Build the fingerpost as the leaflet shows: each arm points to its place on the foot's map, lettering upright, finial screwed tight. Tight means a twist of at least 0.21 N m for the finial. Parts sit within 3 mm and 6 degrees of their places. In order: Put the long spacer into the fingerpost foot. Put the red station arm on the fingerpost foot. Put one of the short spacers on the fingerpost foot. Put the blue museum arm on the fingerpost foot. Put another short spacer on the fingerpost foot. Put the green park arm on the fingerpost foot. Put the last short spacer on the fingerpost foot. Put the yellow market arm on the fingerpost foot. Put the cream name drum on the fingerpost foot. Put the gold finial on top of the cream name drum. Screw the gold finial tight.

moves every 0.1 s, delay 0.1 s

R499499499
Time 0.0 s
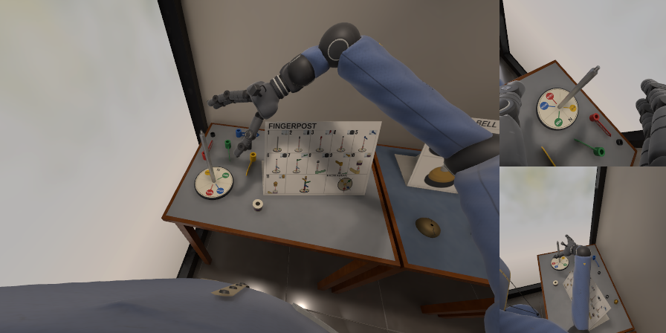C550 R484597371419557486457460581152t500408677i515590678m485590678e636585325

R499498499
R498494500e501495499
R498489500e501489499
R498484499e501485499
R499480499e501482499
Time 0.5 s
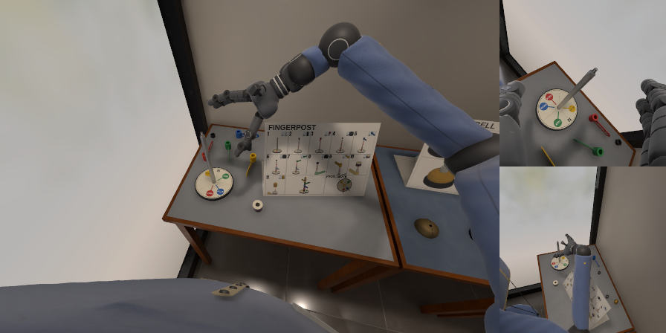C550 R484597372419557486458460581152t500408677i515590678m485590678e636585325

R499476499e501479500
R499475499e500479500
R498476499e500479500
R498478500e501479499
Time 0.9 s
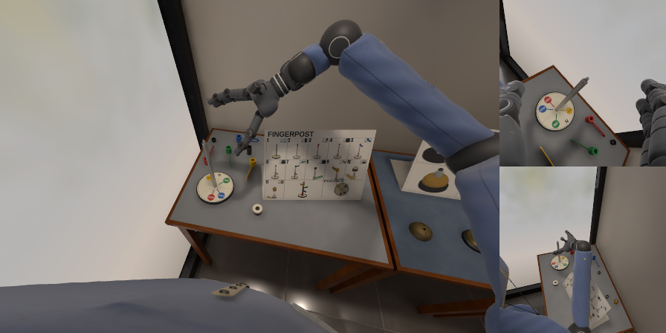C550 R484595371419557486458460581152t500408677i515590678m485590678e636583325

R498480499e501480499
R499479499e501480499
R499478499e501480499
R498478499e501479499
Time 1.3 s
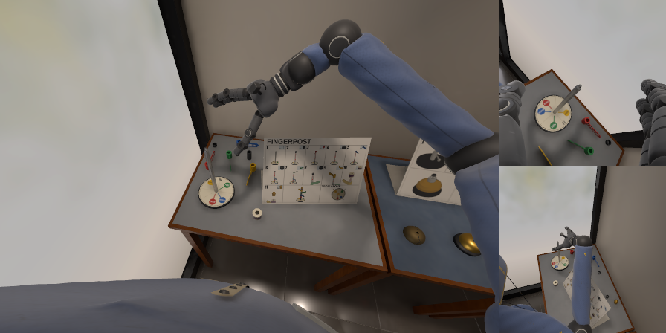C550 R484595371419557486458460581152t500408677i515590678m485590678e636584325

R498478499e501479499
R499477500e501479499
R499479499e501480499
R498479499e501480499
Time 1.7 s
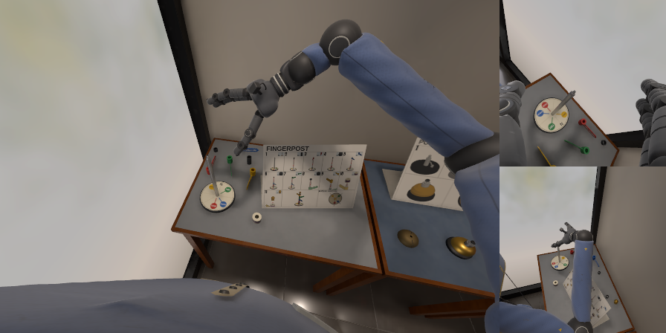C550 R484595371419557486458460581152t500408677i515590678m485590678e636584325

R498478499e501479500
R498479499e501481500
R498483499e501484499
R498482500e501483499
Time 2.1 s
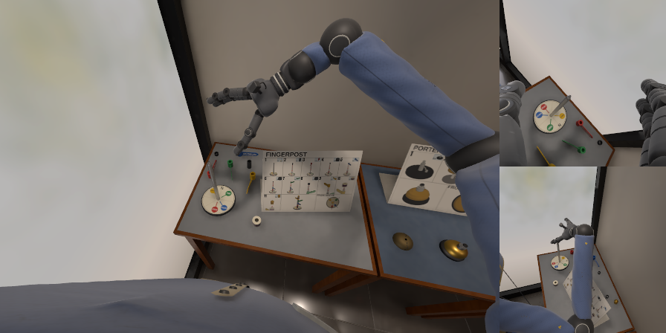C550 R484595371419557486458460581152t500408677i515590678m485590678e636583325

R499482500e501483499
R499482499e501483499
R498481499e501482499
R498482499e501483499
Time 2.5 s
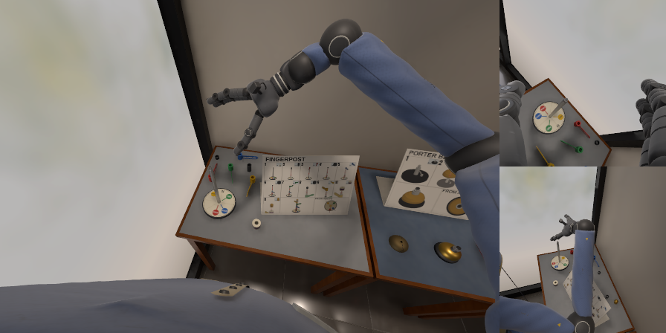C550 R484595371419557486458460581152t500408677i515590678m485590678e635584325

R498486499e501486498
R498491499e501490498
hold
hold
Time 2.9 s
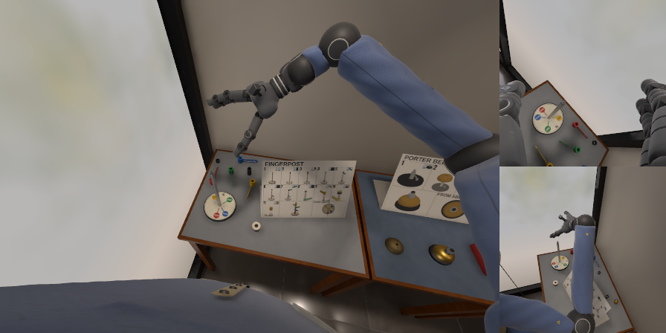C550 R483597371419557486458460581152t500408677i515590678m485590678e635585325

hold
hold
hold
hold
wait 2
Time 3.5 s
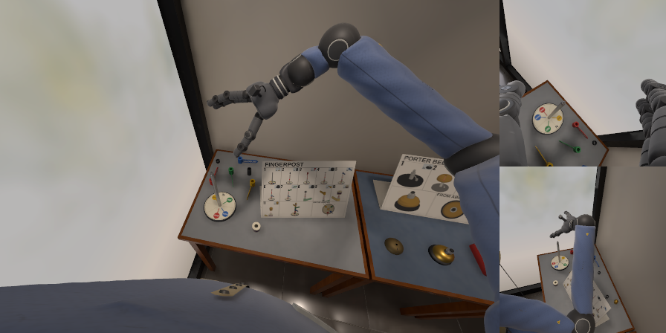C550 R483597371419557486458460581152t500408677i515590678m485590678e635585325

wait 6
R506502504500502500500
R513506509500505499500
R520509512499510499500
R524511514499514499500
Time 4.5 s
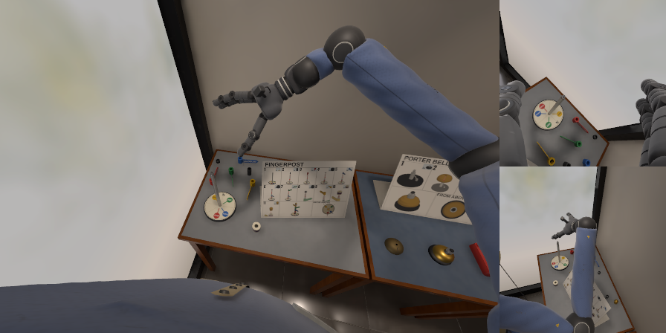C550 R488599374419558490462461584152t500408677i515590678m485590678e638586323

R526512515499516499500
R524512515499517498500
R522511515499518498500
R521511515499518499500
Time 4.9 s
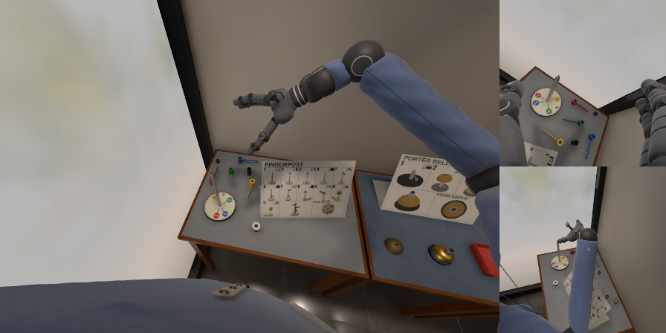C550 R500605382420559509483464592152t500408677i515590678m485590678e646591314

R521511514498517499500
R522510513498517499500
R521510513499517499500
R521510513499517499500
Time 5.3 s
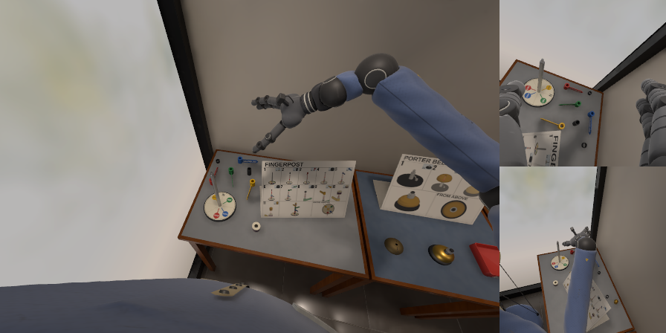C550 R509609388425561525505466594152t500408677i515590678m485590678e653595306

R520509513499517499500e511503486
R520510513499517499500
R520510513498518499500
R520510514498518499500
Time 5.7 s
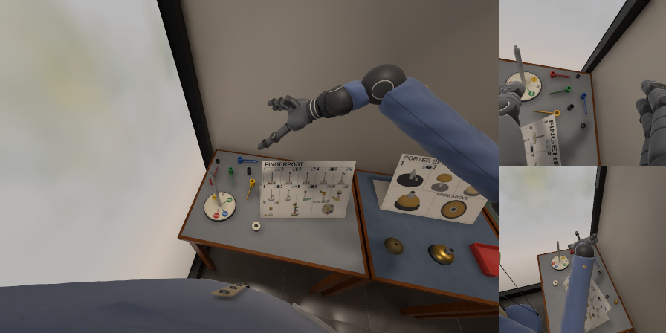C550 R520615396436562544532469590152t500408677i515590678m485590678e657597300

R520510515499517499500
R521511514499517500500
R522511515498517500500
R523512516498517500500
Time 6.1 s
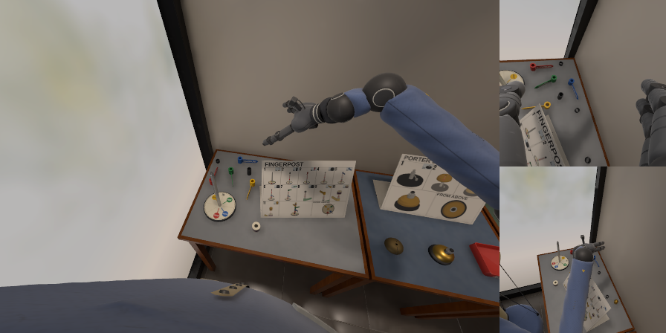C550 R531620403449564558554472579152t500408677i515590678m485590678e659599297

R523512516499517500500
R523511516499516499500e503501496
R519508513499511499500
R513506509500506499500
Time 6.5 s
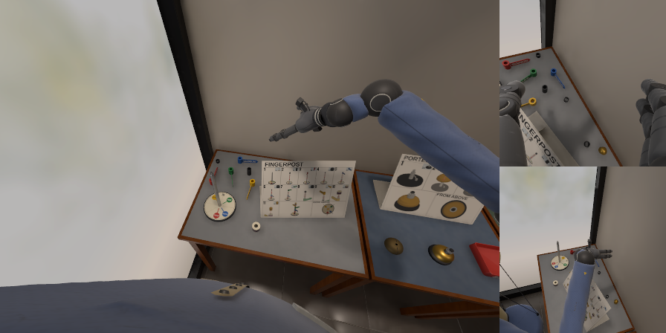C550 R542626410464565566571474565152t500408677i515590678m485590678e659601295

R506504504500503500500
hold
hold
hold
hold
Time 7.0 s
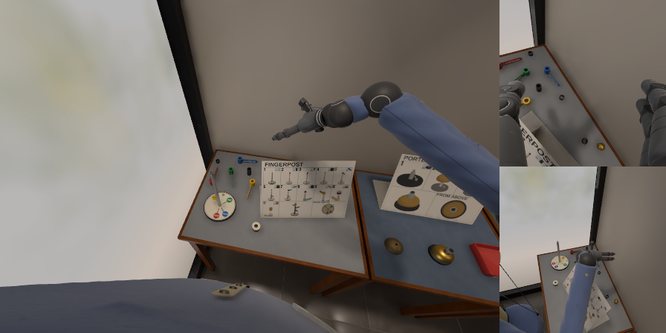C550 R545627412466565567574474562152t500408677i515590678m485590678e659602294

hold
R497498499
R497497499
hold
hold
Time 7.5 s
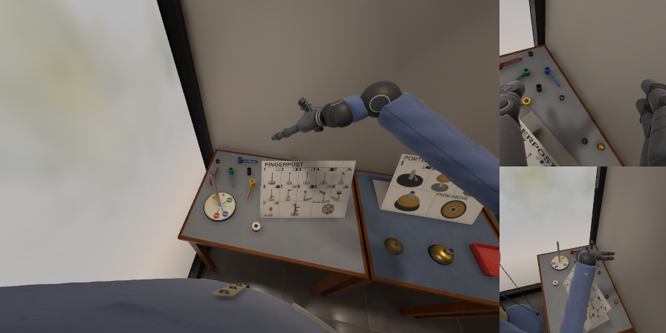C550 R545627412466565568574474562152t500408677i515590678m485590678e659601295

hold
B499503503
B497513514
B494525527
B492530532
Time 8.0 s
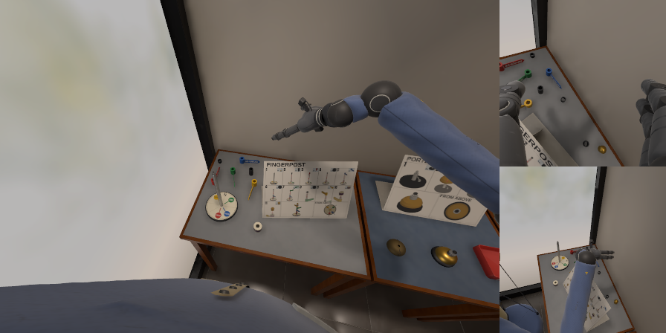C550 R544627413465565568574475562152t500408677i515590678m485590678e657601296

B493526527
B496515515
hold
B500501502
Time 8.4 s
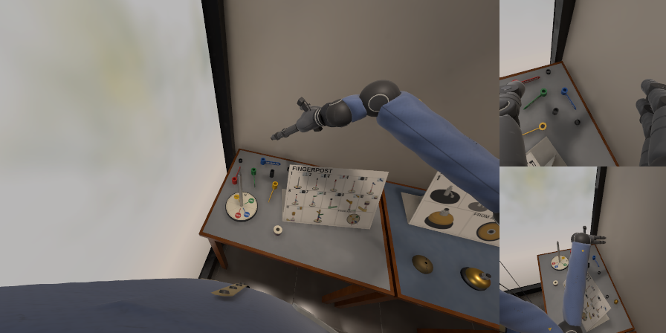C550 R546627412467566567574474562152t500408677i515590678m485590678e663601294

B500502503
B499503503
B499504503
R492498500500500499500 B499505505
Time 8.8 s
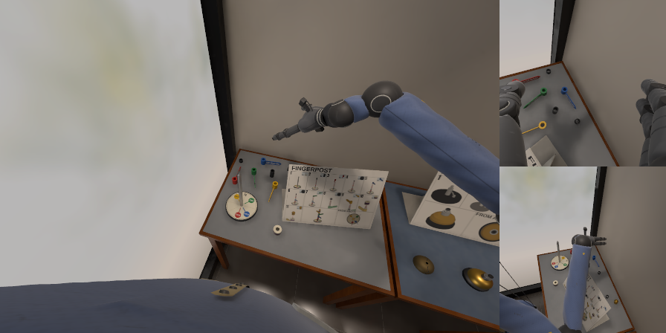C550 R545627412466565568574475562152t500408677i515590678m485590678e657601296

B499505506
B499506506
B498506507
B498507508
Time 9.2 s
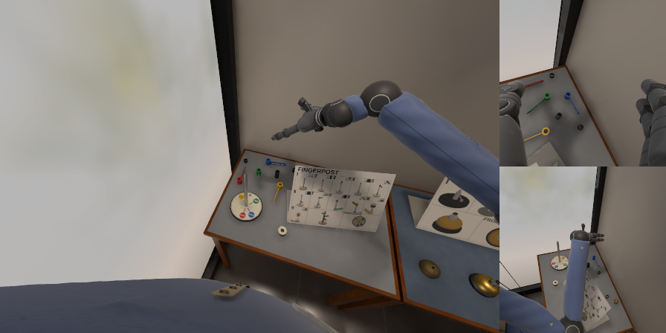C550 R545627412466566568574474562152t500408677i515590678m485590678e660601295

B498508508
R496499500 B498509509
B498509510
B498509510
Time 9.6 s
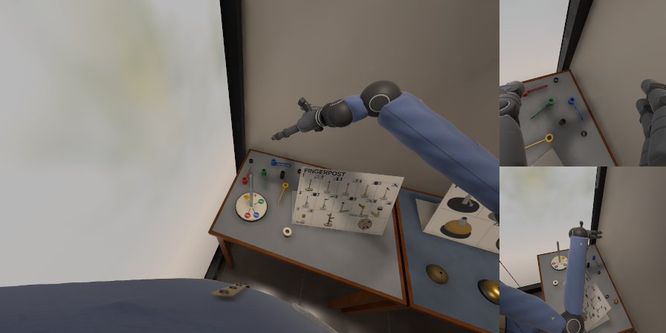C550 R545627412466565568574474562152t500408677i515590678m485590678e659601295

B497510510
B497510510
B498510511
B498510511
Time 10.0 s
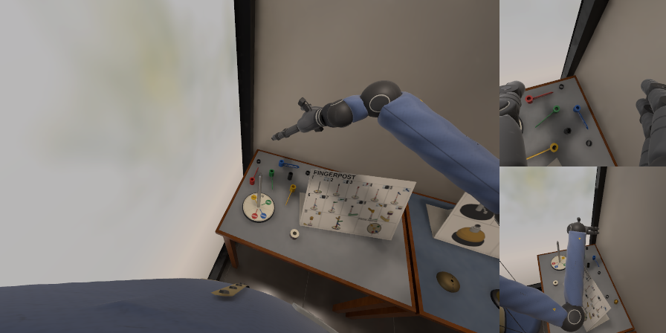C550 R545627412466566568574474562152t500408677i515590678m485590678e659601295

B497510511
B497511511
B498510510
B498510510
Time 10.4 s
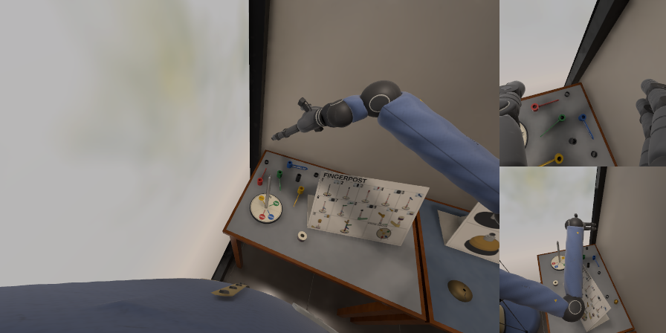C550 R545627412466566568574474562152t500408677i515590678m485590678e659601295

B498510510
B498509510
B498508509
B498508509
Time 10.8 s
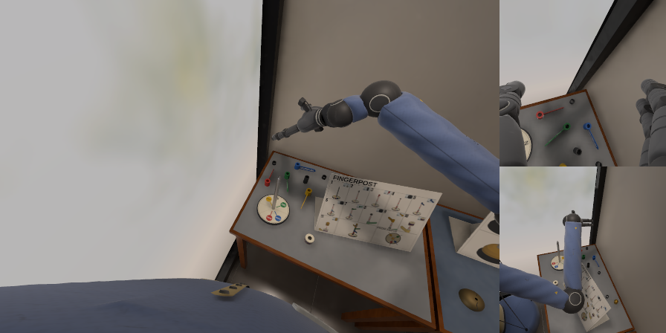C550 R545627412466566568574474562152t500408677i515590678m485590678e659601295

B498508508
B498507507
B498506507
B499505506
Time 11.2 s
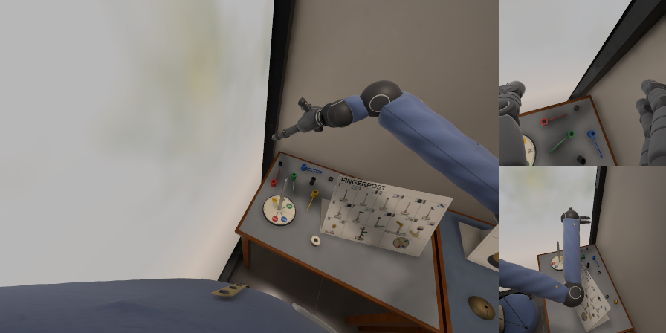C550 R545627412466566568574474562152t500408677i515590678m485590678e659601295

B499505505
B499504504
B499503503
hold
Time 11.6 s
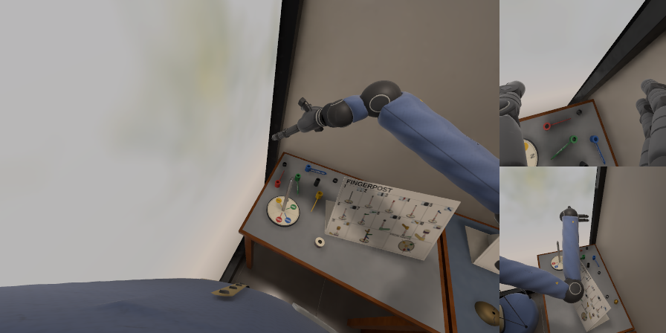C550 R545627412466566568574474562152t500408677i515590678m485590678e659601295

B500501501
hold
hold
hold
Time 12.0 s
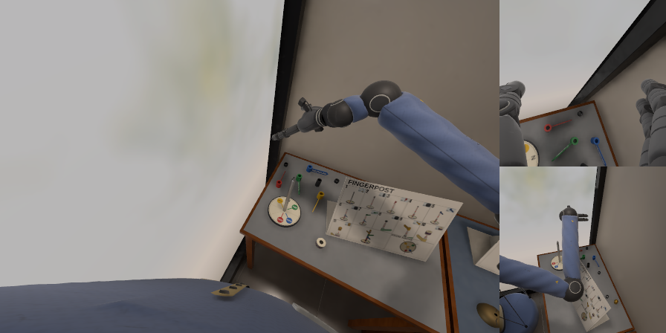C550 R545627412466566568574474562152t500408677i515590678m485590678e659601295

hold
hold
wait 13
R503507498500501500500t500502500i500498500m500498500
R509517497500503500500t500511500i500489500m500489500
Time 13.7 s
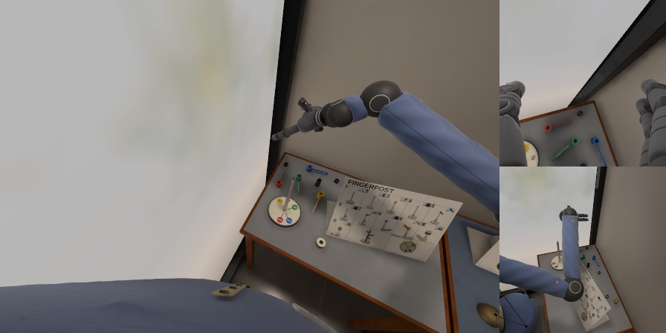C550 R545627412466565568574474562152t500408677i515590678m485590678e659601295

R515528496500506500500t500512500i500488500m500488500
R519535495501509500500t500511499i500489499m500489499
R522540494501512500500t500508499i500490499m500490499e506523472
R523541494501513500500t500506500i500489500m500489500e505522473
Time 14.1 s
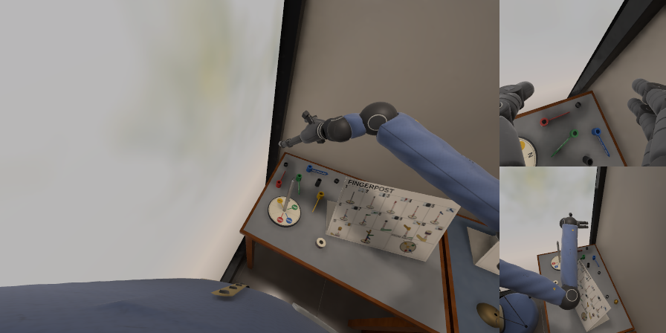C550 R553641411474566571580474554132t500422677i515576678m485576678e661609287

R522540494501513499500t500506500i500488500m500488500e503524474
R522542494501514499500t500506500i500487500m500487500e501525474
R522541495501515500500t500507500i500488500m500488500e500523475
R522541494501515500500t500508500i500488500m500488500e499522476
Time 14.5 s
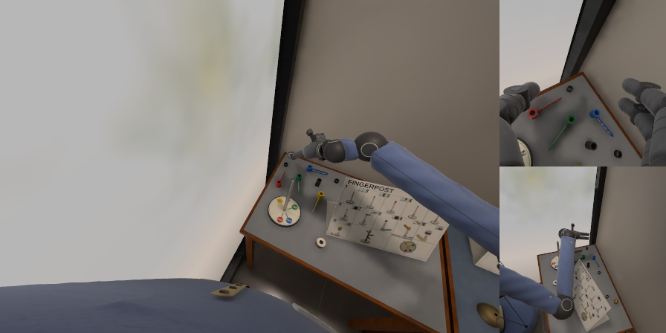C550 R563658409487565575588474538112t500429677i515563678m485563678e662618277

R522542494501515499500t500509500i500488500m500488500e498520478
R522542495501514499500t500509500i500488500m500488500e498517480
R523541495501514499500t500509500i500488500m500488500e495522478
R523541495501514499500t500510500i500488500m500488500e488533473
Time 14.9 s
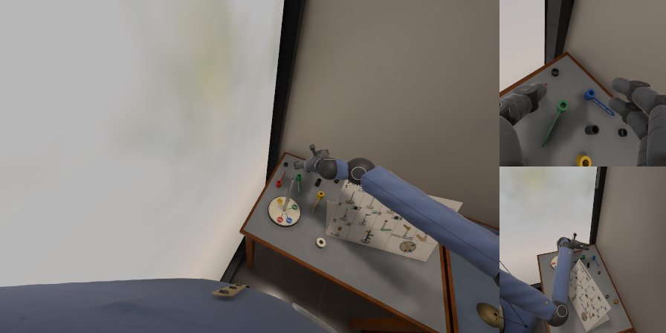C550 R574677407504565576595473518088t500439677i515549678m485549678e661627268

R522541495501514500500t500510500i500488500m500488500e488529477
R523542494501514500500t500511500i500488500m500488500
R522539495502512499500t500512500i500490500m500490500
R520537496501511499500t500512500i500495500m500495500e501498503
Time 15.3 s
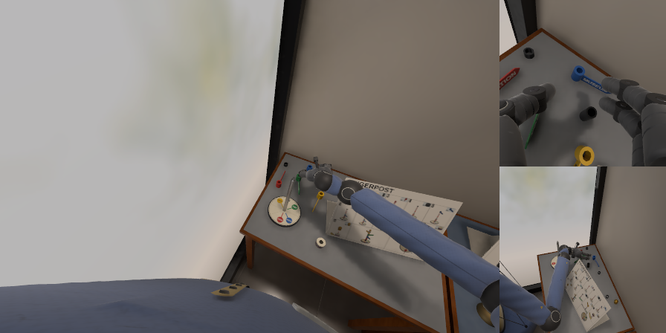C550 R587698404521565573596474496058t500453677i515533678m485533678e656639260

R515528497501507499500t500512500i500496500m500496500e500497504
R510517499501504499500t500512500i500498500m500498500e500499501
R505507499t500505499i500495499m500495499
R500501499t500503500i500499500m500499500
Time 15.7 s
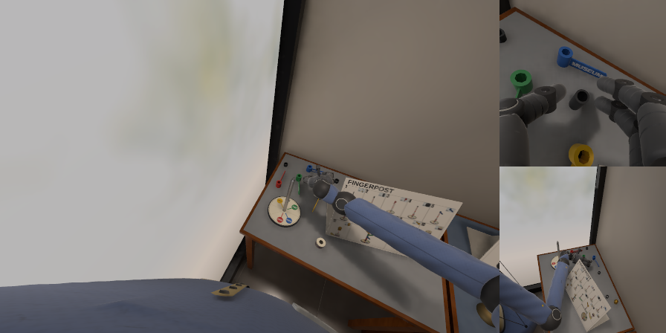C550 R594710403528565571595473487038t500467677i515528678m485528678e656638260

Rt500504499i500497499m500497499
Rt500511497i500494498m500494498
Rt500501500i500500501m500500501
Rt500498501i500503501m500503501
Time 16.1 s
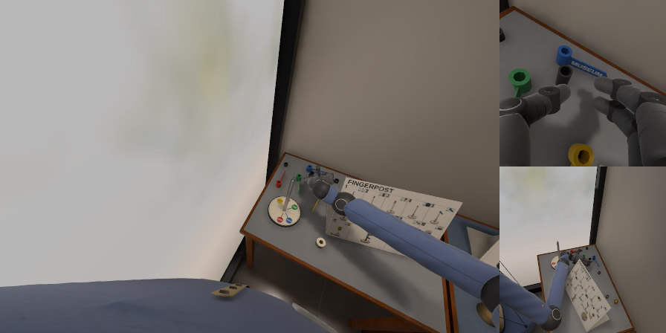C550 R594710403529564571595473486026t500474675i515523677m485523677e656638260

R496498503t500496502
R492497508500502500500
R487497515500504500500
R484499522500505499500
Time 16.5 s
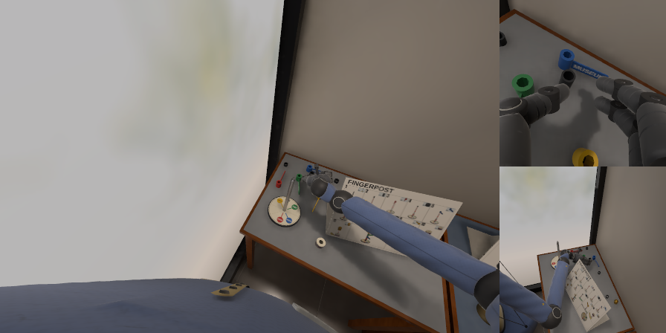C550 R592709406530564570595473485034t500471677i515527678m485527678e654639262

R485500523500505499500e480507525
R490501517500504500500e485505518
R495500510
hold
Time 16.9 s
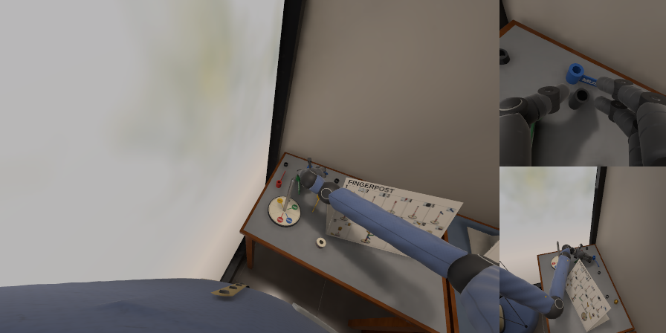C550 R587710414534564568594473479034t500471677i515528678m485528678e647642272

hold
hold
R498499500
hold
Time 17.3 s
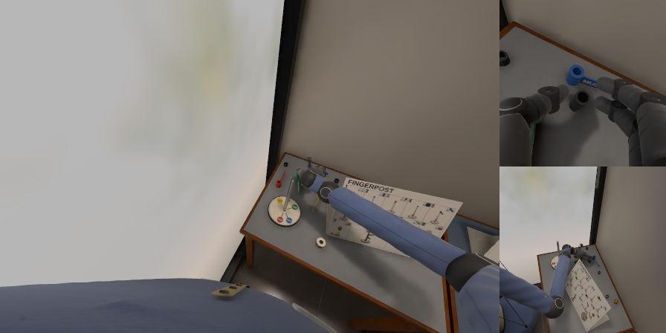C550 R587710415534564568594473479034t500471677i515528678m485528678e646643273

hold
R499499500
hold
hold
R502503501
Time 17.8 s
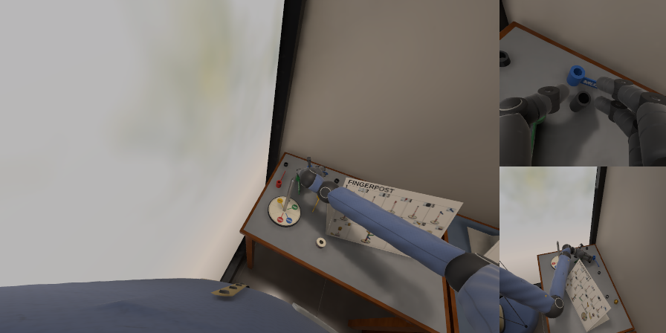C550 R587710415534564568594473479034t500471677i515528678m485528678e645643273

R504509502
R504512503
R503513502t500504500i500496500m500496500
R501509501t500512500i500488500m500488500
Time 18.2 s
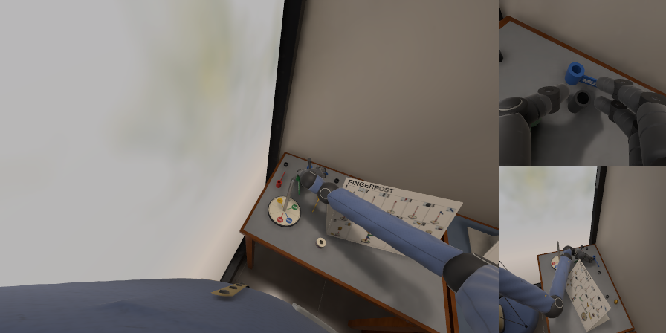C550 R589715417534564568594473479034t500471677i515528678m485528678e645643273

R499505500t500503499i500498499m500498499
R499501499t500502500i500498500m500498500
R499500499t500501500i500499500m500499500
Rt500505499i500496500m500496500
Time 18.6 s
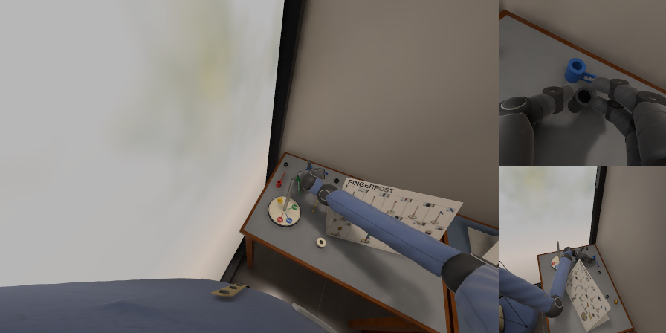C550 R590717417534564568594473479023t500477676i515522678m485522678e644644273

Rt500508498i500494499m500494499
Rt500499500i500495500m500499500
Rt500501500i500499500m500497499
R499496499t500504499i500499499m500495498
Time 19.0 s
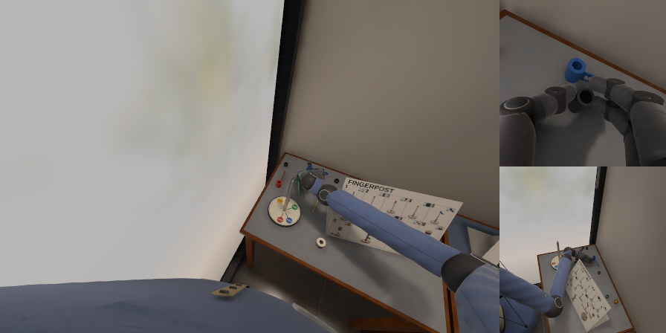C550 R590717417534564568594473479017t500479676i515517678m485521678e644644273

R499494499t500508498i500498499m500493498
R499491499i500498499m500494498e501498501
R498488500t500507498i500497499m500493498
R499485500m500491498
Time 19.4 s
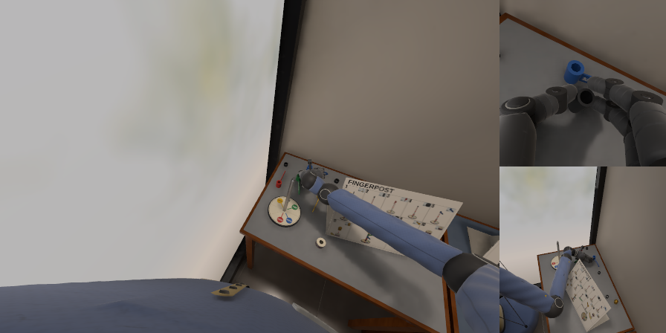C550 R590715417534564568594473479014t500481676i515515677m485521678e645643273

R500487499
R499492499
hold
hold
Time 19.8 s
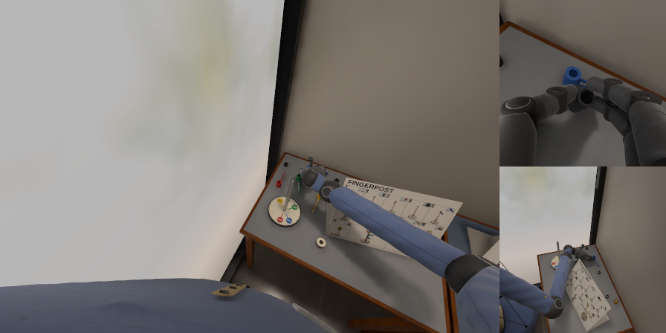C550 R590711417534564568594473479013t500482676i515514676m485521679e645643272

hold
R496490495500499500500
R492479490500496499500e508497492
R487469485500491499500e513495486
R484462482500487500500e515497478
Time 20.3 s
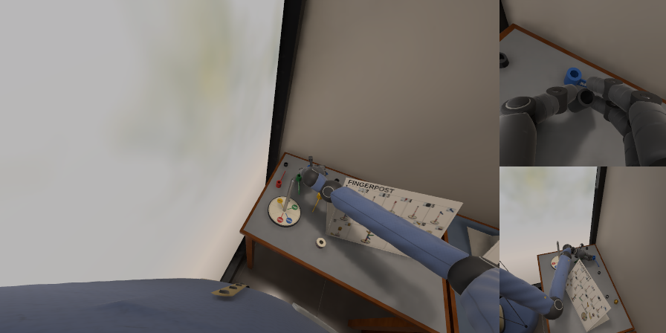C550 R588707414533564569594472481013t500482676i515514676m485521679e647642270

R483458480499484500500e514500473
R483458479499483499500e512501474
R483459480500482499500e512498478
R483461481499482499500e512495484
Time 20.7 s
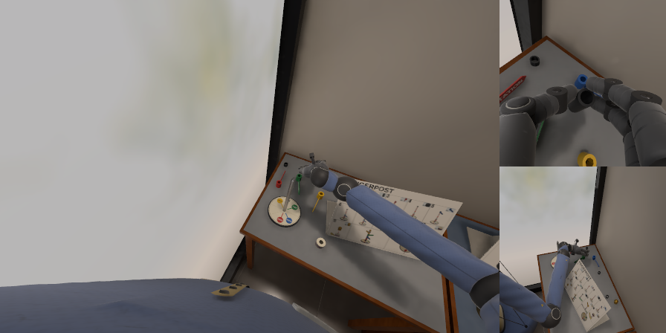C550 R581690406517565574596471503013t500482676i515514676m485521679e654641261

R485461482499482499500e513489490
R485463482499482500500i500499500m500490496e515484495
R484463482499482500500e517480499
R483463482499482499500e517477502
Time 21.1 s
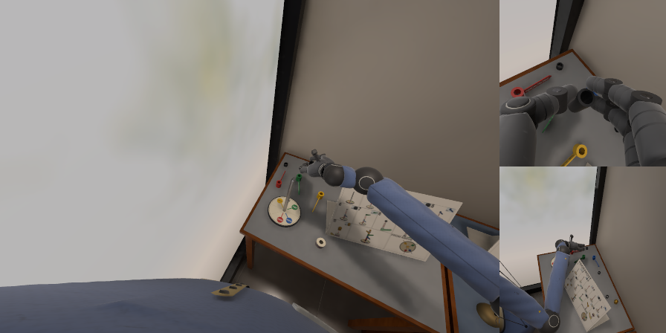C550 R573673398498565576591470528013t500482676i515513676m485521679e660636256

R483465482499482499500e516476503
R480466481499482499500e515475505
R478468479499482499500
R475469478499482499500
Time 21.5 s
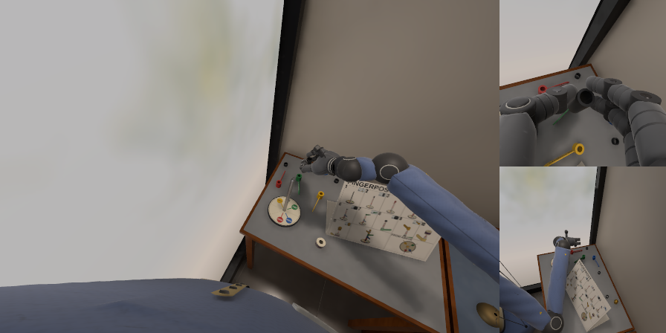C550 R565658390479565573580468551013t500481676i515513676m485520678e666627257

R472471475499482499500
R469473473499482500500
R467477472499483500500
R468481471499485499500
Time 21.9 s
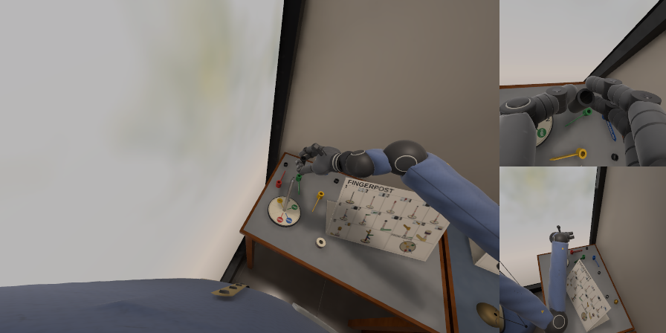C550 R553646379462566565563467570013t500481676i515513676m485520678e669620260

R474487477499490499500
R481492484499494500500
R489496491
R496498497
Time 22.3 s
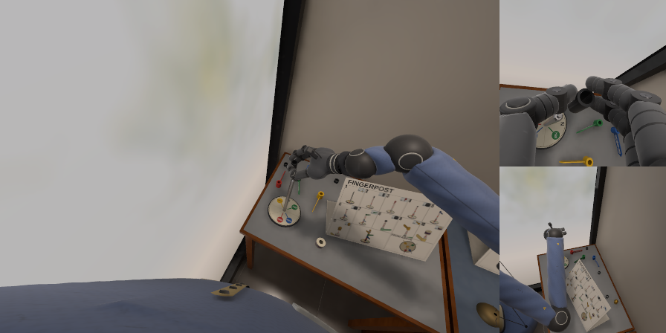C550 R542640369453566558551467579013t500481676i515513676m485520678e669617265

hold
hold
R498499499
R499499497
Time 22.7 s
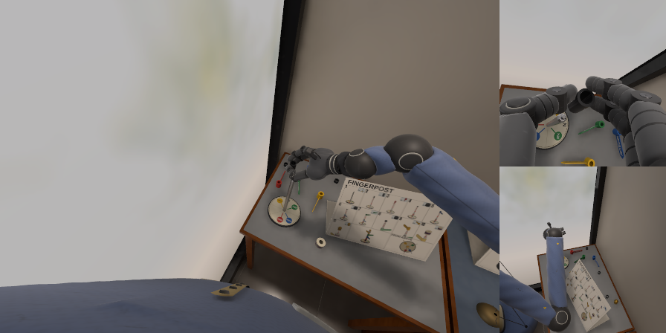C550 R541640368452566557550467580013t500481676i515513676m485520678e669617265

R500499495
R501500495e506498490
R500500495500500501500e506498489
R500500495
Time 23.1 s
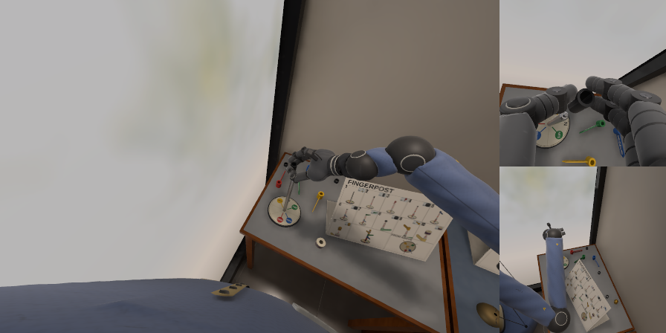C550 R542640367452566557550467580013t500481676i515513676m485520678e670617263

R501500495
R501500495
R500501495
R500502496
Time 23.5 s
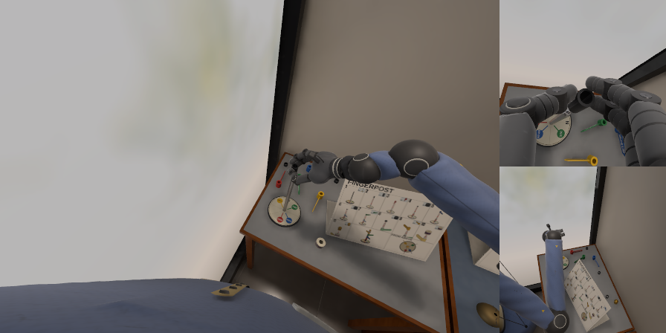C550 R543641365451566557551468580013t500481676i515513676m485520678e671616261

R500502496
R500503496
R500503497
R499504498
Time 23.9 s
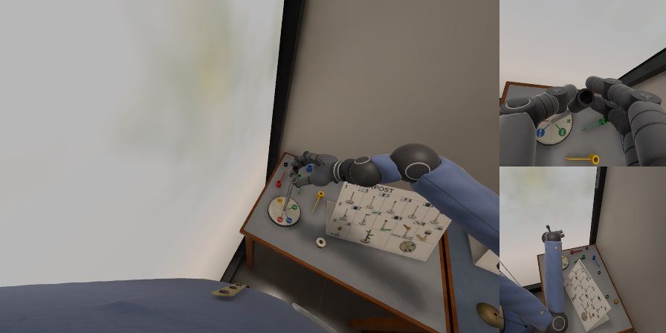C550 R543642364451566557551468580013t500481676i515513676m485520678e672617258

R499504499500500501500
R499504500
R499503500501500500500
R498504499
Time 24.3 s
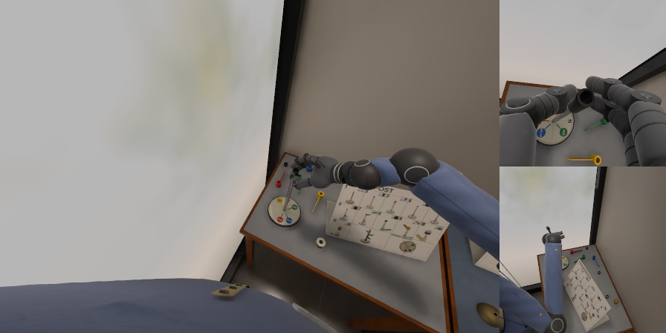C550 R544644363451566557551468580013t500481676i515513676m485520678e672619256

R498504499
R498504499
R498504499
R498503499
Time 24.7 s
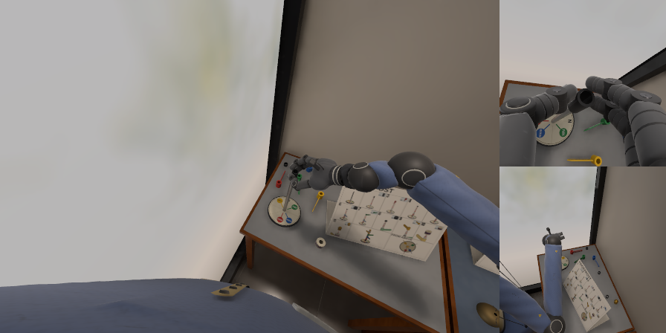C550 R544646363451565558551468580013t500481676i515513676m485520678e671620254

R498503499
R499502499
hold
hold
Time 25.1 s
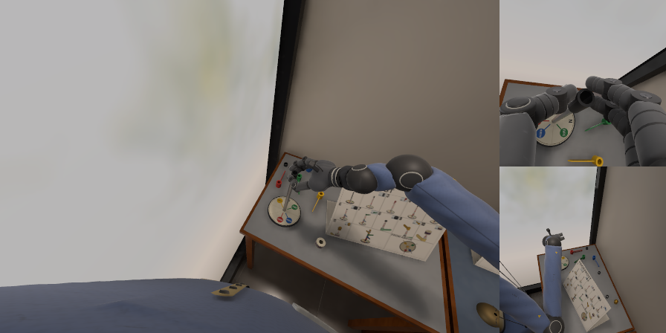C550 R544648363451565558551468580013t500481676i515513676m485520678e671621253

hold
hold
R498509499
R498521499
R498533500
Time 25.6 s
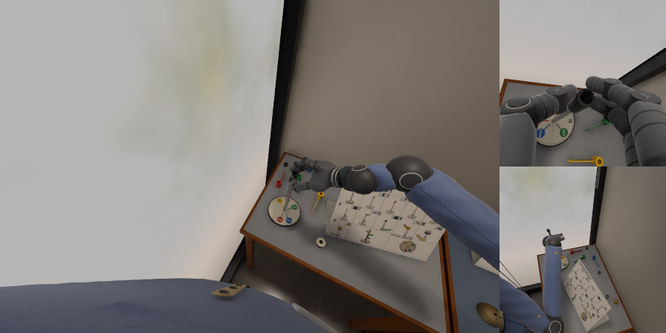C550 R544650363451565558551468580013t500481676i515513676m485520678e671622252

R499541499
R498546499e494519475
R498549499e493519476
R499549499
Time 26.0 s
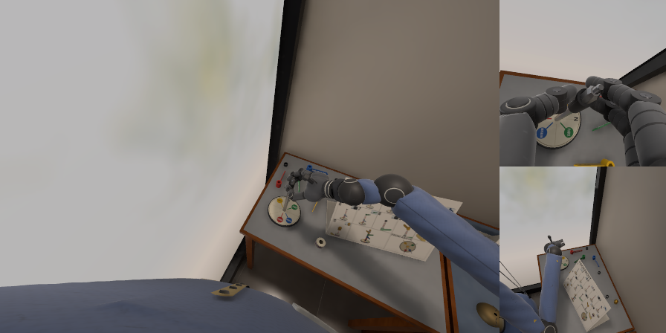C550 R544668364451565557551468580013t500481676i515513676m485520678e667631244

R498548499
R498549499
R498548499
R498548499500500500500e489515485
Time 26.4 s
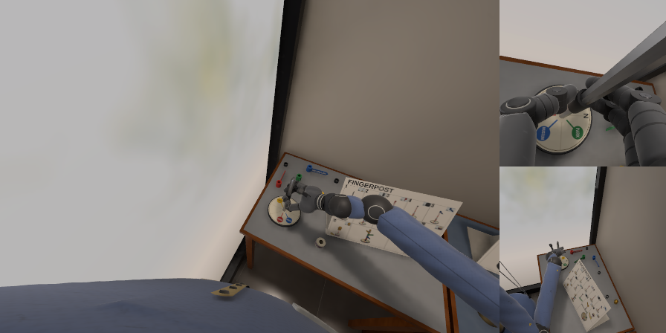C550 R544687364451566557550468580012t500482676i515513676m485520678e662640236

R498544499e490512489
R498534499e492510491
R498525499e494508493
R498513499
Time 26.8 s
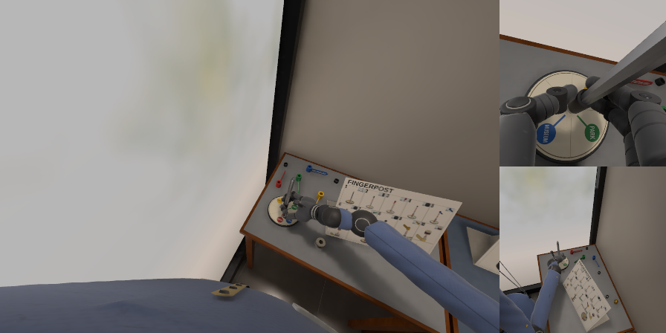C550 R544710364451566557550468580012t500482676i515513676m485520678e657647231

R498506499t500504499m500492498
Rt500501500m500497500
R498499499501500501500t500499500i500501500m500501500
R498497500t500498500i500502500m500502500
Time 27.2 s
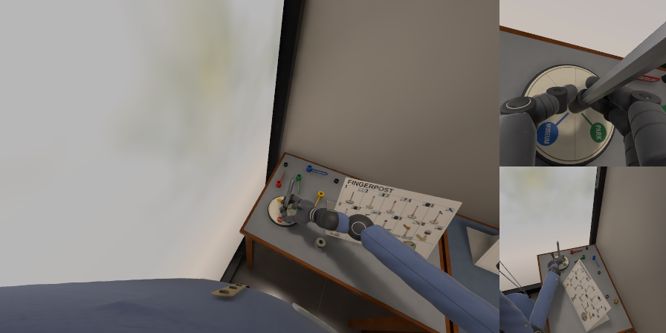C550 R544714363451565557551468580013t500482676i515513676m485521678e656648230

R499496500500501499500t500496500i500504500m500503499
R499497500499501499500t500495500i500505500m500503499
Rt500488500i500515501m500511500
Rt500489500i500514501m500508500
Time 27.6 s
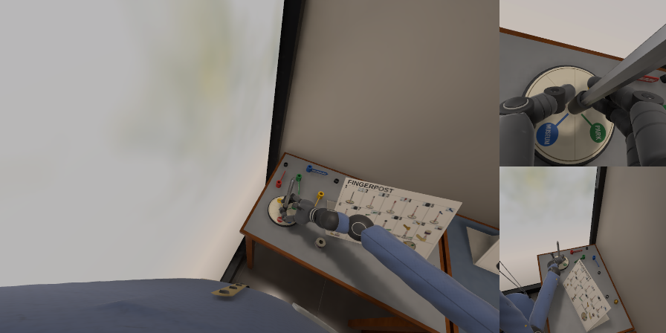C550 R544713363451565558551468580018t500479676i515515676m485524678e656648230

Ri500512501
Ri500506501
hold
R504498497500501500500
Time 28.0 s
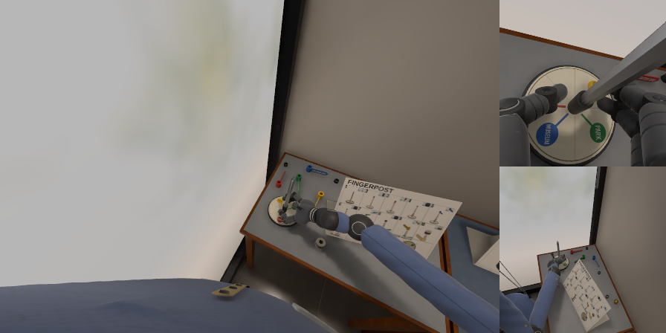C550 R544713364451565558551468580041t500467676i515530677m485532678e656648230

R513497493500503500500
R519496485500507500500
R517496476500513501500
R505497472501517501500
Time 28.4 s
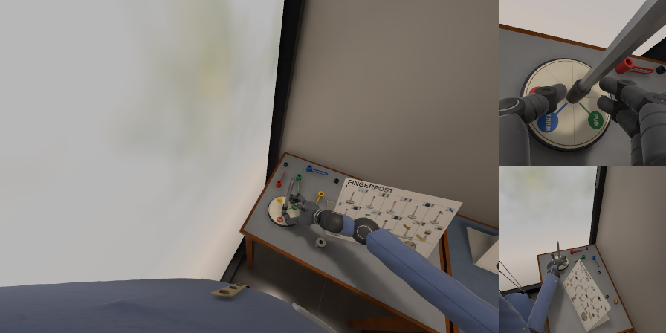C550 R549713360454566560556468577042t500467676i515531678m485532678e659646224

R489498472501518501500e487515464
R475499477501519501500t500501500i500499500m500499500e473527471
R466499486501519501500t500504499i500497499m500497499
R463500496501519501500t500501500i500499500m500499500e449543489
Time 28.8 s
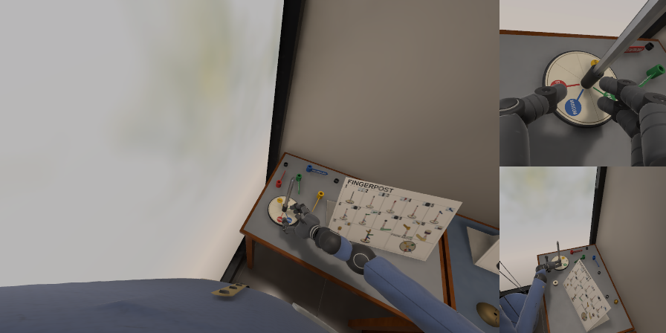C550 R547712350470564570574470560042t500467676i515531678m485532678e653652210

R465501506501518501500t500503500i500497500m500497500e445543502
R467501514501517501500t500500501i500500501m500500501e438543508
R470501520501516500500t500504500i500497500m500497500e433541514
R471500524501515500500t500499500i500501500m500500501e431538522
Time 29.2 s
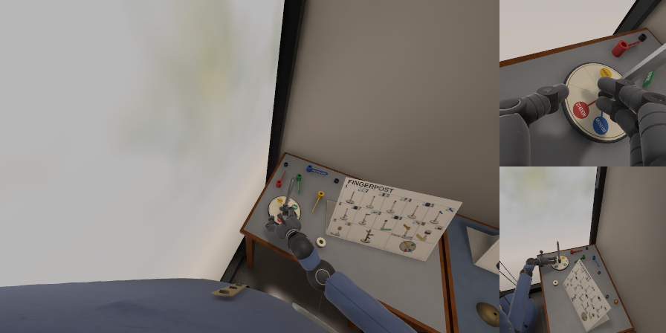C550 R533712352487564576588472539037t500470676i515529678m485530678e630671210

R475501529501516500500m500500499e430533529
R479501534500517500500i500501500m500501500
R483500539500517500500
R490500545501518500500e432515546
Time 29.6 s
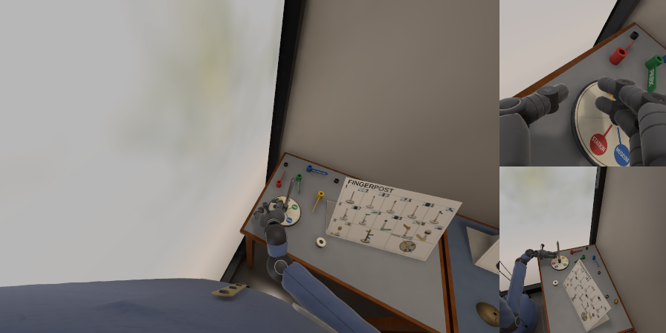C550 R525713362501563578594473521037t500469676i515529678m485529678e601685222

R500500549501519500500e440508549
R511500550501519500500e451502548
R520500547501517500500e465497543
R527499542501514500500e478495537
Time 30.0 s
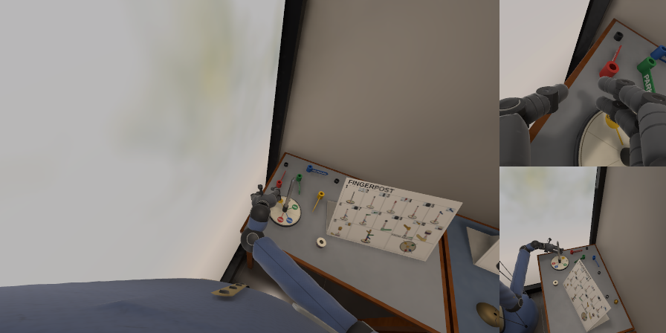C550 R526714385523562575596475492038t500469676i515529678m485530678e578689240

R528499537500511500500e487494531
R522499527500507500500e495495522
R515498518500504499500
R507499507
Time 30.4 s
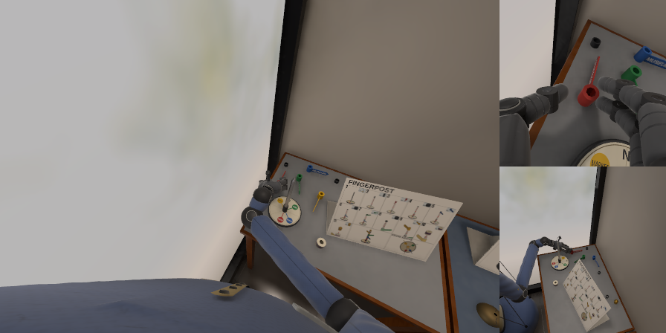C550 R538714400534562571594476476038t500469676i515529678m485530678e572686253

R501498502
hold
hold
R502504501
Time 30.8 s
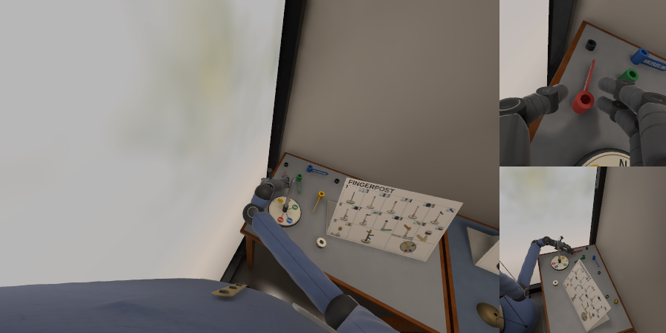C550 R540714402536562570593475475038t500469676i515529678m485530678e572686254

R505509501
R505512501
R505513500t500504500i500496500m500496500e507500494
R503510500t500512500i500488500m500488500e506500496
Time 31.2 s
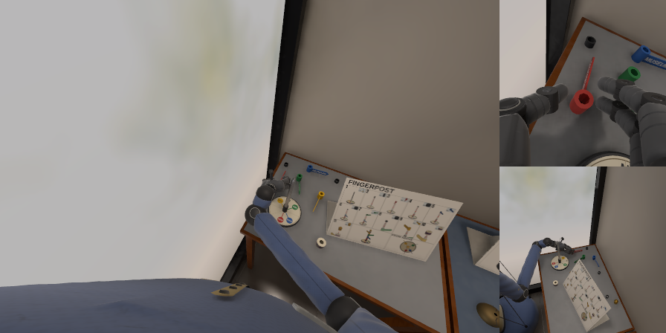C550 R542718403536562570593475474038t500469676i515529678m485530678e572686253

R500505500m500488500e503501497
R498502499t500502499i500498499m500498499
R499500499t500503498i500498499m500496498
Rt500506497i500497498m500493497
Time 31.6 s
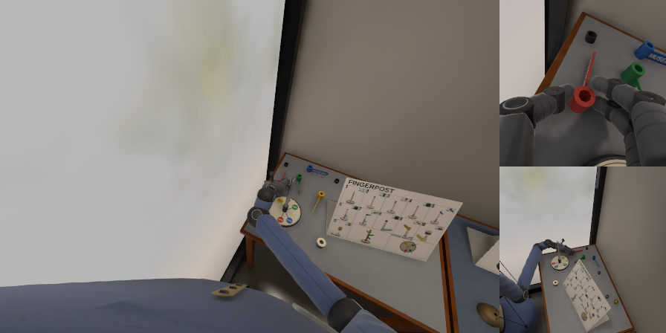C550 R543721403536562570593475474021t500477677i515520678m485523679e574686252

hold
hold
hold
R499497499
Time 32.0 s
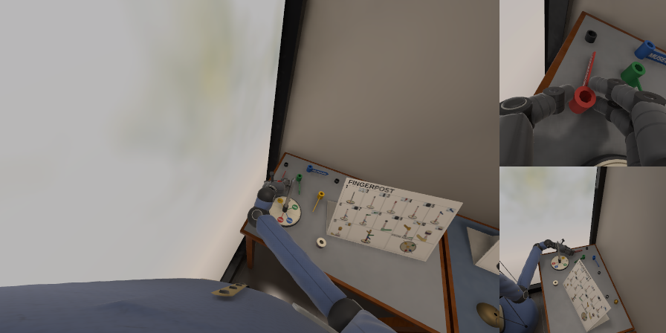C550 R543721403536562570593475475019t500478675i515517676m485523678e574686252

R499494499i500499500
R499490500m500493498
R498488500
R498487500
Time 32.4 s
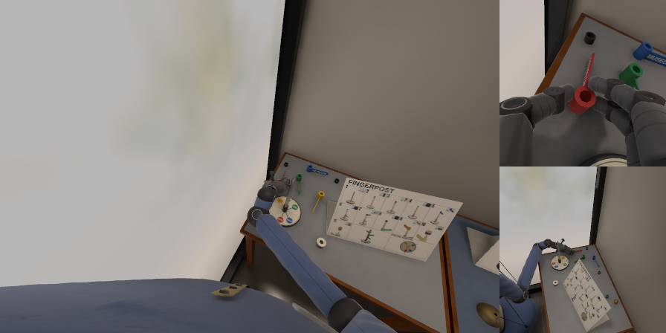C550 R543719403536562570593475475019t500478675i515516676m485523678e574686252

R499487499
R500491499
R499496500
hold
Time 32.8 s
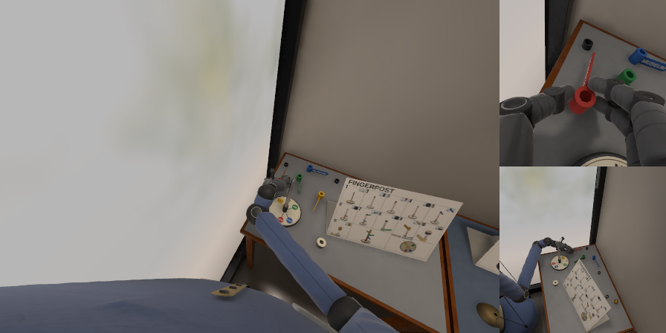C550 R543715403536562570593475475018t500478675i515516676m485523678e574686253

hold
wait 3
R500498499
hold
hold
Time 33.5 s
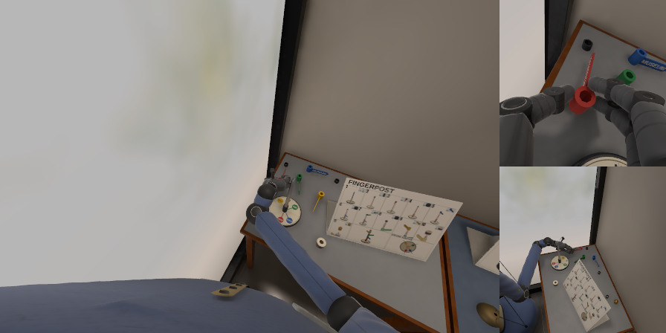C550 R543714403536562570593475475018t500478675i515516676m485523678e573686253

hold
Re511496506
Re524492514
R498499500e530489519
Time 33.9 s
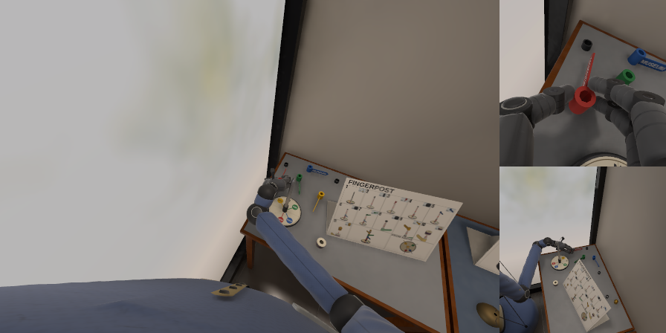C550 R543714403536561570593475474018t500478675i515516676m485523678e576686254

Re530487521
Re530485522
Re528485521
R498498499e526484521
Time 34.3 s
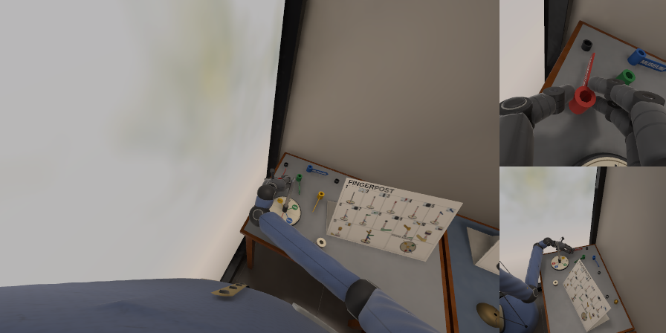C550 R543715403536561570593475474018t500478675i515516676m485523678e588680263

Re526483521
Re524483521
Re522483520
Re522482519
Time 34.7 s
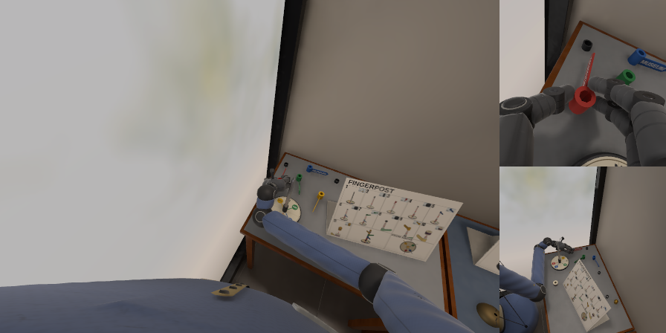C550 R543715403536561571593475474018t500478675i515516676m485523678e599672273

Re520482518
Re518482517
R498498499e517483515
Re516484513
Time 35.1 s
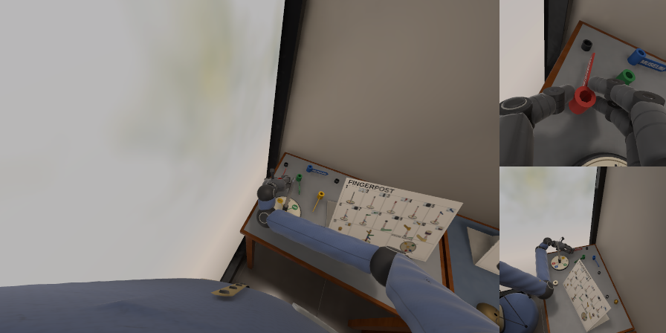C550 R543715403536561571593475474018t500478675i515516676m485523678e607663283

R498498499e514486510
Re513487508
Re513488506
Re512490504
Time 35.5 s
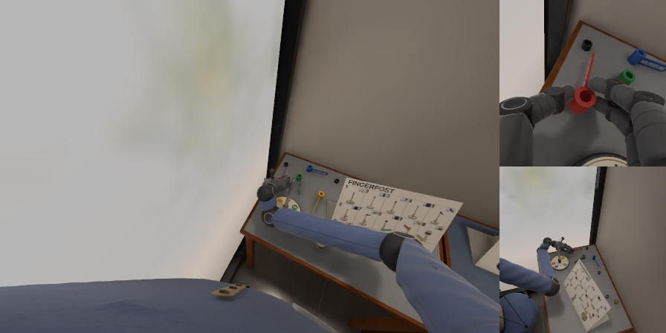C550 R543715403536561570593475474018t500478675i515516676m485523678e614654291

Re511492502
Re510493501
Re509495499
Re508496498
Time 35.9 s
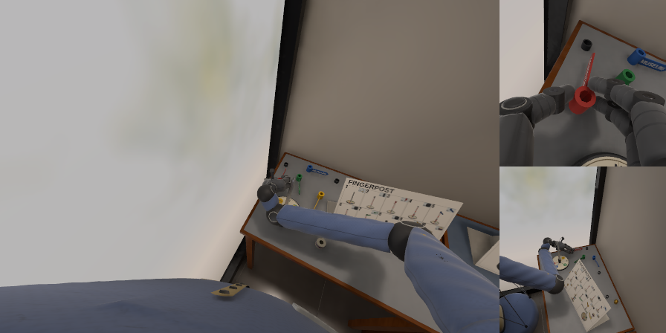C550 R543715403536561570593475474018t500478675i515516676m485523678e619647297

Re508497497
Re508497497
R499499498
Rt500505499m500492498e507498496
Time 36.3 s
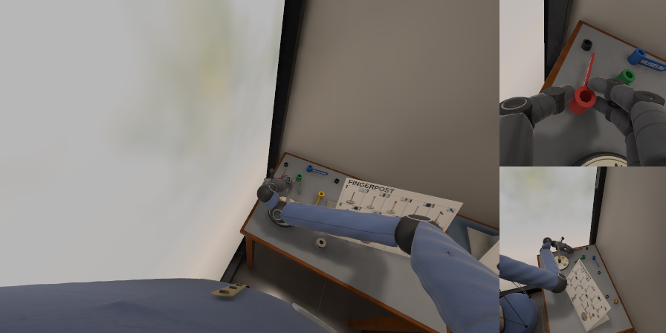C550 R543714403536561570593475474018t500478675i515516676m485523678e622642300

hold
Re506496499
Re507497498
hold
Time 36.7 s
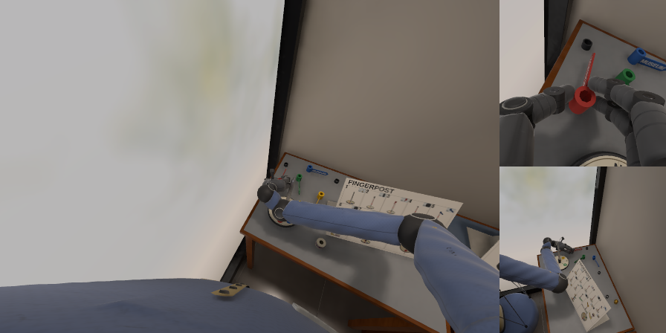C550 R543715403536562570593475474018t500478676i515516676m485523678e624640300

R497494499500499500500e506496499
R490488494499497500500
R485479491499493500500
R481475488498488501500
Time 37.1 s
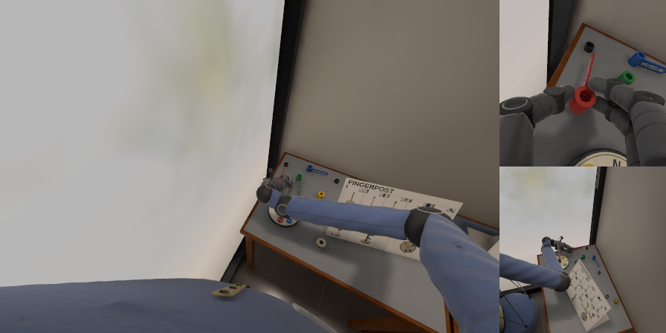C550 R540711401533562571594475478018t500478676i515516676m485523678e627635302

R479473487498485501500
R479473487498483501500i500499500m500491497
R480473488498481500500e512527457
R481474489498482500500e507532453
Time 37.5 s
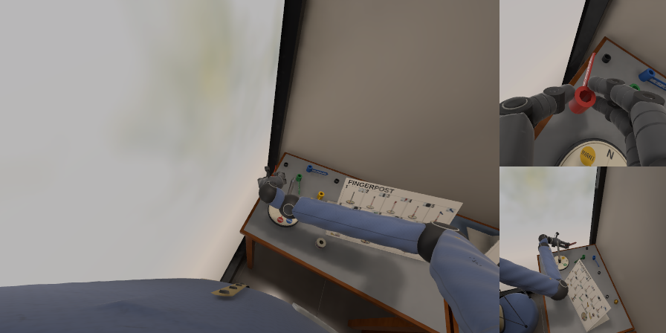C550 R530700396515565574597476501018t500478676i515516676m485523678e633639293

R482475489498482501500e501533453
R484477489498482501500
R485477490498481500500e486535457
R486478490498481500500e478534464
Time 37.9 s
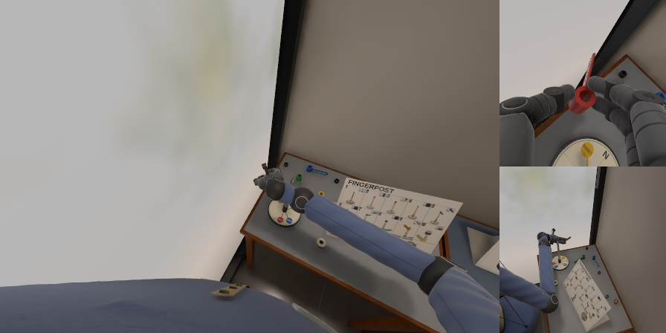C550 R523690392497567574594476525018t500478676i515515676m485522678e632654274

R489479491499482500500e475529474
R490481491498482500500
R491481492498482499500
R493482492498482499500
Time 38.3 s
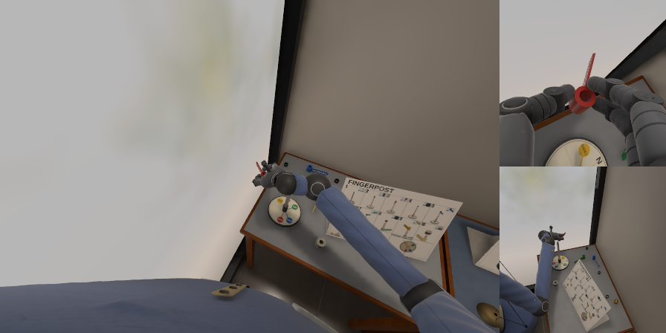C550 R517680388475569568581477554018t500478676i515515676m485522678e623665263

R494483492498482499500
R495483492498482499500
R496483493498482499500
R497483493498481499500e522472523
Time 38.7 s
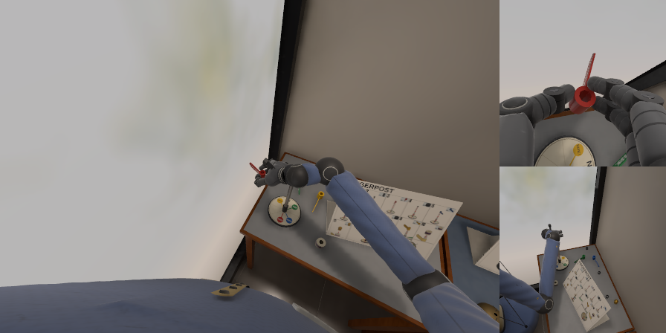C550 R515673383459571558563476574018t500478676i515515676m485522678e626661269

R498485494498481499500e525469522
R500485494498481500500e521473518
R501486494499481500500e517478514
R502486494499481500500e517476515
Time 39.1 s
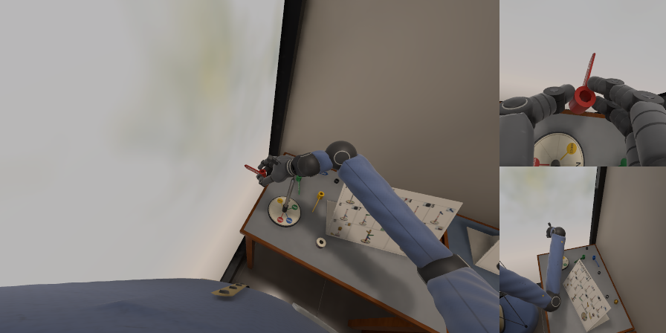C550 R515667380445572543540477589018t500478676i515515676m485522678e634650277

R502486494499481500500e521469517
R504487495500482500500e525463517
R505488495500481500500e525460517
R505488495499481501500e519464517
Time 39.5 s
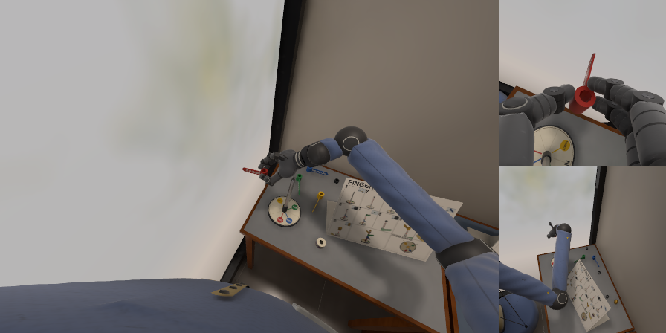C550 R517662377436572527514476596018t500478676i515515676m485522678e643638283

R506488496499482501500e514469516
R505488495500481501500e513467517
R506488495500481501500e514461519
R507489496500482501500e512460519
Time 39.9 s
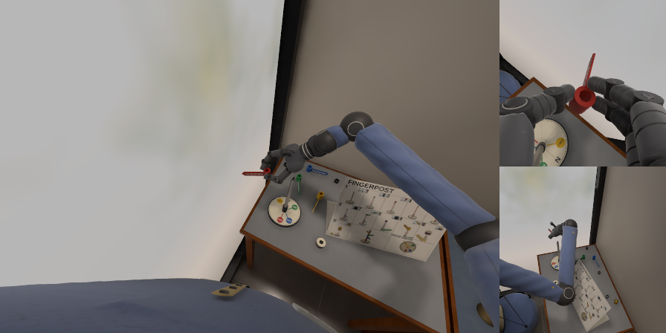C550 R519657373430571508487476596018t500478676i515515676m485522678e649624290

R507490495499482502500e509460520
R507490496499481502500e506459522
R507490496500481502500e503459523
R507490496500482502500e501457523
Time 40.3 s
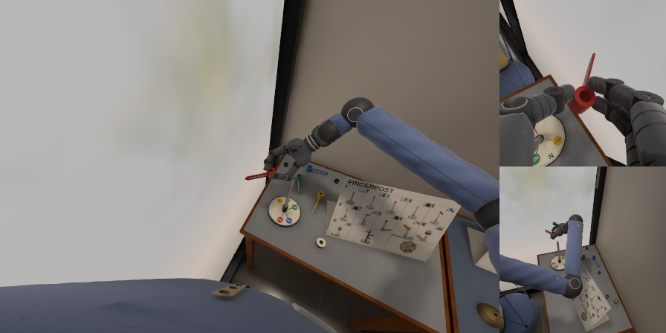C550 R523653371429569488461476589018t500478676i515515676m485522678e653607299

R507490496499482501500e497456525
R507491496499482501500e494455526
R508492495499482502500e491455527
R509491495498482502500e487455527
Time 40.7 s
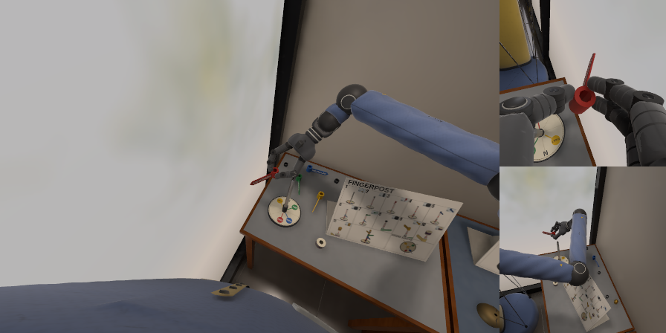C550 R527649368433567468439475575018t500478676i515515676m485522678e653588308

R509492495498482501500e482452530
R509493495499482501500e479450530
R509493495499482502500e475449530
R510493495498481502500e467447532
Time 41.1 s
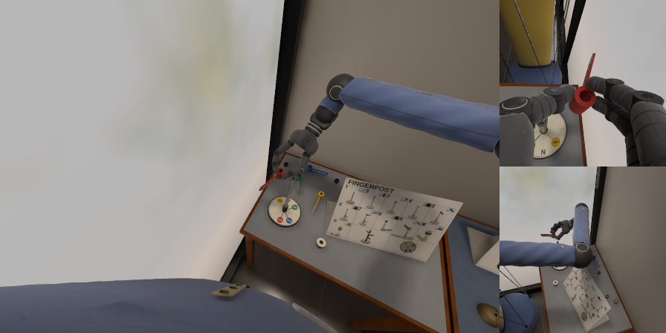C550 R532646365442564450422474557018t500478676i515515676m485522678e647569319

R511494495498482501500e462445530
R512495495498483500500e459446529
R512495495498485500500e459452525
R511496495499489500500e467464517
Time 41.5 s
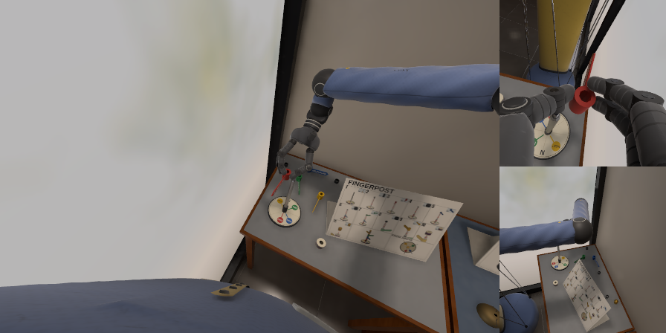C550 R538644362455561434411472536018t500478676i515515676m485522678e634546331

R509497496499494499500e480477510
R505498497500497499500
R500499498
hold
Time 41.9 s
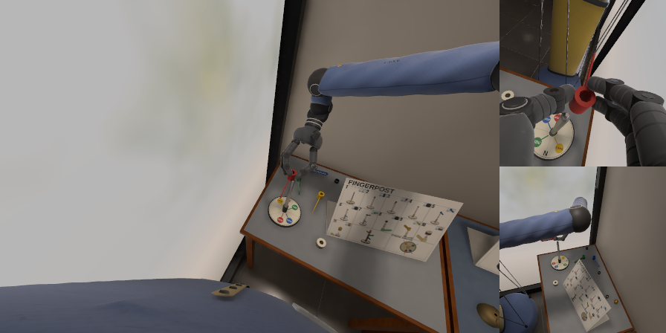C550 R542643361460560430408472528018t500478676i515515676m485522678e626536335

hold
hold
hold
R498499499
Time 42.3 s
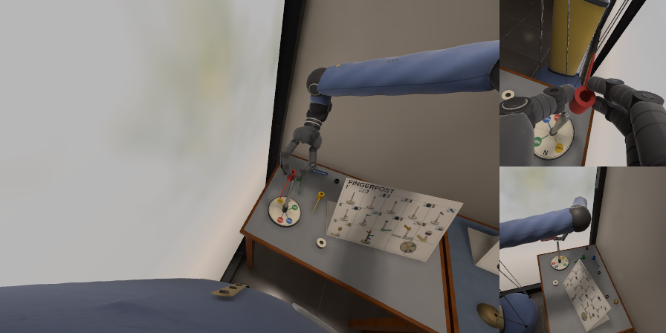C550 R542643361461560430408473528018t500478676i515515676m485522678e626536335

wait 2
R499500499
R500500500e493494503
R502500501e489490504
R503500502e489489504
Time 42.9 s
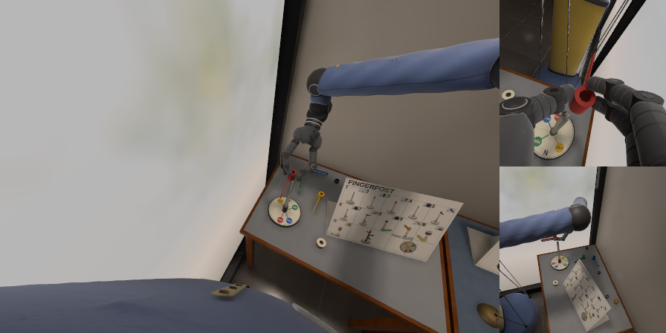C550 R542643361461560430408473528018t500478676i515515676m485522678e625534335

R502500502e489490504
R503501502e488490504
R503501501500499499500e488492505
R502501501e488493505
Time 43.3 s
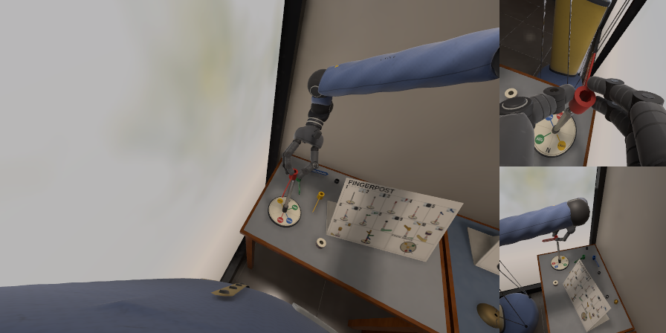C550 R544644362461560430408473528018t500478676i515515676m485522678e622530336

R502502501e490494504
R501503501e491497504
R501503500e492502504
R500503500e495502503
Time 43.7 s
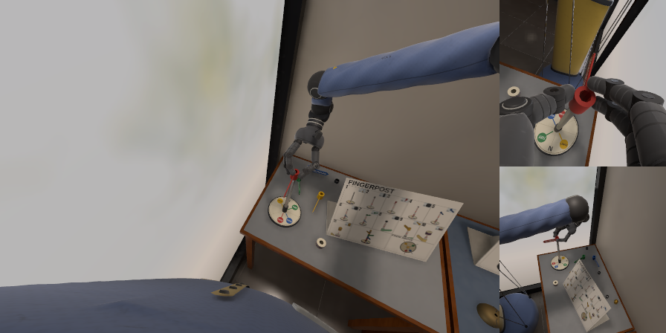C550 R546646363462560430407474527018t500478676i515515676m485522678e619527337

R499504499e494503503
R498504499e493505504
R498505499
R498504499
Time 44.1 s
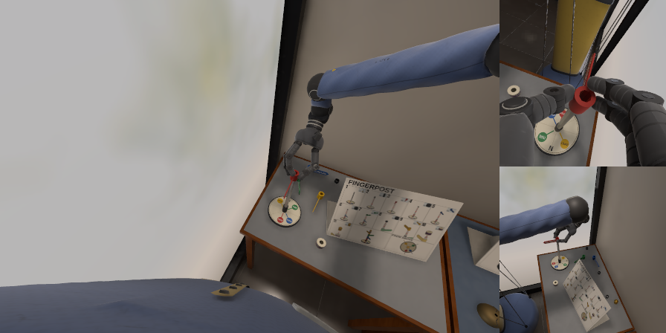C550 R546648363462560430407474527018t500478676i515515676m485522678e619529337

R499504498
R499504499
R498505499
R498505499
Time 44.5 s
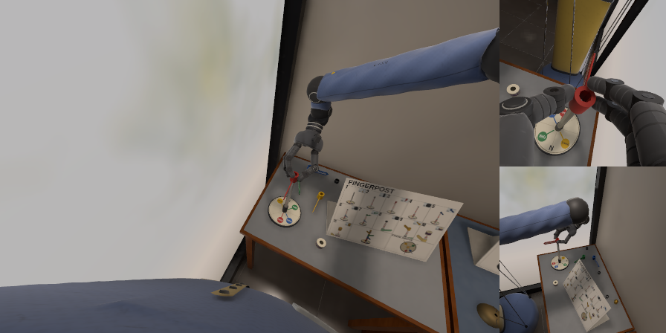C550 R546650363462560430408474527018t500478676i515515676m485522678e619531338

R498503499
hold
hold
R499509498
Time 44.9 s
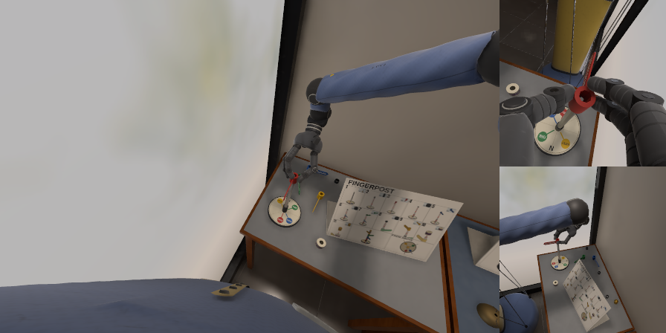C550 R546652363462560430407474527018t500478676i515515676m485522678e619532338

R500521498
R499532499
R499540499
R498546499
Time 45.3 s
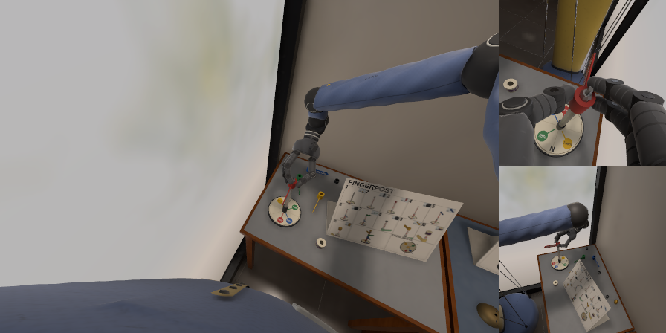C550 R546663363462560430408474527018t500478676i515516676m485522678e618538340

R499547499
R499548498e485533508
R498546499
R498545499
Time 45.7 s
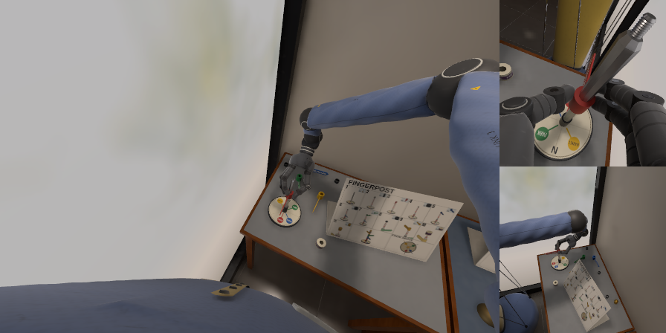C550 R546684363462560429407474527018t500478676i515516676m485522678e612553343

R499543499
R499533499
R498523499e491527499
R498512499
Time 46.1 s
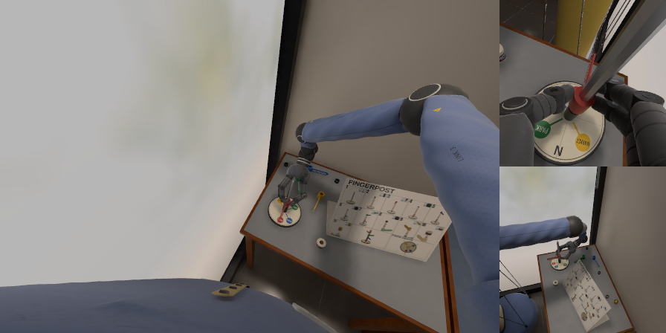C550 R547701363462560429407474527018t500478676i515516676m485522678e606567344

R499506499t500505499m500493498
R498502499500500500500t500502500m500498500
Rt500499500i500501500m500501500
R499498499t500498500i500503500m500502500
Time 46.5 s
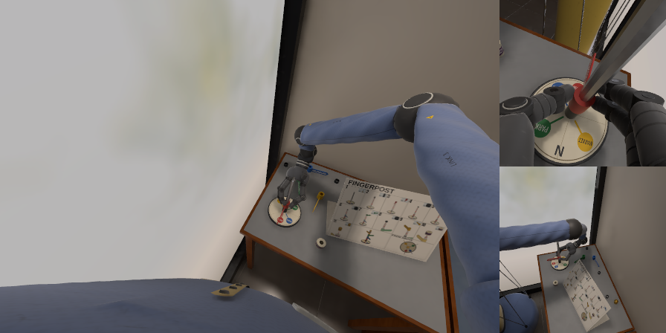C550 R546705363462560430408473527019t500478677i515516676m485522678e605572344

R499497499t500497500i500504500m500503500
Rt500496500i500505500m500504500
Rt500490500i500513501m500510500
Rt500491500i500513501m500508500
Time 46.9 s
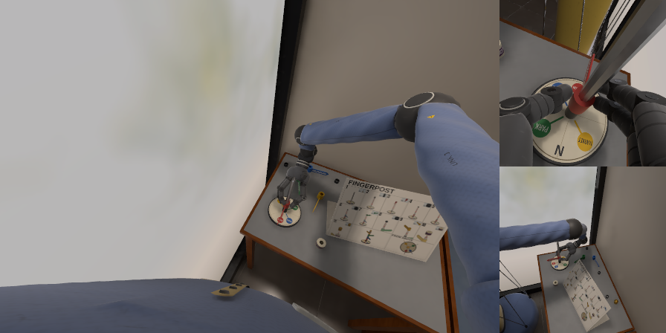C550 R547704363462560430408474527027t500474677i515520676m485526678e605571344

Ri500510501
Rt500497500i500505501
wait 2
Ri500501500
hold
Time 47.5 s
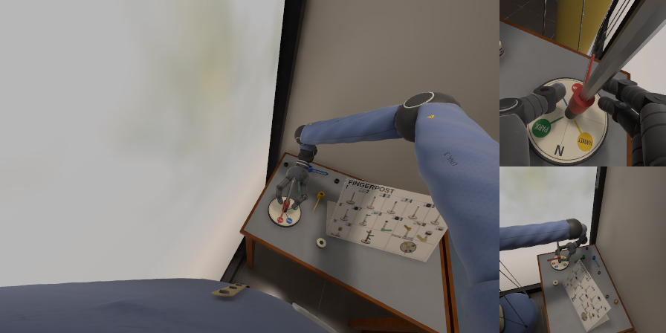C550 R547704363462560430408474527045t500465677i515533678m485533678e605571344

hold
R500497507501502500500
R501496516501505499500
R502495522500510499500
R501496524500515500500
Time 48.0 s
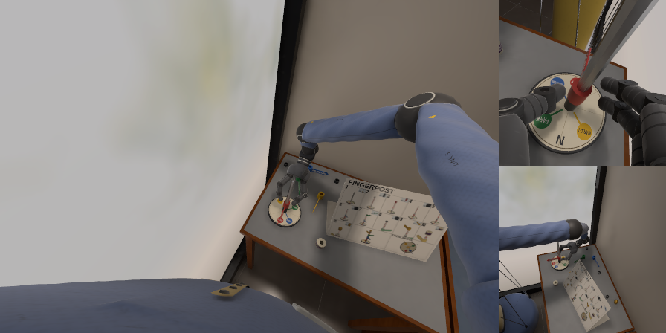C550 R547703368459561432409474532046t500465677i515533678m485533678e606571344

R501496523501518500500
R502496521501518499500
R501496519501518499500
R499496518501519499500
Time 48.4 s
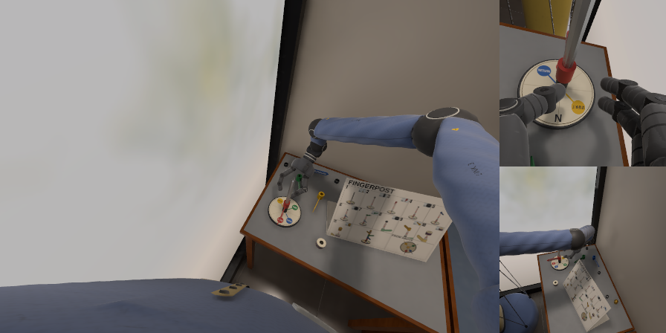C550 R548702379443562445420475554046t500465677i515533678m485533678e617578338

R499497517501519500500
R499497516501519500500
R498497514501519500500
R497497514501519500500
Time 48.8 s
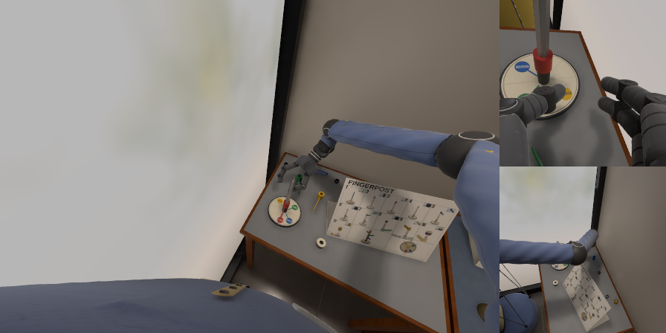C550 R547701387431563463438475574046t500465677i515533678m485533678e632586327

R497496513501519500500
R497496513501519499500t500504500i500496500m500496500
R497497513501519499500t500505500i500495500m500495500
R496497512501519500500t500505500m500495500e520519473
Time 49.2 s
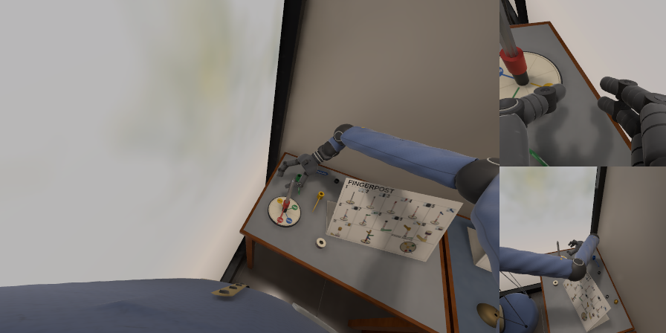C550 R546700394425564483460476588042t500467677i515532678m485532678e644596314

R496497512501519500500t500504500i500496500m500496500
R497496512501519500500t500503500i500498500
R496497512500519500500i500498500m500498500
R496497512500519500500t500503500i500498500m500498500
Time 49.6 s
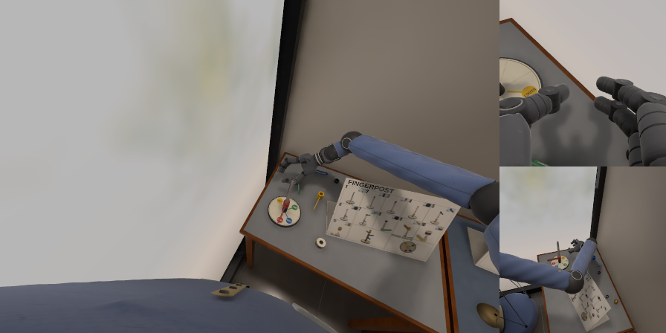C550 R545699400423564502483476595033t500471677i515528678m485527678e651603303

R496498511501518500500t500501500i500499500m500499500
R496498511501518499500
R497498511501519499500t500499500
R497499512501519500500
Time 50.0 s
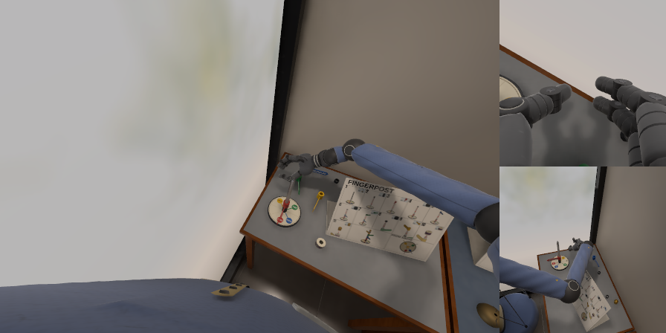C550 R544699407428565525512476596030t500473677i515526678m485526678e655611294

R496499512501518500500e501515486
R497500512500518500500e500513489
R498501512500519500500e498515489
R498502512501519500500e496517490
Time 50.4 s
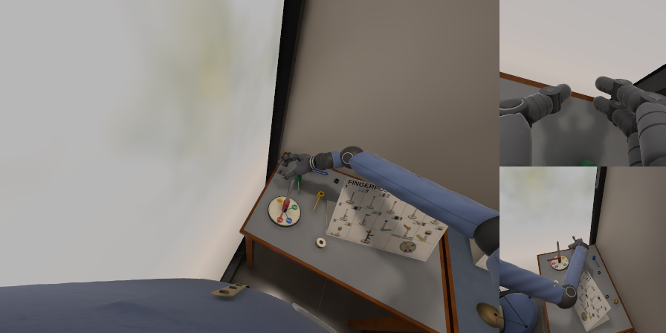C550 R544699414438565543538477589031t500473677i515526678m485526678e655617288

R499503512501519499500
R499504512501519499500
R499505513501518500500
R500506513500518500500
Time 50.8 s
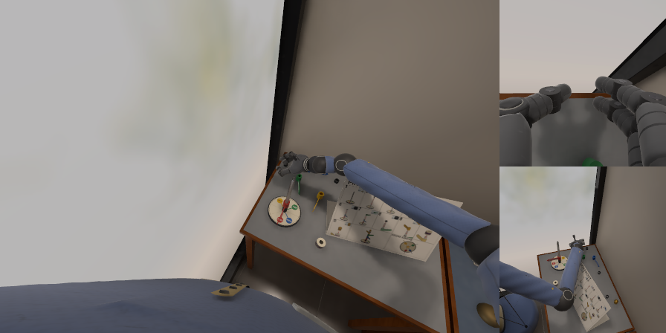C550 R545701420453565559561477575031t500473677i515526678m485526678e653624285

R501507513500519499500e486516501
R502508514501519499500e485516502
R503511514501519499500e483517503
R504512515501519499500
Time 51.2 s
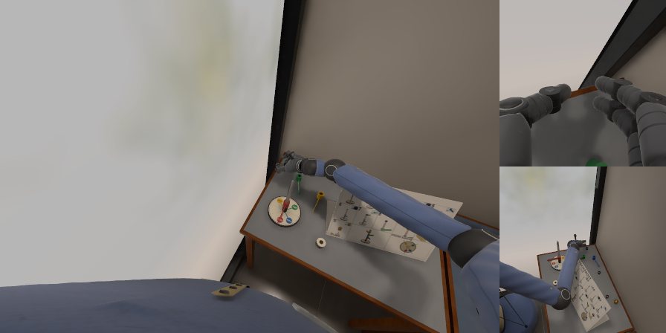C550 R547705426468566568578477559031t500473677i515526678m485526678e647632285

R505514516500519500500
R505516516500518500500
R508516516501518499500e477514509
R508517516501517499500
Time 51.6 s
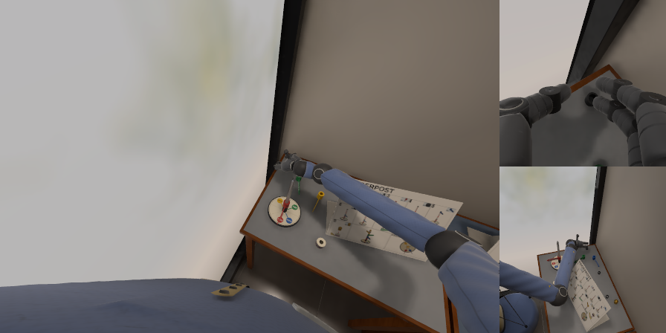C550 R552712434490566574592478532031t500473677i515526678m485526678e638639287

R506515514501512499500
R505512510500507499500
R503505506
hold
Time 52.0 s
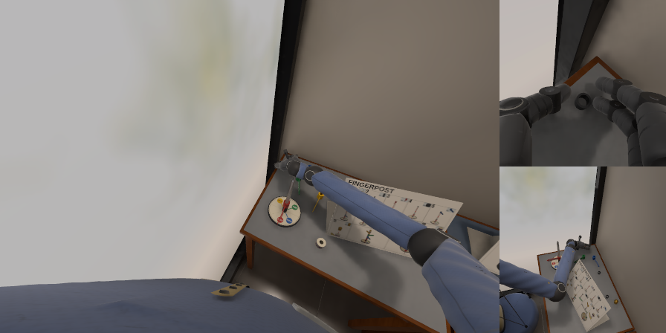C550 R556719440502566575596477518031t500473677i515526678m485526678e631644290

hold
R498499499
hold
hold
R499500500
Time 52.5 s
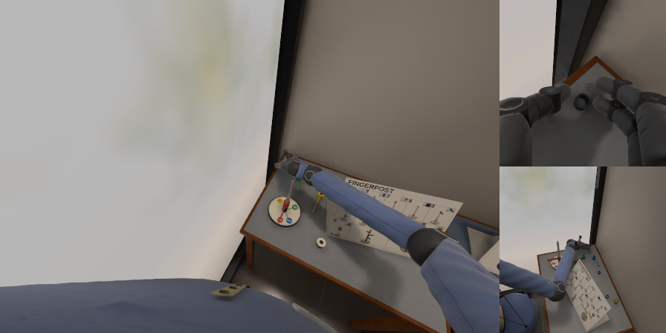C550 R556719440502566575596477518031t500473677i515526678m485526678e630644290

R501501500
R502502500
R502503500
R501504500e499499502
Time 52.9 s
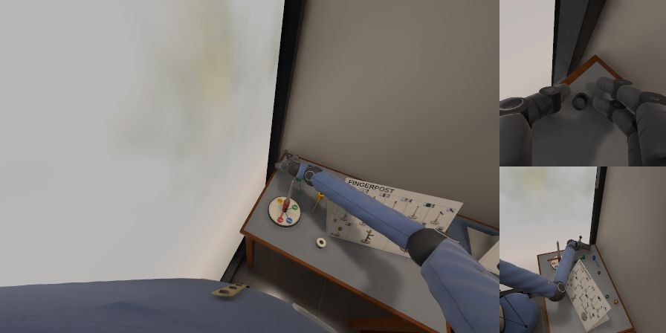C550 R557720440502566575596477518031t500473677i515526678m485526678e630644290

R500504500e499498503
R500503500
R500503500
R499503500
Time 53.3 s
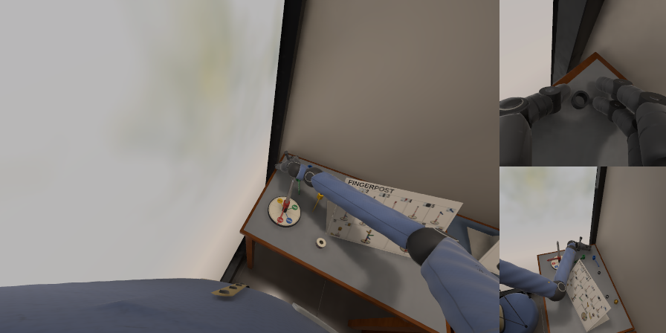C550 R557722440502566575596477518031t500473677i515526678m485526678e630644290

R499503499
R499502499
R499498499
hold
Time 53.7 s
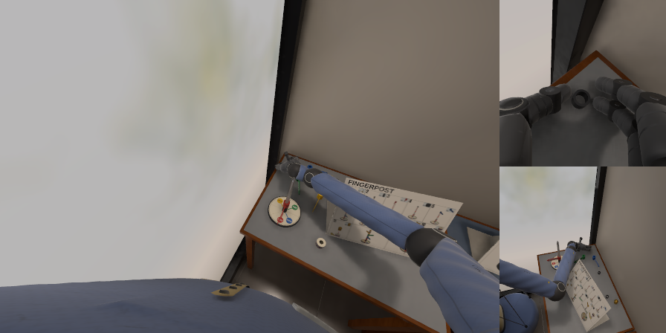C550 R558723441502566575596477518030t500473676i515526678m485526678e629644290

R499499500
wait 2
Rt500499500
Rt500504500i500494500m500495500
Ri500490500
R499499499500499500500t500504500i500496500m500495500
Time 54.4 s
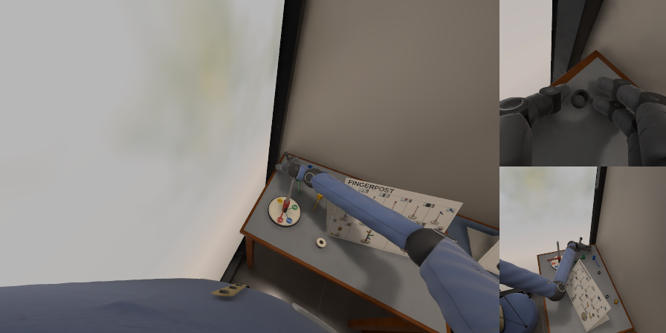C550 R558723441502566575596477518031t500473676i515526678m485526678e629644290

Rt500504500i500495500m500495500
R499499500t500504500m500495500
R498499500500501500500t500504500
Rt500502499i500500499m500498499
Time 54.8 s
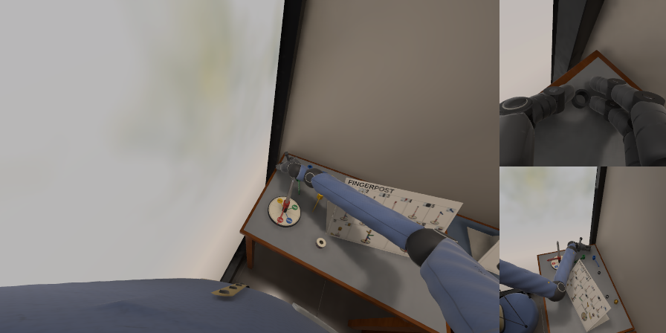C550 R558723441501566575596477518019t500478676i515519678m485520678e629644290

R499500499t500504498i500498499m500496498
R499499499t500506497i500496498m500493497
R499496499
R499491500
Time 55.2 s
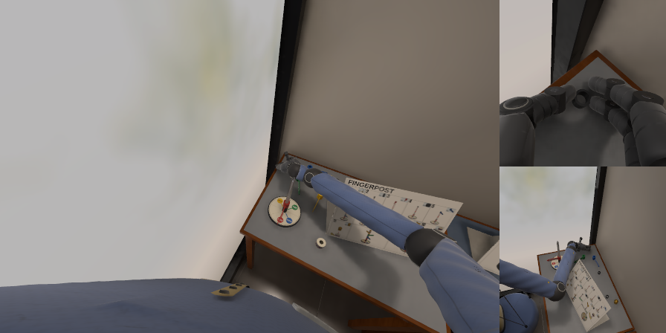C550 R558723441502566575596477518016t500480676i515516677m485520678e629645290

R499486500t500502500i500501501m500495499
R499486499t500501500i500502501m500496499
R500491499
R499496500
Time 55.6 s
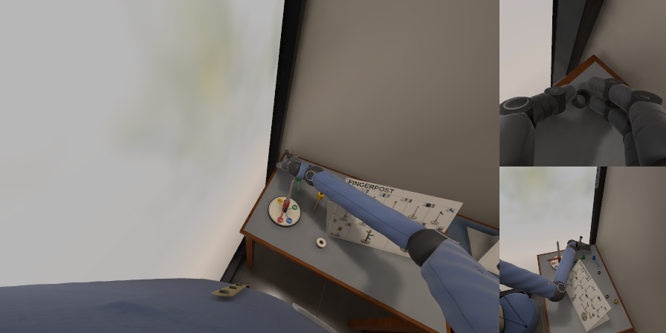C550 R558719440502566575596477518015t500479676i515515677m485520678e630644290

Re500497503
hold
hold
hold
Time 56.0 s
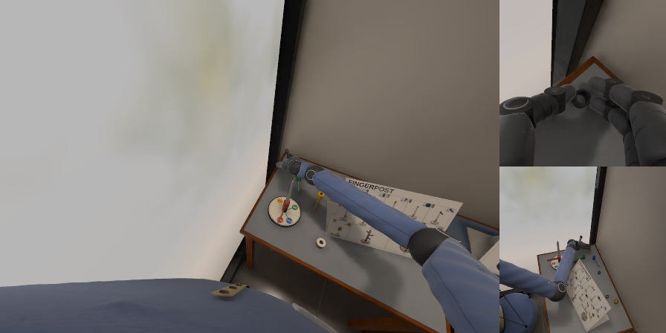C550 R558719441502566575596477517016t500479676i515515677m485520678e630643290

hold
R499498500
hold
R499498500
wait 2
R497490494
R494480489500498499500
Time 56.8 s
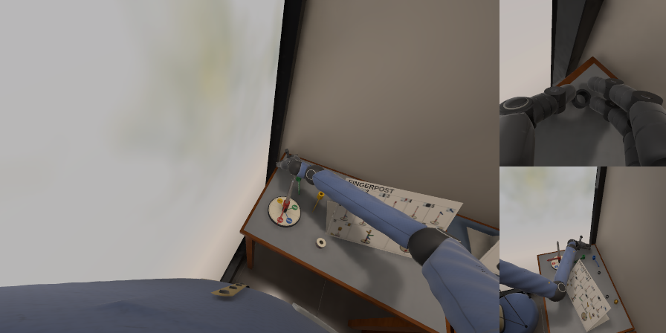C550 R558718441502566575596477518016t500479676i515515677m485520678e630643290

R493470483500495499500e516492493
R492463479500493499500t500503499m500495498e522489491
R492458476500490499500t500504499i500499500m500494498e524488489
R492458474500489500500t500505499i500498500e524487488
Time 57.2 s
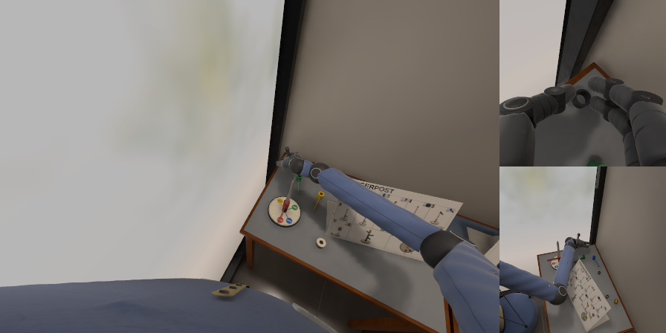C550 R555706434498566575594476524016t500479676i515515677m485520678e637640287

R492458473500489500500m500493498e523485488
R490460471499488499500t500506498i500498499e521484490
R488460470499488499500i500498499m500492498e520483492
R487462469499488499500t500507497i500498499m500491497e520483493
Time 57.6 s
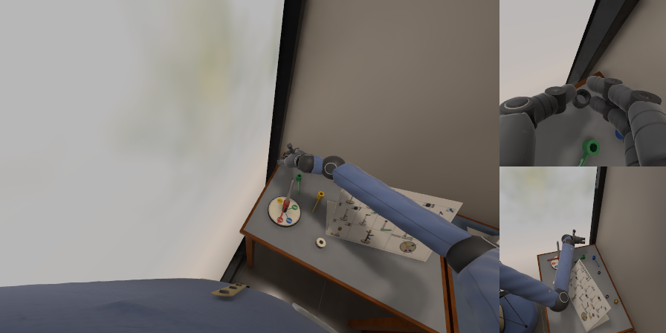C550 R551688422486566574589475539014t500480676i515514677m485520678e647634281

R487463469500488499500t500506498e519483494
R486464467500488500500e518482494
R486465465499487500500e518480495
R487466465499487499500e517480495
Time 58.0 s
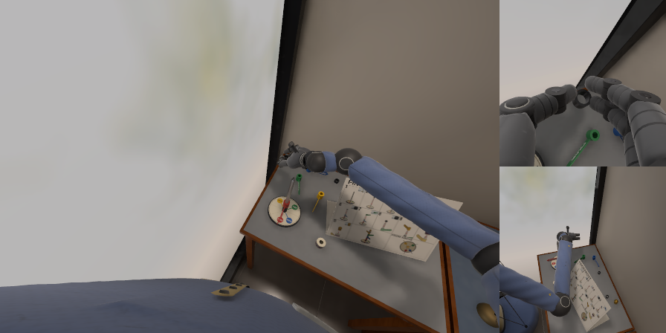C550 R545672407474565571580474554013t500481676i515512676m485520678e656627278

R488467463499488499500e517479494
R489468462499488499500e518479493
R493471460499488499500e519479489
R495474458499488500500e520480484
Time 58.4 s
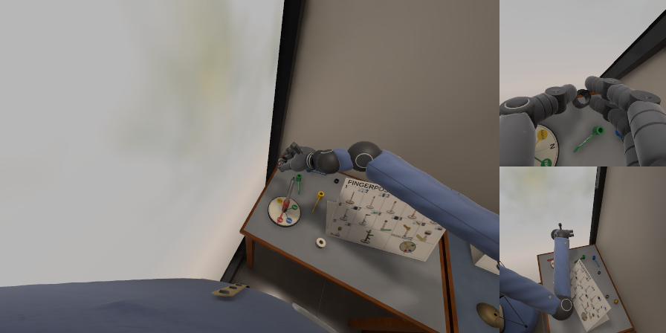C550 R540658391463566565569472567013t500481676i515512676m485520678e663618275

R499477458499489500500e521481480
R502482459499490499500e520484478
R502487467500493500500e515487479
R500491478
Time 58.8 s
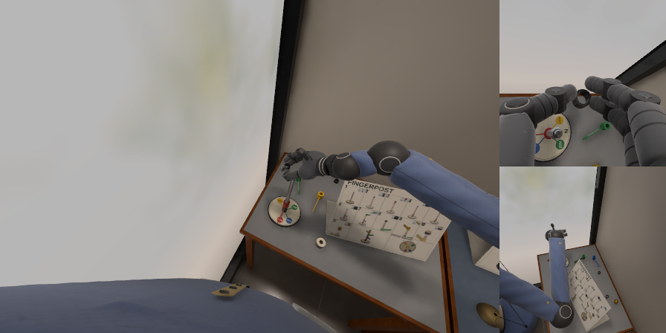C550 R539648373454566559557472577013t500481676i515512676m485520678e671611268

R499495489499498500500
Rt500503499i500501501m500493498
Ri500502501
Rt500502499i500503501m500494498
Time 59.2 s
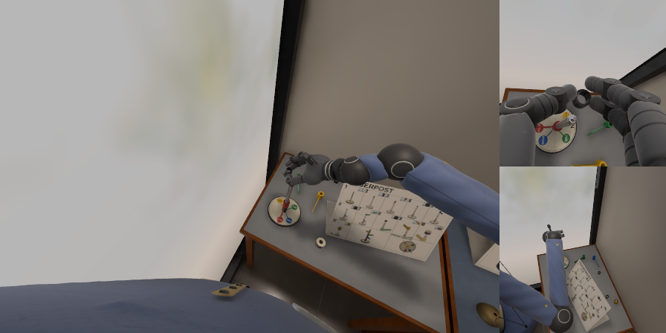C550 R540646367452566557555472579013t500480676i515512676m485520678e673608265

R499499498t500502500
R500499497
R502499496
R502500496
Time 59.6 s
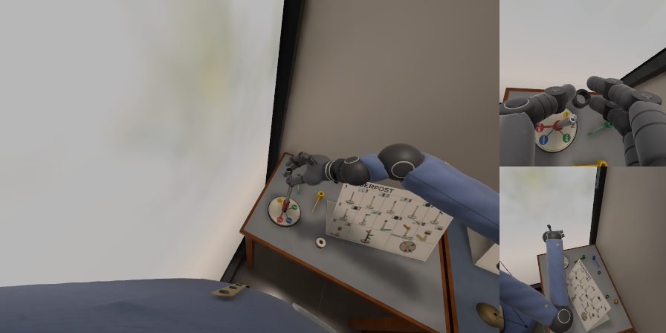C550 R540646367451567557554472579015t500479677i515515677m485519678e674608264

R502500496
R502500496
R502501496500500499500
R501501495
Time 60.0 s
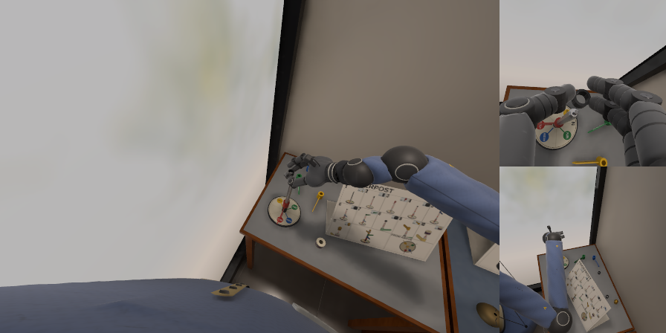C550 R542646365451567557555472579016t500479677i515515677m485519678e675608262

R501501495
R501501496
R501502496
R501502497
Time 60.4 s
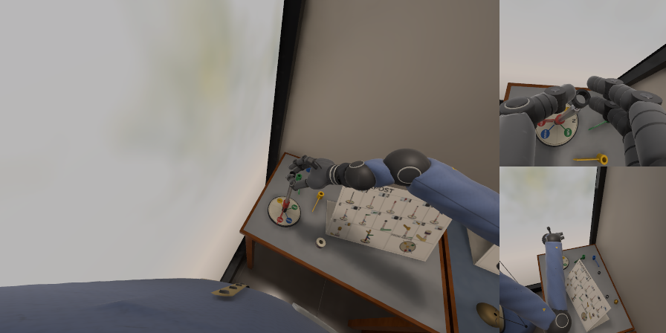C550 R543647364452567557554472579016t500479677i515515677m485519678e676608260

R500503497
R499504498
R499504499t500504498m500496499
R499503500
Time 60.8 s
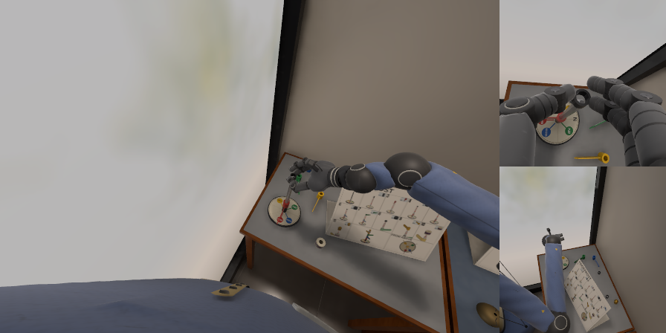C550 R544649363452567557554472579016t500479677i515515677m485519678e676609258

R498504499
R498504499
R498504499
R499504499
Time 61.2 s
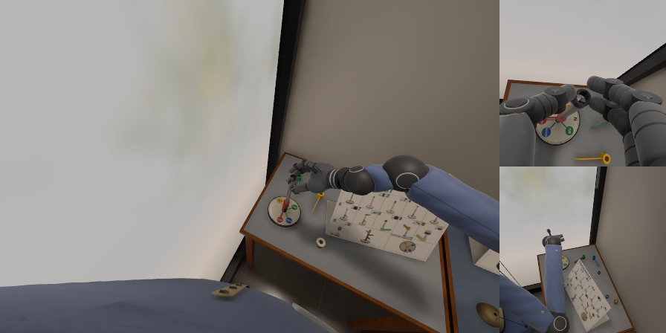C550 R544652363452567557554472579015t500480676i515515677m485520678e676610257

R499504500
R498504500
R498504499
Ri500499500m500493498
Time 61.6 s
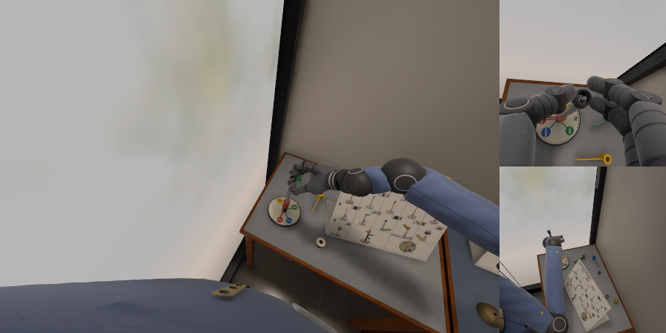C550 R544654363452567557554472579015t500480676i515515677m485520678e675612256

Rt500504499m500492498
Rt500502500m500493498
hold
R498501499t500504499i500499500m500492498
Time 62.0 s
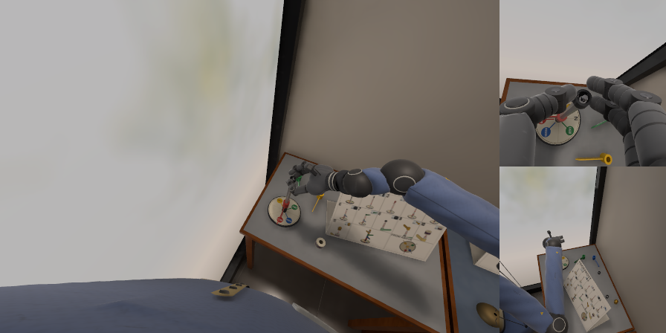C550 R544654363452567557554472579014t500480676i515514677m485521679e675612255

R499510500t500505498m500491497
R499520500t500506498i500498499m500490497
R499532500i500498499e497514484
R499543500t500503499i500500499m500492497e495519481
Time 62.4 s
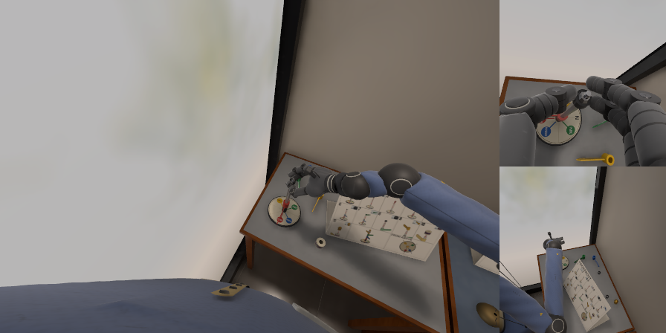C550 R544659363452567556554472579013t500481676i515513677m485520678e674615253

R499548499i500501500e493523479
R498549499i500499500e492523480
R498548499t500505499
R498545499t500506498m500491497
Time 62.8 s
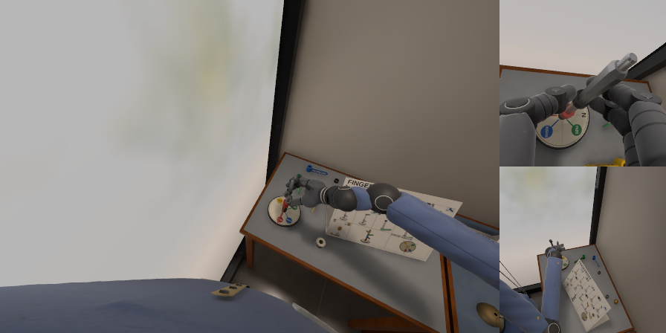C550 R544680363452567556554472579014t500480676i515514677m485520678e671624247

R498536499i500498499
R499525499m500490497
R499514500
R498506500t500504499m500492498
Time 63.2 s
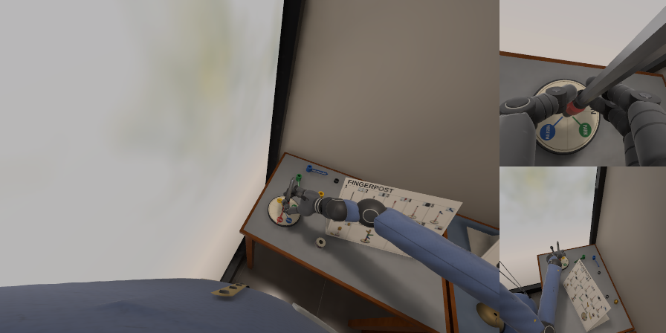C550 R544696363452567556554472579013t500481676i515513676m485520678e667632242

R499501499t500501499i500499500m500497499
R499500499501500500500t500499500i500501500m500501500
R498499500t500498500i500502500m500502500
R498497500500500500500t500497500i500504500m500503500
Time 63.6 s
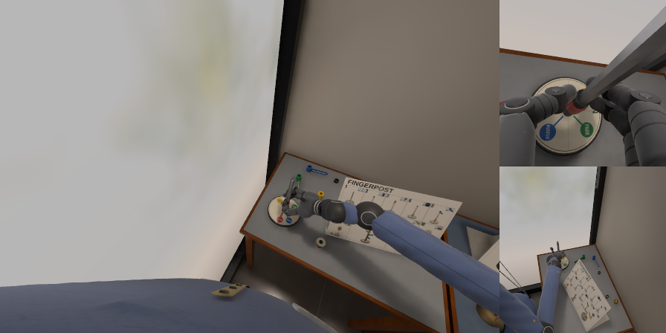C550 R544698363452567557554472579015t500480676i515514677m485521678e667633241

Rt500496500i500505500m500504500
Rt500488500i500515501m500511500
R499499499i500514501m500509499
Ri500511501m500506500
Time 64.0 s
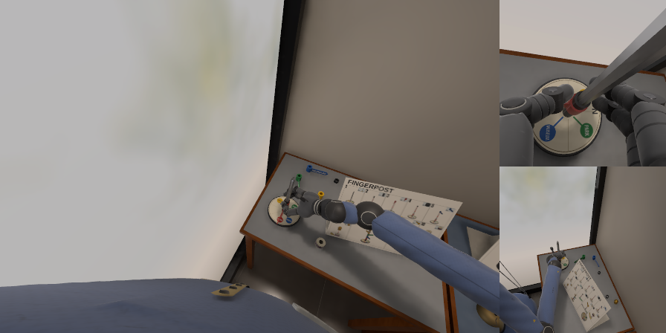C550 R544698363452567557554472579026t500474676i515520677m485526678e667633241

Ri500506501m500502500
hold
hold
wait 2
R505497497499498499500e507490501
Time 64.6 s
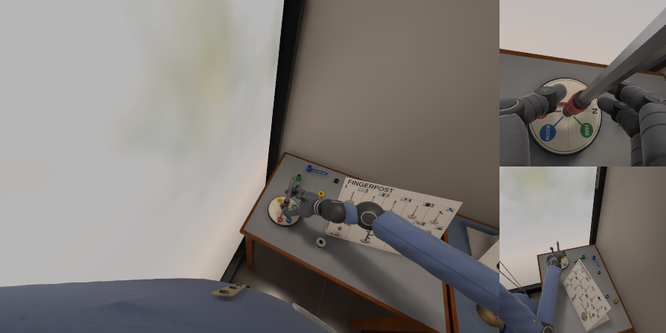C550 R544698363452567557554472579043t500467676i515532678m485532678e667633241

R511495496498495498500e511483502
R513493497498490498500e512479507
R513493498497486497500
R513492501496483496500
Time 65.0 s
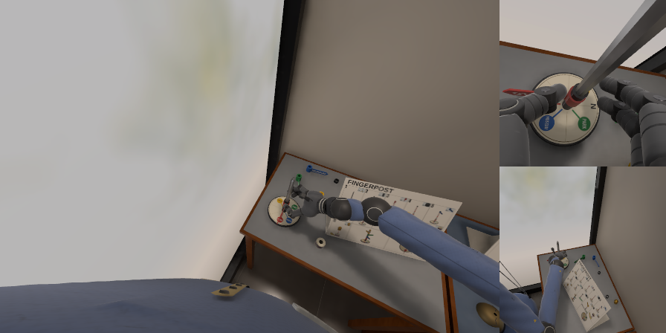C550 R548697362450568553549472582043t500467676i515532678m485532678e671627242

R511493503495482495500
R510494505496482495500
R508493506496482495500
R507494507496482494500
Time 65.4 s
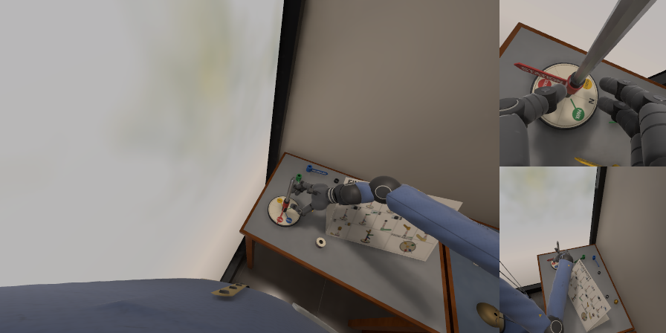C550 R554694363443574534522474594043t500466676i515532678m485532678e673618252

R506495508497482494500
R505496508498482495500
R505497508498482495500
R504497509498482494500e489482540
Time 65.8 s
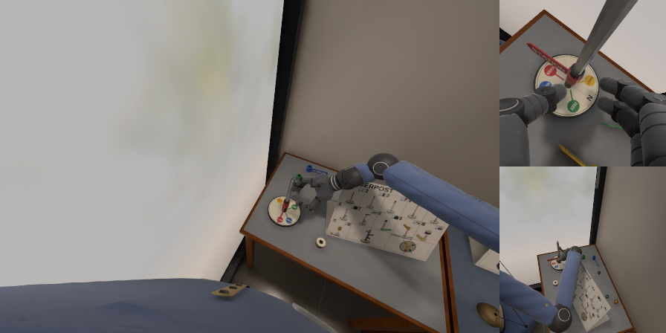C550 R557693365442580516495477597043t500467676i515532678m485532678e671612266

R503497511499482494500e487481541
R503497511499482494500
R502498510499482494500
R501498510500482495500e484480538
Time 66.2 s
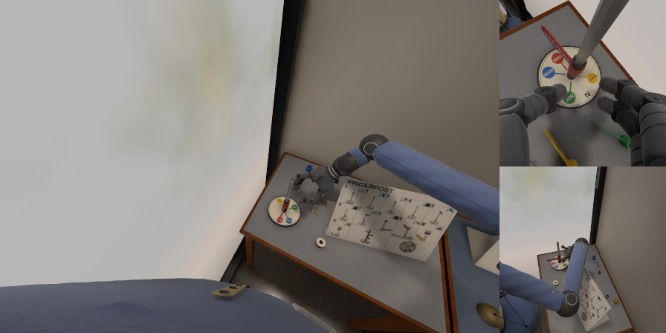C550 R560693369446584499467480592043t500467676i515532678m485532678e666605282

R501499511501482495500e485468541
R502499511501482495500e485459542
R502499511501483495500t500502500i500498500m500498500e482465539
R502500511501483496500i500497499m500497499e479471536
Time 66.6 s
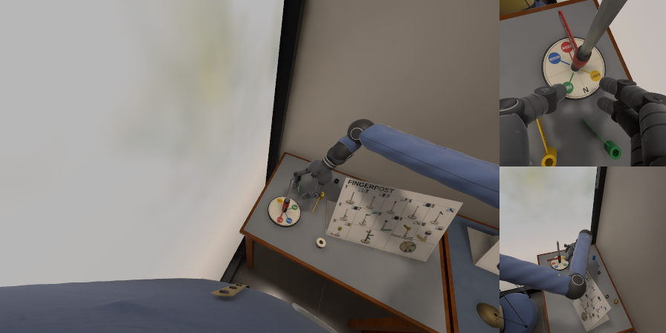C550 R561693373454587486442482579043t500467676i515532678m485532678e660592299

R502501510501482496500t500502500i500498500m500498500e476469537
R502500511501482496500t500502500i500498500m500498500e475473533
R502500511501482497500t500499500i500501500m500501500e474473531
R502501510501482497500t500500501i500499500m500499500e472471531
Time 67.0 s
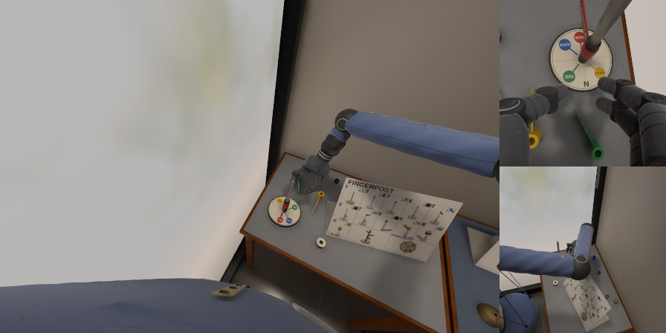C550 R563694378463590476422484560038t500469676i515530678m485530678e651579314

R503500511502482497500i500501500m500500501e472477528
R502501511502482497500t500501500i500499500m500499500e471481525
R502502510501482498500i500500501e467475527
R503502510501482498500i500500501e467478525
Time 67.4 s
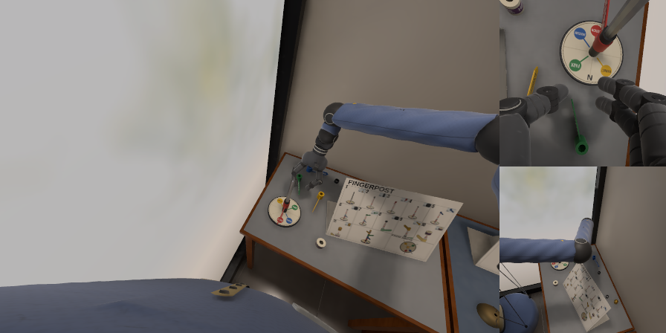C550 R565695383474592470408486536038t500469677i515530678m485530678e639568326

R503501511502482498500i500500499e470486521
R503502510501482499500i500500499m500501500
R503501510501484499500
R501500506501490499500
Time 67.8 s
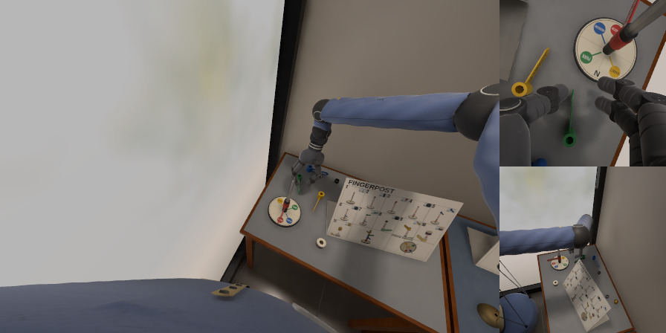C550 R568696388484592465401486509037t500469677i515529678m485529678e627560335

hold
hold
hold
hold
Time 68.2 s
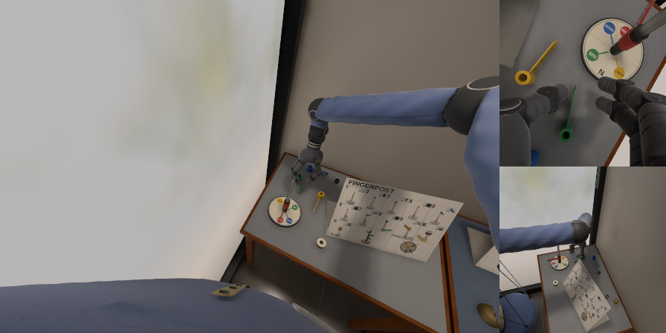C550 R569696389488593465401487500038t500469677i515530678m485530678e623559337

R500501504500492499500
R502502509500485499500
R502502512500482500500
R503502511499482500500
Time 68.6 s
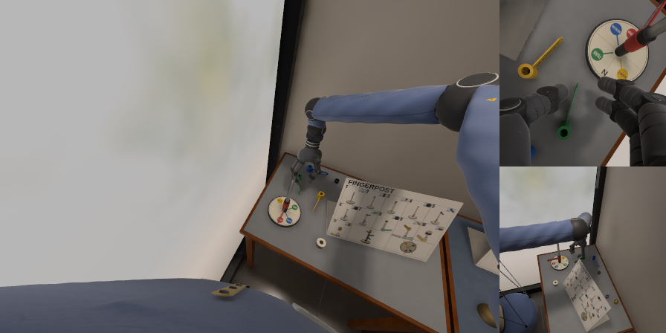C550 R569697391491593464401487491038t500469677i515530678m485530678e617558340

R503502510499482499500
R503503510500482499500e465496514
R502503510499482499500e463499513
R502502511499482499500e464503513
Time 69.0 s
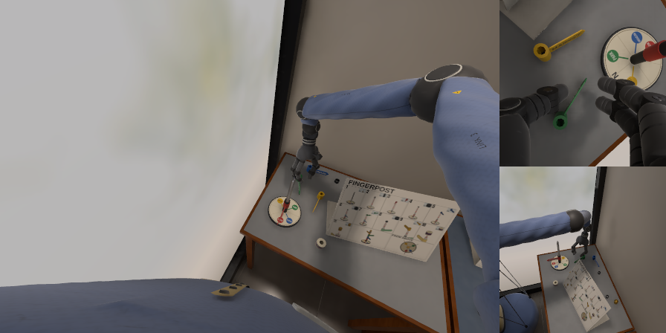C550 R572699396503592462409487462038t500469677i515530678m485530678e605556346

R503502511499482499500e466503510
R504502511499482499500
R503504510498482498500
R502503510498482498500
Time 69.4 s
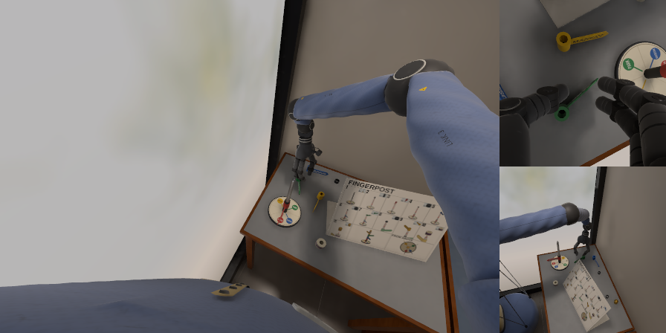C550 R574701401514591462423486438038t500469677i515530678m485530678e591556350

R502503510499482498500
R503503510499482498500e473511505
R503502510498482497500e473515503
R503503510498482497500e473516504
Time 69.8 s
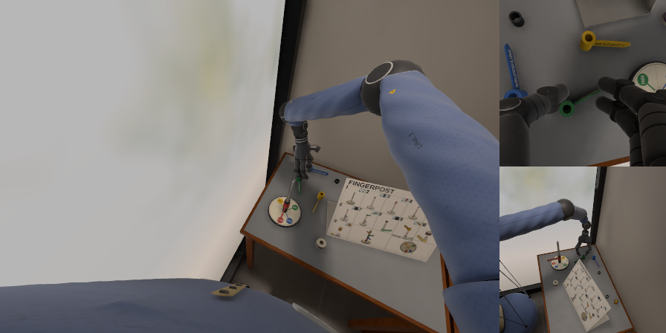C550 R577703407526590465442485420038t500469677i515530678m485530678e579558352

R503504510498482497500e478518502
R503503511498482496500e480519500
R503504510498482496500e483519499
R503503510498482496500e486519499
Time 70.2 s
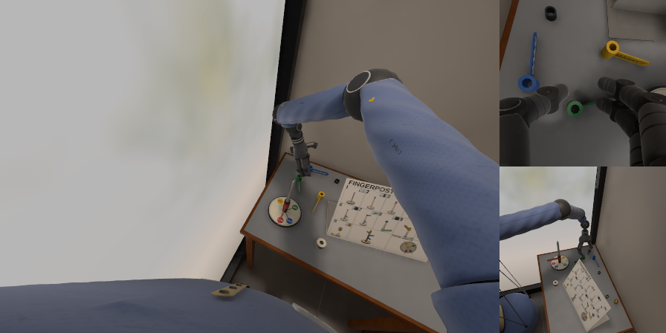C550 R579704412539587470466484407038t500469677i515530678m485530678e571563353

R504503510499482496500e490518500
R503504510499483495500e489515498
R504504511499482495500e491516499
R503505510499482495500e495515498
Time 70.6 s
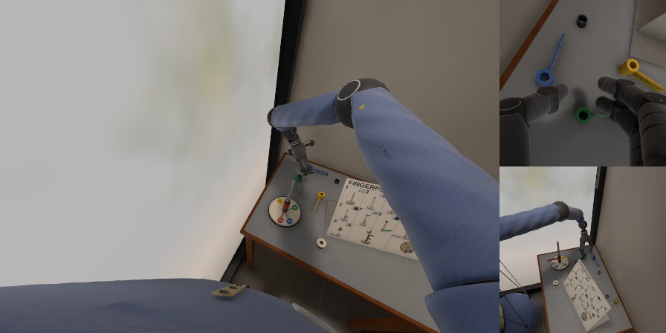C550 R582706417551584480491482402038t500469677i515530678m485530678e568568353

R505505511500482495500e499512498
R505505511500482495500e503511497
R505505511501482495500e506512498
R505506511501483495500e508514497
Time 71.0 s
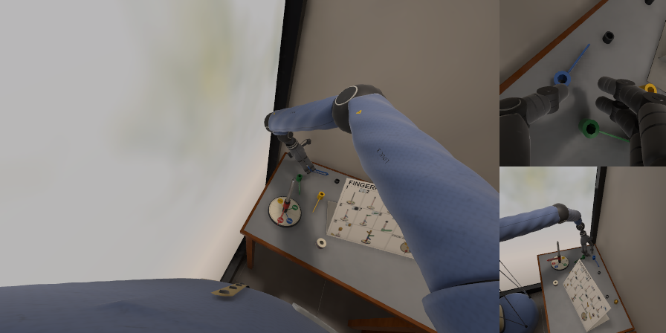C550 R585709423560580494516480403038t500469677i515530678m485530678e568571353

R506506511501483496500e513513497
R506506511501484496500e512512497
R506505510501488497500e510515497
R505505509501493498500e507516496
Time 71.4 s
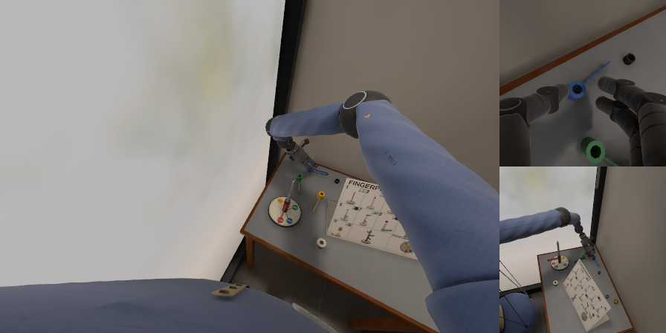C550 R588712429565576510539479410038t500469677i515530678m485530678e574575352

R503502505e503512497
R499499501501499500500
hold
hold
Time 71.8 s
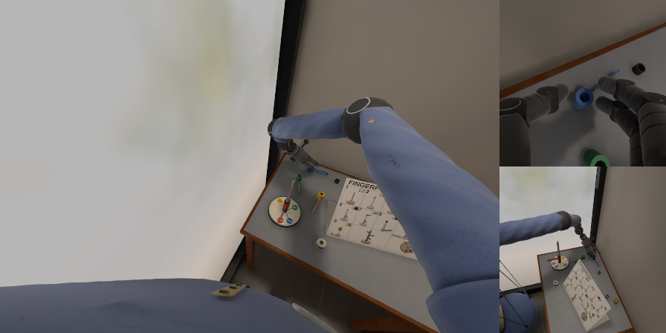C550 R589713432565574515544479413038t500469677i515530678m485530678e576578350

R499499499
hold
R500501498
R502505497e502512497
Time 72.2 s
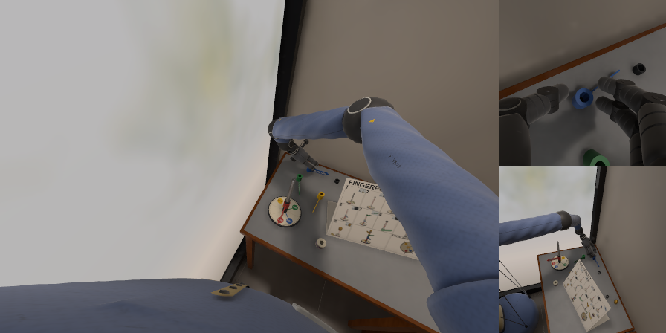C550 R589714432565574515544479413038t500469677i515530678m485530678e577578351

R503509496e505519495
R504511496e503520495
R503510497t500508500i500492500m500492500e500516496
R500507498t500512500i500489500m500488500
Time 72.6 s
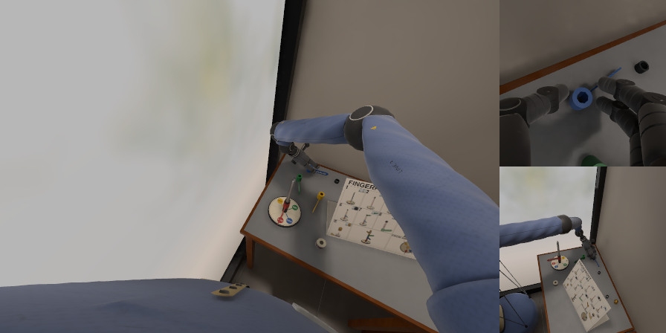C550 R591718431565574515544479413038t500469677i515530678m485530678e579583349

Ri500489500m500489500
Rt500502499i500498499m500498499
R499499499t500504498i500499499m500496498
Rt500506497i500499499m500494497
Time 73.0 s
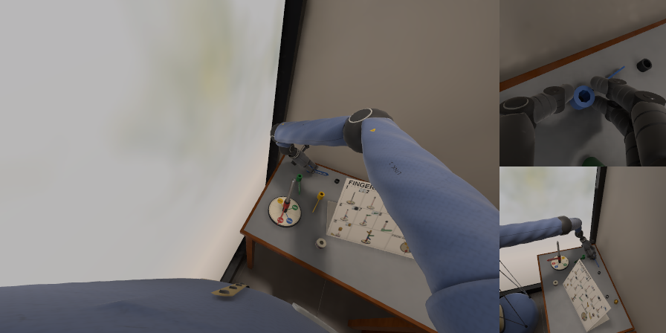C550 R591720431565574515544479413022t500477677i515520677m485523679e579585349

Ri500498499
Rt500507498i500496499m500492498
R499497500
R499495500
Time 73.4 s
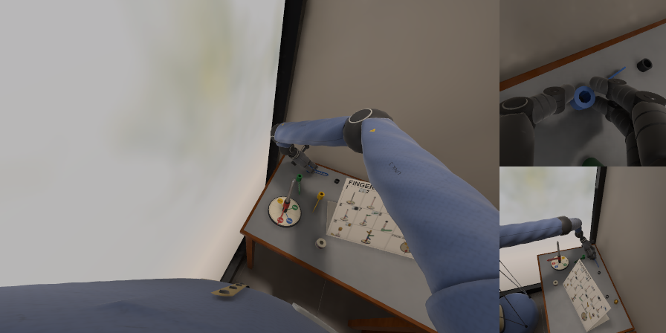C550 R591720431565574515544479413020t500478676i515518676m485523678e579585349

R499492499t500507498
R499489499m500491497
R499487499
R499486499
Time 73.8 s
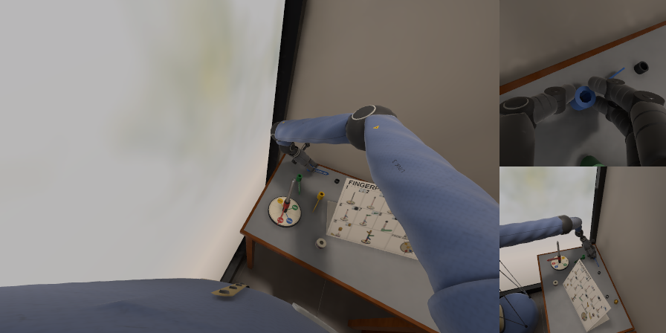C550 R591717431565574515544479413018t500479676i515516676m485524678e580583349

R499489499
R499494499
hold
hold
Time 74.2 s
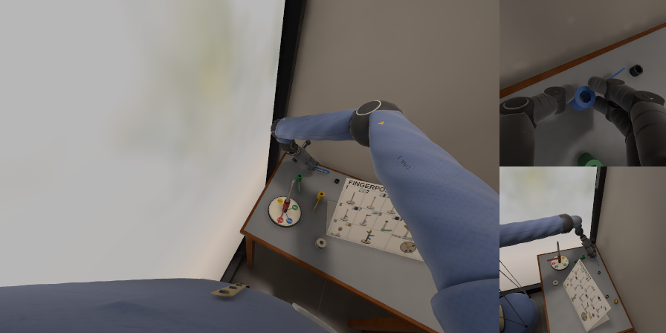C550 R591713431565574515544479413018t500479676i515516676m485523678e582580349

R496491492
R493482484
R489473476
R486467470e512473502
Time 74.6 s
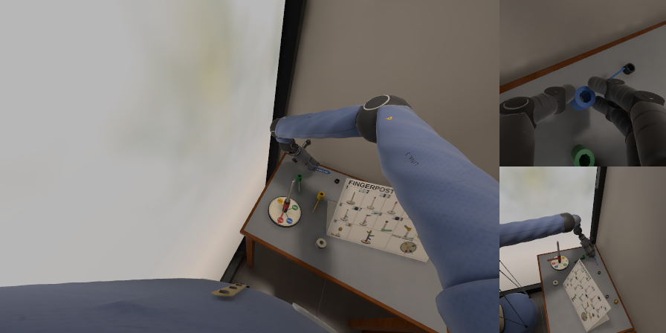C550 R589709426565574516544480413018t500479676i515516676m485523678e585576349

R485464468e500460505
R484463466499503499500e486450507
R483462466499509499500e476451507
R484463466499513499500
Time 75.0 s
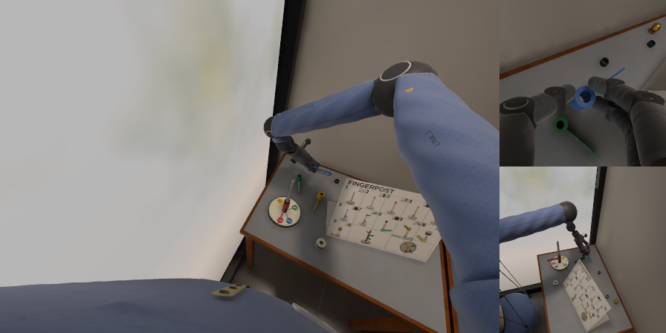C550 R583694412565574515542480412018t500479676i515516676m485523678e586557351

R484462467498515499500e468457504
R485464467498517499500e456449503
R483461467499517499500e464456500
R483462466498518500500e473462497
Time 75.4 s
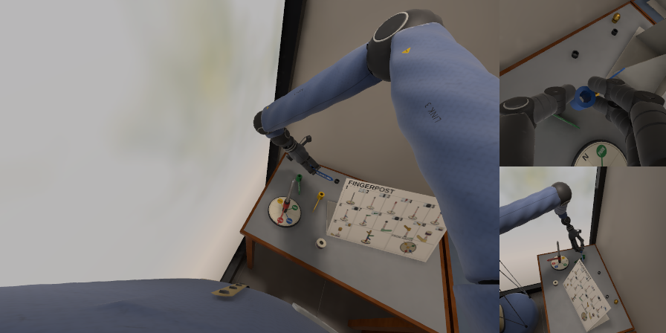C550 R576678397568574500522480405018t500479676i515516676m485523678e574536353

R484462466498519500500e481468496
R484463466498519499500e482470495
R483464467498518499500e485471494
R481465467498518500500e485470493
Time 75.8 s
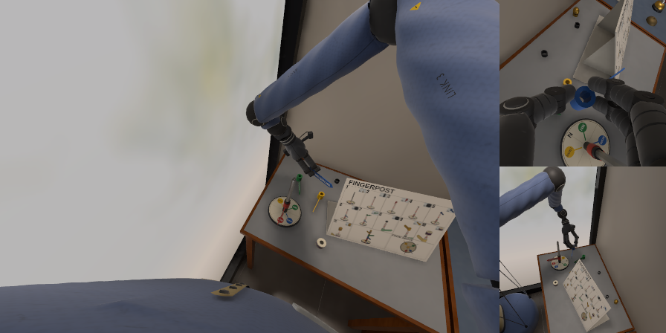C550 R569662382565573482496479402018t500479676i515516676m485523678e566518350

R478466466499518500500e487472492
R475467467499518499500e484472491
R471473469498516500500e486481494
R468478473498514500500e485485495
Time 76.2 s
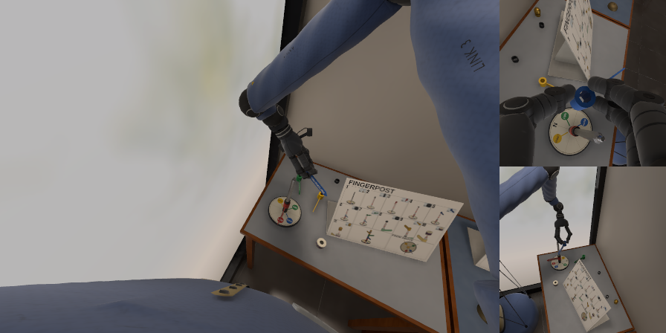C550 R560647367559573466472479406018t500479676i515516676m485523678e561504346

R470486481499510500500e479488495
R504503506500497500500e503508503
Re513514506
hold
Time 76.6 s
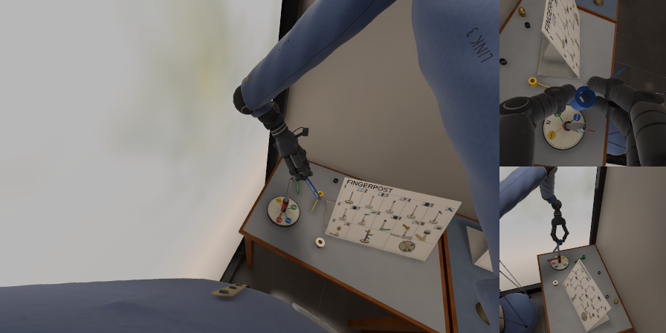C550 R556646364557573462467478408018t500479676i515516676m485523678e556499345

hold
R497500500500499500500
R502499499500500500500
R504499497
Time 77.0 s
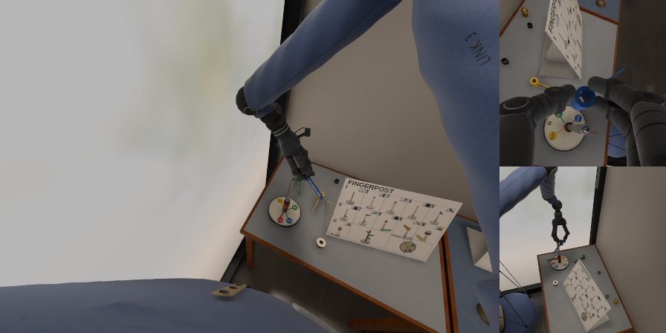C550 R557646365557573462468478408018t500479676i515516676m485523678e558501346

R506498495
R506498494t500506498m500490497
hold
R500499499
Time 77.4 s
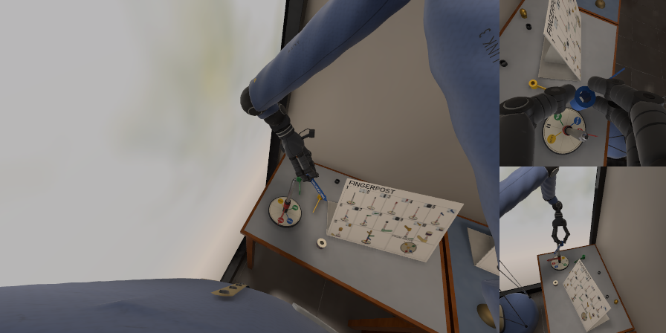C550 R560646363557573462467478408018t500479676i515516676m485523678e563500345

hold
hold
R507501494
R517504487
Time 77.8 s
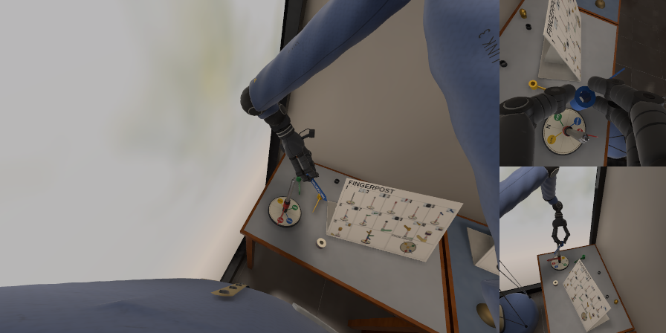C550 R561646363557573462467478408018t500479676i515516676m485523678e563500345

R527508479
R533512474500499500500
R535515472500498500500e529505498
R534518471500498500500e527506498
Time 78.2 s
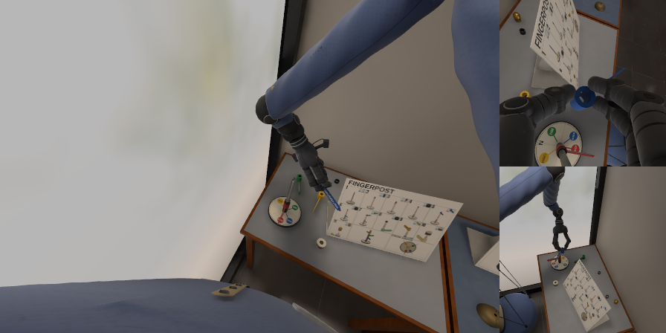C550 R573651353557573463468478408018t500479676i515516676m485523678e574501344

R530521471500498500500
R527524471500497500500
R523529471500496500500
R520532471500496500500
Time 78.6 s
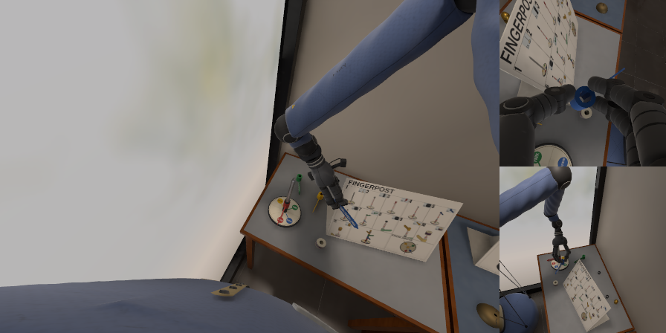C550 R587662341559573465472478407018t500479676i515516676m485523678e585505344

R517535471500496500500
R514536471500495500500e517539506
R511537473500495500500e522546505
R511538472500495500500e525551503
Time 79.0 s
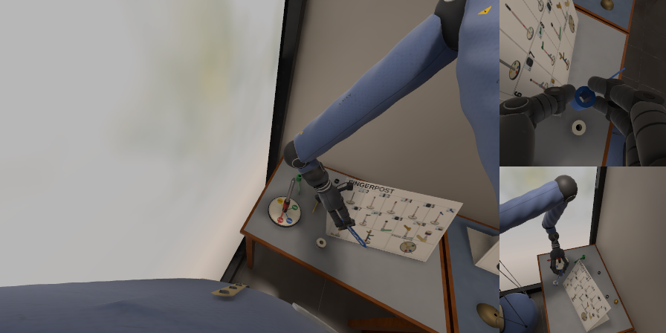C550 R595678328561573469478477405018t500479676i515516676m485523678e592519346

R511538473500495500500e525553500
R510539473500495500500e524554498
R510538473500495500500
R509538474500495499500
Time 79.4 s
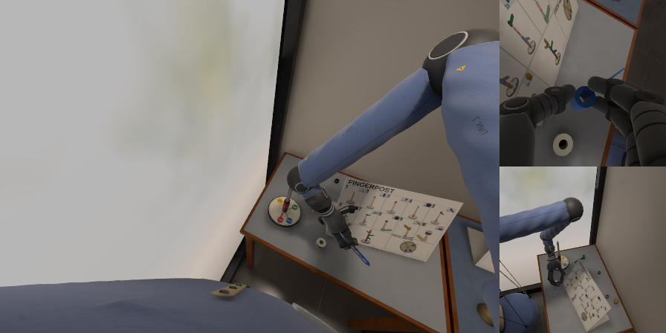C550 R600696316563573472485477404018t500479676i515516676m485523678e603542346

R507538475500495499500e526561489
R508535476501496500500e529556485
R507527481501497500500e519539488
R504520486e511527492
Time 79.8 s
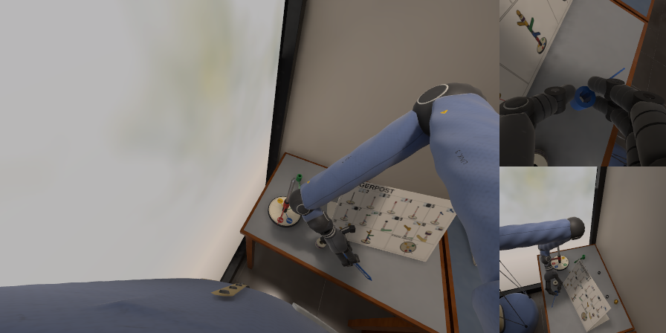C550 R604713306565572476491477403018t500479676i515516676m485523678e611565343

R500513493e506517495
R499509498
R498506500
R499504500t500504499m500492498
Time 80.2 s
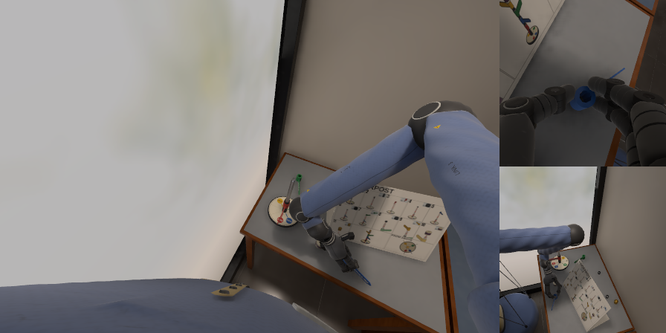C550 R605719303565572477492477403018t500479676i515516676m485523678e613574341

R499502500500499500500t500501499m500497499
R499500499t500499500i500501500m500501500
Rt500498500i500502500m500502500
Rt500497500i500504500m500504500
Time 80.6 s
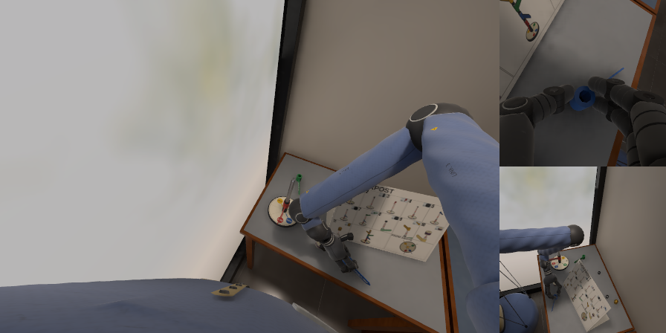C550 R605720303566572478493477403020t500478676i515516676m485525678e613576341

Rt500496500i500505500m500504500
Rt500491500i500511501m500507500
Ri500511502m500505500
Rt500494500i500509502m500503500
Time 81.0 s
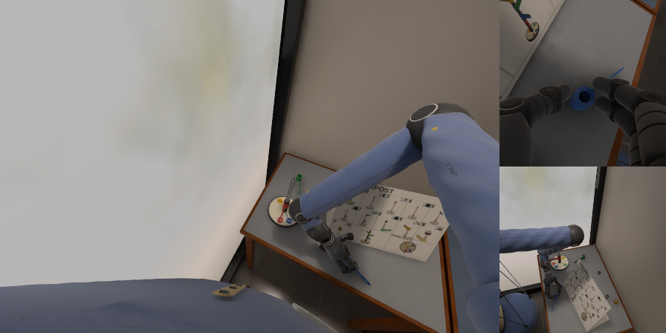C550 R605720303566572478493477403034t500471676i515524677m485530678e613576341

Ri500505501
hold
R499498499
R500496499500503501500i500501500
R500495500501507501500
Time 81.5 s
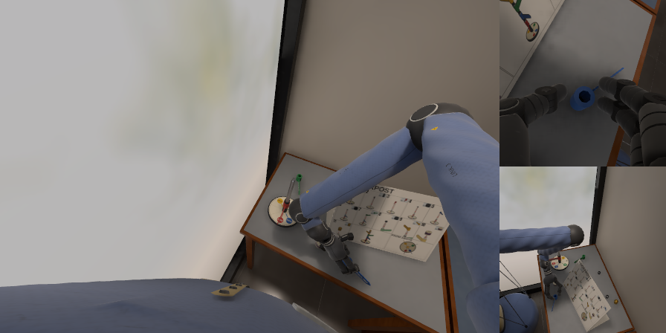C550 R605720303566572478493477403042t500467676i515531678m485532678e613576341

R501494500501512501500e516486495
R501494500501516502500e515479496
R501494500501518503500e521481492
R501494500501519503500e527488487
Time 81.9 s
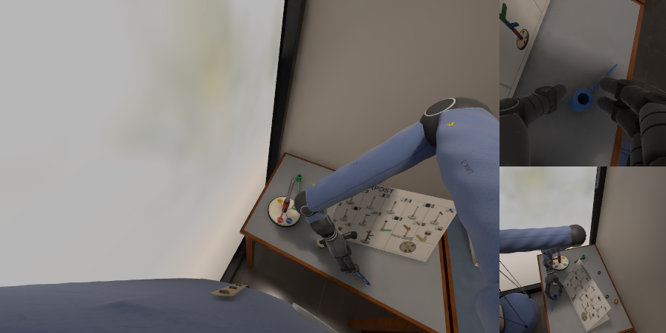C550 R606718303559574468477478405042t500467676i515531678m485532678e618570339

R501494500502519502500
R501495500502519502500
R501496499501518502500
R500495500502518502500
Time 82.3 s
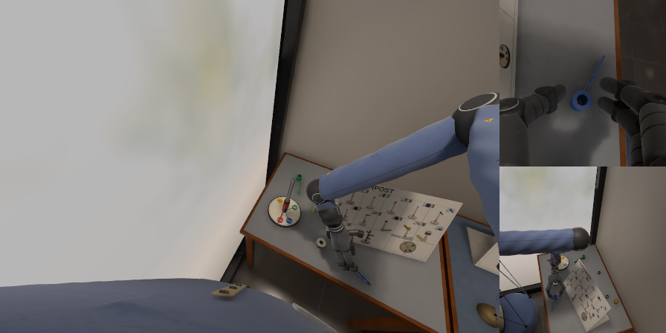C550 R606716303545577455451479415042t500467676i515531678m485532678e630565333

R501495500502519501500
R500496499502518501500
R500497499502519501500e532503474
R500497499502519501500
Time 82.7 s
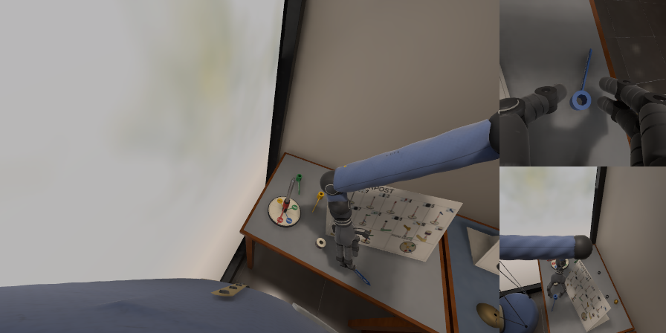C550 R606715303530579447430480431042t500467676i515531678m485532678e642563324

R501497498501518501500
R501497499501518501500m500499500
R500497499501518500500t500503499i500498499m500497499
R500497499501519500500t500502500i500498500m500498500
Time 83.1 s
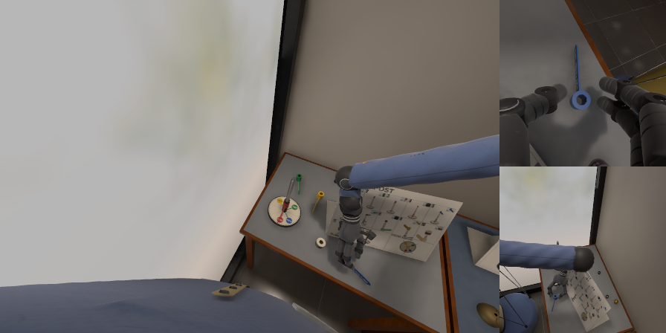C550 R606714303513581442414481454042t500467676i515531678m485532678e654564313

R500498499501519500500t500503500i500498500m500497500
R500498499501518500500t500505499i500496499m500496499
R501498498501519500500t500500501i500500501m500500499
R500498498501519501500i500501500m500501500
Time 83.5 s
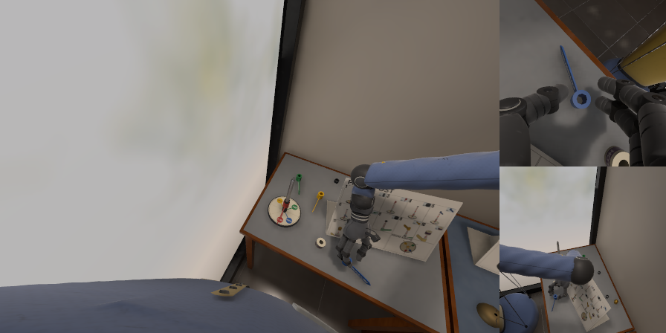C550 R606713303497581442404482480036t500471676i515529678m485528678e664565302

R500498498500518500500t500497501e518502474
R500497499500518500500
R499498499500519500500
R500499498500519501500e520513464
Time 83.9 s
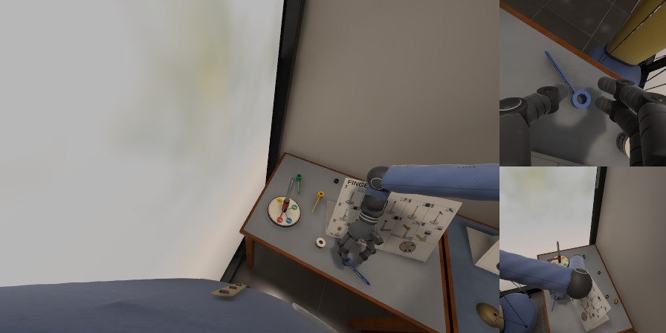C550 R606713303480582446402481507038t500469677i515530678m485529678e672567290

R500498498500519501500e520518460
R501498497499519501500
R500499498499519501500
R500499499499519501500
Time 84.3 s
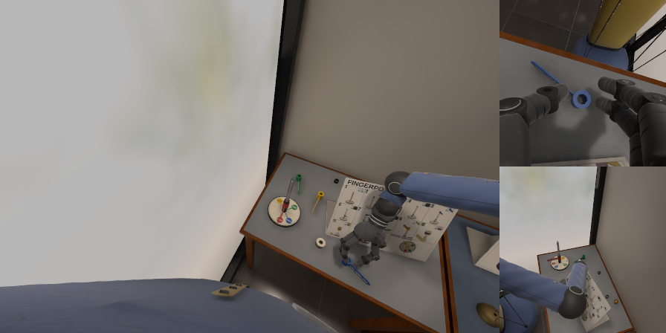C550 R606713302465581453408481536038t500469677i515530678m485529678e680572274

R499499498499518501500
R500499497499518501500
R500499497499519502500
R500499497500519503500
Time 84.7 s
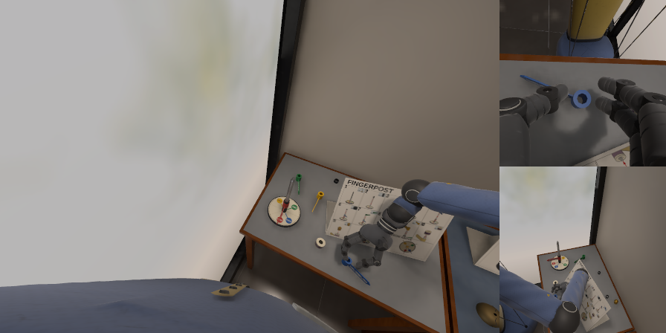C550 R606713302452579463422481560038t500469677i515530678m485529678e686574260

R499499497500519503500
R500499497499519502500e508502466
R500499498499518503500
R499499498500518503500
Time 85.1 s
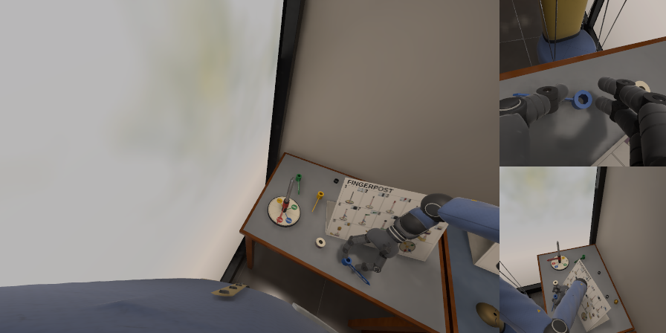C550 R606713302441577477443480580038t500469677i515530678m485529678e690576244

R499500497500519503500
R499499497500519503500
R499500496500519504500
R499499496501519504500
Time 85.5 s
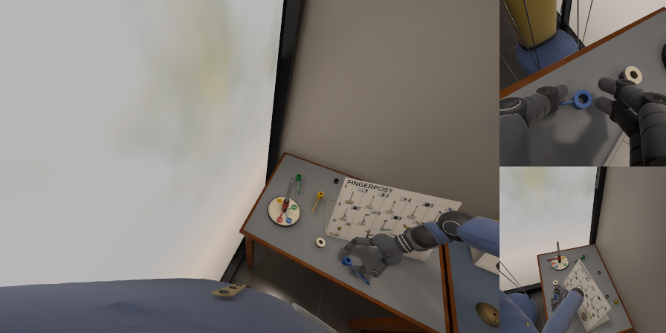C550 R606713302433574494469479593038t500469677i515530678m485529678e692577228

R499500496501519504500
R499500497502519504500
R498500497502518504500
R498500496502518504500e500495471
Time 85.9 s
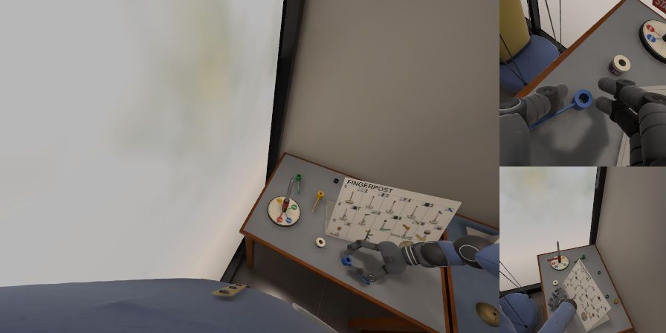C550 R606713301430570514497478597038t500469677i515530678m485529678e692578212

R498501496502518503500e499496473
R498500497502517503500
R498500496502514503500
R498500497502510502500
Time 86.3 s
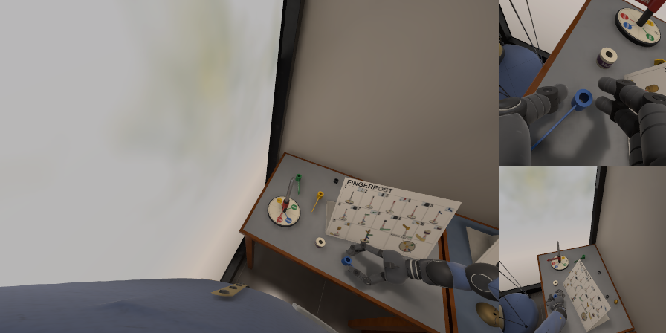C550 R606714301433566533524477594039t500469677i515530678m485529678e692577201

hold
hold
hold
R497504502
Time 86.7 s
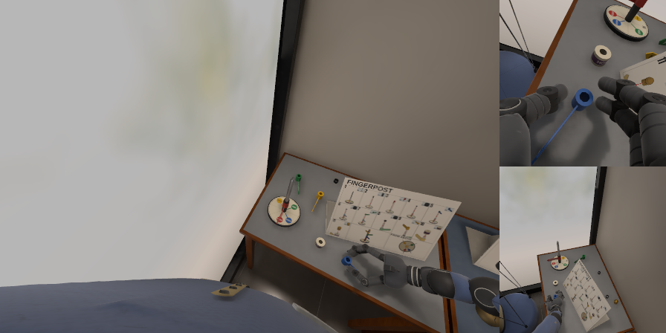C550 R606714301435564540532476592039t500469677i515530678m485529678e691577198

R496509505
R496512506
R496512505t500505500i500497500m500496500
R497509502t500513500i500489500m500488500
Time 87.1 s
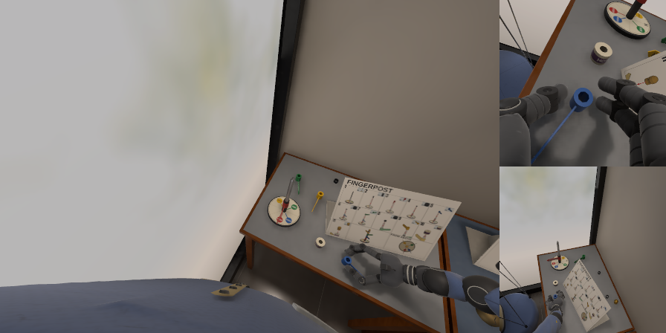C550 R605718303435564540532476592039t500469677i515530678m485529678e691580201

R498506500
Rt500506500i500490500m500495500
Rt500499499i500496500m500500499
Rt500505498i500501500m500495498
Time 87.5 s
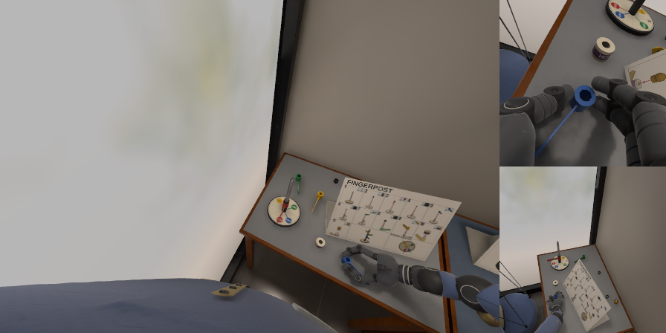C550 R605721303435564540532476592022t500477678i515520678m485524679e691582203

Rt500508497i500500499m500492497
Rt500511496i500497498m500490497
Rt500510497
R499497500m500489497
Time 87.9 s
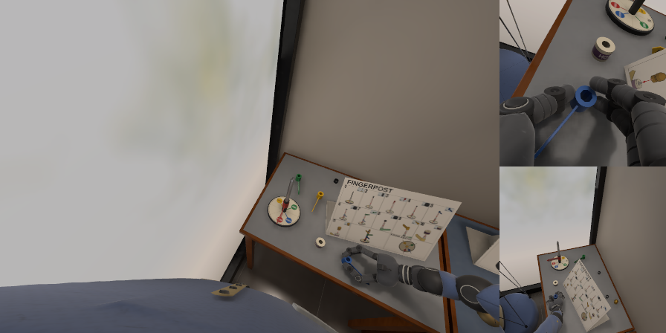C550 R605721303435564540532476591020t500479676i515517677m485525679e691582203

R499494500
R499490499
R499488499
R499487499
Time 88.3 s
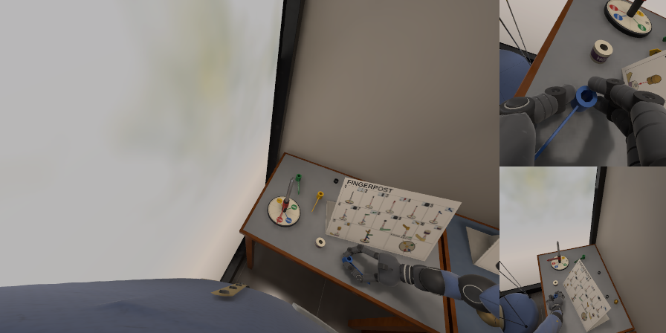C550 R605718303435564540532476591018t500480677i515516676m485525679e691581202

R498487499
R498492499
hold
hold
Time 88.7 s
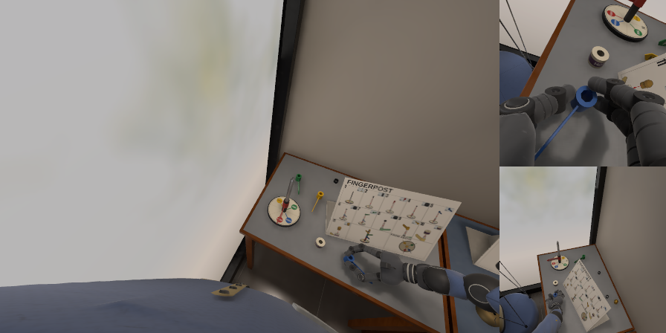C550 R605715303435564540532476591018t500480677i515516676m485525679e691579200

R493491504500501500500
R486483509
R479475514500502499500e502494504
R472468518500502499500
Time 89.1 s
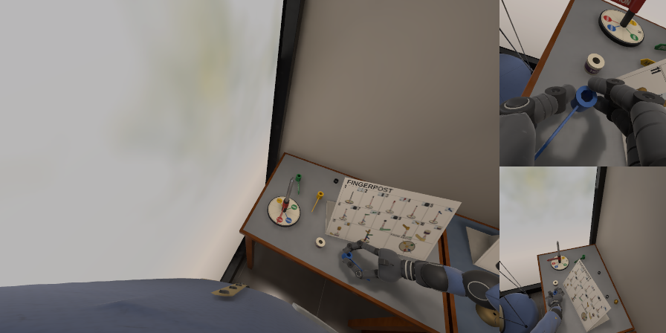C550 R602711305435564541533476591018t500480677i515516676m485525679e691578200

R469465520500503499500
R468464520500504500500
R468462521500504500500
R469463520500503500500
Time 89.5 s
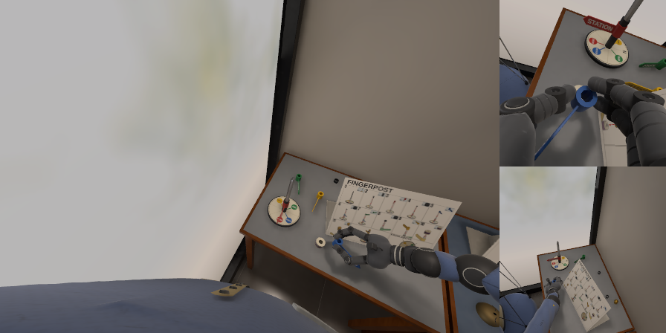C550 R588695315438565544538476589018t500480677i515516676m485525679e692577203

R468464521501503499500e501499518
R469465521501504499500e501498521
R468464521500505500500
R468464521500504499500
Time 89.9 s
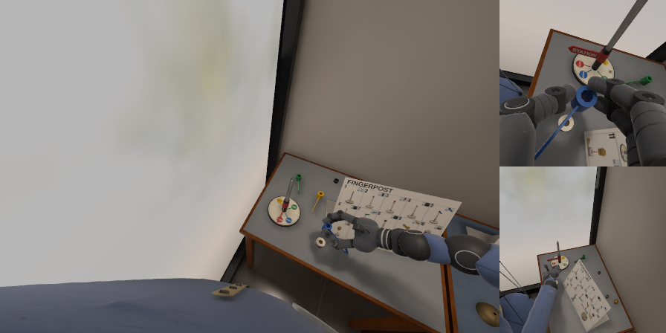C550 R575679325442566548543475587018t500480677i515516676m485525679e693577212

R468463521500504499500
R468464521500504499500
R468464522501504499500
R468465522500505499500e496496542
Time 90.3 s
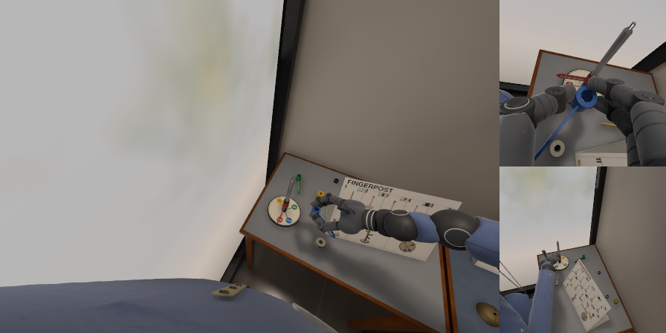C550 R563665333445566551548475584018t500480677i515516676m485525679e692578226

R469466522500505499500e494492546
R469466524500504499500e492491549
R469468527500504499500e488490554
R469471531500504499500e485488557
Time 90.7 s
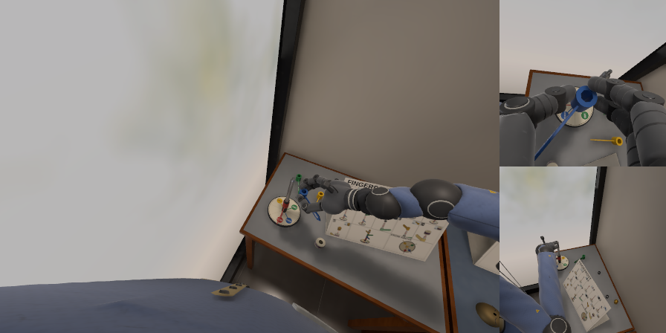C550 R548649346450567555554475580018t500480677i515516676m485525679e689576248

R473480535500504499500e482489554
R478489537500504499500e482493546
R486496529500503500500e487497528
R493501520e492502513
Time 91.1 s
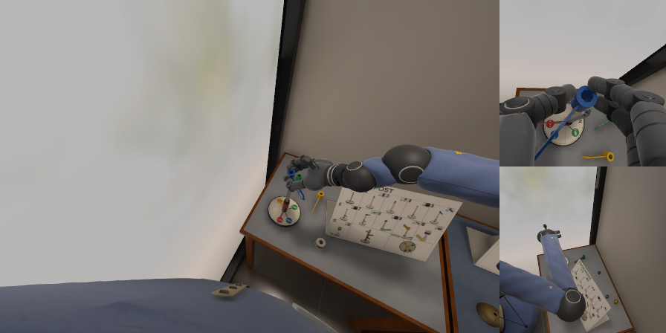C550 R538642361453568557558475577018t500480677i515516676m485525679e681571273

R497501510e497504503
R498499502
hold
R498500499500501499500
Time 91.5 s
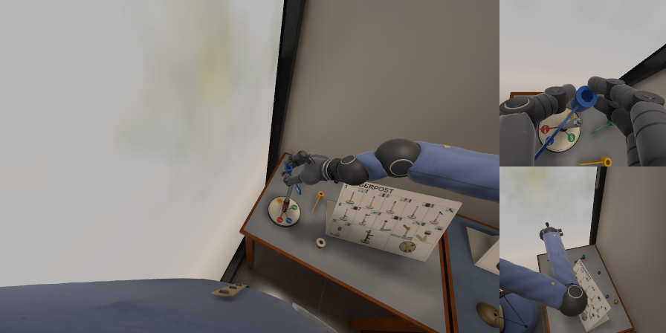C550 R537643365454567557559475577018t500480677i515516676m485525679e679571278

hold
hold
R499499499
R501499498
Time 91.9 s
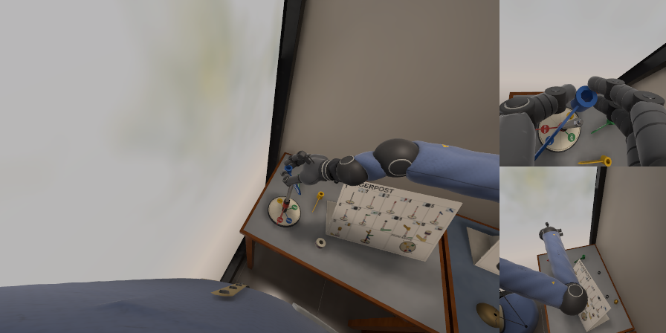C550 R537643365455568558559474577018t500480677i515516676m485525679e679571279

R503499497
R504500497501500500500
R503500497
R503500497
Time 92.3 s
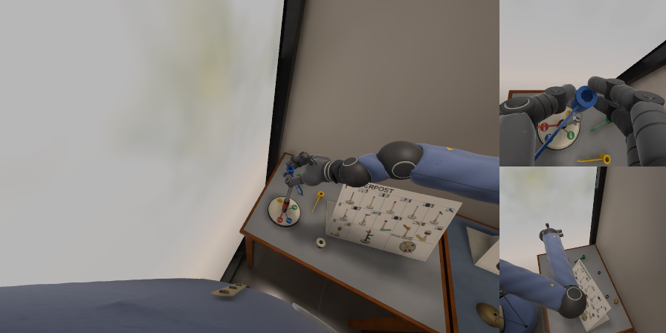C550 R539643364455567558559474576018t500480677i515516676m485525679e680572276

R503500498
R503500498t500507498m500487496
R504500498501500501500
R504501497
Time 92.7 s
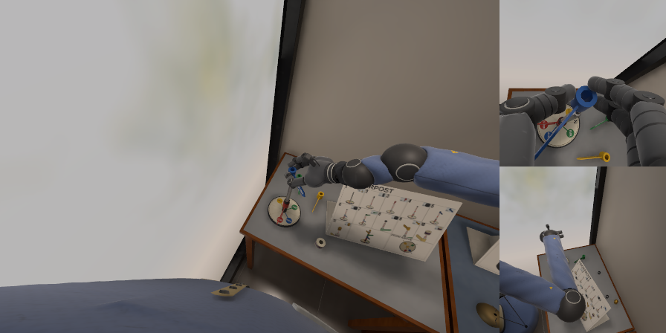C550 R541644364454567558559474576018t500480677i515516676m485525679e681572273

R503502497
R502502498
R502503498
R500504498
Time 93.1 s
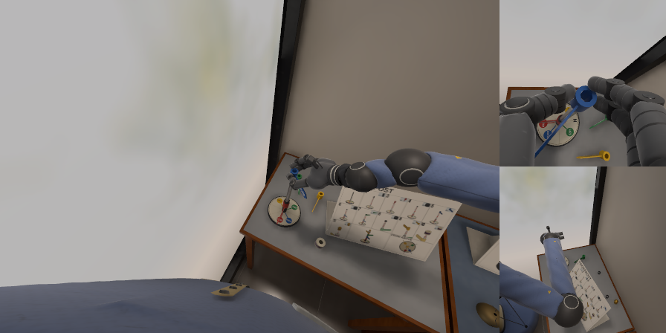C550 R543645363454566559559474576019t500479677i515516676m485525679e682574269

R499504499501500500500
R499504499
R499504499
R498504499
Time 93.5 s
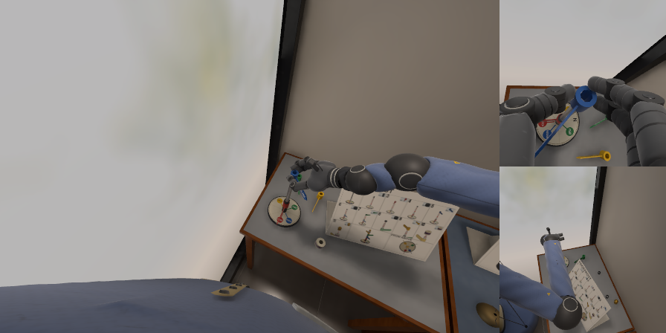C550 R544648363454566559559473576019t500479677i515516676m485525679e683576267

R498504499
R498504500
R499504500
R499504499
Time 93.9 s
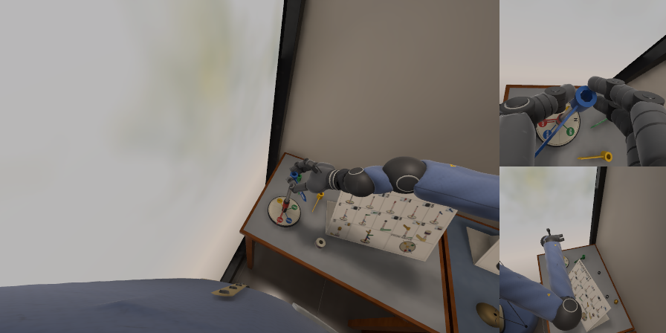C550 R544650363454566559559473576019t500479677i515516676m485525679e683578267

R499504499
Re500498498
hold
hold
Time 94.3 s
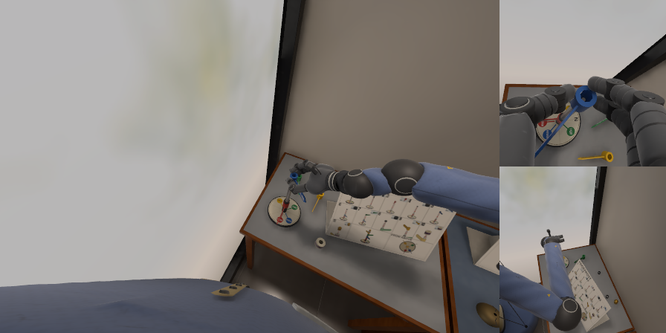C550 R544651363454566560559473576019t500479677i515516676m485525679e682579267

R498508499
R498519499500499500500
R498530499
R498539499e497525491
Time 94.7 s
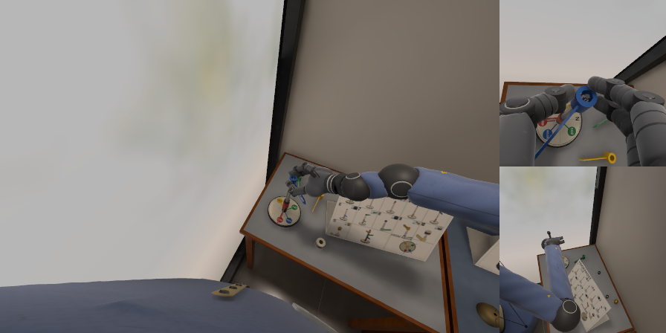C550 R544657363453566559559473576018t500479677i515516676m485525679e682581266

R497544499e496527491
R497545499e495528491
R497544499e494528491
R497541499e494525492
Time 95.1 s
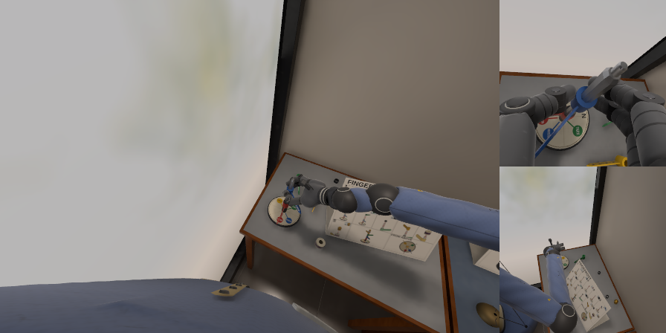C550 R544677363453566559559473576018t500480677i515516676m485525679e680593264

R498532498
R498522498
R498513499
R498507499t500505499m500491498
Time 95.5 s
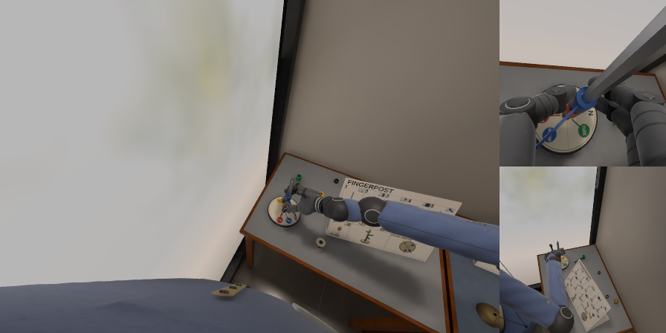C550 R544690363454566559559473576018t500480677i515516676m485525679e677602262

Rt500502499m500497499
R498499499501500501500t500499500i500501500m500501500
R498497499t500498500i500502500m500502500
R498496499500500499500t500496500i500504500m500503500
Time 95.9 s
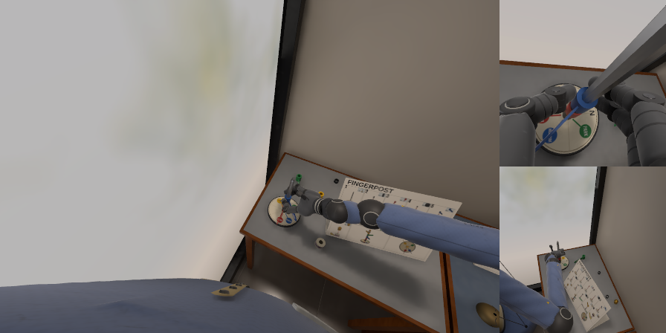C550 R544692363453565560559473576020t500479677i515517676m485527679e677603261

R498497499499500499500t500495500i500505500m500503500
Rt500487500i500513501m500511499
R499499500i500512502m500509499
Ri500510501m500504499
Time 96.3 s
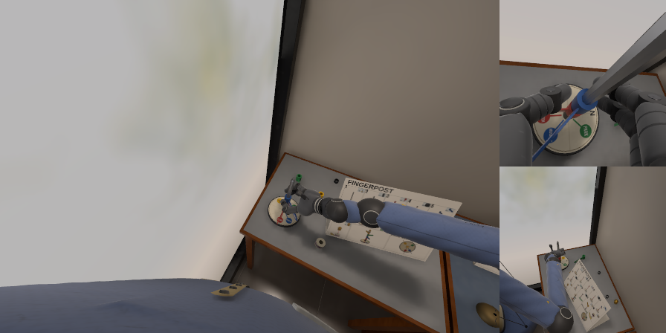C550 R544691362453566559559473576037t500470677i515526677m485534679e677603262

Ri500505501m500498500
Rt500505500i500496501m500495500
R499500500501500500500t500512500i500489501m500488500
R499501500t500513500i500488500m500488500
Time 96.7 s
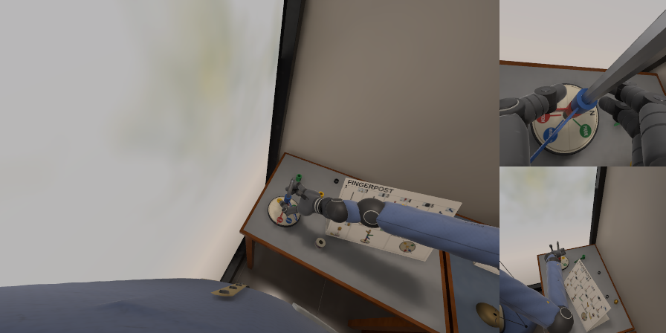C550 R544691363453566559559473576041t500468677i515530678m485533678e677603262

Rt500511500i500494500m500487500
Ri500494500m500499500
Rt500501499i500498499m500498499
Rt500503498i500496499m500495498
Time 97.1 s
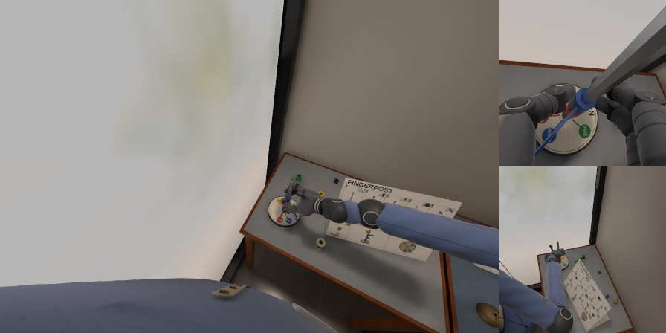C550 R544691363453565560559473576021t500479677i515520679m485526679e677603261

Rm500494498
R498499499499500500500m500494498
R499499499500500500500
hold
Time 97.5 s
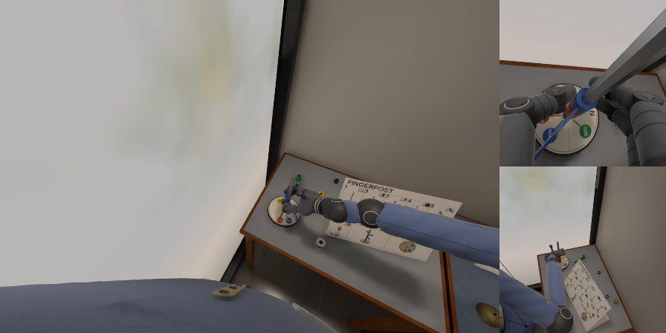C550 R544691363453566559559473576019t500480676i515517678m485526678e677603262

Rt500503499i500499499m500494498
R498499498499500500500m500494499
Rt500502500i500501500m500495499
R499499499500499499500i500500501m500494499
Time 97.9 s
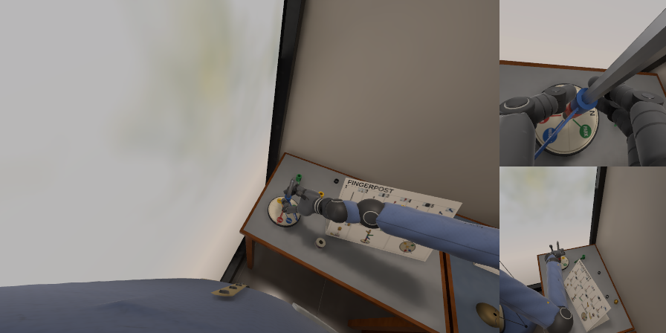C550 R544692363453566559559473576019t500480676i515516677m485526678e677603261

Rt500502499m500492498
Rt500503499i500499500
Rt500504499i500498499
R499499499500500501500t500503499i500499499m500494498
Rt500501499i500501500m500498499
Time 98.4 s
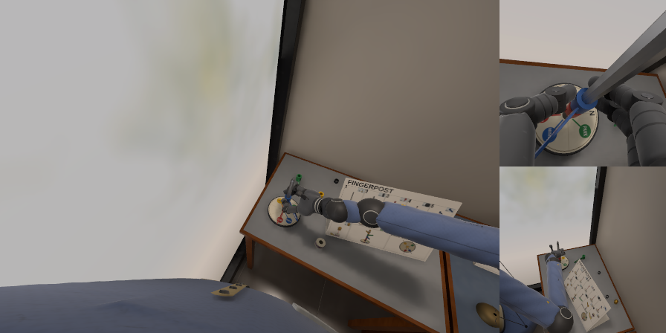C550 R544692363453566559558473577018t500480676i515516678m485526679e677603262

Rt500499500m500501500
R499498499t500497500i500503501m500502500
R499496499500500499500t500496500i500505501m500503500
Rt500495500i500506500m500504500
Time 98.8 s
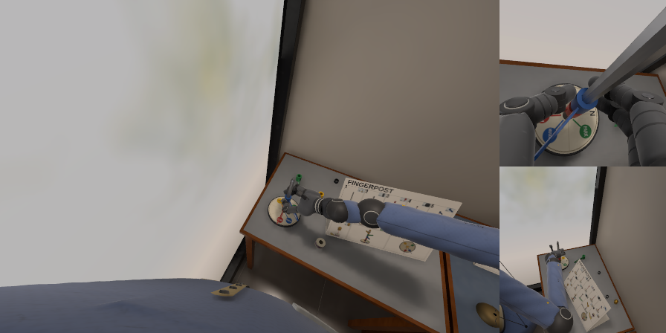C550 R544692363452565559558473577021t500479676i515517677m485528679e677603261

Rt500488500i500515500m500510499
Rt500489500m500506499
Rm500502499
Rm500498500
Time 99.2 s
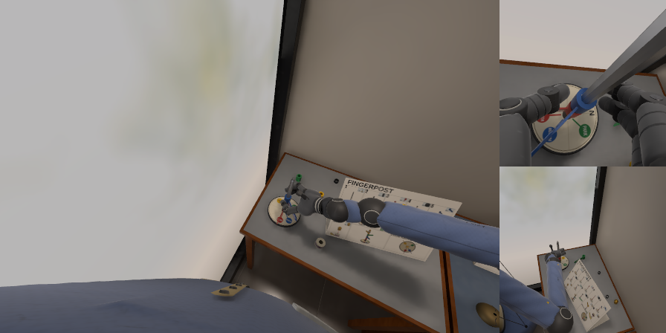C550 R544691363453566559558473577041t500468676i515529678m485535678e677603261

Rt500504500i500496500m500496500
R498500500t500511500i500489500m500489500
R498501499501500501500t500511500i500489500m500488500
R499501499500500500500t500511500i500489500m500488500
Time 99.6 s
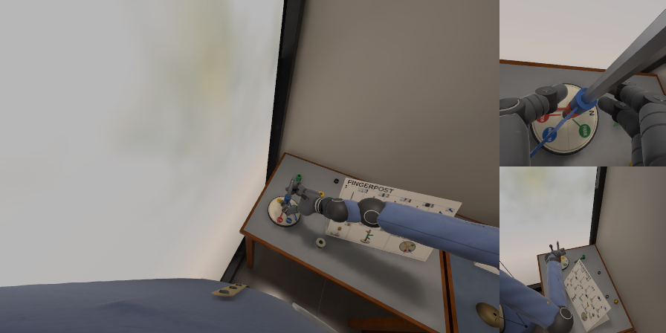C550 R544691363453566559558473577041t500468676i515531678m485533678e677603262

Rt500504500i500496500m500501500
R498499499t500504500i500496500e501497501
R498499499500500501500t500501500i500500499m500496499e502497499
Rt500504498i500498499m500492498
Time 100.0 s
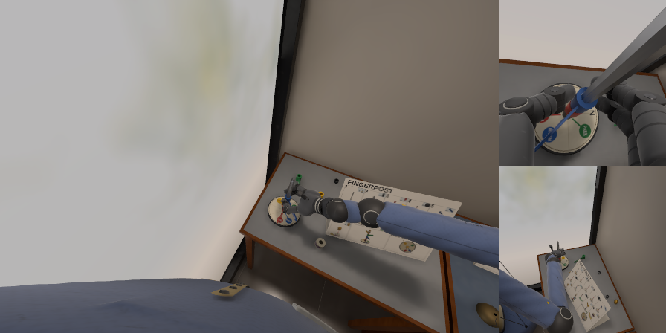C550 R544692363453566559558473577022t500479676i515520678m485528679e677603262

R499498500500500499500t500505498i500497499m500490498
Rm500492498
R498499499501500500500
Rt500505498
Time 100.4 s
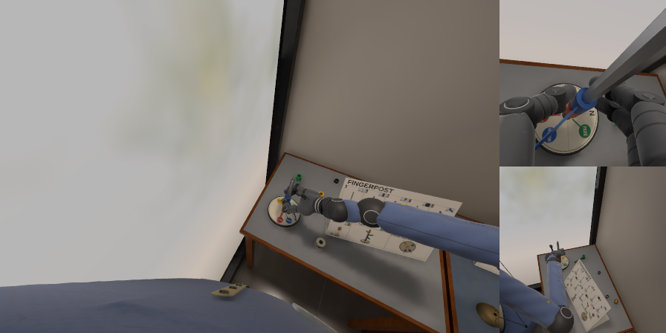C550 R544691363453566559558473577019t500480676i515517677m485526678e677602262

R499498499499500500500i500499500m500492498
R499499499499498500500
R499499499500497500500
R499499499500497500500
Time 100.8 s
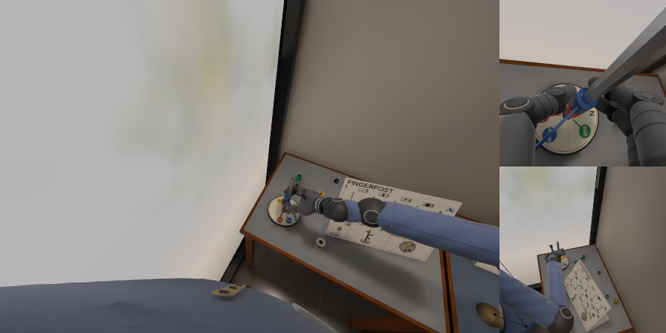C550 R544691363452566558557473578018t500481676i515516677m485526678e677602262

hold
R499499499500499500500
R498499499500499500500t500504499m500494499
Rt500501500m500498500
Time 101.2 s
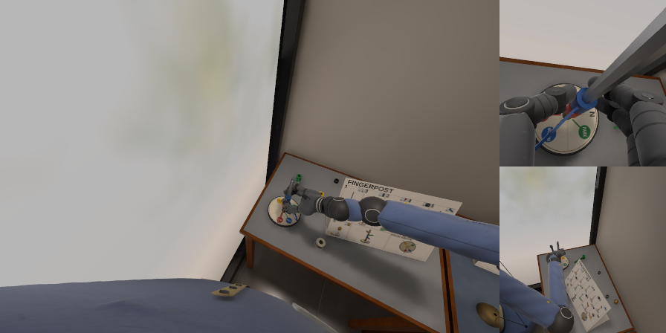C550 R544691363450566557555473579018t500481676i515516677m485526678e678602262

R499498499t500499500i500501500m500501500
Rt500498500i500502500m500502500
R499497499t500497500i500504500m500503500
Rt500496500i500505500m500504500
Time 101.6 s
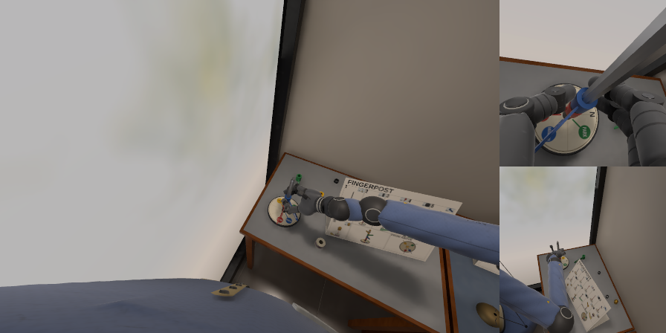C550 R544691363450566556554473580021t500479676i515517677m485528679e678601262

R498498500t500488500i500514501m500510499
Rt500488500i500513501m500506499
Ri500511501m500502499
hold
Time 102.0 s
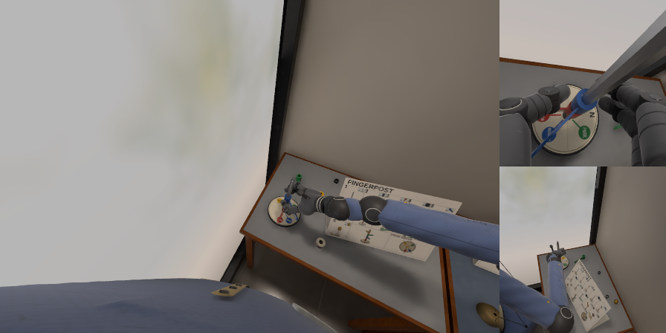C550 R544691363450566556554473580040t500469676i515528678m485535678e678601262

R500498499m500498500
R506491497
R513482495500499499500
R522473497499497500500e515472485
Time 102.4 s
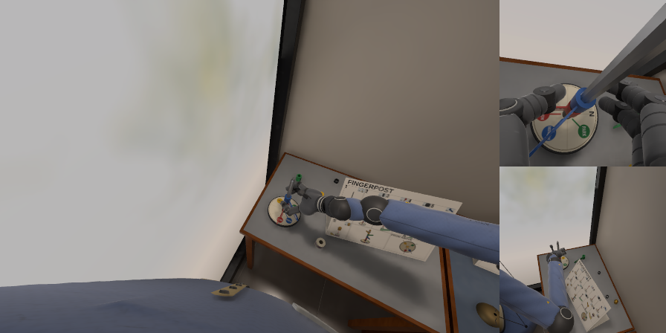C550 R544690362450566556554473580046t500465676i515533678m485534678e679600261

R529468502499495500500e518464483
R531467512499494500500e515465487
R530469524499493500500e509471496
R527473534499493500500e504476506
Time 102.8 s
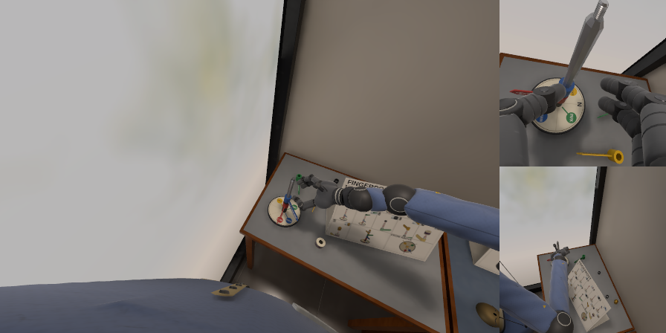C550 R557677364447566553549473583046t500465676i515533678m485534678e685587255

R524479540499493501500t500503500i500496500m500496500e500480514
R524485543499493501500t500504500i500495500m500495500e497484519
R525490543499493500500i500495500m500495500e494488523
R527496543500492500500t500504500i500496500m500495500e493492523
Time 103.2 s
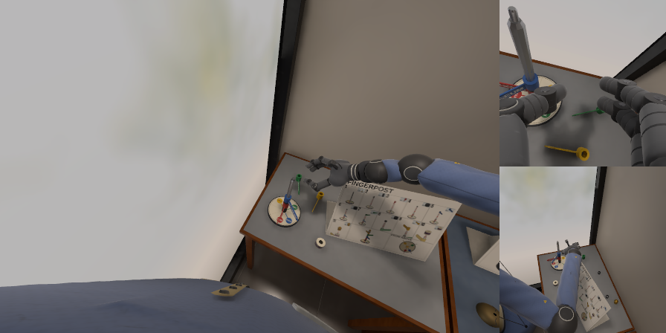C550 R567668378441566547541474587043t500467676i515532678m485532678e685578260

R529502541500492500500t500499500i500499500m500499500e491494525
R532512535499493500500t500503500i500498500m500498500
R534519530499493500500
R534526523500493500500t500502500m500498500
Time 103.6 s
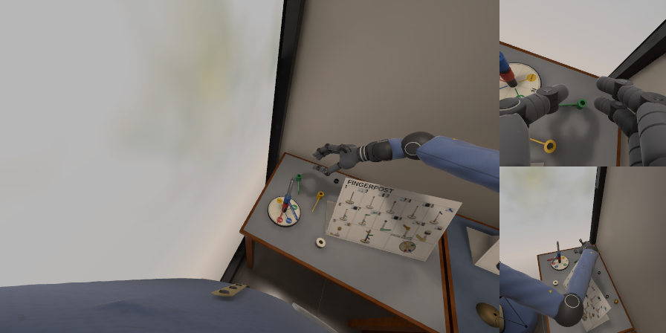C550 R582669398435565538529476593035t500470676i515527678m485527678e681575271

R533531517500494500500t500501500m500499500e488508521
R532534511500495500500t500501500i500498500m500498500e489508518
R532536508500496499500t500499500i500501500m500501500
R531537505500498499500t500500501i500501500m500501500
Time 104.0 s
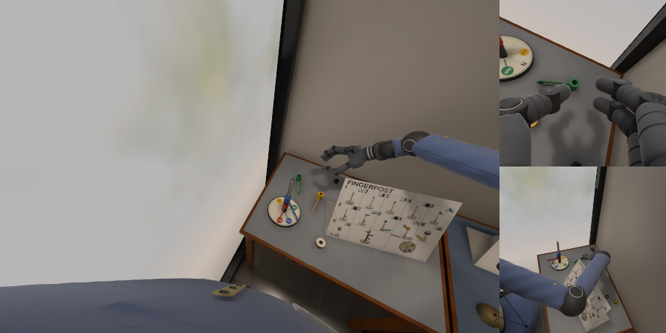C550 R598683405430565530519476595031t500472676i515526678m485526678e676578279

R531537503500499499500i500501500m500501500
R530539501
R530538501e487518514
R529538501e485518515
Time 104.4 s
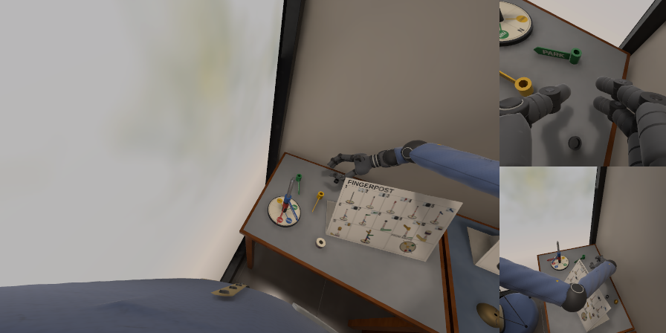C550 R613700407430565528516477596032t500472677i515527678m485526678e672585284

R527534502
R521527501
R515518500
R506508500
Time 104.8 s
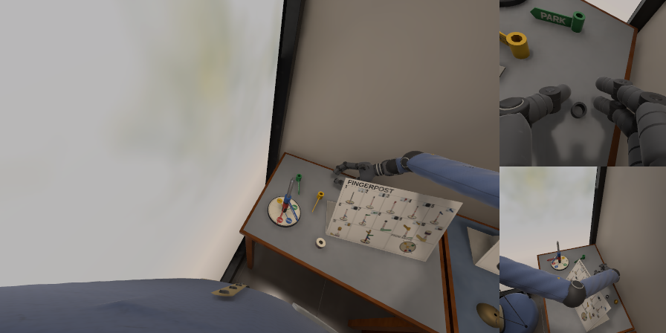C550 R625716408430565528516477596032t500472677i515527678m485526678e666593289

hold
R499498499
hold
hold
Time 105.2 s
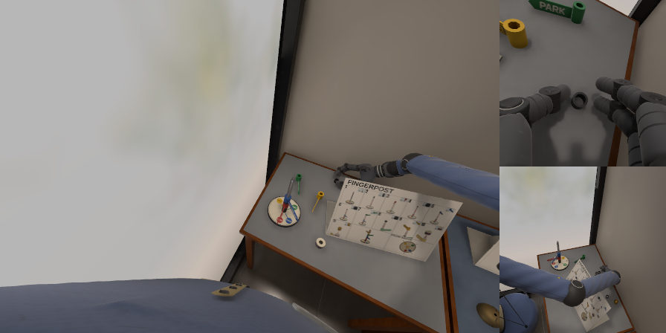C550 R627719408430566528516476596032t500472677i515527678m485526678e665594290

hold
R498500500
R497502500
R496503500
R497503500
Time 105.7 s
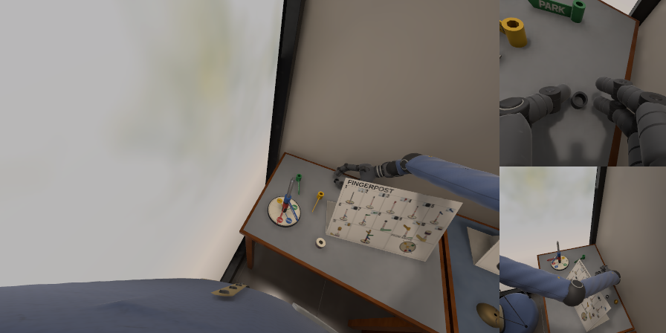C550 R627719408430566528517476596032t500472677i515527678m485526678e665595290

R498503500500500500500
R498503500
R498503500
R498502500
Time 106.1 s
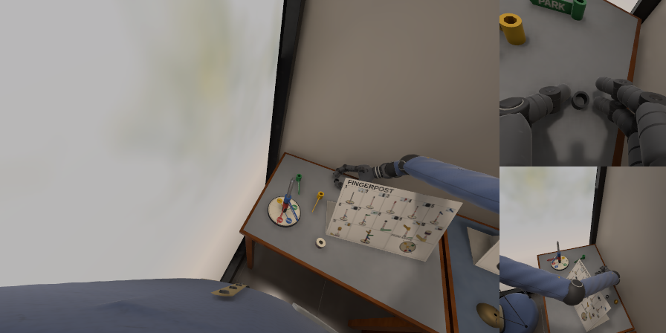C550 R626722409430566528517477596032t500472677i515527678m485526678e663596291

R498502499
R498502499
R498502499
R499498499
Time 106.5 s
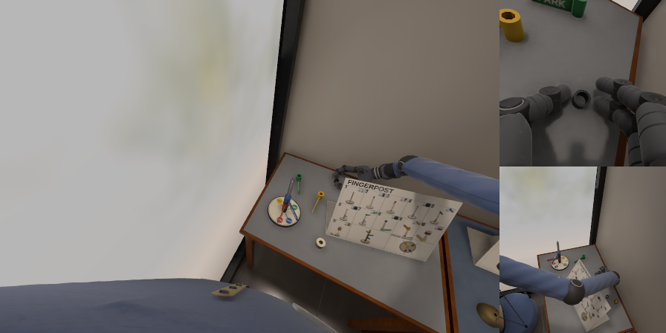C550 R626723409430566528517477596032t500472677i515527678m485526678e663597292

hold
hold
hold
R498498499
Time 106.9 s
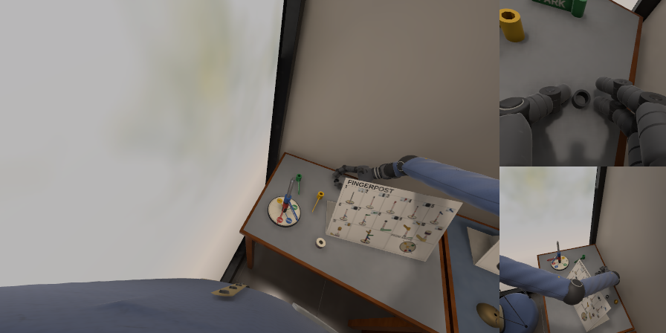C550 R626723409430566528517477596031t500472677i515527678m485526678e663597292

hold
Rt500506500i500494500m500495500
R499498500500499500500i500490500
Rt500506500i500495500
R498499499t500505500i500495500m500495500
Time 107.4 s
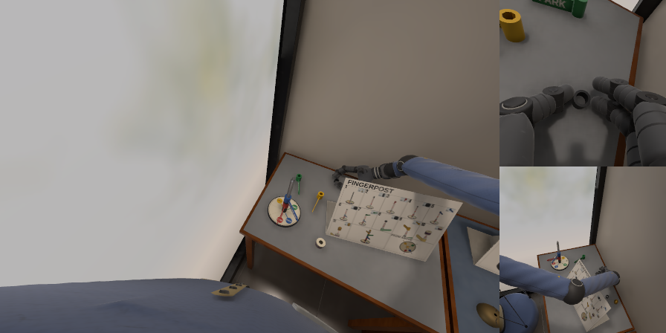C550 R626723409430566528516477596024t500476677i515522678m485523678e662597292

Ri500497500m500495500
R499499499500501500500t500501500i500499500m500499500
Rt500504498i500498499m500497499
R499500499t500507497i500497499m500495498
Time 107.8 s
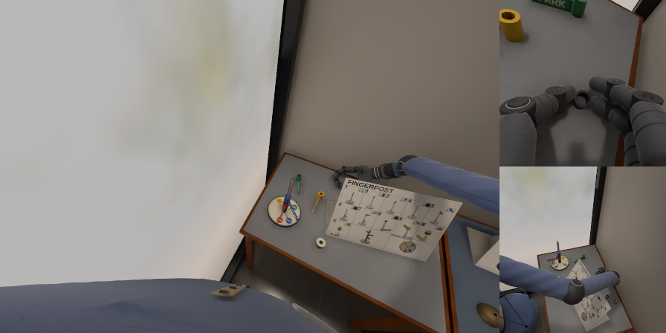C550 R626723409430566528516477596017t500480677i515518678m485521679e662598292

R499498499t500508496i500496498m500494497
R499495499t500507497i500496498m500492497
R499491499t500506498i500497499
R498486499m500491497
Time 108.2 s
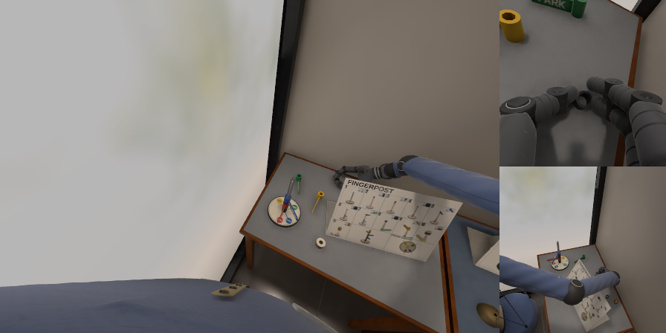C550 R626722409430566528517477596013t500483675i515514676m485522678e663597292

R498485500t500505499
R499490500
hold
hold
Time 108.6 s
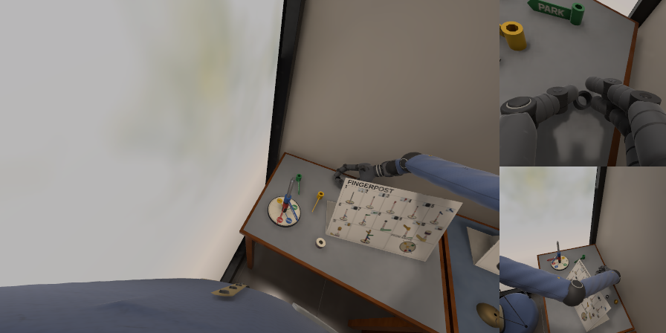C550 R626718409430566528517477596012t500483676i515513676m485522678e665595290

R492490499
R483481497
R475471496500501499500
R467464494500502499500e514485486
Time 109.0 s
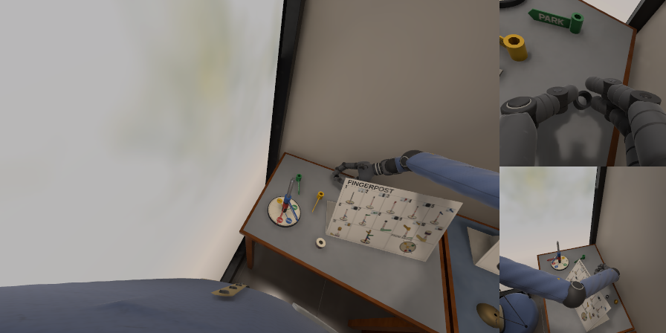C550 R621713408430566528517477596012t500483676i515512676m485522678e667593288

R465460495501503500500e514484486
R464459495501503500500e512488486
R463460495500502500500e508490490
R463460495500502500500e507490491
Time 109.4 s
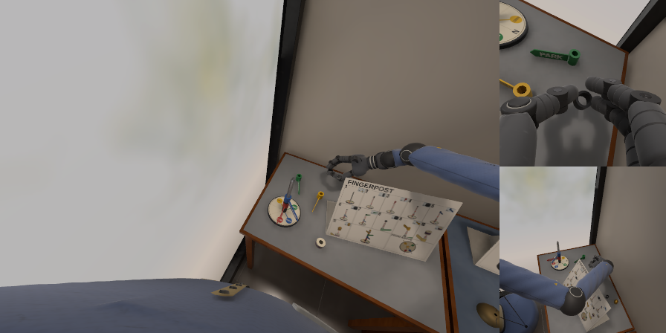C550 R606696407432566532521475595012t500483676i515512676m485522678e674586281

R463460493501503500500e508490490
R464462490501503501500e508491489
R463462488500503501500
R464463486500503500500
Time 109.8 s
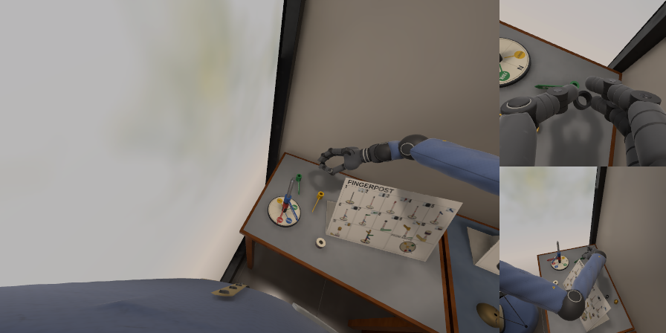C550 R590679403434566536526475593012t500483676i515512676m485522678e678580276

R463464483501503500500
R462465482501503500500e505492493
R463467480500503500500m500490497e504491495
R462467478500503500500e504491495
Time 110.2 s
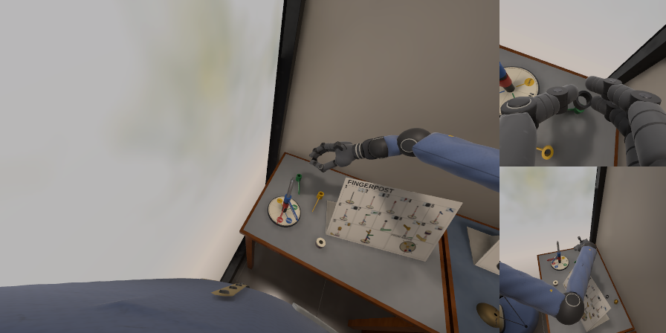C550 R576666397436566540530474592012t500483676i515512676m485522678e681576272

R463468476501503500500
R463470473501503500500
R463474470500503500500
R463477469500503499500e501496500
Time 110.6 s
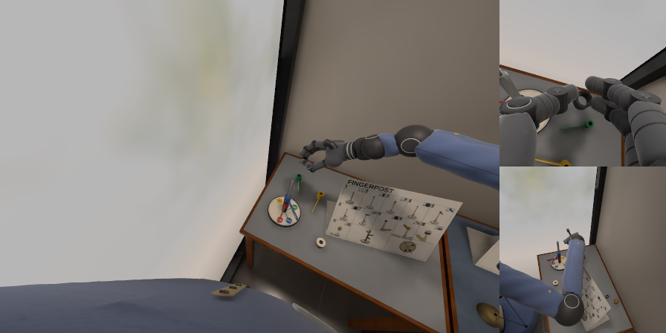C550 R558651386439566544536473589012t500482676i515512676m485522678e682573270

R464483466501502499500e500495501
R467490465501502500500e500500499
R475497471
R483500479500501500500
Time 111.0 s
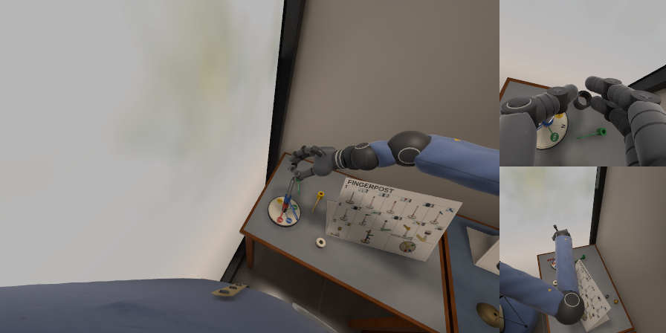C550 R544645371442566547539472588012t500482676i515512676m485522678e682572271

R492500489
R497500497
hold
hold
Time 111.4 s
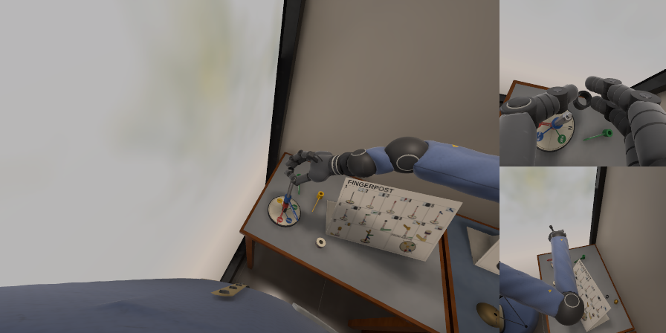C550 R541645368442566548540472587012t500482676i515512676m485522678e682573271

R498499499
R499499497
R501500496
R502500495
R501500495
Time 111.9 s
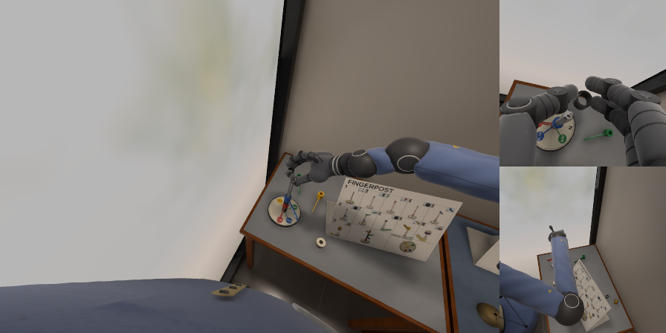C550 R541646367442566548540472587012t500482676i515512676m485522678e682574270

R501500495
R501501495
R501501496
R501501496500500499500
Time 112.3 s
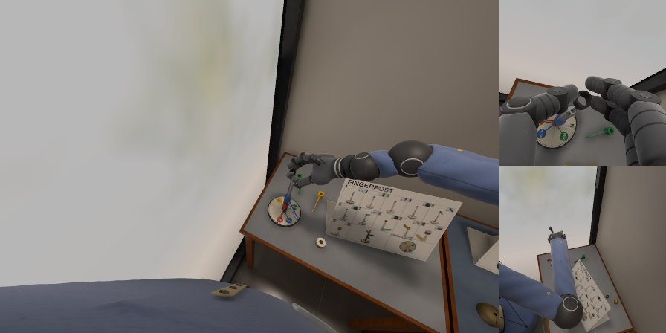C550 R542646365442566548540472587012t500482676i515512676m485522678e683574268

R501501496
R500502496
R500503497
R500503498
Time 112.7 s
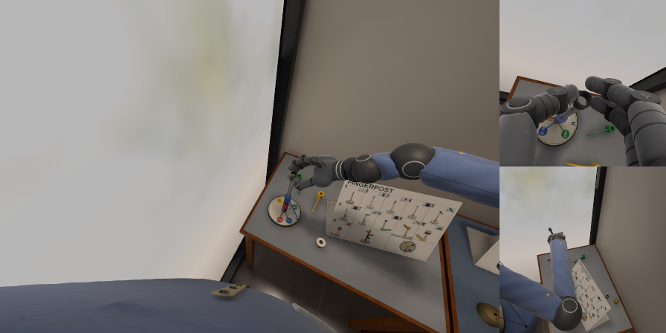C550 R543647363443567548540472587012t500482676i515512676m485522678e684574266

R500503498
R499504499
R498504499
R498504499
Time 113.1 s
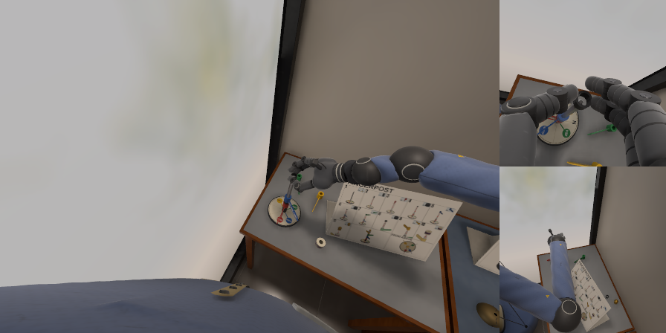C550 R544649363443567548540472587012t500482676i515512676m485522678e684576265

R499504499
R499504499
R498504499t500505499m500489496e500498499
R498504499e500498499
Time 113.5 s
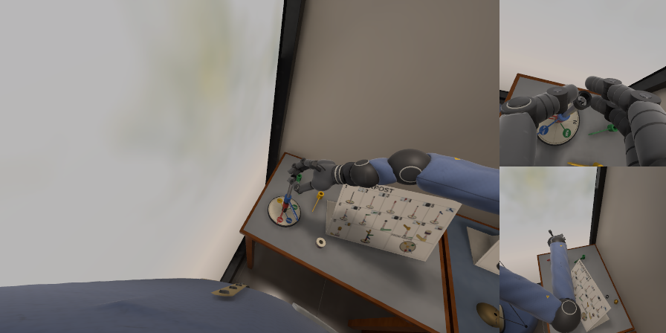C550 R544652363443567548540472587012t500482676i515512676m485522678e684577265

R498503500e500501498
R498504499e500503497
Re500502497
hold
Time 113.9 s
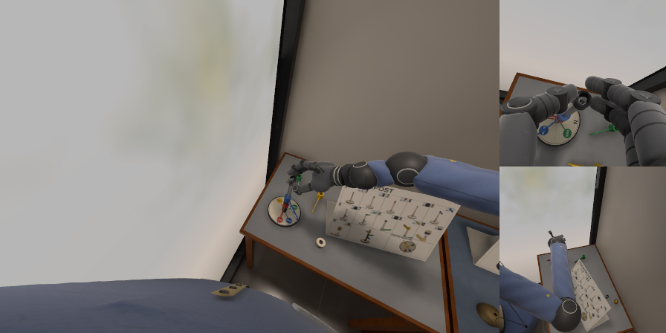C550 R544654363443567548540472587012t500482677i515512676m485521678e683577266

Rt500505498m500491497
hold
R499500499
R499508499
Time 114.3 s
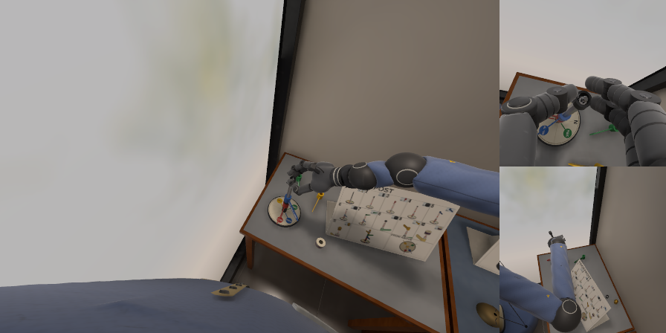C550 R544654363443567548540472587012t500482677i515512676m485521678e683577266

R498519499
R498532500
R498541499t500505498m500490497
R498544499500500500500i500499500e495524496
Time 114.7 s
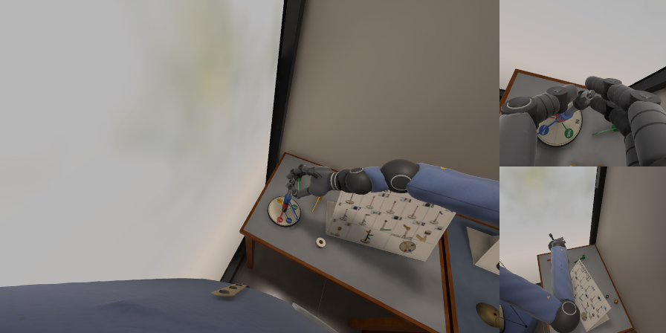C550 R544663363443567548540472587013t500482677i515513676m485521678e682583265

R498542499
R498534499
R498522498
R498512498
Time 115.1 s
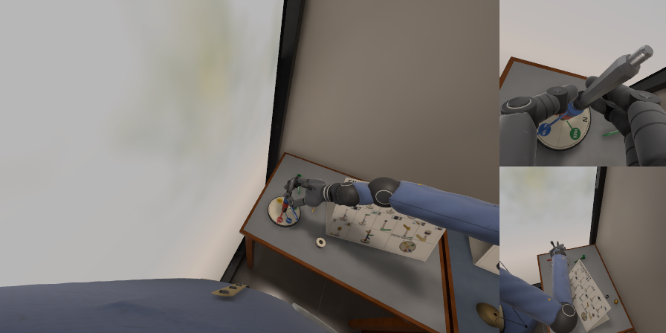C550 R544680363443567547539472588012t500482676i515513676m485521678e680593264

R498506499t500504499m500492498
R498503499t500501500m500497500
R498500499500500501500t500499500i500501500m500501500
R498498499500500500500t500498500i500502500m500502500
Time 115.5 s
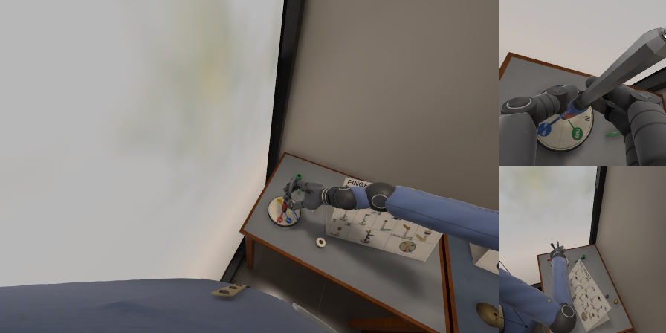C550 R544685363443567548540472587013t500482676i515513677m485522678e679596264

R498497500t500496500i500504500m500503499
R499497500t500495500i500504500m500503499
Rt500487500i500515501m500511500
Ri500514501m500509500
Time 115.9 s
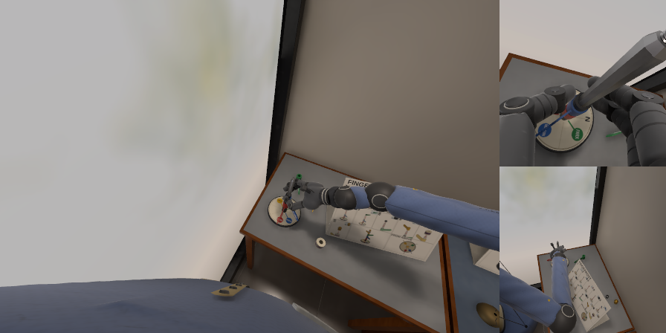C550 R544685363443567548540472587020t500478677i515516677m485525678e679596264

Ri500512501m500504500
hold
R500498499m500499500
R508497497500501500500
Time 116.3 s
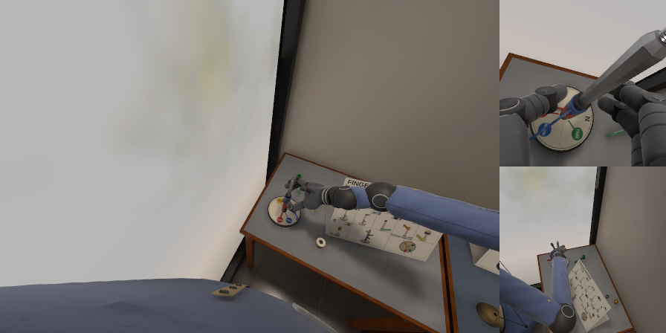C550 R544685363443567548540472587041t500467677i515530678m485533678e679595264

R519496495500504500500i500501500e510490482
R529497497500509501500
R532500503500514501500
R527507514500516501500
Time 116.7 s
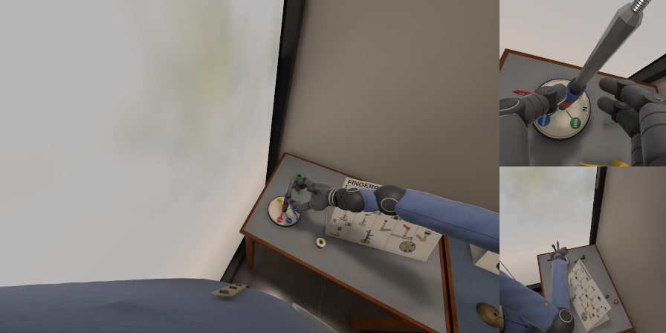C550 R552684362446567551546472584042t500467677i515531678m485532678e683593256

R519513524501518501500t500502500i500498500m500498500
R511517529501518501500t500503500e492518506
R508518532501519501500t500502500m500498500e489520512
R506518532501519501500t500502500i500498500m500498500e486524514
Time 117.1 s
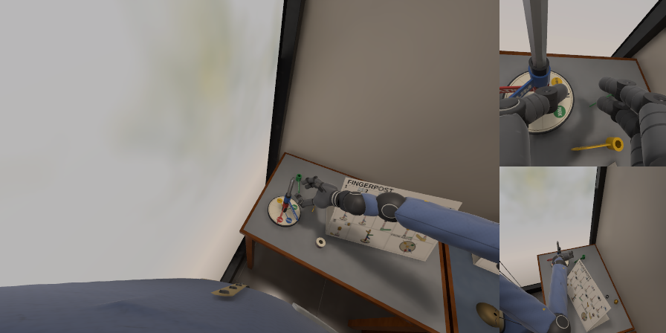C550 R563689372459566564567473570040t500469676i515531678m485531678e681598255

R505518532502518501500t500499500i500499500m500499500e484526515
R503518532502518500500t500499500e481527518
R503519533502519500500t500499500e478528520
R501521535502519500500e475530522
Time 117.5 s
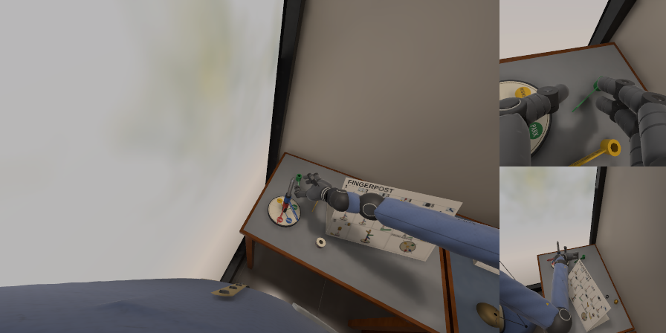C550 R567698386477564573583474549038t500469676i515529678m485529678e674608262

R501521537502519501500e472530524
R500522538502519501500e469529526
R500521536502517500500e468527526
R499517529501512499500
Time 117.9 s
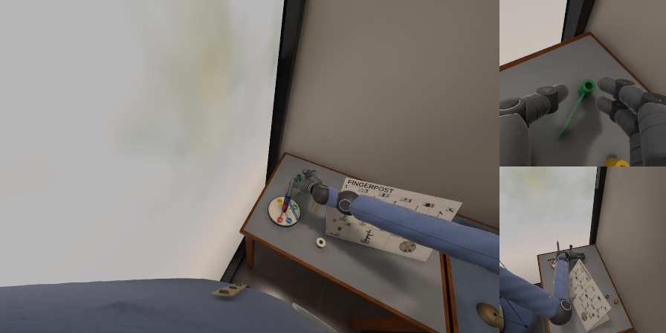C550 R569706400494563578593475527038t500469676i515529678m485529678e663621273

R499511520501507499500e481519509
R499505510e489513502
R499500502
hold
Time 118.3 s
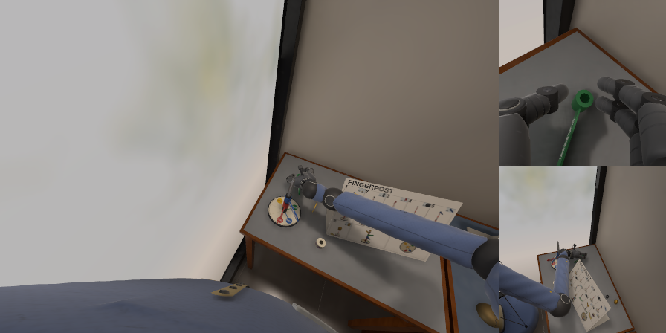C550 R570714411506562578596475512038t500469676i515529678m485529678e655629277

hold
hold
hold
R501504502
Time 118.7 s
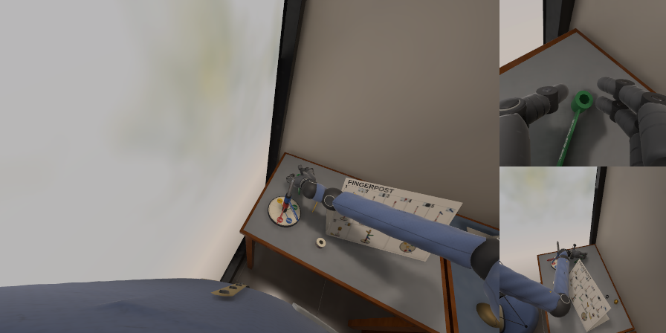C550 R570714412507562579596475512038t500469676i515529678m485529678e654629278

R503509503
R503512503
R502512502t500504500i500496500m500496500
R501509501t500512500i500489500m500489500e497502501
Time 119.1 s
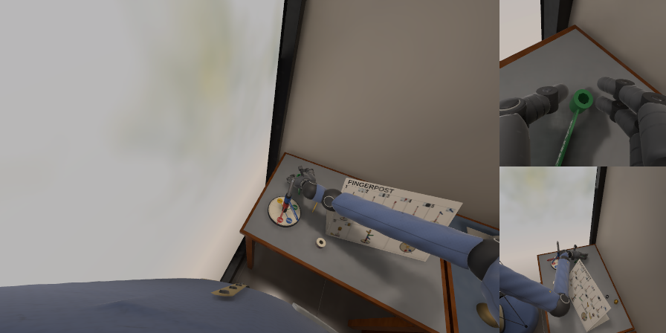C550 R571717413507562579596475512038t500469676i515529678m485529678e653630278

R500505500i500489500m500489500e499500502
Rt500502500i500498500m500498500
R499500499t500503498i500498499m500496498
Rt500506497i500497498m500493497
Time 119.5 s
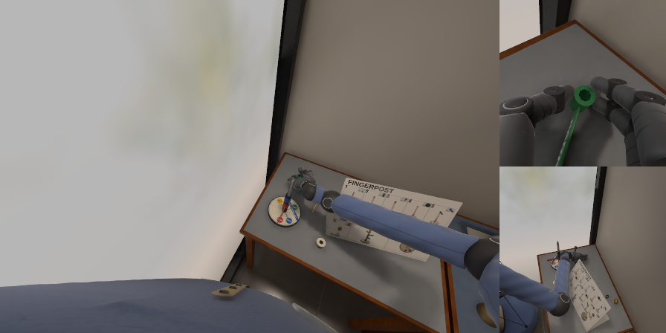C550 R572720414506561579596475512022t500477677i515520678m485523679e653631278

Rm500494498
R499499499t500507498i500496499m500493498
hold
R499497499
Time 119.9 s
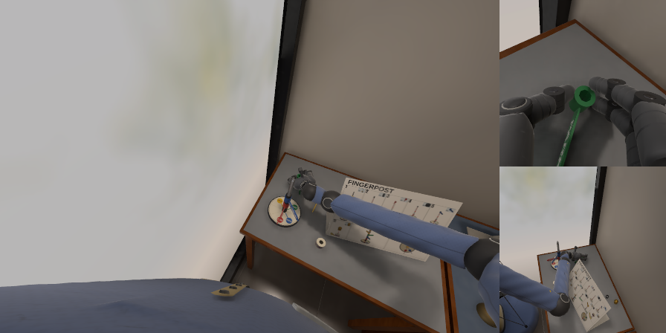C550 R572721414507561579596475512019t500478676i515517676m485523678e653631278

R499495499m500492498
R499491500
R499487500
R499486500
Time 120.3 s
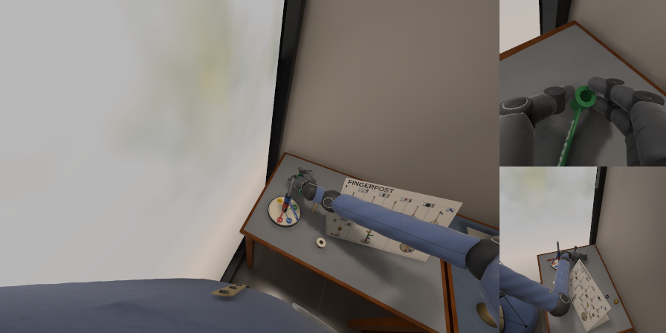C550 R572719413507561579596475512018t500479676i515516676m485523678e653631278

R498486500e503495501
Re502496501
R499497499
hold
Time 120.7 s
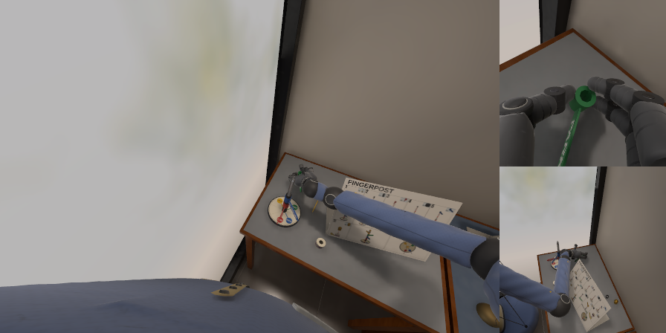C550 R572714414507561579596475512018t500479676i515516676m485523678e654629278

hold
R496491496500498500500
R492482492500495500500m500490497
R490474489500490500500e516484494
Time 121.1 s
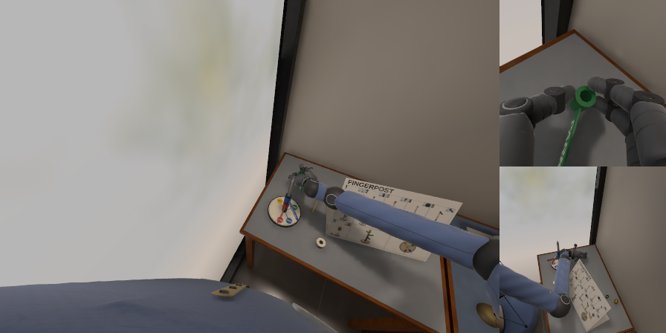C550 R571712412505561579596475514018t500479676i515516676m485523678e655629277

R489471488499485500500e521477493
R489469488499483500500e521475492
R489470487499482500500e520474493
R489471489499482500500e519473494
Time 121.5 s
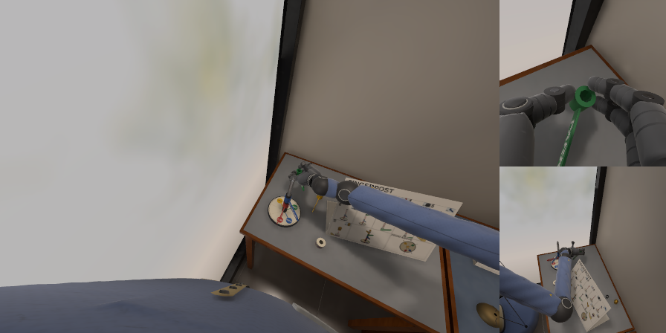C550 R566700407488562578590474535018t500479676i515516676m485523678e663620274

R489472489499482500500e516474496
R490472489499481500500e516473496
R490472489499481500500e514474498
R490473490499481500500e512474500
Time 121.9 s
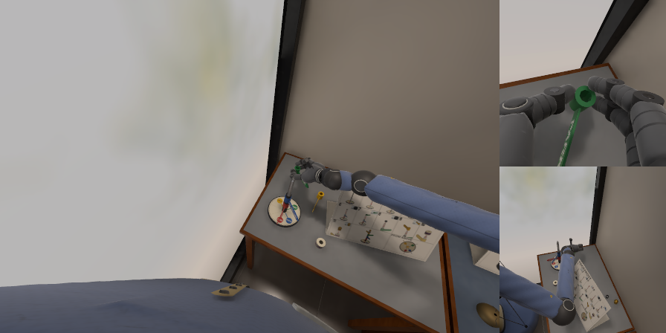C550 R561688402468563571578474558018t500479676i515516676m485523678e670609272

R489474490500481500500e510474502
R490474491500482499500e508476503
R491475491499482499500e506478505
R490475491499481500500e505478506
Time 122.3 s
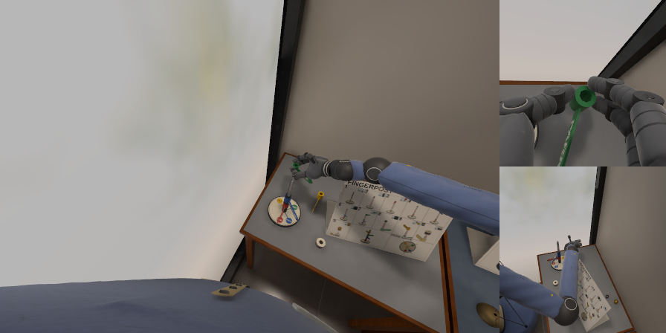C550 R556677398451563560559473576018t500479676i515516676m485523678e674599272

R490475490499481500500
R490475490499481500500
R490475490499481499500
R489476490499481499500
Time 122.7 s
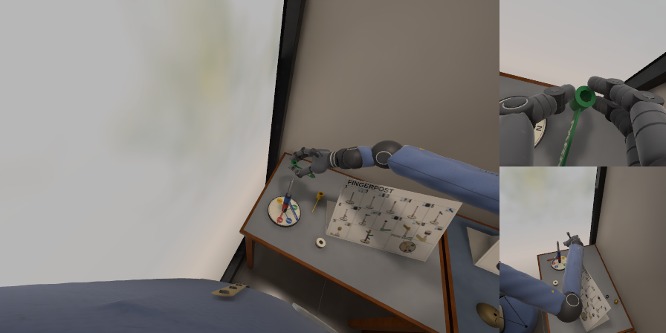C550 R552667393437564544536473590018t500479676i515516676m485523678e676590275

R489476490499482500500e498478515
R489476490500482500500
R490476489500481499500
R490477487499481499500
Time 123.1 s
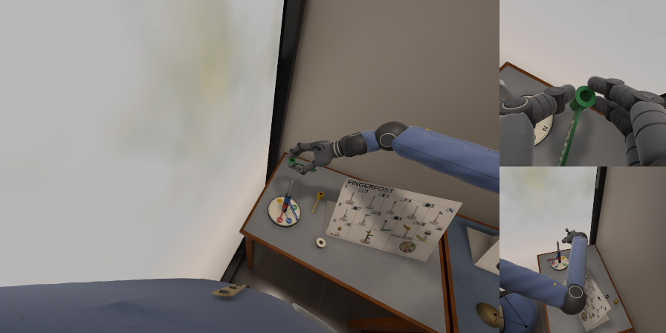C550 R548657388428564526510473596018t500479676i515516676m485523678e675581281

R489477487499481499500
R489479486500482499500
R489480484500482500500e491479521
R489483481499481500500e490477520
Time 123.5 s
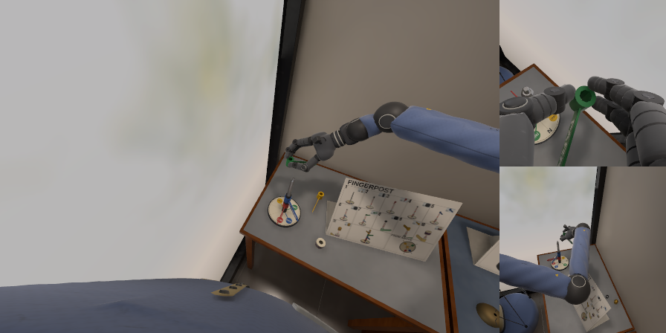C550 R543648381424565506484473595018t500479676i515516676m485523678e673572288

R490486479500481499500
R491490476500482499500
R493493474499483499500
R495496477499488500500
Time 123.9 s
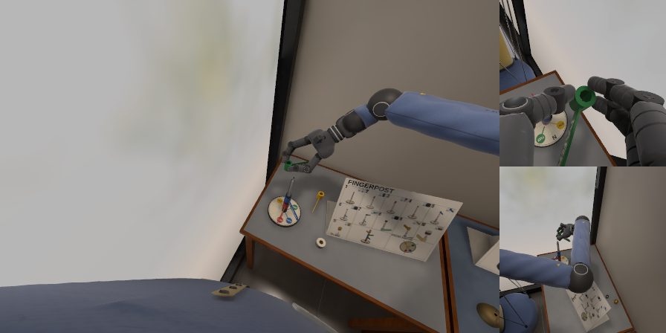C550 R540643371426566486459472587018t500479676i515516676m485523678e669563295

R496497482500493500500
R497498489500496500500t500504499i500499500m500489496
hold
hold
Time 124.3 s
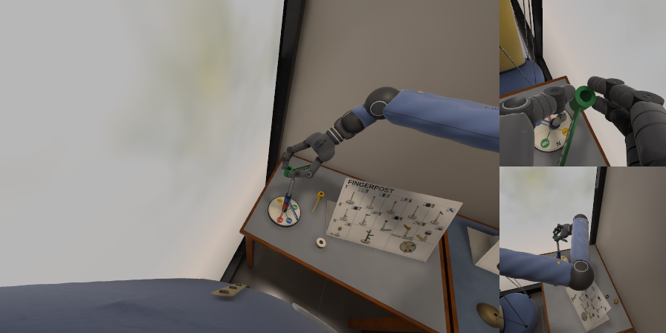C550 R539643364427565479451472582018t500479676i515515676m485523678e668561297

hold
R499499499
R501499498
R503500498
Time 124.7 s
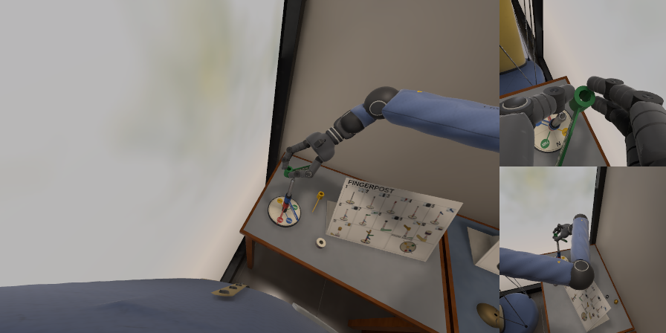C550 R539643364427565478451473582018t500478676i515515676m485522678e668561297

R504500498499499499500
R504500498
R503500499
R503500498
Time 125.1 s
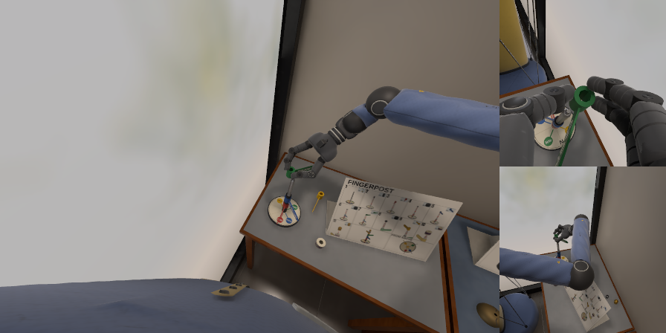C550 R541643364428566477450474582018t500478676i515515676m485522678e668560297

R503500498500499500500e501497500
R503501498e501496501
R503501499
R503501499
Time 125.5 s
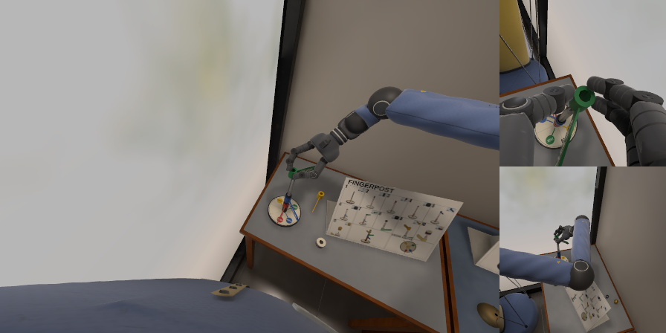C550 R543643363428565476449474582018t500478676i515515676m485522678e669559296

R503502498499499499500
R502503498
R500503500
R499504500
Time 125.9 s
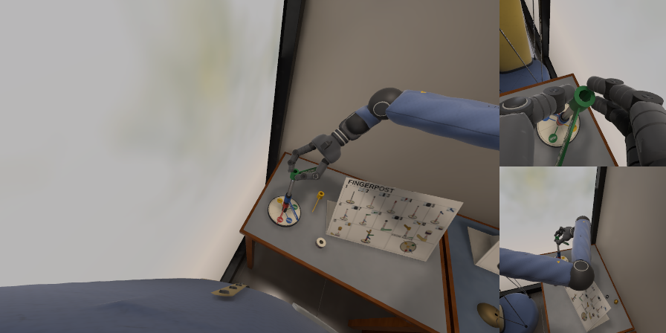C550 R545645363429566475448475582018t500478676i515515676m485522678e669559296

R499504499
R499504499
R498504499
R498504499
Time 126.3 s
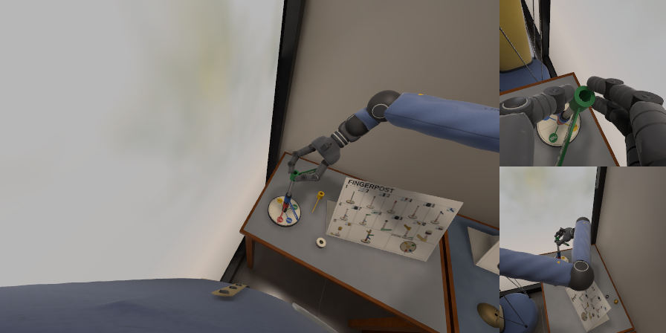C550 R545647363429566475448475582018t500478676i515515676m485522678e669560296

R498504499
R499504499
R499505499
R498504499
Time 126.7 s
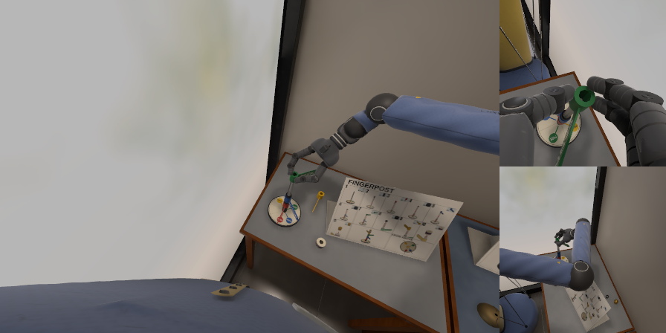C550 R545650363429566475448475582018t500478676i515515676m485522678e669561297

R498502499
hold
hold
R499507499
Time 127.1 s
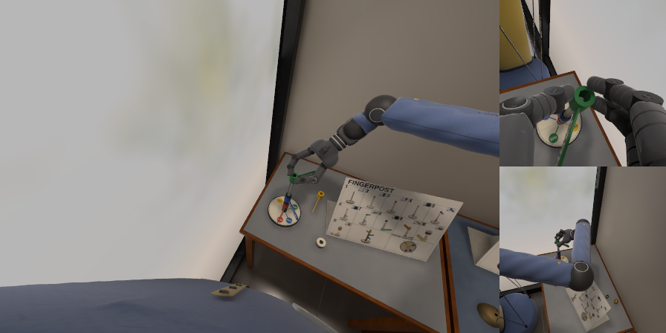C550 R545651363429566475448475582018t500478676i515515676m485522678e668562297

R499516500500499500500
R498527500e494511505
R498535500e493515507
R498538499t500507498m500491498e493520506
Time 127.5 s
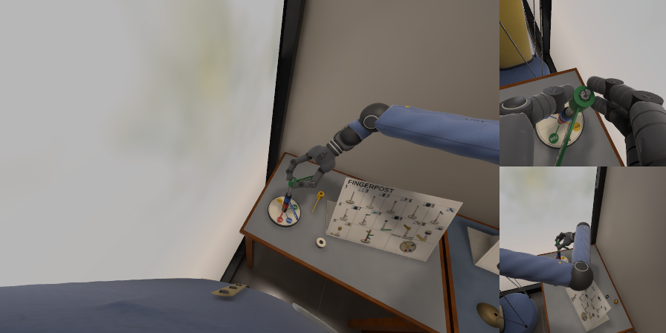C550 R545661363429565474447475581018t500478676i515515676m485522677e667566298

R498536499501499500500e493519505
R498529499e494514504
R498519499
R498511499
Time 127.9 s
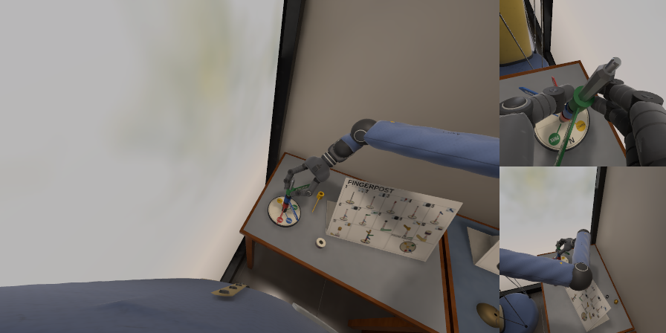C550 R545675363429565474447474581018t500478676i515515676m485521678e664573301

R498506499t500505499m500494498
R498501499500501500500t500502500m500498500
R498499499500500501500t500499500i500501500m500501500
R498498499500500500500t500498500i500502500m500502500
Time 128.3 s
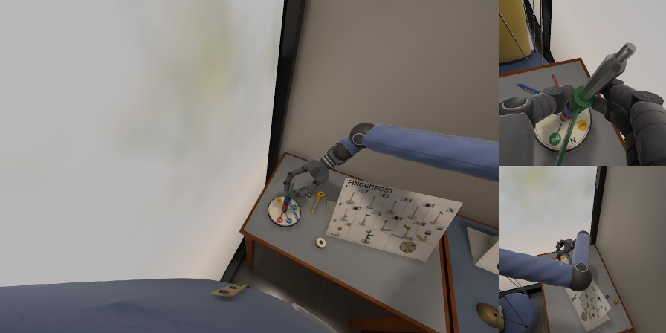C550 R546678363429565474447474581019t500477677i515515676m485522678e663575301

R498497499t500496500i500504500m500503500
Rt500496500i500505500m500504500
Rt500490500i500514501m500510500
Ri500514502
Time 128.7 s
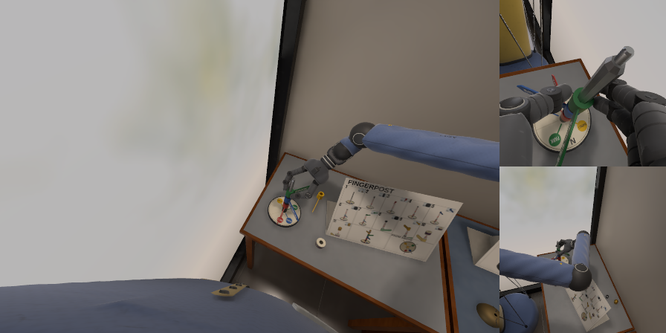C550 R545678363429565474447474581027t500473677i515520676m485526678e664575301

Rm500506500
Ri500506501
R500498501
R505494507500500499500
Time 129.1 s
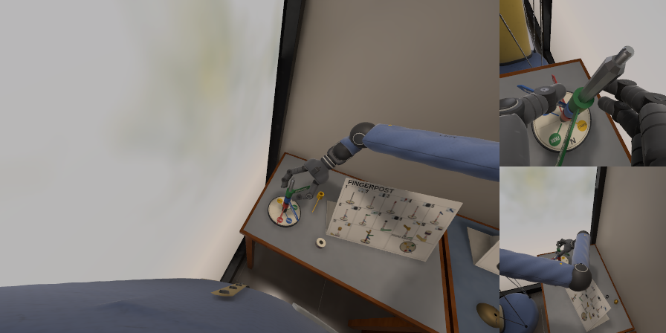C550 R545678363429565474447474581045t500465677i515532678m485533678e664575301

R512488514500499498500
R522484523501499496500
R529483530501498493500e489470519
R534487533501497491500e484467524
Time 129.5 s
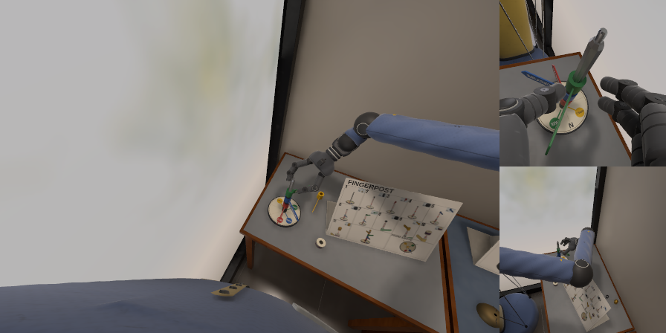C550 R554673371432568474445476580045t500465677i515533678m485533678e663570303

R536494533501497490500e481470526
R538504529501497489500e478475524
R540510527502497488500t500505500i500496500m500496500
R542517520503497488500i500495500m500495500
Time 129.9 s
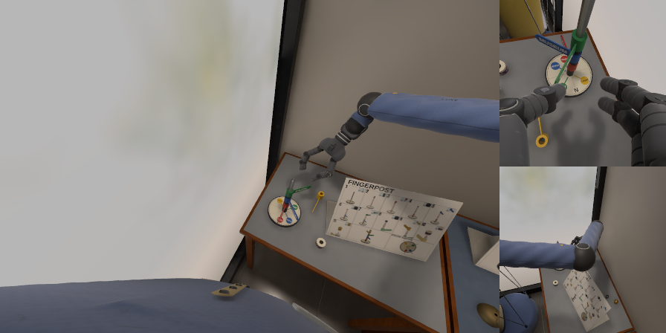C550 R571672385443578472439483577045t500465677i515533678m485533678e656557312

R543520514504497488500t500506500i500495500m500495500
R545521509504497488500t500502500i500499500m500499500
R546520504504497489500t500505499i500496499m500496499e494494506
R547520499504498489500t500502500i500499500m500499500e500495502
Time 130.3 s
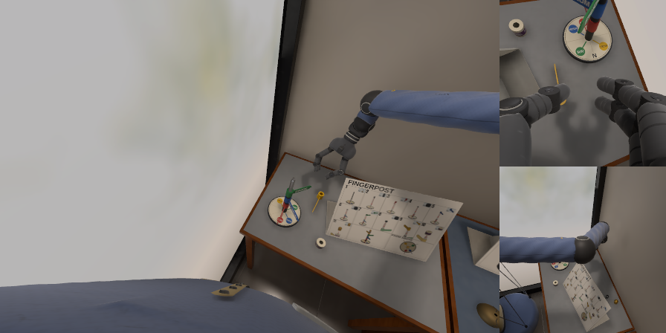C550 R589680391456586474434489575035t500471677i515528678m485529678e651553317

R547520496505498489500t500504499i500497499m500496499e504499496
R547520494505498490500t500499500i500499500m500499500e507500495
R547520492505498490500e508501493
R546519490505498490500i500500501e511505490
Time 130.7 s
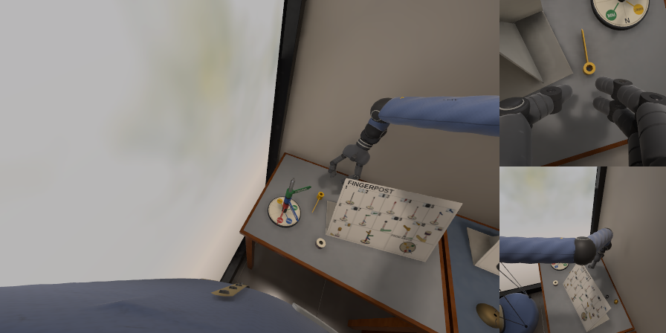C550 R613691390471593479431494572030t500474676i515526677m485526678e653551315

R546517491505498491500e514515485
R546519490506498491500e517518483
R546520489506498492500e515512485
R545520490506499492500e515516482
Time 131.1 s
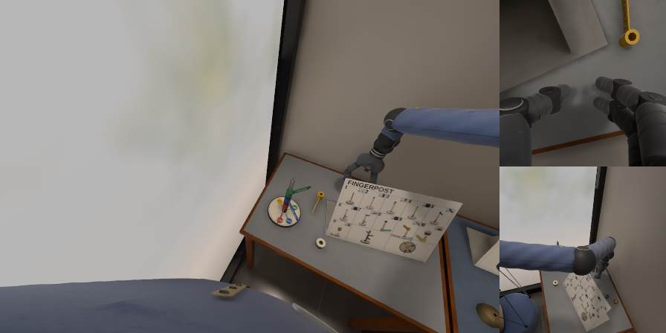C550 R634700386484598486428498569031t500473676i515526678m485526678e660555308

R545518490506499493500e517521479
R546520488506498493500e515517480
R546521489506498493500
R544521489506499494500
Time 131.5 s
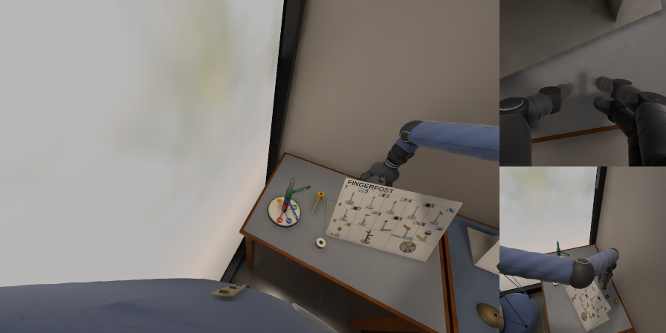C550 R656710382494600494426500567031t500473676i515526678m485526678e667560298

R541520489505499495500
R531515493504500497500
R522511495502500498500
R510505497
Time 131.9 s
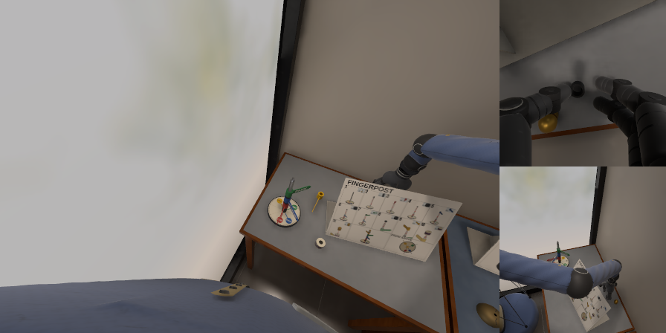C550 R672718378499600499426500567031t500473676i515526678m485526678e671565292

Re497501504
R498498499
hold
hold
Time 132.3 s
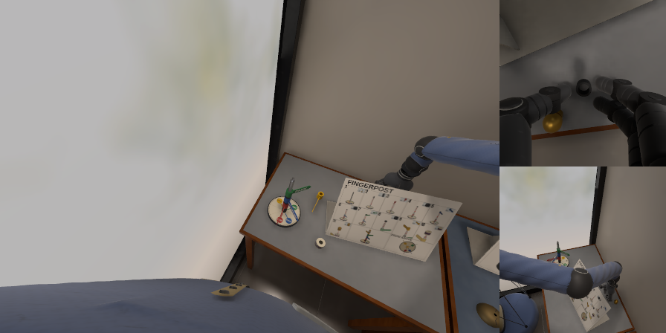C550 R674719378500600500425500567031t500473676i515526678m485526678e671565291

hold
R499500500
R500502500
R500503500
R500503500
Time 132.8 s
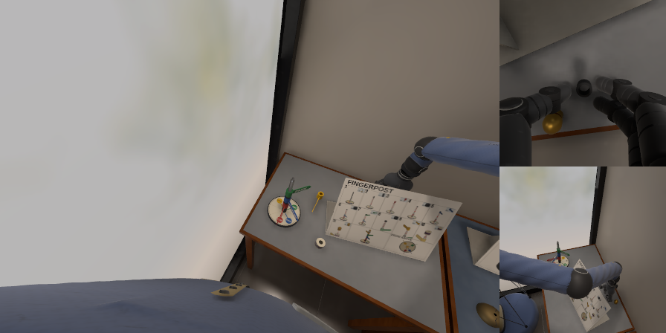C550 R674720378500600500425500567031t500473676i515526678m485526678e671566292

R499503500
R499503499
R500503499
R500503499
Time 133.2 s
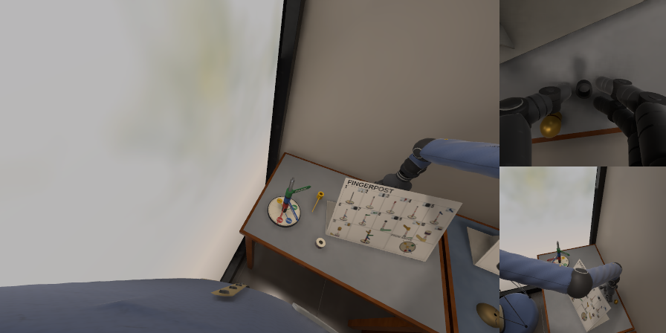C550 R674722378500600500425500567031t500473676i515526678m485526678e670567292

R499502499
R498502499
R498502499
R499502499
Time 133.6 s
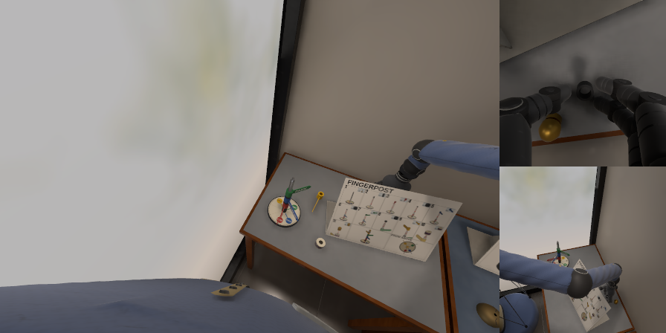C550 R675724378500600500425500567031t500473676i515526678m485526678e670569293

R499498499
hold
hold
hold
hold
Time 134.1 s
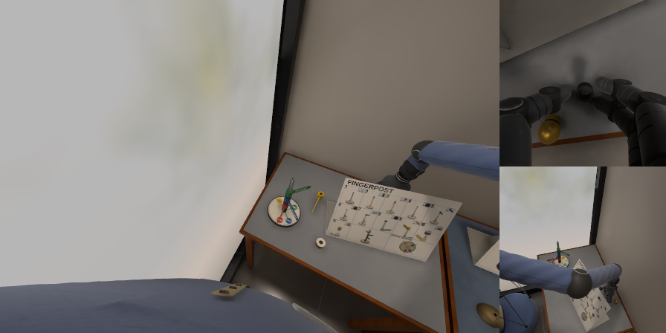C550 R675725378500600500425500567031t500473676i515526678m485526678e670569293

hold
Ri500499499
Rt500508500i500494499m500492500
R499498499500499500500t500509500i500495500m500490500
R499499499t500504500m500496500
Rt500504500i500496500m500496500
R498499500500501500500t500499500i500495500m500501500
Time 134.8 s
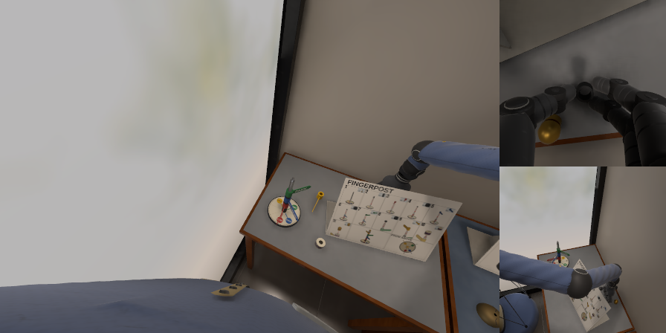C550 R675725378500600500425500566019t500479676i515521678m485519678e670569293

Rt500502500i500499500m500498500
R499499499t500505498i500498499m500496499
Rt500509497i500496498m500493498
R499496499t500509497i500495498
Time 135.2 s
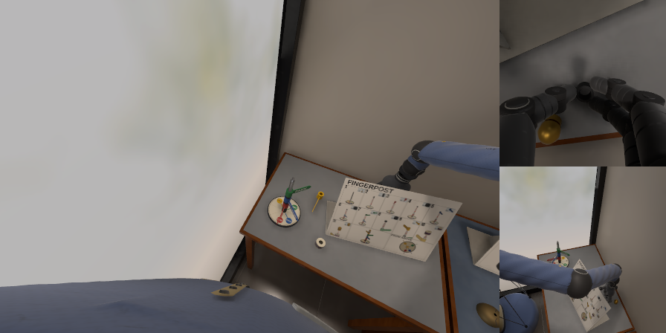C550 R675725378500600500425500567015t500481676i515519678m485519678e670569293

R499493499t500508497i500495498m500492497
R499487499
R499484499m500491497
R499489500
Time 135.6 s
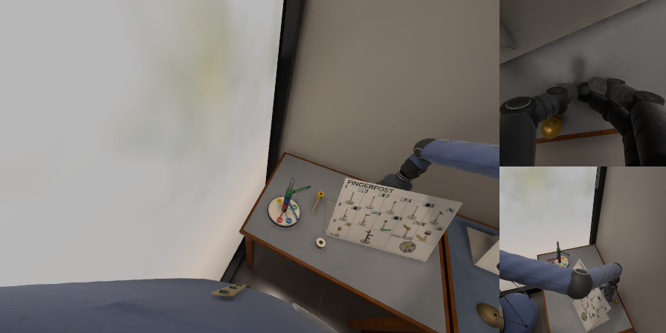C550 R675721378500600500425500567013t500482676i515517677m485519678e671568292

R498496500
R498498500
hold
Rt500506498i500498500m500492498
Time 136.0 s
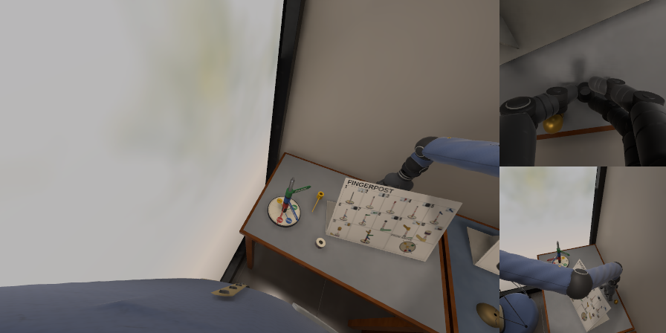C550 R675720378500600500425500567013t500482676i515517677m485518678e671566291

Rt500505499i500499500m500494498
hold
R499497499
Rm500493498
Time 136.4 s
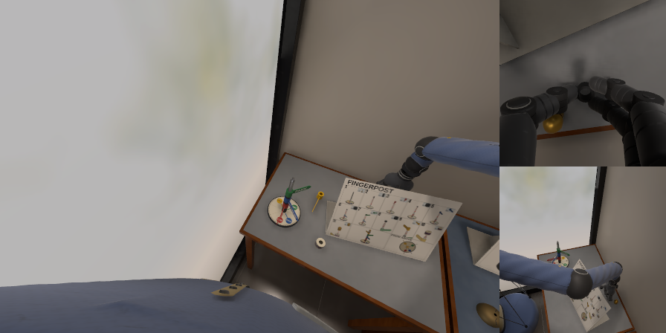C550 R675720378500600500425500567014t500482676i515518677m485519678e671566291

hold
hold
R490491503501500499500
R480483507501501499500
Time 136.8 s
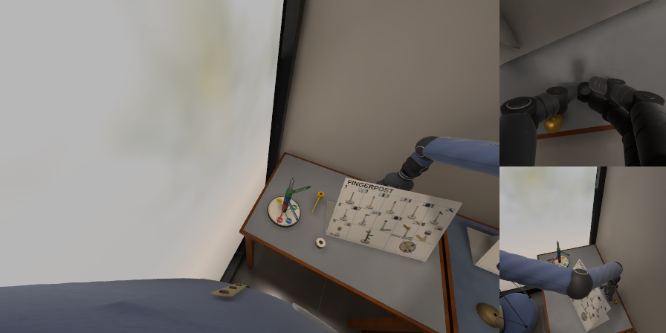C550 R674719378500600500425500567014t500482676i515518677m485518678e671566291

R471475511e494489511
R463470514499502500500
R458467515500502500500
R458467513500502500500t500506497i500497499m500492497
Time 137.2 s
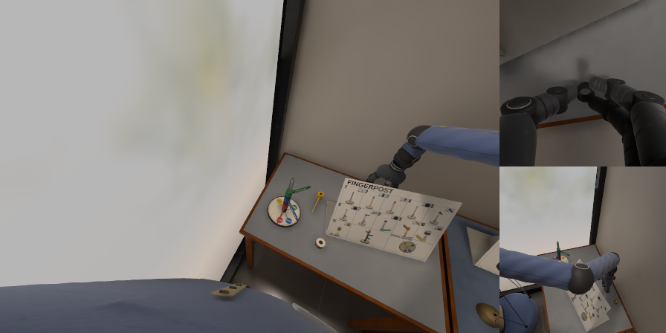C550 R661708384500600501427500568014t500482676i515518677m485519678e670561294

R458466511499503500500t500507497e490487515
R457466511499503500500e488485516
R456468509500503500500t500507497i500496499m500491497e490487514
R456467507500503500500
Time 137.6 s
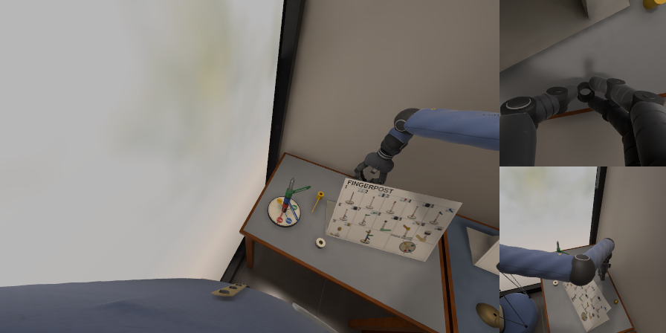C550 R644696389501600501429500571013t500482676i515517677m485518678e667553298

R455468504499503500500
R455468503499503500500e489486514
R455469502499503501500e489486513
R453469501500503501500e489488512
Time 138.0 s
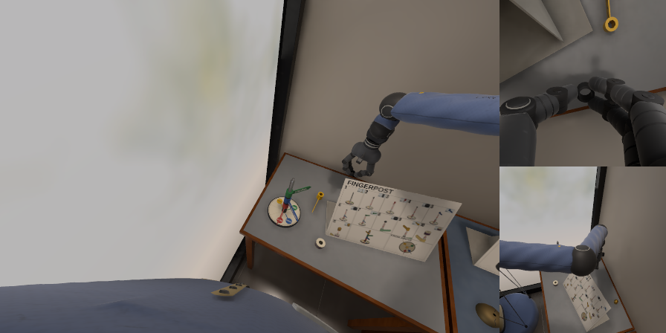C550 R623681391501600501433500575013t500482676i515517677m485518678e664547303

R453470497500503500500
R453470494499503500500
R453472492499503500500
R452474489500503500500e486489513
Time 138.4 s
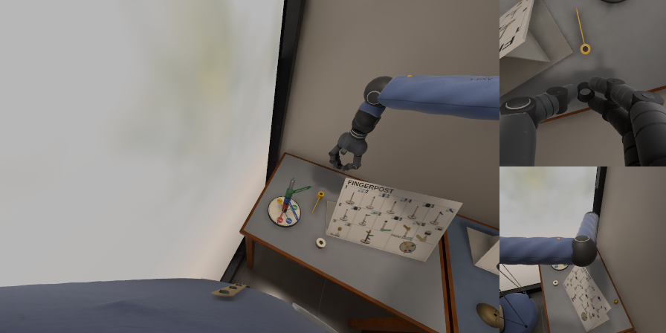C550 R605669391501600501437500577013t500482676i515517677m485518678e659540308

R452477486500503500500e487489512
R452478483499503501500e484482513
R453480480499502501500e482476513
R452482477499502500500e484482512
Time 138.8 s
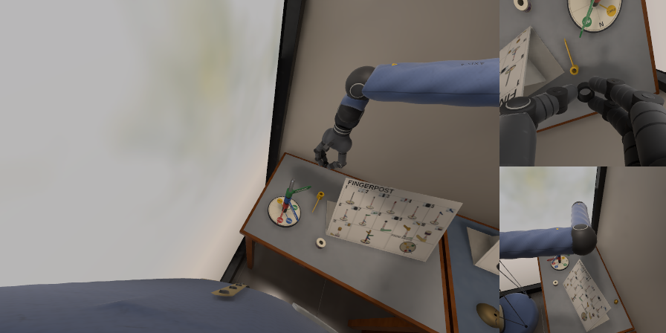C550 R581658384501600501441500581013t500482676i515517677m485518678e653533313

R453483476499503500500e485491512
R454484475500503500500e485494512
R455485475500502501500e479485513
R457487475499502501500e476476513
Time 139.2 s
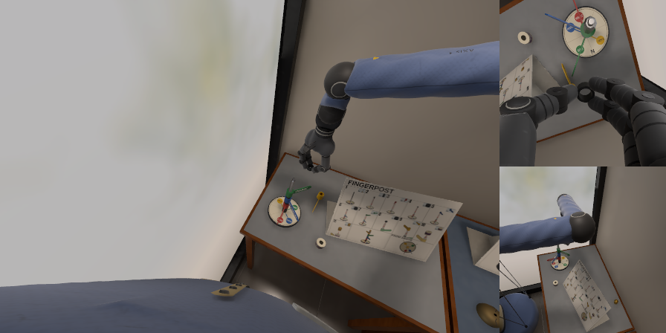C550 R561651373501600501444500583013t500482676i515517677m485518678e645526319

R466490480i500497499m500490496e481484510
R476493486
R488496492
R496498498
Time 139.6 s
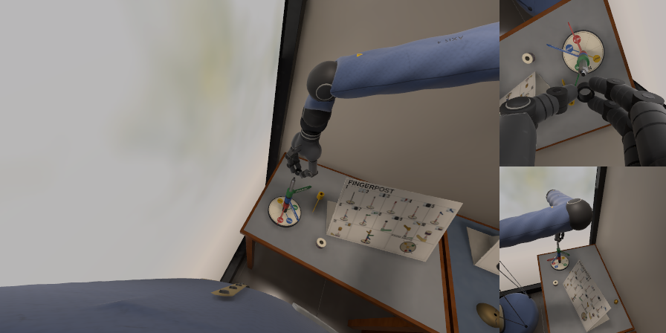C550 R549647366501600501445500584013t500482676i515517677m485518678e637519324

hold
hold
hold
hold
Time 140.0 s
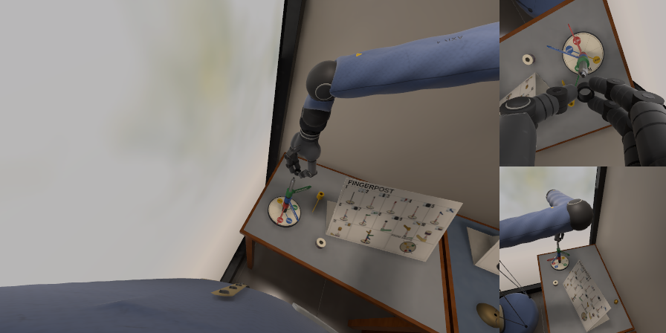C550 R548647366500600500445500584013t500482676i515517677m485518678e636519324

R498499499
R498499499
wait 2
R497499499
R496500497
R495500496
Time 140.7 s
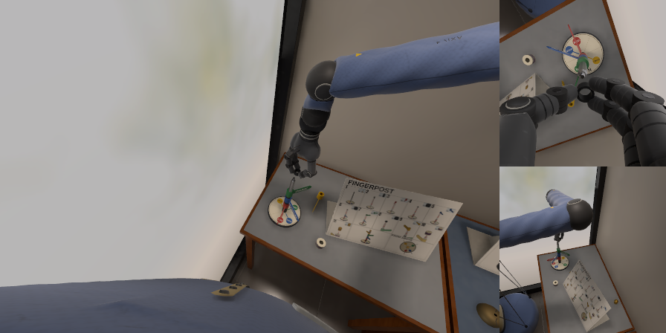C550 R548647366500600500445500584013t500482676i515517677m485518678e636519324

R495500495
R495501495
R495501496
R495501496
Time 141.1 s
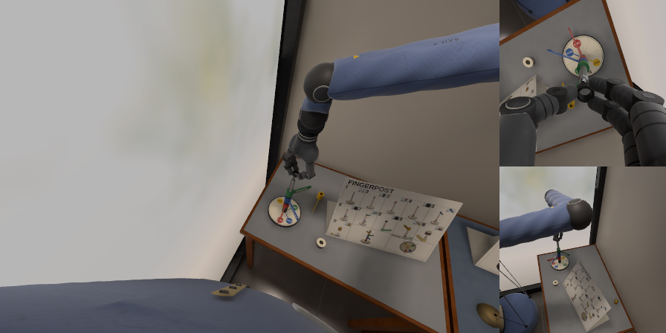C550 R546648364500600500445500584013t500482676i515517677m485518678e636520325

R495502496
R496502497
R497503497
R497504498
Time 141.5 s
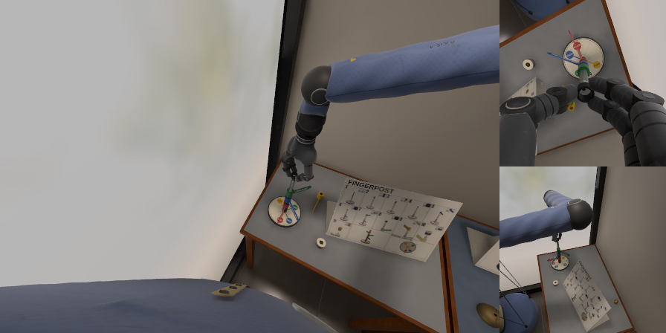C550 R545649363500600500445500584013t500482676i515517677m485518678e635520326

R497504499
R498504499
R499504499
R499504499
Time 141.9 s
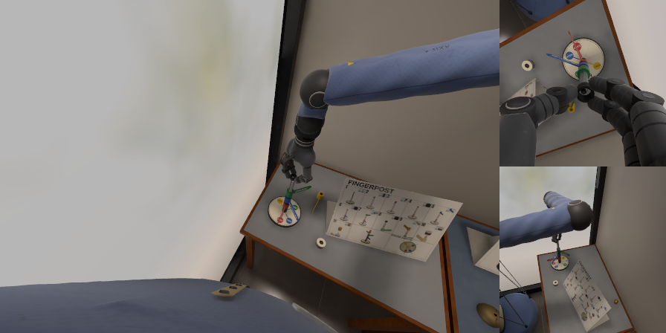C550 R544651362500600500445500584013t500482676i515517677m485518678e635522327

R498504499
R498504500
R498504500
R498504499e499502501
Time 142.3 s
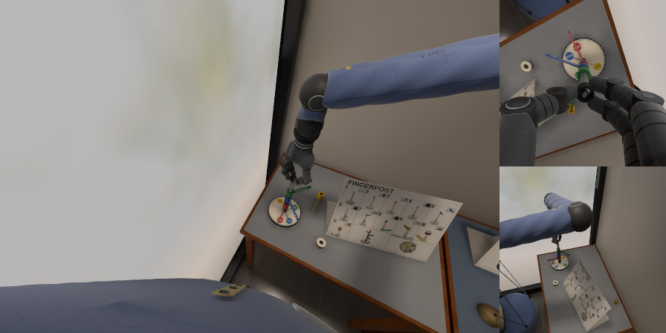C550 R544654362500600500445500584013t500482676i515517677m485518678e635524327

R498504499
R498503499
hold
R498498499
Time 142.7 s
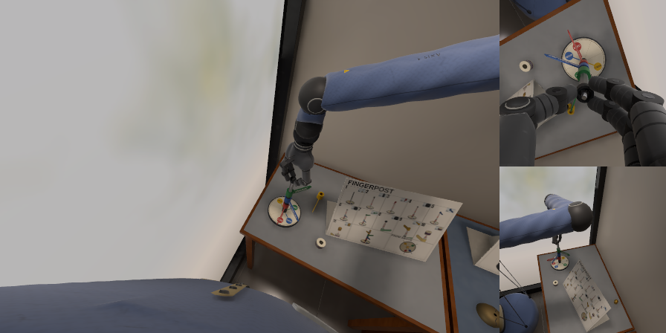C550 R544656362500600500445500584013t500481676i515517677m485517677e634525328

hold
hold
hold
hold
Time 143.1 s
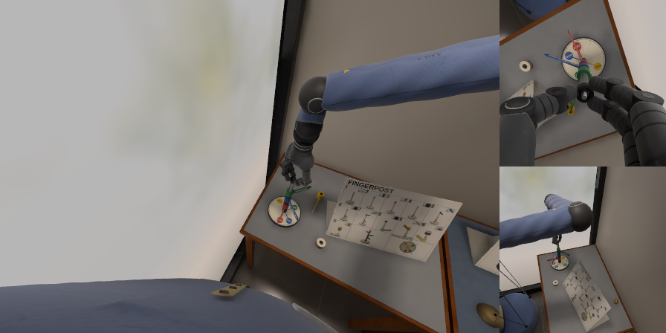C550 R544656362500600500445500584013t500481676i515517677m485517677e634524328

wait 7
R498507499
R499517499
R499527498i500499500
R498532499
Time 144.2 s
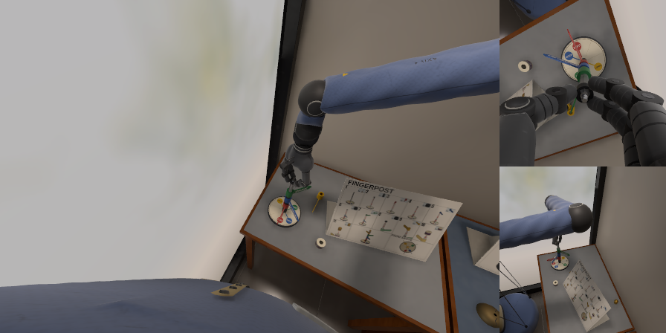C550 R545659363500600500445500584013t500481676i515516677m485517677e634527328

R498528499e499521504
R498520499e501514502
R498511498e503510500
R498505498t500506498m500493498e504507499
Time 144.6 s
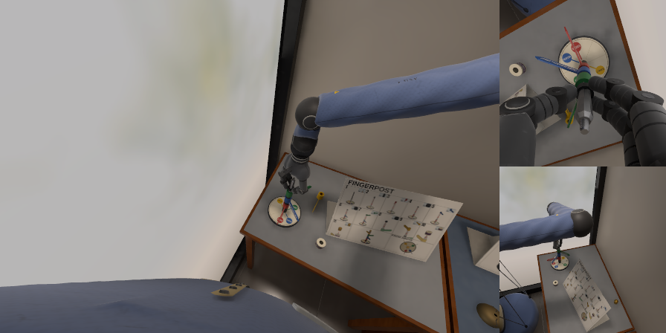C550 R545671362500600500445500584013t500481676i515517677m485517677e633536330

R498502499500500501500t500502499i500499500m500498499e504505498
Rt500499500i500501500m500501500
R498499499t500498500i500503500m500502500
R498498499t500497500i500504500m500503500
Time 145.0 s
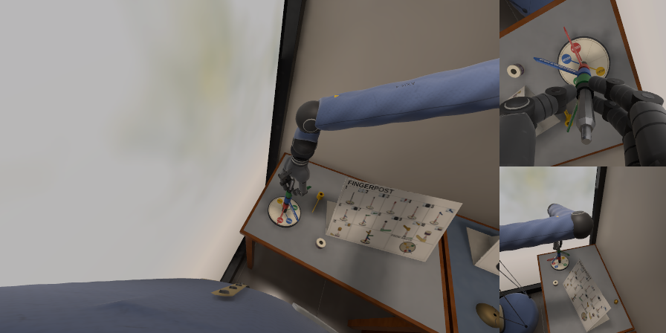C550 R545673362499600500445500584015t500480676i515517677m485518677e634537330

R499498499501500499500t500496500i500505500m500504500
R499498499t500492500i500509500m500509500
Rm500507500
hold
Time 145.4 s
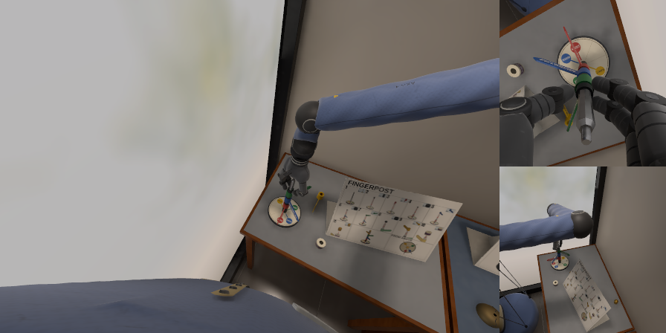C550 R545673362500600501445500584022t500477676i515521677m485522678e634537330

Ri500503501
hold
R499499500t500499501
R500499499
hold
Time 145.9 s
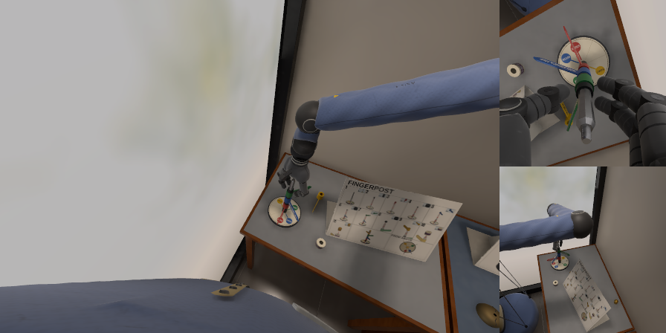C550 R545673362500600501445500584035t500471676i515529678m485528678e634537330

hold
hold
R505497509499500501500t500499500i500501500m500502501
R513496519498500503500
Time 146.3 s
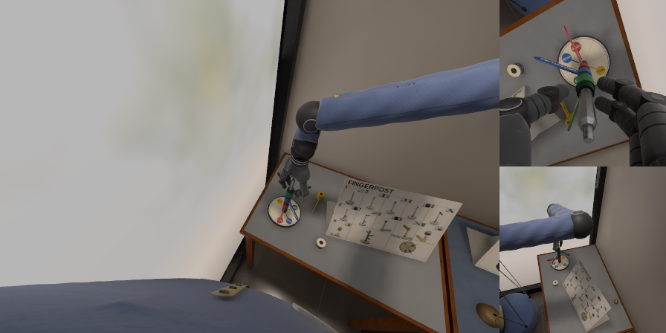C550 R546673363500600500445500584036t500470677i515529678m485528678e634537330

R522496530496500506500e520502486
R528498537495499509500e522505484
R533506539494499512500e522514484
R534515536493499514500e521524486
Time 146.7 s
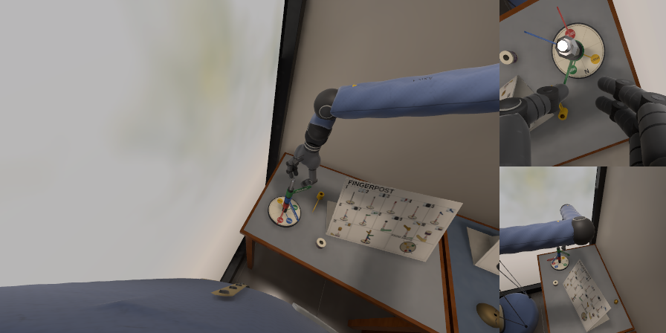C550 R557672377489599494444499583038t500469677i515530678m485530678e641537325

R535525527494499516500e521531485
R537533519495499516500
R537539510495499516500
R535539505497500516500
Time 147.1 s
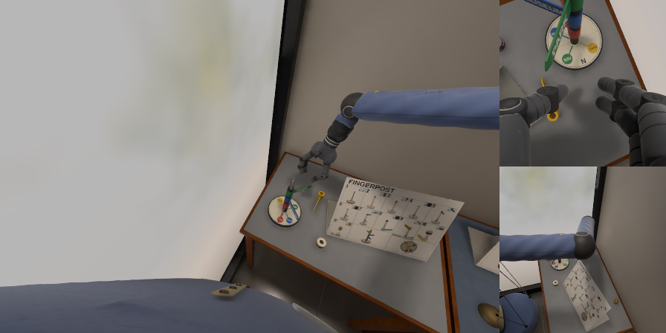C550 R570681387469594485443495582038t500469677i515530678m485530679e649548319

R535542500498500515500e509539489
R534541498498500515500e503538492
R532539494499501514500e502537494
R531537489499501512500e502536491
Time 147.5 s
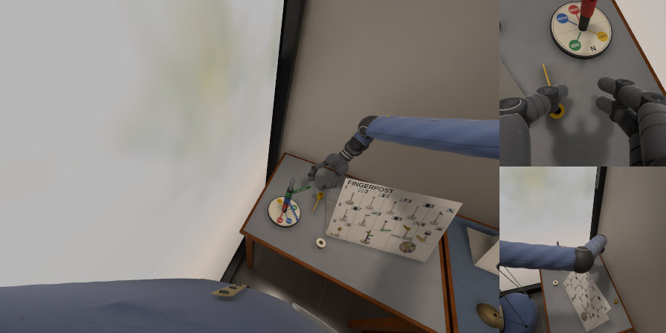C550 R588703388445581479445484582038t500469677i515530678m485530679e653566314

R525526489500501508500e501526495
R516518490500500504500e498518498
R508507495
hold
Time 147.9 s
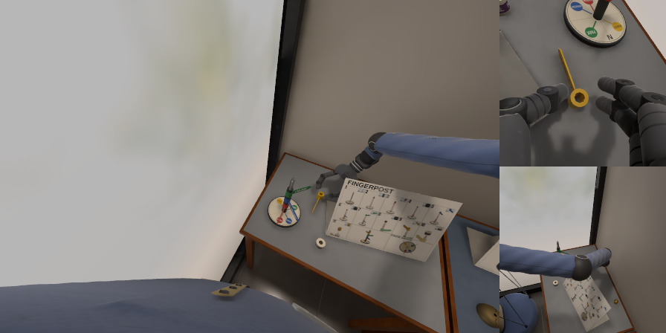C550 R597713384437575479448479582038t500469677i515530678m485530679e654577311

hold
hold
R497503500
R495508499
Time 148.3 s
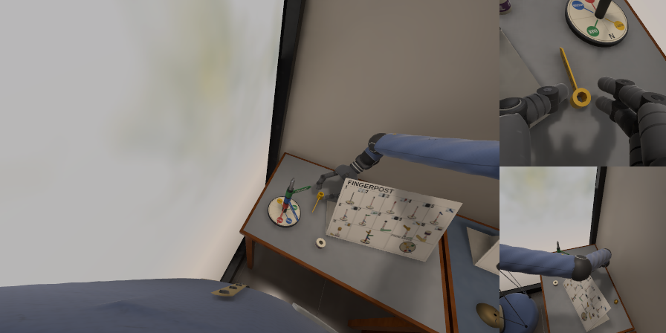C550 R598714384437575479448479582038t500469677i515530678m485530679e654577310

R495510499
R496510499t500505500i500495500m500495500
R497509499t500512500i500488500m500487500
R498505499t500504499i500497499m500497499
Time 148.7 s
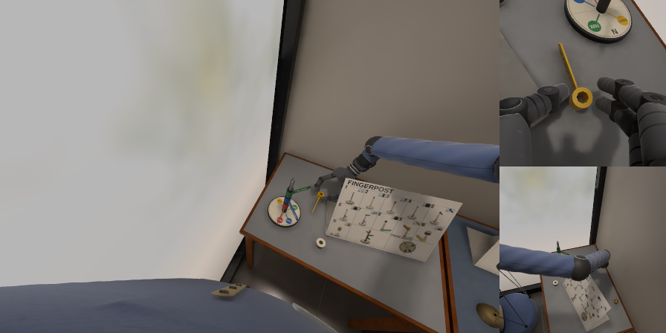C550 R597719384437575479447479582034t500471677i515527678m485528679e652581311

Rt500503500i500497500m500497500
R499499499t500502499i500499499m500498499
Rt500506499i500495500m500494499
Rt500508498i500494499m500492498
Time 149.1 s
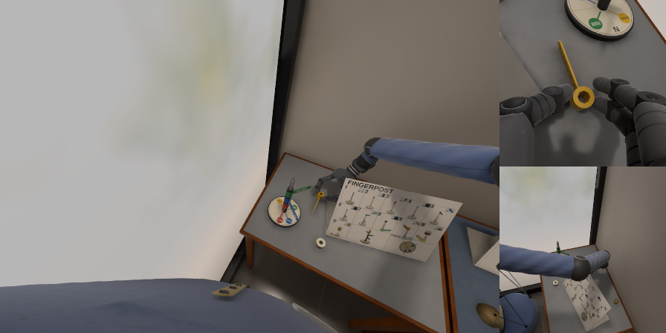C550 R597720384437575479448479582024t500477677i515522678m485523678e652582312

Rt500509497i500493498m500491497
hold
R498497500m500490497
R498494500
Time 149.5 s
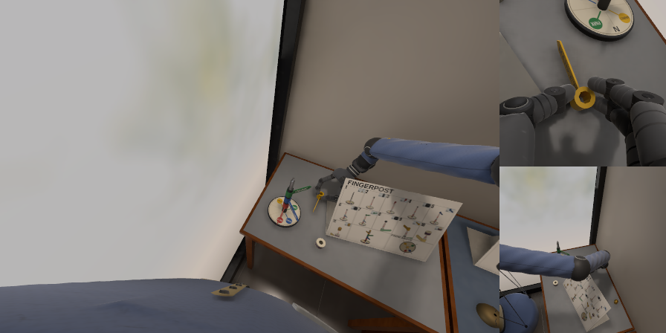C550 R597720384437575479448479582018t500479676i515516676m485523678e652582312

R499490499
R499487499
R499486499
R499488499
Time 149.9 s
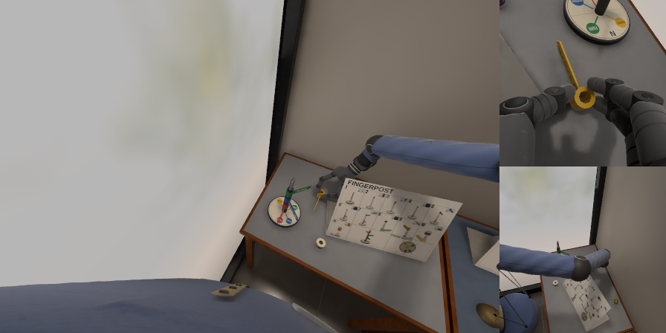C550 R596716384437575479448479582017t500479676i515515676m485523678e653580311

R499492499
R499496499
hold
hold
R496493500500498500500
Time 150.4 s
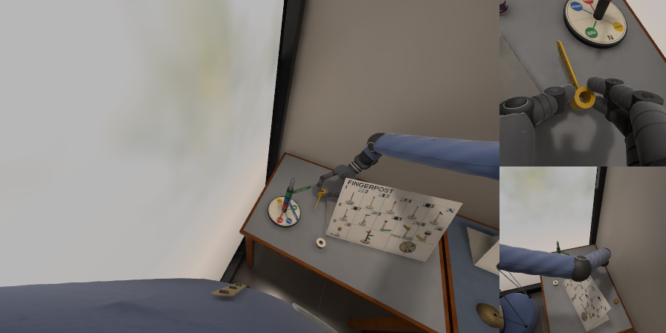C550 R596714384437575479448479583017t500479676i515515676m485523678e654578310

R493488502501494499500
R491486503501489497500
R489485503501485496500e470477532
R489484503502482496500e466476534
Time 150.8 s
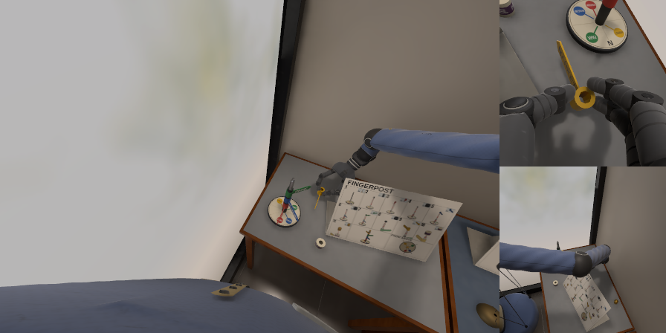C550 R595711384439576476442479579017t500479676i515515676m485523678e650574315

R491484502502481496500e466484529
R491485502502482497500e468492526
R491485501502482497500e470497523
R491486500502481497500e469496522
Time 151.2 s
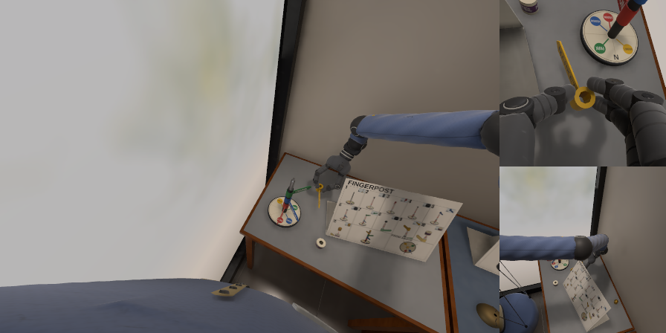C550 R591704385453580463421480557017t500479676i515515676m485523678e640565326

R490486500502481497500
R490486500502481497500
R490485500503481497500
R490486499503481497500
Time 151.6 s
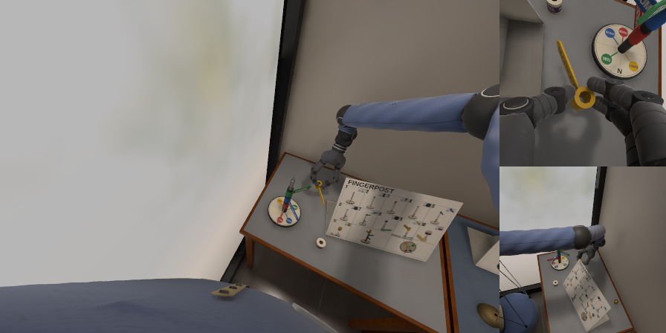C550 R588698386468583455407481532017t500479676i515515676m485523678e629558334

R492487499503482498500e477491513
R491487499503482499500e480493511
R492487498503481499500e478487512
R491487499503481498500e475484511
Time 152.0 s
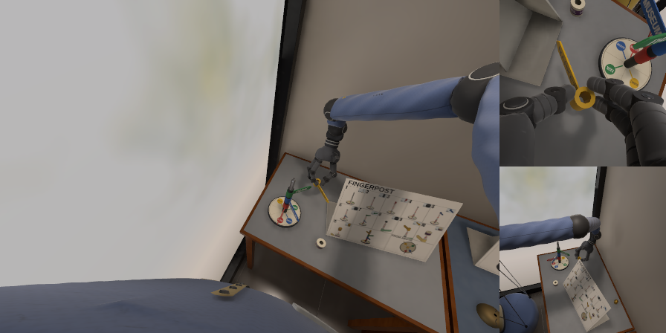C550 R586694386481586453402483508017t500479676i515515676m485523678e621551338

R490487499502482498500e476483512
R490488497502482499500
R492485499503482500500
R492489497502482500500
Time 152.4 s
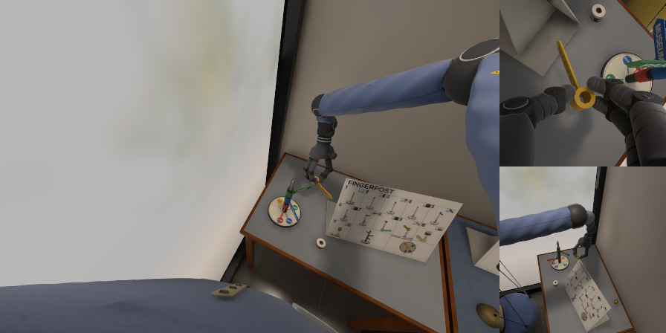C550 R582688386498589454404485475017t500479676i515515676m485523678e613542342

R492488498501481500500
R491488497501481500500e487492504
R491488497502482500500e493496502
R492488497501482500500e488490503
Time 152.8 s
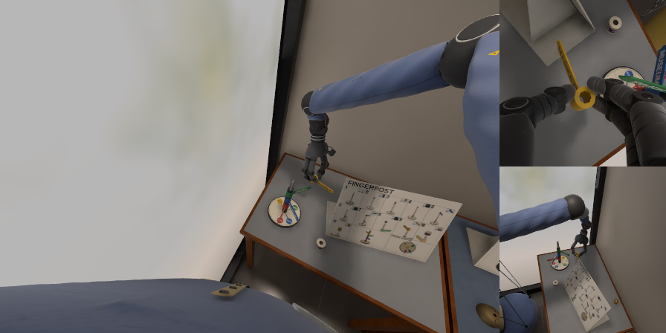C550 R580684385509590457414485451017t500479676i515515676m485523678e607535344

R492487497501482500500
R491488497501482500500
R491488497500482500500
R491488497500481500500
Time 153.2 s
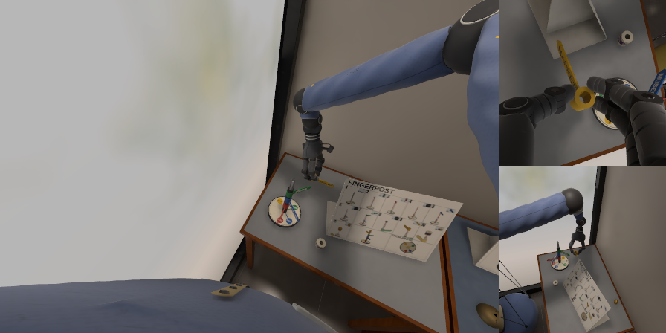C550 R577679384520591463431486429017t500479676i515515676m485523678e603528344

R491489496500481500500t500506498m500489496
R492489496500482500500e494495501
R492489496500482500500e496498501
R492489496499482499500e491492501
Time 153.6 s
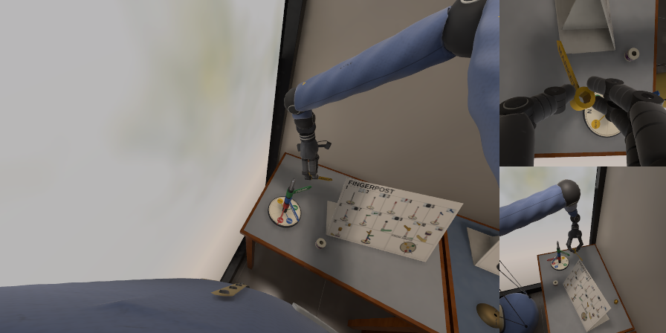C550 R574674383530591472457486411017t500479676i515515676m485523678e599522345

R491489496499482499500e487488501
R490489496499481499500e485487501
R491489495499482498500e485485500
R491488495500482498500
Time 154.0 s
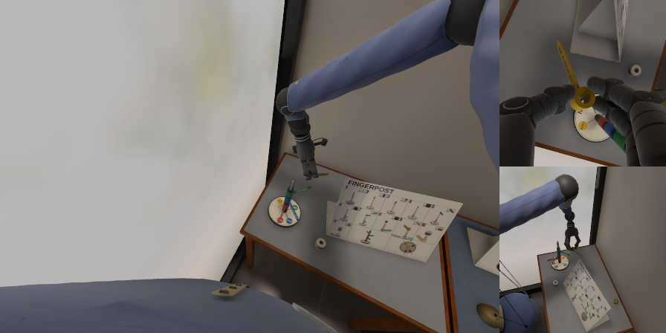C550 R570670382538591481484486402017t500479676i515515676m485523678e594516345

R491489495500482499500
R492489495499482498500
R492490495499482498500
R491489495500482498500
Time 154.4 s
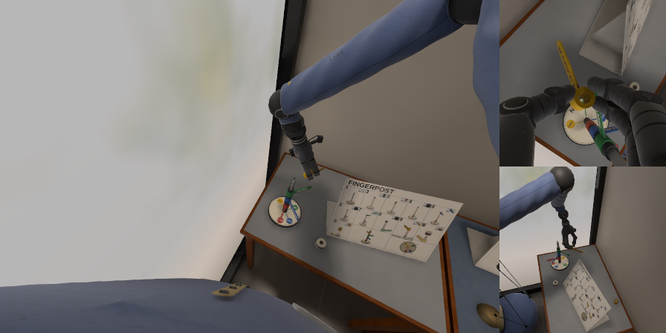C550 R567665380544589492512485402017t500479676i515515676m485523678e588508344

R491489495500482497500
R491489494500482497500e498497499
R491489494500482497500e504500499
R492490494500482497500
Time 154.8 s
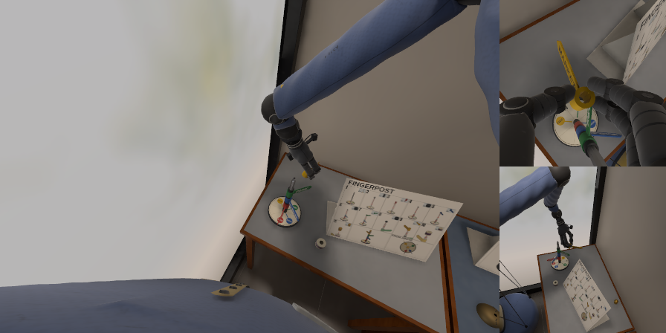C550 R564661379548588505538484409017t500479676i515515676m485523678e585503343

R491490494501482497500
R490489494501482496500
R490489494501482496500
R490489493501482497500
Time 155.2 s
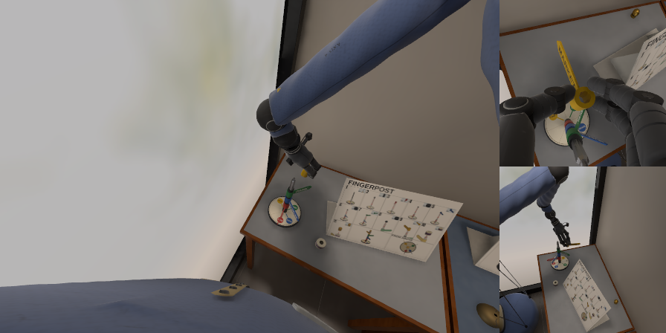C550 R561656377549585519561482423017t500479676i515515676m485523678e581498342

R491489493502482497500
R491489493503482497500
R491490493502482497500e504498498
R490489493502482497500e515504499
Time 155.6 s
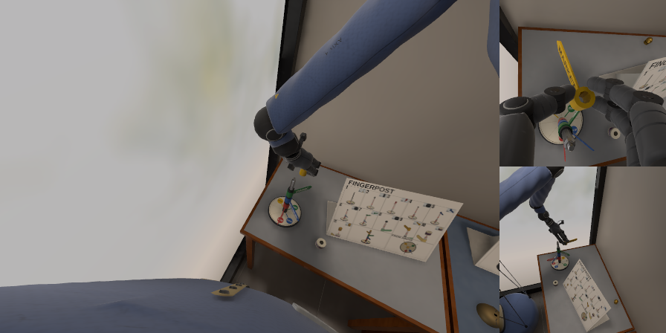C550 R557652374545582535579481442017t500479676i515515676m485523678e578493340

R490489493503482497500e512502499
R490490492504482497500
R489489491504482497500
R488489491503483497500
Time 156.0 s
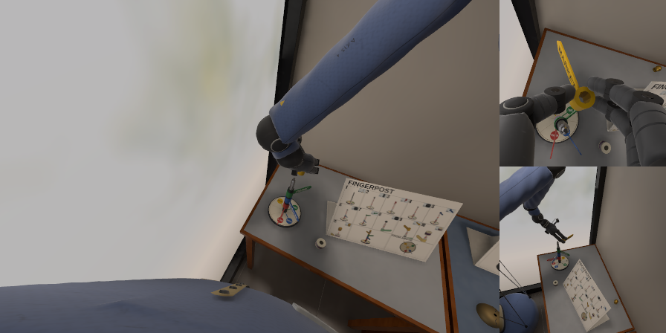C550 R553648372537578550591479466017t500479676i515515676m485523678e580492339

R488489492503484498500
R490490492503488499500
R492492493502493500500
R494495496501497500500
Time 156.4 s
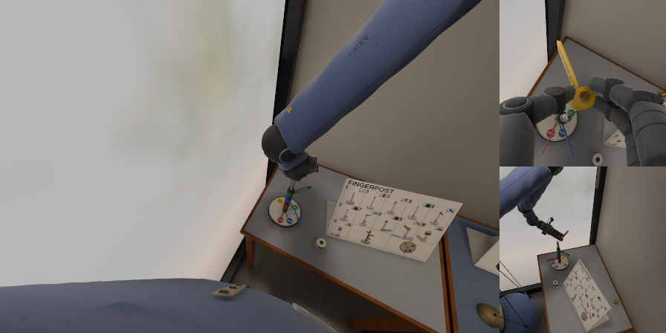C550 R549643369527575561596477486017t500479676i515515676m485523678e581489338

hold
hold
hold
hold
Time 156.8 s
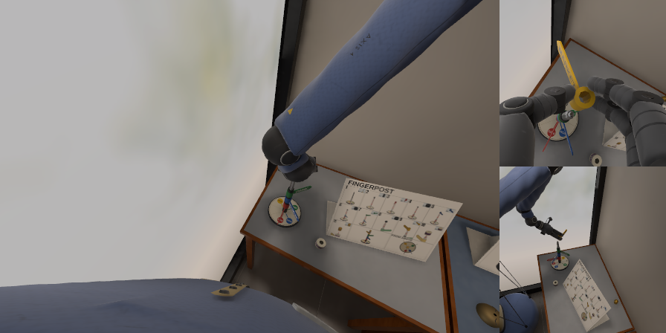C550 R547642368525574562597477489017t500479676i515515676m485523678e580488337

R497499497
R496499495
R496500495
R496500495500500499500
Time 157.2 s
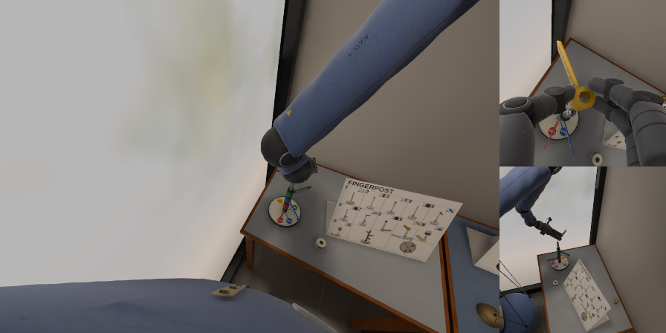C550 R547643367525574562597477489017t500479676i515515676m485523678e579488338

R496500495
R496501495
R496501495
R496501495
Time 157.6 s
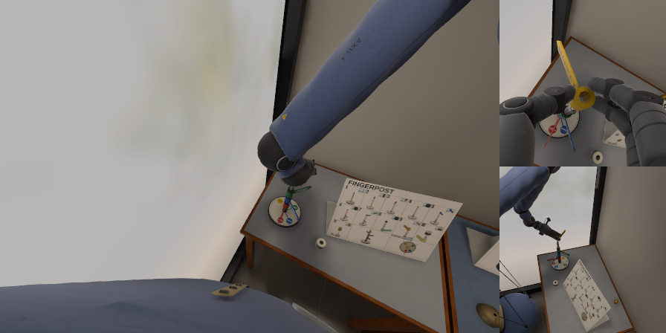C550 R546643365525574562596476489017t500479676i515515676m485523678e576489339

R496501495e496502501
R496502496e496502501
R497503497
R498503497
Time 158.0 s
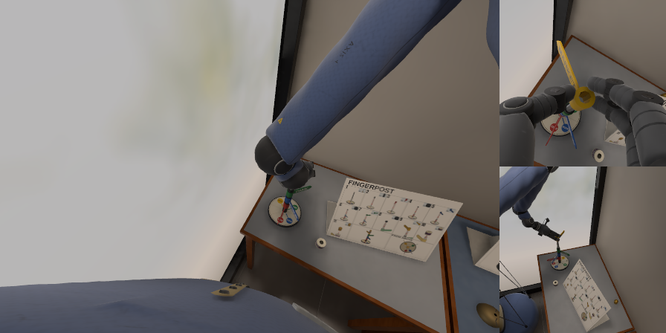C550 R545644364525574562596476489017t500479676i515515676m485523678e573489339

R498504498
R498504499
R498504499
R498504499
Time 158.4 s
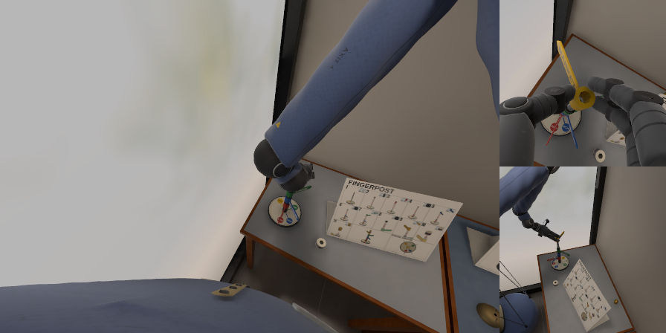C550 R544646363525574562596476489017t500479676i515515676m485523678e572491340

R499504499
R499503499
R498503499
R498504499
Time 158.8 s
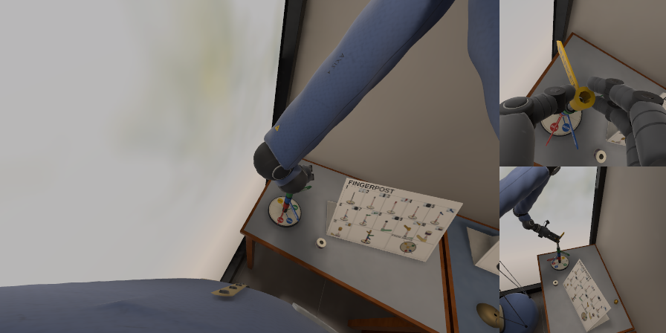C550 R545648363525574562596476489017t500479676i515515676m485523678e571493342

R498504499
R498503499
R498502499t500505499m500488496
hold
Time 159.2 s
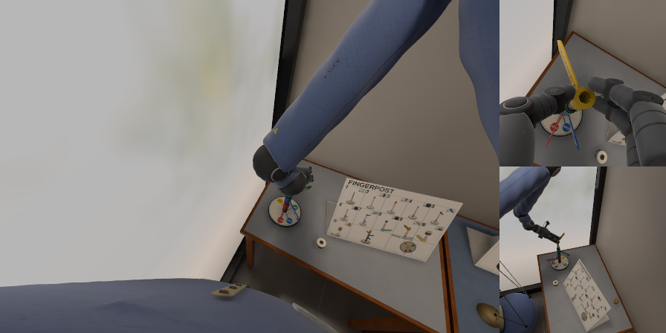C550 R544650363526574562596476489017t500479676i515515676m485523678e570495343

hold
hold
hold
R499505499
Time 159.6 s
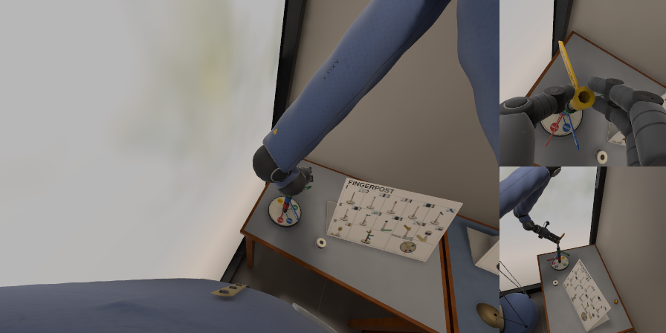C550 R544651363526574562596476489018t500478677i515515676m485523678e570496343

R499513499
R499520499
R498523499e509532511
R498521499500499500500e517534510
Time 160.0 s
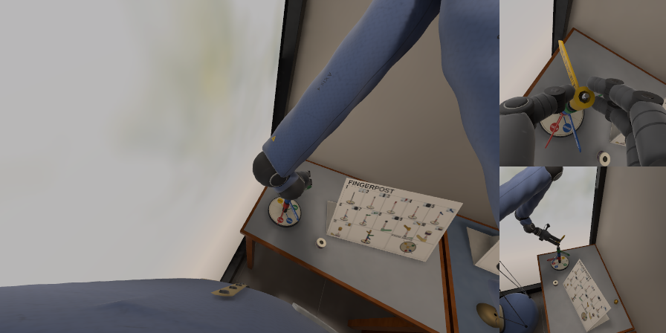C550 R545658363526574562596476489018t500479677i515515676m485523678e569501345

R499515499e517528507
R498509499e511517504
R498505499t500504498m500491497e505510502
R498501499501500499500t500501499m500497499e501505501
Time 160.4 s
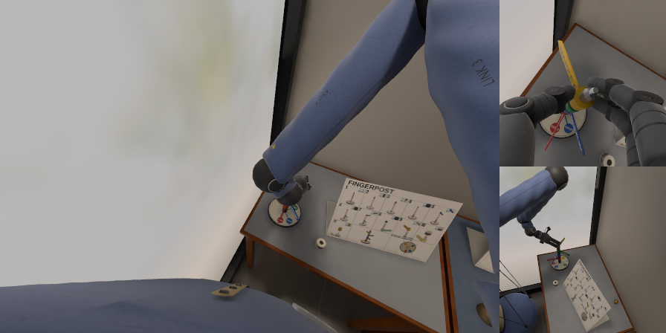C550 R545664363525574562597476490017t500479677i515515676m485523678e573513348

R498499499t500499500i500501500m500501500
R498498499t500498500i500502500m500502500
R498497499499500500500t500496500i500504500m500503500
R499497499t500495500i500505500m500504500
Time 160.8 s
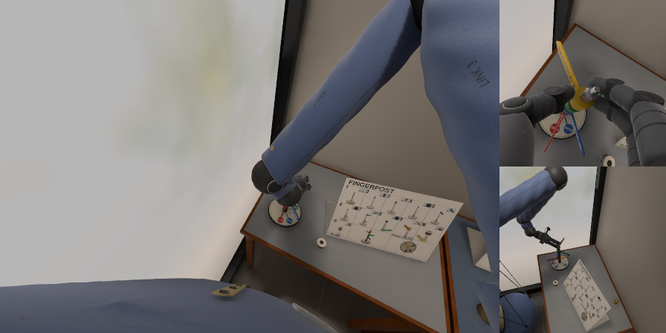C550 R545664363526574563596476489021t500477676i515516676m485526678e573513349

Rt500488500i500514501m500511499
Ri500514502m500508500
Ri500511502m500504500
Ri500506501
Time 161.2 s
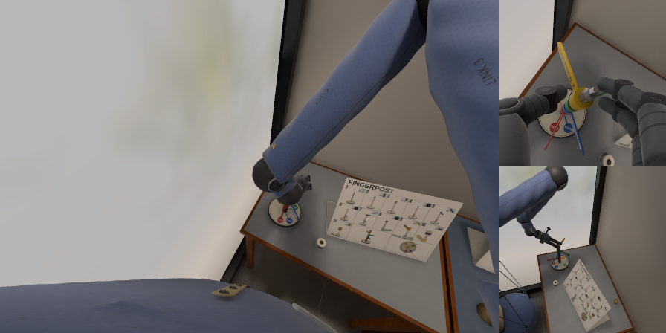C550 R545664363525574562596476490043t500466676i515529677m485534678e574513348

R498499498t500497500i500505500m500501500
R498499492500502500500i500504500
R499499485499505501500
R498498482498510501500m500501500
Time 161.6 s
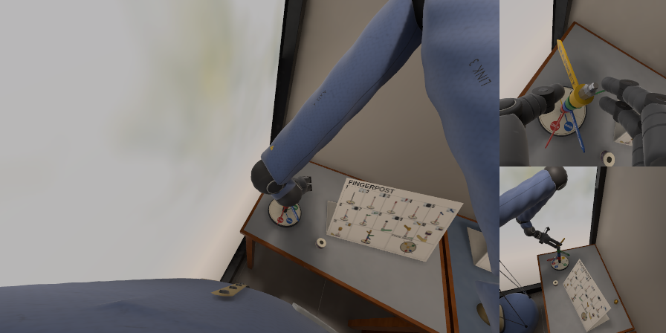C550 R545664362526574562596476488049t500463676i515534678m485535678e572513349

R497498482497515501500
R497499483496518502500
R499500485496519502500
R499500485497518503500e493495499
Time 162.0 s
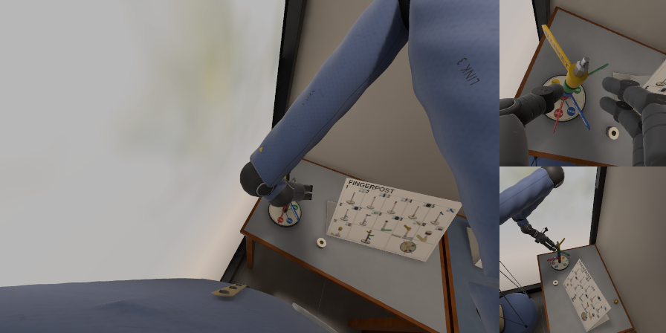C550 R545664354535578552593478470050t500463676i515535678m485536678e567513349

R500500486497518503500e483484496
R499500487497519503500e491486497
R499500488497519503500e508496499
R501501488497518503500e516501500
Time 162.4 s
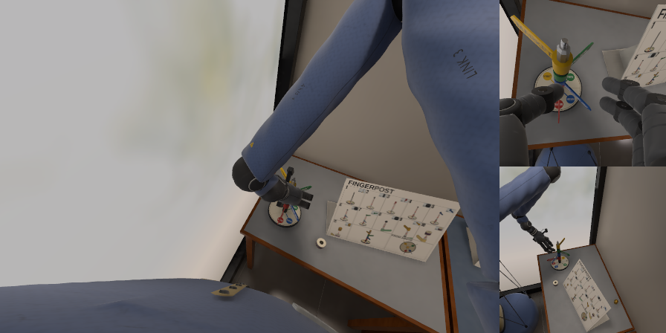C550 R545665347545582536580481443050t500463676i515535678m485536678e561509348

R502501489497518504500e520502499
R503500490498518504500
R503500490498518504500
R502501491498518504500
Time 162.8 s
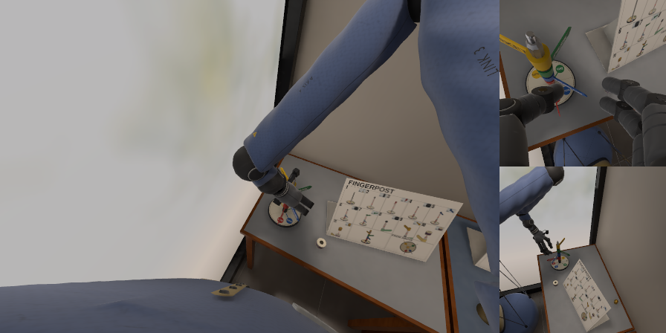C550 R546665342548586520563483424050t500463676i515535678m485536678e567509348

R502501491499519504500
R503501492499518503500
R503501492499518503500
R503501493500518504500
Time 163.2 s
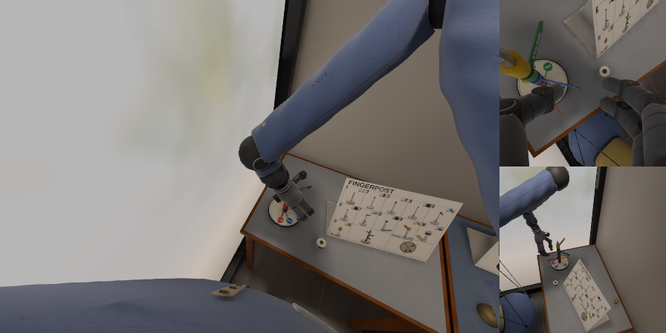C550 R548666338546589505540484410050t500463676i515535678m485536678e577511347

R503500493500518504500e527505496
R504501493500518503500e526505496
R504501494501518503500e527506495
R503502494501518503500e528507494
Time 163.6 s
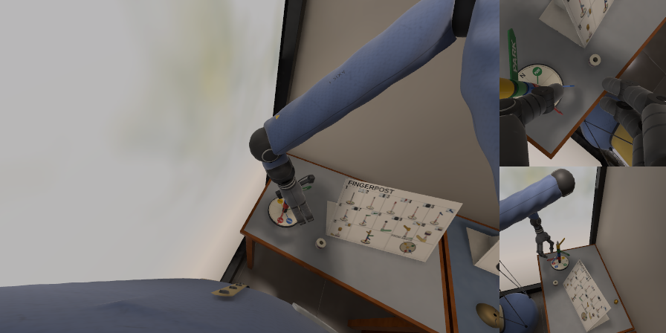C550 R550667335541591493514486402050t500463676i515535678m485536678e588513346

R504501494501518503500e529507493
R504501494501518503500e528509493
R504501495501518502500e528508493
R504502495501519502500e528508492
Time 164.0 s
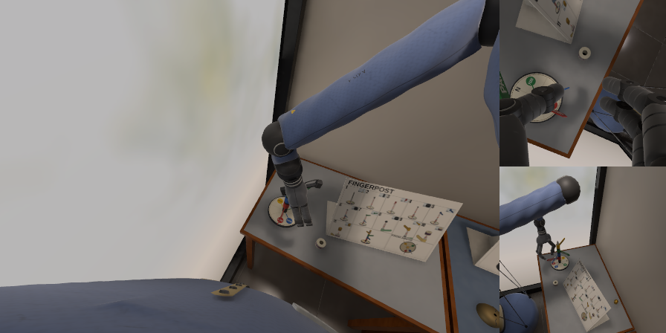C550 R552668332534593484486488402050t500463676i515535678m485536678e600516343

R503502495501519502500
R503502495501518502500
R504502496501518502500
R504502496502518501500
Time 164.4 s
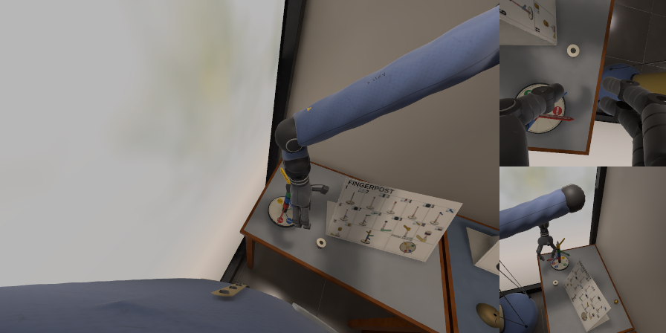C550 R554670330525594477459489409050t500463676i515535678m485536678e612520339

R504503496501518501500e531517488
R503503496501518501500e533519487
R504503496501518501500e528514487
R504503496501518500500
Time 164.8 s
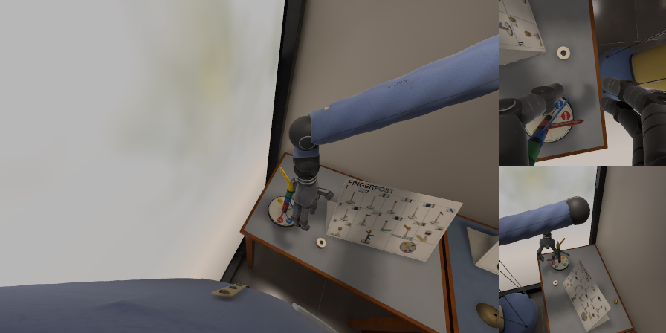C550 R555671329518595474438490422050t500463676i515535678m485536678e624526334

R503504496501518500500
R503503497501519500500
R504503498501519500500
R504504497500518500500
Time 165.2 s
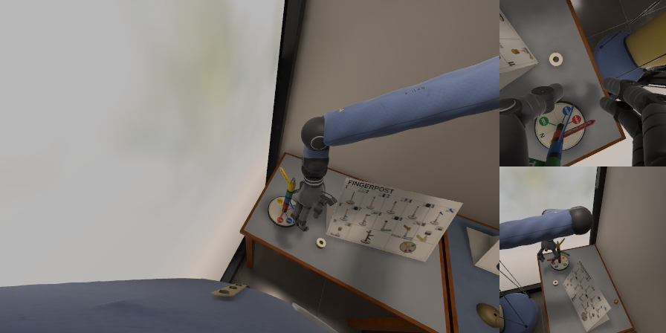C550 R557673328508595471416491446050t500463676i515535678m485536678e634530329

R504504497500517500500
R502502499500511500500
hold
hold
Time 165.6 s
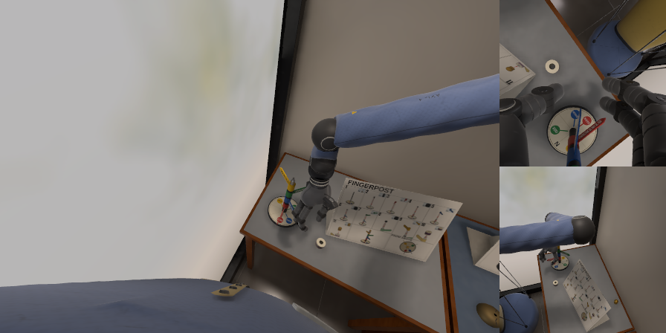C550 R559675327502595469407491464050t500463676i515535678m485536678e641535324

hold
hold
R501502498500508500500e510503493
R504504497500516500500
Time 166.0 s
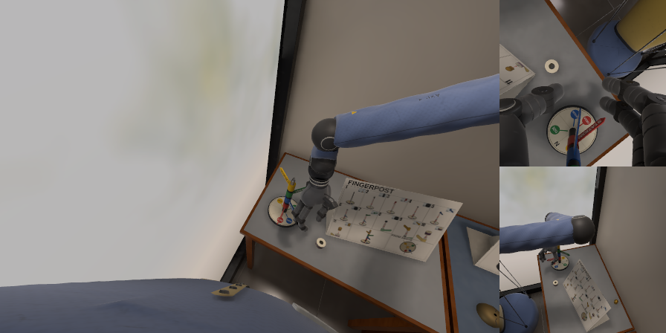C550 R559675327502595469407491465050t500463676i515535678m485536678e642535324

R505505497500518500500
R504506497499519500500
R503505498499519500500
R503505498499518500500e521511482
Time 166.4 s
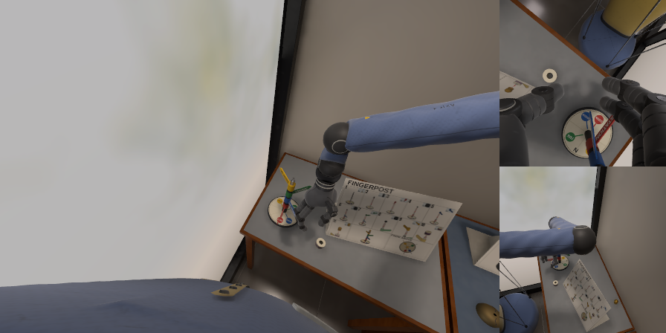C550 R561678326494595469401491490050t500463676i515535678m485536678e650540318

R503506498499518501500e521512480
R504506498499519501500e522513478
R504506498499519501500e521512478
R504507497498518501500e520513479
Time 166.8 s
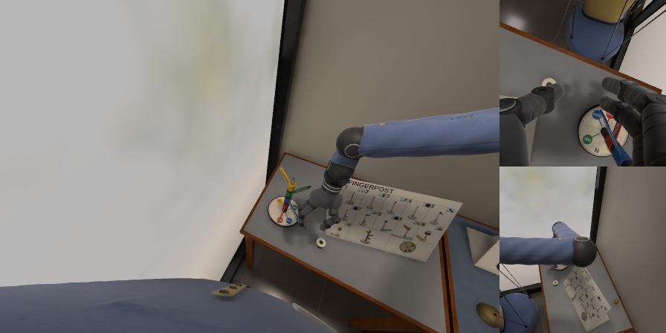C550 R563681326483594470403490522050t500463676i515535678m485536678e658545310

R503507497498518501500
R504506498499518502500
R504508498499518502500
R504507498498519502500
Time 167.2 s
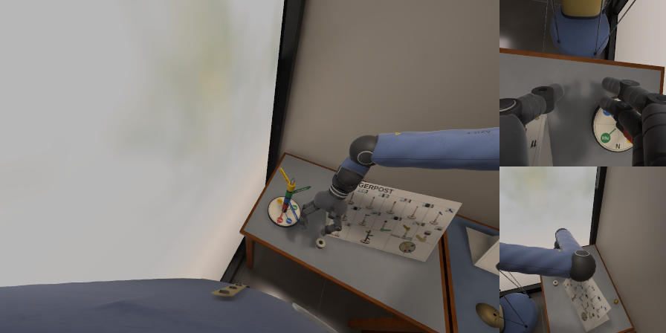C550 R564684325475593473411489545050t500463676i515535678m485536678e666551300

R503507498498518502500
R504508498499518503500
R504508497499518503500e519514469
R504508497499519503500e517512470
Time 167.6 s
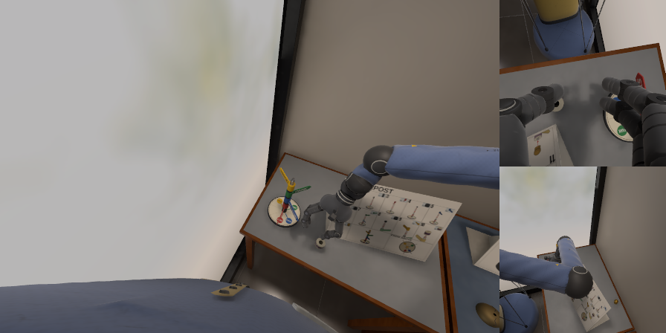C550 R567689325464591480431488571050t500463676i515535678m485536678e674558289

R503508497499519504500
R503508497499518504500
R504509496499518504500
R504508497500518504500
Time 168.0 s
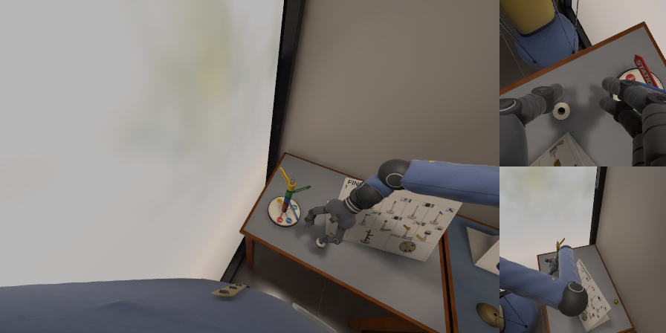C550 R568692324455588489454487588050t500463676i515535678m485536678e681563276

R504508497500518504500
R504509497500518504500e512512465
R503509497501518505500e511513463
R503508497501518505500e510514462
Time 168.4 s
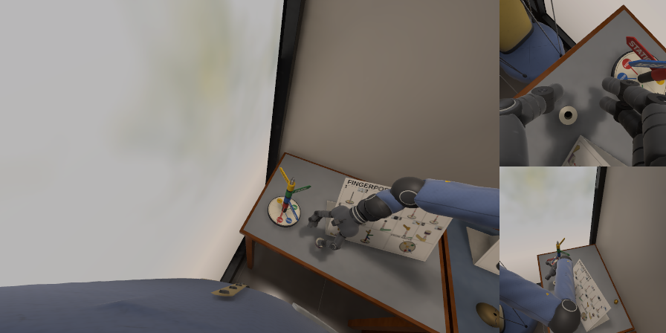C550 R570696324448585502480486597050t500463676i515535678m485536678e686570262

R504509496501519505500e509513462
R503509496502519505500
R503509496502518505500
R503509497502518505500
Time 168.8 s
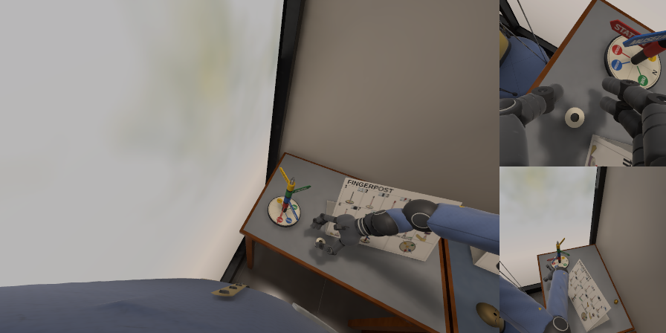C550 R572701323445581518510484598050t500463676i515535678m485536678e689575247

R503508497503518505500
R503509496503518504500
R503509496504518504500e501511471
R502509497504518505500
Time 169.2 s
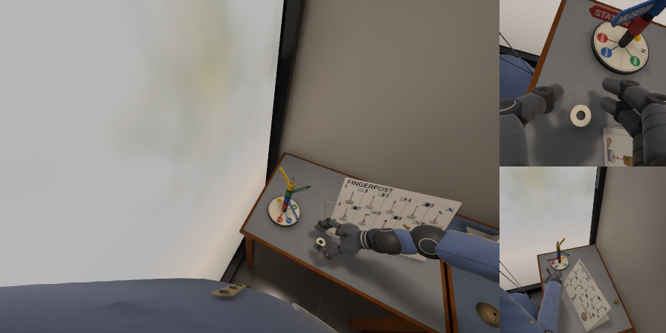C550 R574705322447577536537483591050t500463676i515535678m485536678e691581234

R503509497504518504500
R503509497505518504500
R502509496505518504500
R502509496505518503500
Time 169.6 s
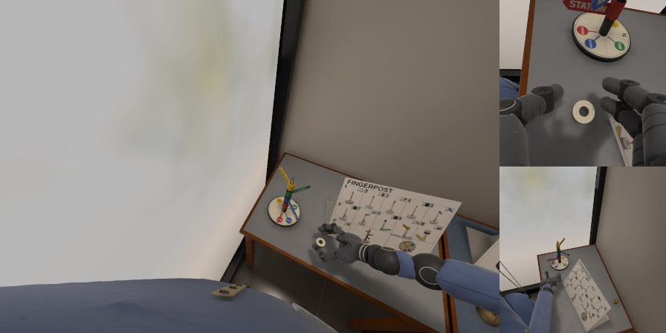C550 R576709322453572551559482579050t500463676i515536678m485536678e690587224

R502509497506518503500e495519488
R502509497505517503500e494520491
R502509497504513502500
R502508498503508500500
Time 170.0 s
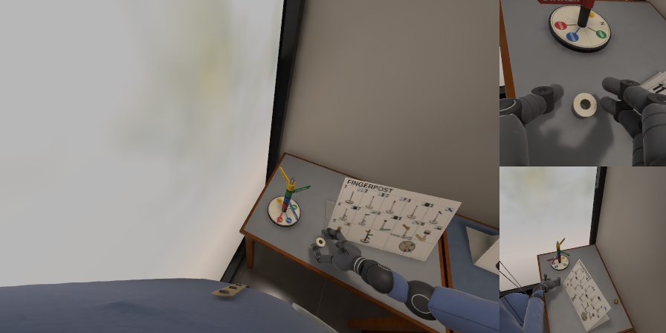C550 R579714321466566567579481558050t500463676i515536678m485536678e688595219

R501504499502504500500
R499501499
hold
hold
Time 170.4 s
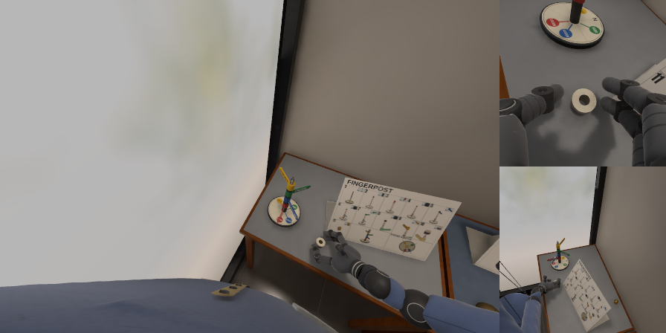C550 R580715321470564570582481553050t500463676i515536678m485536678e687599217

R500504501
R502508503
R501511504
R501512503t500504500i500496500m500496500
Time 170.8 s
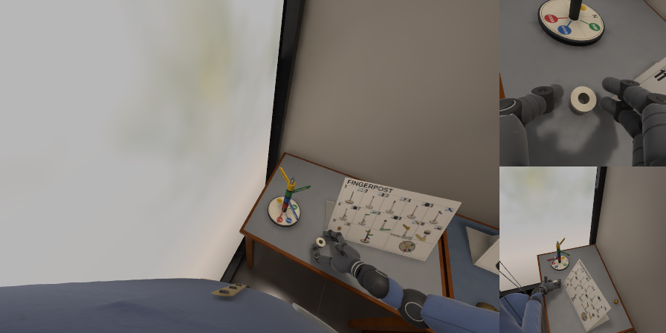C550 R581718322470564571582480553050t500463676i515536678m485536678e686601218

R501509502t500512500i500488500m500488500
R500504500
R499502499t500503499i500498499m500497499
Rt500504498i500499499m500497498
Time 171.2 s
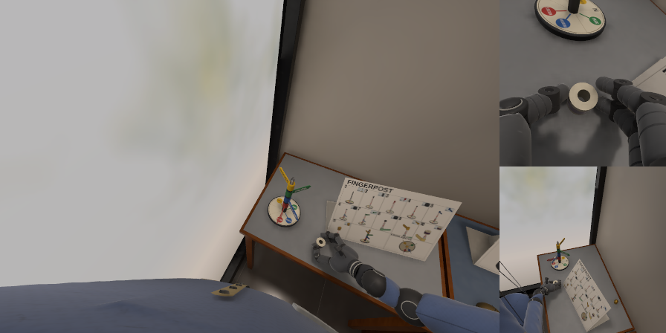C550 R581722322470564571582480553034t500471677i515527678m485528679e685603219

Rt500506498i500498499m500494498
hold
Rt500506499i500496500m500493499
Ri500497499m500492498
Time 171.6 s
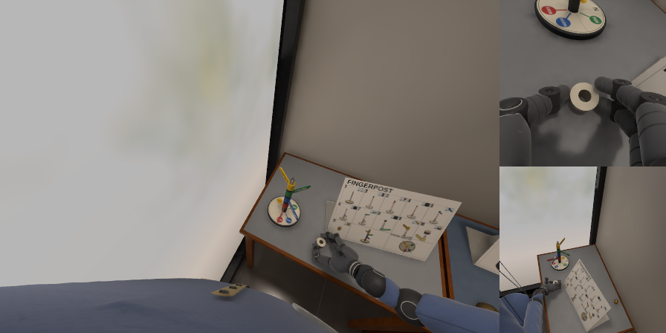C550 R581722322470564571582480553031t500473676i515524677m485529678e685603219

R499497500t500506498i500497499m500491498
R499494500
R499491500e503493499
R499488499e503491499
R498486499
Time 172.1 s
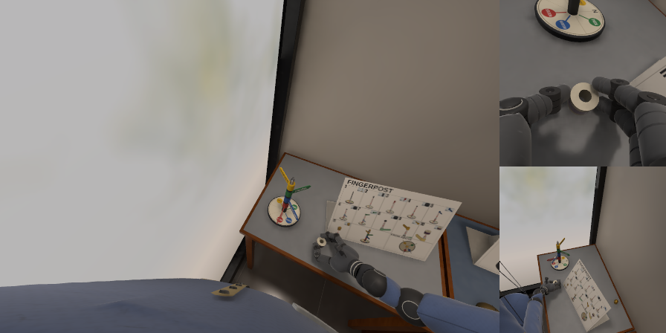C550 R581720322470564571582480553029t500473676i515521676m485529678e686602219

R498487499
R499492500
R499496500
hold
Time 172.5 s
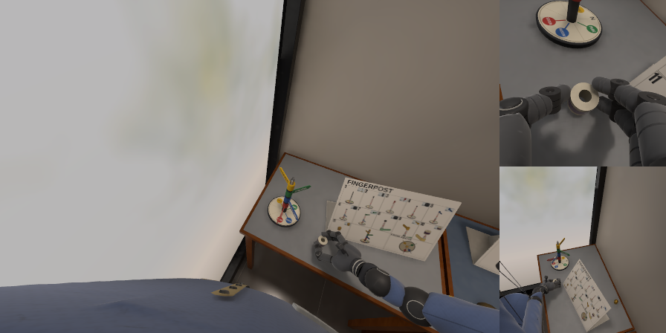C550 R581716322470564571582480553029t500473676i515521676m485529678e687599218

hold
R495489503500499500500
R491478508
R487468513500498499500
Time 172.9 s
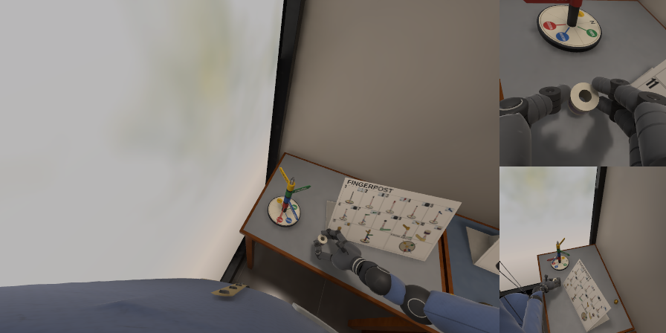C550 R580713324469564570582481554029t500473676i515521676m485529678e687598218

R484459517500496499500e505483509
R483455519500495500500e506479512
R482453520500495500500e506478513
R482452519500495500500e505478514
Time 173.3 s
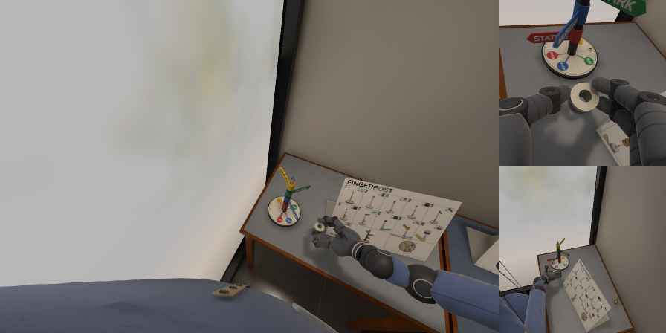C550 R573695331466564569579480558029t500473676i515521676m485529678e689592222

R482452519500495500500
R482453520500494500500
R481453520500494499500
R481454520499494499500e502475527
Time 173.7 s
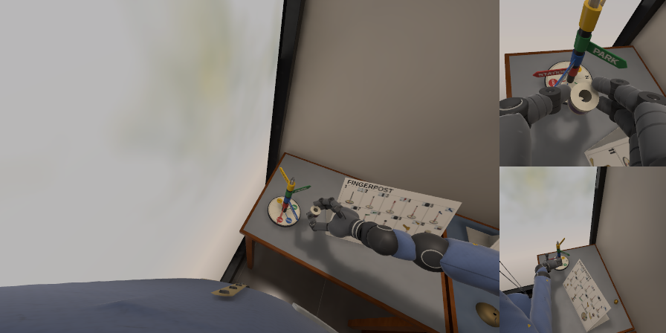C550 R567677339461564566575480563029t500473676i515521676m485529678e691584230

R481453522499494500500e501471530
R480454522499494500500e499472531
R479455522500494500500e496473532
R477457524500494500500
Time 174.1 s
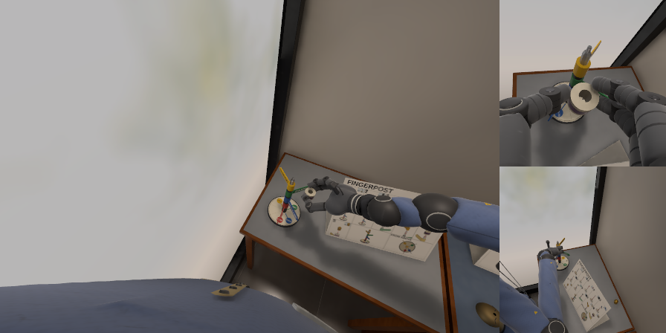C550 R557655349455564562568480571029t500473676i515521676m485529678e690573244

R475463526500494499500
R471475531500494499500
R469490532499494500500e483493545
R474502525500496500500e485501534
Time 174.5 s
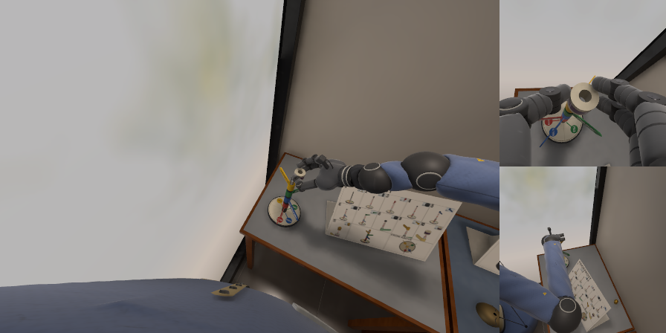C550 R546642362450565557561480577029t500473676i515521676m485529678e686564263

R483507515e491505519
R492505505e497507505
R497500500500500500500e500504499
Re501502497
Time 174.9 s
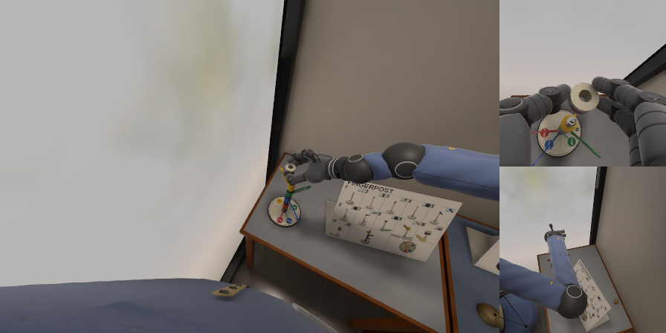C550 R540644367448565556559480578029t500473676i515521676m485529678e682565274

hold
hold
hold
R498500500
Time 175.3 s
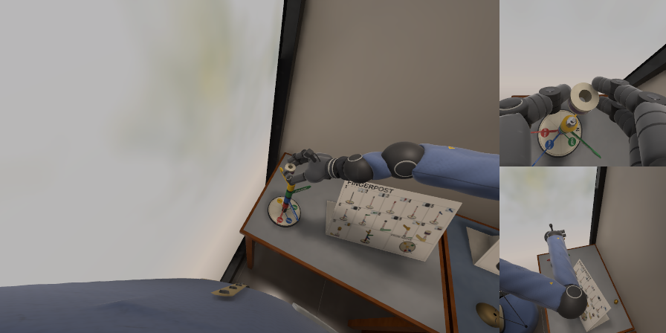C550 R540644368448565556559480578029t500473676i515521676m485529678e681565275

hold
hold
hold
R499499498
R501499497t500505499m500490497
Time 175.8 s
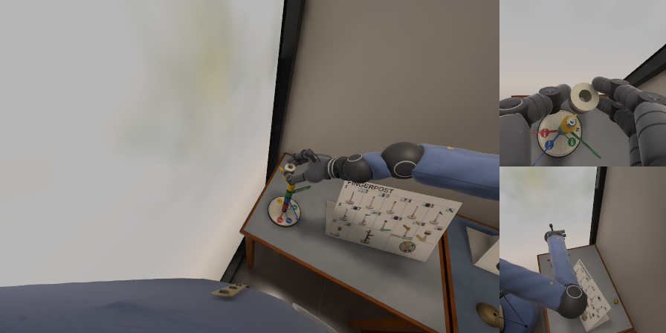C550 R540644368448565556559480578029t500473676i515521676m485529678e681566275

R502500496
R502500496
R502500496501500499500
R502501496
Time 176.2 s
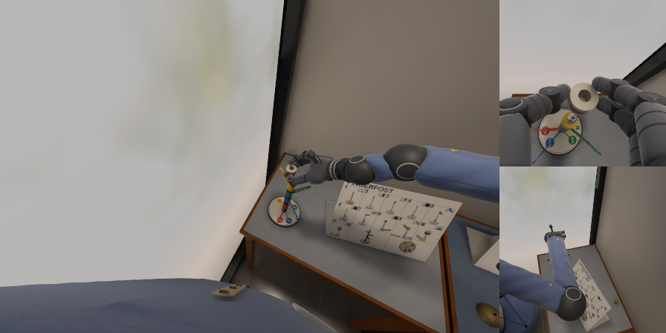C550 R541645367448565556559480578030t500472676i515521676m485528678e682566273

R502501496
R502501496
R501502496
R501503496e502498494
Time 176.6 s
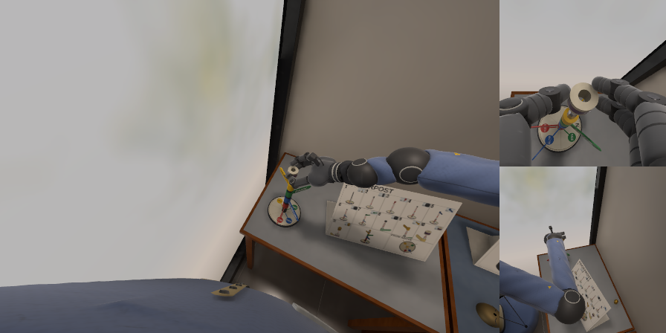C550 R543646365449565556559479578030t500472676i515521676m485528678e683567270

R500503497e501500495
R499503499
R499504499
R499504499
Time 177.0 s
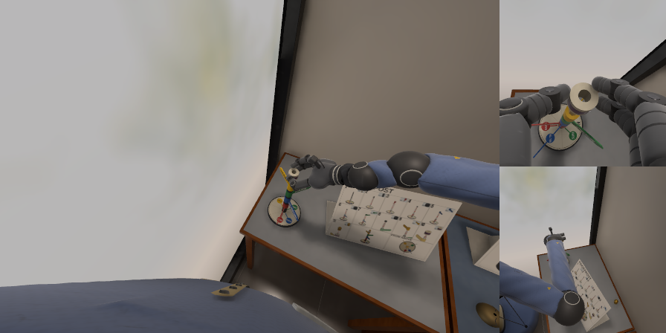C550 R544648364449565556559479578030t500472676i515521676m485528678e683567269

R498504499
R498504499
R498505500500500499500
R499505500
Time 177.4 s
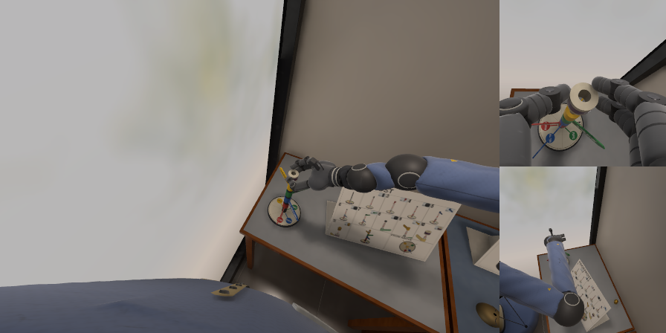C550 R544650364449565556559479578030t500472676i515521676m485528678e683569269

R499504499
R499505499
R499503500
R499501500
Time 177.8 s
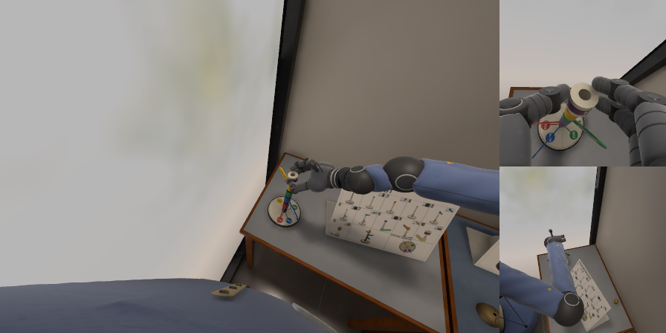C550 R544652364449565556559478578030t500472676i515521676m485528677e683571269

hold
hold
R498503499
R498507499
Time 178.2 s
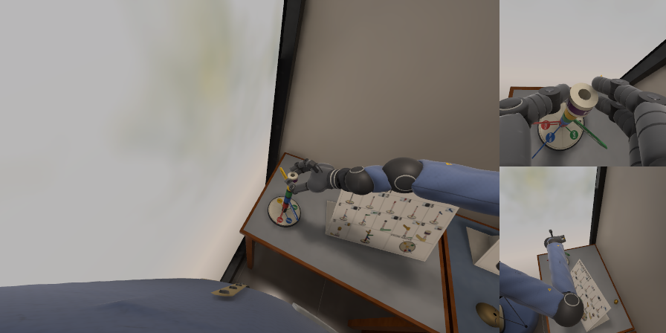C550 R544653364449565556559479578030t500472676i515521676m485527677e683571269

R498508499
R498509499
R499508499e501503497
R499507499t500505499m500494499
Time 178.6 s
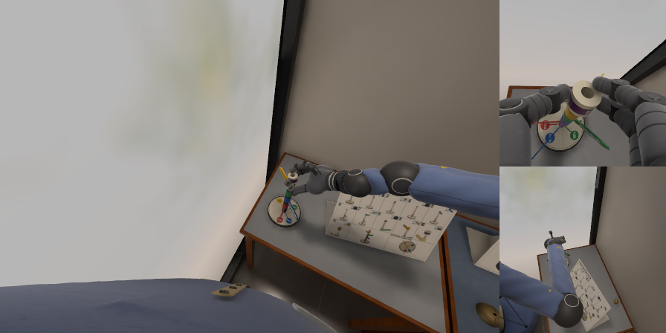C550 R544656364449565557559478578030t500472676i515522676m485528677e683573269

R498507499500500500500t500502500m500498500
Rt500499500i500499500m500501500
R499505499t500498500i500501501m500502500
R499503499t500496500i500502501m500503500
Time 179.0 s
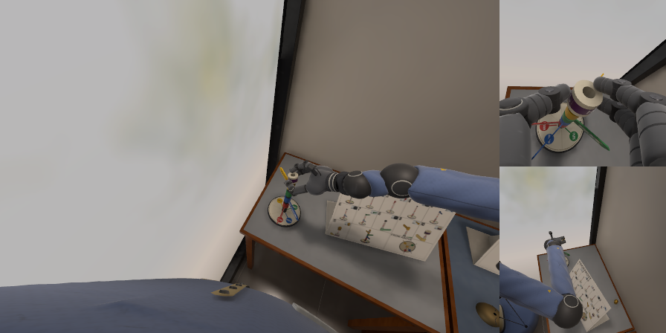C550 R544656365449564558559477577033t500471676i515524675m485529678e683574269

Rt500496500i500504501m500504500
R498503499t500489500i500515502m500510500
Ri500519502m500508500
Ri500518502
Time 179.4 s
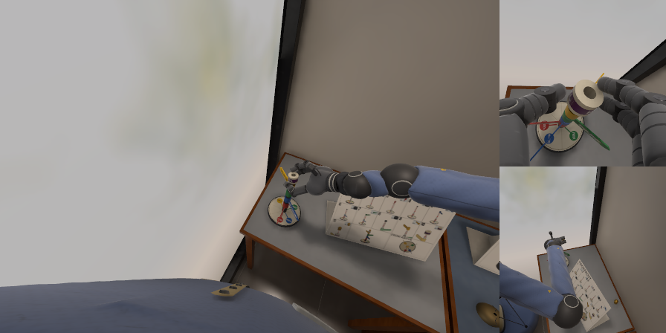C550 R544657364449564557559477578048t500463677i515533677m485536678e683574269

Ri500507501
Ri500499500
R498497498i500496500
R498497498
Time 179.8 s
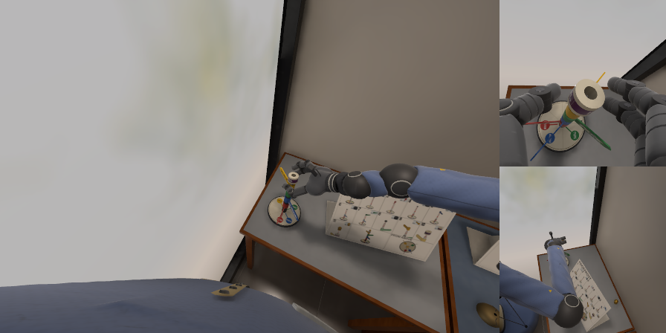C550 R544657364449565557559478578059t500459676i515542678m485539678e683574269

hold
hold
R499493500
R500488501t500504500i500496500m500496500
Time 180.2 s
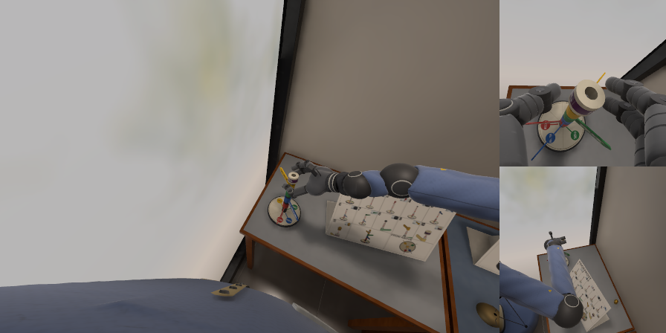C550 R544656364449565557559478578058t500459676i515540678m485539678e683573269

R500491501t500512500i500488500m500488500
Ri500488500
Rt500512500i500488500m500488500
Rt500502500i500498500m500498500
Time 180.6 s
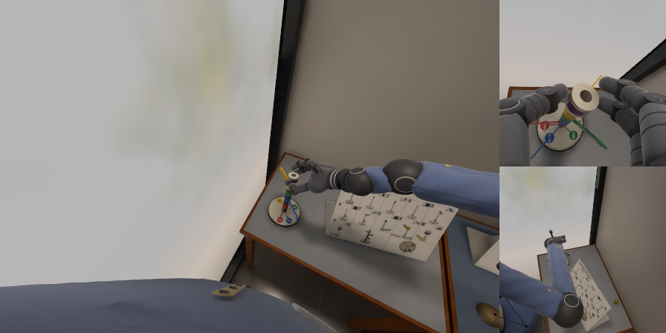C550 R544653364449565557559478578037t500469677i515530678m485529678e683571269

Rt500505498i500497499m500497499
Rt500503498i500499499m500499499
Rt500505498i500497499m500497499
hold
Rm500497500
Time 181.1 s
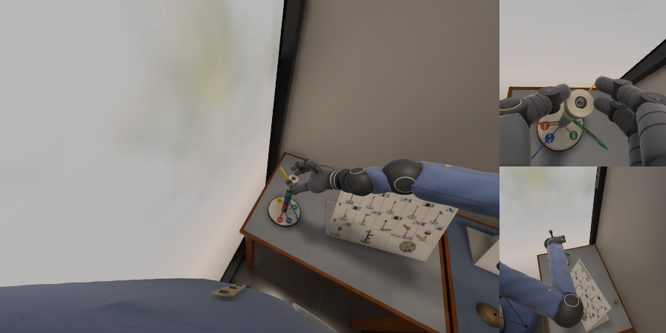C550 R544654364449565557559478578031t500472676i515525677m485527677e683572269

hold
Rt500505499i500499500m500496499
Rt500506499i500498500
Rt500507499m500495499
Ri500498500m500495499
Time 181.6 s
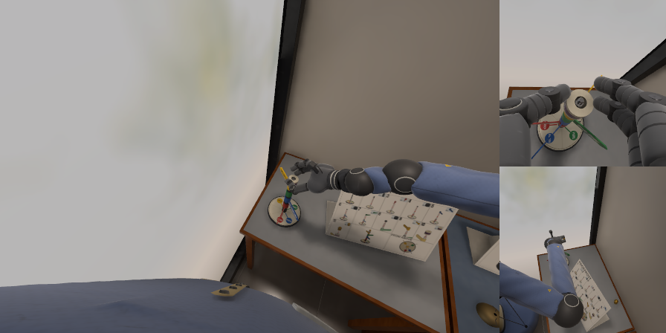C550 R544653364449565557559478578030t500472676i515524677m485526678e683572269

Rt500507498
Rt500508498i500497500m500493499
hold
R498504499m500493498
R497508498t500508498
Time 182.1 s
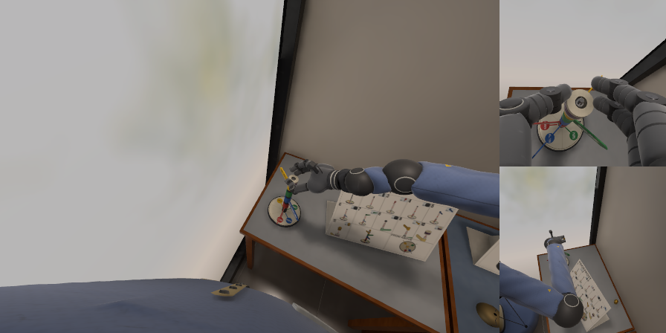C550 R544654364449565557559478578027t500473676i515520677m485526678e683572269

R498509498m500492498
R499508498t500506499m500492499
Rt500502500m500496500
Rt500498500i500501500m500499500
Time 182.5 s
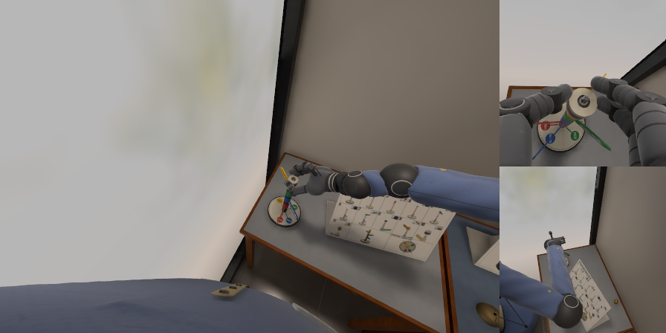C550 R544657364449565557559478578027t500475676i515520677m485529679e683574269

R499500499t500497500i500503500m500501499
R499498499t500496500i500504500m500502499
Rt500496500i500505500m500503499
Rt500488500i500515501m500511500
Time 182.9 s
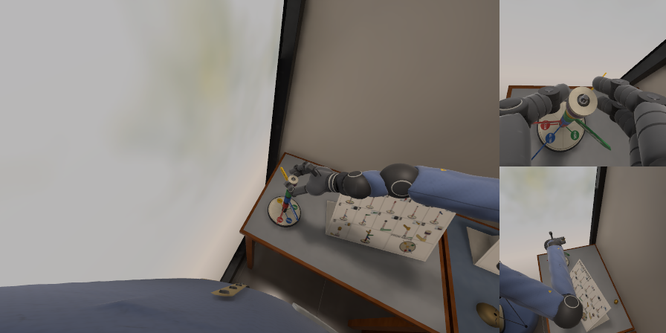C550 R544657364449565557559478578033t500470677i515523677m485530678e683574268

Ri500516501m500510500
Rm500507500
hold
hold
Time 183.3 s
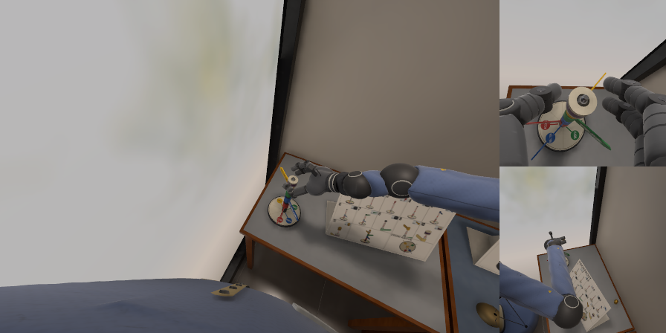C550 R544657364449565557559478578057t500460677i515538678m485540678e683574268

hold
R498500500
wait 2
R499499499
hold
R504497496499499500500e504493492
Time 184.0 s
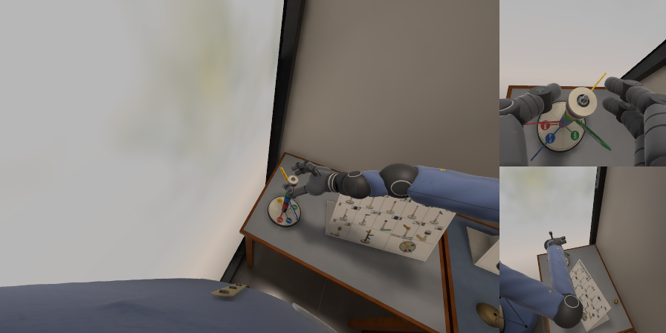C550 R544657364449565557559478578058t500459677i515539678m485540678e683574268

R512494492499498499500e509488483
R524491489498495498500e513482473
R536488489496491497500e516473467
R545486495494487496500e514468470
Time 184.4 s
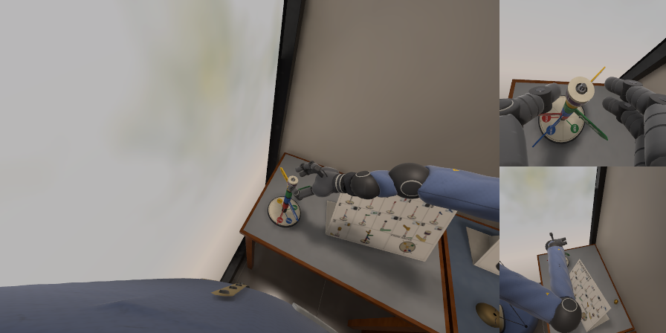C550 R550655361448566554555479580058t500459677i515539678m485540678e686570262

R549486502493485495500e509468479
R549487510493485495500e505473488
R548487516494485494500e501475500
R548489519494485493500e498474511
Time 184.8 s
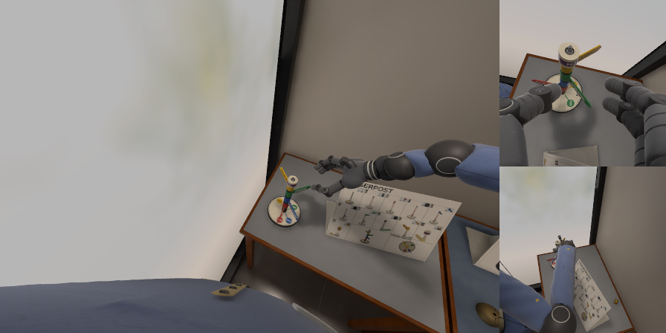C550 R570651361443573537537483591058t500459677i515539678m485540678e690558253

R547491521494485493500e495476519
R546492522495484492500t500505500i500495500m500495500e490476527
R546496521495484491500e488478532
R544498520496484491500t500505500m500495500e484478536
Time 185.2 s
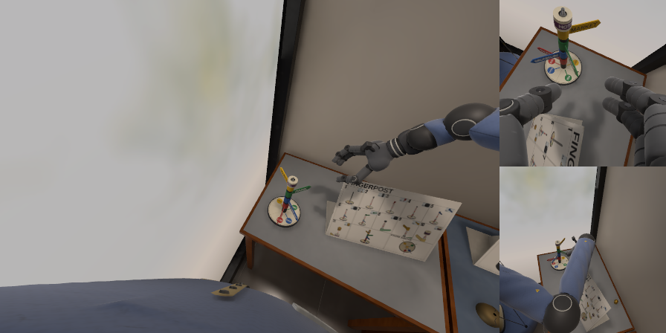C550 R592647369444581518513487598057t500460677i515539678m485539678e688547260

R543502519497483491500t500505500i500495500m500495500e483477538
R542506517498484491500t500502500i500499500m500498500e480480539
R542509515498484490500t500505499i500496500m500496499e479481539
R542513513499484490500t500502500i500499500m500499500e478484538
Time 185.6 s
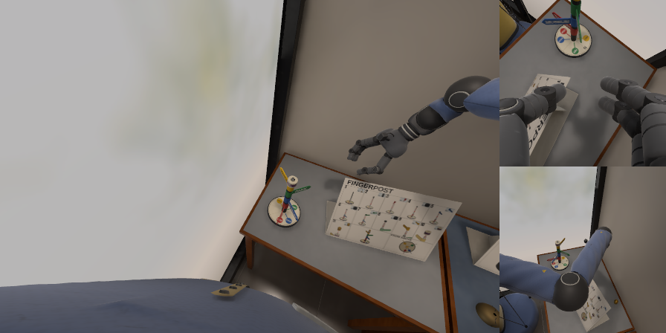C550 R610648375450586503490491599045t500466677i515533678m485534678e681538273

R540516511500484490500t500504499i500497499m500497499
R540519509501484490500t500501500i500499500m500499500
R539522507501484490500t500499500
R540526505502484490500e486510524
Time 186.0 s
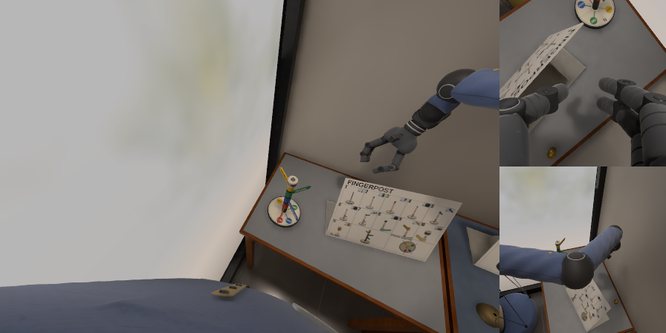C550 R629655380462592492466494594040t500469676i515531677m485531678e674532286

R539529504503484490500e489516520
R538532502503484491500e492520516
R536533500504485491500e495523511
R535535498504486492500e499524505
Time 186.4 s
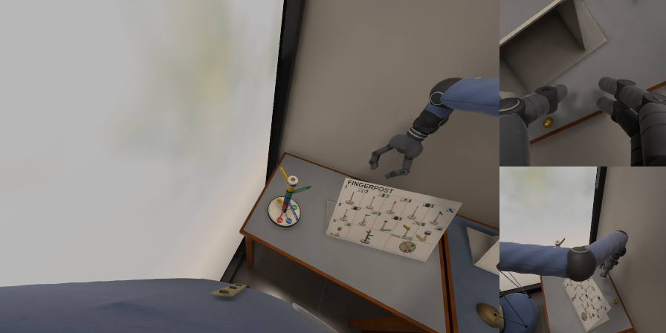C550 R650670382478597487441497581041t500468676i515531678m485531678e670537294

R535535498505486493500e502528501
R535535498505487493500e503528500
R535536497505487494500e503531498
R534537497506488495500e505533495
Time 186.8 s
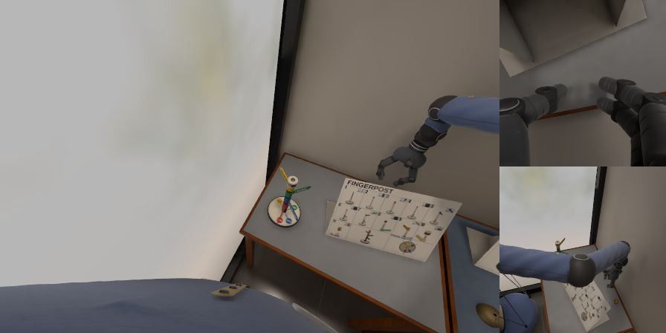C550 R664684382488599489427498568041t500468676i515531678m485531678e670547294

R534536497506489495500
R535535497506489495500
R533536498506489496500e501531497
R529529498505492497500e501532496
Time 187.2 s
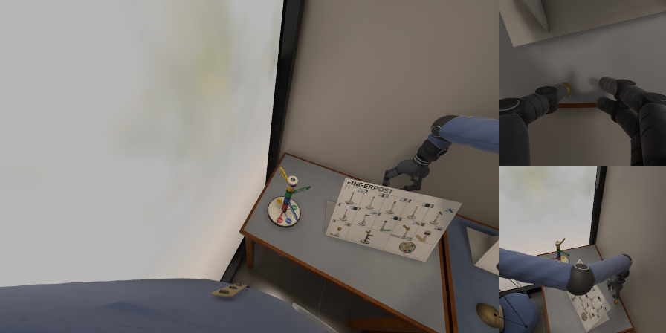C550 R680701381496600495416499554041t500468676i515531678m485531678e672558291

R522522498503496498500
R513512499502498498500
R504504499
hold
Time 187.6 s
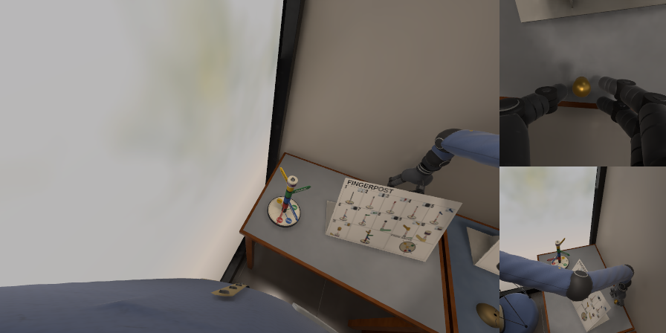C550 R692713380499600500411499545041t500468676i515531678m485531678e672567290

hold
hold
R499505501
R500511503
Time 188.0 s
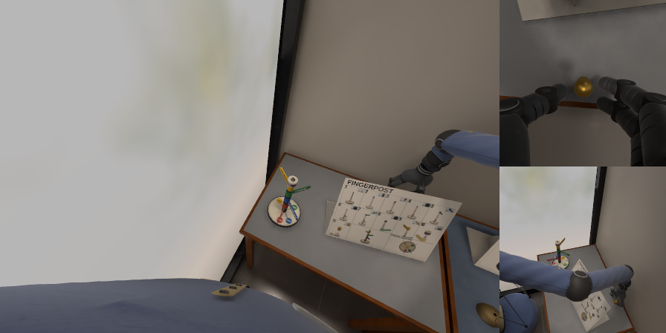C550 R693713380500600500411500545041t500468676i515531678m485531678e672567290

R500515503
R500514503t500503500i500497500m500497500
R499511500t500511500i500489500m500489500
R499506499t500511500i500489500
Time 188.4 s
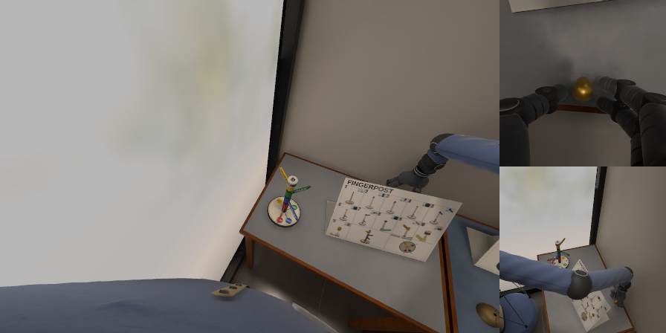C550 R693719381500600500411500545041t500468676i515531678m485531678e669572293

Rt500507500i500494500m500493500
Rt500500499i500501499m500501499
Rt500504497i500498498m500498498
Rt500509496i500495497m500494497
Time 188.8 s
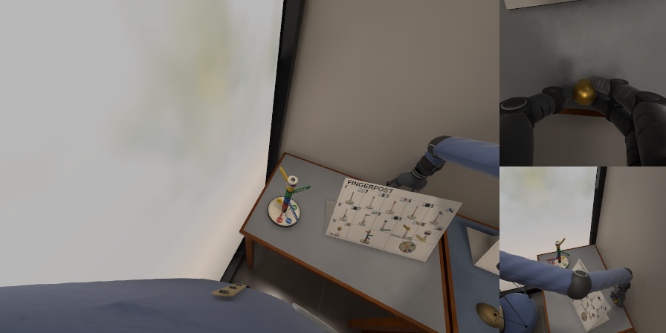C550 R694722382500600500411500545025t500476677i515522678m485523678e669574293

Rm500494498
Ri500494499m500493499
R498496499t500508498
R499494499i500494499m500493498
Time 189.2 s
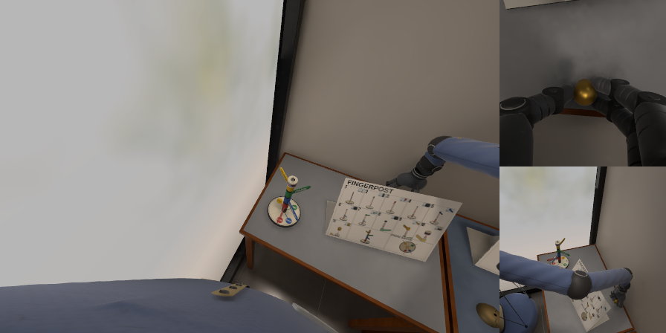C550 R694722382500600500411500545022t500478675i515522677m485523677e669574293

R499490499i500493498m500492497
R499486499t500509497m500491497
R499484499
R498485499
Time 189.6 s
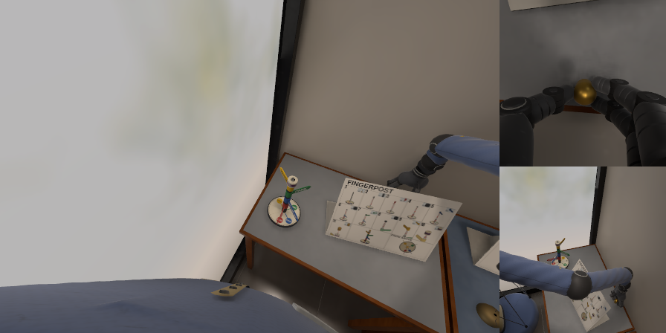C550 R694719381500600500411500545022t500478676i515521677m485522677e670572292

R498490499
hold
hold
R490491501500499500500
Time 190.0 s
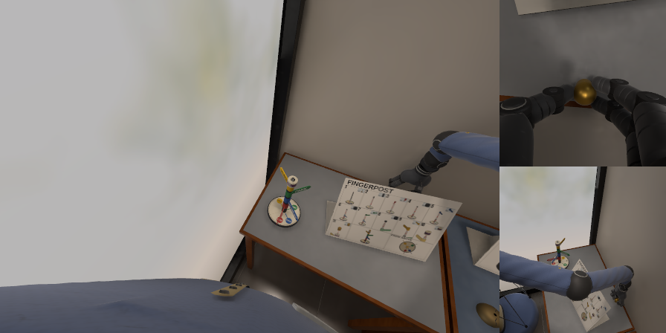C550 R694716381500600500411500545022t500478676i515521677m485522677e671569291

R480482501500497500500
R470472502500492500500e501482502
R462467501500486500500e501476504
R458464502500483500500
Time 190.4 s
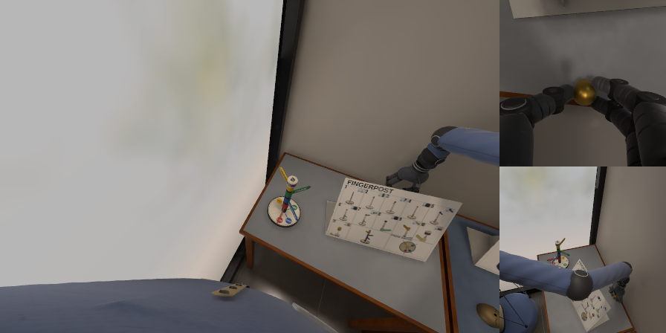C550 R685709382500600501408500539022t500478676i515521677m485522677e672564290

R458464503499482500500
R459465503499482501500
R459467503499482501500
R461468502499482500500e493477510
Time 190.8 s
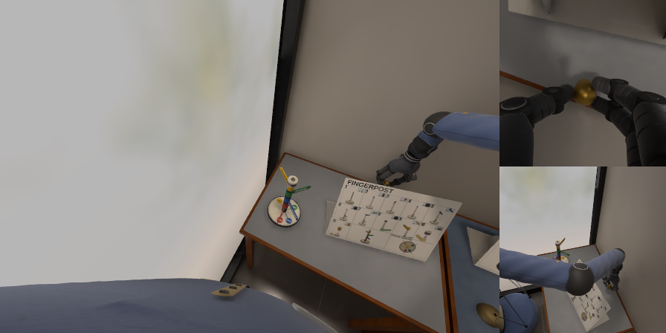C550 R668694384500600501401500513022t500478676i515521677m485522677e673552290

R461467502499481500500
R462468502499481501500
R463470502499482501500
R463471501500481500500
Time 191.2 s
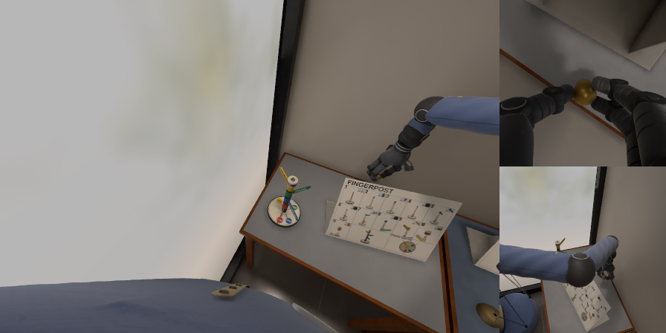C550 R651681385500600500401501485022t500478676i515521677m485522677e671541292

R464472500500482500500e491480509
R463472500499482501500
R462472500499481501500
R463473499499481500500
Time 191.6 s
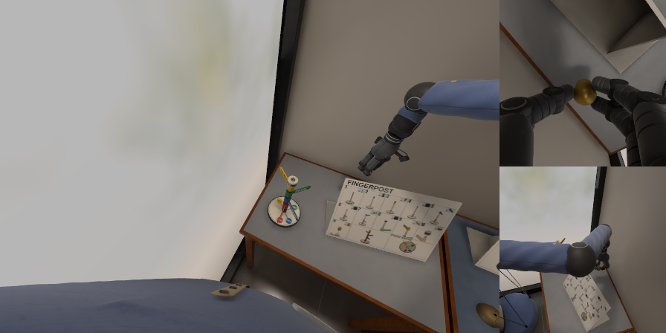C550 R637671386500600501408501461022t500478676i515521677m485522677e667532296

R464475498499482500500
R463475498500482500500e488483510
R462477496500482500500e488482509
R462478494499482500500e488483509
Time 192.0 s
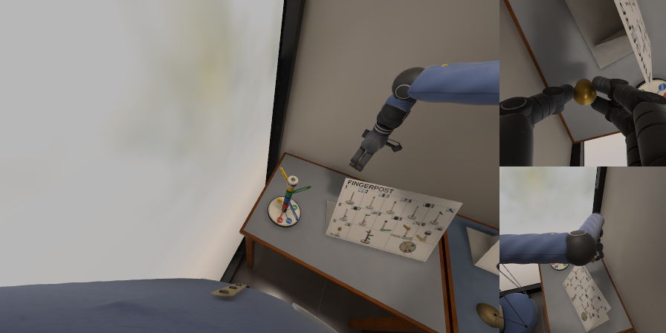C550 R619659385501600501426501433022t500478676i515521677m485522677e663523299

R461479493499481501500e487485510
R461480493499482501500
R461481491500482500500
R459483489500482500500
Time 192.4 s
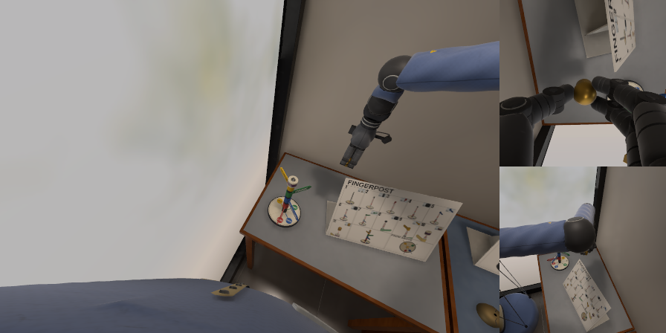C550 R602650383500600500447500415022t500478676i515521677m485522677e657515303

R457485487499482500500
R456486485499481500500
R455488485500481501500e483489512
R453490483500482501500e481489513
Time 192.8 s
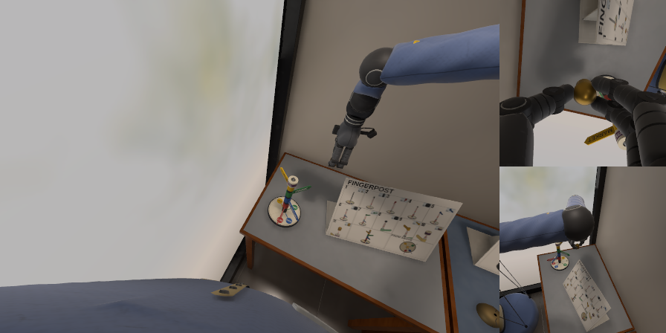C550 R586644379501600500470501405022t500478676i515521677m485522677e651509308

R451492481499482500500
R449495481499482500500
R449498482500483500500
R450502482500484501500e474500520
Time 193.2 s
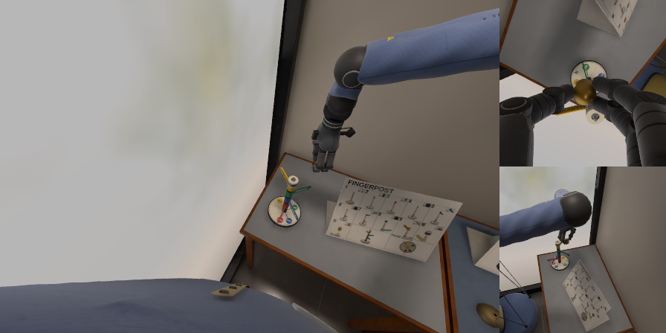C550 R563641370501600500502500400022t500478676i515521677m485522677e641505316

R453505482499486501500e474501520
R462505485499491501500
R473504490500496500500
R486502494
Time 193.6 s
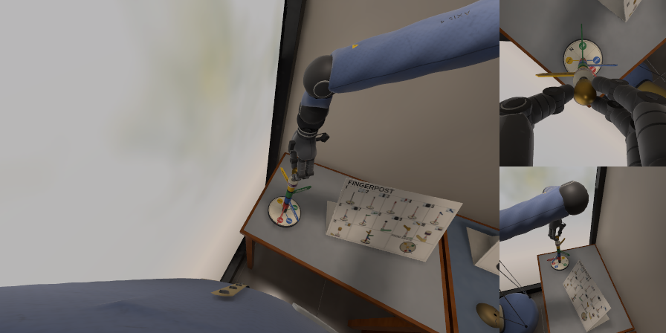C550 R544643363500600500522500402022t500478676i515521677m485522677e629505325

R496500498500500501500
hold
hold
hold
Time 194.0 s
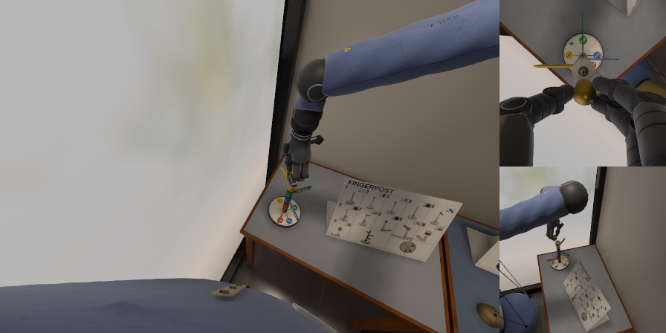C550 R541644362500600500523500403022t500478676i515521677m485522677e627506326

R500499500
R502499501
R503500501
R504500501
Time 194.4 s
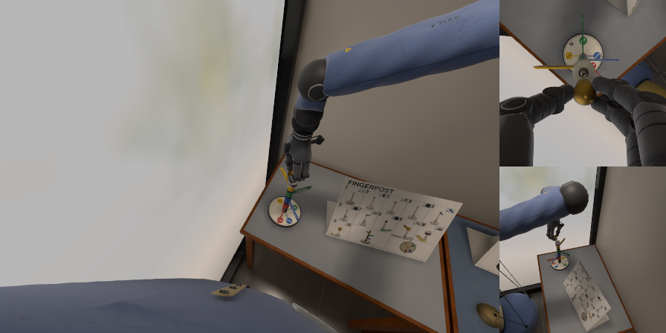C550 R541644362500600500523500403022t500478676i515521677m485522677e628506326

R504500501
R503500501
R502500501
R502500501
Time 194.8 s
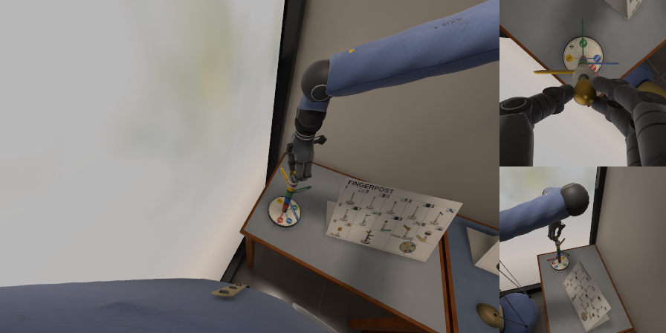C550 R544645363500600500523500403022t500478676i515521677m485522677e629507325

R501501501
R501503500
R500503500
R499503500
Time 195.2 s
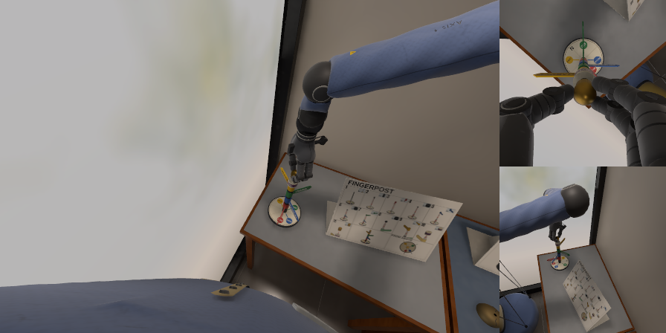C550 R545647364500600500523500403022t500478676i515521677m485522677e630508325

R498504499
R498504499
R498504499
R499503499
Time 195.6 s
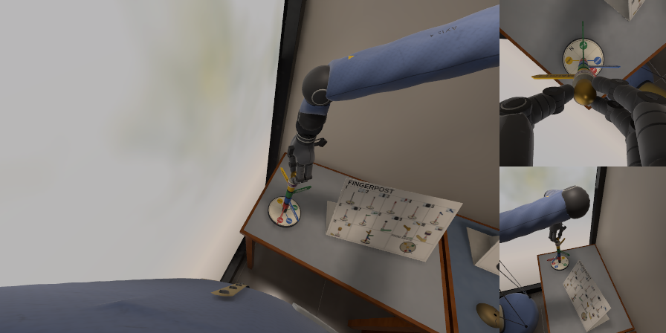C550 R545649364500600500523500403022t500478676i515521677m485522677e630509326

R499498499
hold
hold
hold
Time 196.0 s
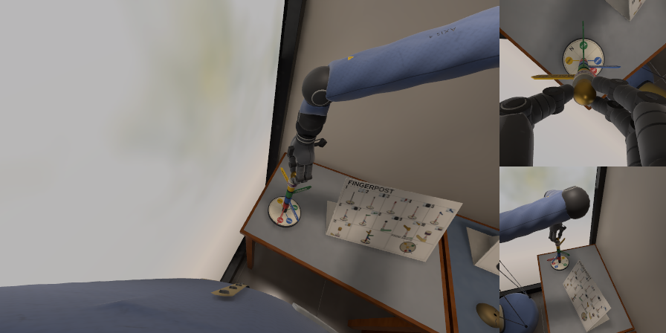C550 R545649364500600500523500403022t500477676i515521677m485522677e630510326

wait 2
R499498499500521499500
R499498499500541499500
R500498499500547500500e508513499
R500499499501547500500
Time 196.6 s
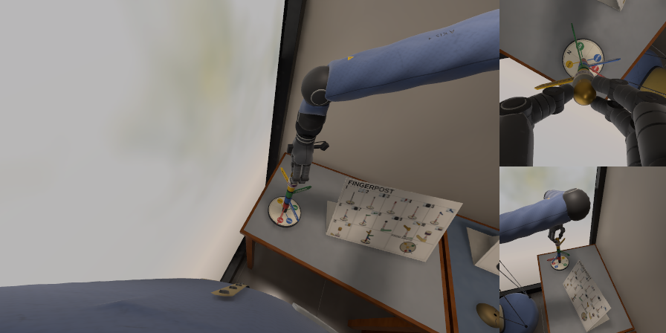C550 R545649364500600500501500400022t500477676i515521677m485522677e632512326

R500499499501548499500e506513500
R499498499500548499500
R499498499500548500500e507512499
R499499499501547500500
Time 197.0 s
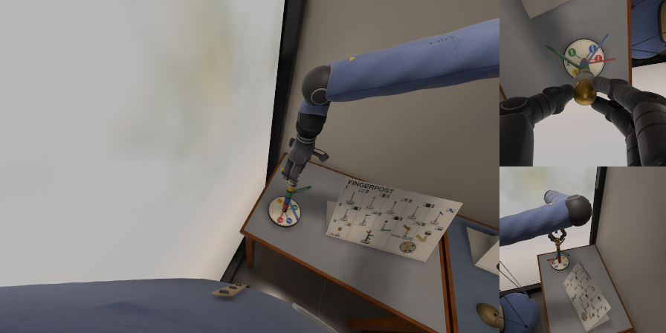C550 R546649364501600500427500432022t500478676i515521677m485522677e634517326

R499499498501547499500
R499498498501548500500e506510498
R499499499501548500500
R499498499500547500500
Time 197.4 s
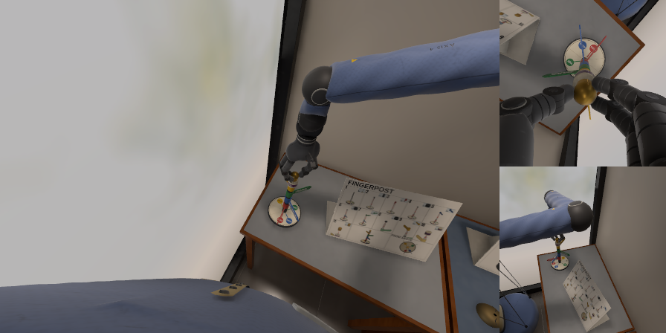C550 R546649363500600500400500499022t500478676i515521677m485522677e636522325

R499498499500547500500e505512499
R499499499501546499500
R498498499501546499500e504511500
R498499499500546500500t500508498i500494499m500492498e504508499
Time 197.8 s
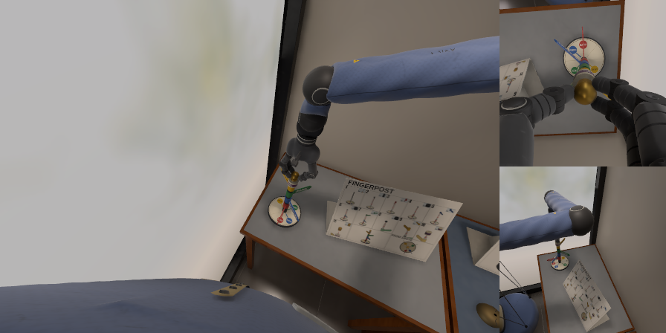C550 R546649363500600500424500565022t500478676i515521677m485522677e638527326

R498499499500546500500t500503499i500497499m500497499
R498499499501544500500t500499500i500501500m500501500
R499499499501517500500t500498500i500502500m500502500
R500499499500479499500t500497500i500503500m500503500e499496500
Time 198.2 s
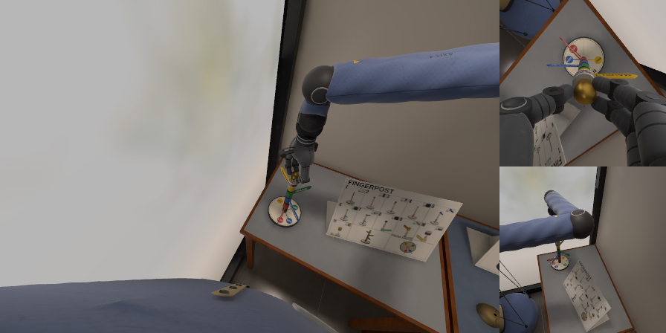C550 R545649362500600500484500599023t500477676i515522677m485523678e639531325

R500499500499459499500
R499499500499454500500m500501500e499491499
R499499500499454500500
R499499500500454500500
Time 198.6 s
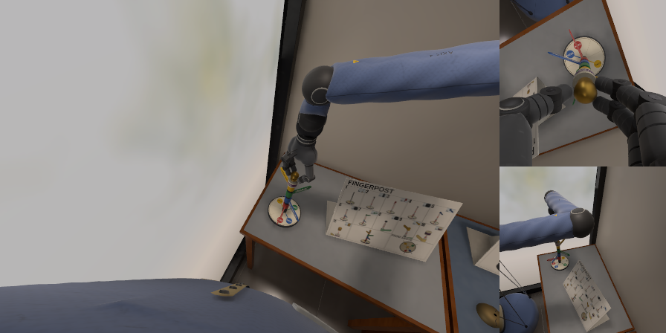C550 R546649363500600500439500579029t500474676i515525678m485526678e638528325

R499499500500454500500e498491499
R499498500500454500500
R498498500499454500500e496489500
R499499500499454500500
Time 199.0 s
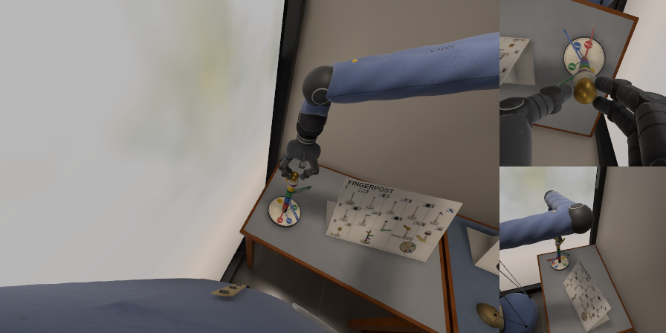C550 R546649363500600500402500520029t500474676i515525678m485526678e637524325

R498498501500454500500
R499499500500454500500t500499500i500501500m500501500e495491500
R498499500500454500500t500498500
R497499500500454500500
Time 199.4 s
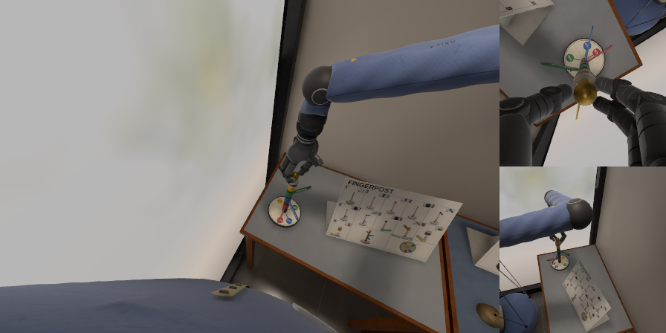C550 R546649363500600500413500451029t500474676i515525677m485526678e635519326

R497499500499453500500i500501500e494490501
R497499500499455500500
R498498499500454500500
R498498499500452500500e495489499
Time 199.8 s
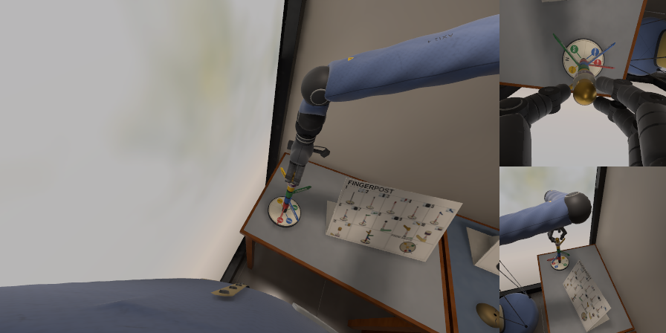C550 R545650364500600499466500406032t500472676i515526678m485526678e632514326

R498499499500452500500
R497499499500453500500e493489500
R497498499500452500500
R498499499499452500500
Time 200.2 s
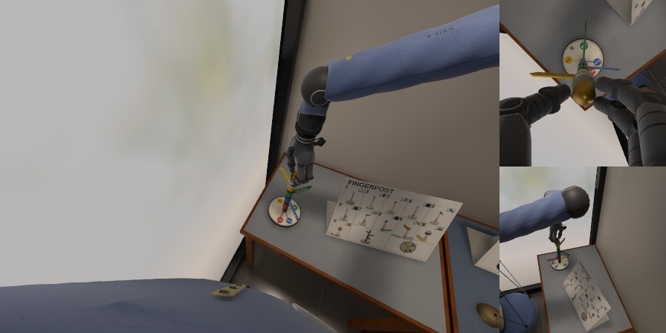C550 R545649364500600500539500408032t500472676i515526678m485526678e629508326

R498499499499452500500e493488500
R498499498500452500500
R498499498500451500500
R499499498499452500500e493489499
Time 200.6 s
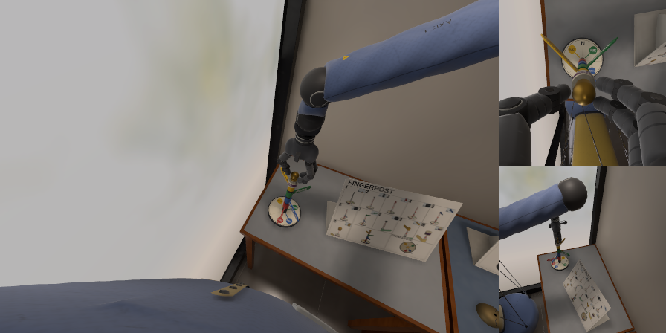C550 R545649363500600500591500459032t500472676i515527678m485526678e625503326

R499498498499452500500
R499498498500452500500
R499499498500452500500e492488499
R499499498499452500500t500507500i500494500m500496500
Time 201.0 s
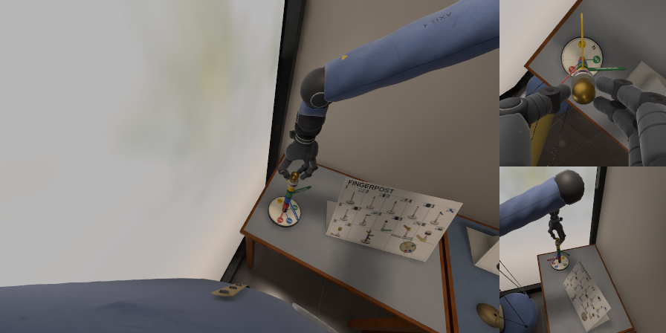C550 R545649363500600500595500532032t500472676i515527678m485526678e621497326

R499498499499452500500t500509500i500491500
R500499499499458500500t500504500i500496500e492490499
R499499499500476500500t500499500i500501500m500496500
R499499499t500498500m500496501
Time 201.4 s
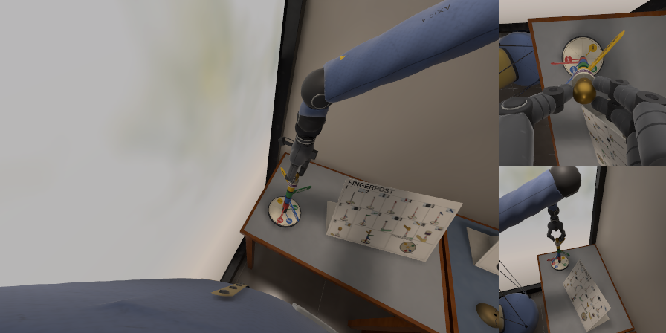C550 R545649363500600500557500582024t500476677i515522678m485523678e617491326

Rt500501500i500499500m500501501
Rt500507498i500495499m500498499
R498499499500506500500t500509497i500494498m500497498
R497499499500524500500t500506498i500495499m500498499
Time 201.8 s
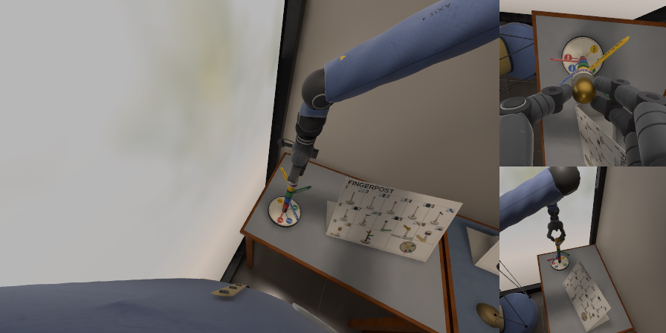C550 R545649363500600500546500589024t500476677i515523678m485522678e616490325

R497499500500541500500t500506498i500494498m500497499
R497499500501547500500t500507498i500493498m500496499e510514502
R497499500501549500500t500509497i500492498m500494498
R497499500500548500500t500510497i500492498m500493498
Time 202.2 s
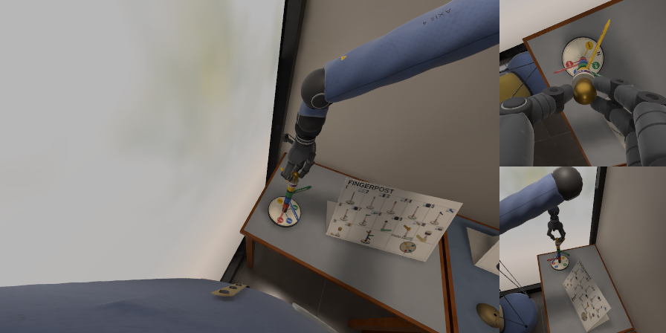C550 R544650363500600500584500554022t500477676i515522678m485522678e620495326

R498499500500548500500t500511496i500491497m500492497e509515501
R498498501501548499500
R499499500501548499500i500490497
R499499500501548500500e511515500
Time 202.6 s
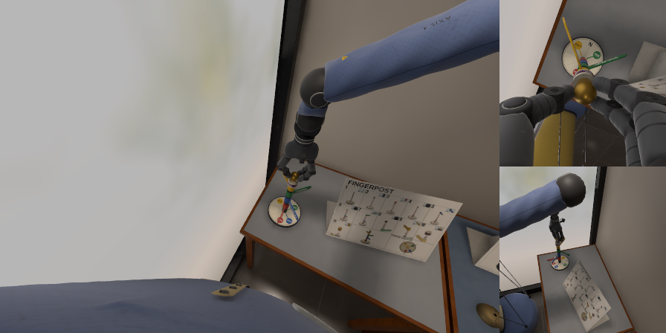C550 R544650363500600500598500482021t500478676i515522678m485521678e623501326

R500498500501547500500
R499498500501548500500
R500499500500548500500e508514500
R500498500500547500500
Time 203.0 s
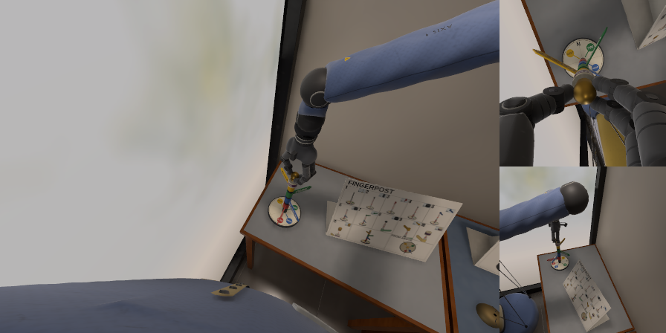C550 R544650363500600500560500420021t500478676i515522678m485521677e628508326

R500498499501548499500
R500499499501548499500e507513500
R500498499500548500500
R500498498500548500500
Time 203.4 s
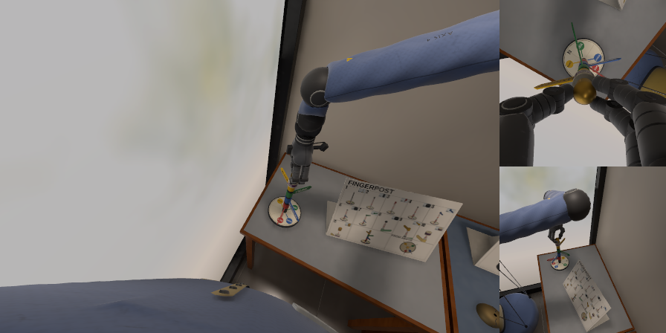C550 R545650364500600500491500400021t500477676i515522678m485521677e631513326

R500498498501548500500e507512499
R500498498501547500500i500491497m500494498
R499498498500548500500
R499498498500548500500e505511499
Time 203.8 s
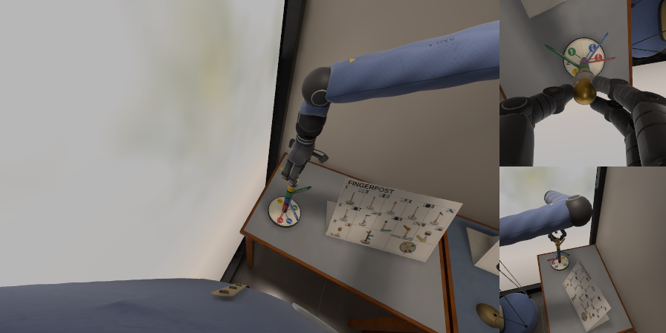C550 R545650363500600500433500426021t500478676i515522678m485521677e634518325

R499498497500548499500
R498498497500546499500
R498498497501545500500e505511499
R498498497501546500500
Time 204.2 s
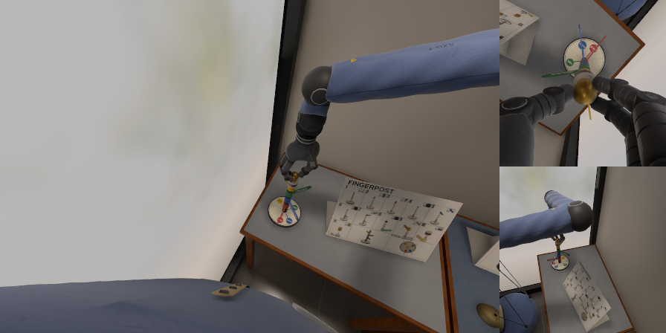C550 R546650363501600500400501499021t500478676i515522678m485521677e636523326

R498498497500546500500
R498498498500545500500e505511499
R497498498501545500500
R497498498501545499500t500506498i500494498m500496499e501509501
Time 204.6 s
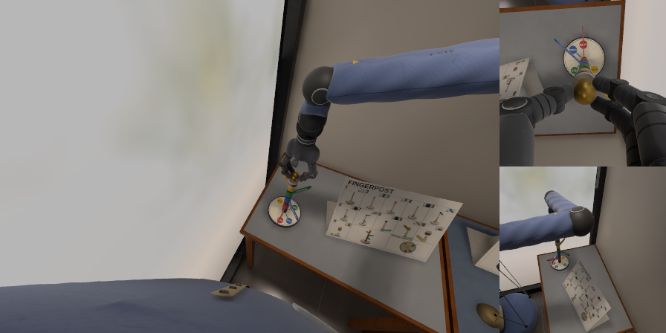C550 R545650363500600500423500564021t500478676i515522678m485522677e638528325

R497498498500546500500t500501500i500499500m500499500
R497498499500540500500t500499500i500501500m500501500
R498499499500506500500t500497500i500503500m500502500e502501499
R498499499500471500500t500497500i500503500m500503500
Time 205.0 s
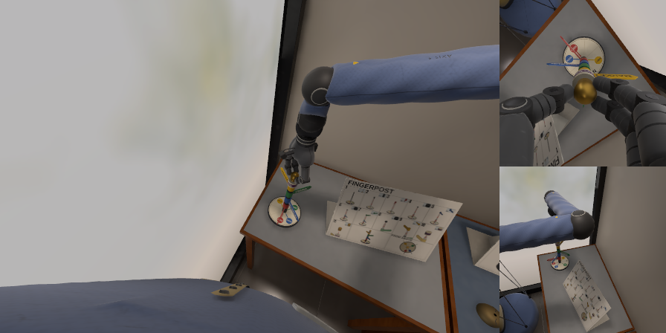C550 R545650362500600500479500598024t500477676i515523678m485523678e639532326

R499499499500457500500
R499499500500454500500m500502500e498491499
R499498501499454500500i500501500
R499498500499453499500t500499500
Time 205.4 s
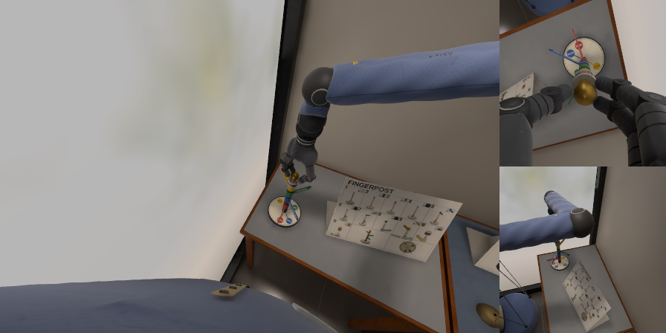C550 R545650363500600500431500572029t500474676i515526678m485526678e638528326

R499499500500453500500t500498500e498491499
R499499500500455500500
R500499500499454500500
R498499501499453500500t500499500e497491500
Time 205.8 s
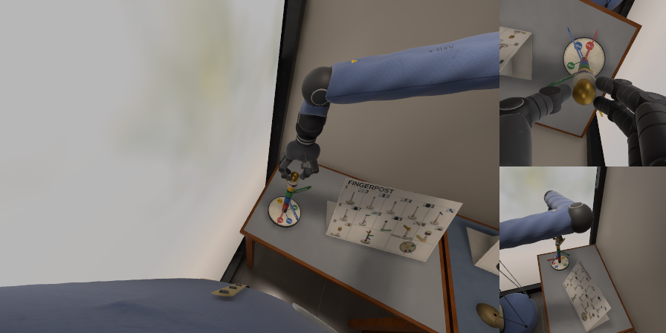C550 R546650363501600500400501509031t500473677i515526678m485526678e636523326

R498498501500453500500
R498498500500455500500e495490500
R498499500500454500500
R498499500500454500500
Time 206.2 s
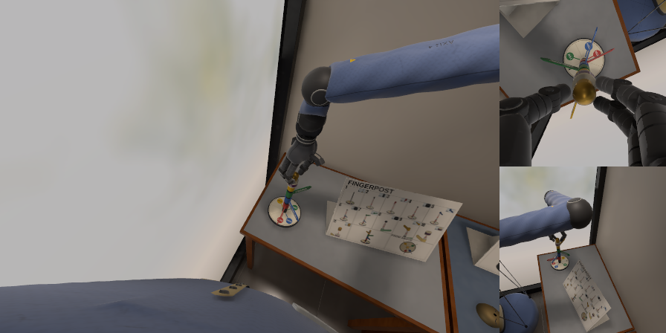C550 R545650363500600500419500441032t500472677i515526678m485526678e634519326

R497499499499454500500e495490500
R497499500499454500500
R498499500500453500500e494488500
R498498499500452500500
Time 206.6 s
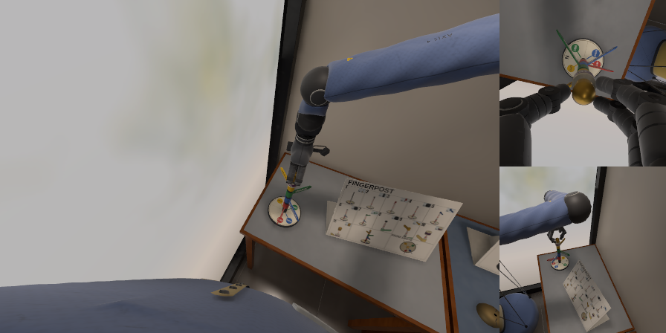C550 R545650364500600500478500403032t500472677i515526678m485526678e631514326

R498498498500451500500
R497499499500452500500e494490500
R498499499499452500500
R498499499499452500500
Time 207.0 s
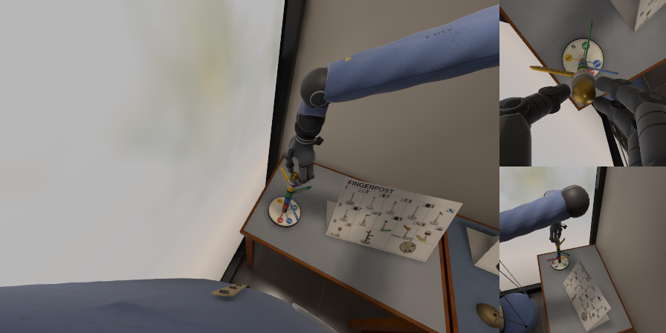C550 R545650364500600500541500409032t500472677i515526678m485526678e628508326

R498499499500452500500e493488499
R498499498500452500500
R498498497499451500500
R499498498499451500500e492488499
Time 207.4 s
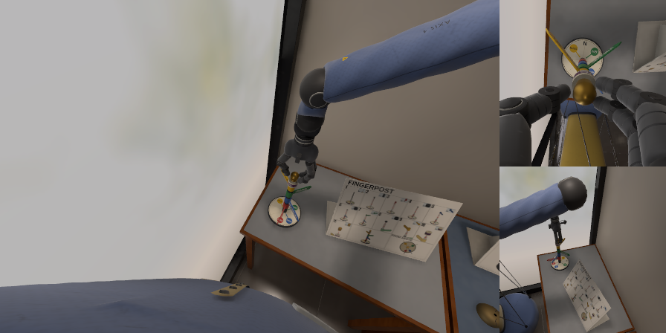C550 R544650363500600500592500461032t500472677i515526678m485526678e624502326

R498499499500452500500
R499499498500452500500
R499499498499452500500t500502500i500498500m500498500e492488499
R500499498499453500500t500505500i500494500m500495500
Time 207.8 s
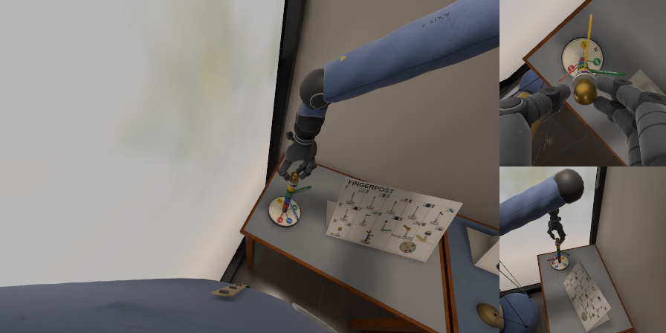C550 R544650363500600500590499544032t500472677i515526678m485526678e621497326

R499498499499452500500
R499499498499463500500t500505500i500494500m500495500e493491499
R499499498500483500500t500505500i500500499m500499500
Rt500502499i500496498m500498499
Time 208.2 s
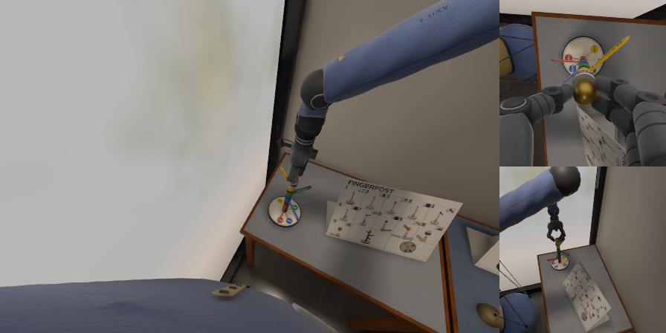C550 R545650362501600500544500590024t500476677i515523679m485523678e616491326

R498499499t500506497i500492497m500494498
Rt500510496i500488496m500490497
R498498500500511500500
R497498500500531500500i500489497
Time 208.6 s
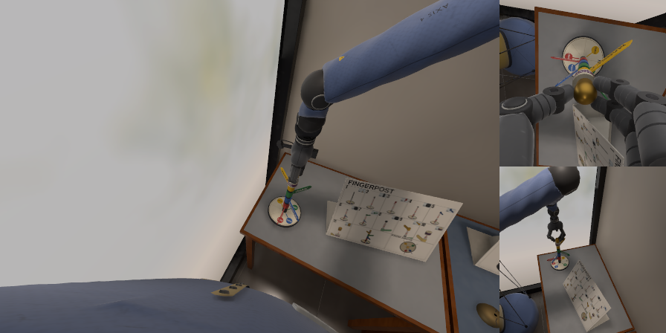C550 R545650362500600500540500592022t500478676i515523678m485522678e616490326

R497498500501544500500
R497498500501548500500e510515502
R497498500501549500500t500510496
R497498501501549500500
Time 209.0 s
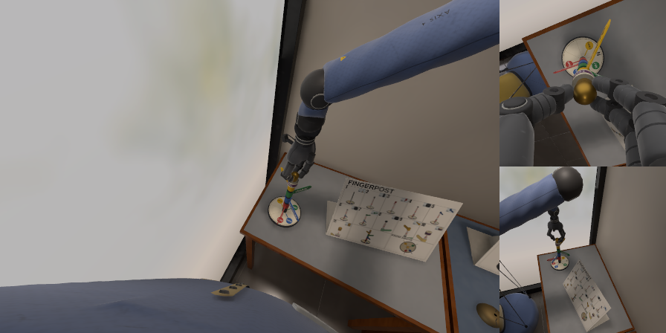C550 R544650363500600500584500554021t500478676i515522678m485521678e620496326

R498498501501549500500e511514500
R498498501501548500500
R498498501500548500500
R498498501500549500500e510514500
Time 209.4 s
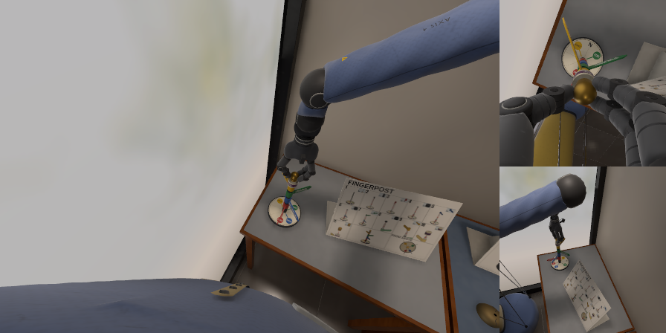C550 R544650363500600500600500491021t500478676i515522678m485521678e624502326

R499498501501548499500
R499498500501548499500
R499498500501548500500e510514499
R500498500501549500500
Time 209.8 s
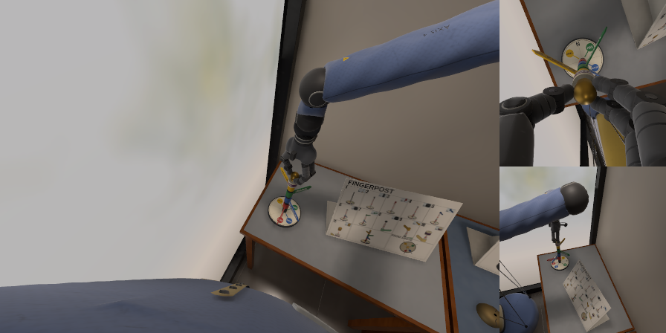C550 R544650364501600500560500420021t500478676i515522678m485521678e628508327

R499498500501549500500e509513499
R499498499501548500500
R499498499501547500500
R500498499500546500500e506512499
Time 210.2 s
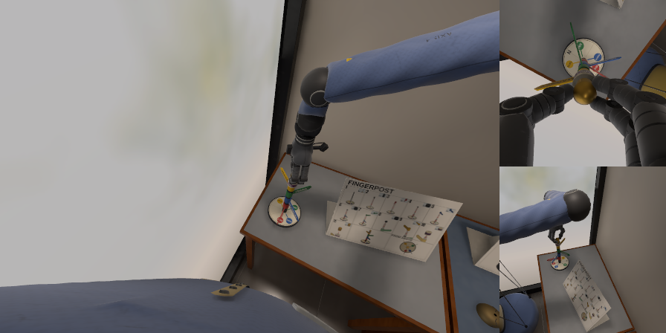C550 R545650364500600500498500400021t500477676i515522678m485521678e631513326

R499498499500547500500
R499498499500546499500
R499498498501546499500e505511500
R499498498501546500500
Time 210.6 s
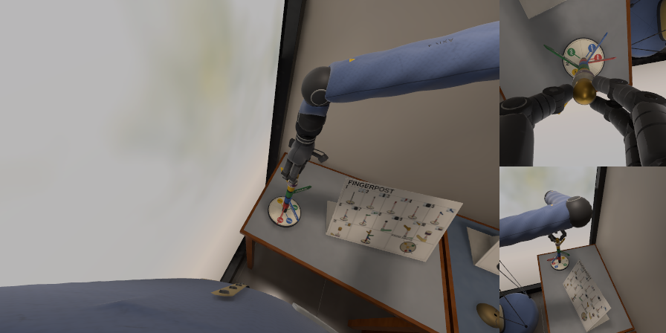C550 R545650364500600500426500433021t500477676i515521678m485521678e634519326

R499498498501545500500e505511499
R499498498500546500500
R498498498500546500500
R498498498500546499500e504510500
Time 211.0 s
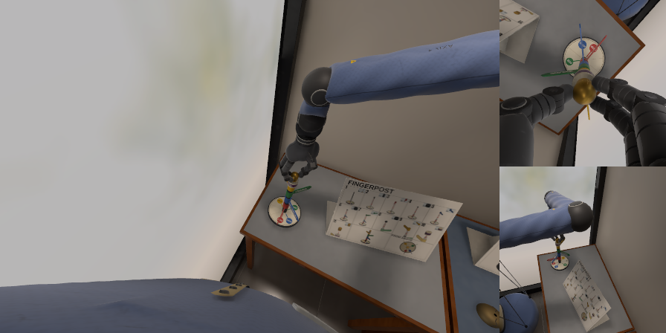C550 R545650363500600500400500497021t500477676i515521678m485521678e636524326

R498498497501546499500
R497498498501546500500e504510499
R497498498500546500500
R497498498500546500500t500507498i500495498m500496498
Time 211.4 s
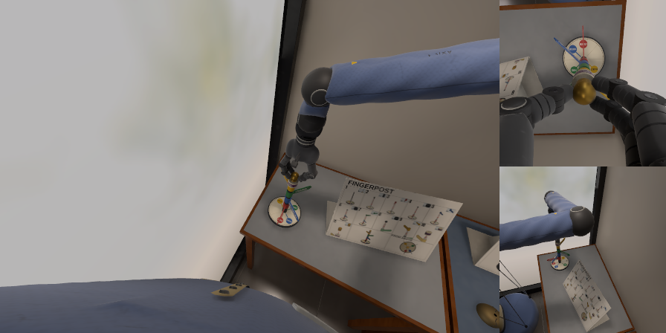C550 R545650363500600500422500563021t500477676i515521678m485520678e638528325

R497498498501547500500t500501500i500499500m500499500e504511499
R497498498501540500500t500499500i500501500m500501500
R497498499500506500500t500498500i500502500m500502500
R499498499499472500500t500496500i500504500m500503500e499493499
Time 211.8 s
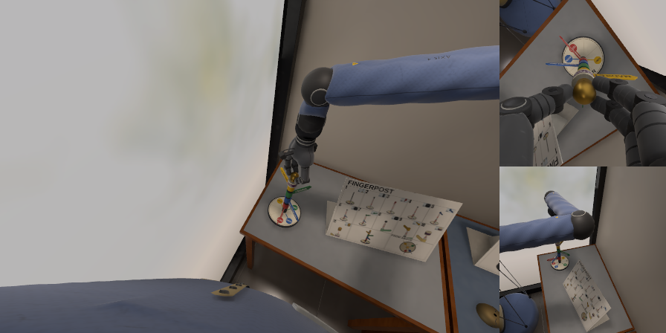C550 R545650363500600500473500596023t500476677i515522679m485522678e639532326

R499499499499456499500
R500499500500453499500t500498500m500502500
R499499501500453500500e501492498
R500499500499453500500i500502500m500502500
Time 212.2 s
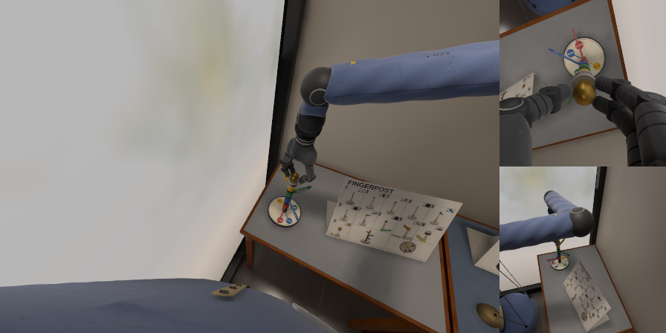C550 R545650363501600500431500572031t500472677i515526679m485525678e638529326

R499499500499455500500e499491499
R498498501500454500500
R499498500500454500500
R499499500499454500500e496491500
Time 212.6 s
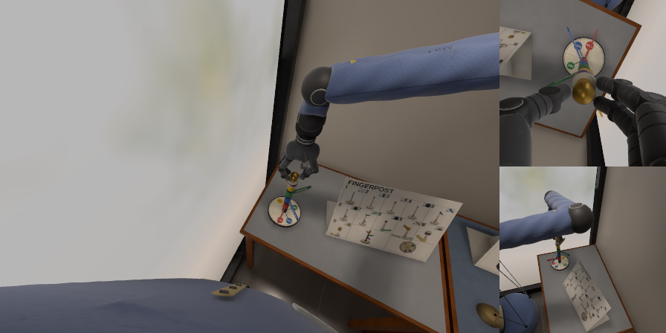C550 R545650363500600500400500508032t500472677i515527679m485527678e636524326

R498499501499454500500t500499500
R498498500500454500500
R498499500500454500500e495490500
R498499500500453500500
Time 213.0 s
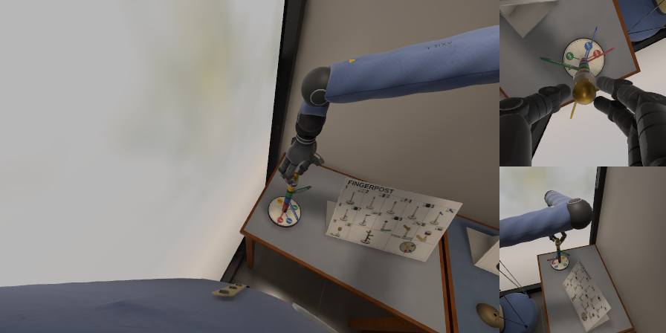C550 R545650364500600500419500441033t500472677i515528679m485527678e635520326

R497498500500454500500
R497499499499454500500e493489501
R498499499499453499500
R497498500500453500500
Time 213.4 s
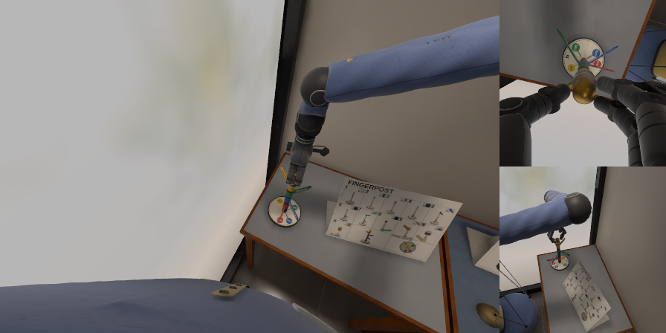C550 R545650364500600500478500402033t500471677i515528679m485527678e631514327

R498499499500452500500e496490499
R498499499500452500500
R498498499499452500500e494489500
R497499498499452500500
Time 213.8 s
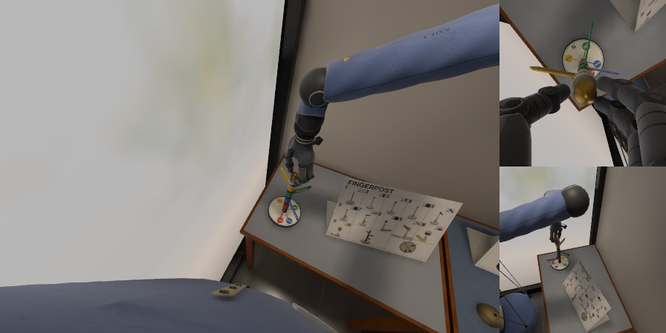C550 R544650364501600500550500413033t500471677i515528679m485527678e628509327

R498499498500452500500e494488499
R498499498500451500500
R498498498499452500500
R499498498499452500500e492489499
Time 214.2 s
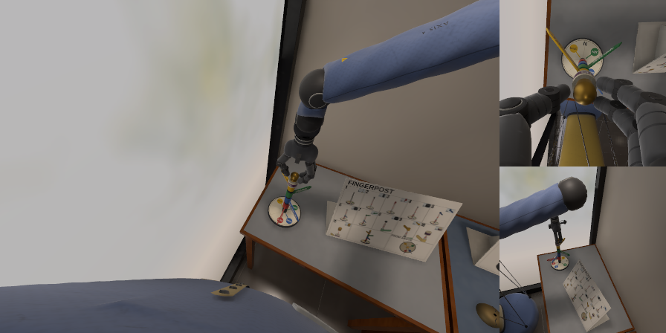C550 R544650363501600500596500471033t500471677i515528679m485527678e624503327

R499499499499452500500
R499499498499453500500e492488499
R499498498500452500500t500502500i500497500m500497500
R499499498500451500500t500505500i500494500m500494500
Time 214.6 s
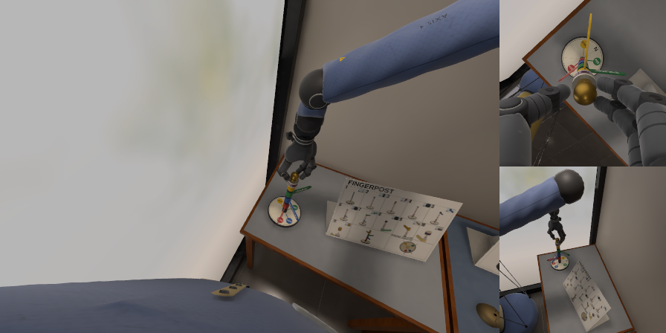C550 R544650363501600500594499534033t500471677i515528679m485527678e620497327

R499499499499452500500i500494500e491489499
R500499499499464500500t500505500i500493499m500499499
R499499499500483500500t500505500i500494499
Rt500503499i500497499m500496499
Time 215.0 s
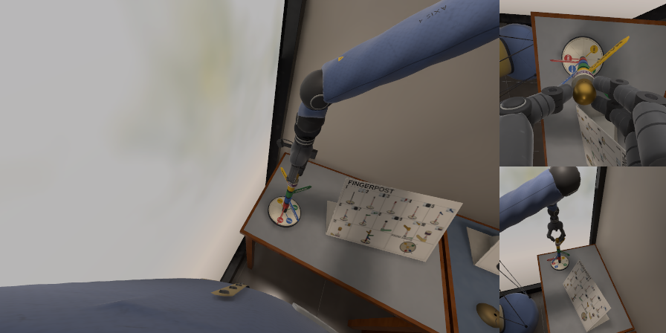C550 R545650363501600500543500590025t500476677i515523679m485523679e616491326

Rt500506497i500494498m500492498
Rt500507497i500493497m500491498
R498498499500511500500t500508497
R497498499500531500500
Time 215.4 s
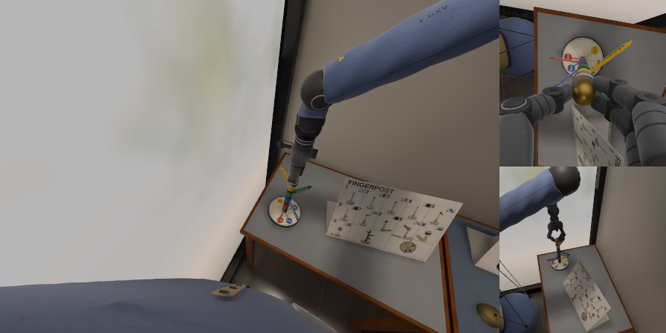C550 R545650363501600500542499591022t500477676i515521678m485522678e616491326

R497498499500544500500t500509497i500493498m500492498e511512501
R497498499501548500500t500510497i500492498m500491498
R497498499501549500500t500511496i500491497m500490497
R498498500501549500500m500489497e511515501
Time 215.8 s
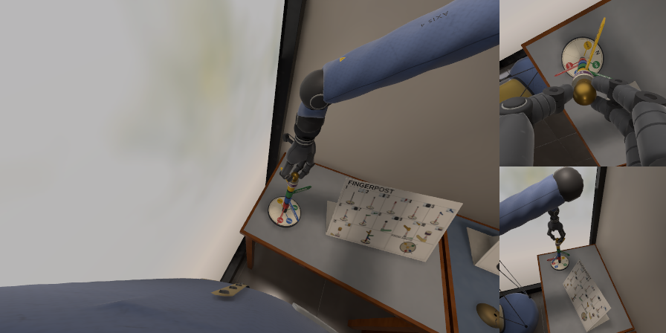C550 R544650363500600500584500554022t500477676i515521678m485522678e619496326

R498498500500549500500i500490497
R497498500500549500500
R498498500501548500500e509514500
R498498500501549500500
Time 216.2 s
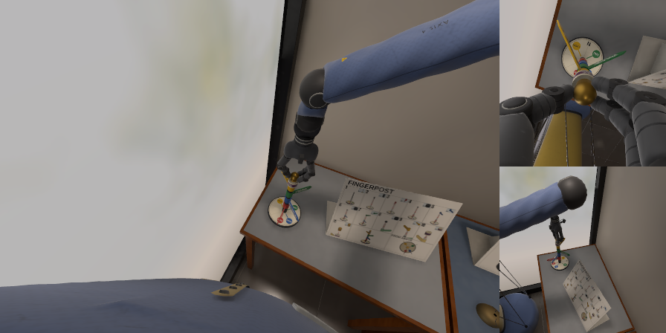C550 R544650363500600500596500473021t500477676i515521678m485522678e624503326

R498498499501549500500
R498498499501548500500e509514500
R498498500501548500500
R498498500500549500500
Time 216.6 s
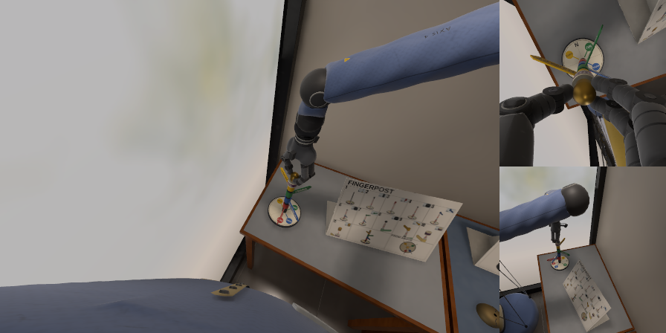C550 R544650363500600500552500415021t500477676i515521678m485521678e628508326

R498498499500549500500e509514499
R499498499501548499500
R498498499501547499500
R499498499501547500500e507513499
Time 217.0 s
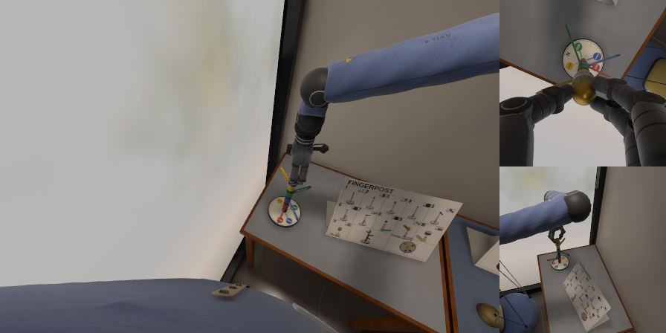C550 R545650364501600500480500402021t500477676i515520678m485521678e631514326

R499498499501546500500
R499498499501546500500
R499498499501546500500e508512498
R499498499501547500500
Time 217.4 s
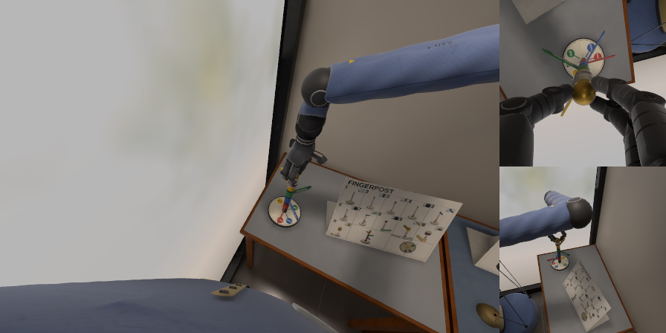C550 R545650363500600500421500439021t500476676i515520678m485521678e634519326

R498498499500546500500e505510499
R498498499500546500500
R499498498500546499500
R498498498501546499500e504511500
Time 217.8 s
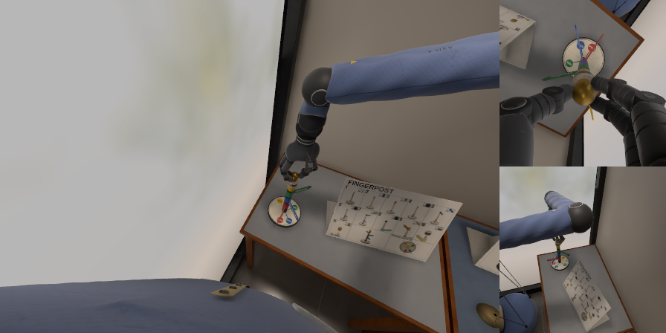C550 R545650363500600500400500506021t500476676i515520678m485521678e636524326

R498498498501546499500
R498498498500546500500e504510499
R498498498500546500500
R498498498501547500500t500507497i500495498m500495498
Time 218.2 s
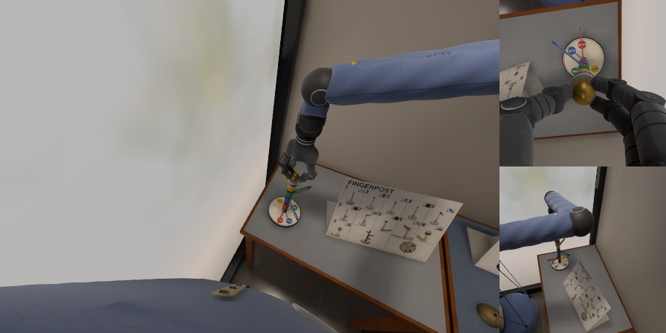C550 R545650363500600500429500570021t500476676i515520678m485521678e638528326

R497498498501546500500t500501500i500499500m500499500e504510499
R497498498500540500500t500499500i500501500m500501500
R498498499500507499500t500497500i500502500m500502500
R499499499500471499500t500496500i500504500m500502500e501495499
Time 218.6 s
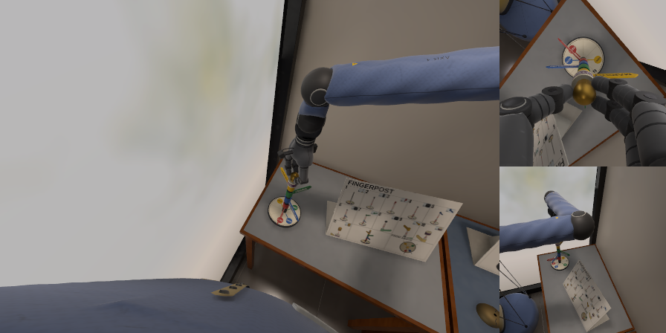C550 R545650362500600500480500598024t500475677i515522679m485523679e639532326

R499499499499456500500t500496500i500504500m500503500
R500499500499453500500t500498500e498490499
R500499501499454500500m500502499
R499498500500454500500i500502499m500502499
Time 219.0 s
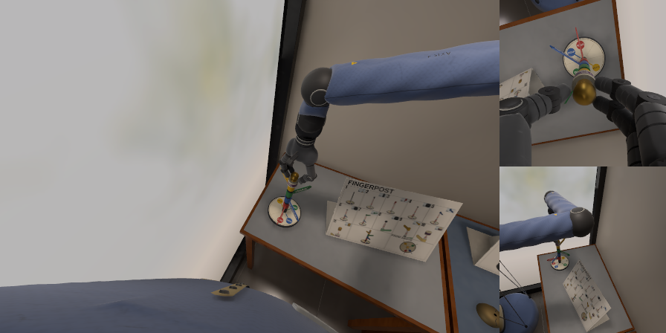C550 R545650363500600500430500572031t500471677i515525679m485526679e638529326

R499499500500453500500e498491499
R499498501499454500500m500501500
R498498501499454500500
R498499500500454500500e496491500
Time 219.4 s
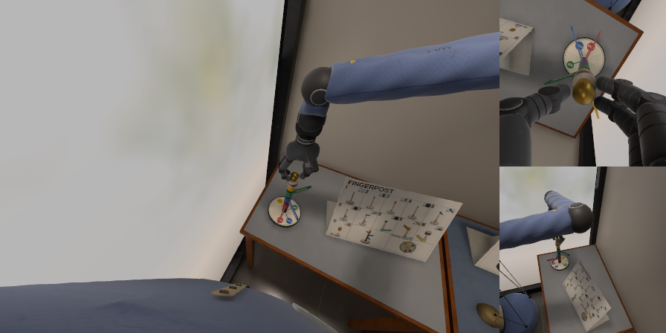C550 R545650363500600500400500499033t500472677i515527678m485527678e636524326

R499499500500454500500
R499499500500454500500
R497499500500454500500e496491500
R497499500499454500500
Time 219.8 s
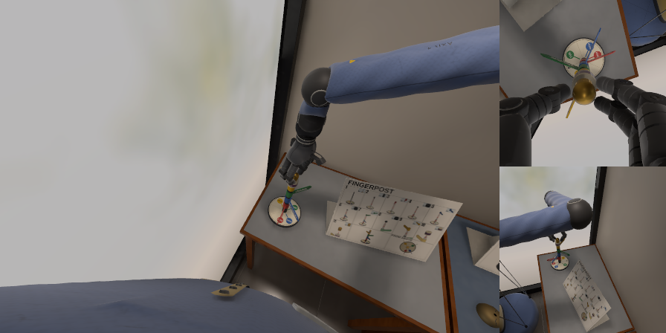C550 R545650364500600500425500434033t500472677i515527678m485527678e635520326

R498498500499454499500e494489501
R498498499500454500500
R498499499500453500500e496489499
R498499499500452500500
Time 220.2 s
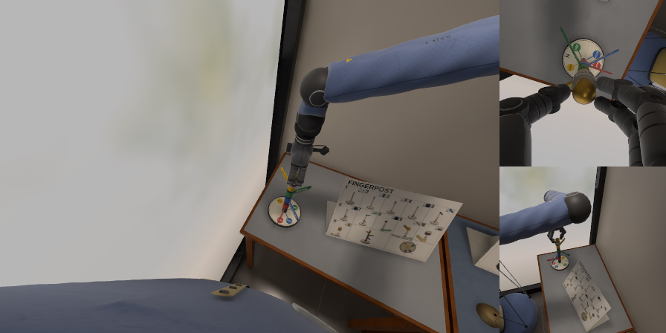C550 R545650364500600500487500401033t500472677i515527678m485527678e632515326

R497498499499452500500e494489500
R497499499499452500500
R497499499500452500500e493488500
R498499498500451500500
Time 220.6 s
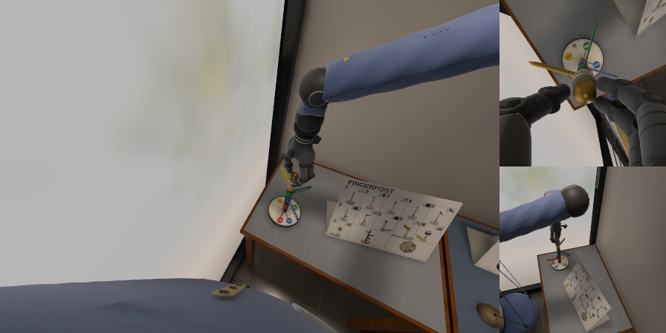C550 R544650364501600500558500418033t500472677i515527678m485527678e628509327

R498498499499452500500
R498499499499452500500e493489500
R498499498500451500500
R499499498500452500500
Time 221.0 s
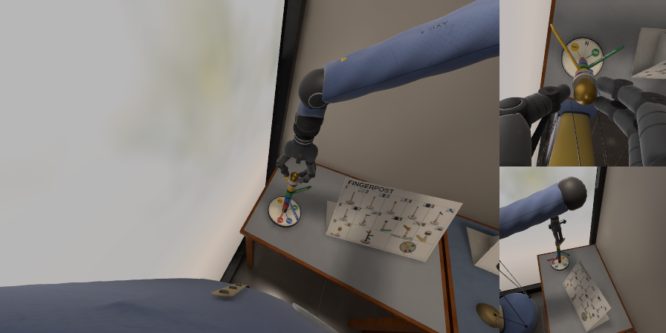C550 R544650363501600500598499480033t500472677i515527678m485527678e624503327

R499498498499452500500e492488499
R499499498499452500500
R499499498499451500500t500502500i500499500m500498500
R500499498499452500500t500505500i500491500m500490500e491489499
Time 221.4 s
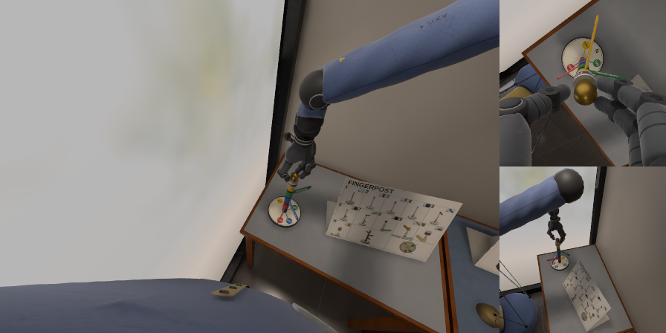C550 R544650363501600500590499543033t500472677i515527678m485527678e620497327

R499498499500452500500m500495500
R499498499500463500500t500505500i500496500m500495500
R498499498499483500500t500501500m500499500
Rt500504499i500496499m500495499
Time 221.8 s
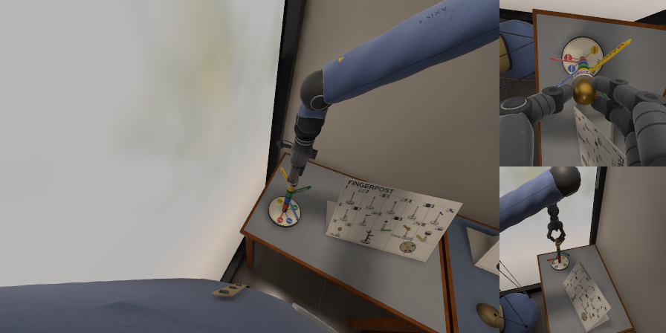C550 R545650363501600500541500591024t500476677i515522678m485523679e616492326

R498499499500500500500t500508497i500492497m500491497
Rt500511496i500489496m500489496
R498499499500512500500
R498499499501531500500i500490497m500489497e508509500
R497499499501544500500
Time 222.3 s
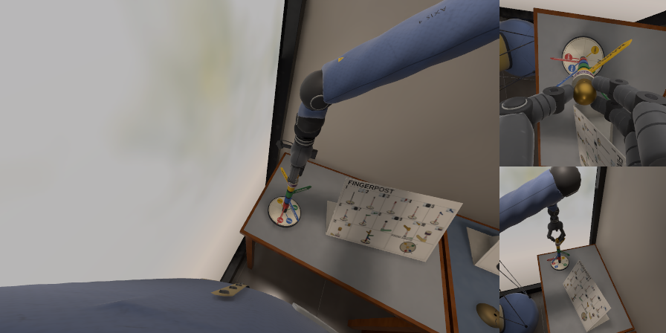C550 R545650363501600500546500589021t500477676i515521678m485522678e617493326

R497498499500549500500
R498498500500549500500e512515501
R497499500501549500500
R497499500501549500500e510515501
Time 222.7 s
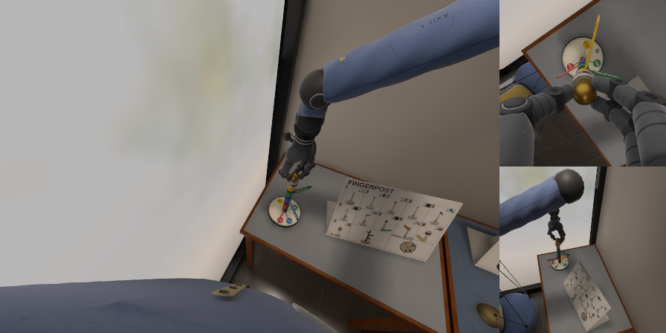C550 R544650363500600500593500538021t500478676i515521678m485521678e621498326

R498498500501549500500
R498499500501549500500
R498499500501549500500e510515500
R498498500501548500500
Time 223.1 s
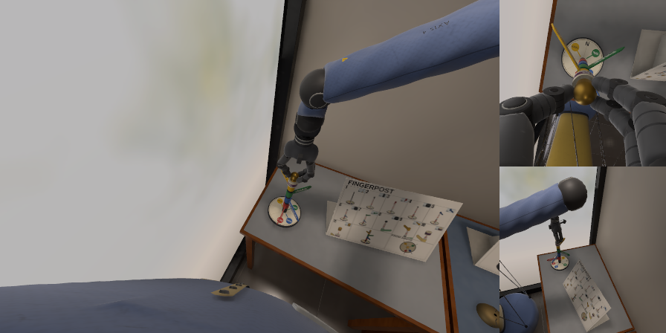C550 R544650363500600500593500464021t500478676i515521678m485521678e625504326

R498498500500549500500
R498499500500549500500e510515500
R499498499501549500500
R499498499501549499500
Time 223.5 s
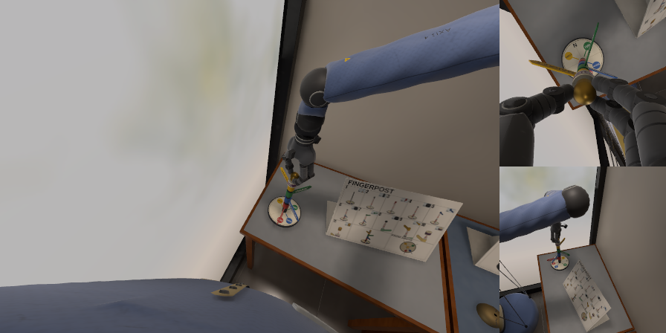C550 R544650364500600500544500410021t500477676i515521678m485521678e629510326

R499498499501548499500e507513500
R499499500501547500500
R499499499500547500500e508513499
R499498499500546500500
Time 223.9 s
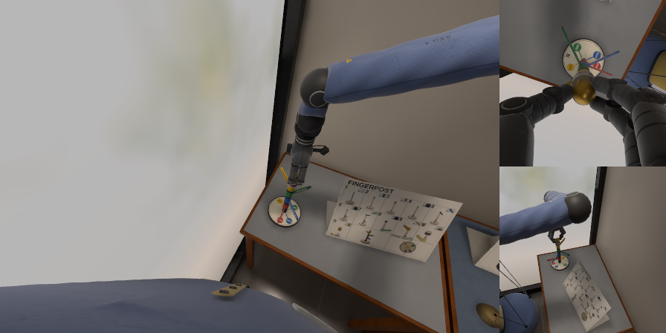C550 R545651364500600500471500404021t500477676i515520678m485520678e632516326

R499498499501547500500
R499498499501546500500e507511498
R499498498500546499500
R498498498500547499500
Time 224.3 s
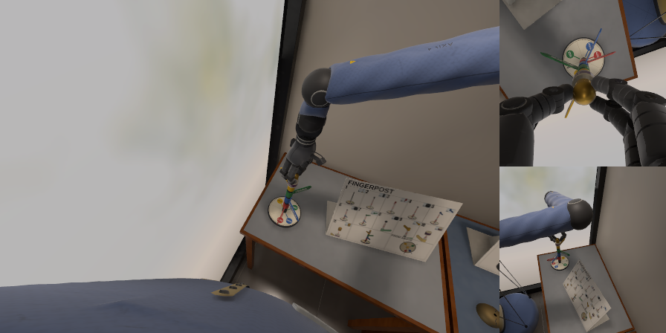C550 R545651363500600500416500446021t500477676i515520678m485520678e635521326

R498498498501547500500e505513499
R499498498501546500500
R499498498501546500500e504511499
R498498498500546500500
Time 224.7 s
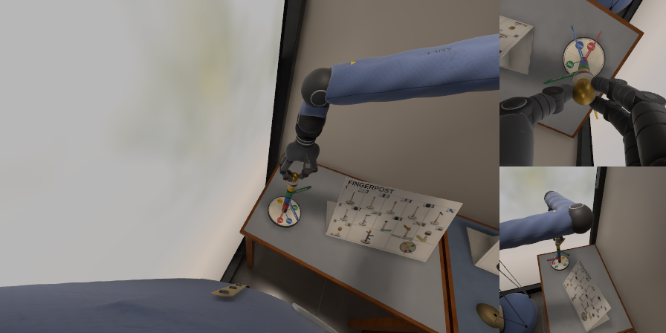C550 R545651363500600500401500516021t500476677i515520678m485520678e637526326

R498498498500547500500e504510499
R498498498500546500500
R497498498501546499500t500507498i500495499m500494498
R497498498501546500500t500501500i500499500m500499500e504510499
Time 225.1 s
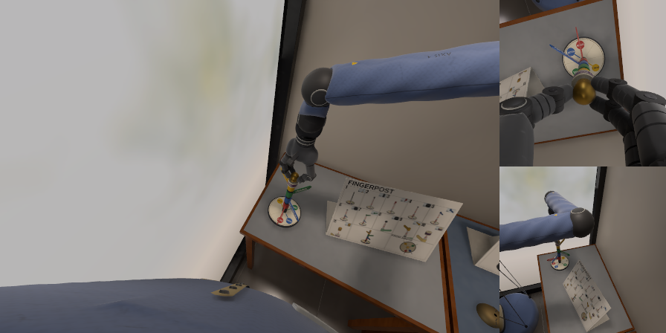C550 R545651363500600500435500576021t500477676i515520678m485520678e638530325

R497498498500540500500t500499500i500501500m500501500
R498499498500507500500t500497500i500502500m500502500
R499499499500472500500t500496499i500503499m500502499e499495499
R499499499499457500500t500496500i500504500m500503500
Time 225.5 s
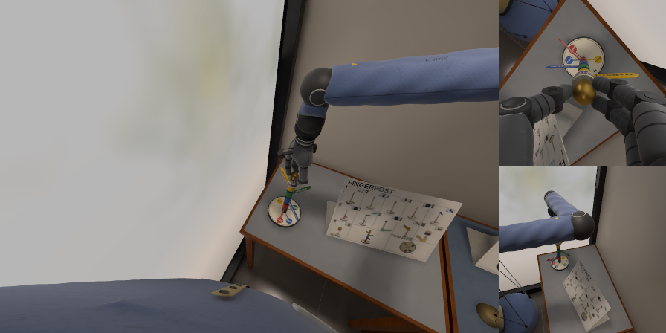C550 R545651362500600500475500597025t500475677i515522678m485523679e639533326

R500499500499454500500t500498500m500503500
R500499501500454500500i500502500e498491499
R499498501500454500500i500501500m500502499
R499498500500454500500t500505500i500495500m500493499
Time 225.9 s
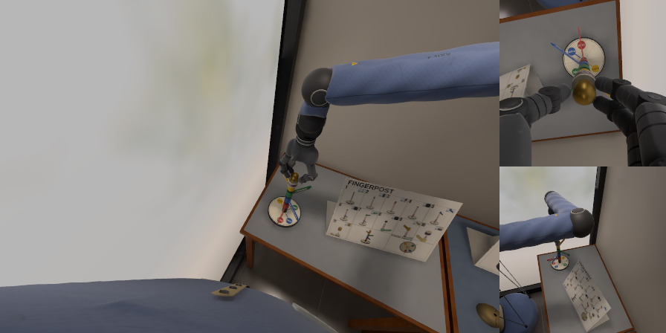C550 R545651363500600500425500566031t500472677i515525678m485526679e638528326

R499499500500454500500m500494499e498491499
R499499500499455499500t500505500i500495500m500495500
R498499500499471499500t500501500i500499500m500499500
R498499500500490500500t500504499i500497499m500497499
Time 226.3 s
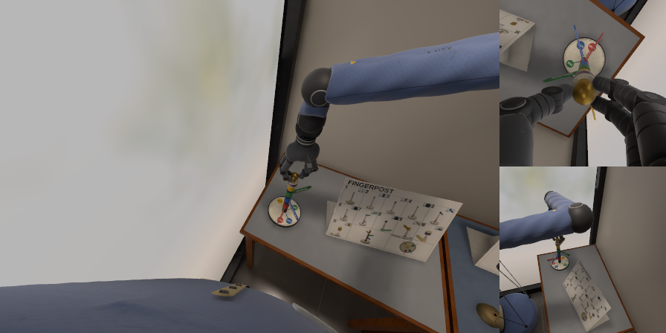C550 R545651363501600500400501493024t500475677i515522678m485522678e636524326

Rt500509497i500494498m500494498
hold
R499498499500502500500t500509497i500493498m500493498
R499498498500515500500
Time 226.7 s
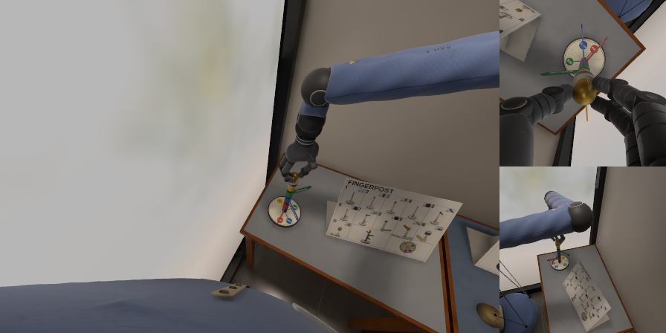C550 R545651363501600500401500484023t500476677i515522678m485522678e636523326

R499498498501530500500e504504498
R499498497501536500500i500493498e497489499
R499498497500536500500t500510497i500492498m500492498e497489499
R499498498500531500500t500511496i500492497m500490497
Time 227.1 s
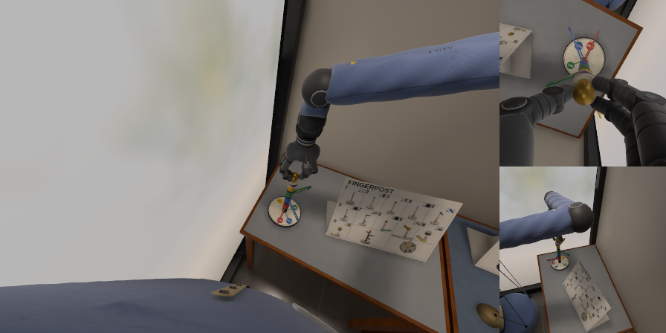C550 R545651363500600500401500514022t500477676i515521678m485522678e636522326

R499499499500525500500i500491497m500489496
R499499499500515500500
Rt500507498i500494498m500491497
Rt500508497
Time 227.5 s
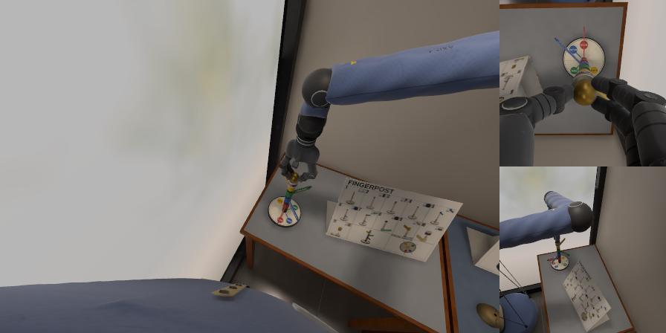C550 R545650362500600500417500555021t500478676i515521678m485522678e636523326

Rt500509497i500492497m500490497
Rt500512496i500490497m500487496
R499499499500501500500t500519492i500484494m500482493
R499499499500503500500t500521491i500483494m500480493
R499498499500506499500i500482493
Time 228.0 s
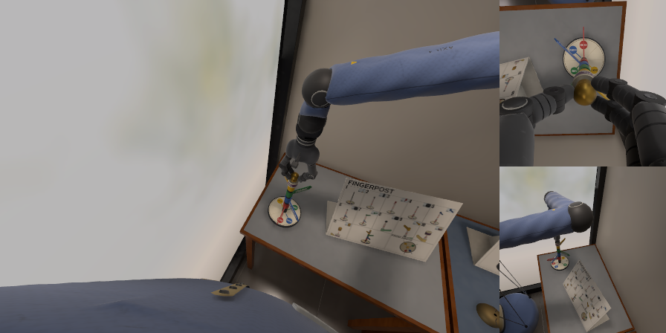C550 R545650362500600500417500556021t500478676i515520678m485522678e637523326

R499498499500509499500t500521491m500480492e501500500
R498498499500511500500
R499498499500511500500
R499498499500510500500
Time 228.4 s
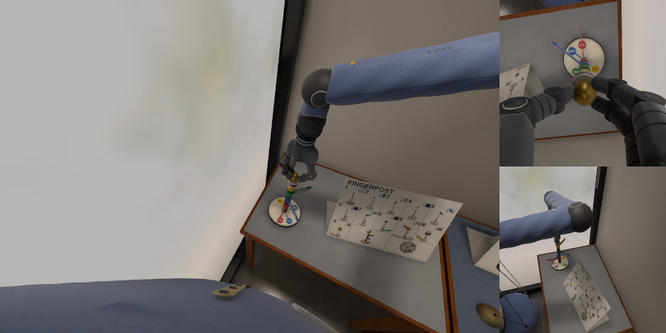C550 R545651362500600500425500566020t500478676i515520678m485522678e637524326

R499498499500510500500
R499498499500509499500
R499498499500507499500
R498498499500505500500
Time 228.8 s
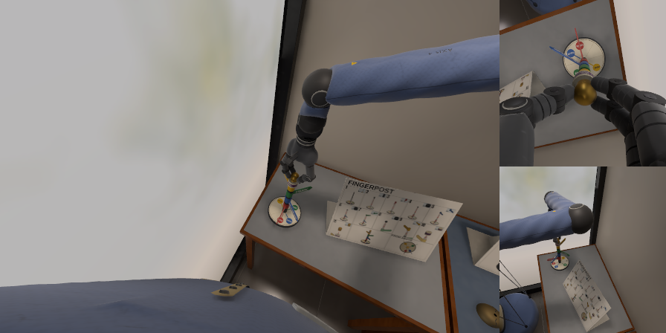C550 R545651362500600500435500576020t500478676i515520678m485522678e637525326

R499498499
hold
hold
R498498499500501499500
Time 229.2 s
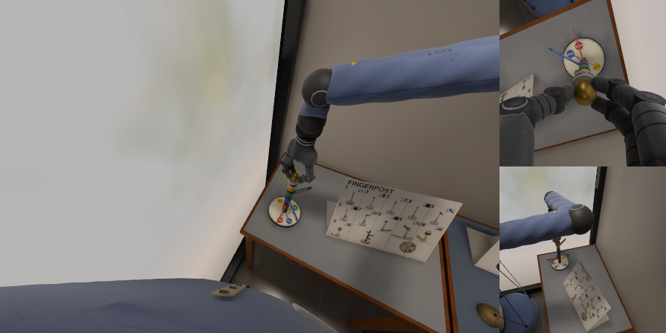C550 R545651362500600500438500579020t500478676i515520678m485522678e637526326

R498498499500503499500
R498498499500507500500e501499499
R498498499501510500500
R498498499501511500500
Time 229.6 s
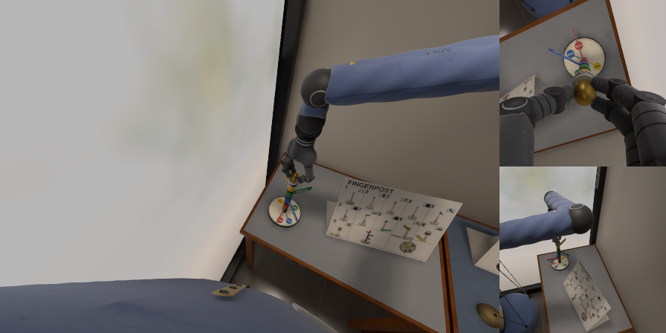C550 R545651362500600500442500582020t500478676i515520678m485522678e637525326

R498498499500511500500e497493500
R498498499500510500500e494483500
R498498499500510500500
R498498499500509500500
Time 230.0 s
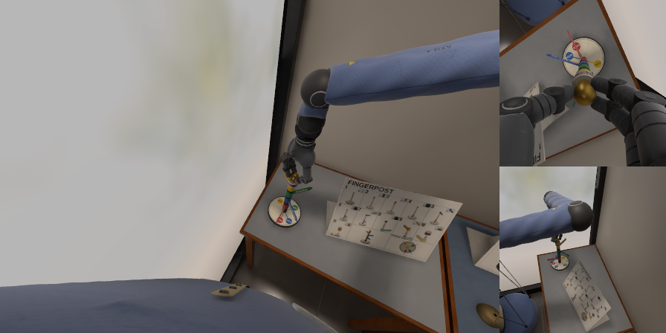C550 R545651362500600500454500589020t500478676i515520678m485522678e635521326

R498498499500507500500
R498498499500505500500
hold
hold
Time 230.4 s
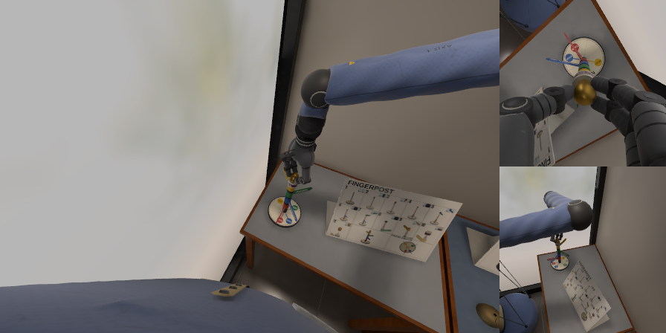C550 R545651362500600500465500594020t500478676i515520678m485522678e635522326

hold
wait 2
R498498499500500500500t500511496i500491497m500489497
R498498499500499500500t500499500i500499500m500499500
Rt500498500i500501500m500501500
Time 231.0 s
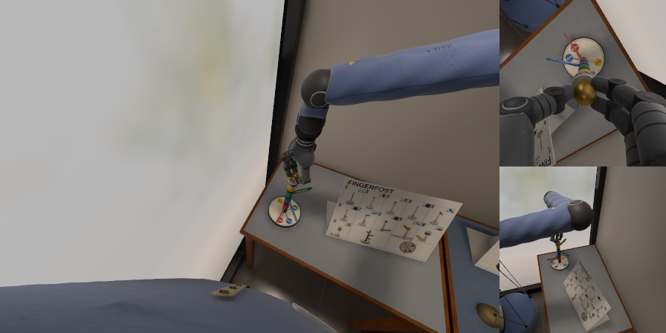C550 R545651362500600500465500594020t500478676i515520678m485522678e635522326

R498497499500500499500t500498500i500503500m500503500
R499493499t500497500i500504500m500504500e501494498
R499488499500502500500t500492500i500509500m500507500e502491496
R499483499t500488500i500513500m500511500
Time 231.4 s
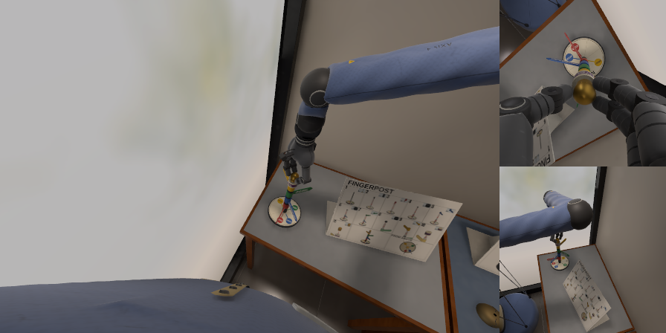C550 R545649362501600500464500593027t500475676i515523678m485525678e635520326

R499481500m500509500
R499488499i500506500
R498496499
hold
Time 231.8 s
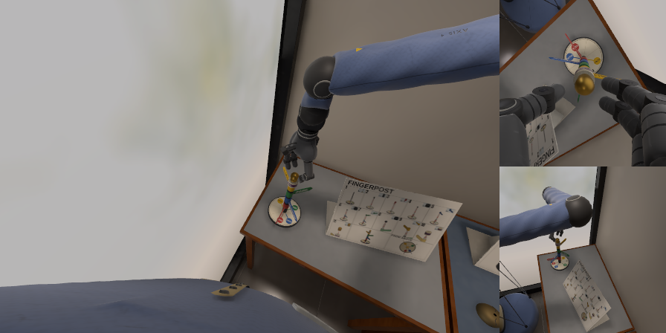C550 R545643362500600500465500594049t500464676i515535678m485535678e635516324

hold
R499493499
R499486499
R498480499
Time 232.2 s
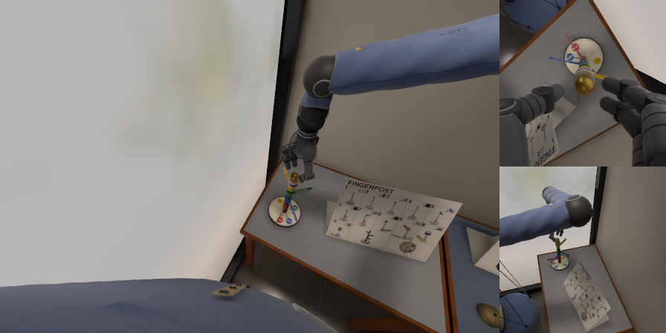C550 R545642362500600500465500594050t500463676i515535678m485536678e635515324

R498478499
R498480499e501487494
R498485499
R498491500
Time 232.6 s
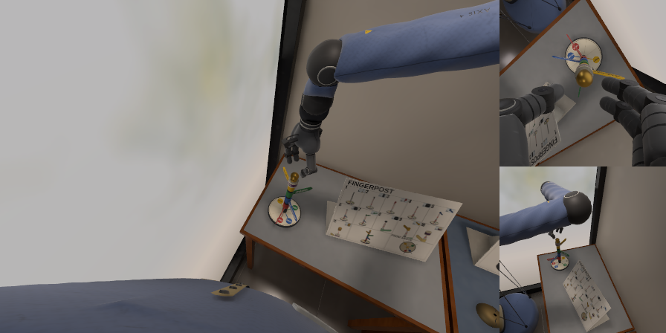C550 R545634362500600500465500594050t500463676i515535678m485536678e636510322

hold
hold
hold
R499502502500497500500
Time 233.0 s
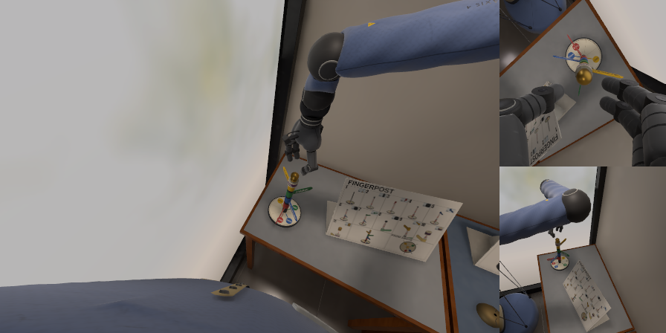C550 R545632362500600500465500594050t500463676i515535678m485536678e636508321

R500506505500493500500
R500508508500488500500
R500509509500484500500
R500509509500482500500
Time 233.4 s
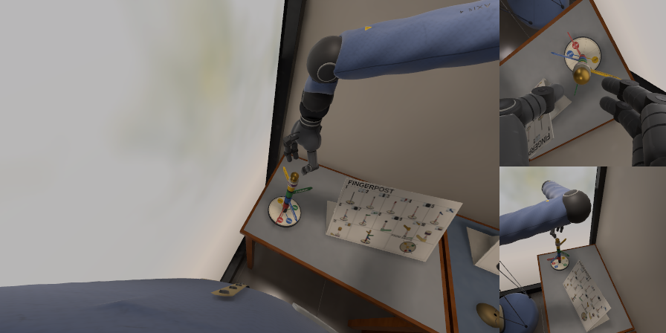C550 R545634365500600500455500589050t500463676i515535678m485536678e635510322

R500509508500482500500e497501503
R500508508501482499500
R500508508501482499500
R498509507500481500500
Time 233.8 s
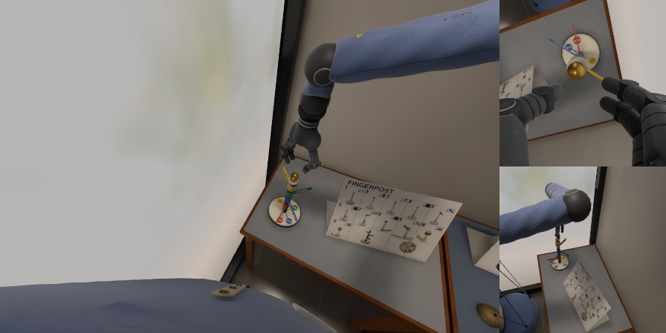C550 R546639369501600500432501574050t500463676i515535678m485536678e633510324

R498509506500481500500
R497510506500482500500
R496510505500482500500e494503505
R495510505500482500500e493502505
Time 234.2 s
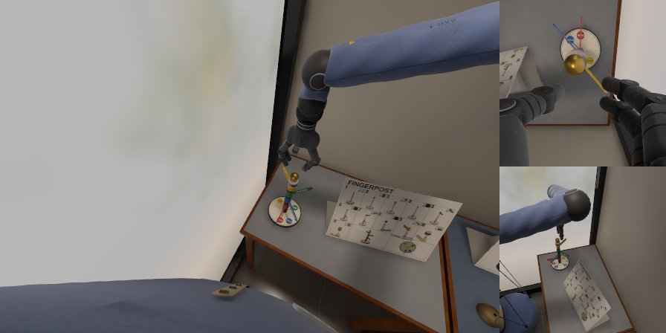C550 R546644372501600500414501551050t500463676i515535678m485536678e631513326

R495511505500482500500e493505506
R494512505500482500500e494506506
R494511505500482500500
R494512505500482500500
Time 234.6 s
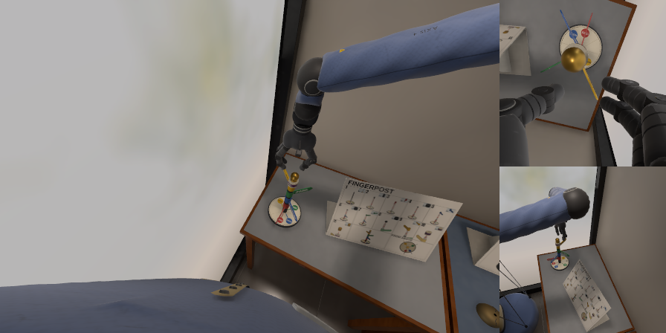C550 R544649375500600500403500525050t500463676i515535678m485536678e627513329

R493513505500482500500
R492514505501481500500
R491516506501482500500e490507508
R489522508500486500500e484512512
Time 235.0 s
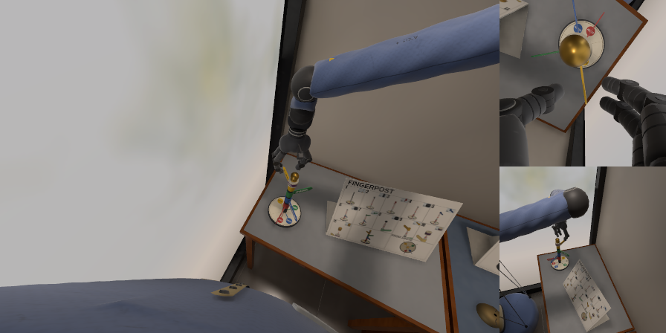C550 R542655378500600500400500496050t500463676i515535678m485536678e623516332

R487526510500491500500
R488525509500496500500
R490519507
R494510504501500500500
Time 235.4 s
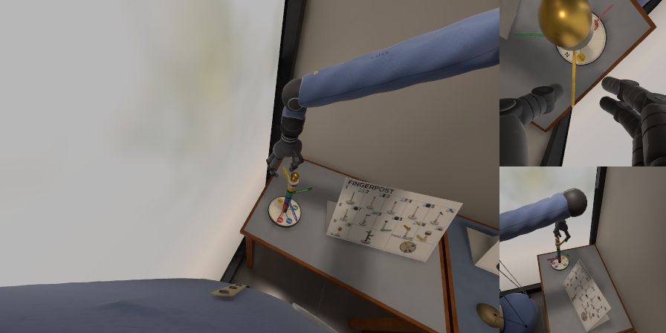C550 R538666382501600499402500481050t500463676i515535678m485536678e616522338

hold
hold
hold
hold
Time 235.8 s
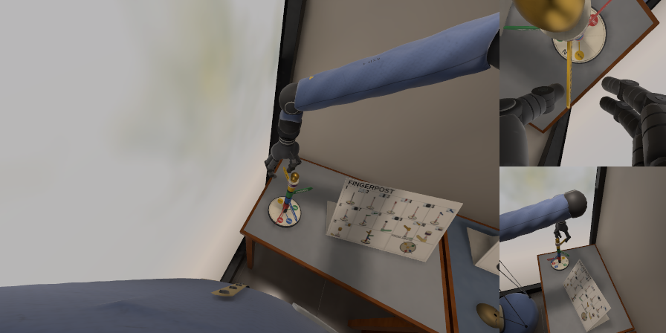C550 R537669383501600500402501481050t500463676i515535678m485536678e615525339

R497499499
R495499498
R495499498
R496499499
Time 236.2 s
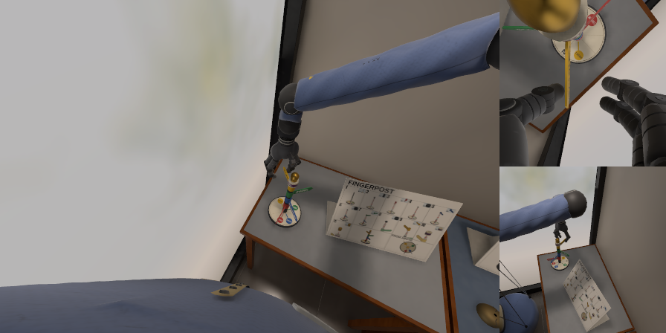C550 R536669383501600500402501481050t500463676i515535678m485536678e614525339

R496499499
R496499498
hold
R497499499
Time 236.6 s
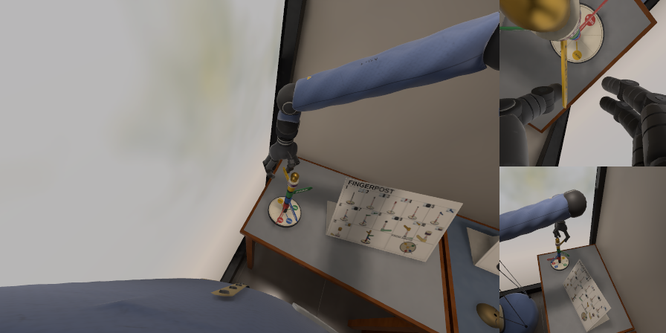C550 R535669383501600500402501481051t500462676i515535678m485536678e614525339

R496499499
hold
hold
R498499499t500502501
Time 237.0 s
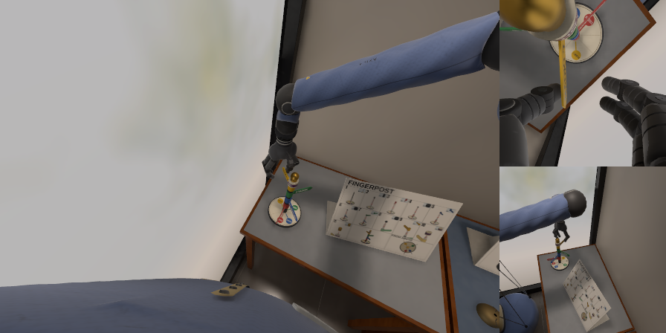C550 R534669382501600500402501481051t500462677i515535678m485536678e613525340

hold
Rt500503500
R498499499
Rt500503499
R497499499t500503499
R496499498
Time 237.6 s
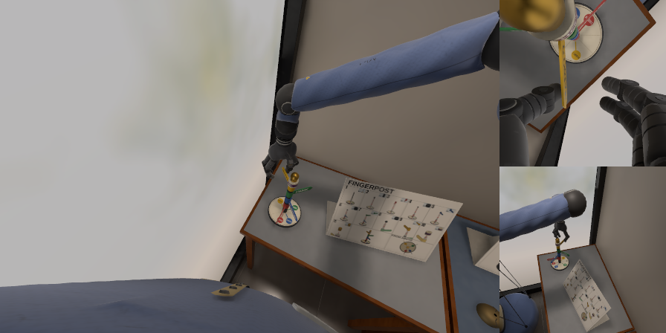C550 R534669382501600500402501481051t500462677i515535678m485536678e613525340

hold
R496499499
Rt500504499
hold
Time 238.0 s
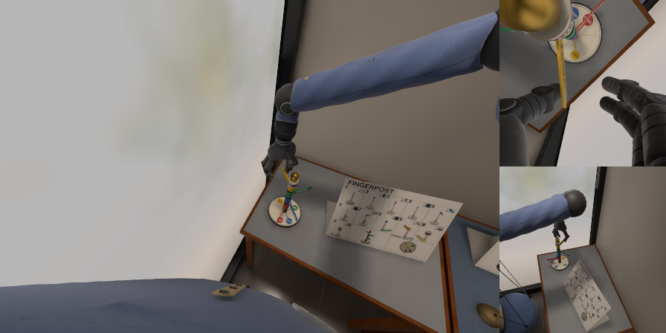C550 R533669382501600500402501481051t500462677i515535678m485536678e613525340

hold
R500496499
R503493500t500505499
R505489498500503500500e505493496
R506486496500507500500
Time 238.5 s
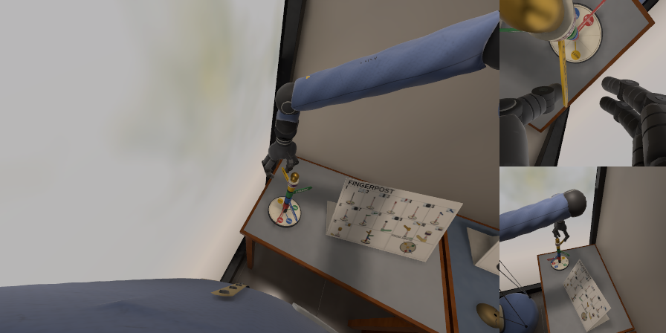C550 R534669382501600500402501481050t500463677i515535678m485536678e614524339

R507482495500511500500
R509480494500515500500t500499500
R510479494500518500500t500497501
R509480494500518500500
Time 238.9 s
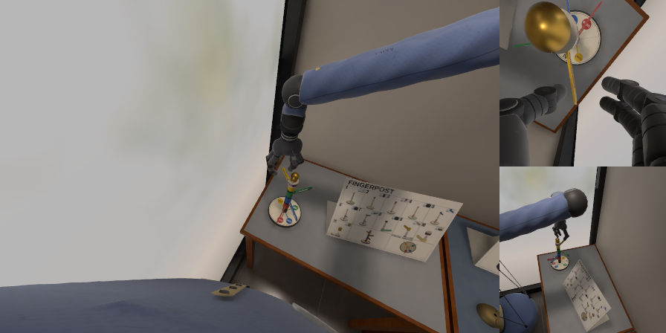C550 R537662381500600500400500494046t500467676i515535678m485536678e619520336

R508480494500518499500e511492492
R507481494500518499500t500499500e510492492
R506482494500518500500t500499500e510494492
R507483493500519500500
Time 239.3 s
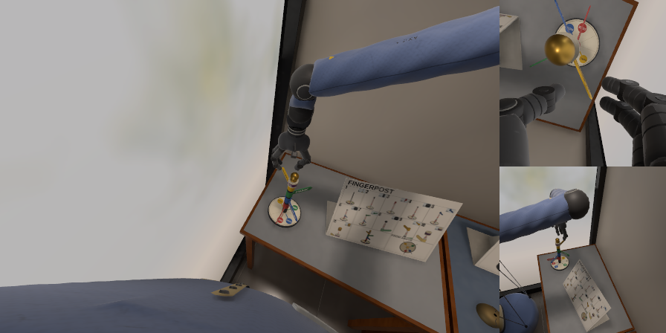C550 R542653378500600501403500525049t500464677i515535678m485536678e625517332

R506483493500518500500
R505484492500518500500
R504484492500518499500
R502484491500518499500
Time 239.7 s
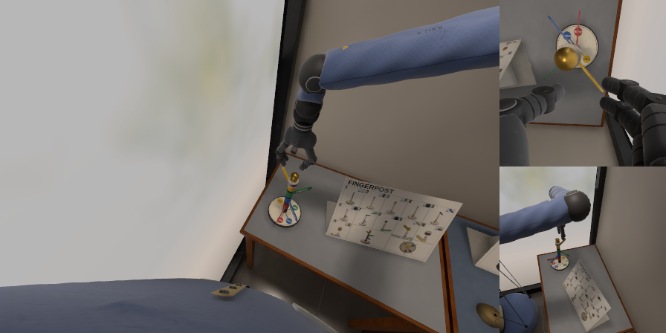C550 R545646375500600501414500551050t500463677i515535678m485536678e630515327

R500485490499518500500e507496494
R499486489499518500500e507496494
R498487487500518500500e506497494
R497488486500518500500
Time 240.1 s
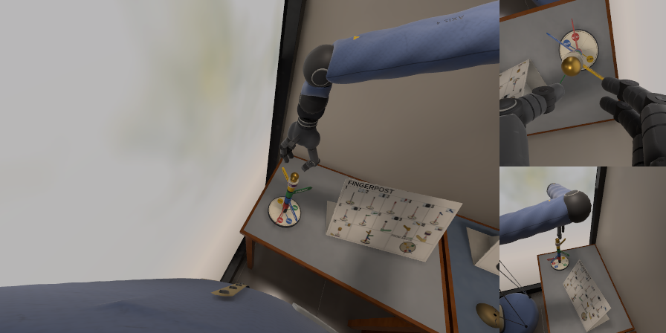C550 R546639371500600500432500573050t500463677i515535678m485536678e633512325

R497487485500517500500
R496487486500516500500
R496489488500512500500
R496491491500508499500
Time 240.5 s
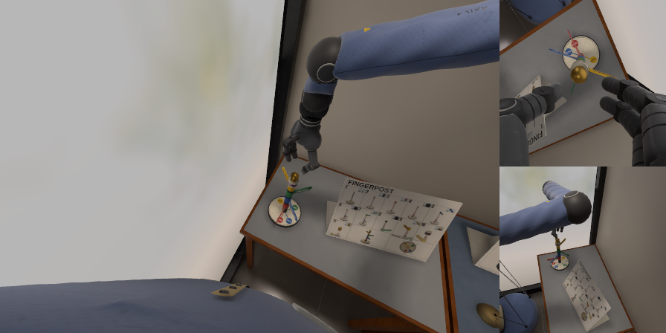C550 R545634365500600501454500589050t500463677i515535678m485536678e636510322

R497495494499504499500
hold
hold
hold
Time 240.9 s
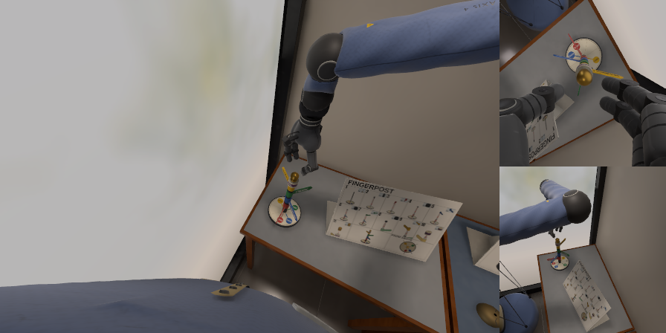C550 R545632362501600500461500592050t500463677i515535678m485536678e636509322

R499510499
R499522499t500501500i500499500m500499500e502516505
R499529499t500504499i500497499m500496499e500520507
R498530499t500504500i500496500m500496500e501522507
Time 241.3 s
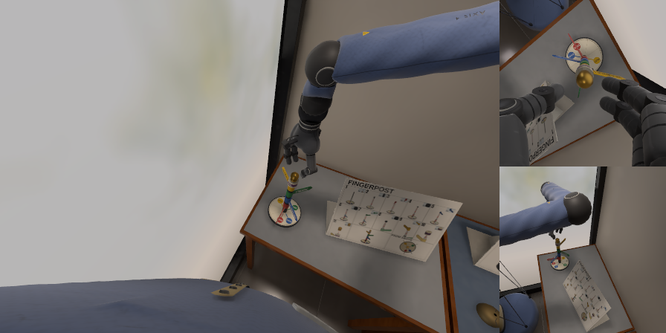C550 R545637362501600500461501592050t500463677i515535678m485536678e635513323

R498525499t500504499i500496499m500496499e502519505
R498518499t500510497i500492498m500492498e502513503
R499511499t500501500i500499500m500499500
R499505499t500507499i500495499m500494499
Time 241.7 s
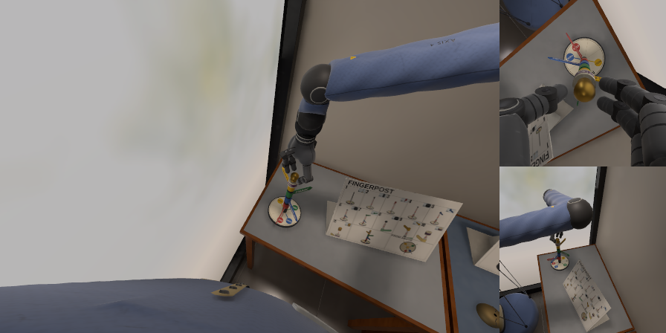C550 R545649362501600499461501592038t500469675i515530677m485531677e635520326

Rt500498502i500500501m500500501
Rt500504500i500497500m500497500
Rt500500501i500499501m500499501
Rt500509501i500491501m500490501
Rt500510501i500490501m500489501
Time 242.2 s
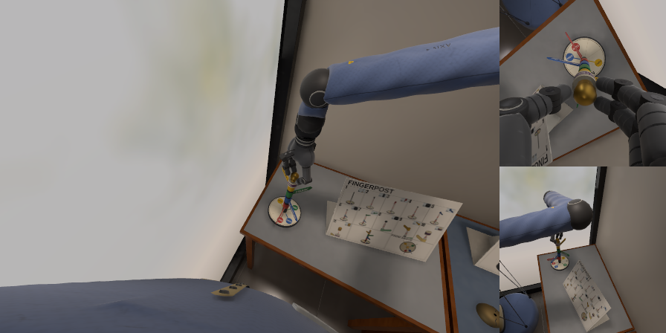C550 R545650362501600500461501592031t500474676i515526677m485527678e635521326

Rt500501500i500499500m500499500
Rt500505497i500498498m500496497
R498500499t500512494i500494496m500490495
Rt500515493i500490496m500487495
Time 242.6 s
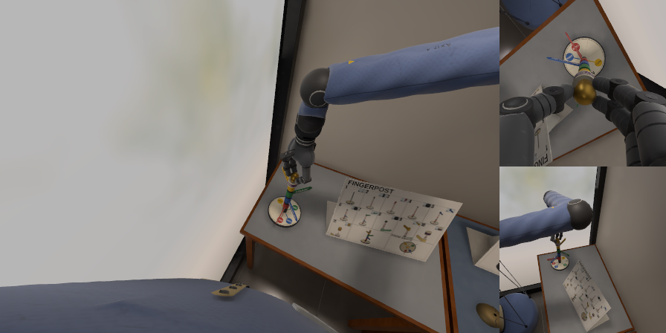C550 R545650362501600500461501592024t500477677i515522678m485524679e635521326

hold
Rt500515495i500490498m500486496
Ri500490497
hold
Rt500515494i500491497
R499499499500502500500t500516494i500490497m500486495
R499499499500504500500t500515494i500491497
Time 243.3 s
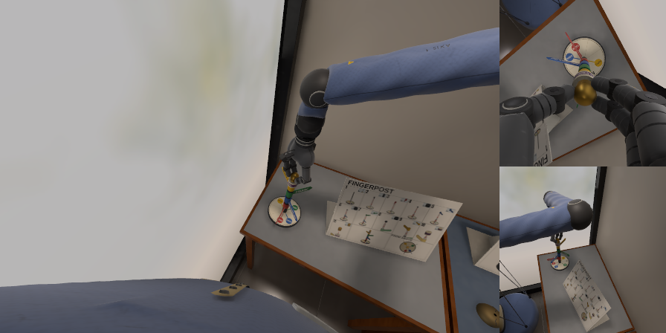C550 R545651362501600500461501592021t500478676i515520677m485523678e635521326

R499499499500505500500t500516494i500490497
R498499500500505500500t500518492i500488496m500484494
R498499499500504500500t500520491i500487495m500482493
R498498499500504500500t500521490i500486495m500481493
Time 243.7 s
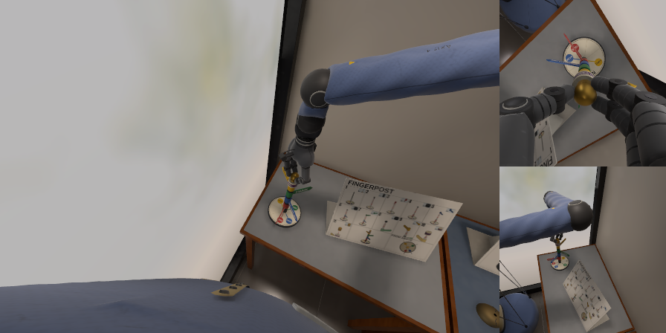C550 R545651362500600500467500594020t500478676i515520677m485523678e635522326

R499498499500504500500t500521491
hold
R498498499500502500500
hold
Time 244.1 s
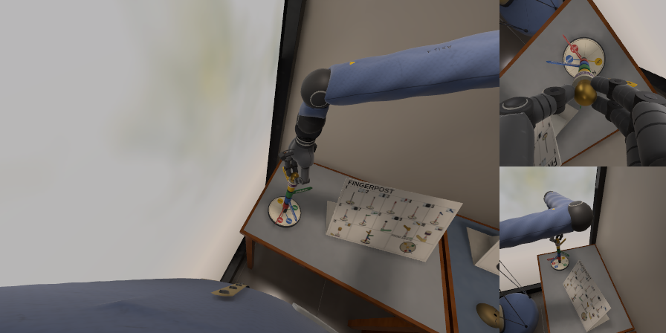C550 R545651362500600500471500596020t500479676i515520677m485523678e636523326

R499498500500502499500
R499498500500503499500
hold
R499498499500502500500
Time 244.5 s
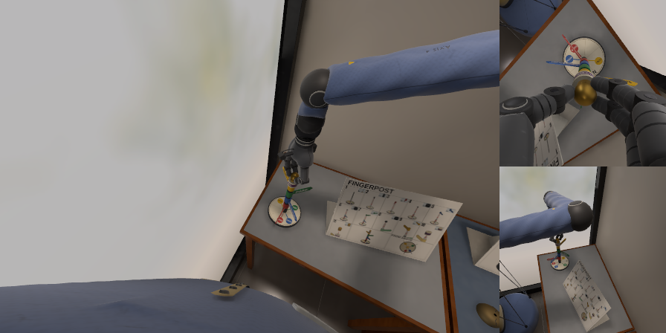C550 R545651362501600500473500596020t500479676i515520677m485523678e635523326

hold
R499498499500502500500
R499498499500503500500
hold
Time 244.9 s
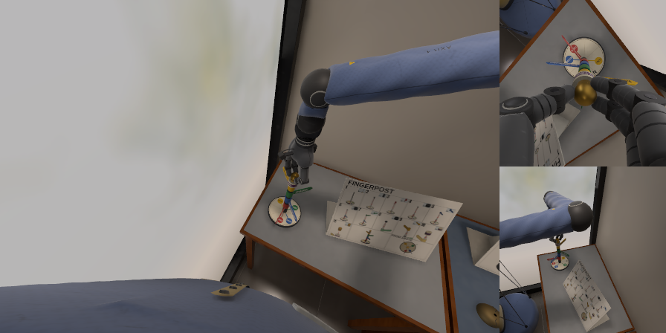C550 R545651362500600500475500597020t500479676i515519677m485523678e636523326

R499498500500502500500
hold
R499499499500500500500
hold
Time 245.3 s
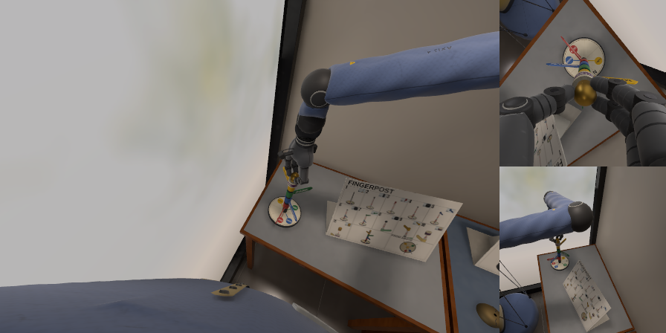C550 R545651362500600500477500597020t500479676i515519677m485523678e636523326

hold
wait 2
R499499499500502500500
R499499499500504500500
R499499499500505499500
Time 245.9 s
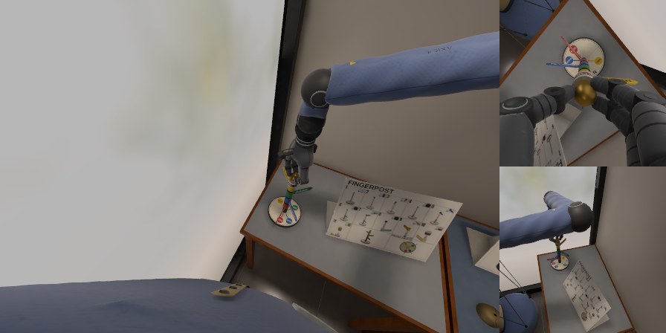C550 R545651362500600500477500597020t500479676i515519677m485523678e636523326

R499499499500505499500
R499499499500504500500i500488496m500480493
hold
R499499499500502500500
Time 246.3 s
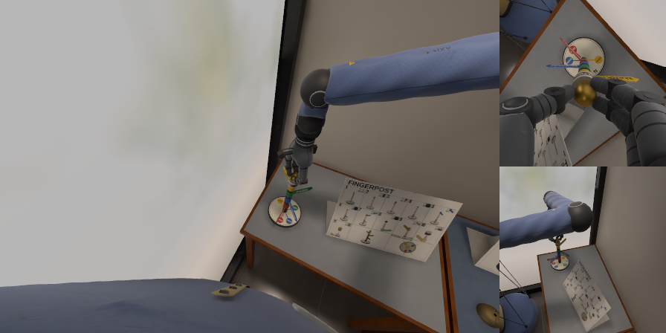C550 R545651362500600500482500598020t500479676i515519677m485523678e636524326

hold
hold
R499499499500502500500
hold
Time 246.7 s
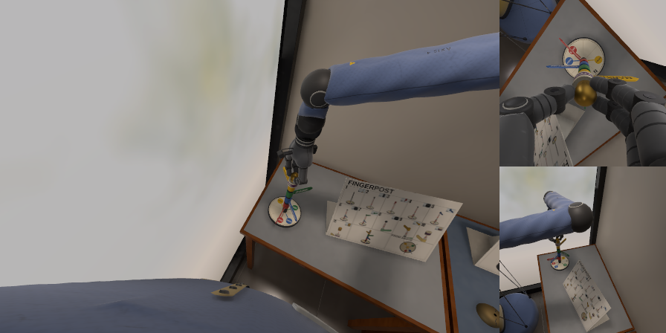C550 R545651362500600500484500599019t500479676i515519677m485524678e636524326

hold
R499499499500500500500
hold
hold
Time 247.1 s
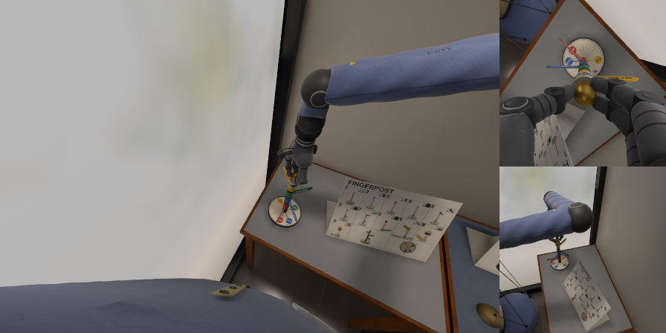C550 R545651362500600500484500599019t500479676i515519677m485524678e636524326

hold
Rt500513495i500493498m500487496
Rt500502499i500499499m500498499
R499498499500500499500t500499500i500501500m500501500
R499497500500499499500t500497500i500502500m500502500
R499492500500497500500t500497500i500503500m500503500
R499484499500495500500t500494500i500507500m500505500
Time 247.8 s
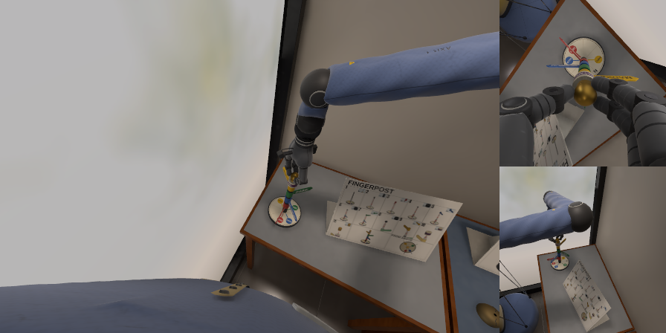C550 R545650362501600500483500598024t500477676i515521678m485526678e636524326

R499475499500493500500t500487500i500515500m500510500
R498468499500492500500t500489500m500508499
R498466499499492500500i500508500e498470491
R497468500499493500500m500502500e492457490
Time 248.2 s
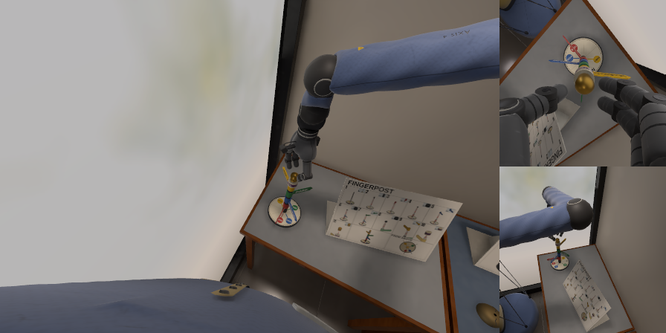C550 R545641362500600500473500596045t500466676i515533678m485534678e637517324

R497480499e493470493
R498493499
R499499500500500500500
hold
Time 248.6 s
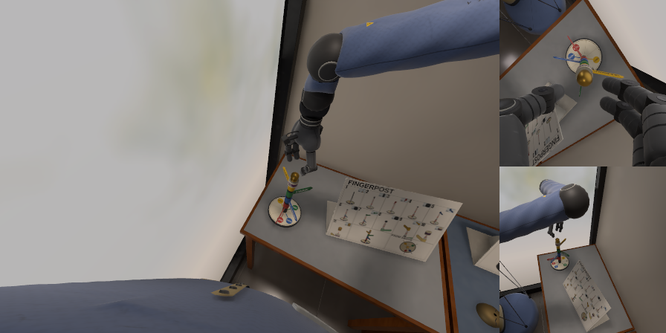C550 R545632362500600500467500594050t500464676i515536678m485536678e634504321

R500500500
R500502502500497500500
R500506506500493500500
R501509509500489500500
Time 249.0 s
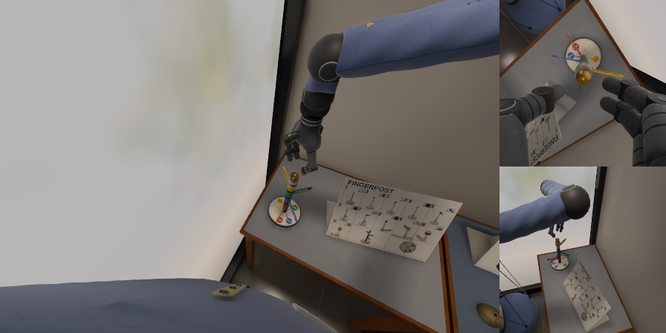C550 R545632363500600500466500594050t500464676i515536678m485536678e634505321

R503511510500486499500
R503511511500483499500
R502511511500482500500e497504504
R501511510500483500500
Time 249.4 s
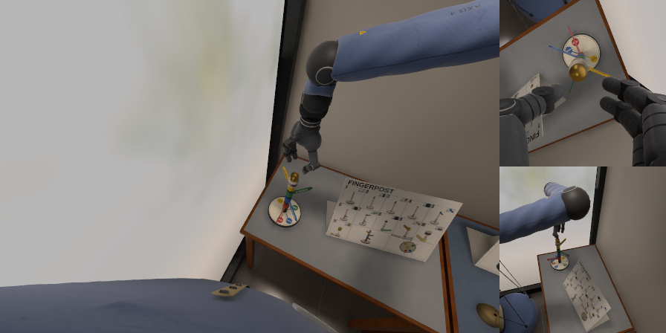C550 R547637368501600500446501584050t500464676i515536678m485536678e633508323

R499510509501483500500
R498511508501483500500
R498512507500483500500
R496513506500482500500e493505506
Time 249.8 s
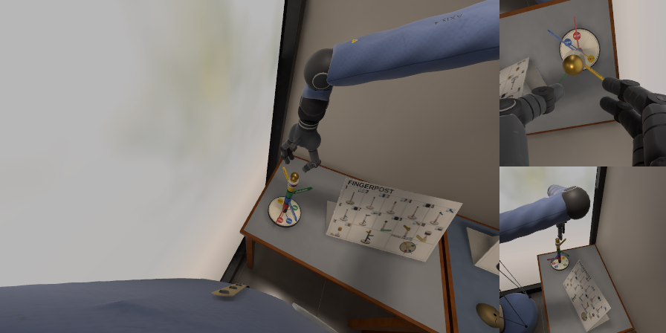C550 R547643372500600500426500567050t500464676i515536678m485536678e631509325

R494512506500482500500
R493513506500483500500
R492513506500483500500
R492514506501483500500
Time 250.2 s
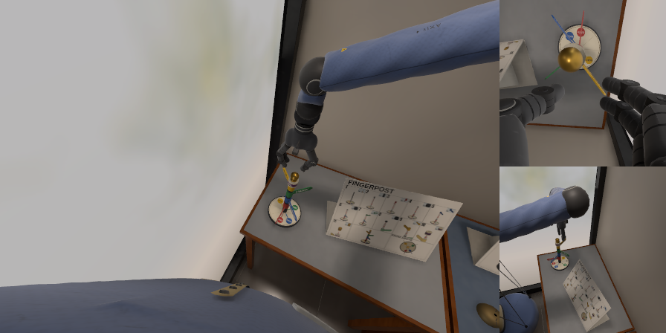C550 R546649375500600499410500544050t500464676i515536678m485536678e627511328

R492514505501483500500e488506509
R491515505500483500500
R490515506500482500500
R491517506500482500500
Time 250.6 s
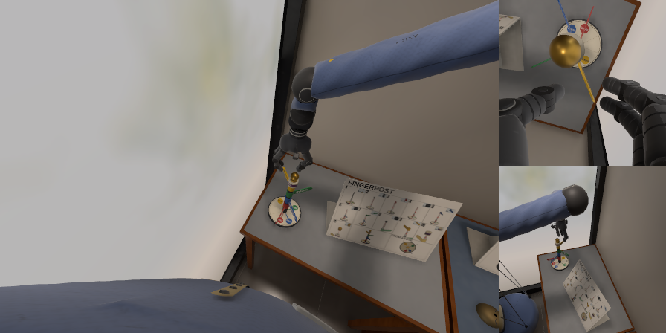C550 R543656378500600500402500519050t500464676i515536678m485536678e622514332

R490516506501483500500
R489516506501484500500
R490516505500485500500e486508509
R491514504500488500500
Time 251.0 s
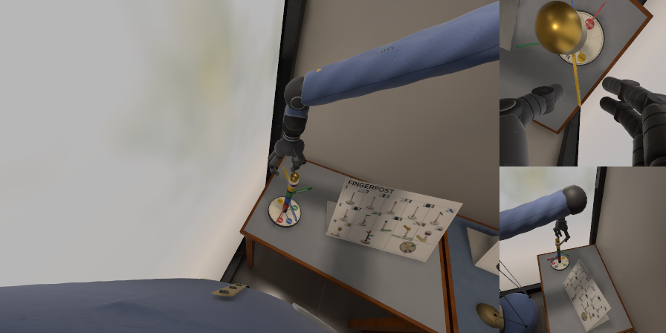C550 R539664381501600500400501492050t500464676i515536678m485536678e616518337

R493510504500493500500
R496505501500497500500
hold
hold
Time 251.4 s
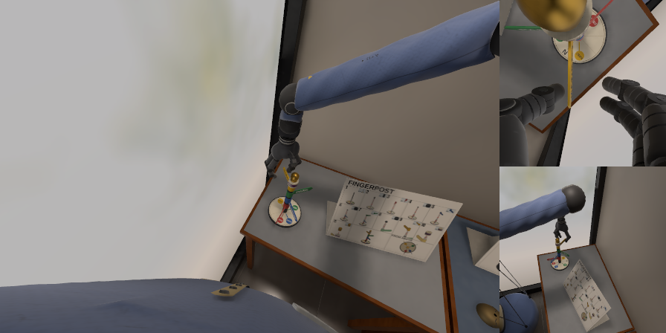C550 R537669383501600499402500479050t500464676i515536678m485536678e612520339

hold
R497499499
R495499499
R494499499
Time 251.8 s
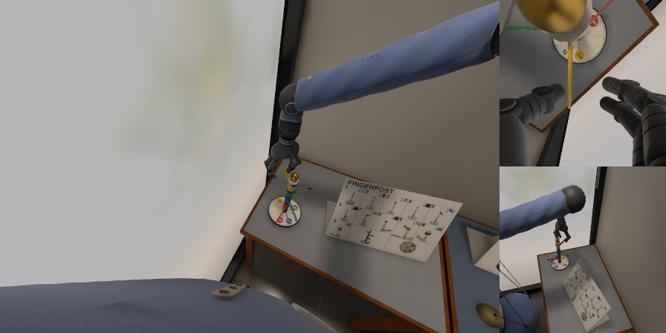C550 R536669383500600500402500479050t500464676i515536678m485536678e612520339

R495499499
R496499498
R496499498t500500501
R496499498
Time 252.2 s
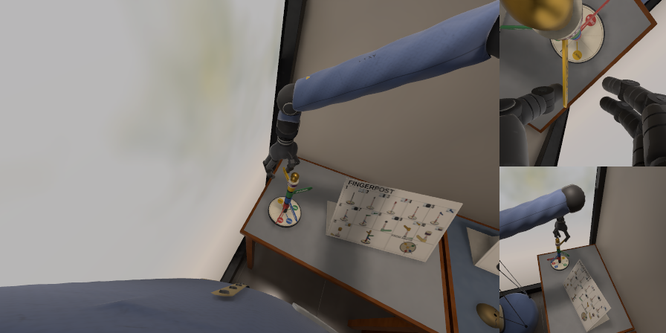C550 R535669383500600500402500479050t500463676i515536678m485536678e611520340

R496499499
R496499499
hold
R497499499
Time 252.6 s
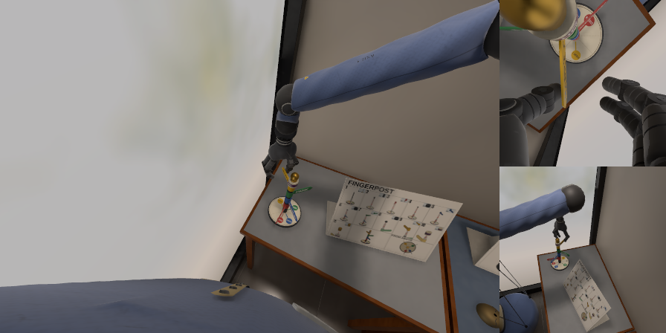C550 R534669382501600500402500479051t500462677i515536678m485536678e610521340

R496499499
Rt500502499
R497499499t500503499
hold
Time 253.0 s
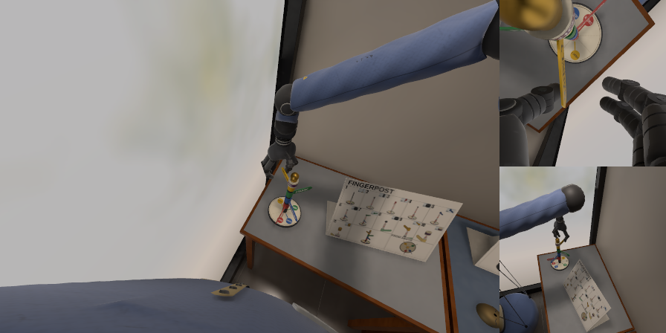C550 R533669382501600500402500479052t500461677i515536678m485536678e610521340

Rt500504499
hold
Rt500504499
Rt500504499
R500496499t500505499
R503493500t500499499i500505500m500505500
R504488498501503500500t500493500i500510501m500510500
R504483495501506500500t500490500i500509500m500509500
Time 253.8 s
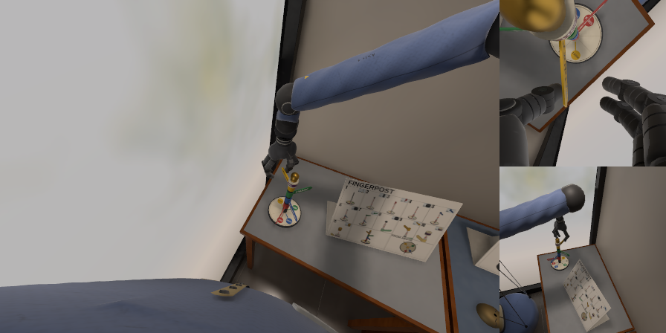C550 R534668382500600500402500479051t500463676i515536678m485537678e611520339

R505478493500510500500i500506500e510488492
R507475493500515500500e511487491
R507474492500517500500e513489490
R506474493500517500500
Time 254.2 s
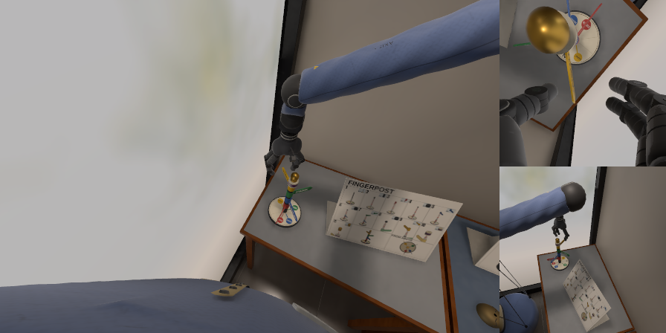C550 R536661380500600500400500492069t500454676i515545678m485545678e616514336

R506475493499517500500
R506476493499517500500
R506476493500517499500
R505477493500517499500
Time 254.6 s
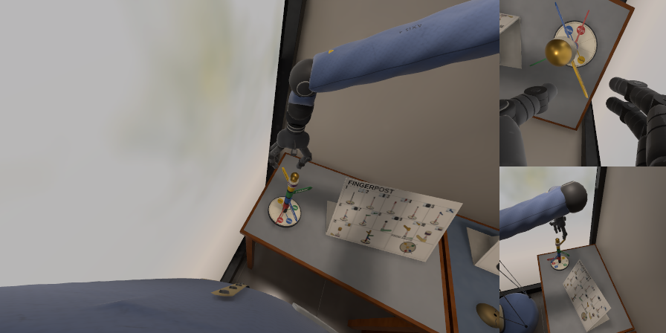C550 R540648377500600500402500522070t500453676i515545678m485545678e622510331

R505477493499517500500e510490490
R506477493499518500500
R505477493500517499500
R505477493500517499500
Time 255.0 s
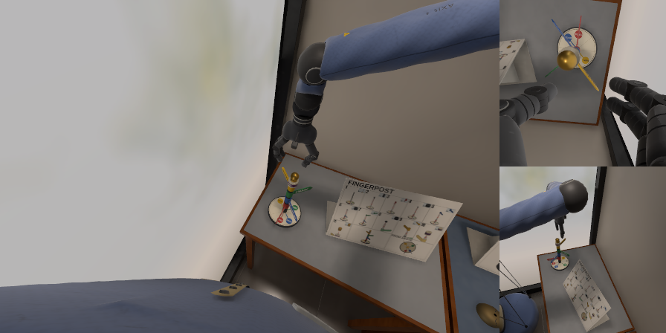C550 R543638374500600500412500547070t500453676i515545678m485545678e627505326

R506477493500517500500
R506475493500518500500e511491488
R506474492500518500500e510488487
R506474492500517500500e510489487
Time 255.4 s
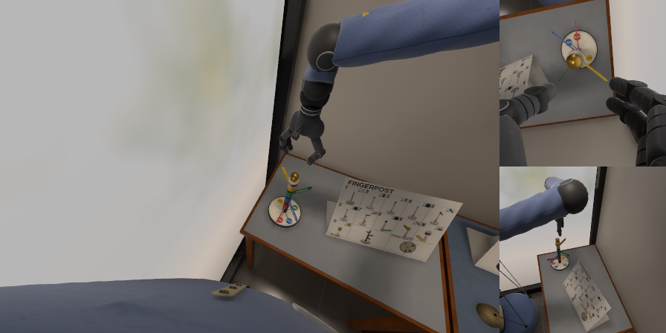C550 R546628371500600501428500569070t500453676i515545678m485545678e632500321

R506474492499516500500e510490487
R506474492499515500500
R505479493500511499500
R504483495500507499500
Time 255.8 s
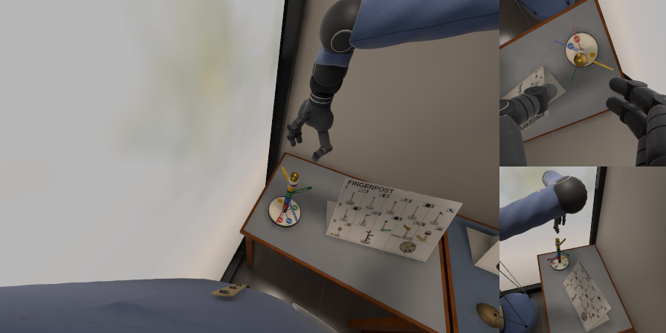C550 R550617368500600500447500585070t500453676i515545678m485545678e636495315

R500491497
R498497499
R498499500
hold
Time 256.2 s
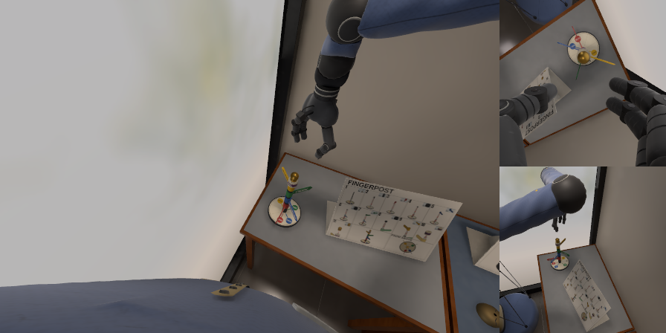C550 R551613367500600500453500588070t500453676i515545678m485545678e637492313

R498501499
R494508496
R489518493
R484530491e494519515
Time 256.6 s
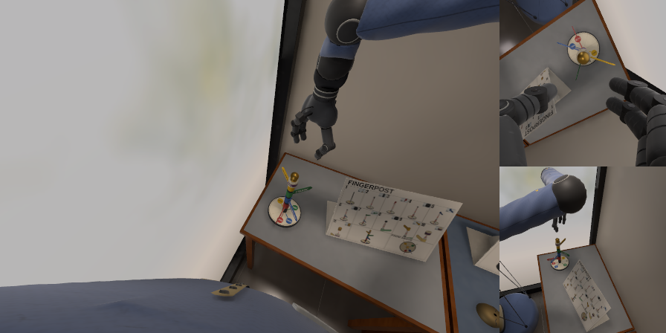C550 R551614367500600500453500588070t500453676i515545678m485545678e636494313

R480539490e492524519
R478544488e490530522
R478544486t500504500i500496500m500496500e490531521
R479546485t500512500i500488500m500488500e490532520
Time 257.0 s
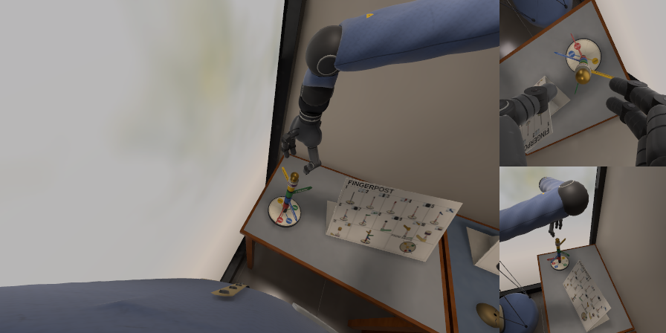C550 R544629363501600500453501588070t500453676i515545678m485545678e632503322

R482545484i500488500m500488500e492533518
R483546483t500512500i500488500m500488500e493535517
R486546483t500502500i500498500m500498500e494537515
R487547482t500509498i500493498m500492498e493538514
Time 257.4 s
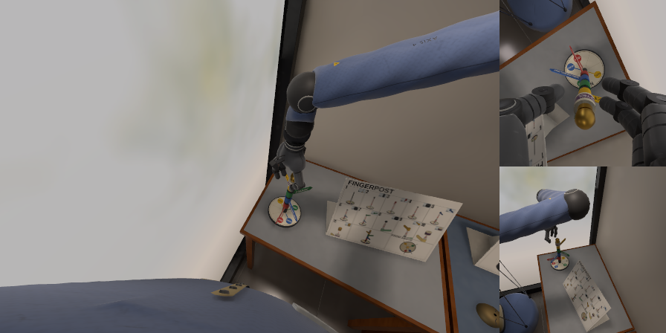C550 R535652355501600500453501588046t500465676i515534678m485534678e626518331

R489546482t500501500i500499500m500499500e493538512
R490547481t500509498i500493498m500493498e495540510
R491548481t500500501i500499501m500499501e494541509
R492548482t500504500i500497500m500497500e495542507
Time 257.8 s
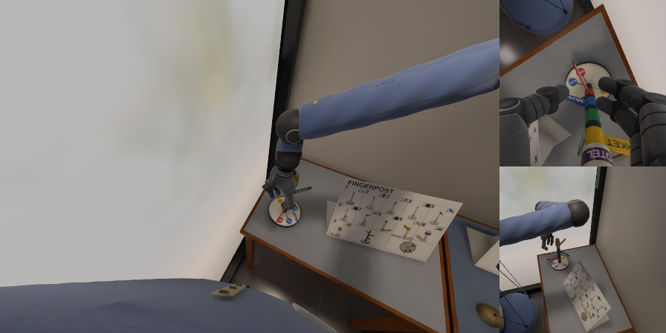C550 R530674348501600499453501588037t500470676i515530677m485529677e621534337

R493548484t500510497i500492498m500491498
R496548487501500501500t500501500i500499500m500498500
R498545490t500496502m500502501e499536500
R500535493i500504502e498524500
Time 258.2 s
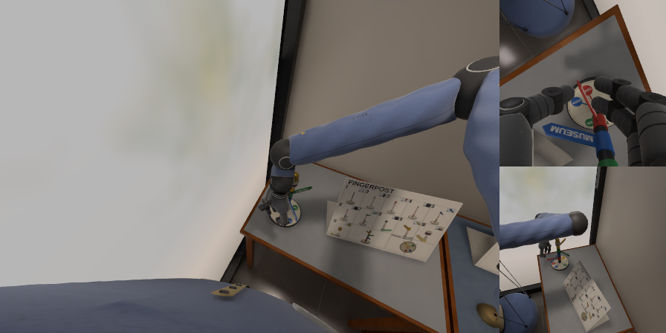C550 R528696341501600500453501588022t500478674i515524676m485523676e619553340

R500523496t500496501e499517499
R499511498e502511498
R499502499500500500500e503505498
hold
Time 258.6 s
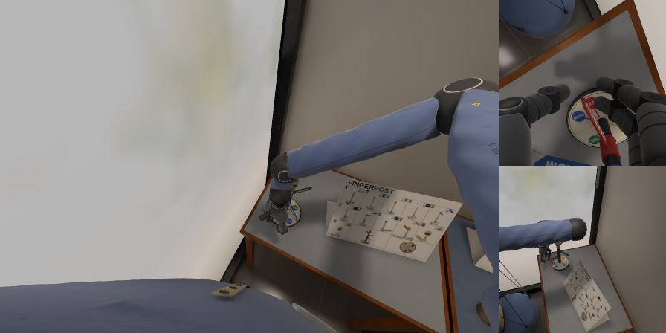C550 R528708339500600500453500588033t500471677i515527678m485527678e617562341

hold
hold
R501499499
R502499498
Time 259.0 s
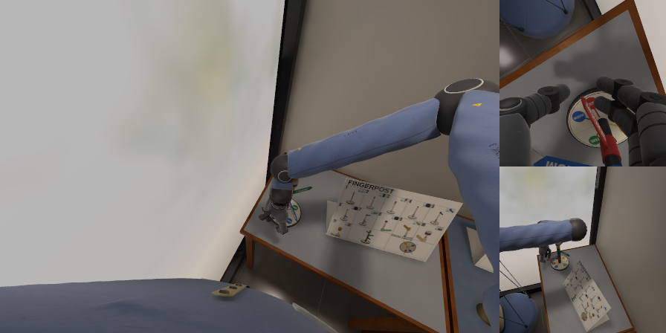C550 R529708339500600500453500588034t500471676i515527678m485527678e617562340

R503499497
R503499497
R503499497
R503499497
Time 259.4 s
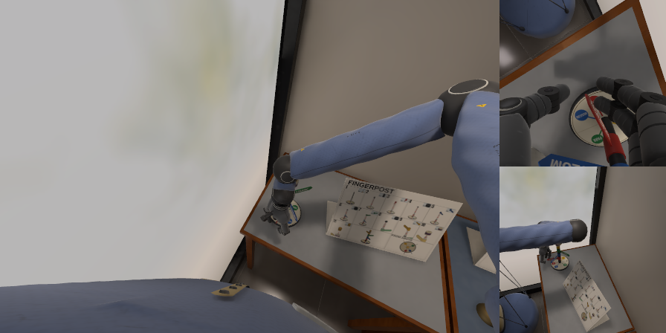C550 R530708338500600500453500588034t500471676i515527678m485527678e619562340

R502499497
R501499498
R501499498
R501499498
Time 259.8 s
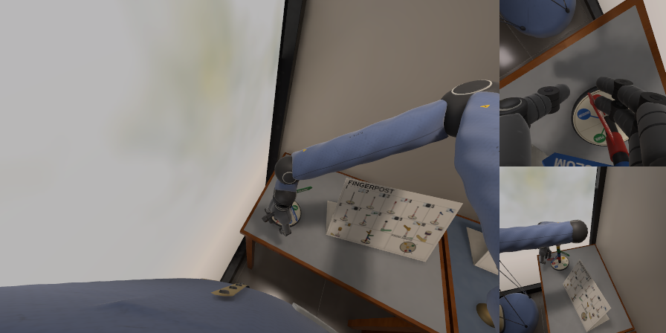C550 R532708338500600500453500588035t500471676i515527678m485529678e620562339

R501499498
R501499498m500498499
R501499499m500497499
R501499499m500496499
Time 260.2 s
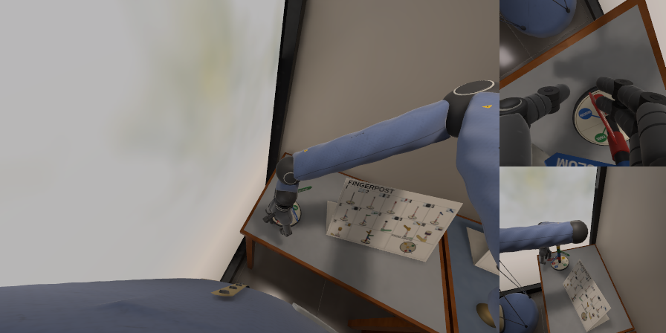C550 R532708337500600500453500588035t500471676i515527678m485530678e621562338

hold
Rm500495499
hold
Rm500494499
hold
Rm500494499
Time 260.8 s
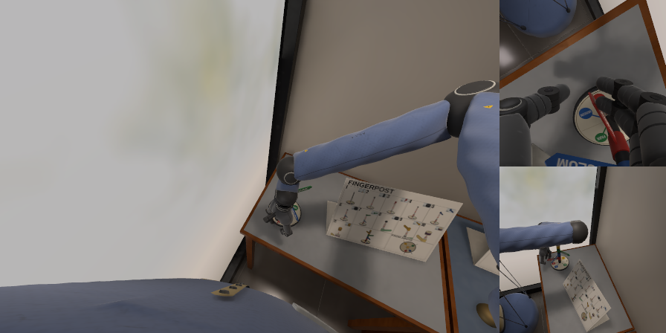C550 R533708337500600500453500588035t500471676i515527678m485529678e621562338

R500499499m500494499
R501499498
Rm500494498
Rm500494498
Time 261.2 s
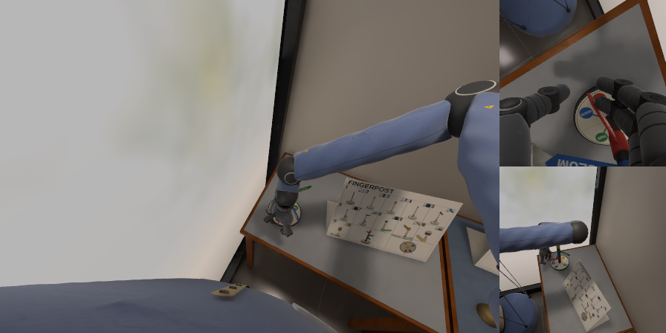C550 R533708337500600500453500588034t500471676i515527678m485528678e622562338

hold
hold
R496499501
R493498502
R492495503
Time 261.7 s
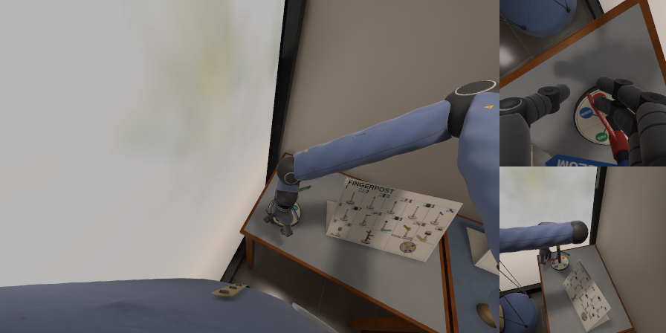C550 R533708337500600500453500588034t500471676i515527678m485527678e621562338

R492491504t500496500i500504500m500502500
R494484505t500487500i500513500m500515501e498487502
R498477506t500483500i500518500m500522501e503480500
R501466508i500514500m500518501
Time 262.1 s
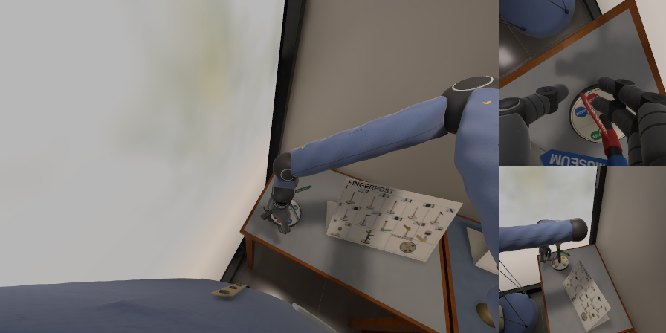C550 R530704339500600500453500588041t500466677i515532678m485527677e619559340

R501457512
R501452514e505461496
R501450515e504457495
R501450515e505461493
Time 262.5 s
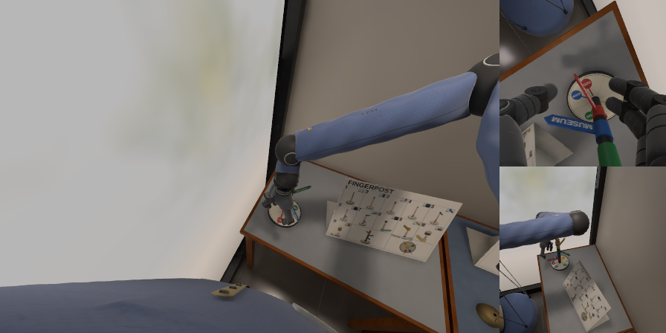C550 R531687344500600500453500588069t500453676i515545678m485545678e621545338

R502451515e507464491
R505451515e509464488
R506451515e511465486
R509452515e511466485
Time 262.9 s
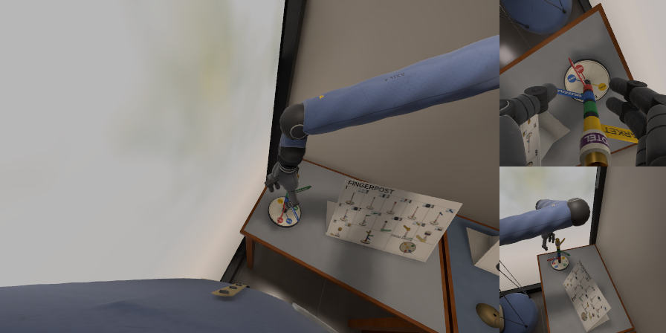C550 R532668350500600500453500588069t500453676i515545678m485545678e625527334

R511452515e510467484
R512453514e512469482
R515453514e513470480
R518452513
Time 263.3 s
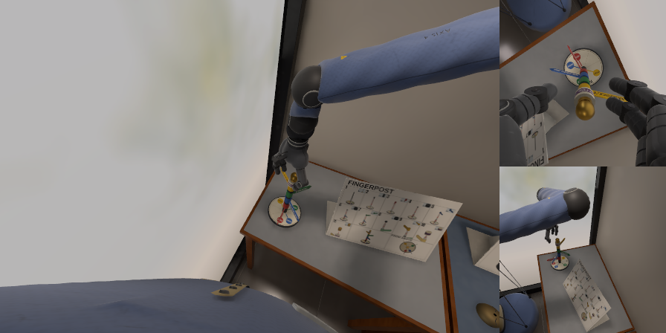C550 R538643358500600500453500588069t500453676i515545678m485545678e629511327

R518454512
R518456512
R516459512e508476481
R512467509
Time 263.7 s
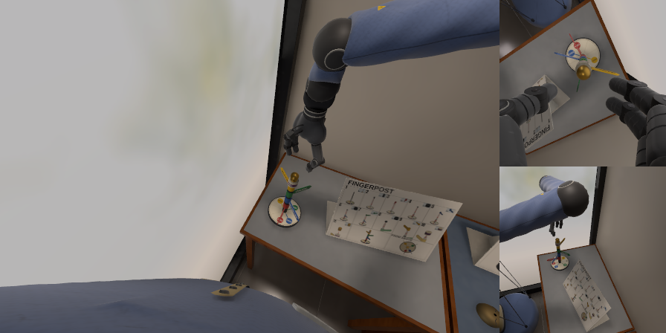C550 R546623364499600500453499588069t500453676i515545678m485545678e636499317

R508478505
R503489503
hold
hold
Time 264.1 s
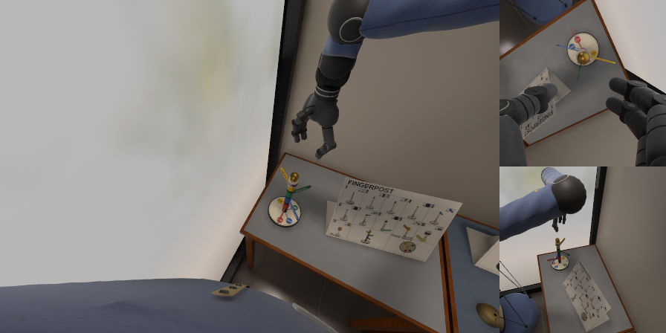C550 R551613367500600500453500588069t500453676i515545678m485545678e637493312

R498499499
R498500498t500503500i500497500m500498500
R496509497500498499500t500504500m500497500
R492521495500497499500t500503500i500497500
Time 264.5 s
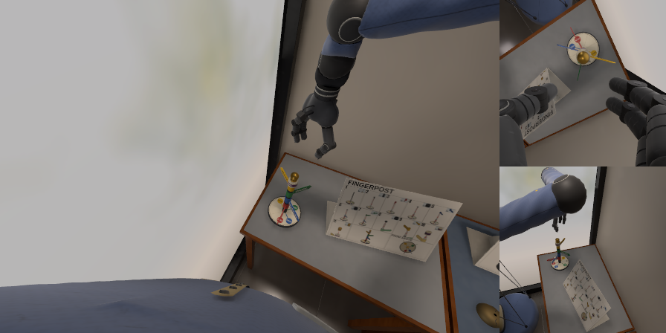C550 R551613367500600500453500588069t500454676i515545678m485545678e637492312

R489533493500498500500t500504500i500497500m500497500e496520514
R488540493t500510499i500491499m500492499e496525516
R489542493t500505500i500495500m500495500e497529516
R491541493t500504500i500495500m500495500e497529515
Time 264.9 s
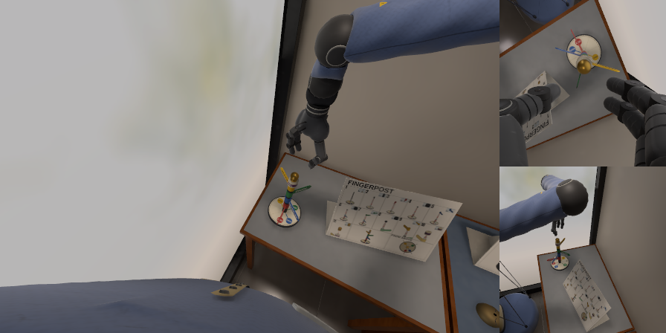C550 R548624365501600500450501587061t500458676i515542678m485542678e635500319

R494538495i500499500m500499500e499527512
R496533497t500506499i500495499m500496499
R497526498t500502500i500497500m500497500
R498517499t500504500i500496500m500496500
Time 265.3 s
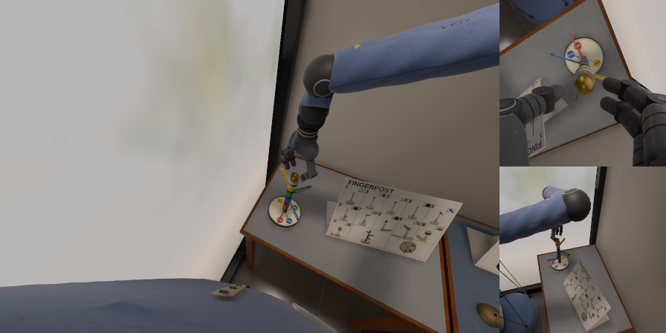C550 R545644362500600499450501587049t500464676i515535678m485536678e633511325

R499510499t500503501i500496501m500496501
R499505499i500496500m500496500
Rt500503500i500496500m500496500
Rt500505499i500496499m500496499
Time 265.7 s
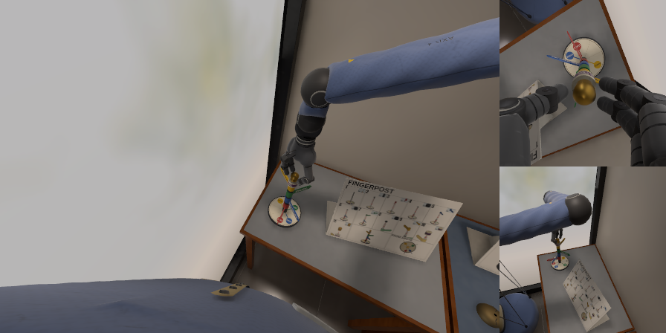C550 R545650362500600500450500587040t500469677i515531678m485531678e633516326

Rt500503500i500497500m500497500
Rt500510500i500490500m500490500
Rt500511501i500489501m500489501
Ri500489500m500489500
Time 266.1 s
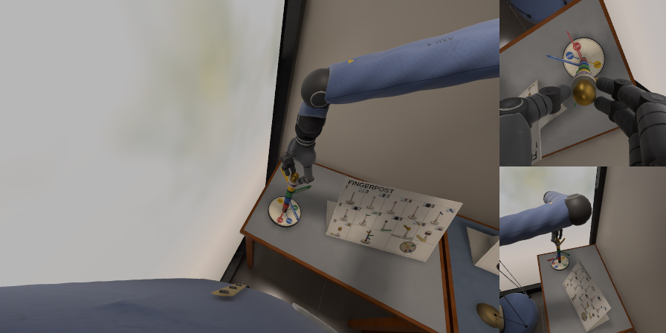C550 R545650362500600500450500587030t500474676i515526678m485526678e633516326

Rt500505497i500498498m500497498
Rt500513493i500493496m500491495
Rt500516492i500491495m500488494
Rt500513494i500492497m500490496
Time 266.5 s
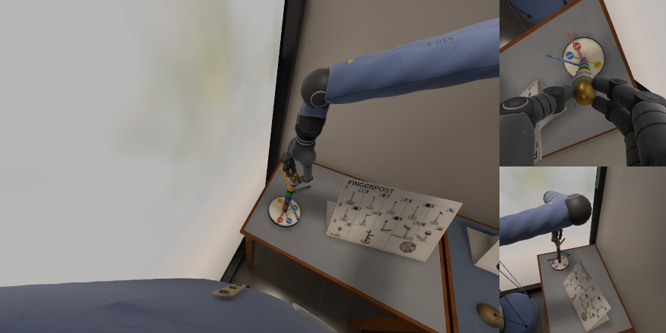C550 R545650362500600500450500587022t500477677i515521678m485523678e633516326

Rt500516494i500490497m500487496
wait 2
R498498499500502500500
R499498499500505500500
R499498499500507500500t500517493i500489496m500486495
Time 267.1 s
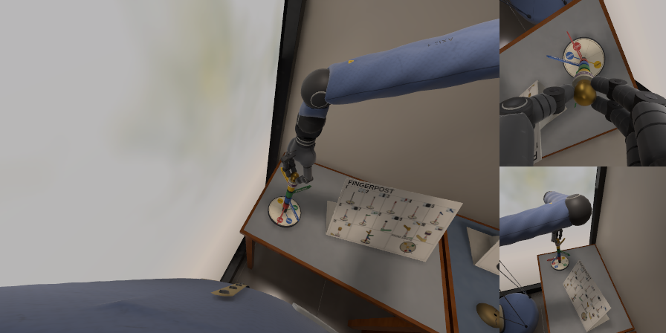C550 R545650362500600500451500587021t500478676i515520677m485523678e633516326

R498499499500508500500t500519493i500487496m500484495
R498499499500507499500t500521491i500485495m500482494
R498498499500506499500t500522490i500485494m500481493e499500501
R498498500500505500500
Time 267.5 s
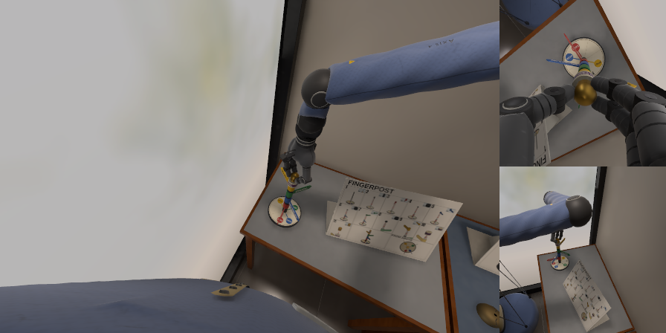C550 R545650362500600500461500592020t500479676i515520678m485523678e633517326

hold
R499498500500502500500
R499498500500503500500
hold
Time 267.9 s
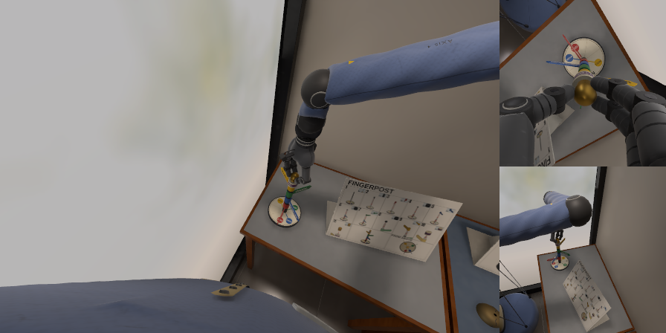C550 R545651362500600500464500593020t500479676i515519677m485523678e633517326

R498498500500502500500
hold
hold
R499498500500503499500
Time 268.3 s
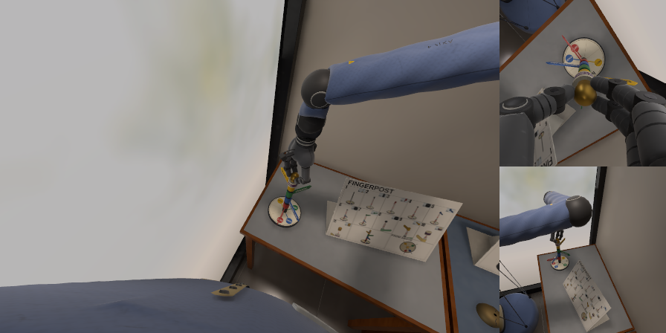C550 R545651362500600500466500594020t500479676i515519677m485523678e634518326

R499498500500504499500
R499498500500504500500
R499498500500504500500
R499498500501503500500
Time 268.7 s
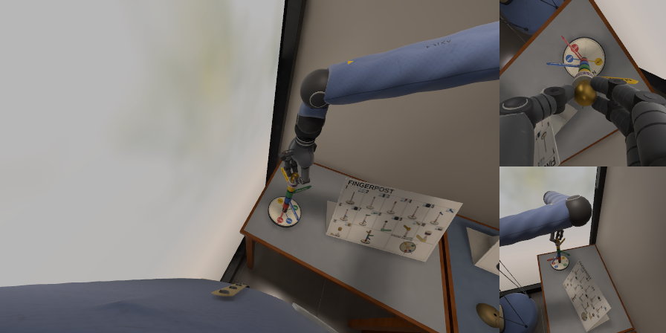C550 R545651362500600500470500595020t500479676i515519677m485523678e634518326

hold
R499498500500501500500t500522491i500487495
hold
hold
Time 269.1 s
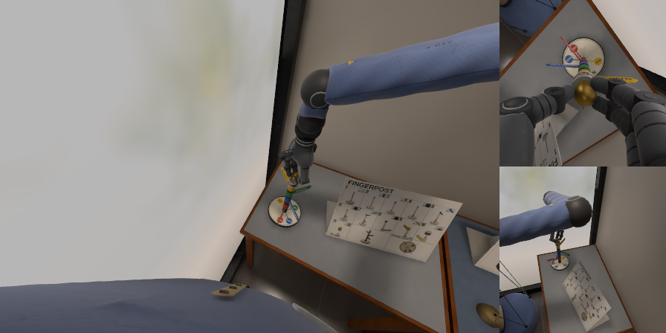C550 R545651362500600500472500596019t500479676i515519677m485523678e634518326

R499498500500502500500
R499498500500503500500
R499498500500504500500
R500498500500504500500
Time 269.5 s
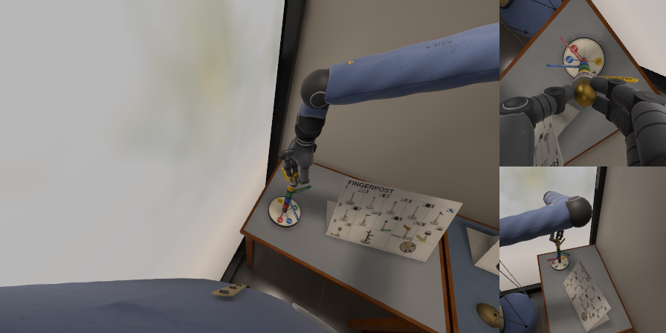C550 R545651362500600500473500596019t500479676i515519677m485523678e634518326

hold
hold
R499499499500500500500
hold
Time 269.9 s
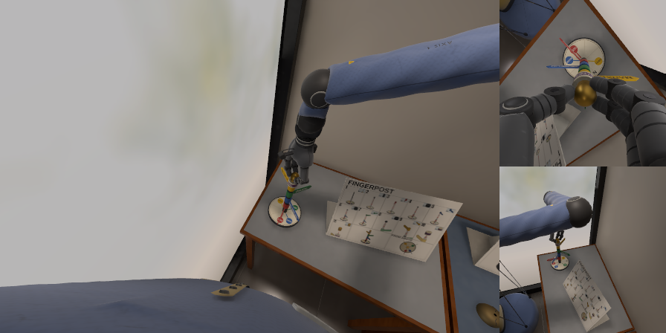C550 R545651362500600500476500597019t500479676i515518677m485523678e634519326

hold
hold
R498499499500500500500
hold
hold
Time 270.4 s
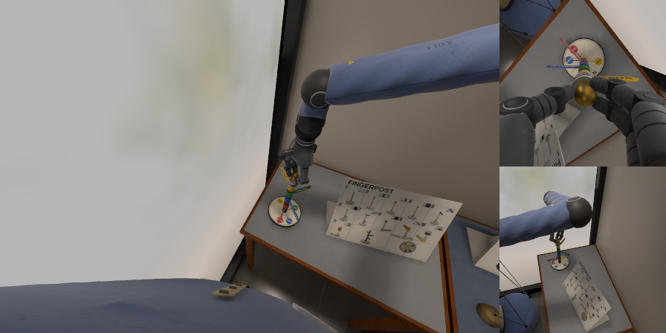C550 R545651362500600500475500597019t500479676i515518677m485524678e634519326

Ri500488496m500479492
R499499499t500515494i500491497m500485495
Rt500504499i500497499m500495499
R500498500t500499500i500501500m500501500
R500498500500500499500t500498500i500502500m500502500
R500497500500499499500t500500499i500500499m500500499
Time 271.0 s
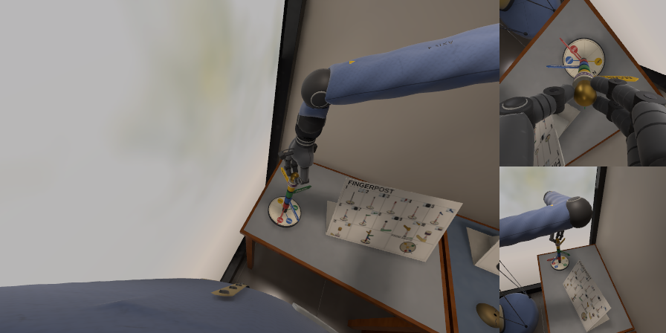C550 R545650362500600500475500597022t500478676i515520677m485525678e634519326

R499491500500497500500t500500499i500501500m500501500
R499483499500496500500t500495500i500505500m500504500
R500471500500494500500t500485500i500516500m500513500
R501462501500492500500t500493500i500508500m500505500e503474488
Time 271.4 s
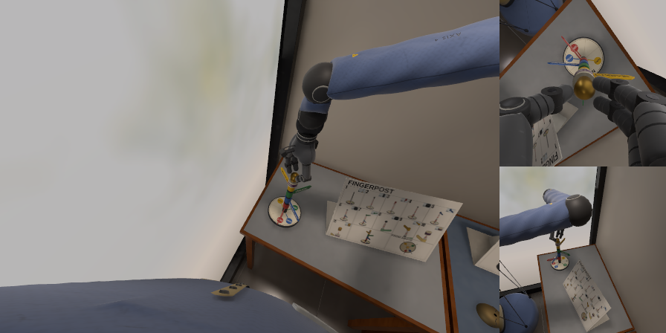C550 R545645362500600500470500595029t500474676i515524678m485528678e634516325

R504456503500492500500t500490500i500512500m500510500e504469485
R507453505500492499500t500496500i500505500m500505500e506470483
R509453507500493499500t500487500i500513500m500513500e507472482
R508458507499495500500m500509500e505476484
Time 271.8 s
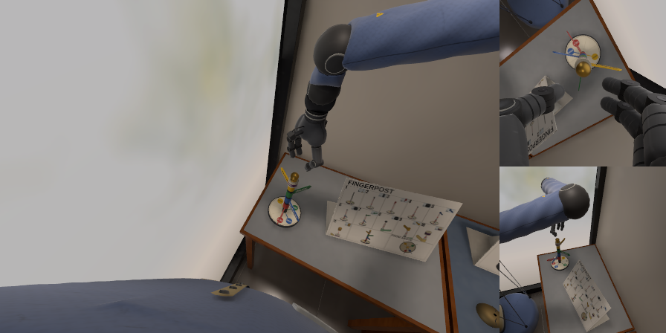C550 R547628364500600501459499591051t500463676i515536678m485537678e636503319

R506467505499496500500m500506500
R503477503
R500488501500499499500
R499496500
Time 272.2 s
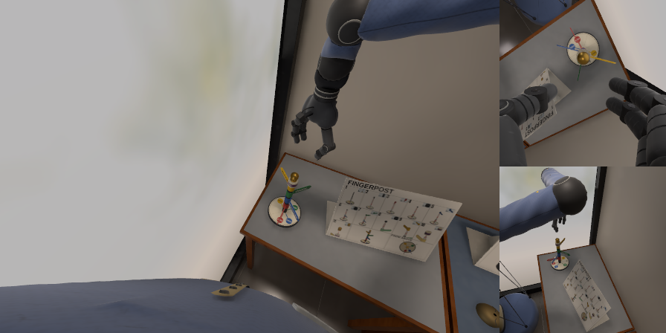C550 R551613367500600500453500589069t500453676i515545678m485545678e638494313

hold
R498499499
R499501499
R502509501
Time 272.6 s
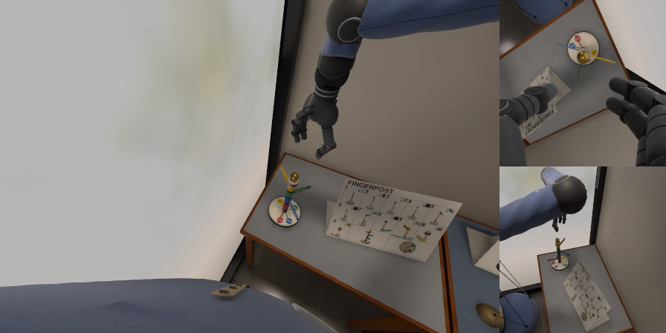C550 R551613367501600500453500588069t500453676i515545678m485545678e637493313

R505520503
R509533506e506523507
R512542508500498500500t500505500i500495500m500495500e508526507
R513545508500492500500t500512500i500488500m500488500e507529508
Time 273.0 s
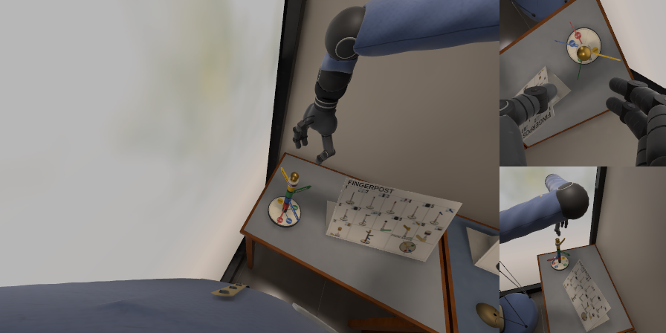C550 R555625369501600500453500588069t500453676i515545678m485545678e639499315

R514546508500486500500m500488500e507528507
R513544507501483500500t500511500i500489500m500488500e506526506
R512541507501482500500t500502500i500499500m500498500e505525506
R511540506501482500500t500509498i500493499m500493498e504525506
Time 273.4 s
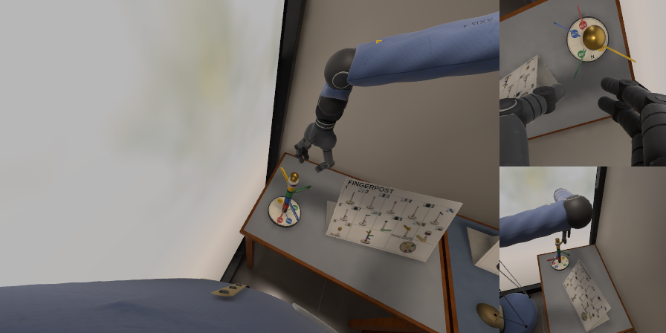C550 R561645373500600499435501576044t500466676i515533678m485532678e640511318

R511540506501482500500t500504500i500496500m500496500e504524505
R511540505500482500500t500503501e502524506
R511540505500483500500t500501500m500499500e501524506
R510542503501484500500t500511497i500492498m500492498e502526505
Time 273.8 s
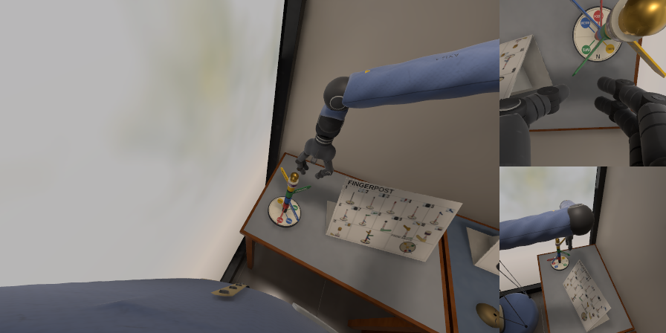C550 R567664375500600499417501555035t500470676i515529678m485528678e641521321

R509541501501485500500t500503500i500498500m500497500e501526505
R505531499501490500500t500507499i500494499m500494499e502520503
R502521497501495500500t500494502i500503501m500504501
R500509497501498500500i500503501m500504501
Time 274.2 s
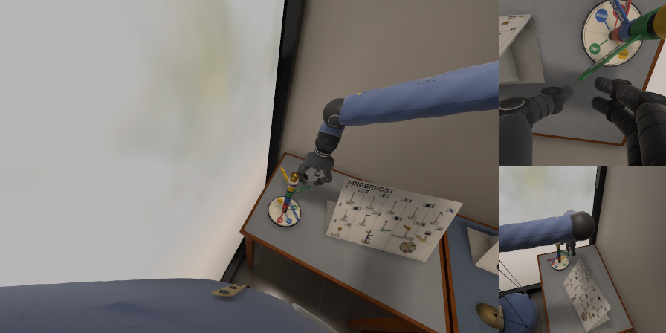C550 R571680376500600500408500539024t500477675i515524677m485523677e640531324

hold
hold
hold
hold
R499499497
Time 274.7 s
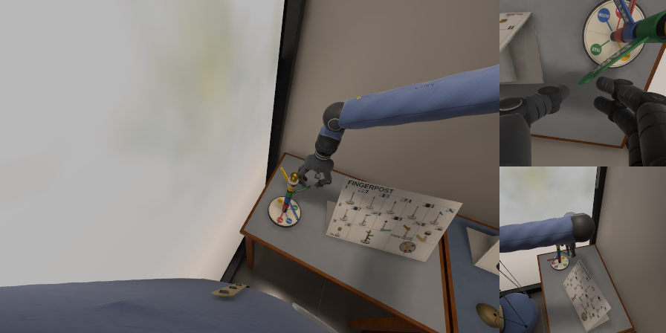C550 R571682376500600500407500538033t500471676i515527678m485527678e641532324

R500499495
R501499495
R501498495
R500498495
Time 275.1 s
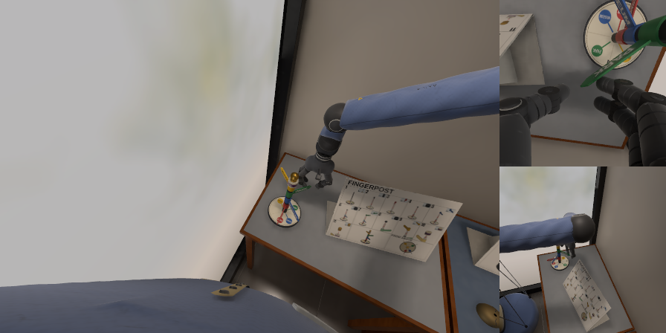C550 R571682374500600500407500538033t500471676i515527678m485527678e642532323

R499499495
R499499496e505506497
R499499496e507510496
R500499496e507512496
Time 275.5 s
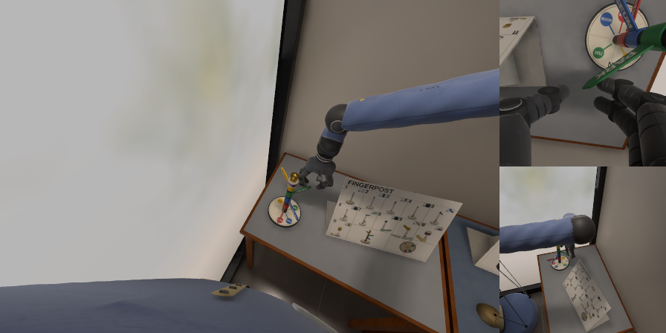C550 R572682373500600500407500538034t500471676i515528678m485527678e644533322

R500498497i500499500e507512496
R499499497e505509497
R498499497
R498499497i500497500
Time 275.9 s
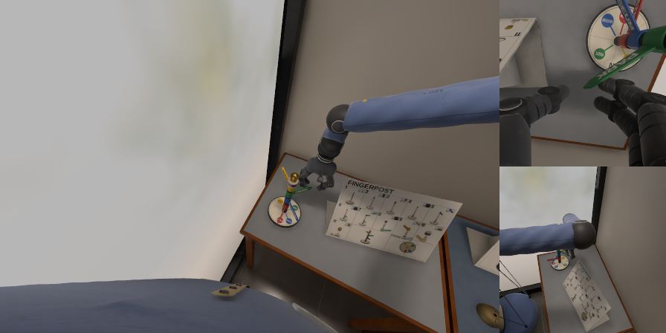C550 R572682372500600500407500538035t500471676i515530678m485527678e646537320

hold
R498499500i500496499
R497499503
R496499504
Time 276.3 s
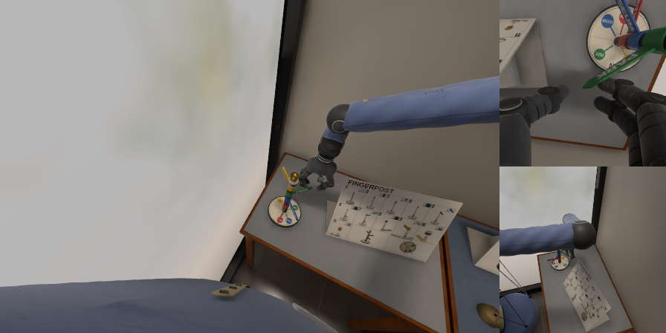C550 R572681372500600500407500538034t500471676i515529679m485527678e646537320

R497499504
R498498503
R498498501i500500501
Ri500501500
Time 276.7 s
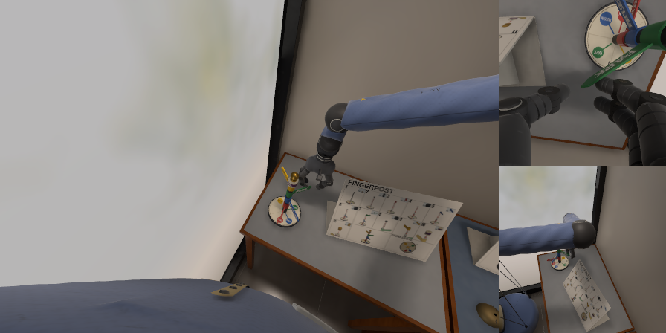C550 R572682373500600500407500538033t500471676i515526678m485527678e645537321

hold
Ri500501500
R498494502
R497487504t500496500i500504500m500504500
R495481502500502500500t500488500i500512500m500512500
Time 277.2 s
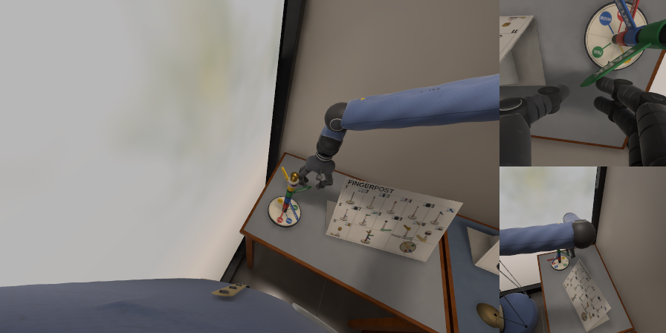C550 R571681374500600500407500538033t500471676i515527678m485527678e645536322

R492476497500504499500t500483500i500518500m500518500
R488465495500508499500t500486500e497480499
R484454494500512500500e499475496
R483449493500515500500e500473494
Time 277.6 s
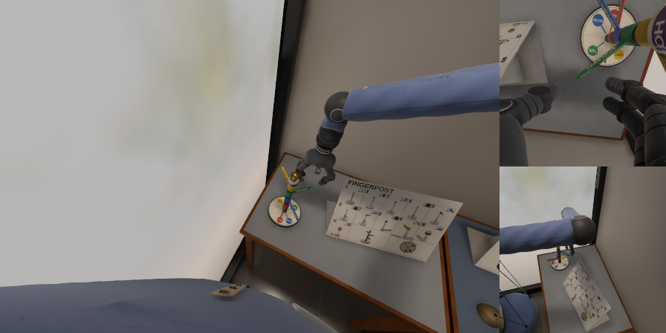C550 R568670374500600500410500544064t500456676i515542678m485542678e644530321

R483449492499517500500e498475495
R483449493499517500500e497474495
R484449494499516500500e496473494
R483449493499515500500e495473494
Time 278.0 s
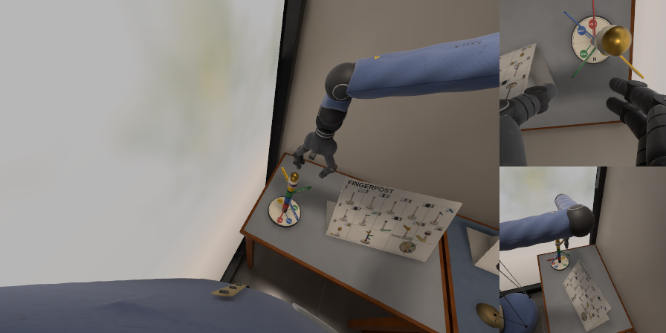C550 R561648371500600501424500565070t500453676i515545678m485545678e644517318

R482448493500514500500e494473494
R483449493500509499500e494473494
R484451493499504500500e492473493
R487462494e489470493
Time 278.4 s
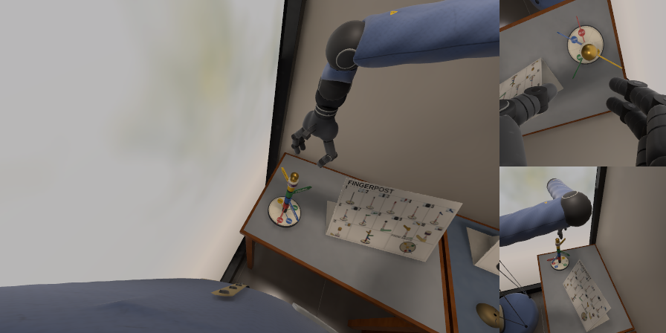C550 R555628369500600501437499578070t500453676i515545678m485546678e641504315

R490473496e488468492
R494486498e492481495
hold
R499499500
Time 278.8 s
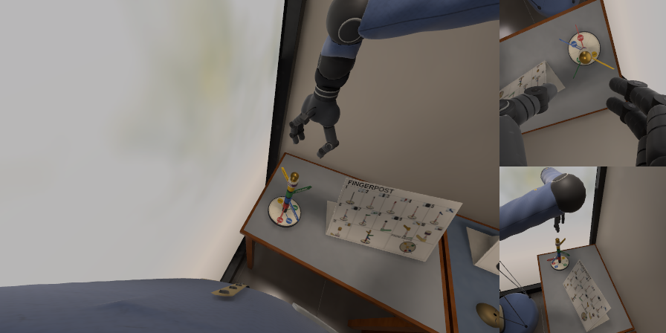C550 R551613367500600500438500579070t500453676i515545678m485546678e637491312

hold
hold
hold
hold
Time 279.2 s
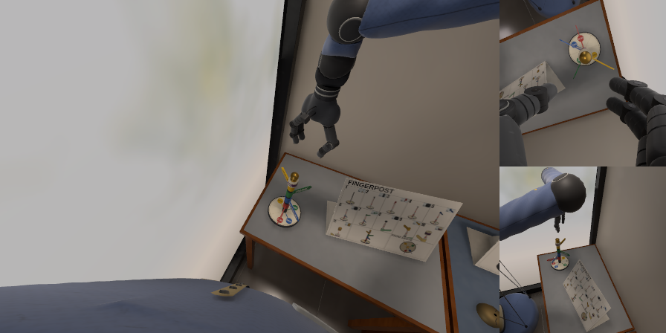C550 R551613367500600500438500579070t500453676i515545678m485546678e636491312

hold
hold
hold
hold
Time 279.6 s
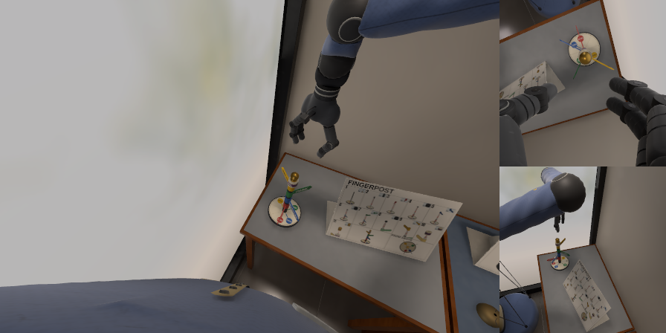C550 R551613367500600500438500579070t500453676i515545678m485546678e637491312

hold
hold
hold
hold
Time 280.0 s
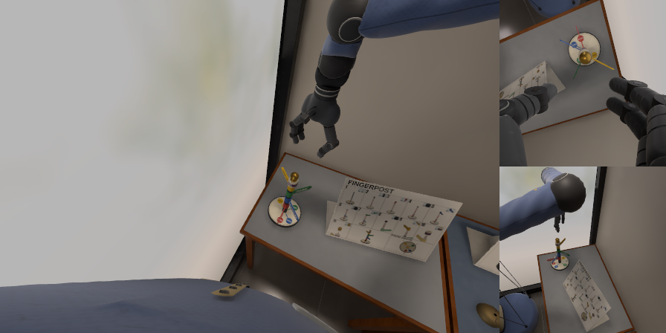C550 R551613367500600500438500579070t500453676i515545678m485546678e637491312

hold
hold
hold
hold
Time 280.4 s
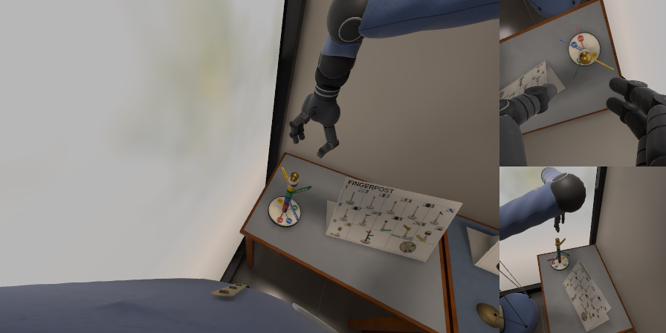C550 R551613367500600500438500579070t500453676i515545678m485546678e637491312

done
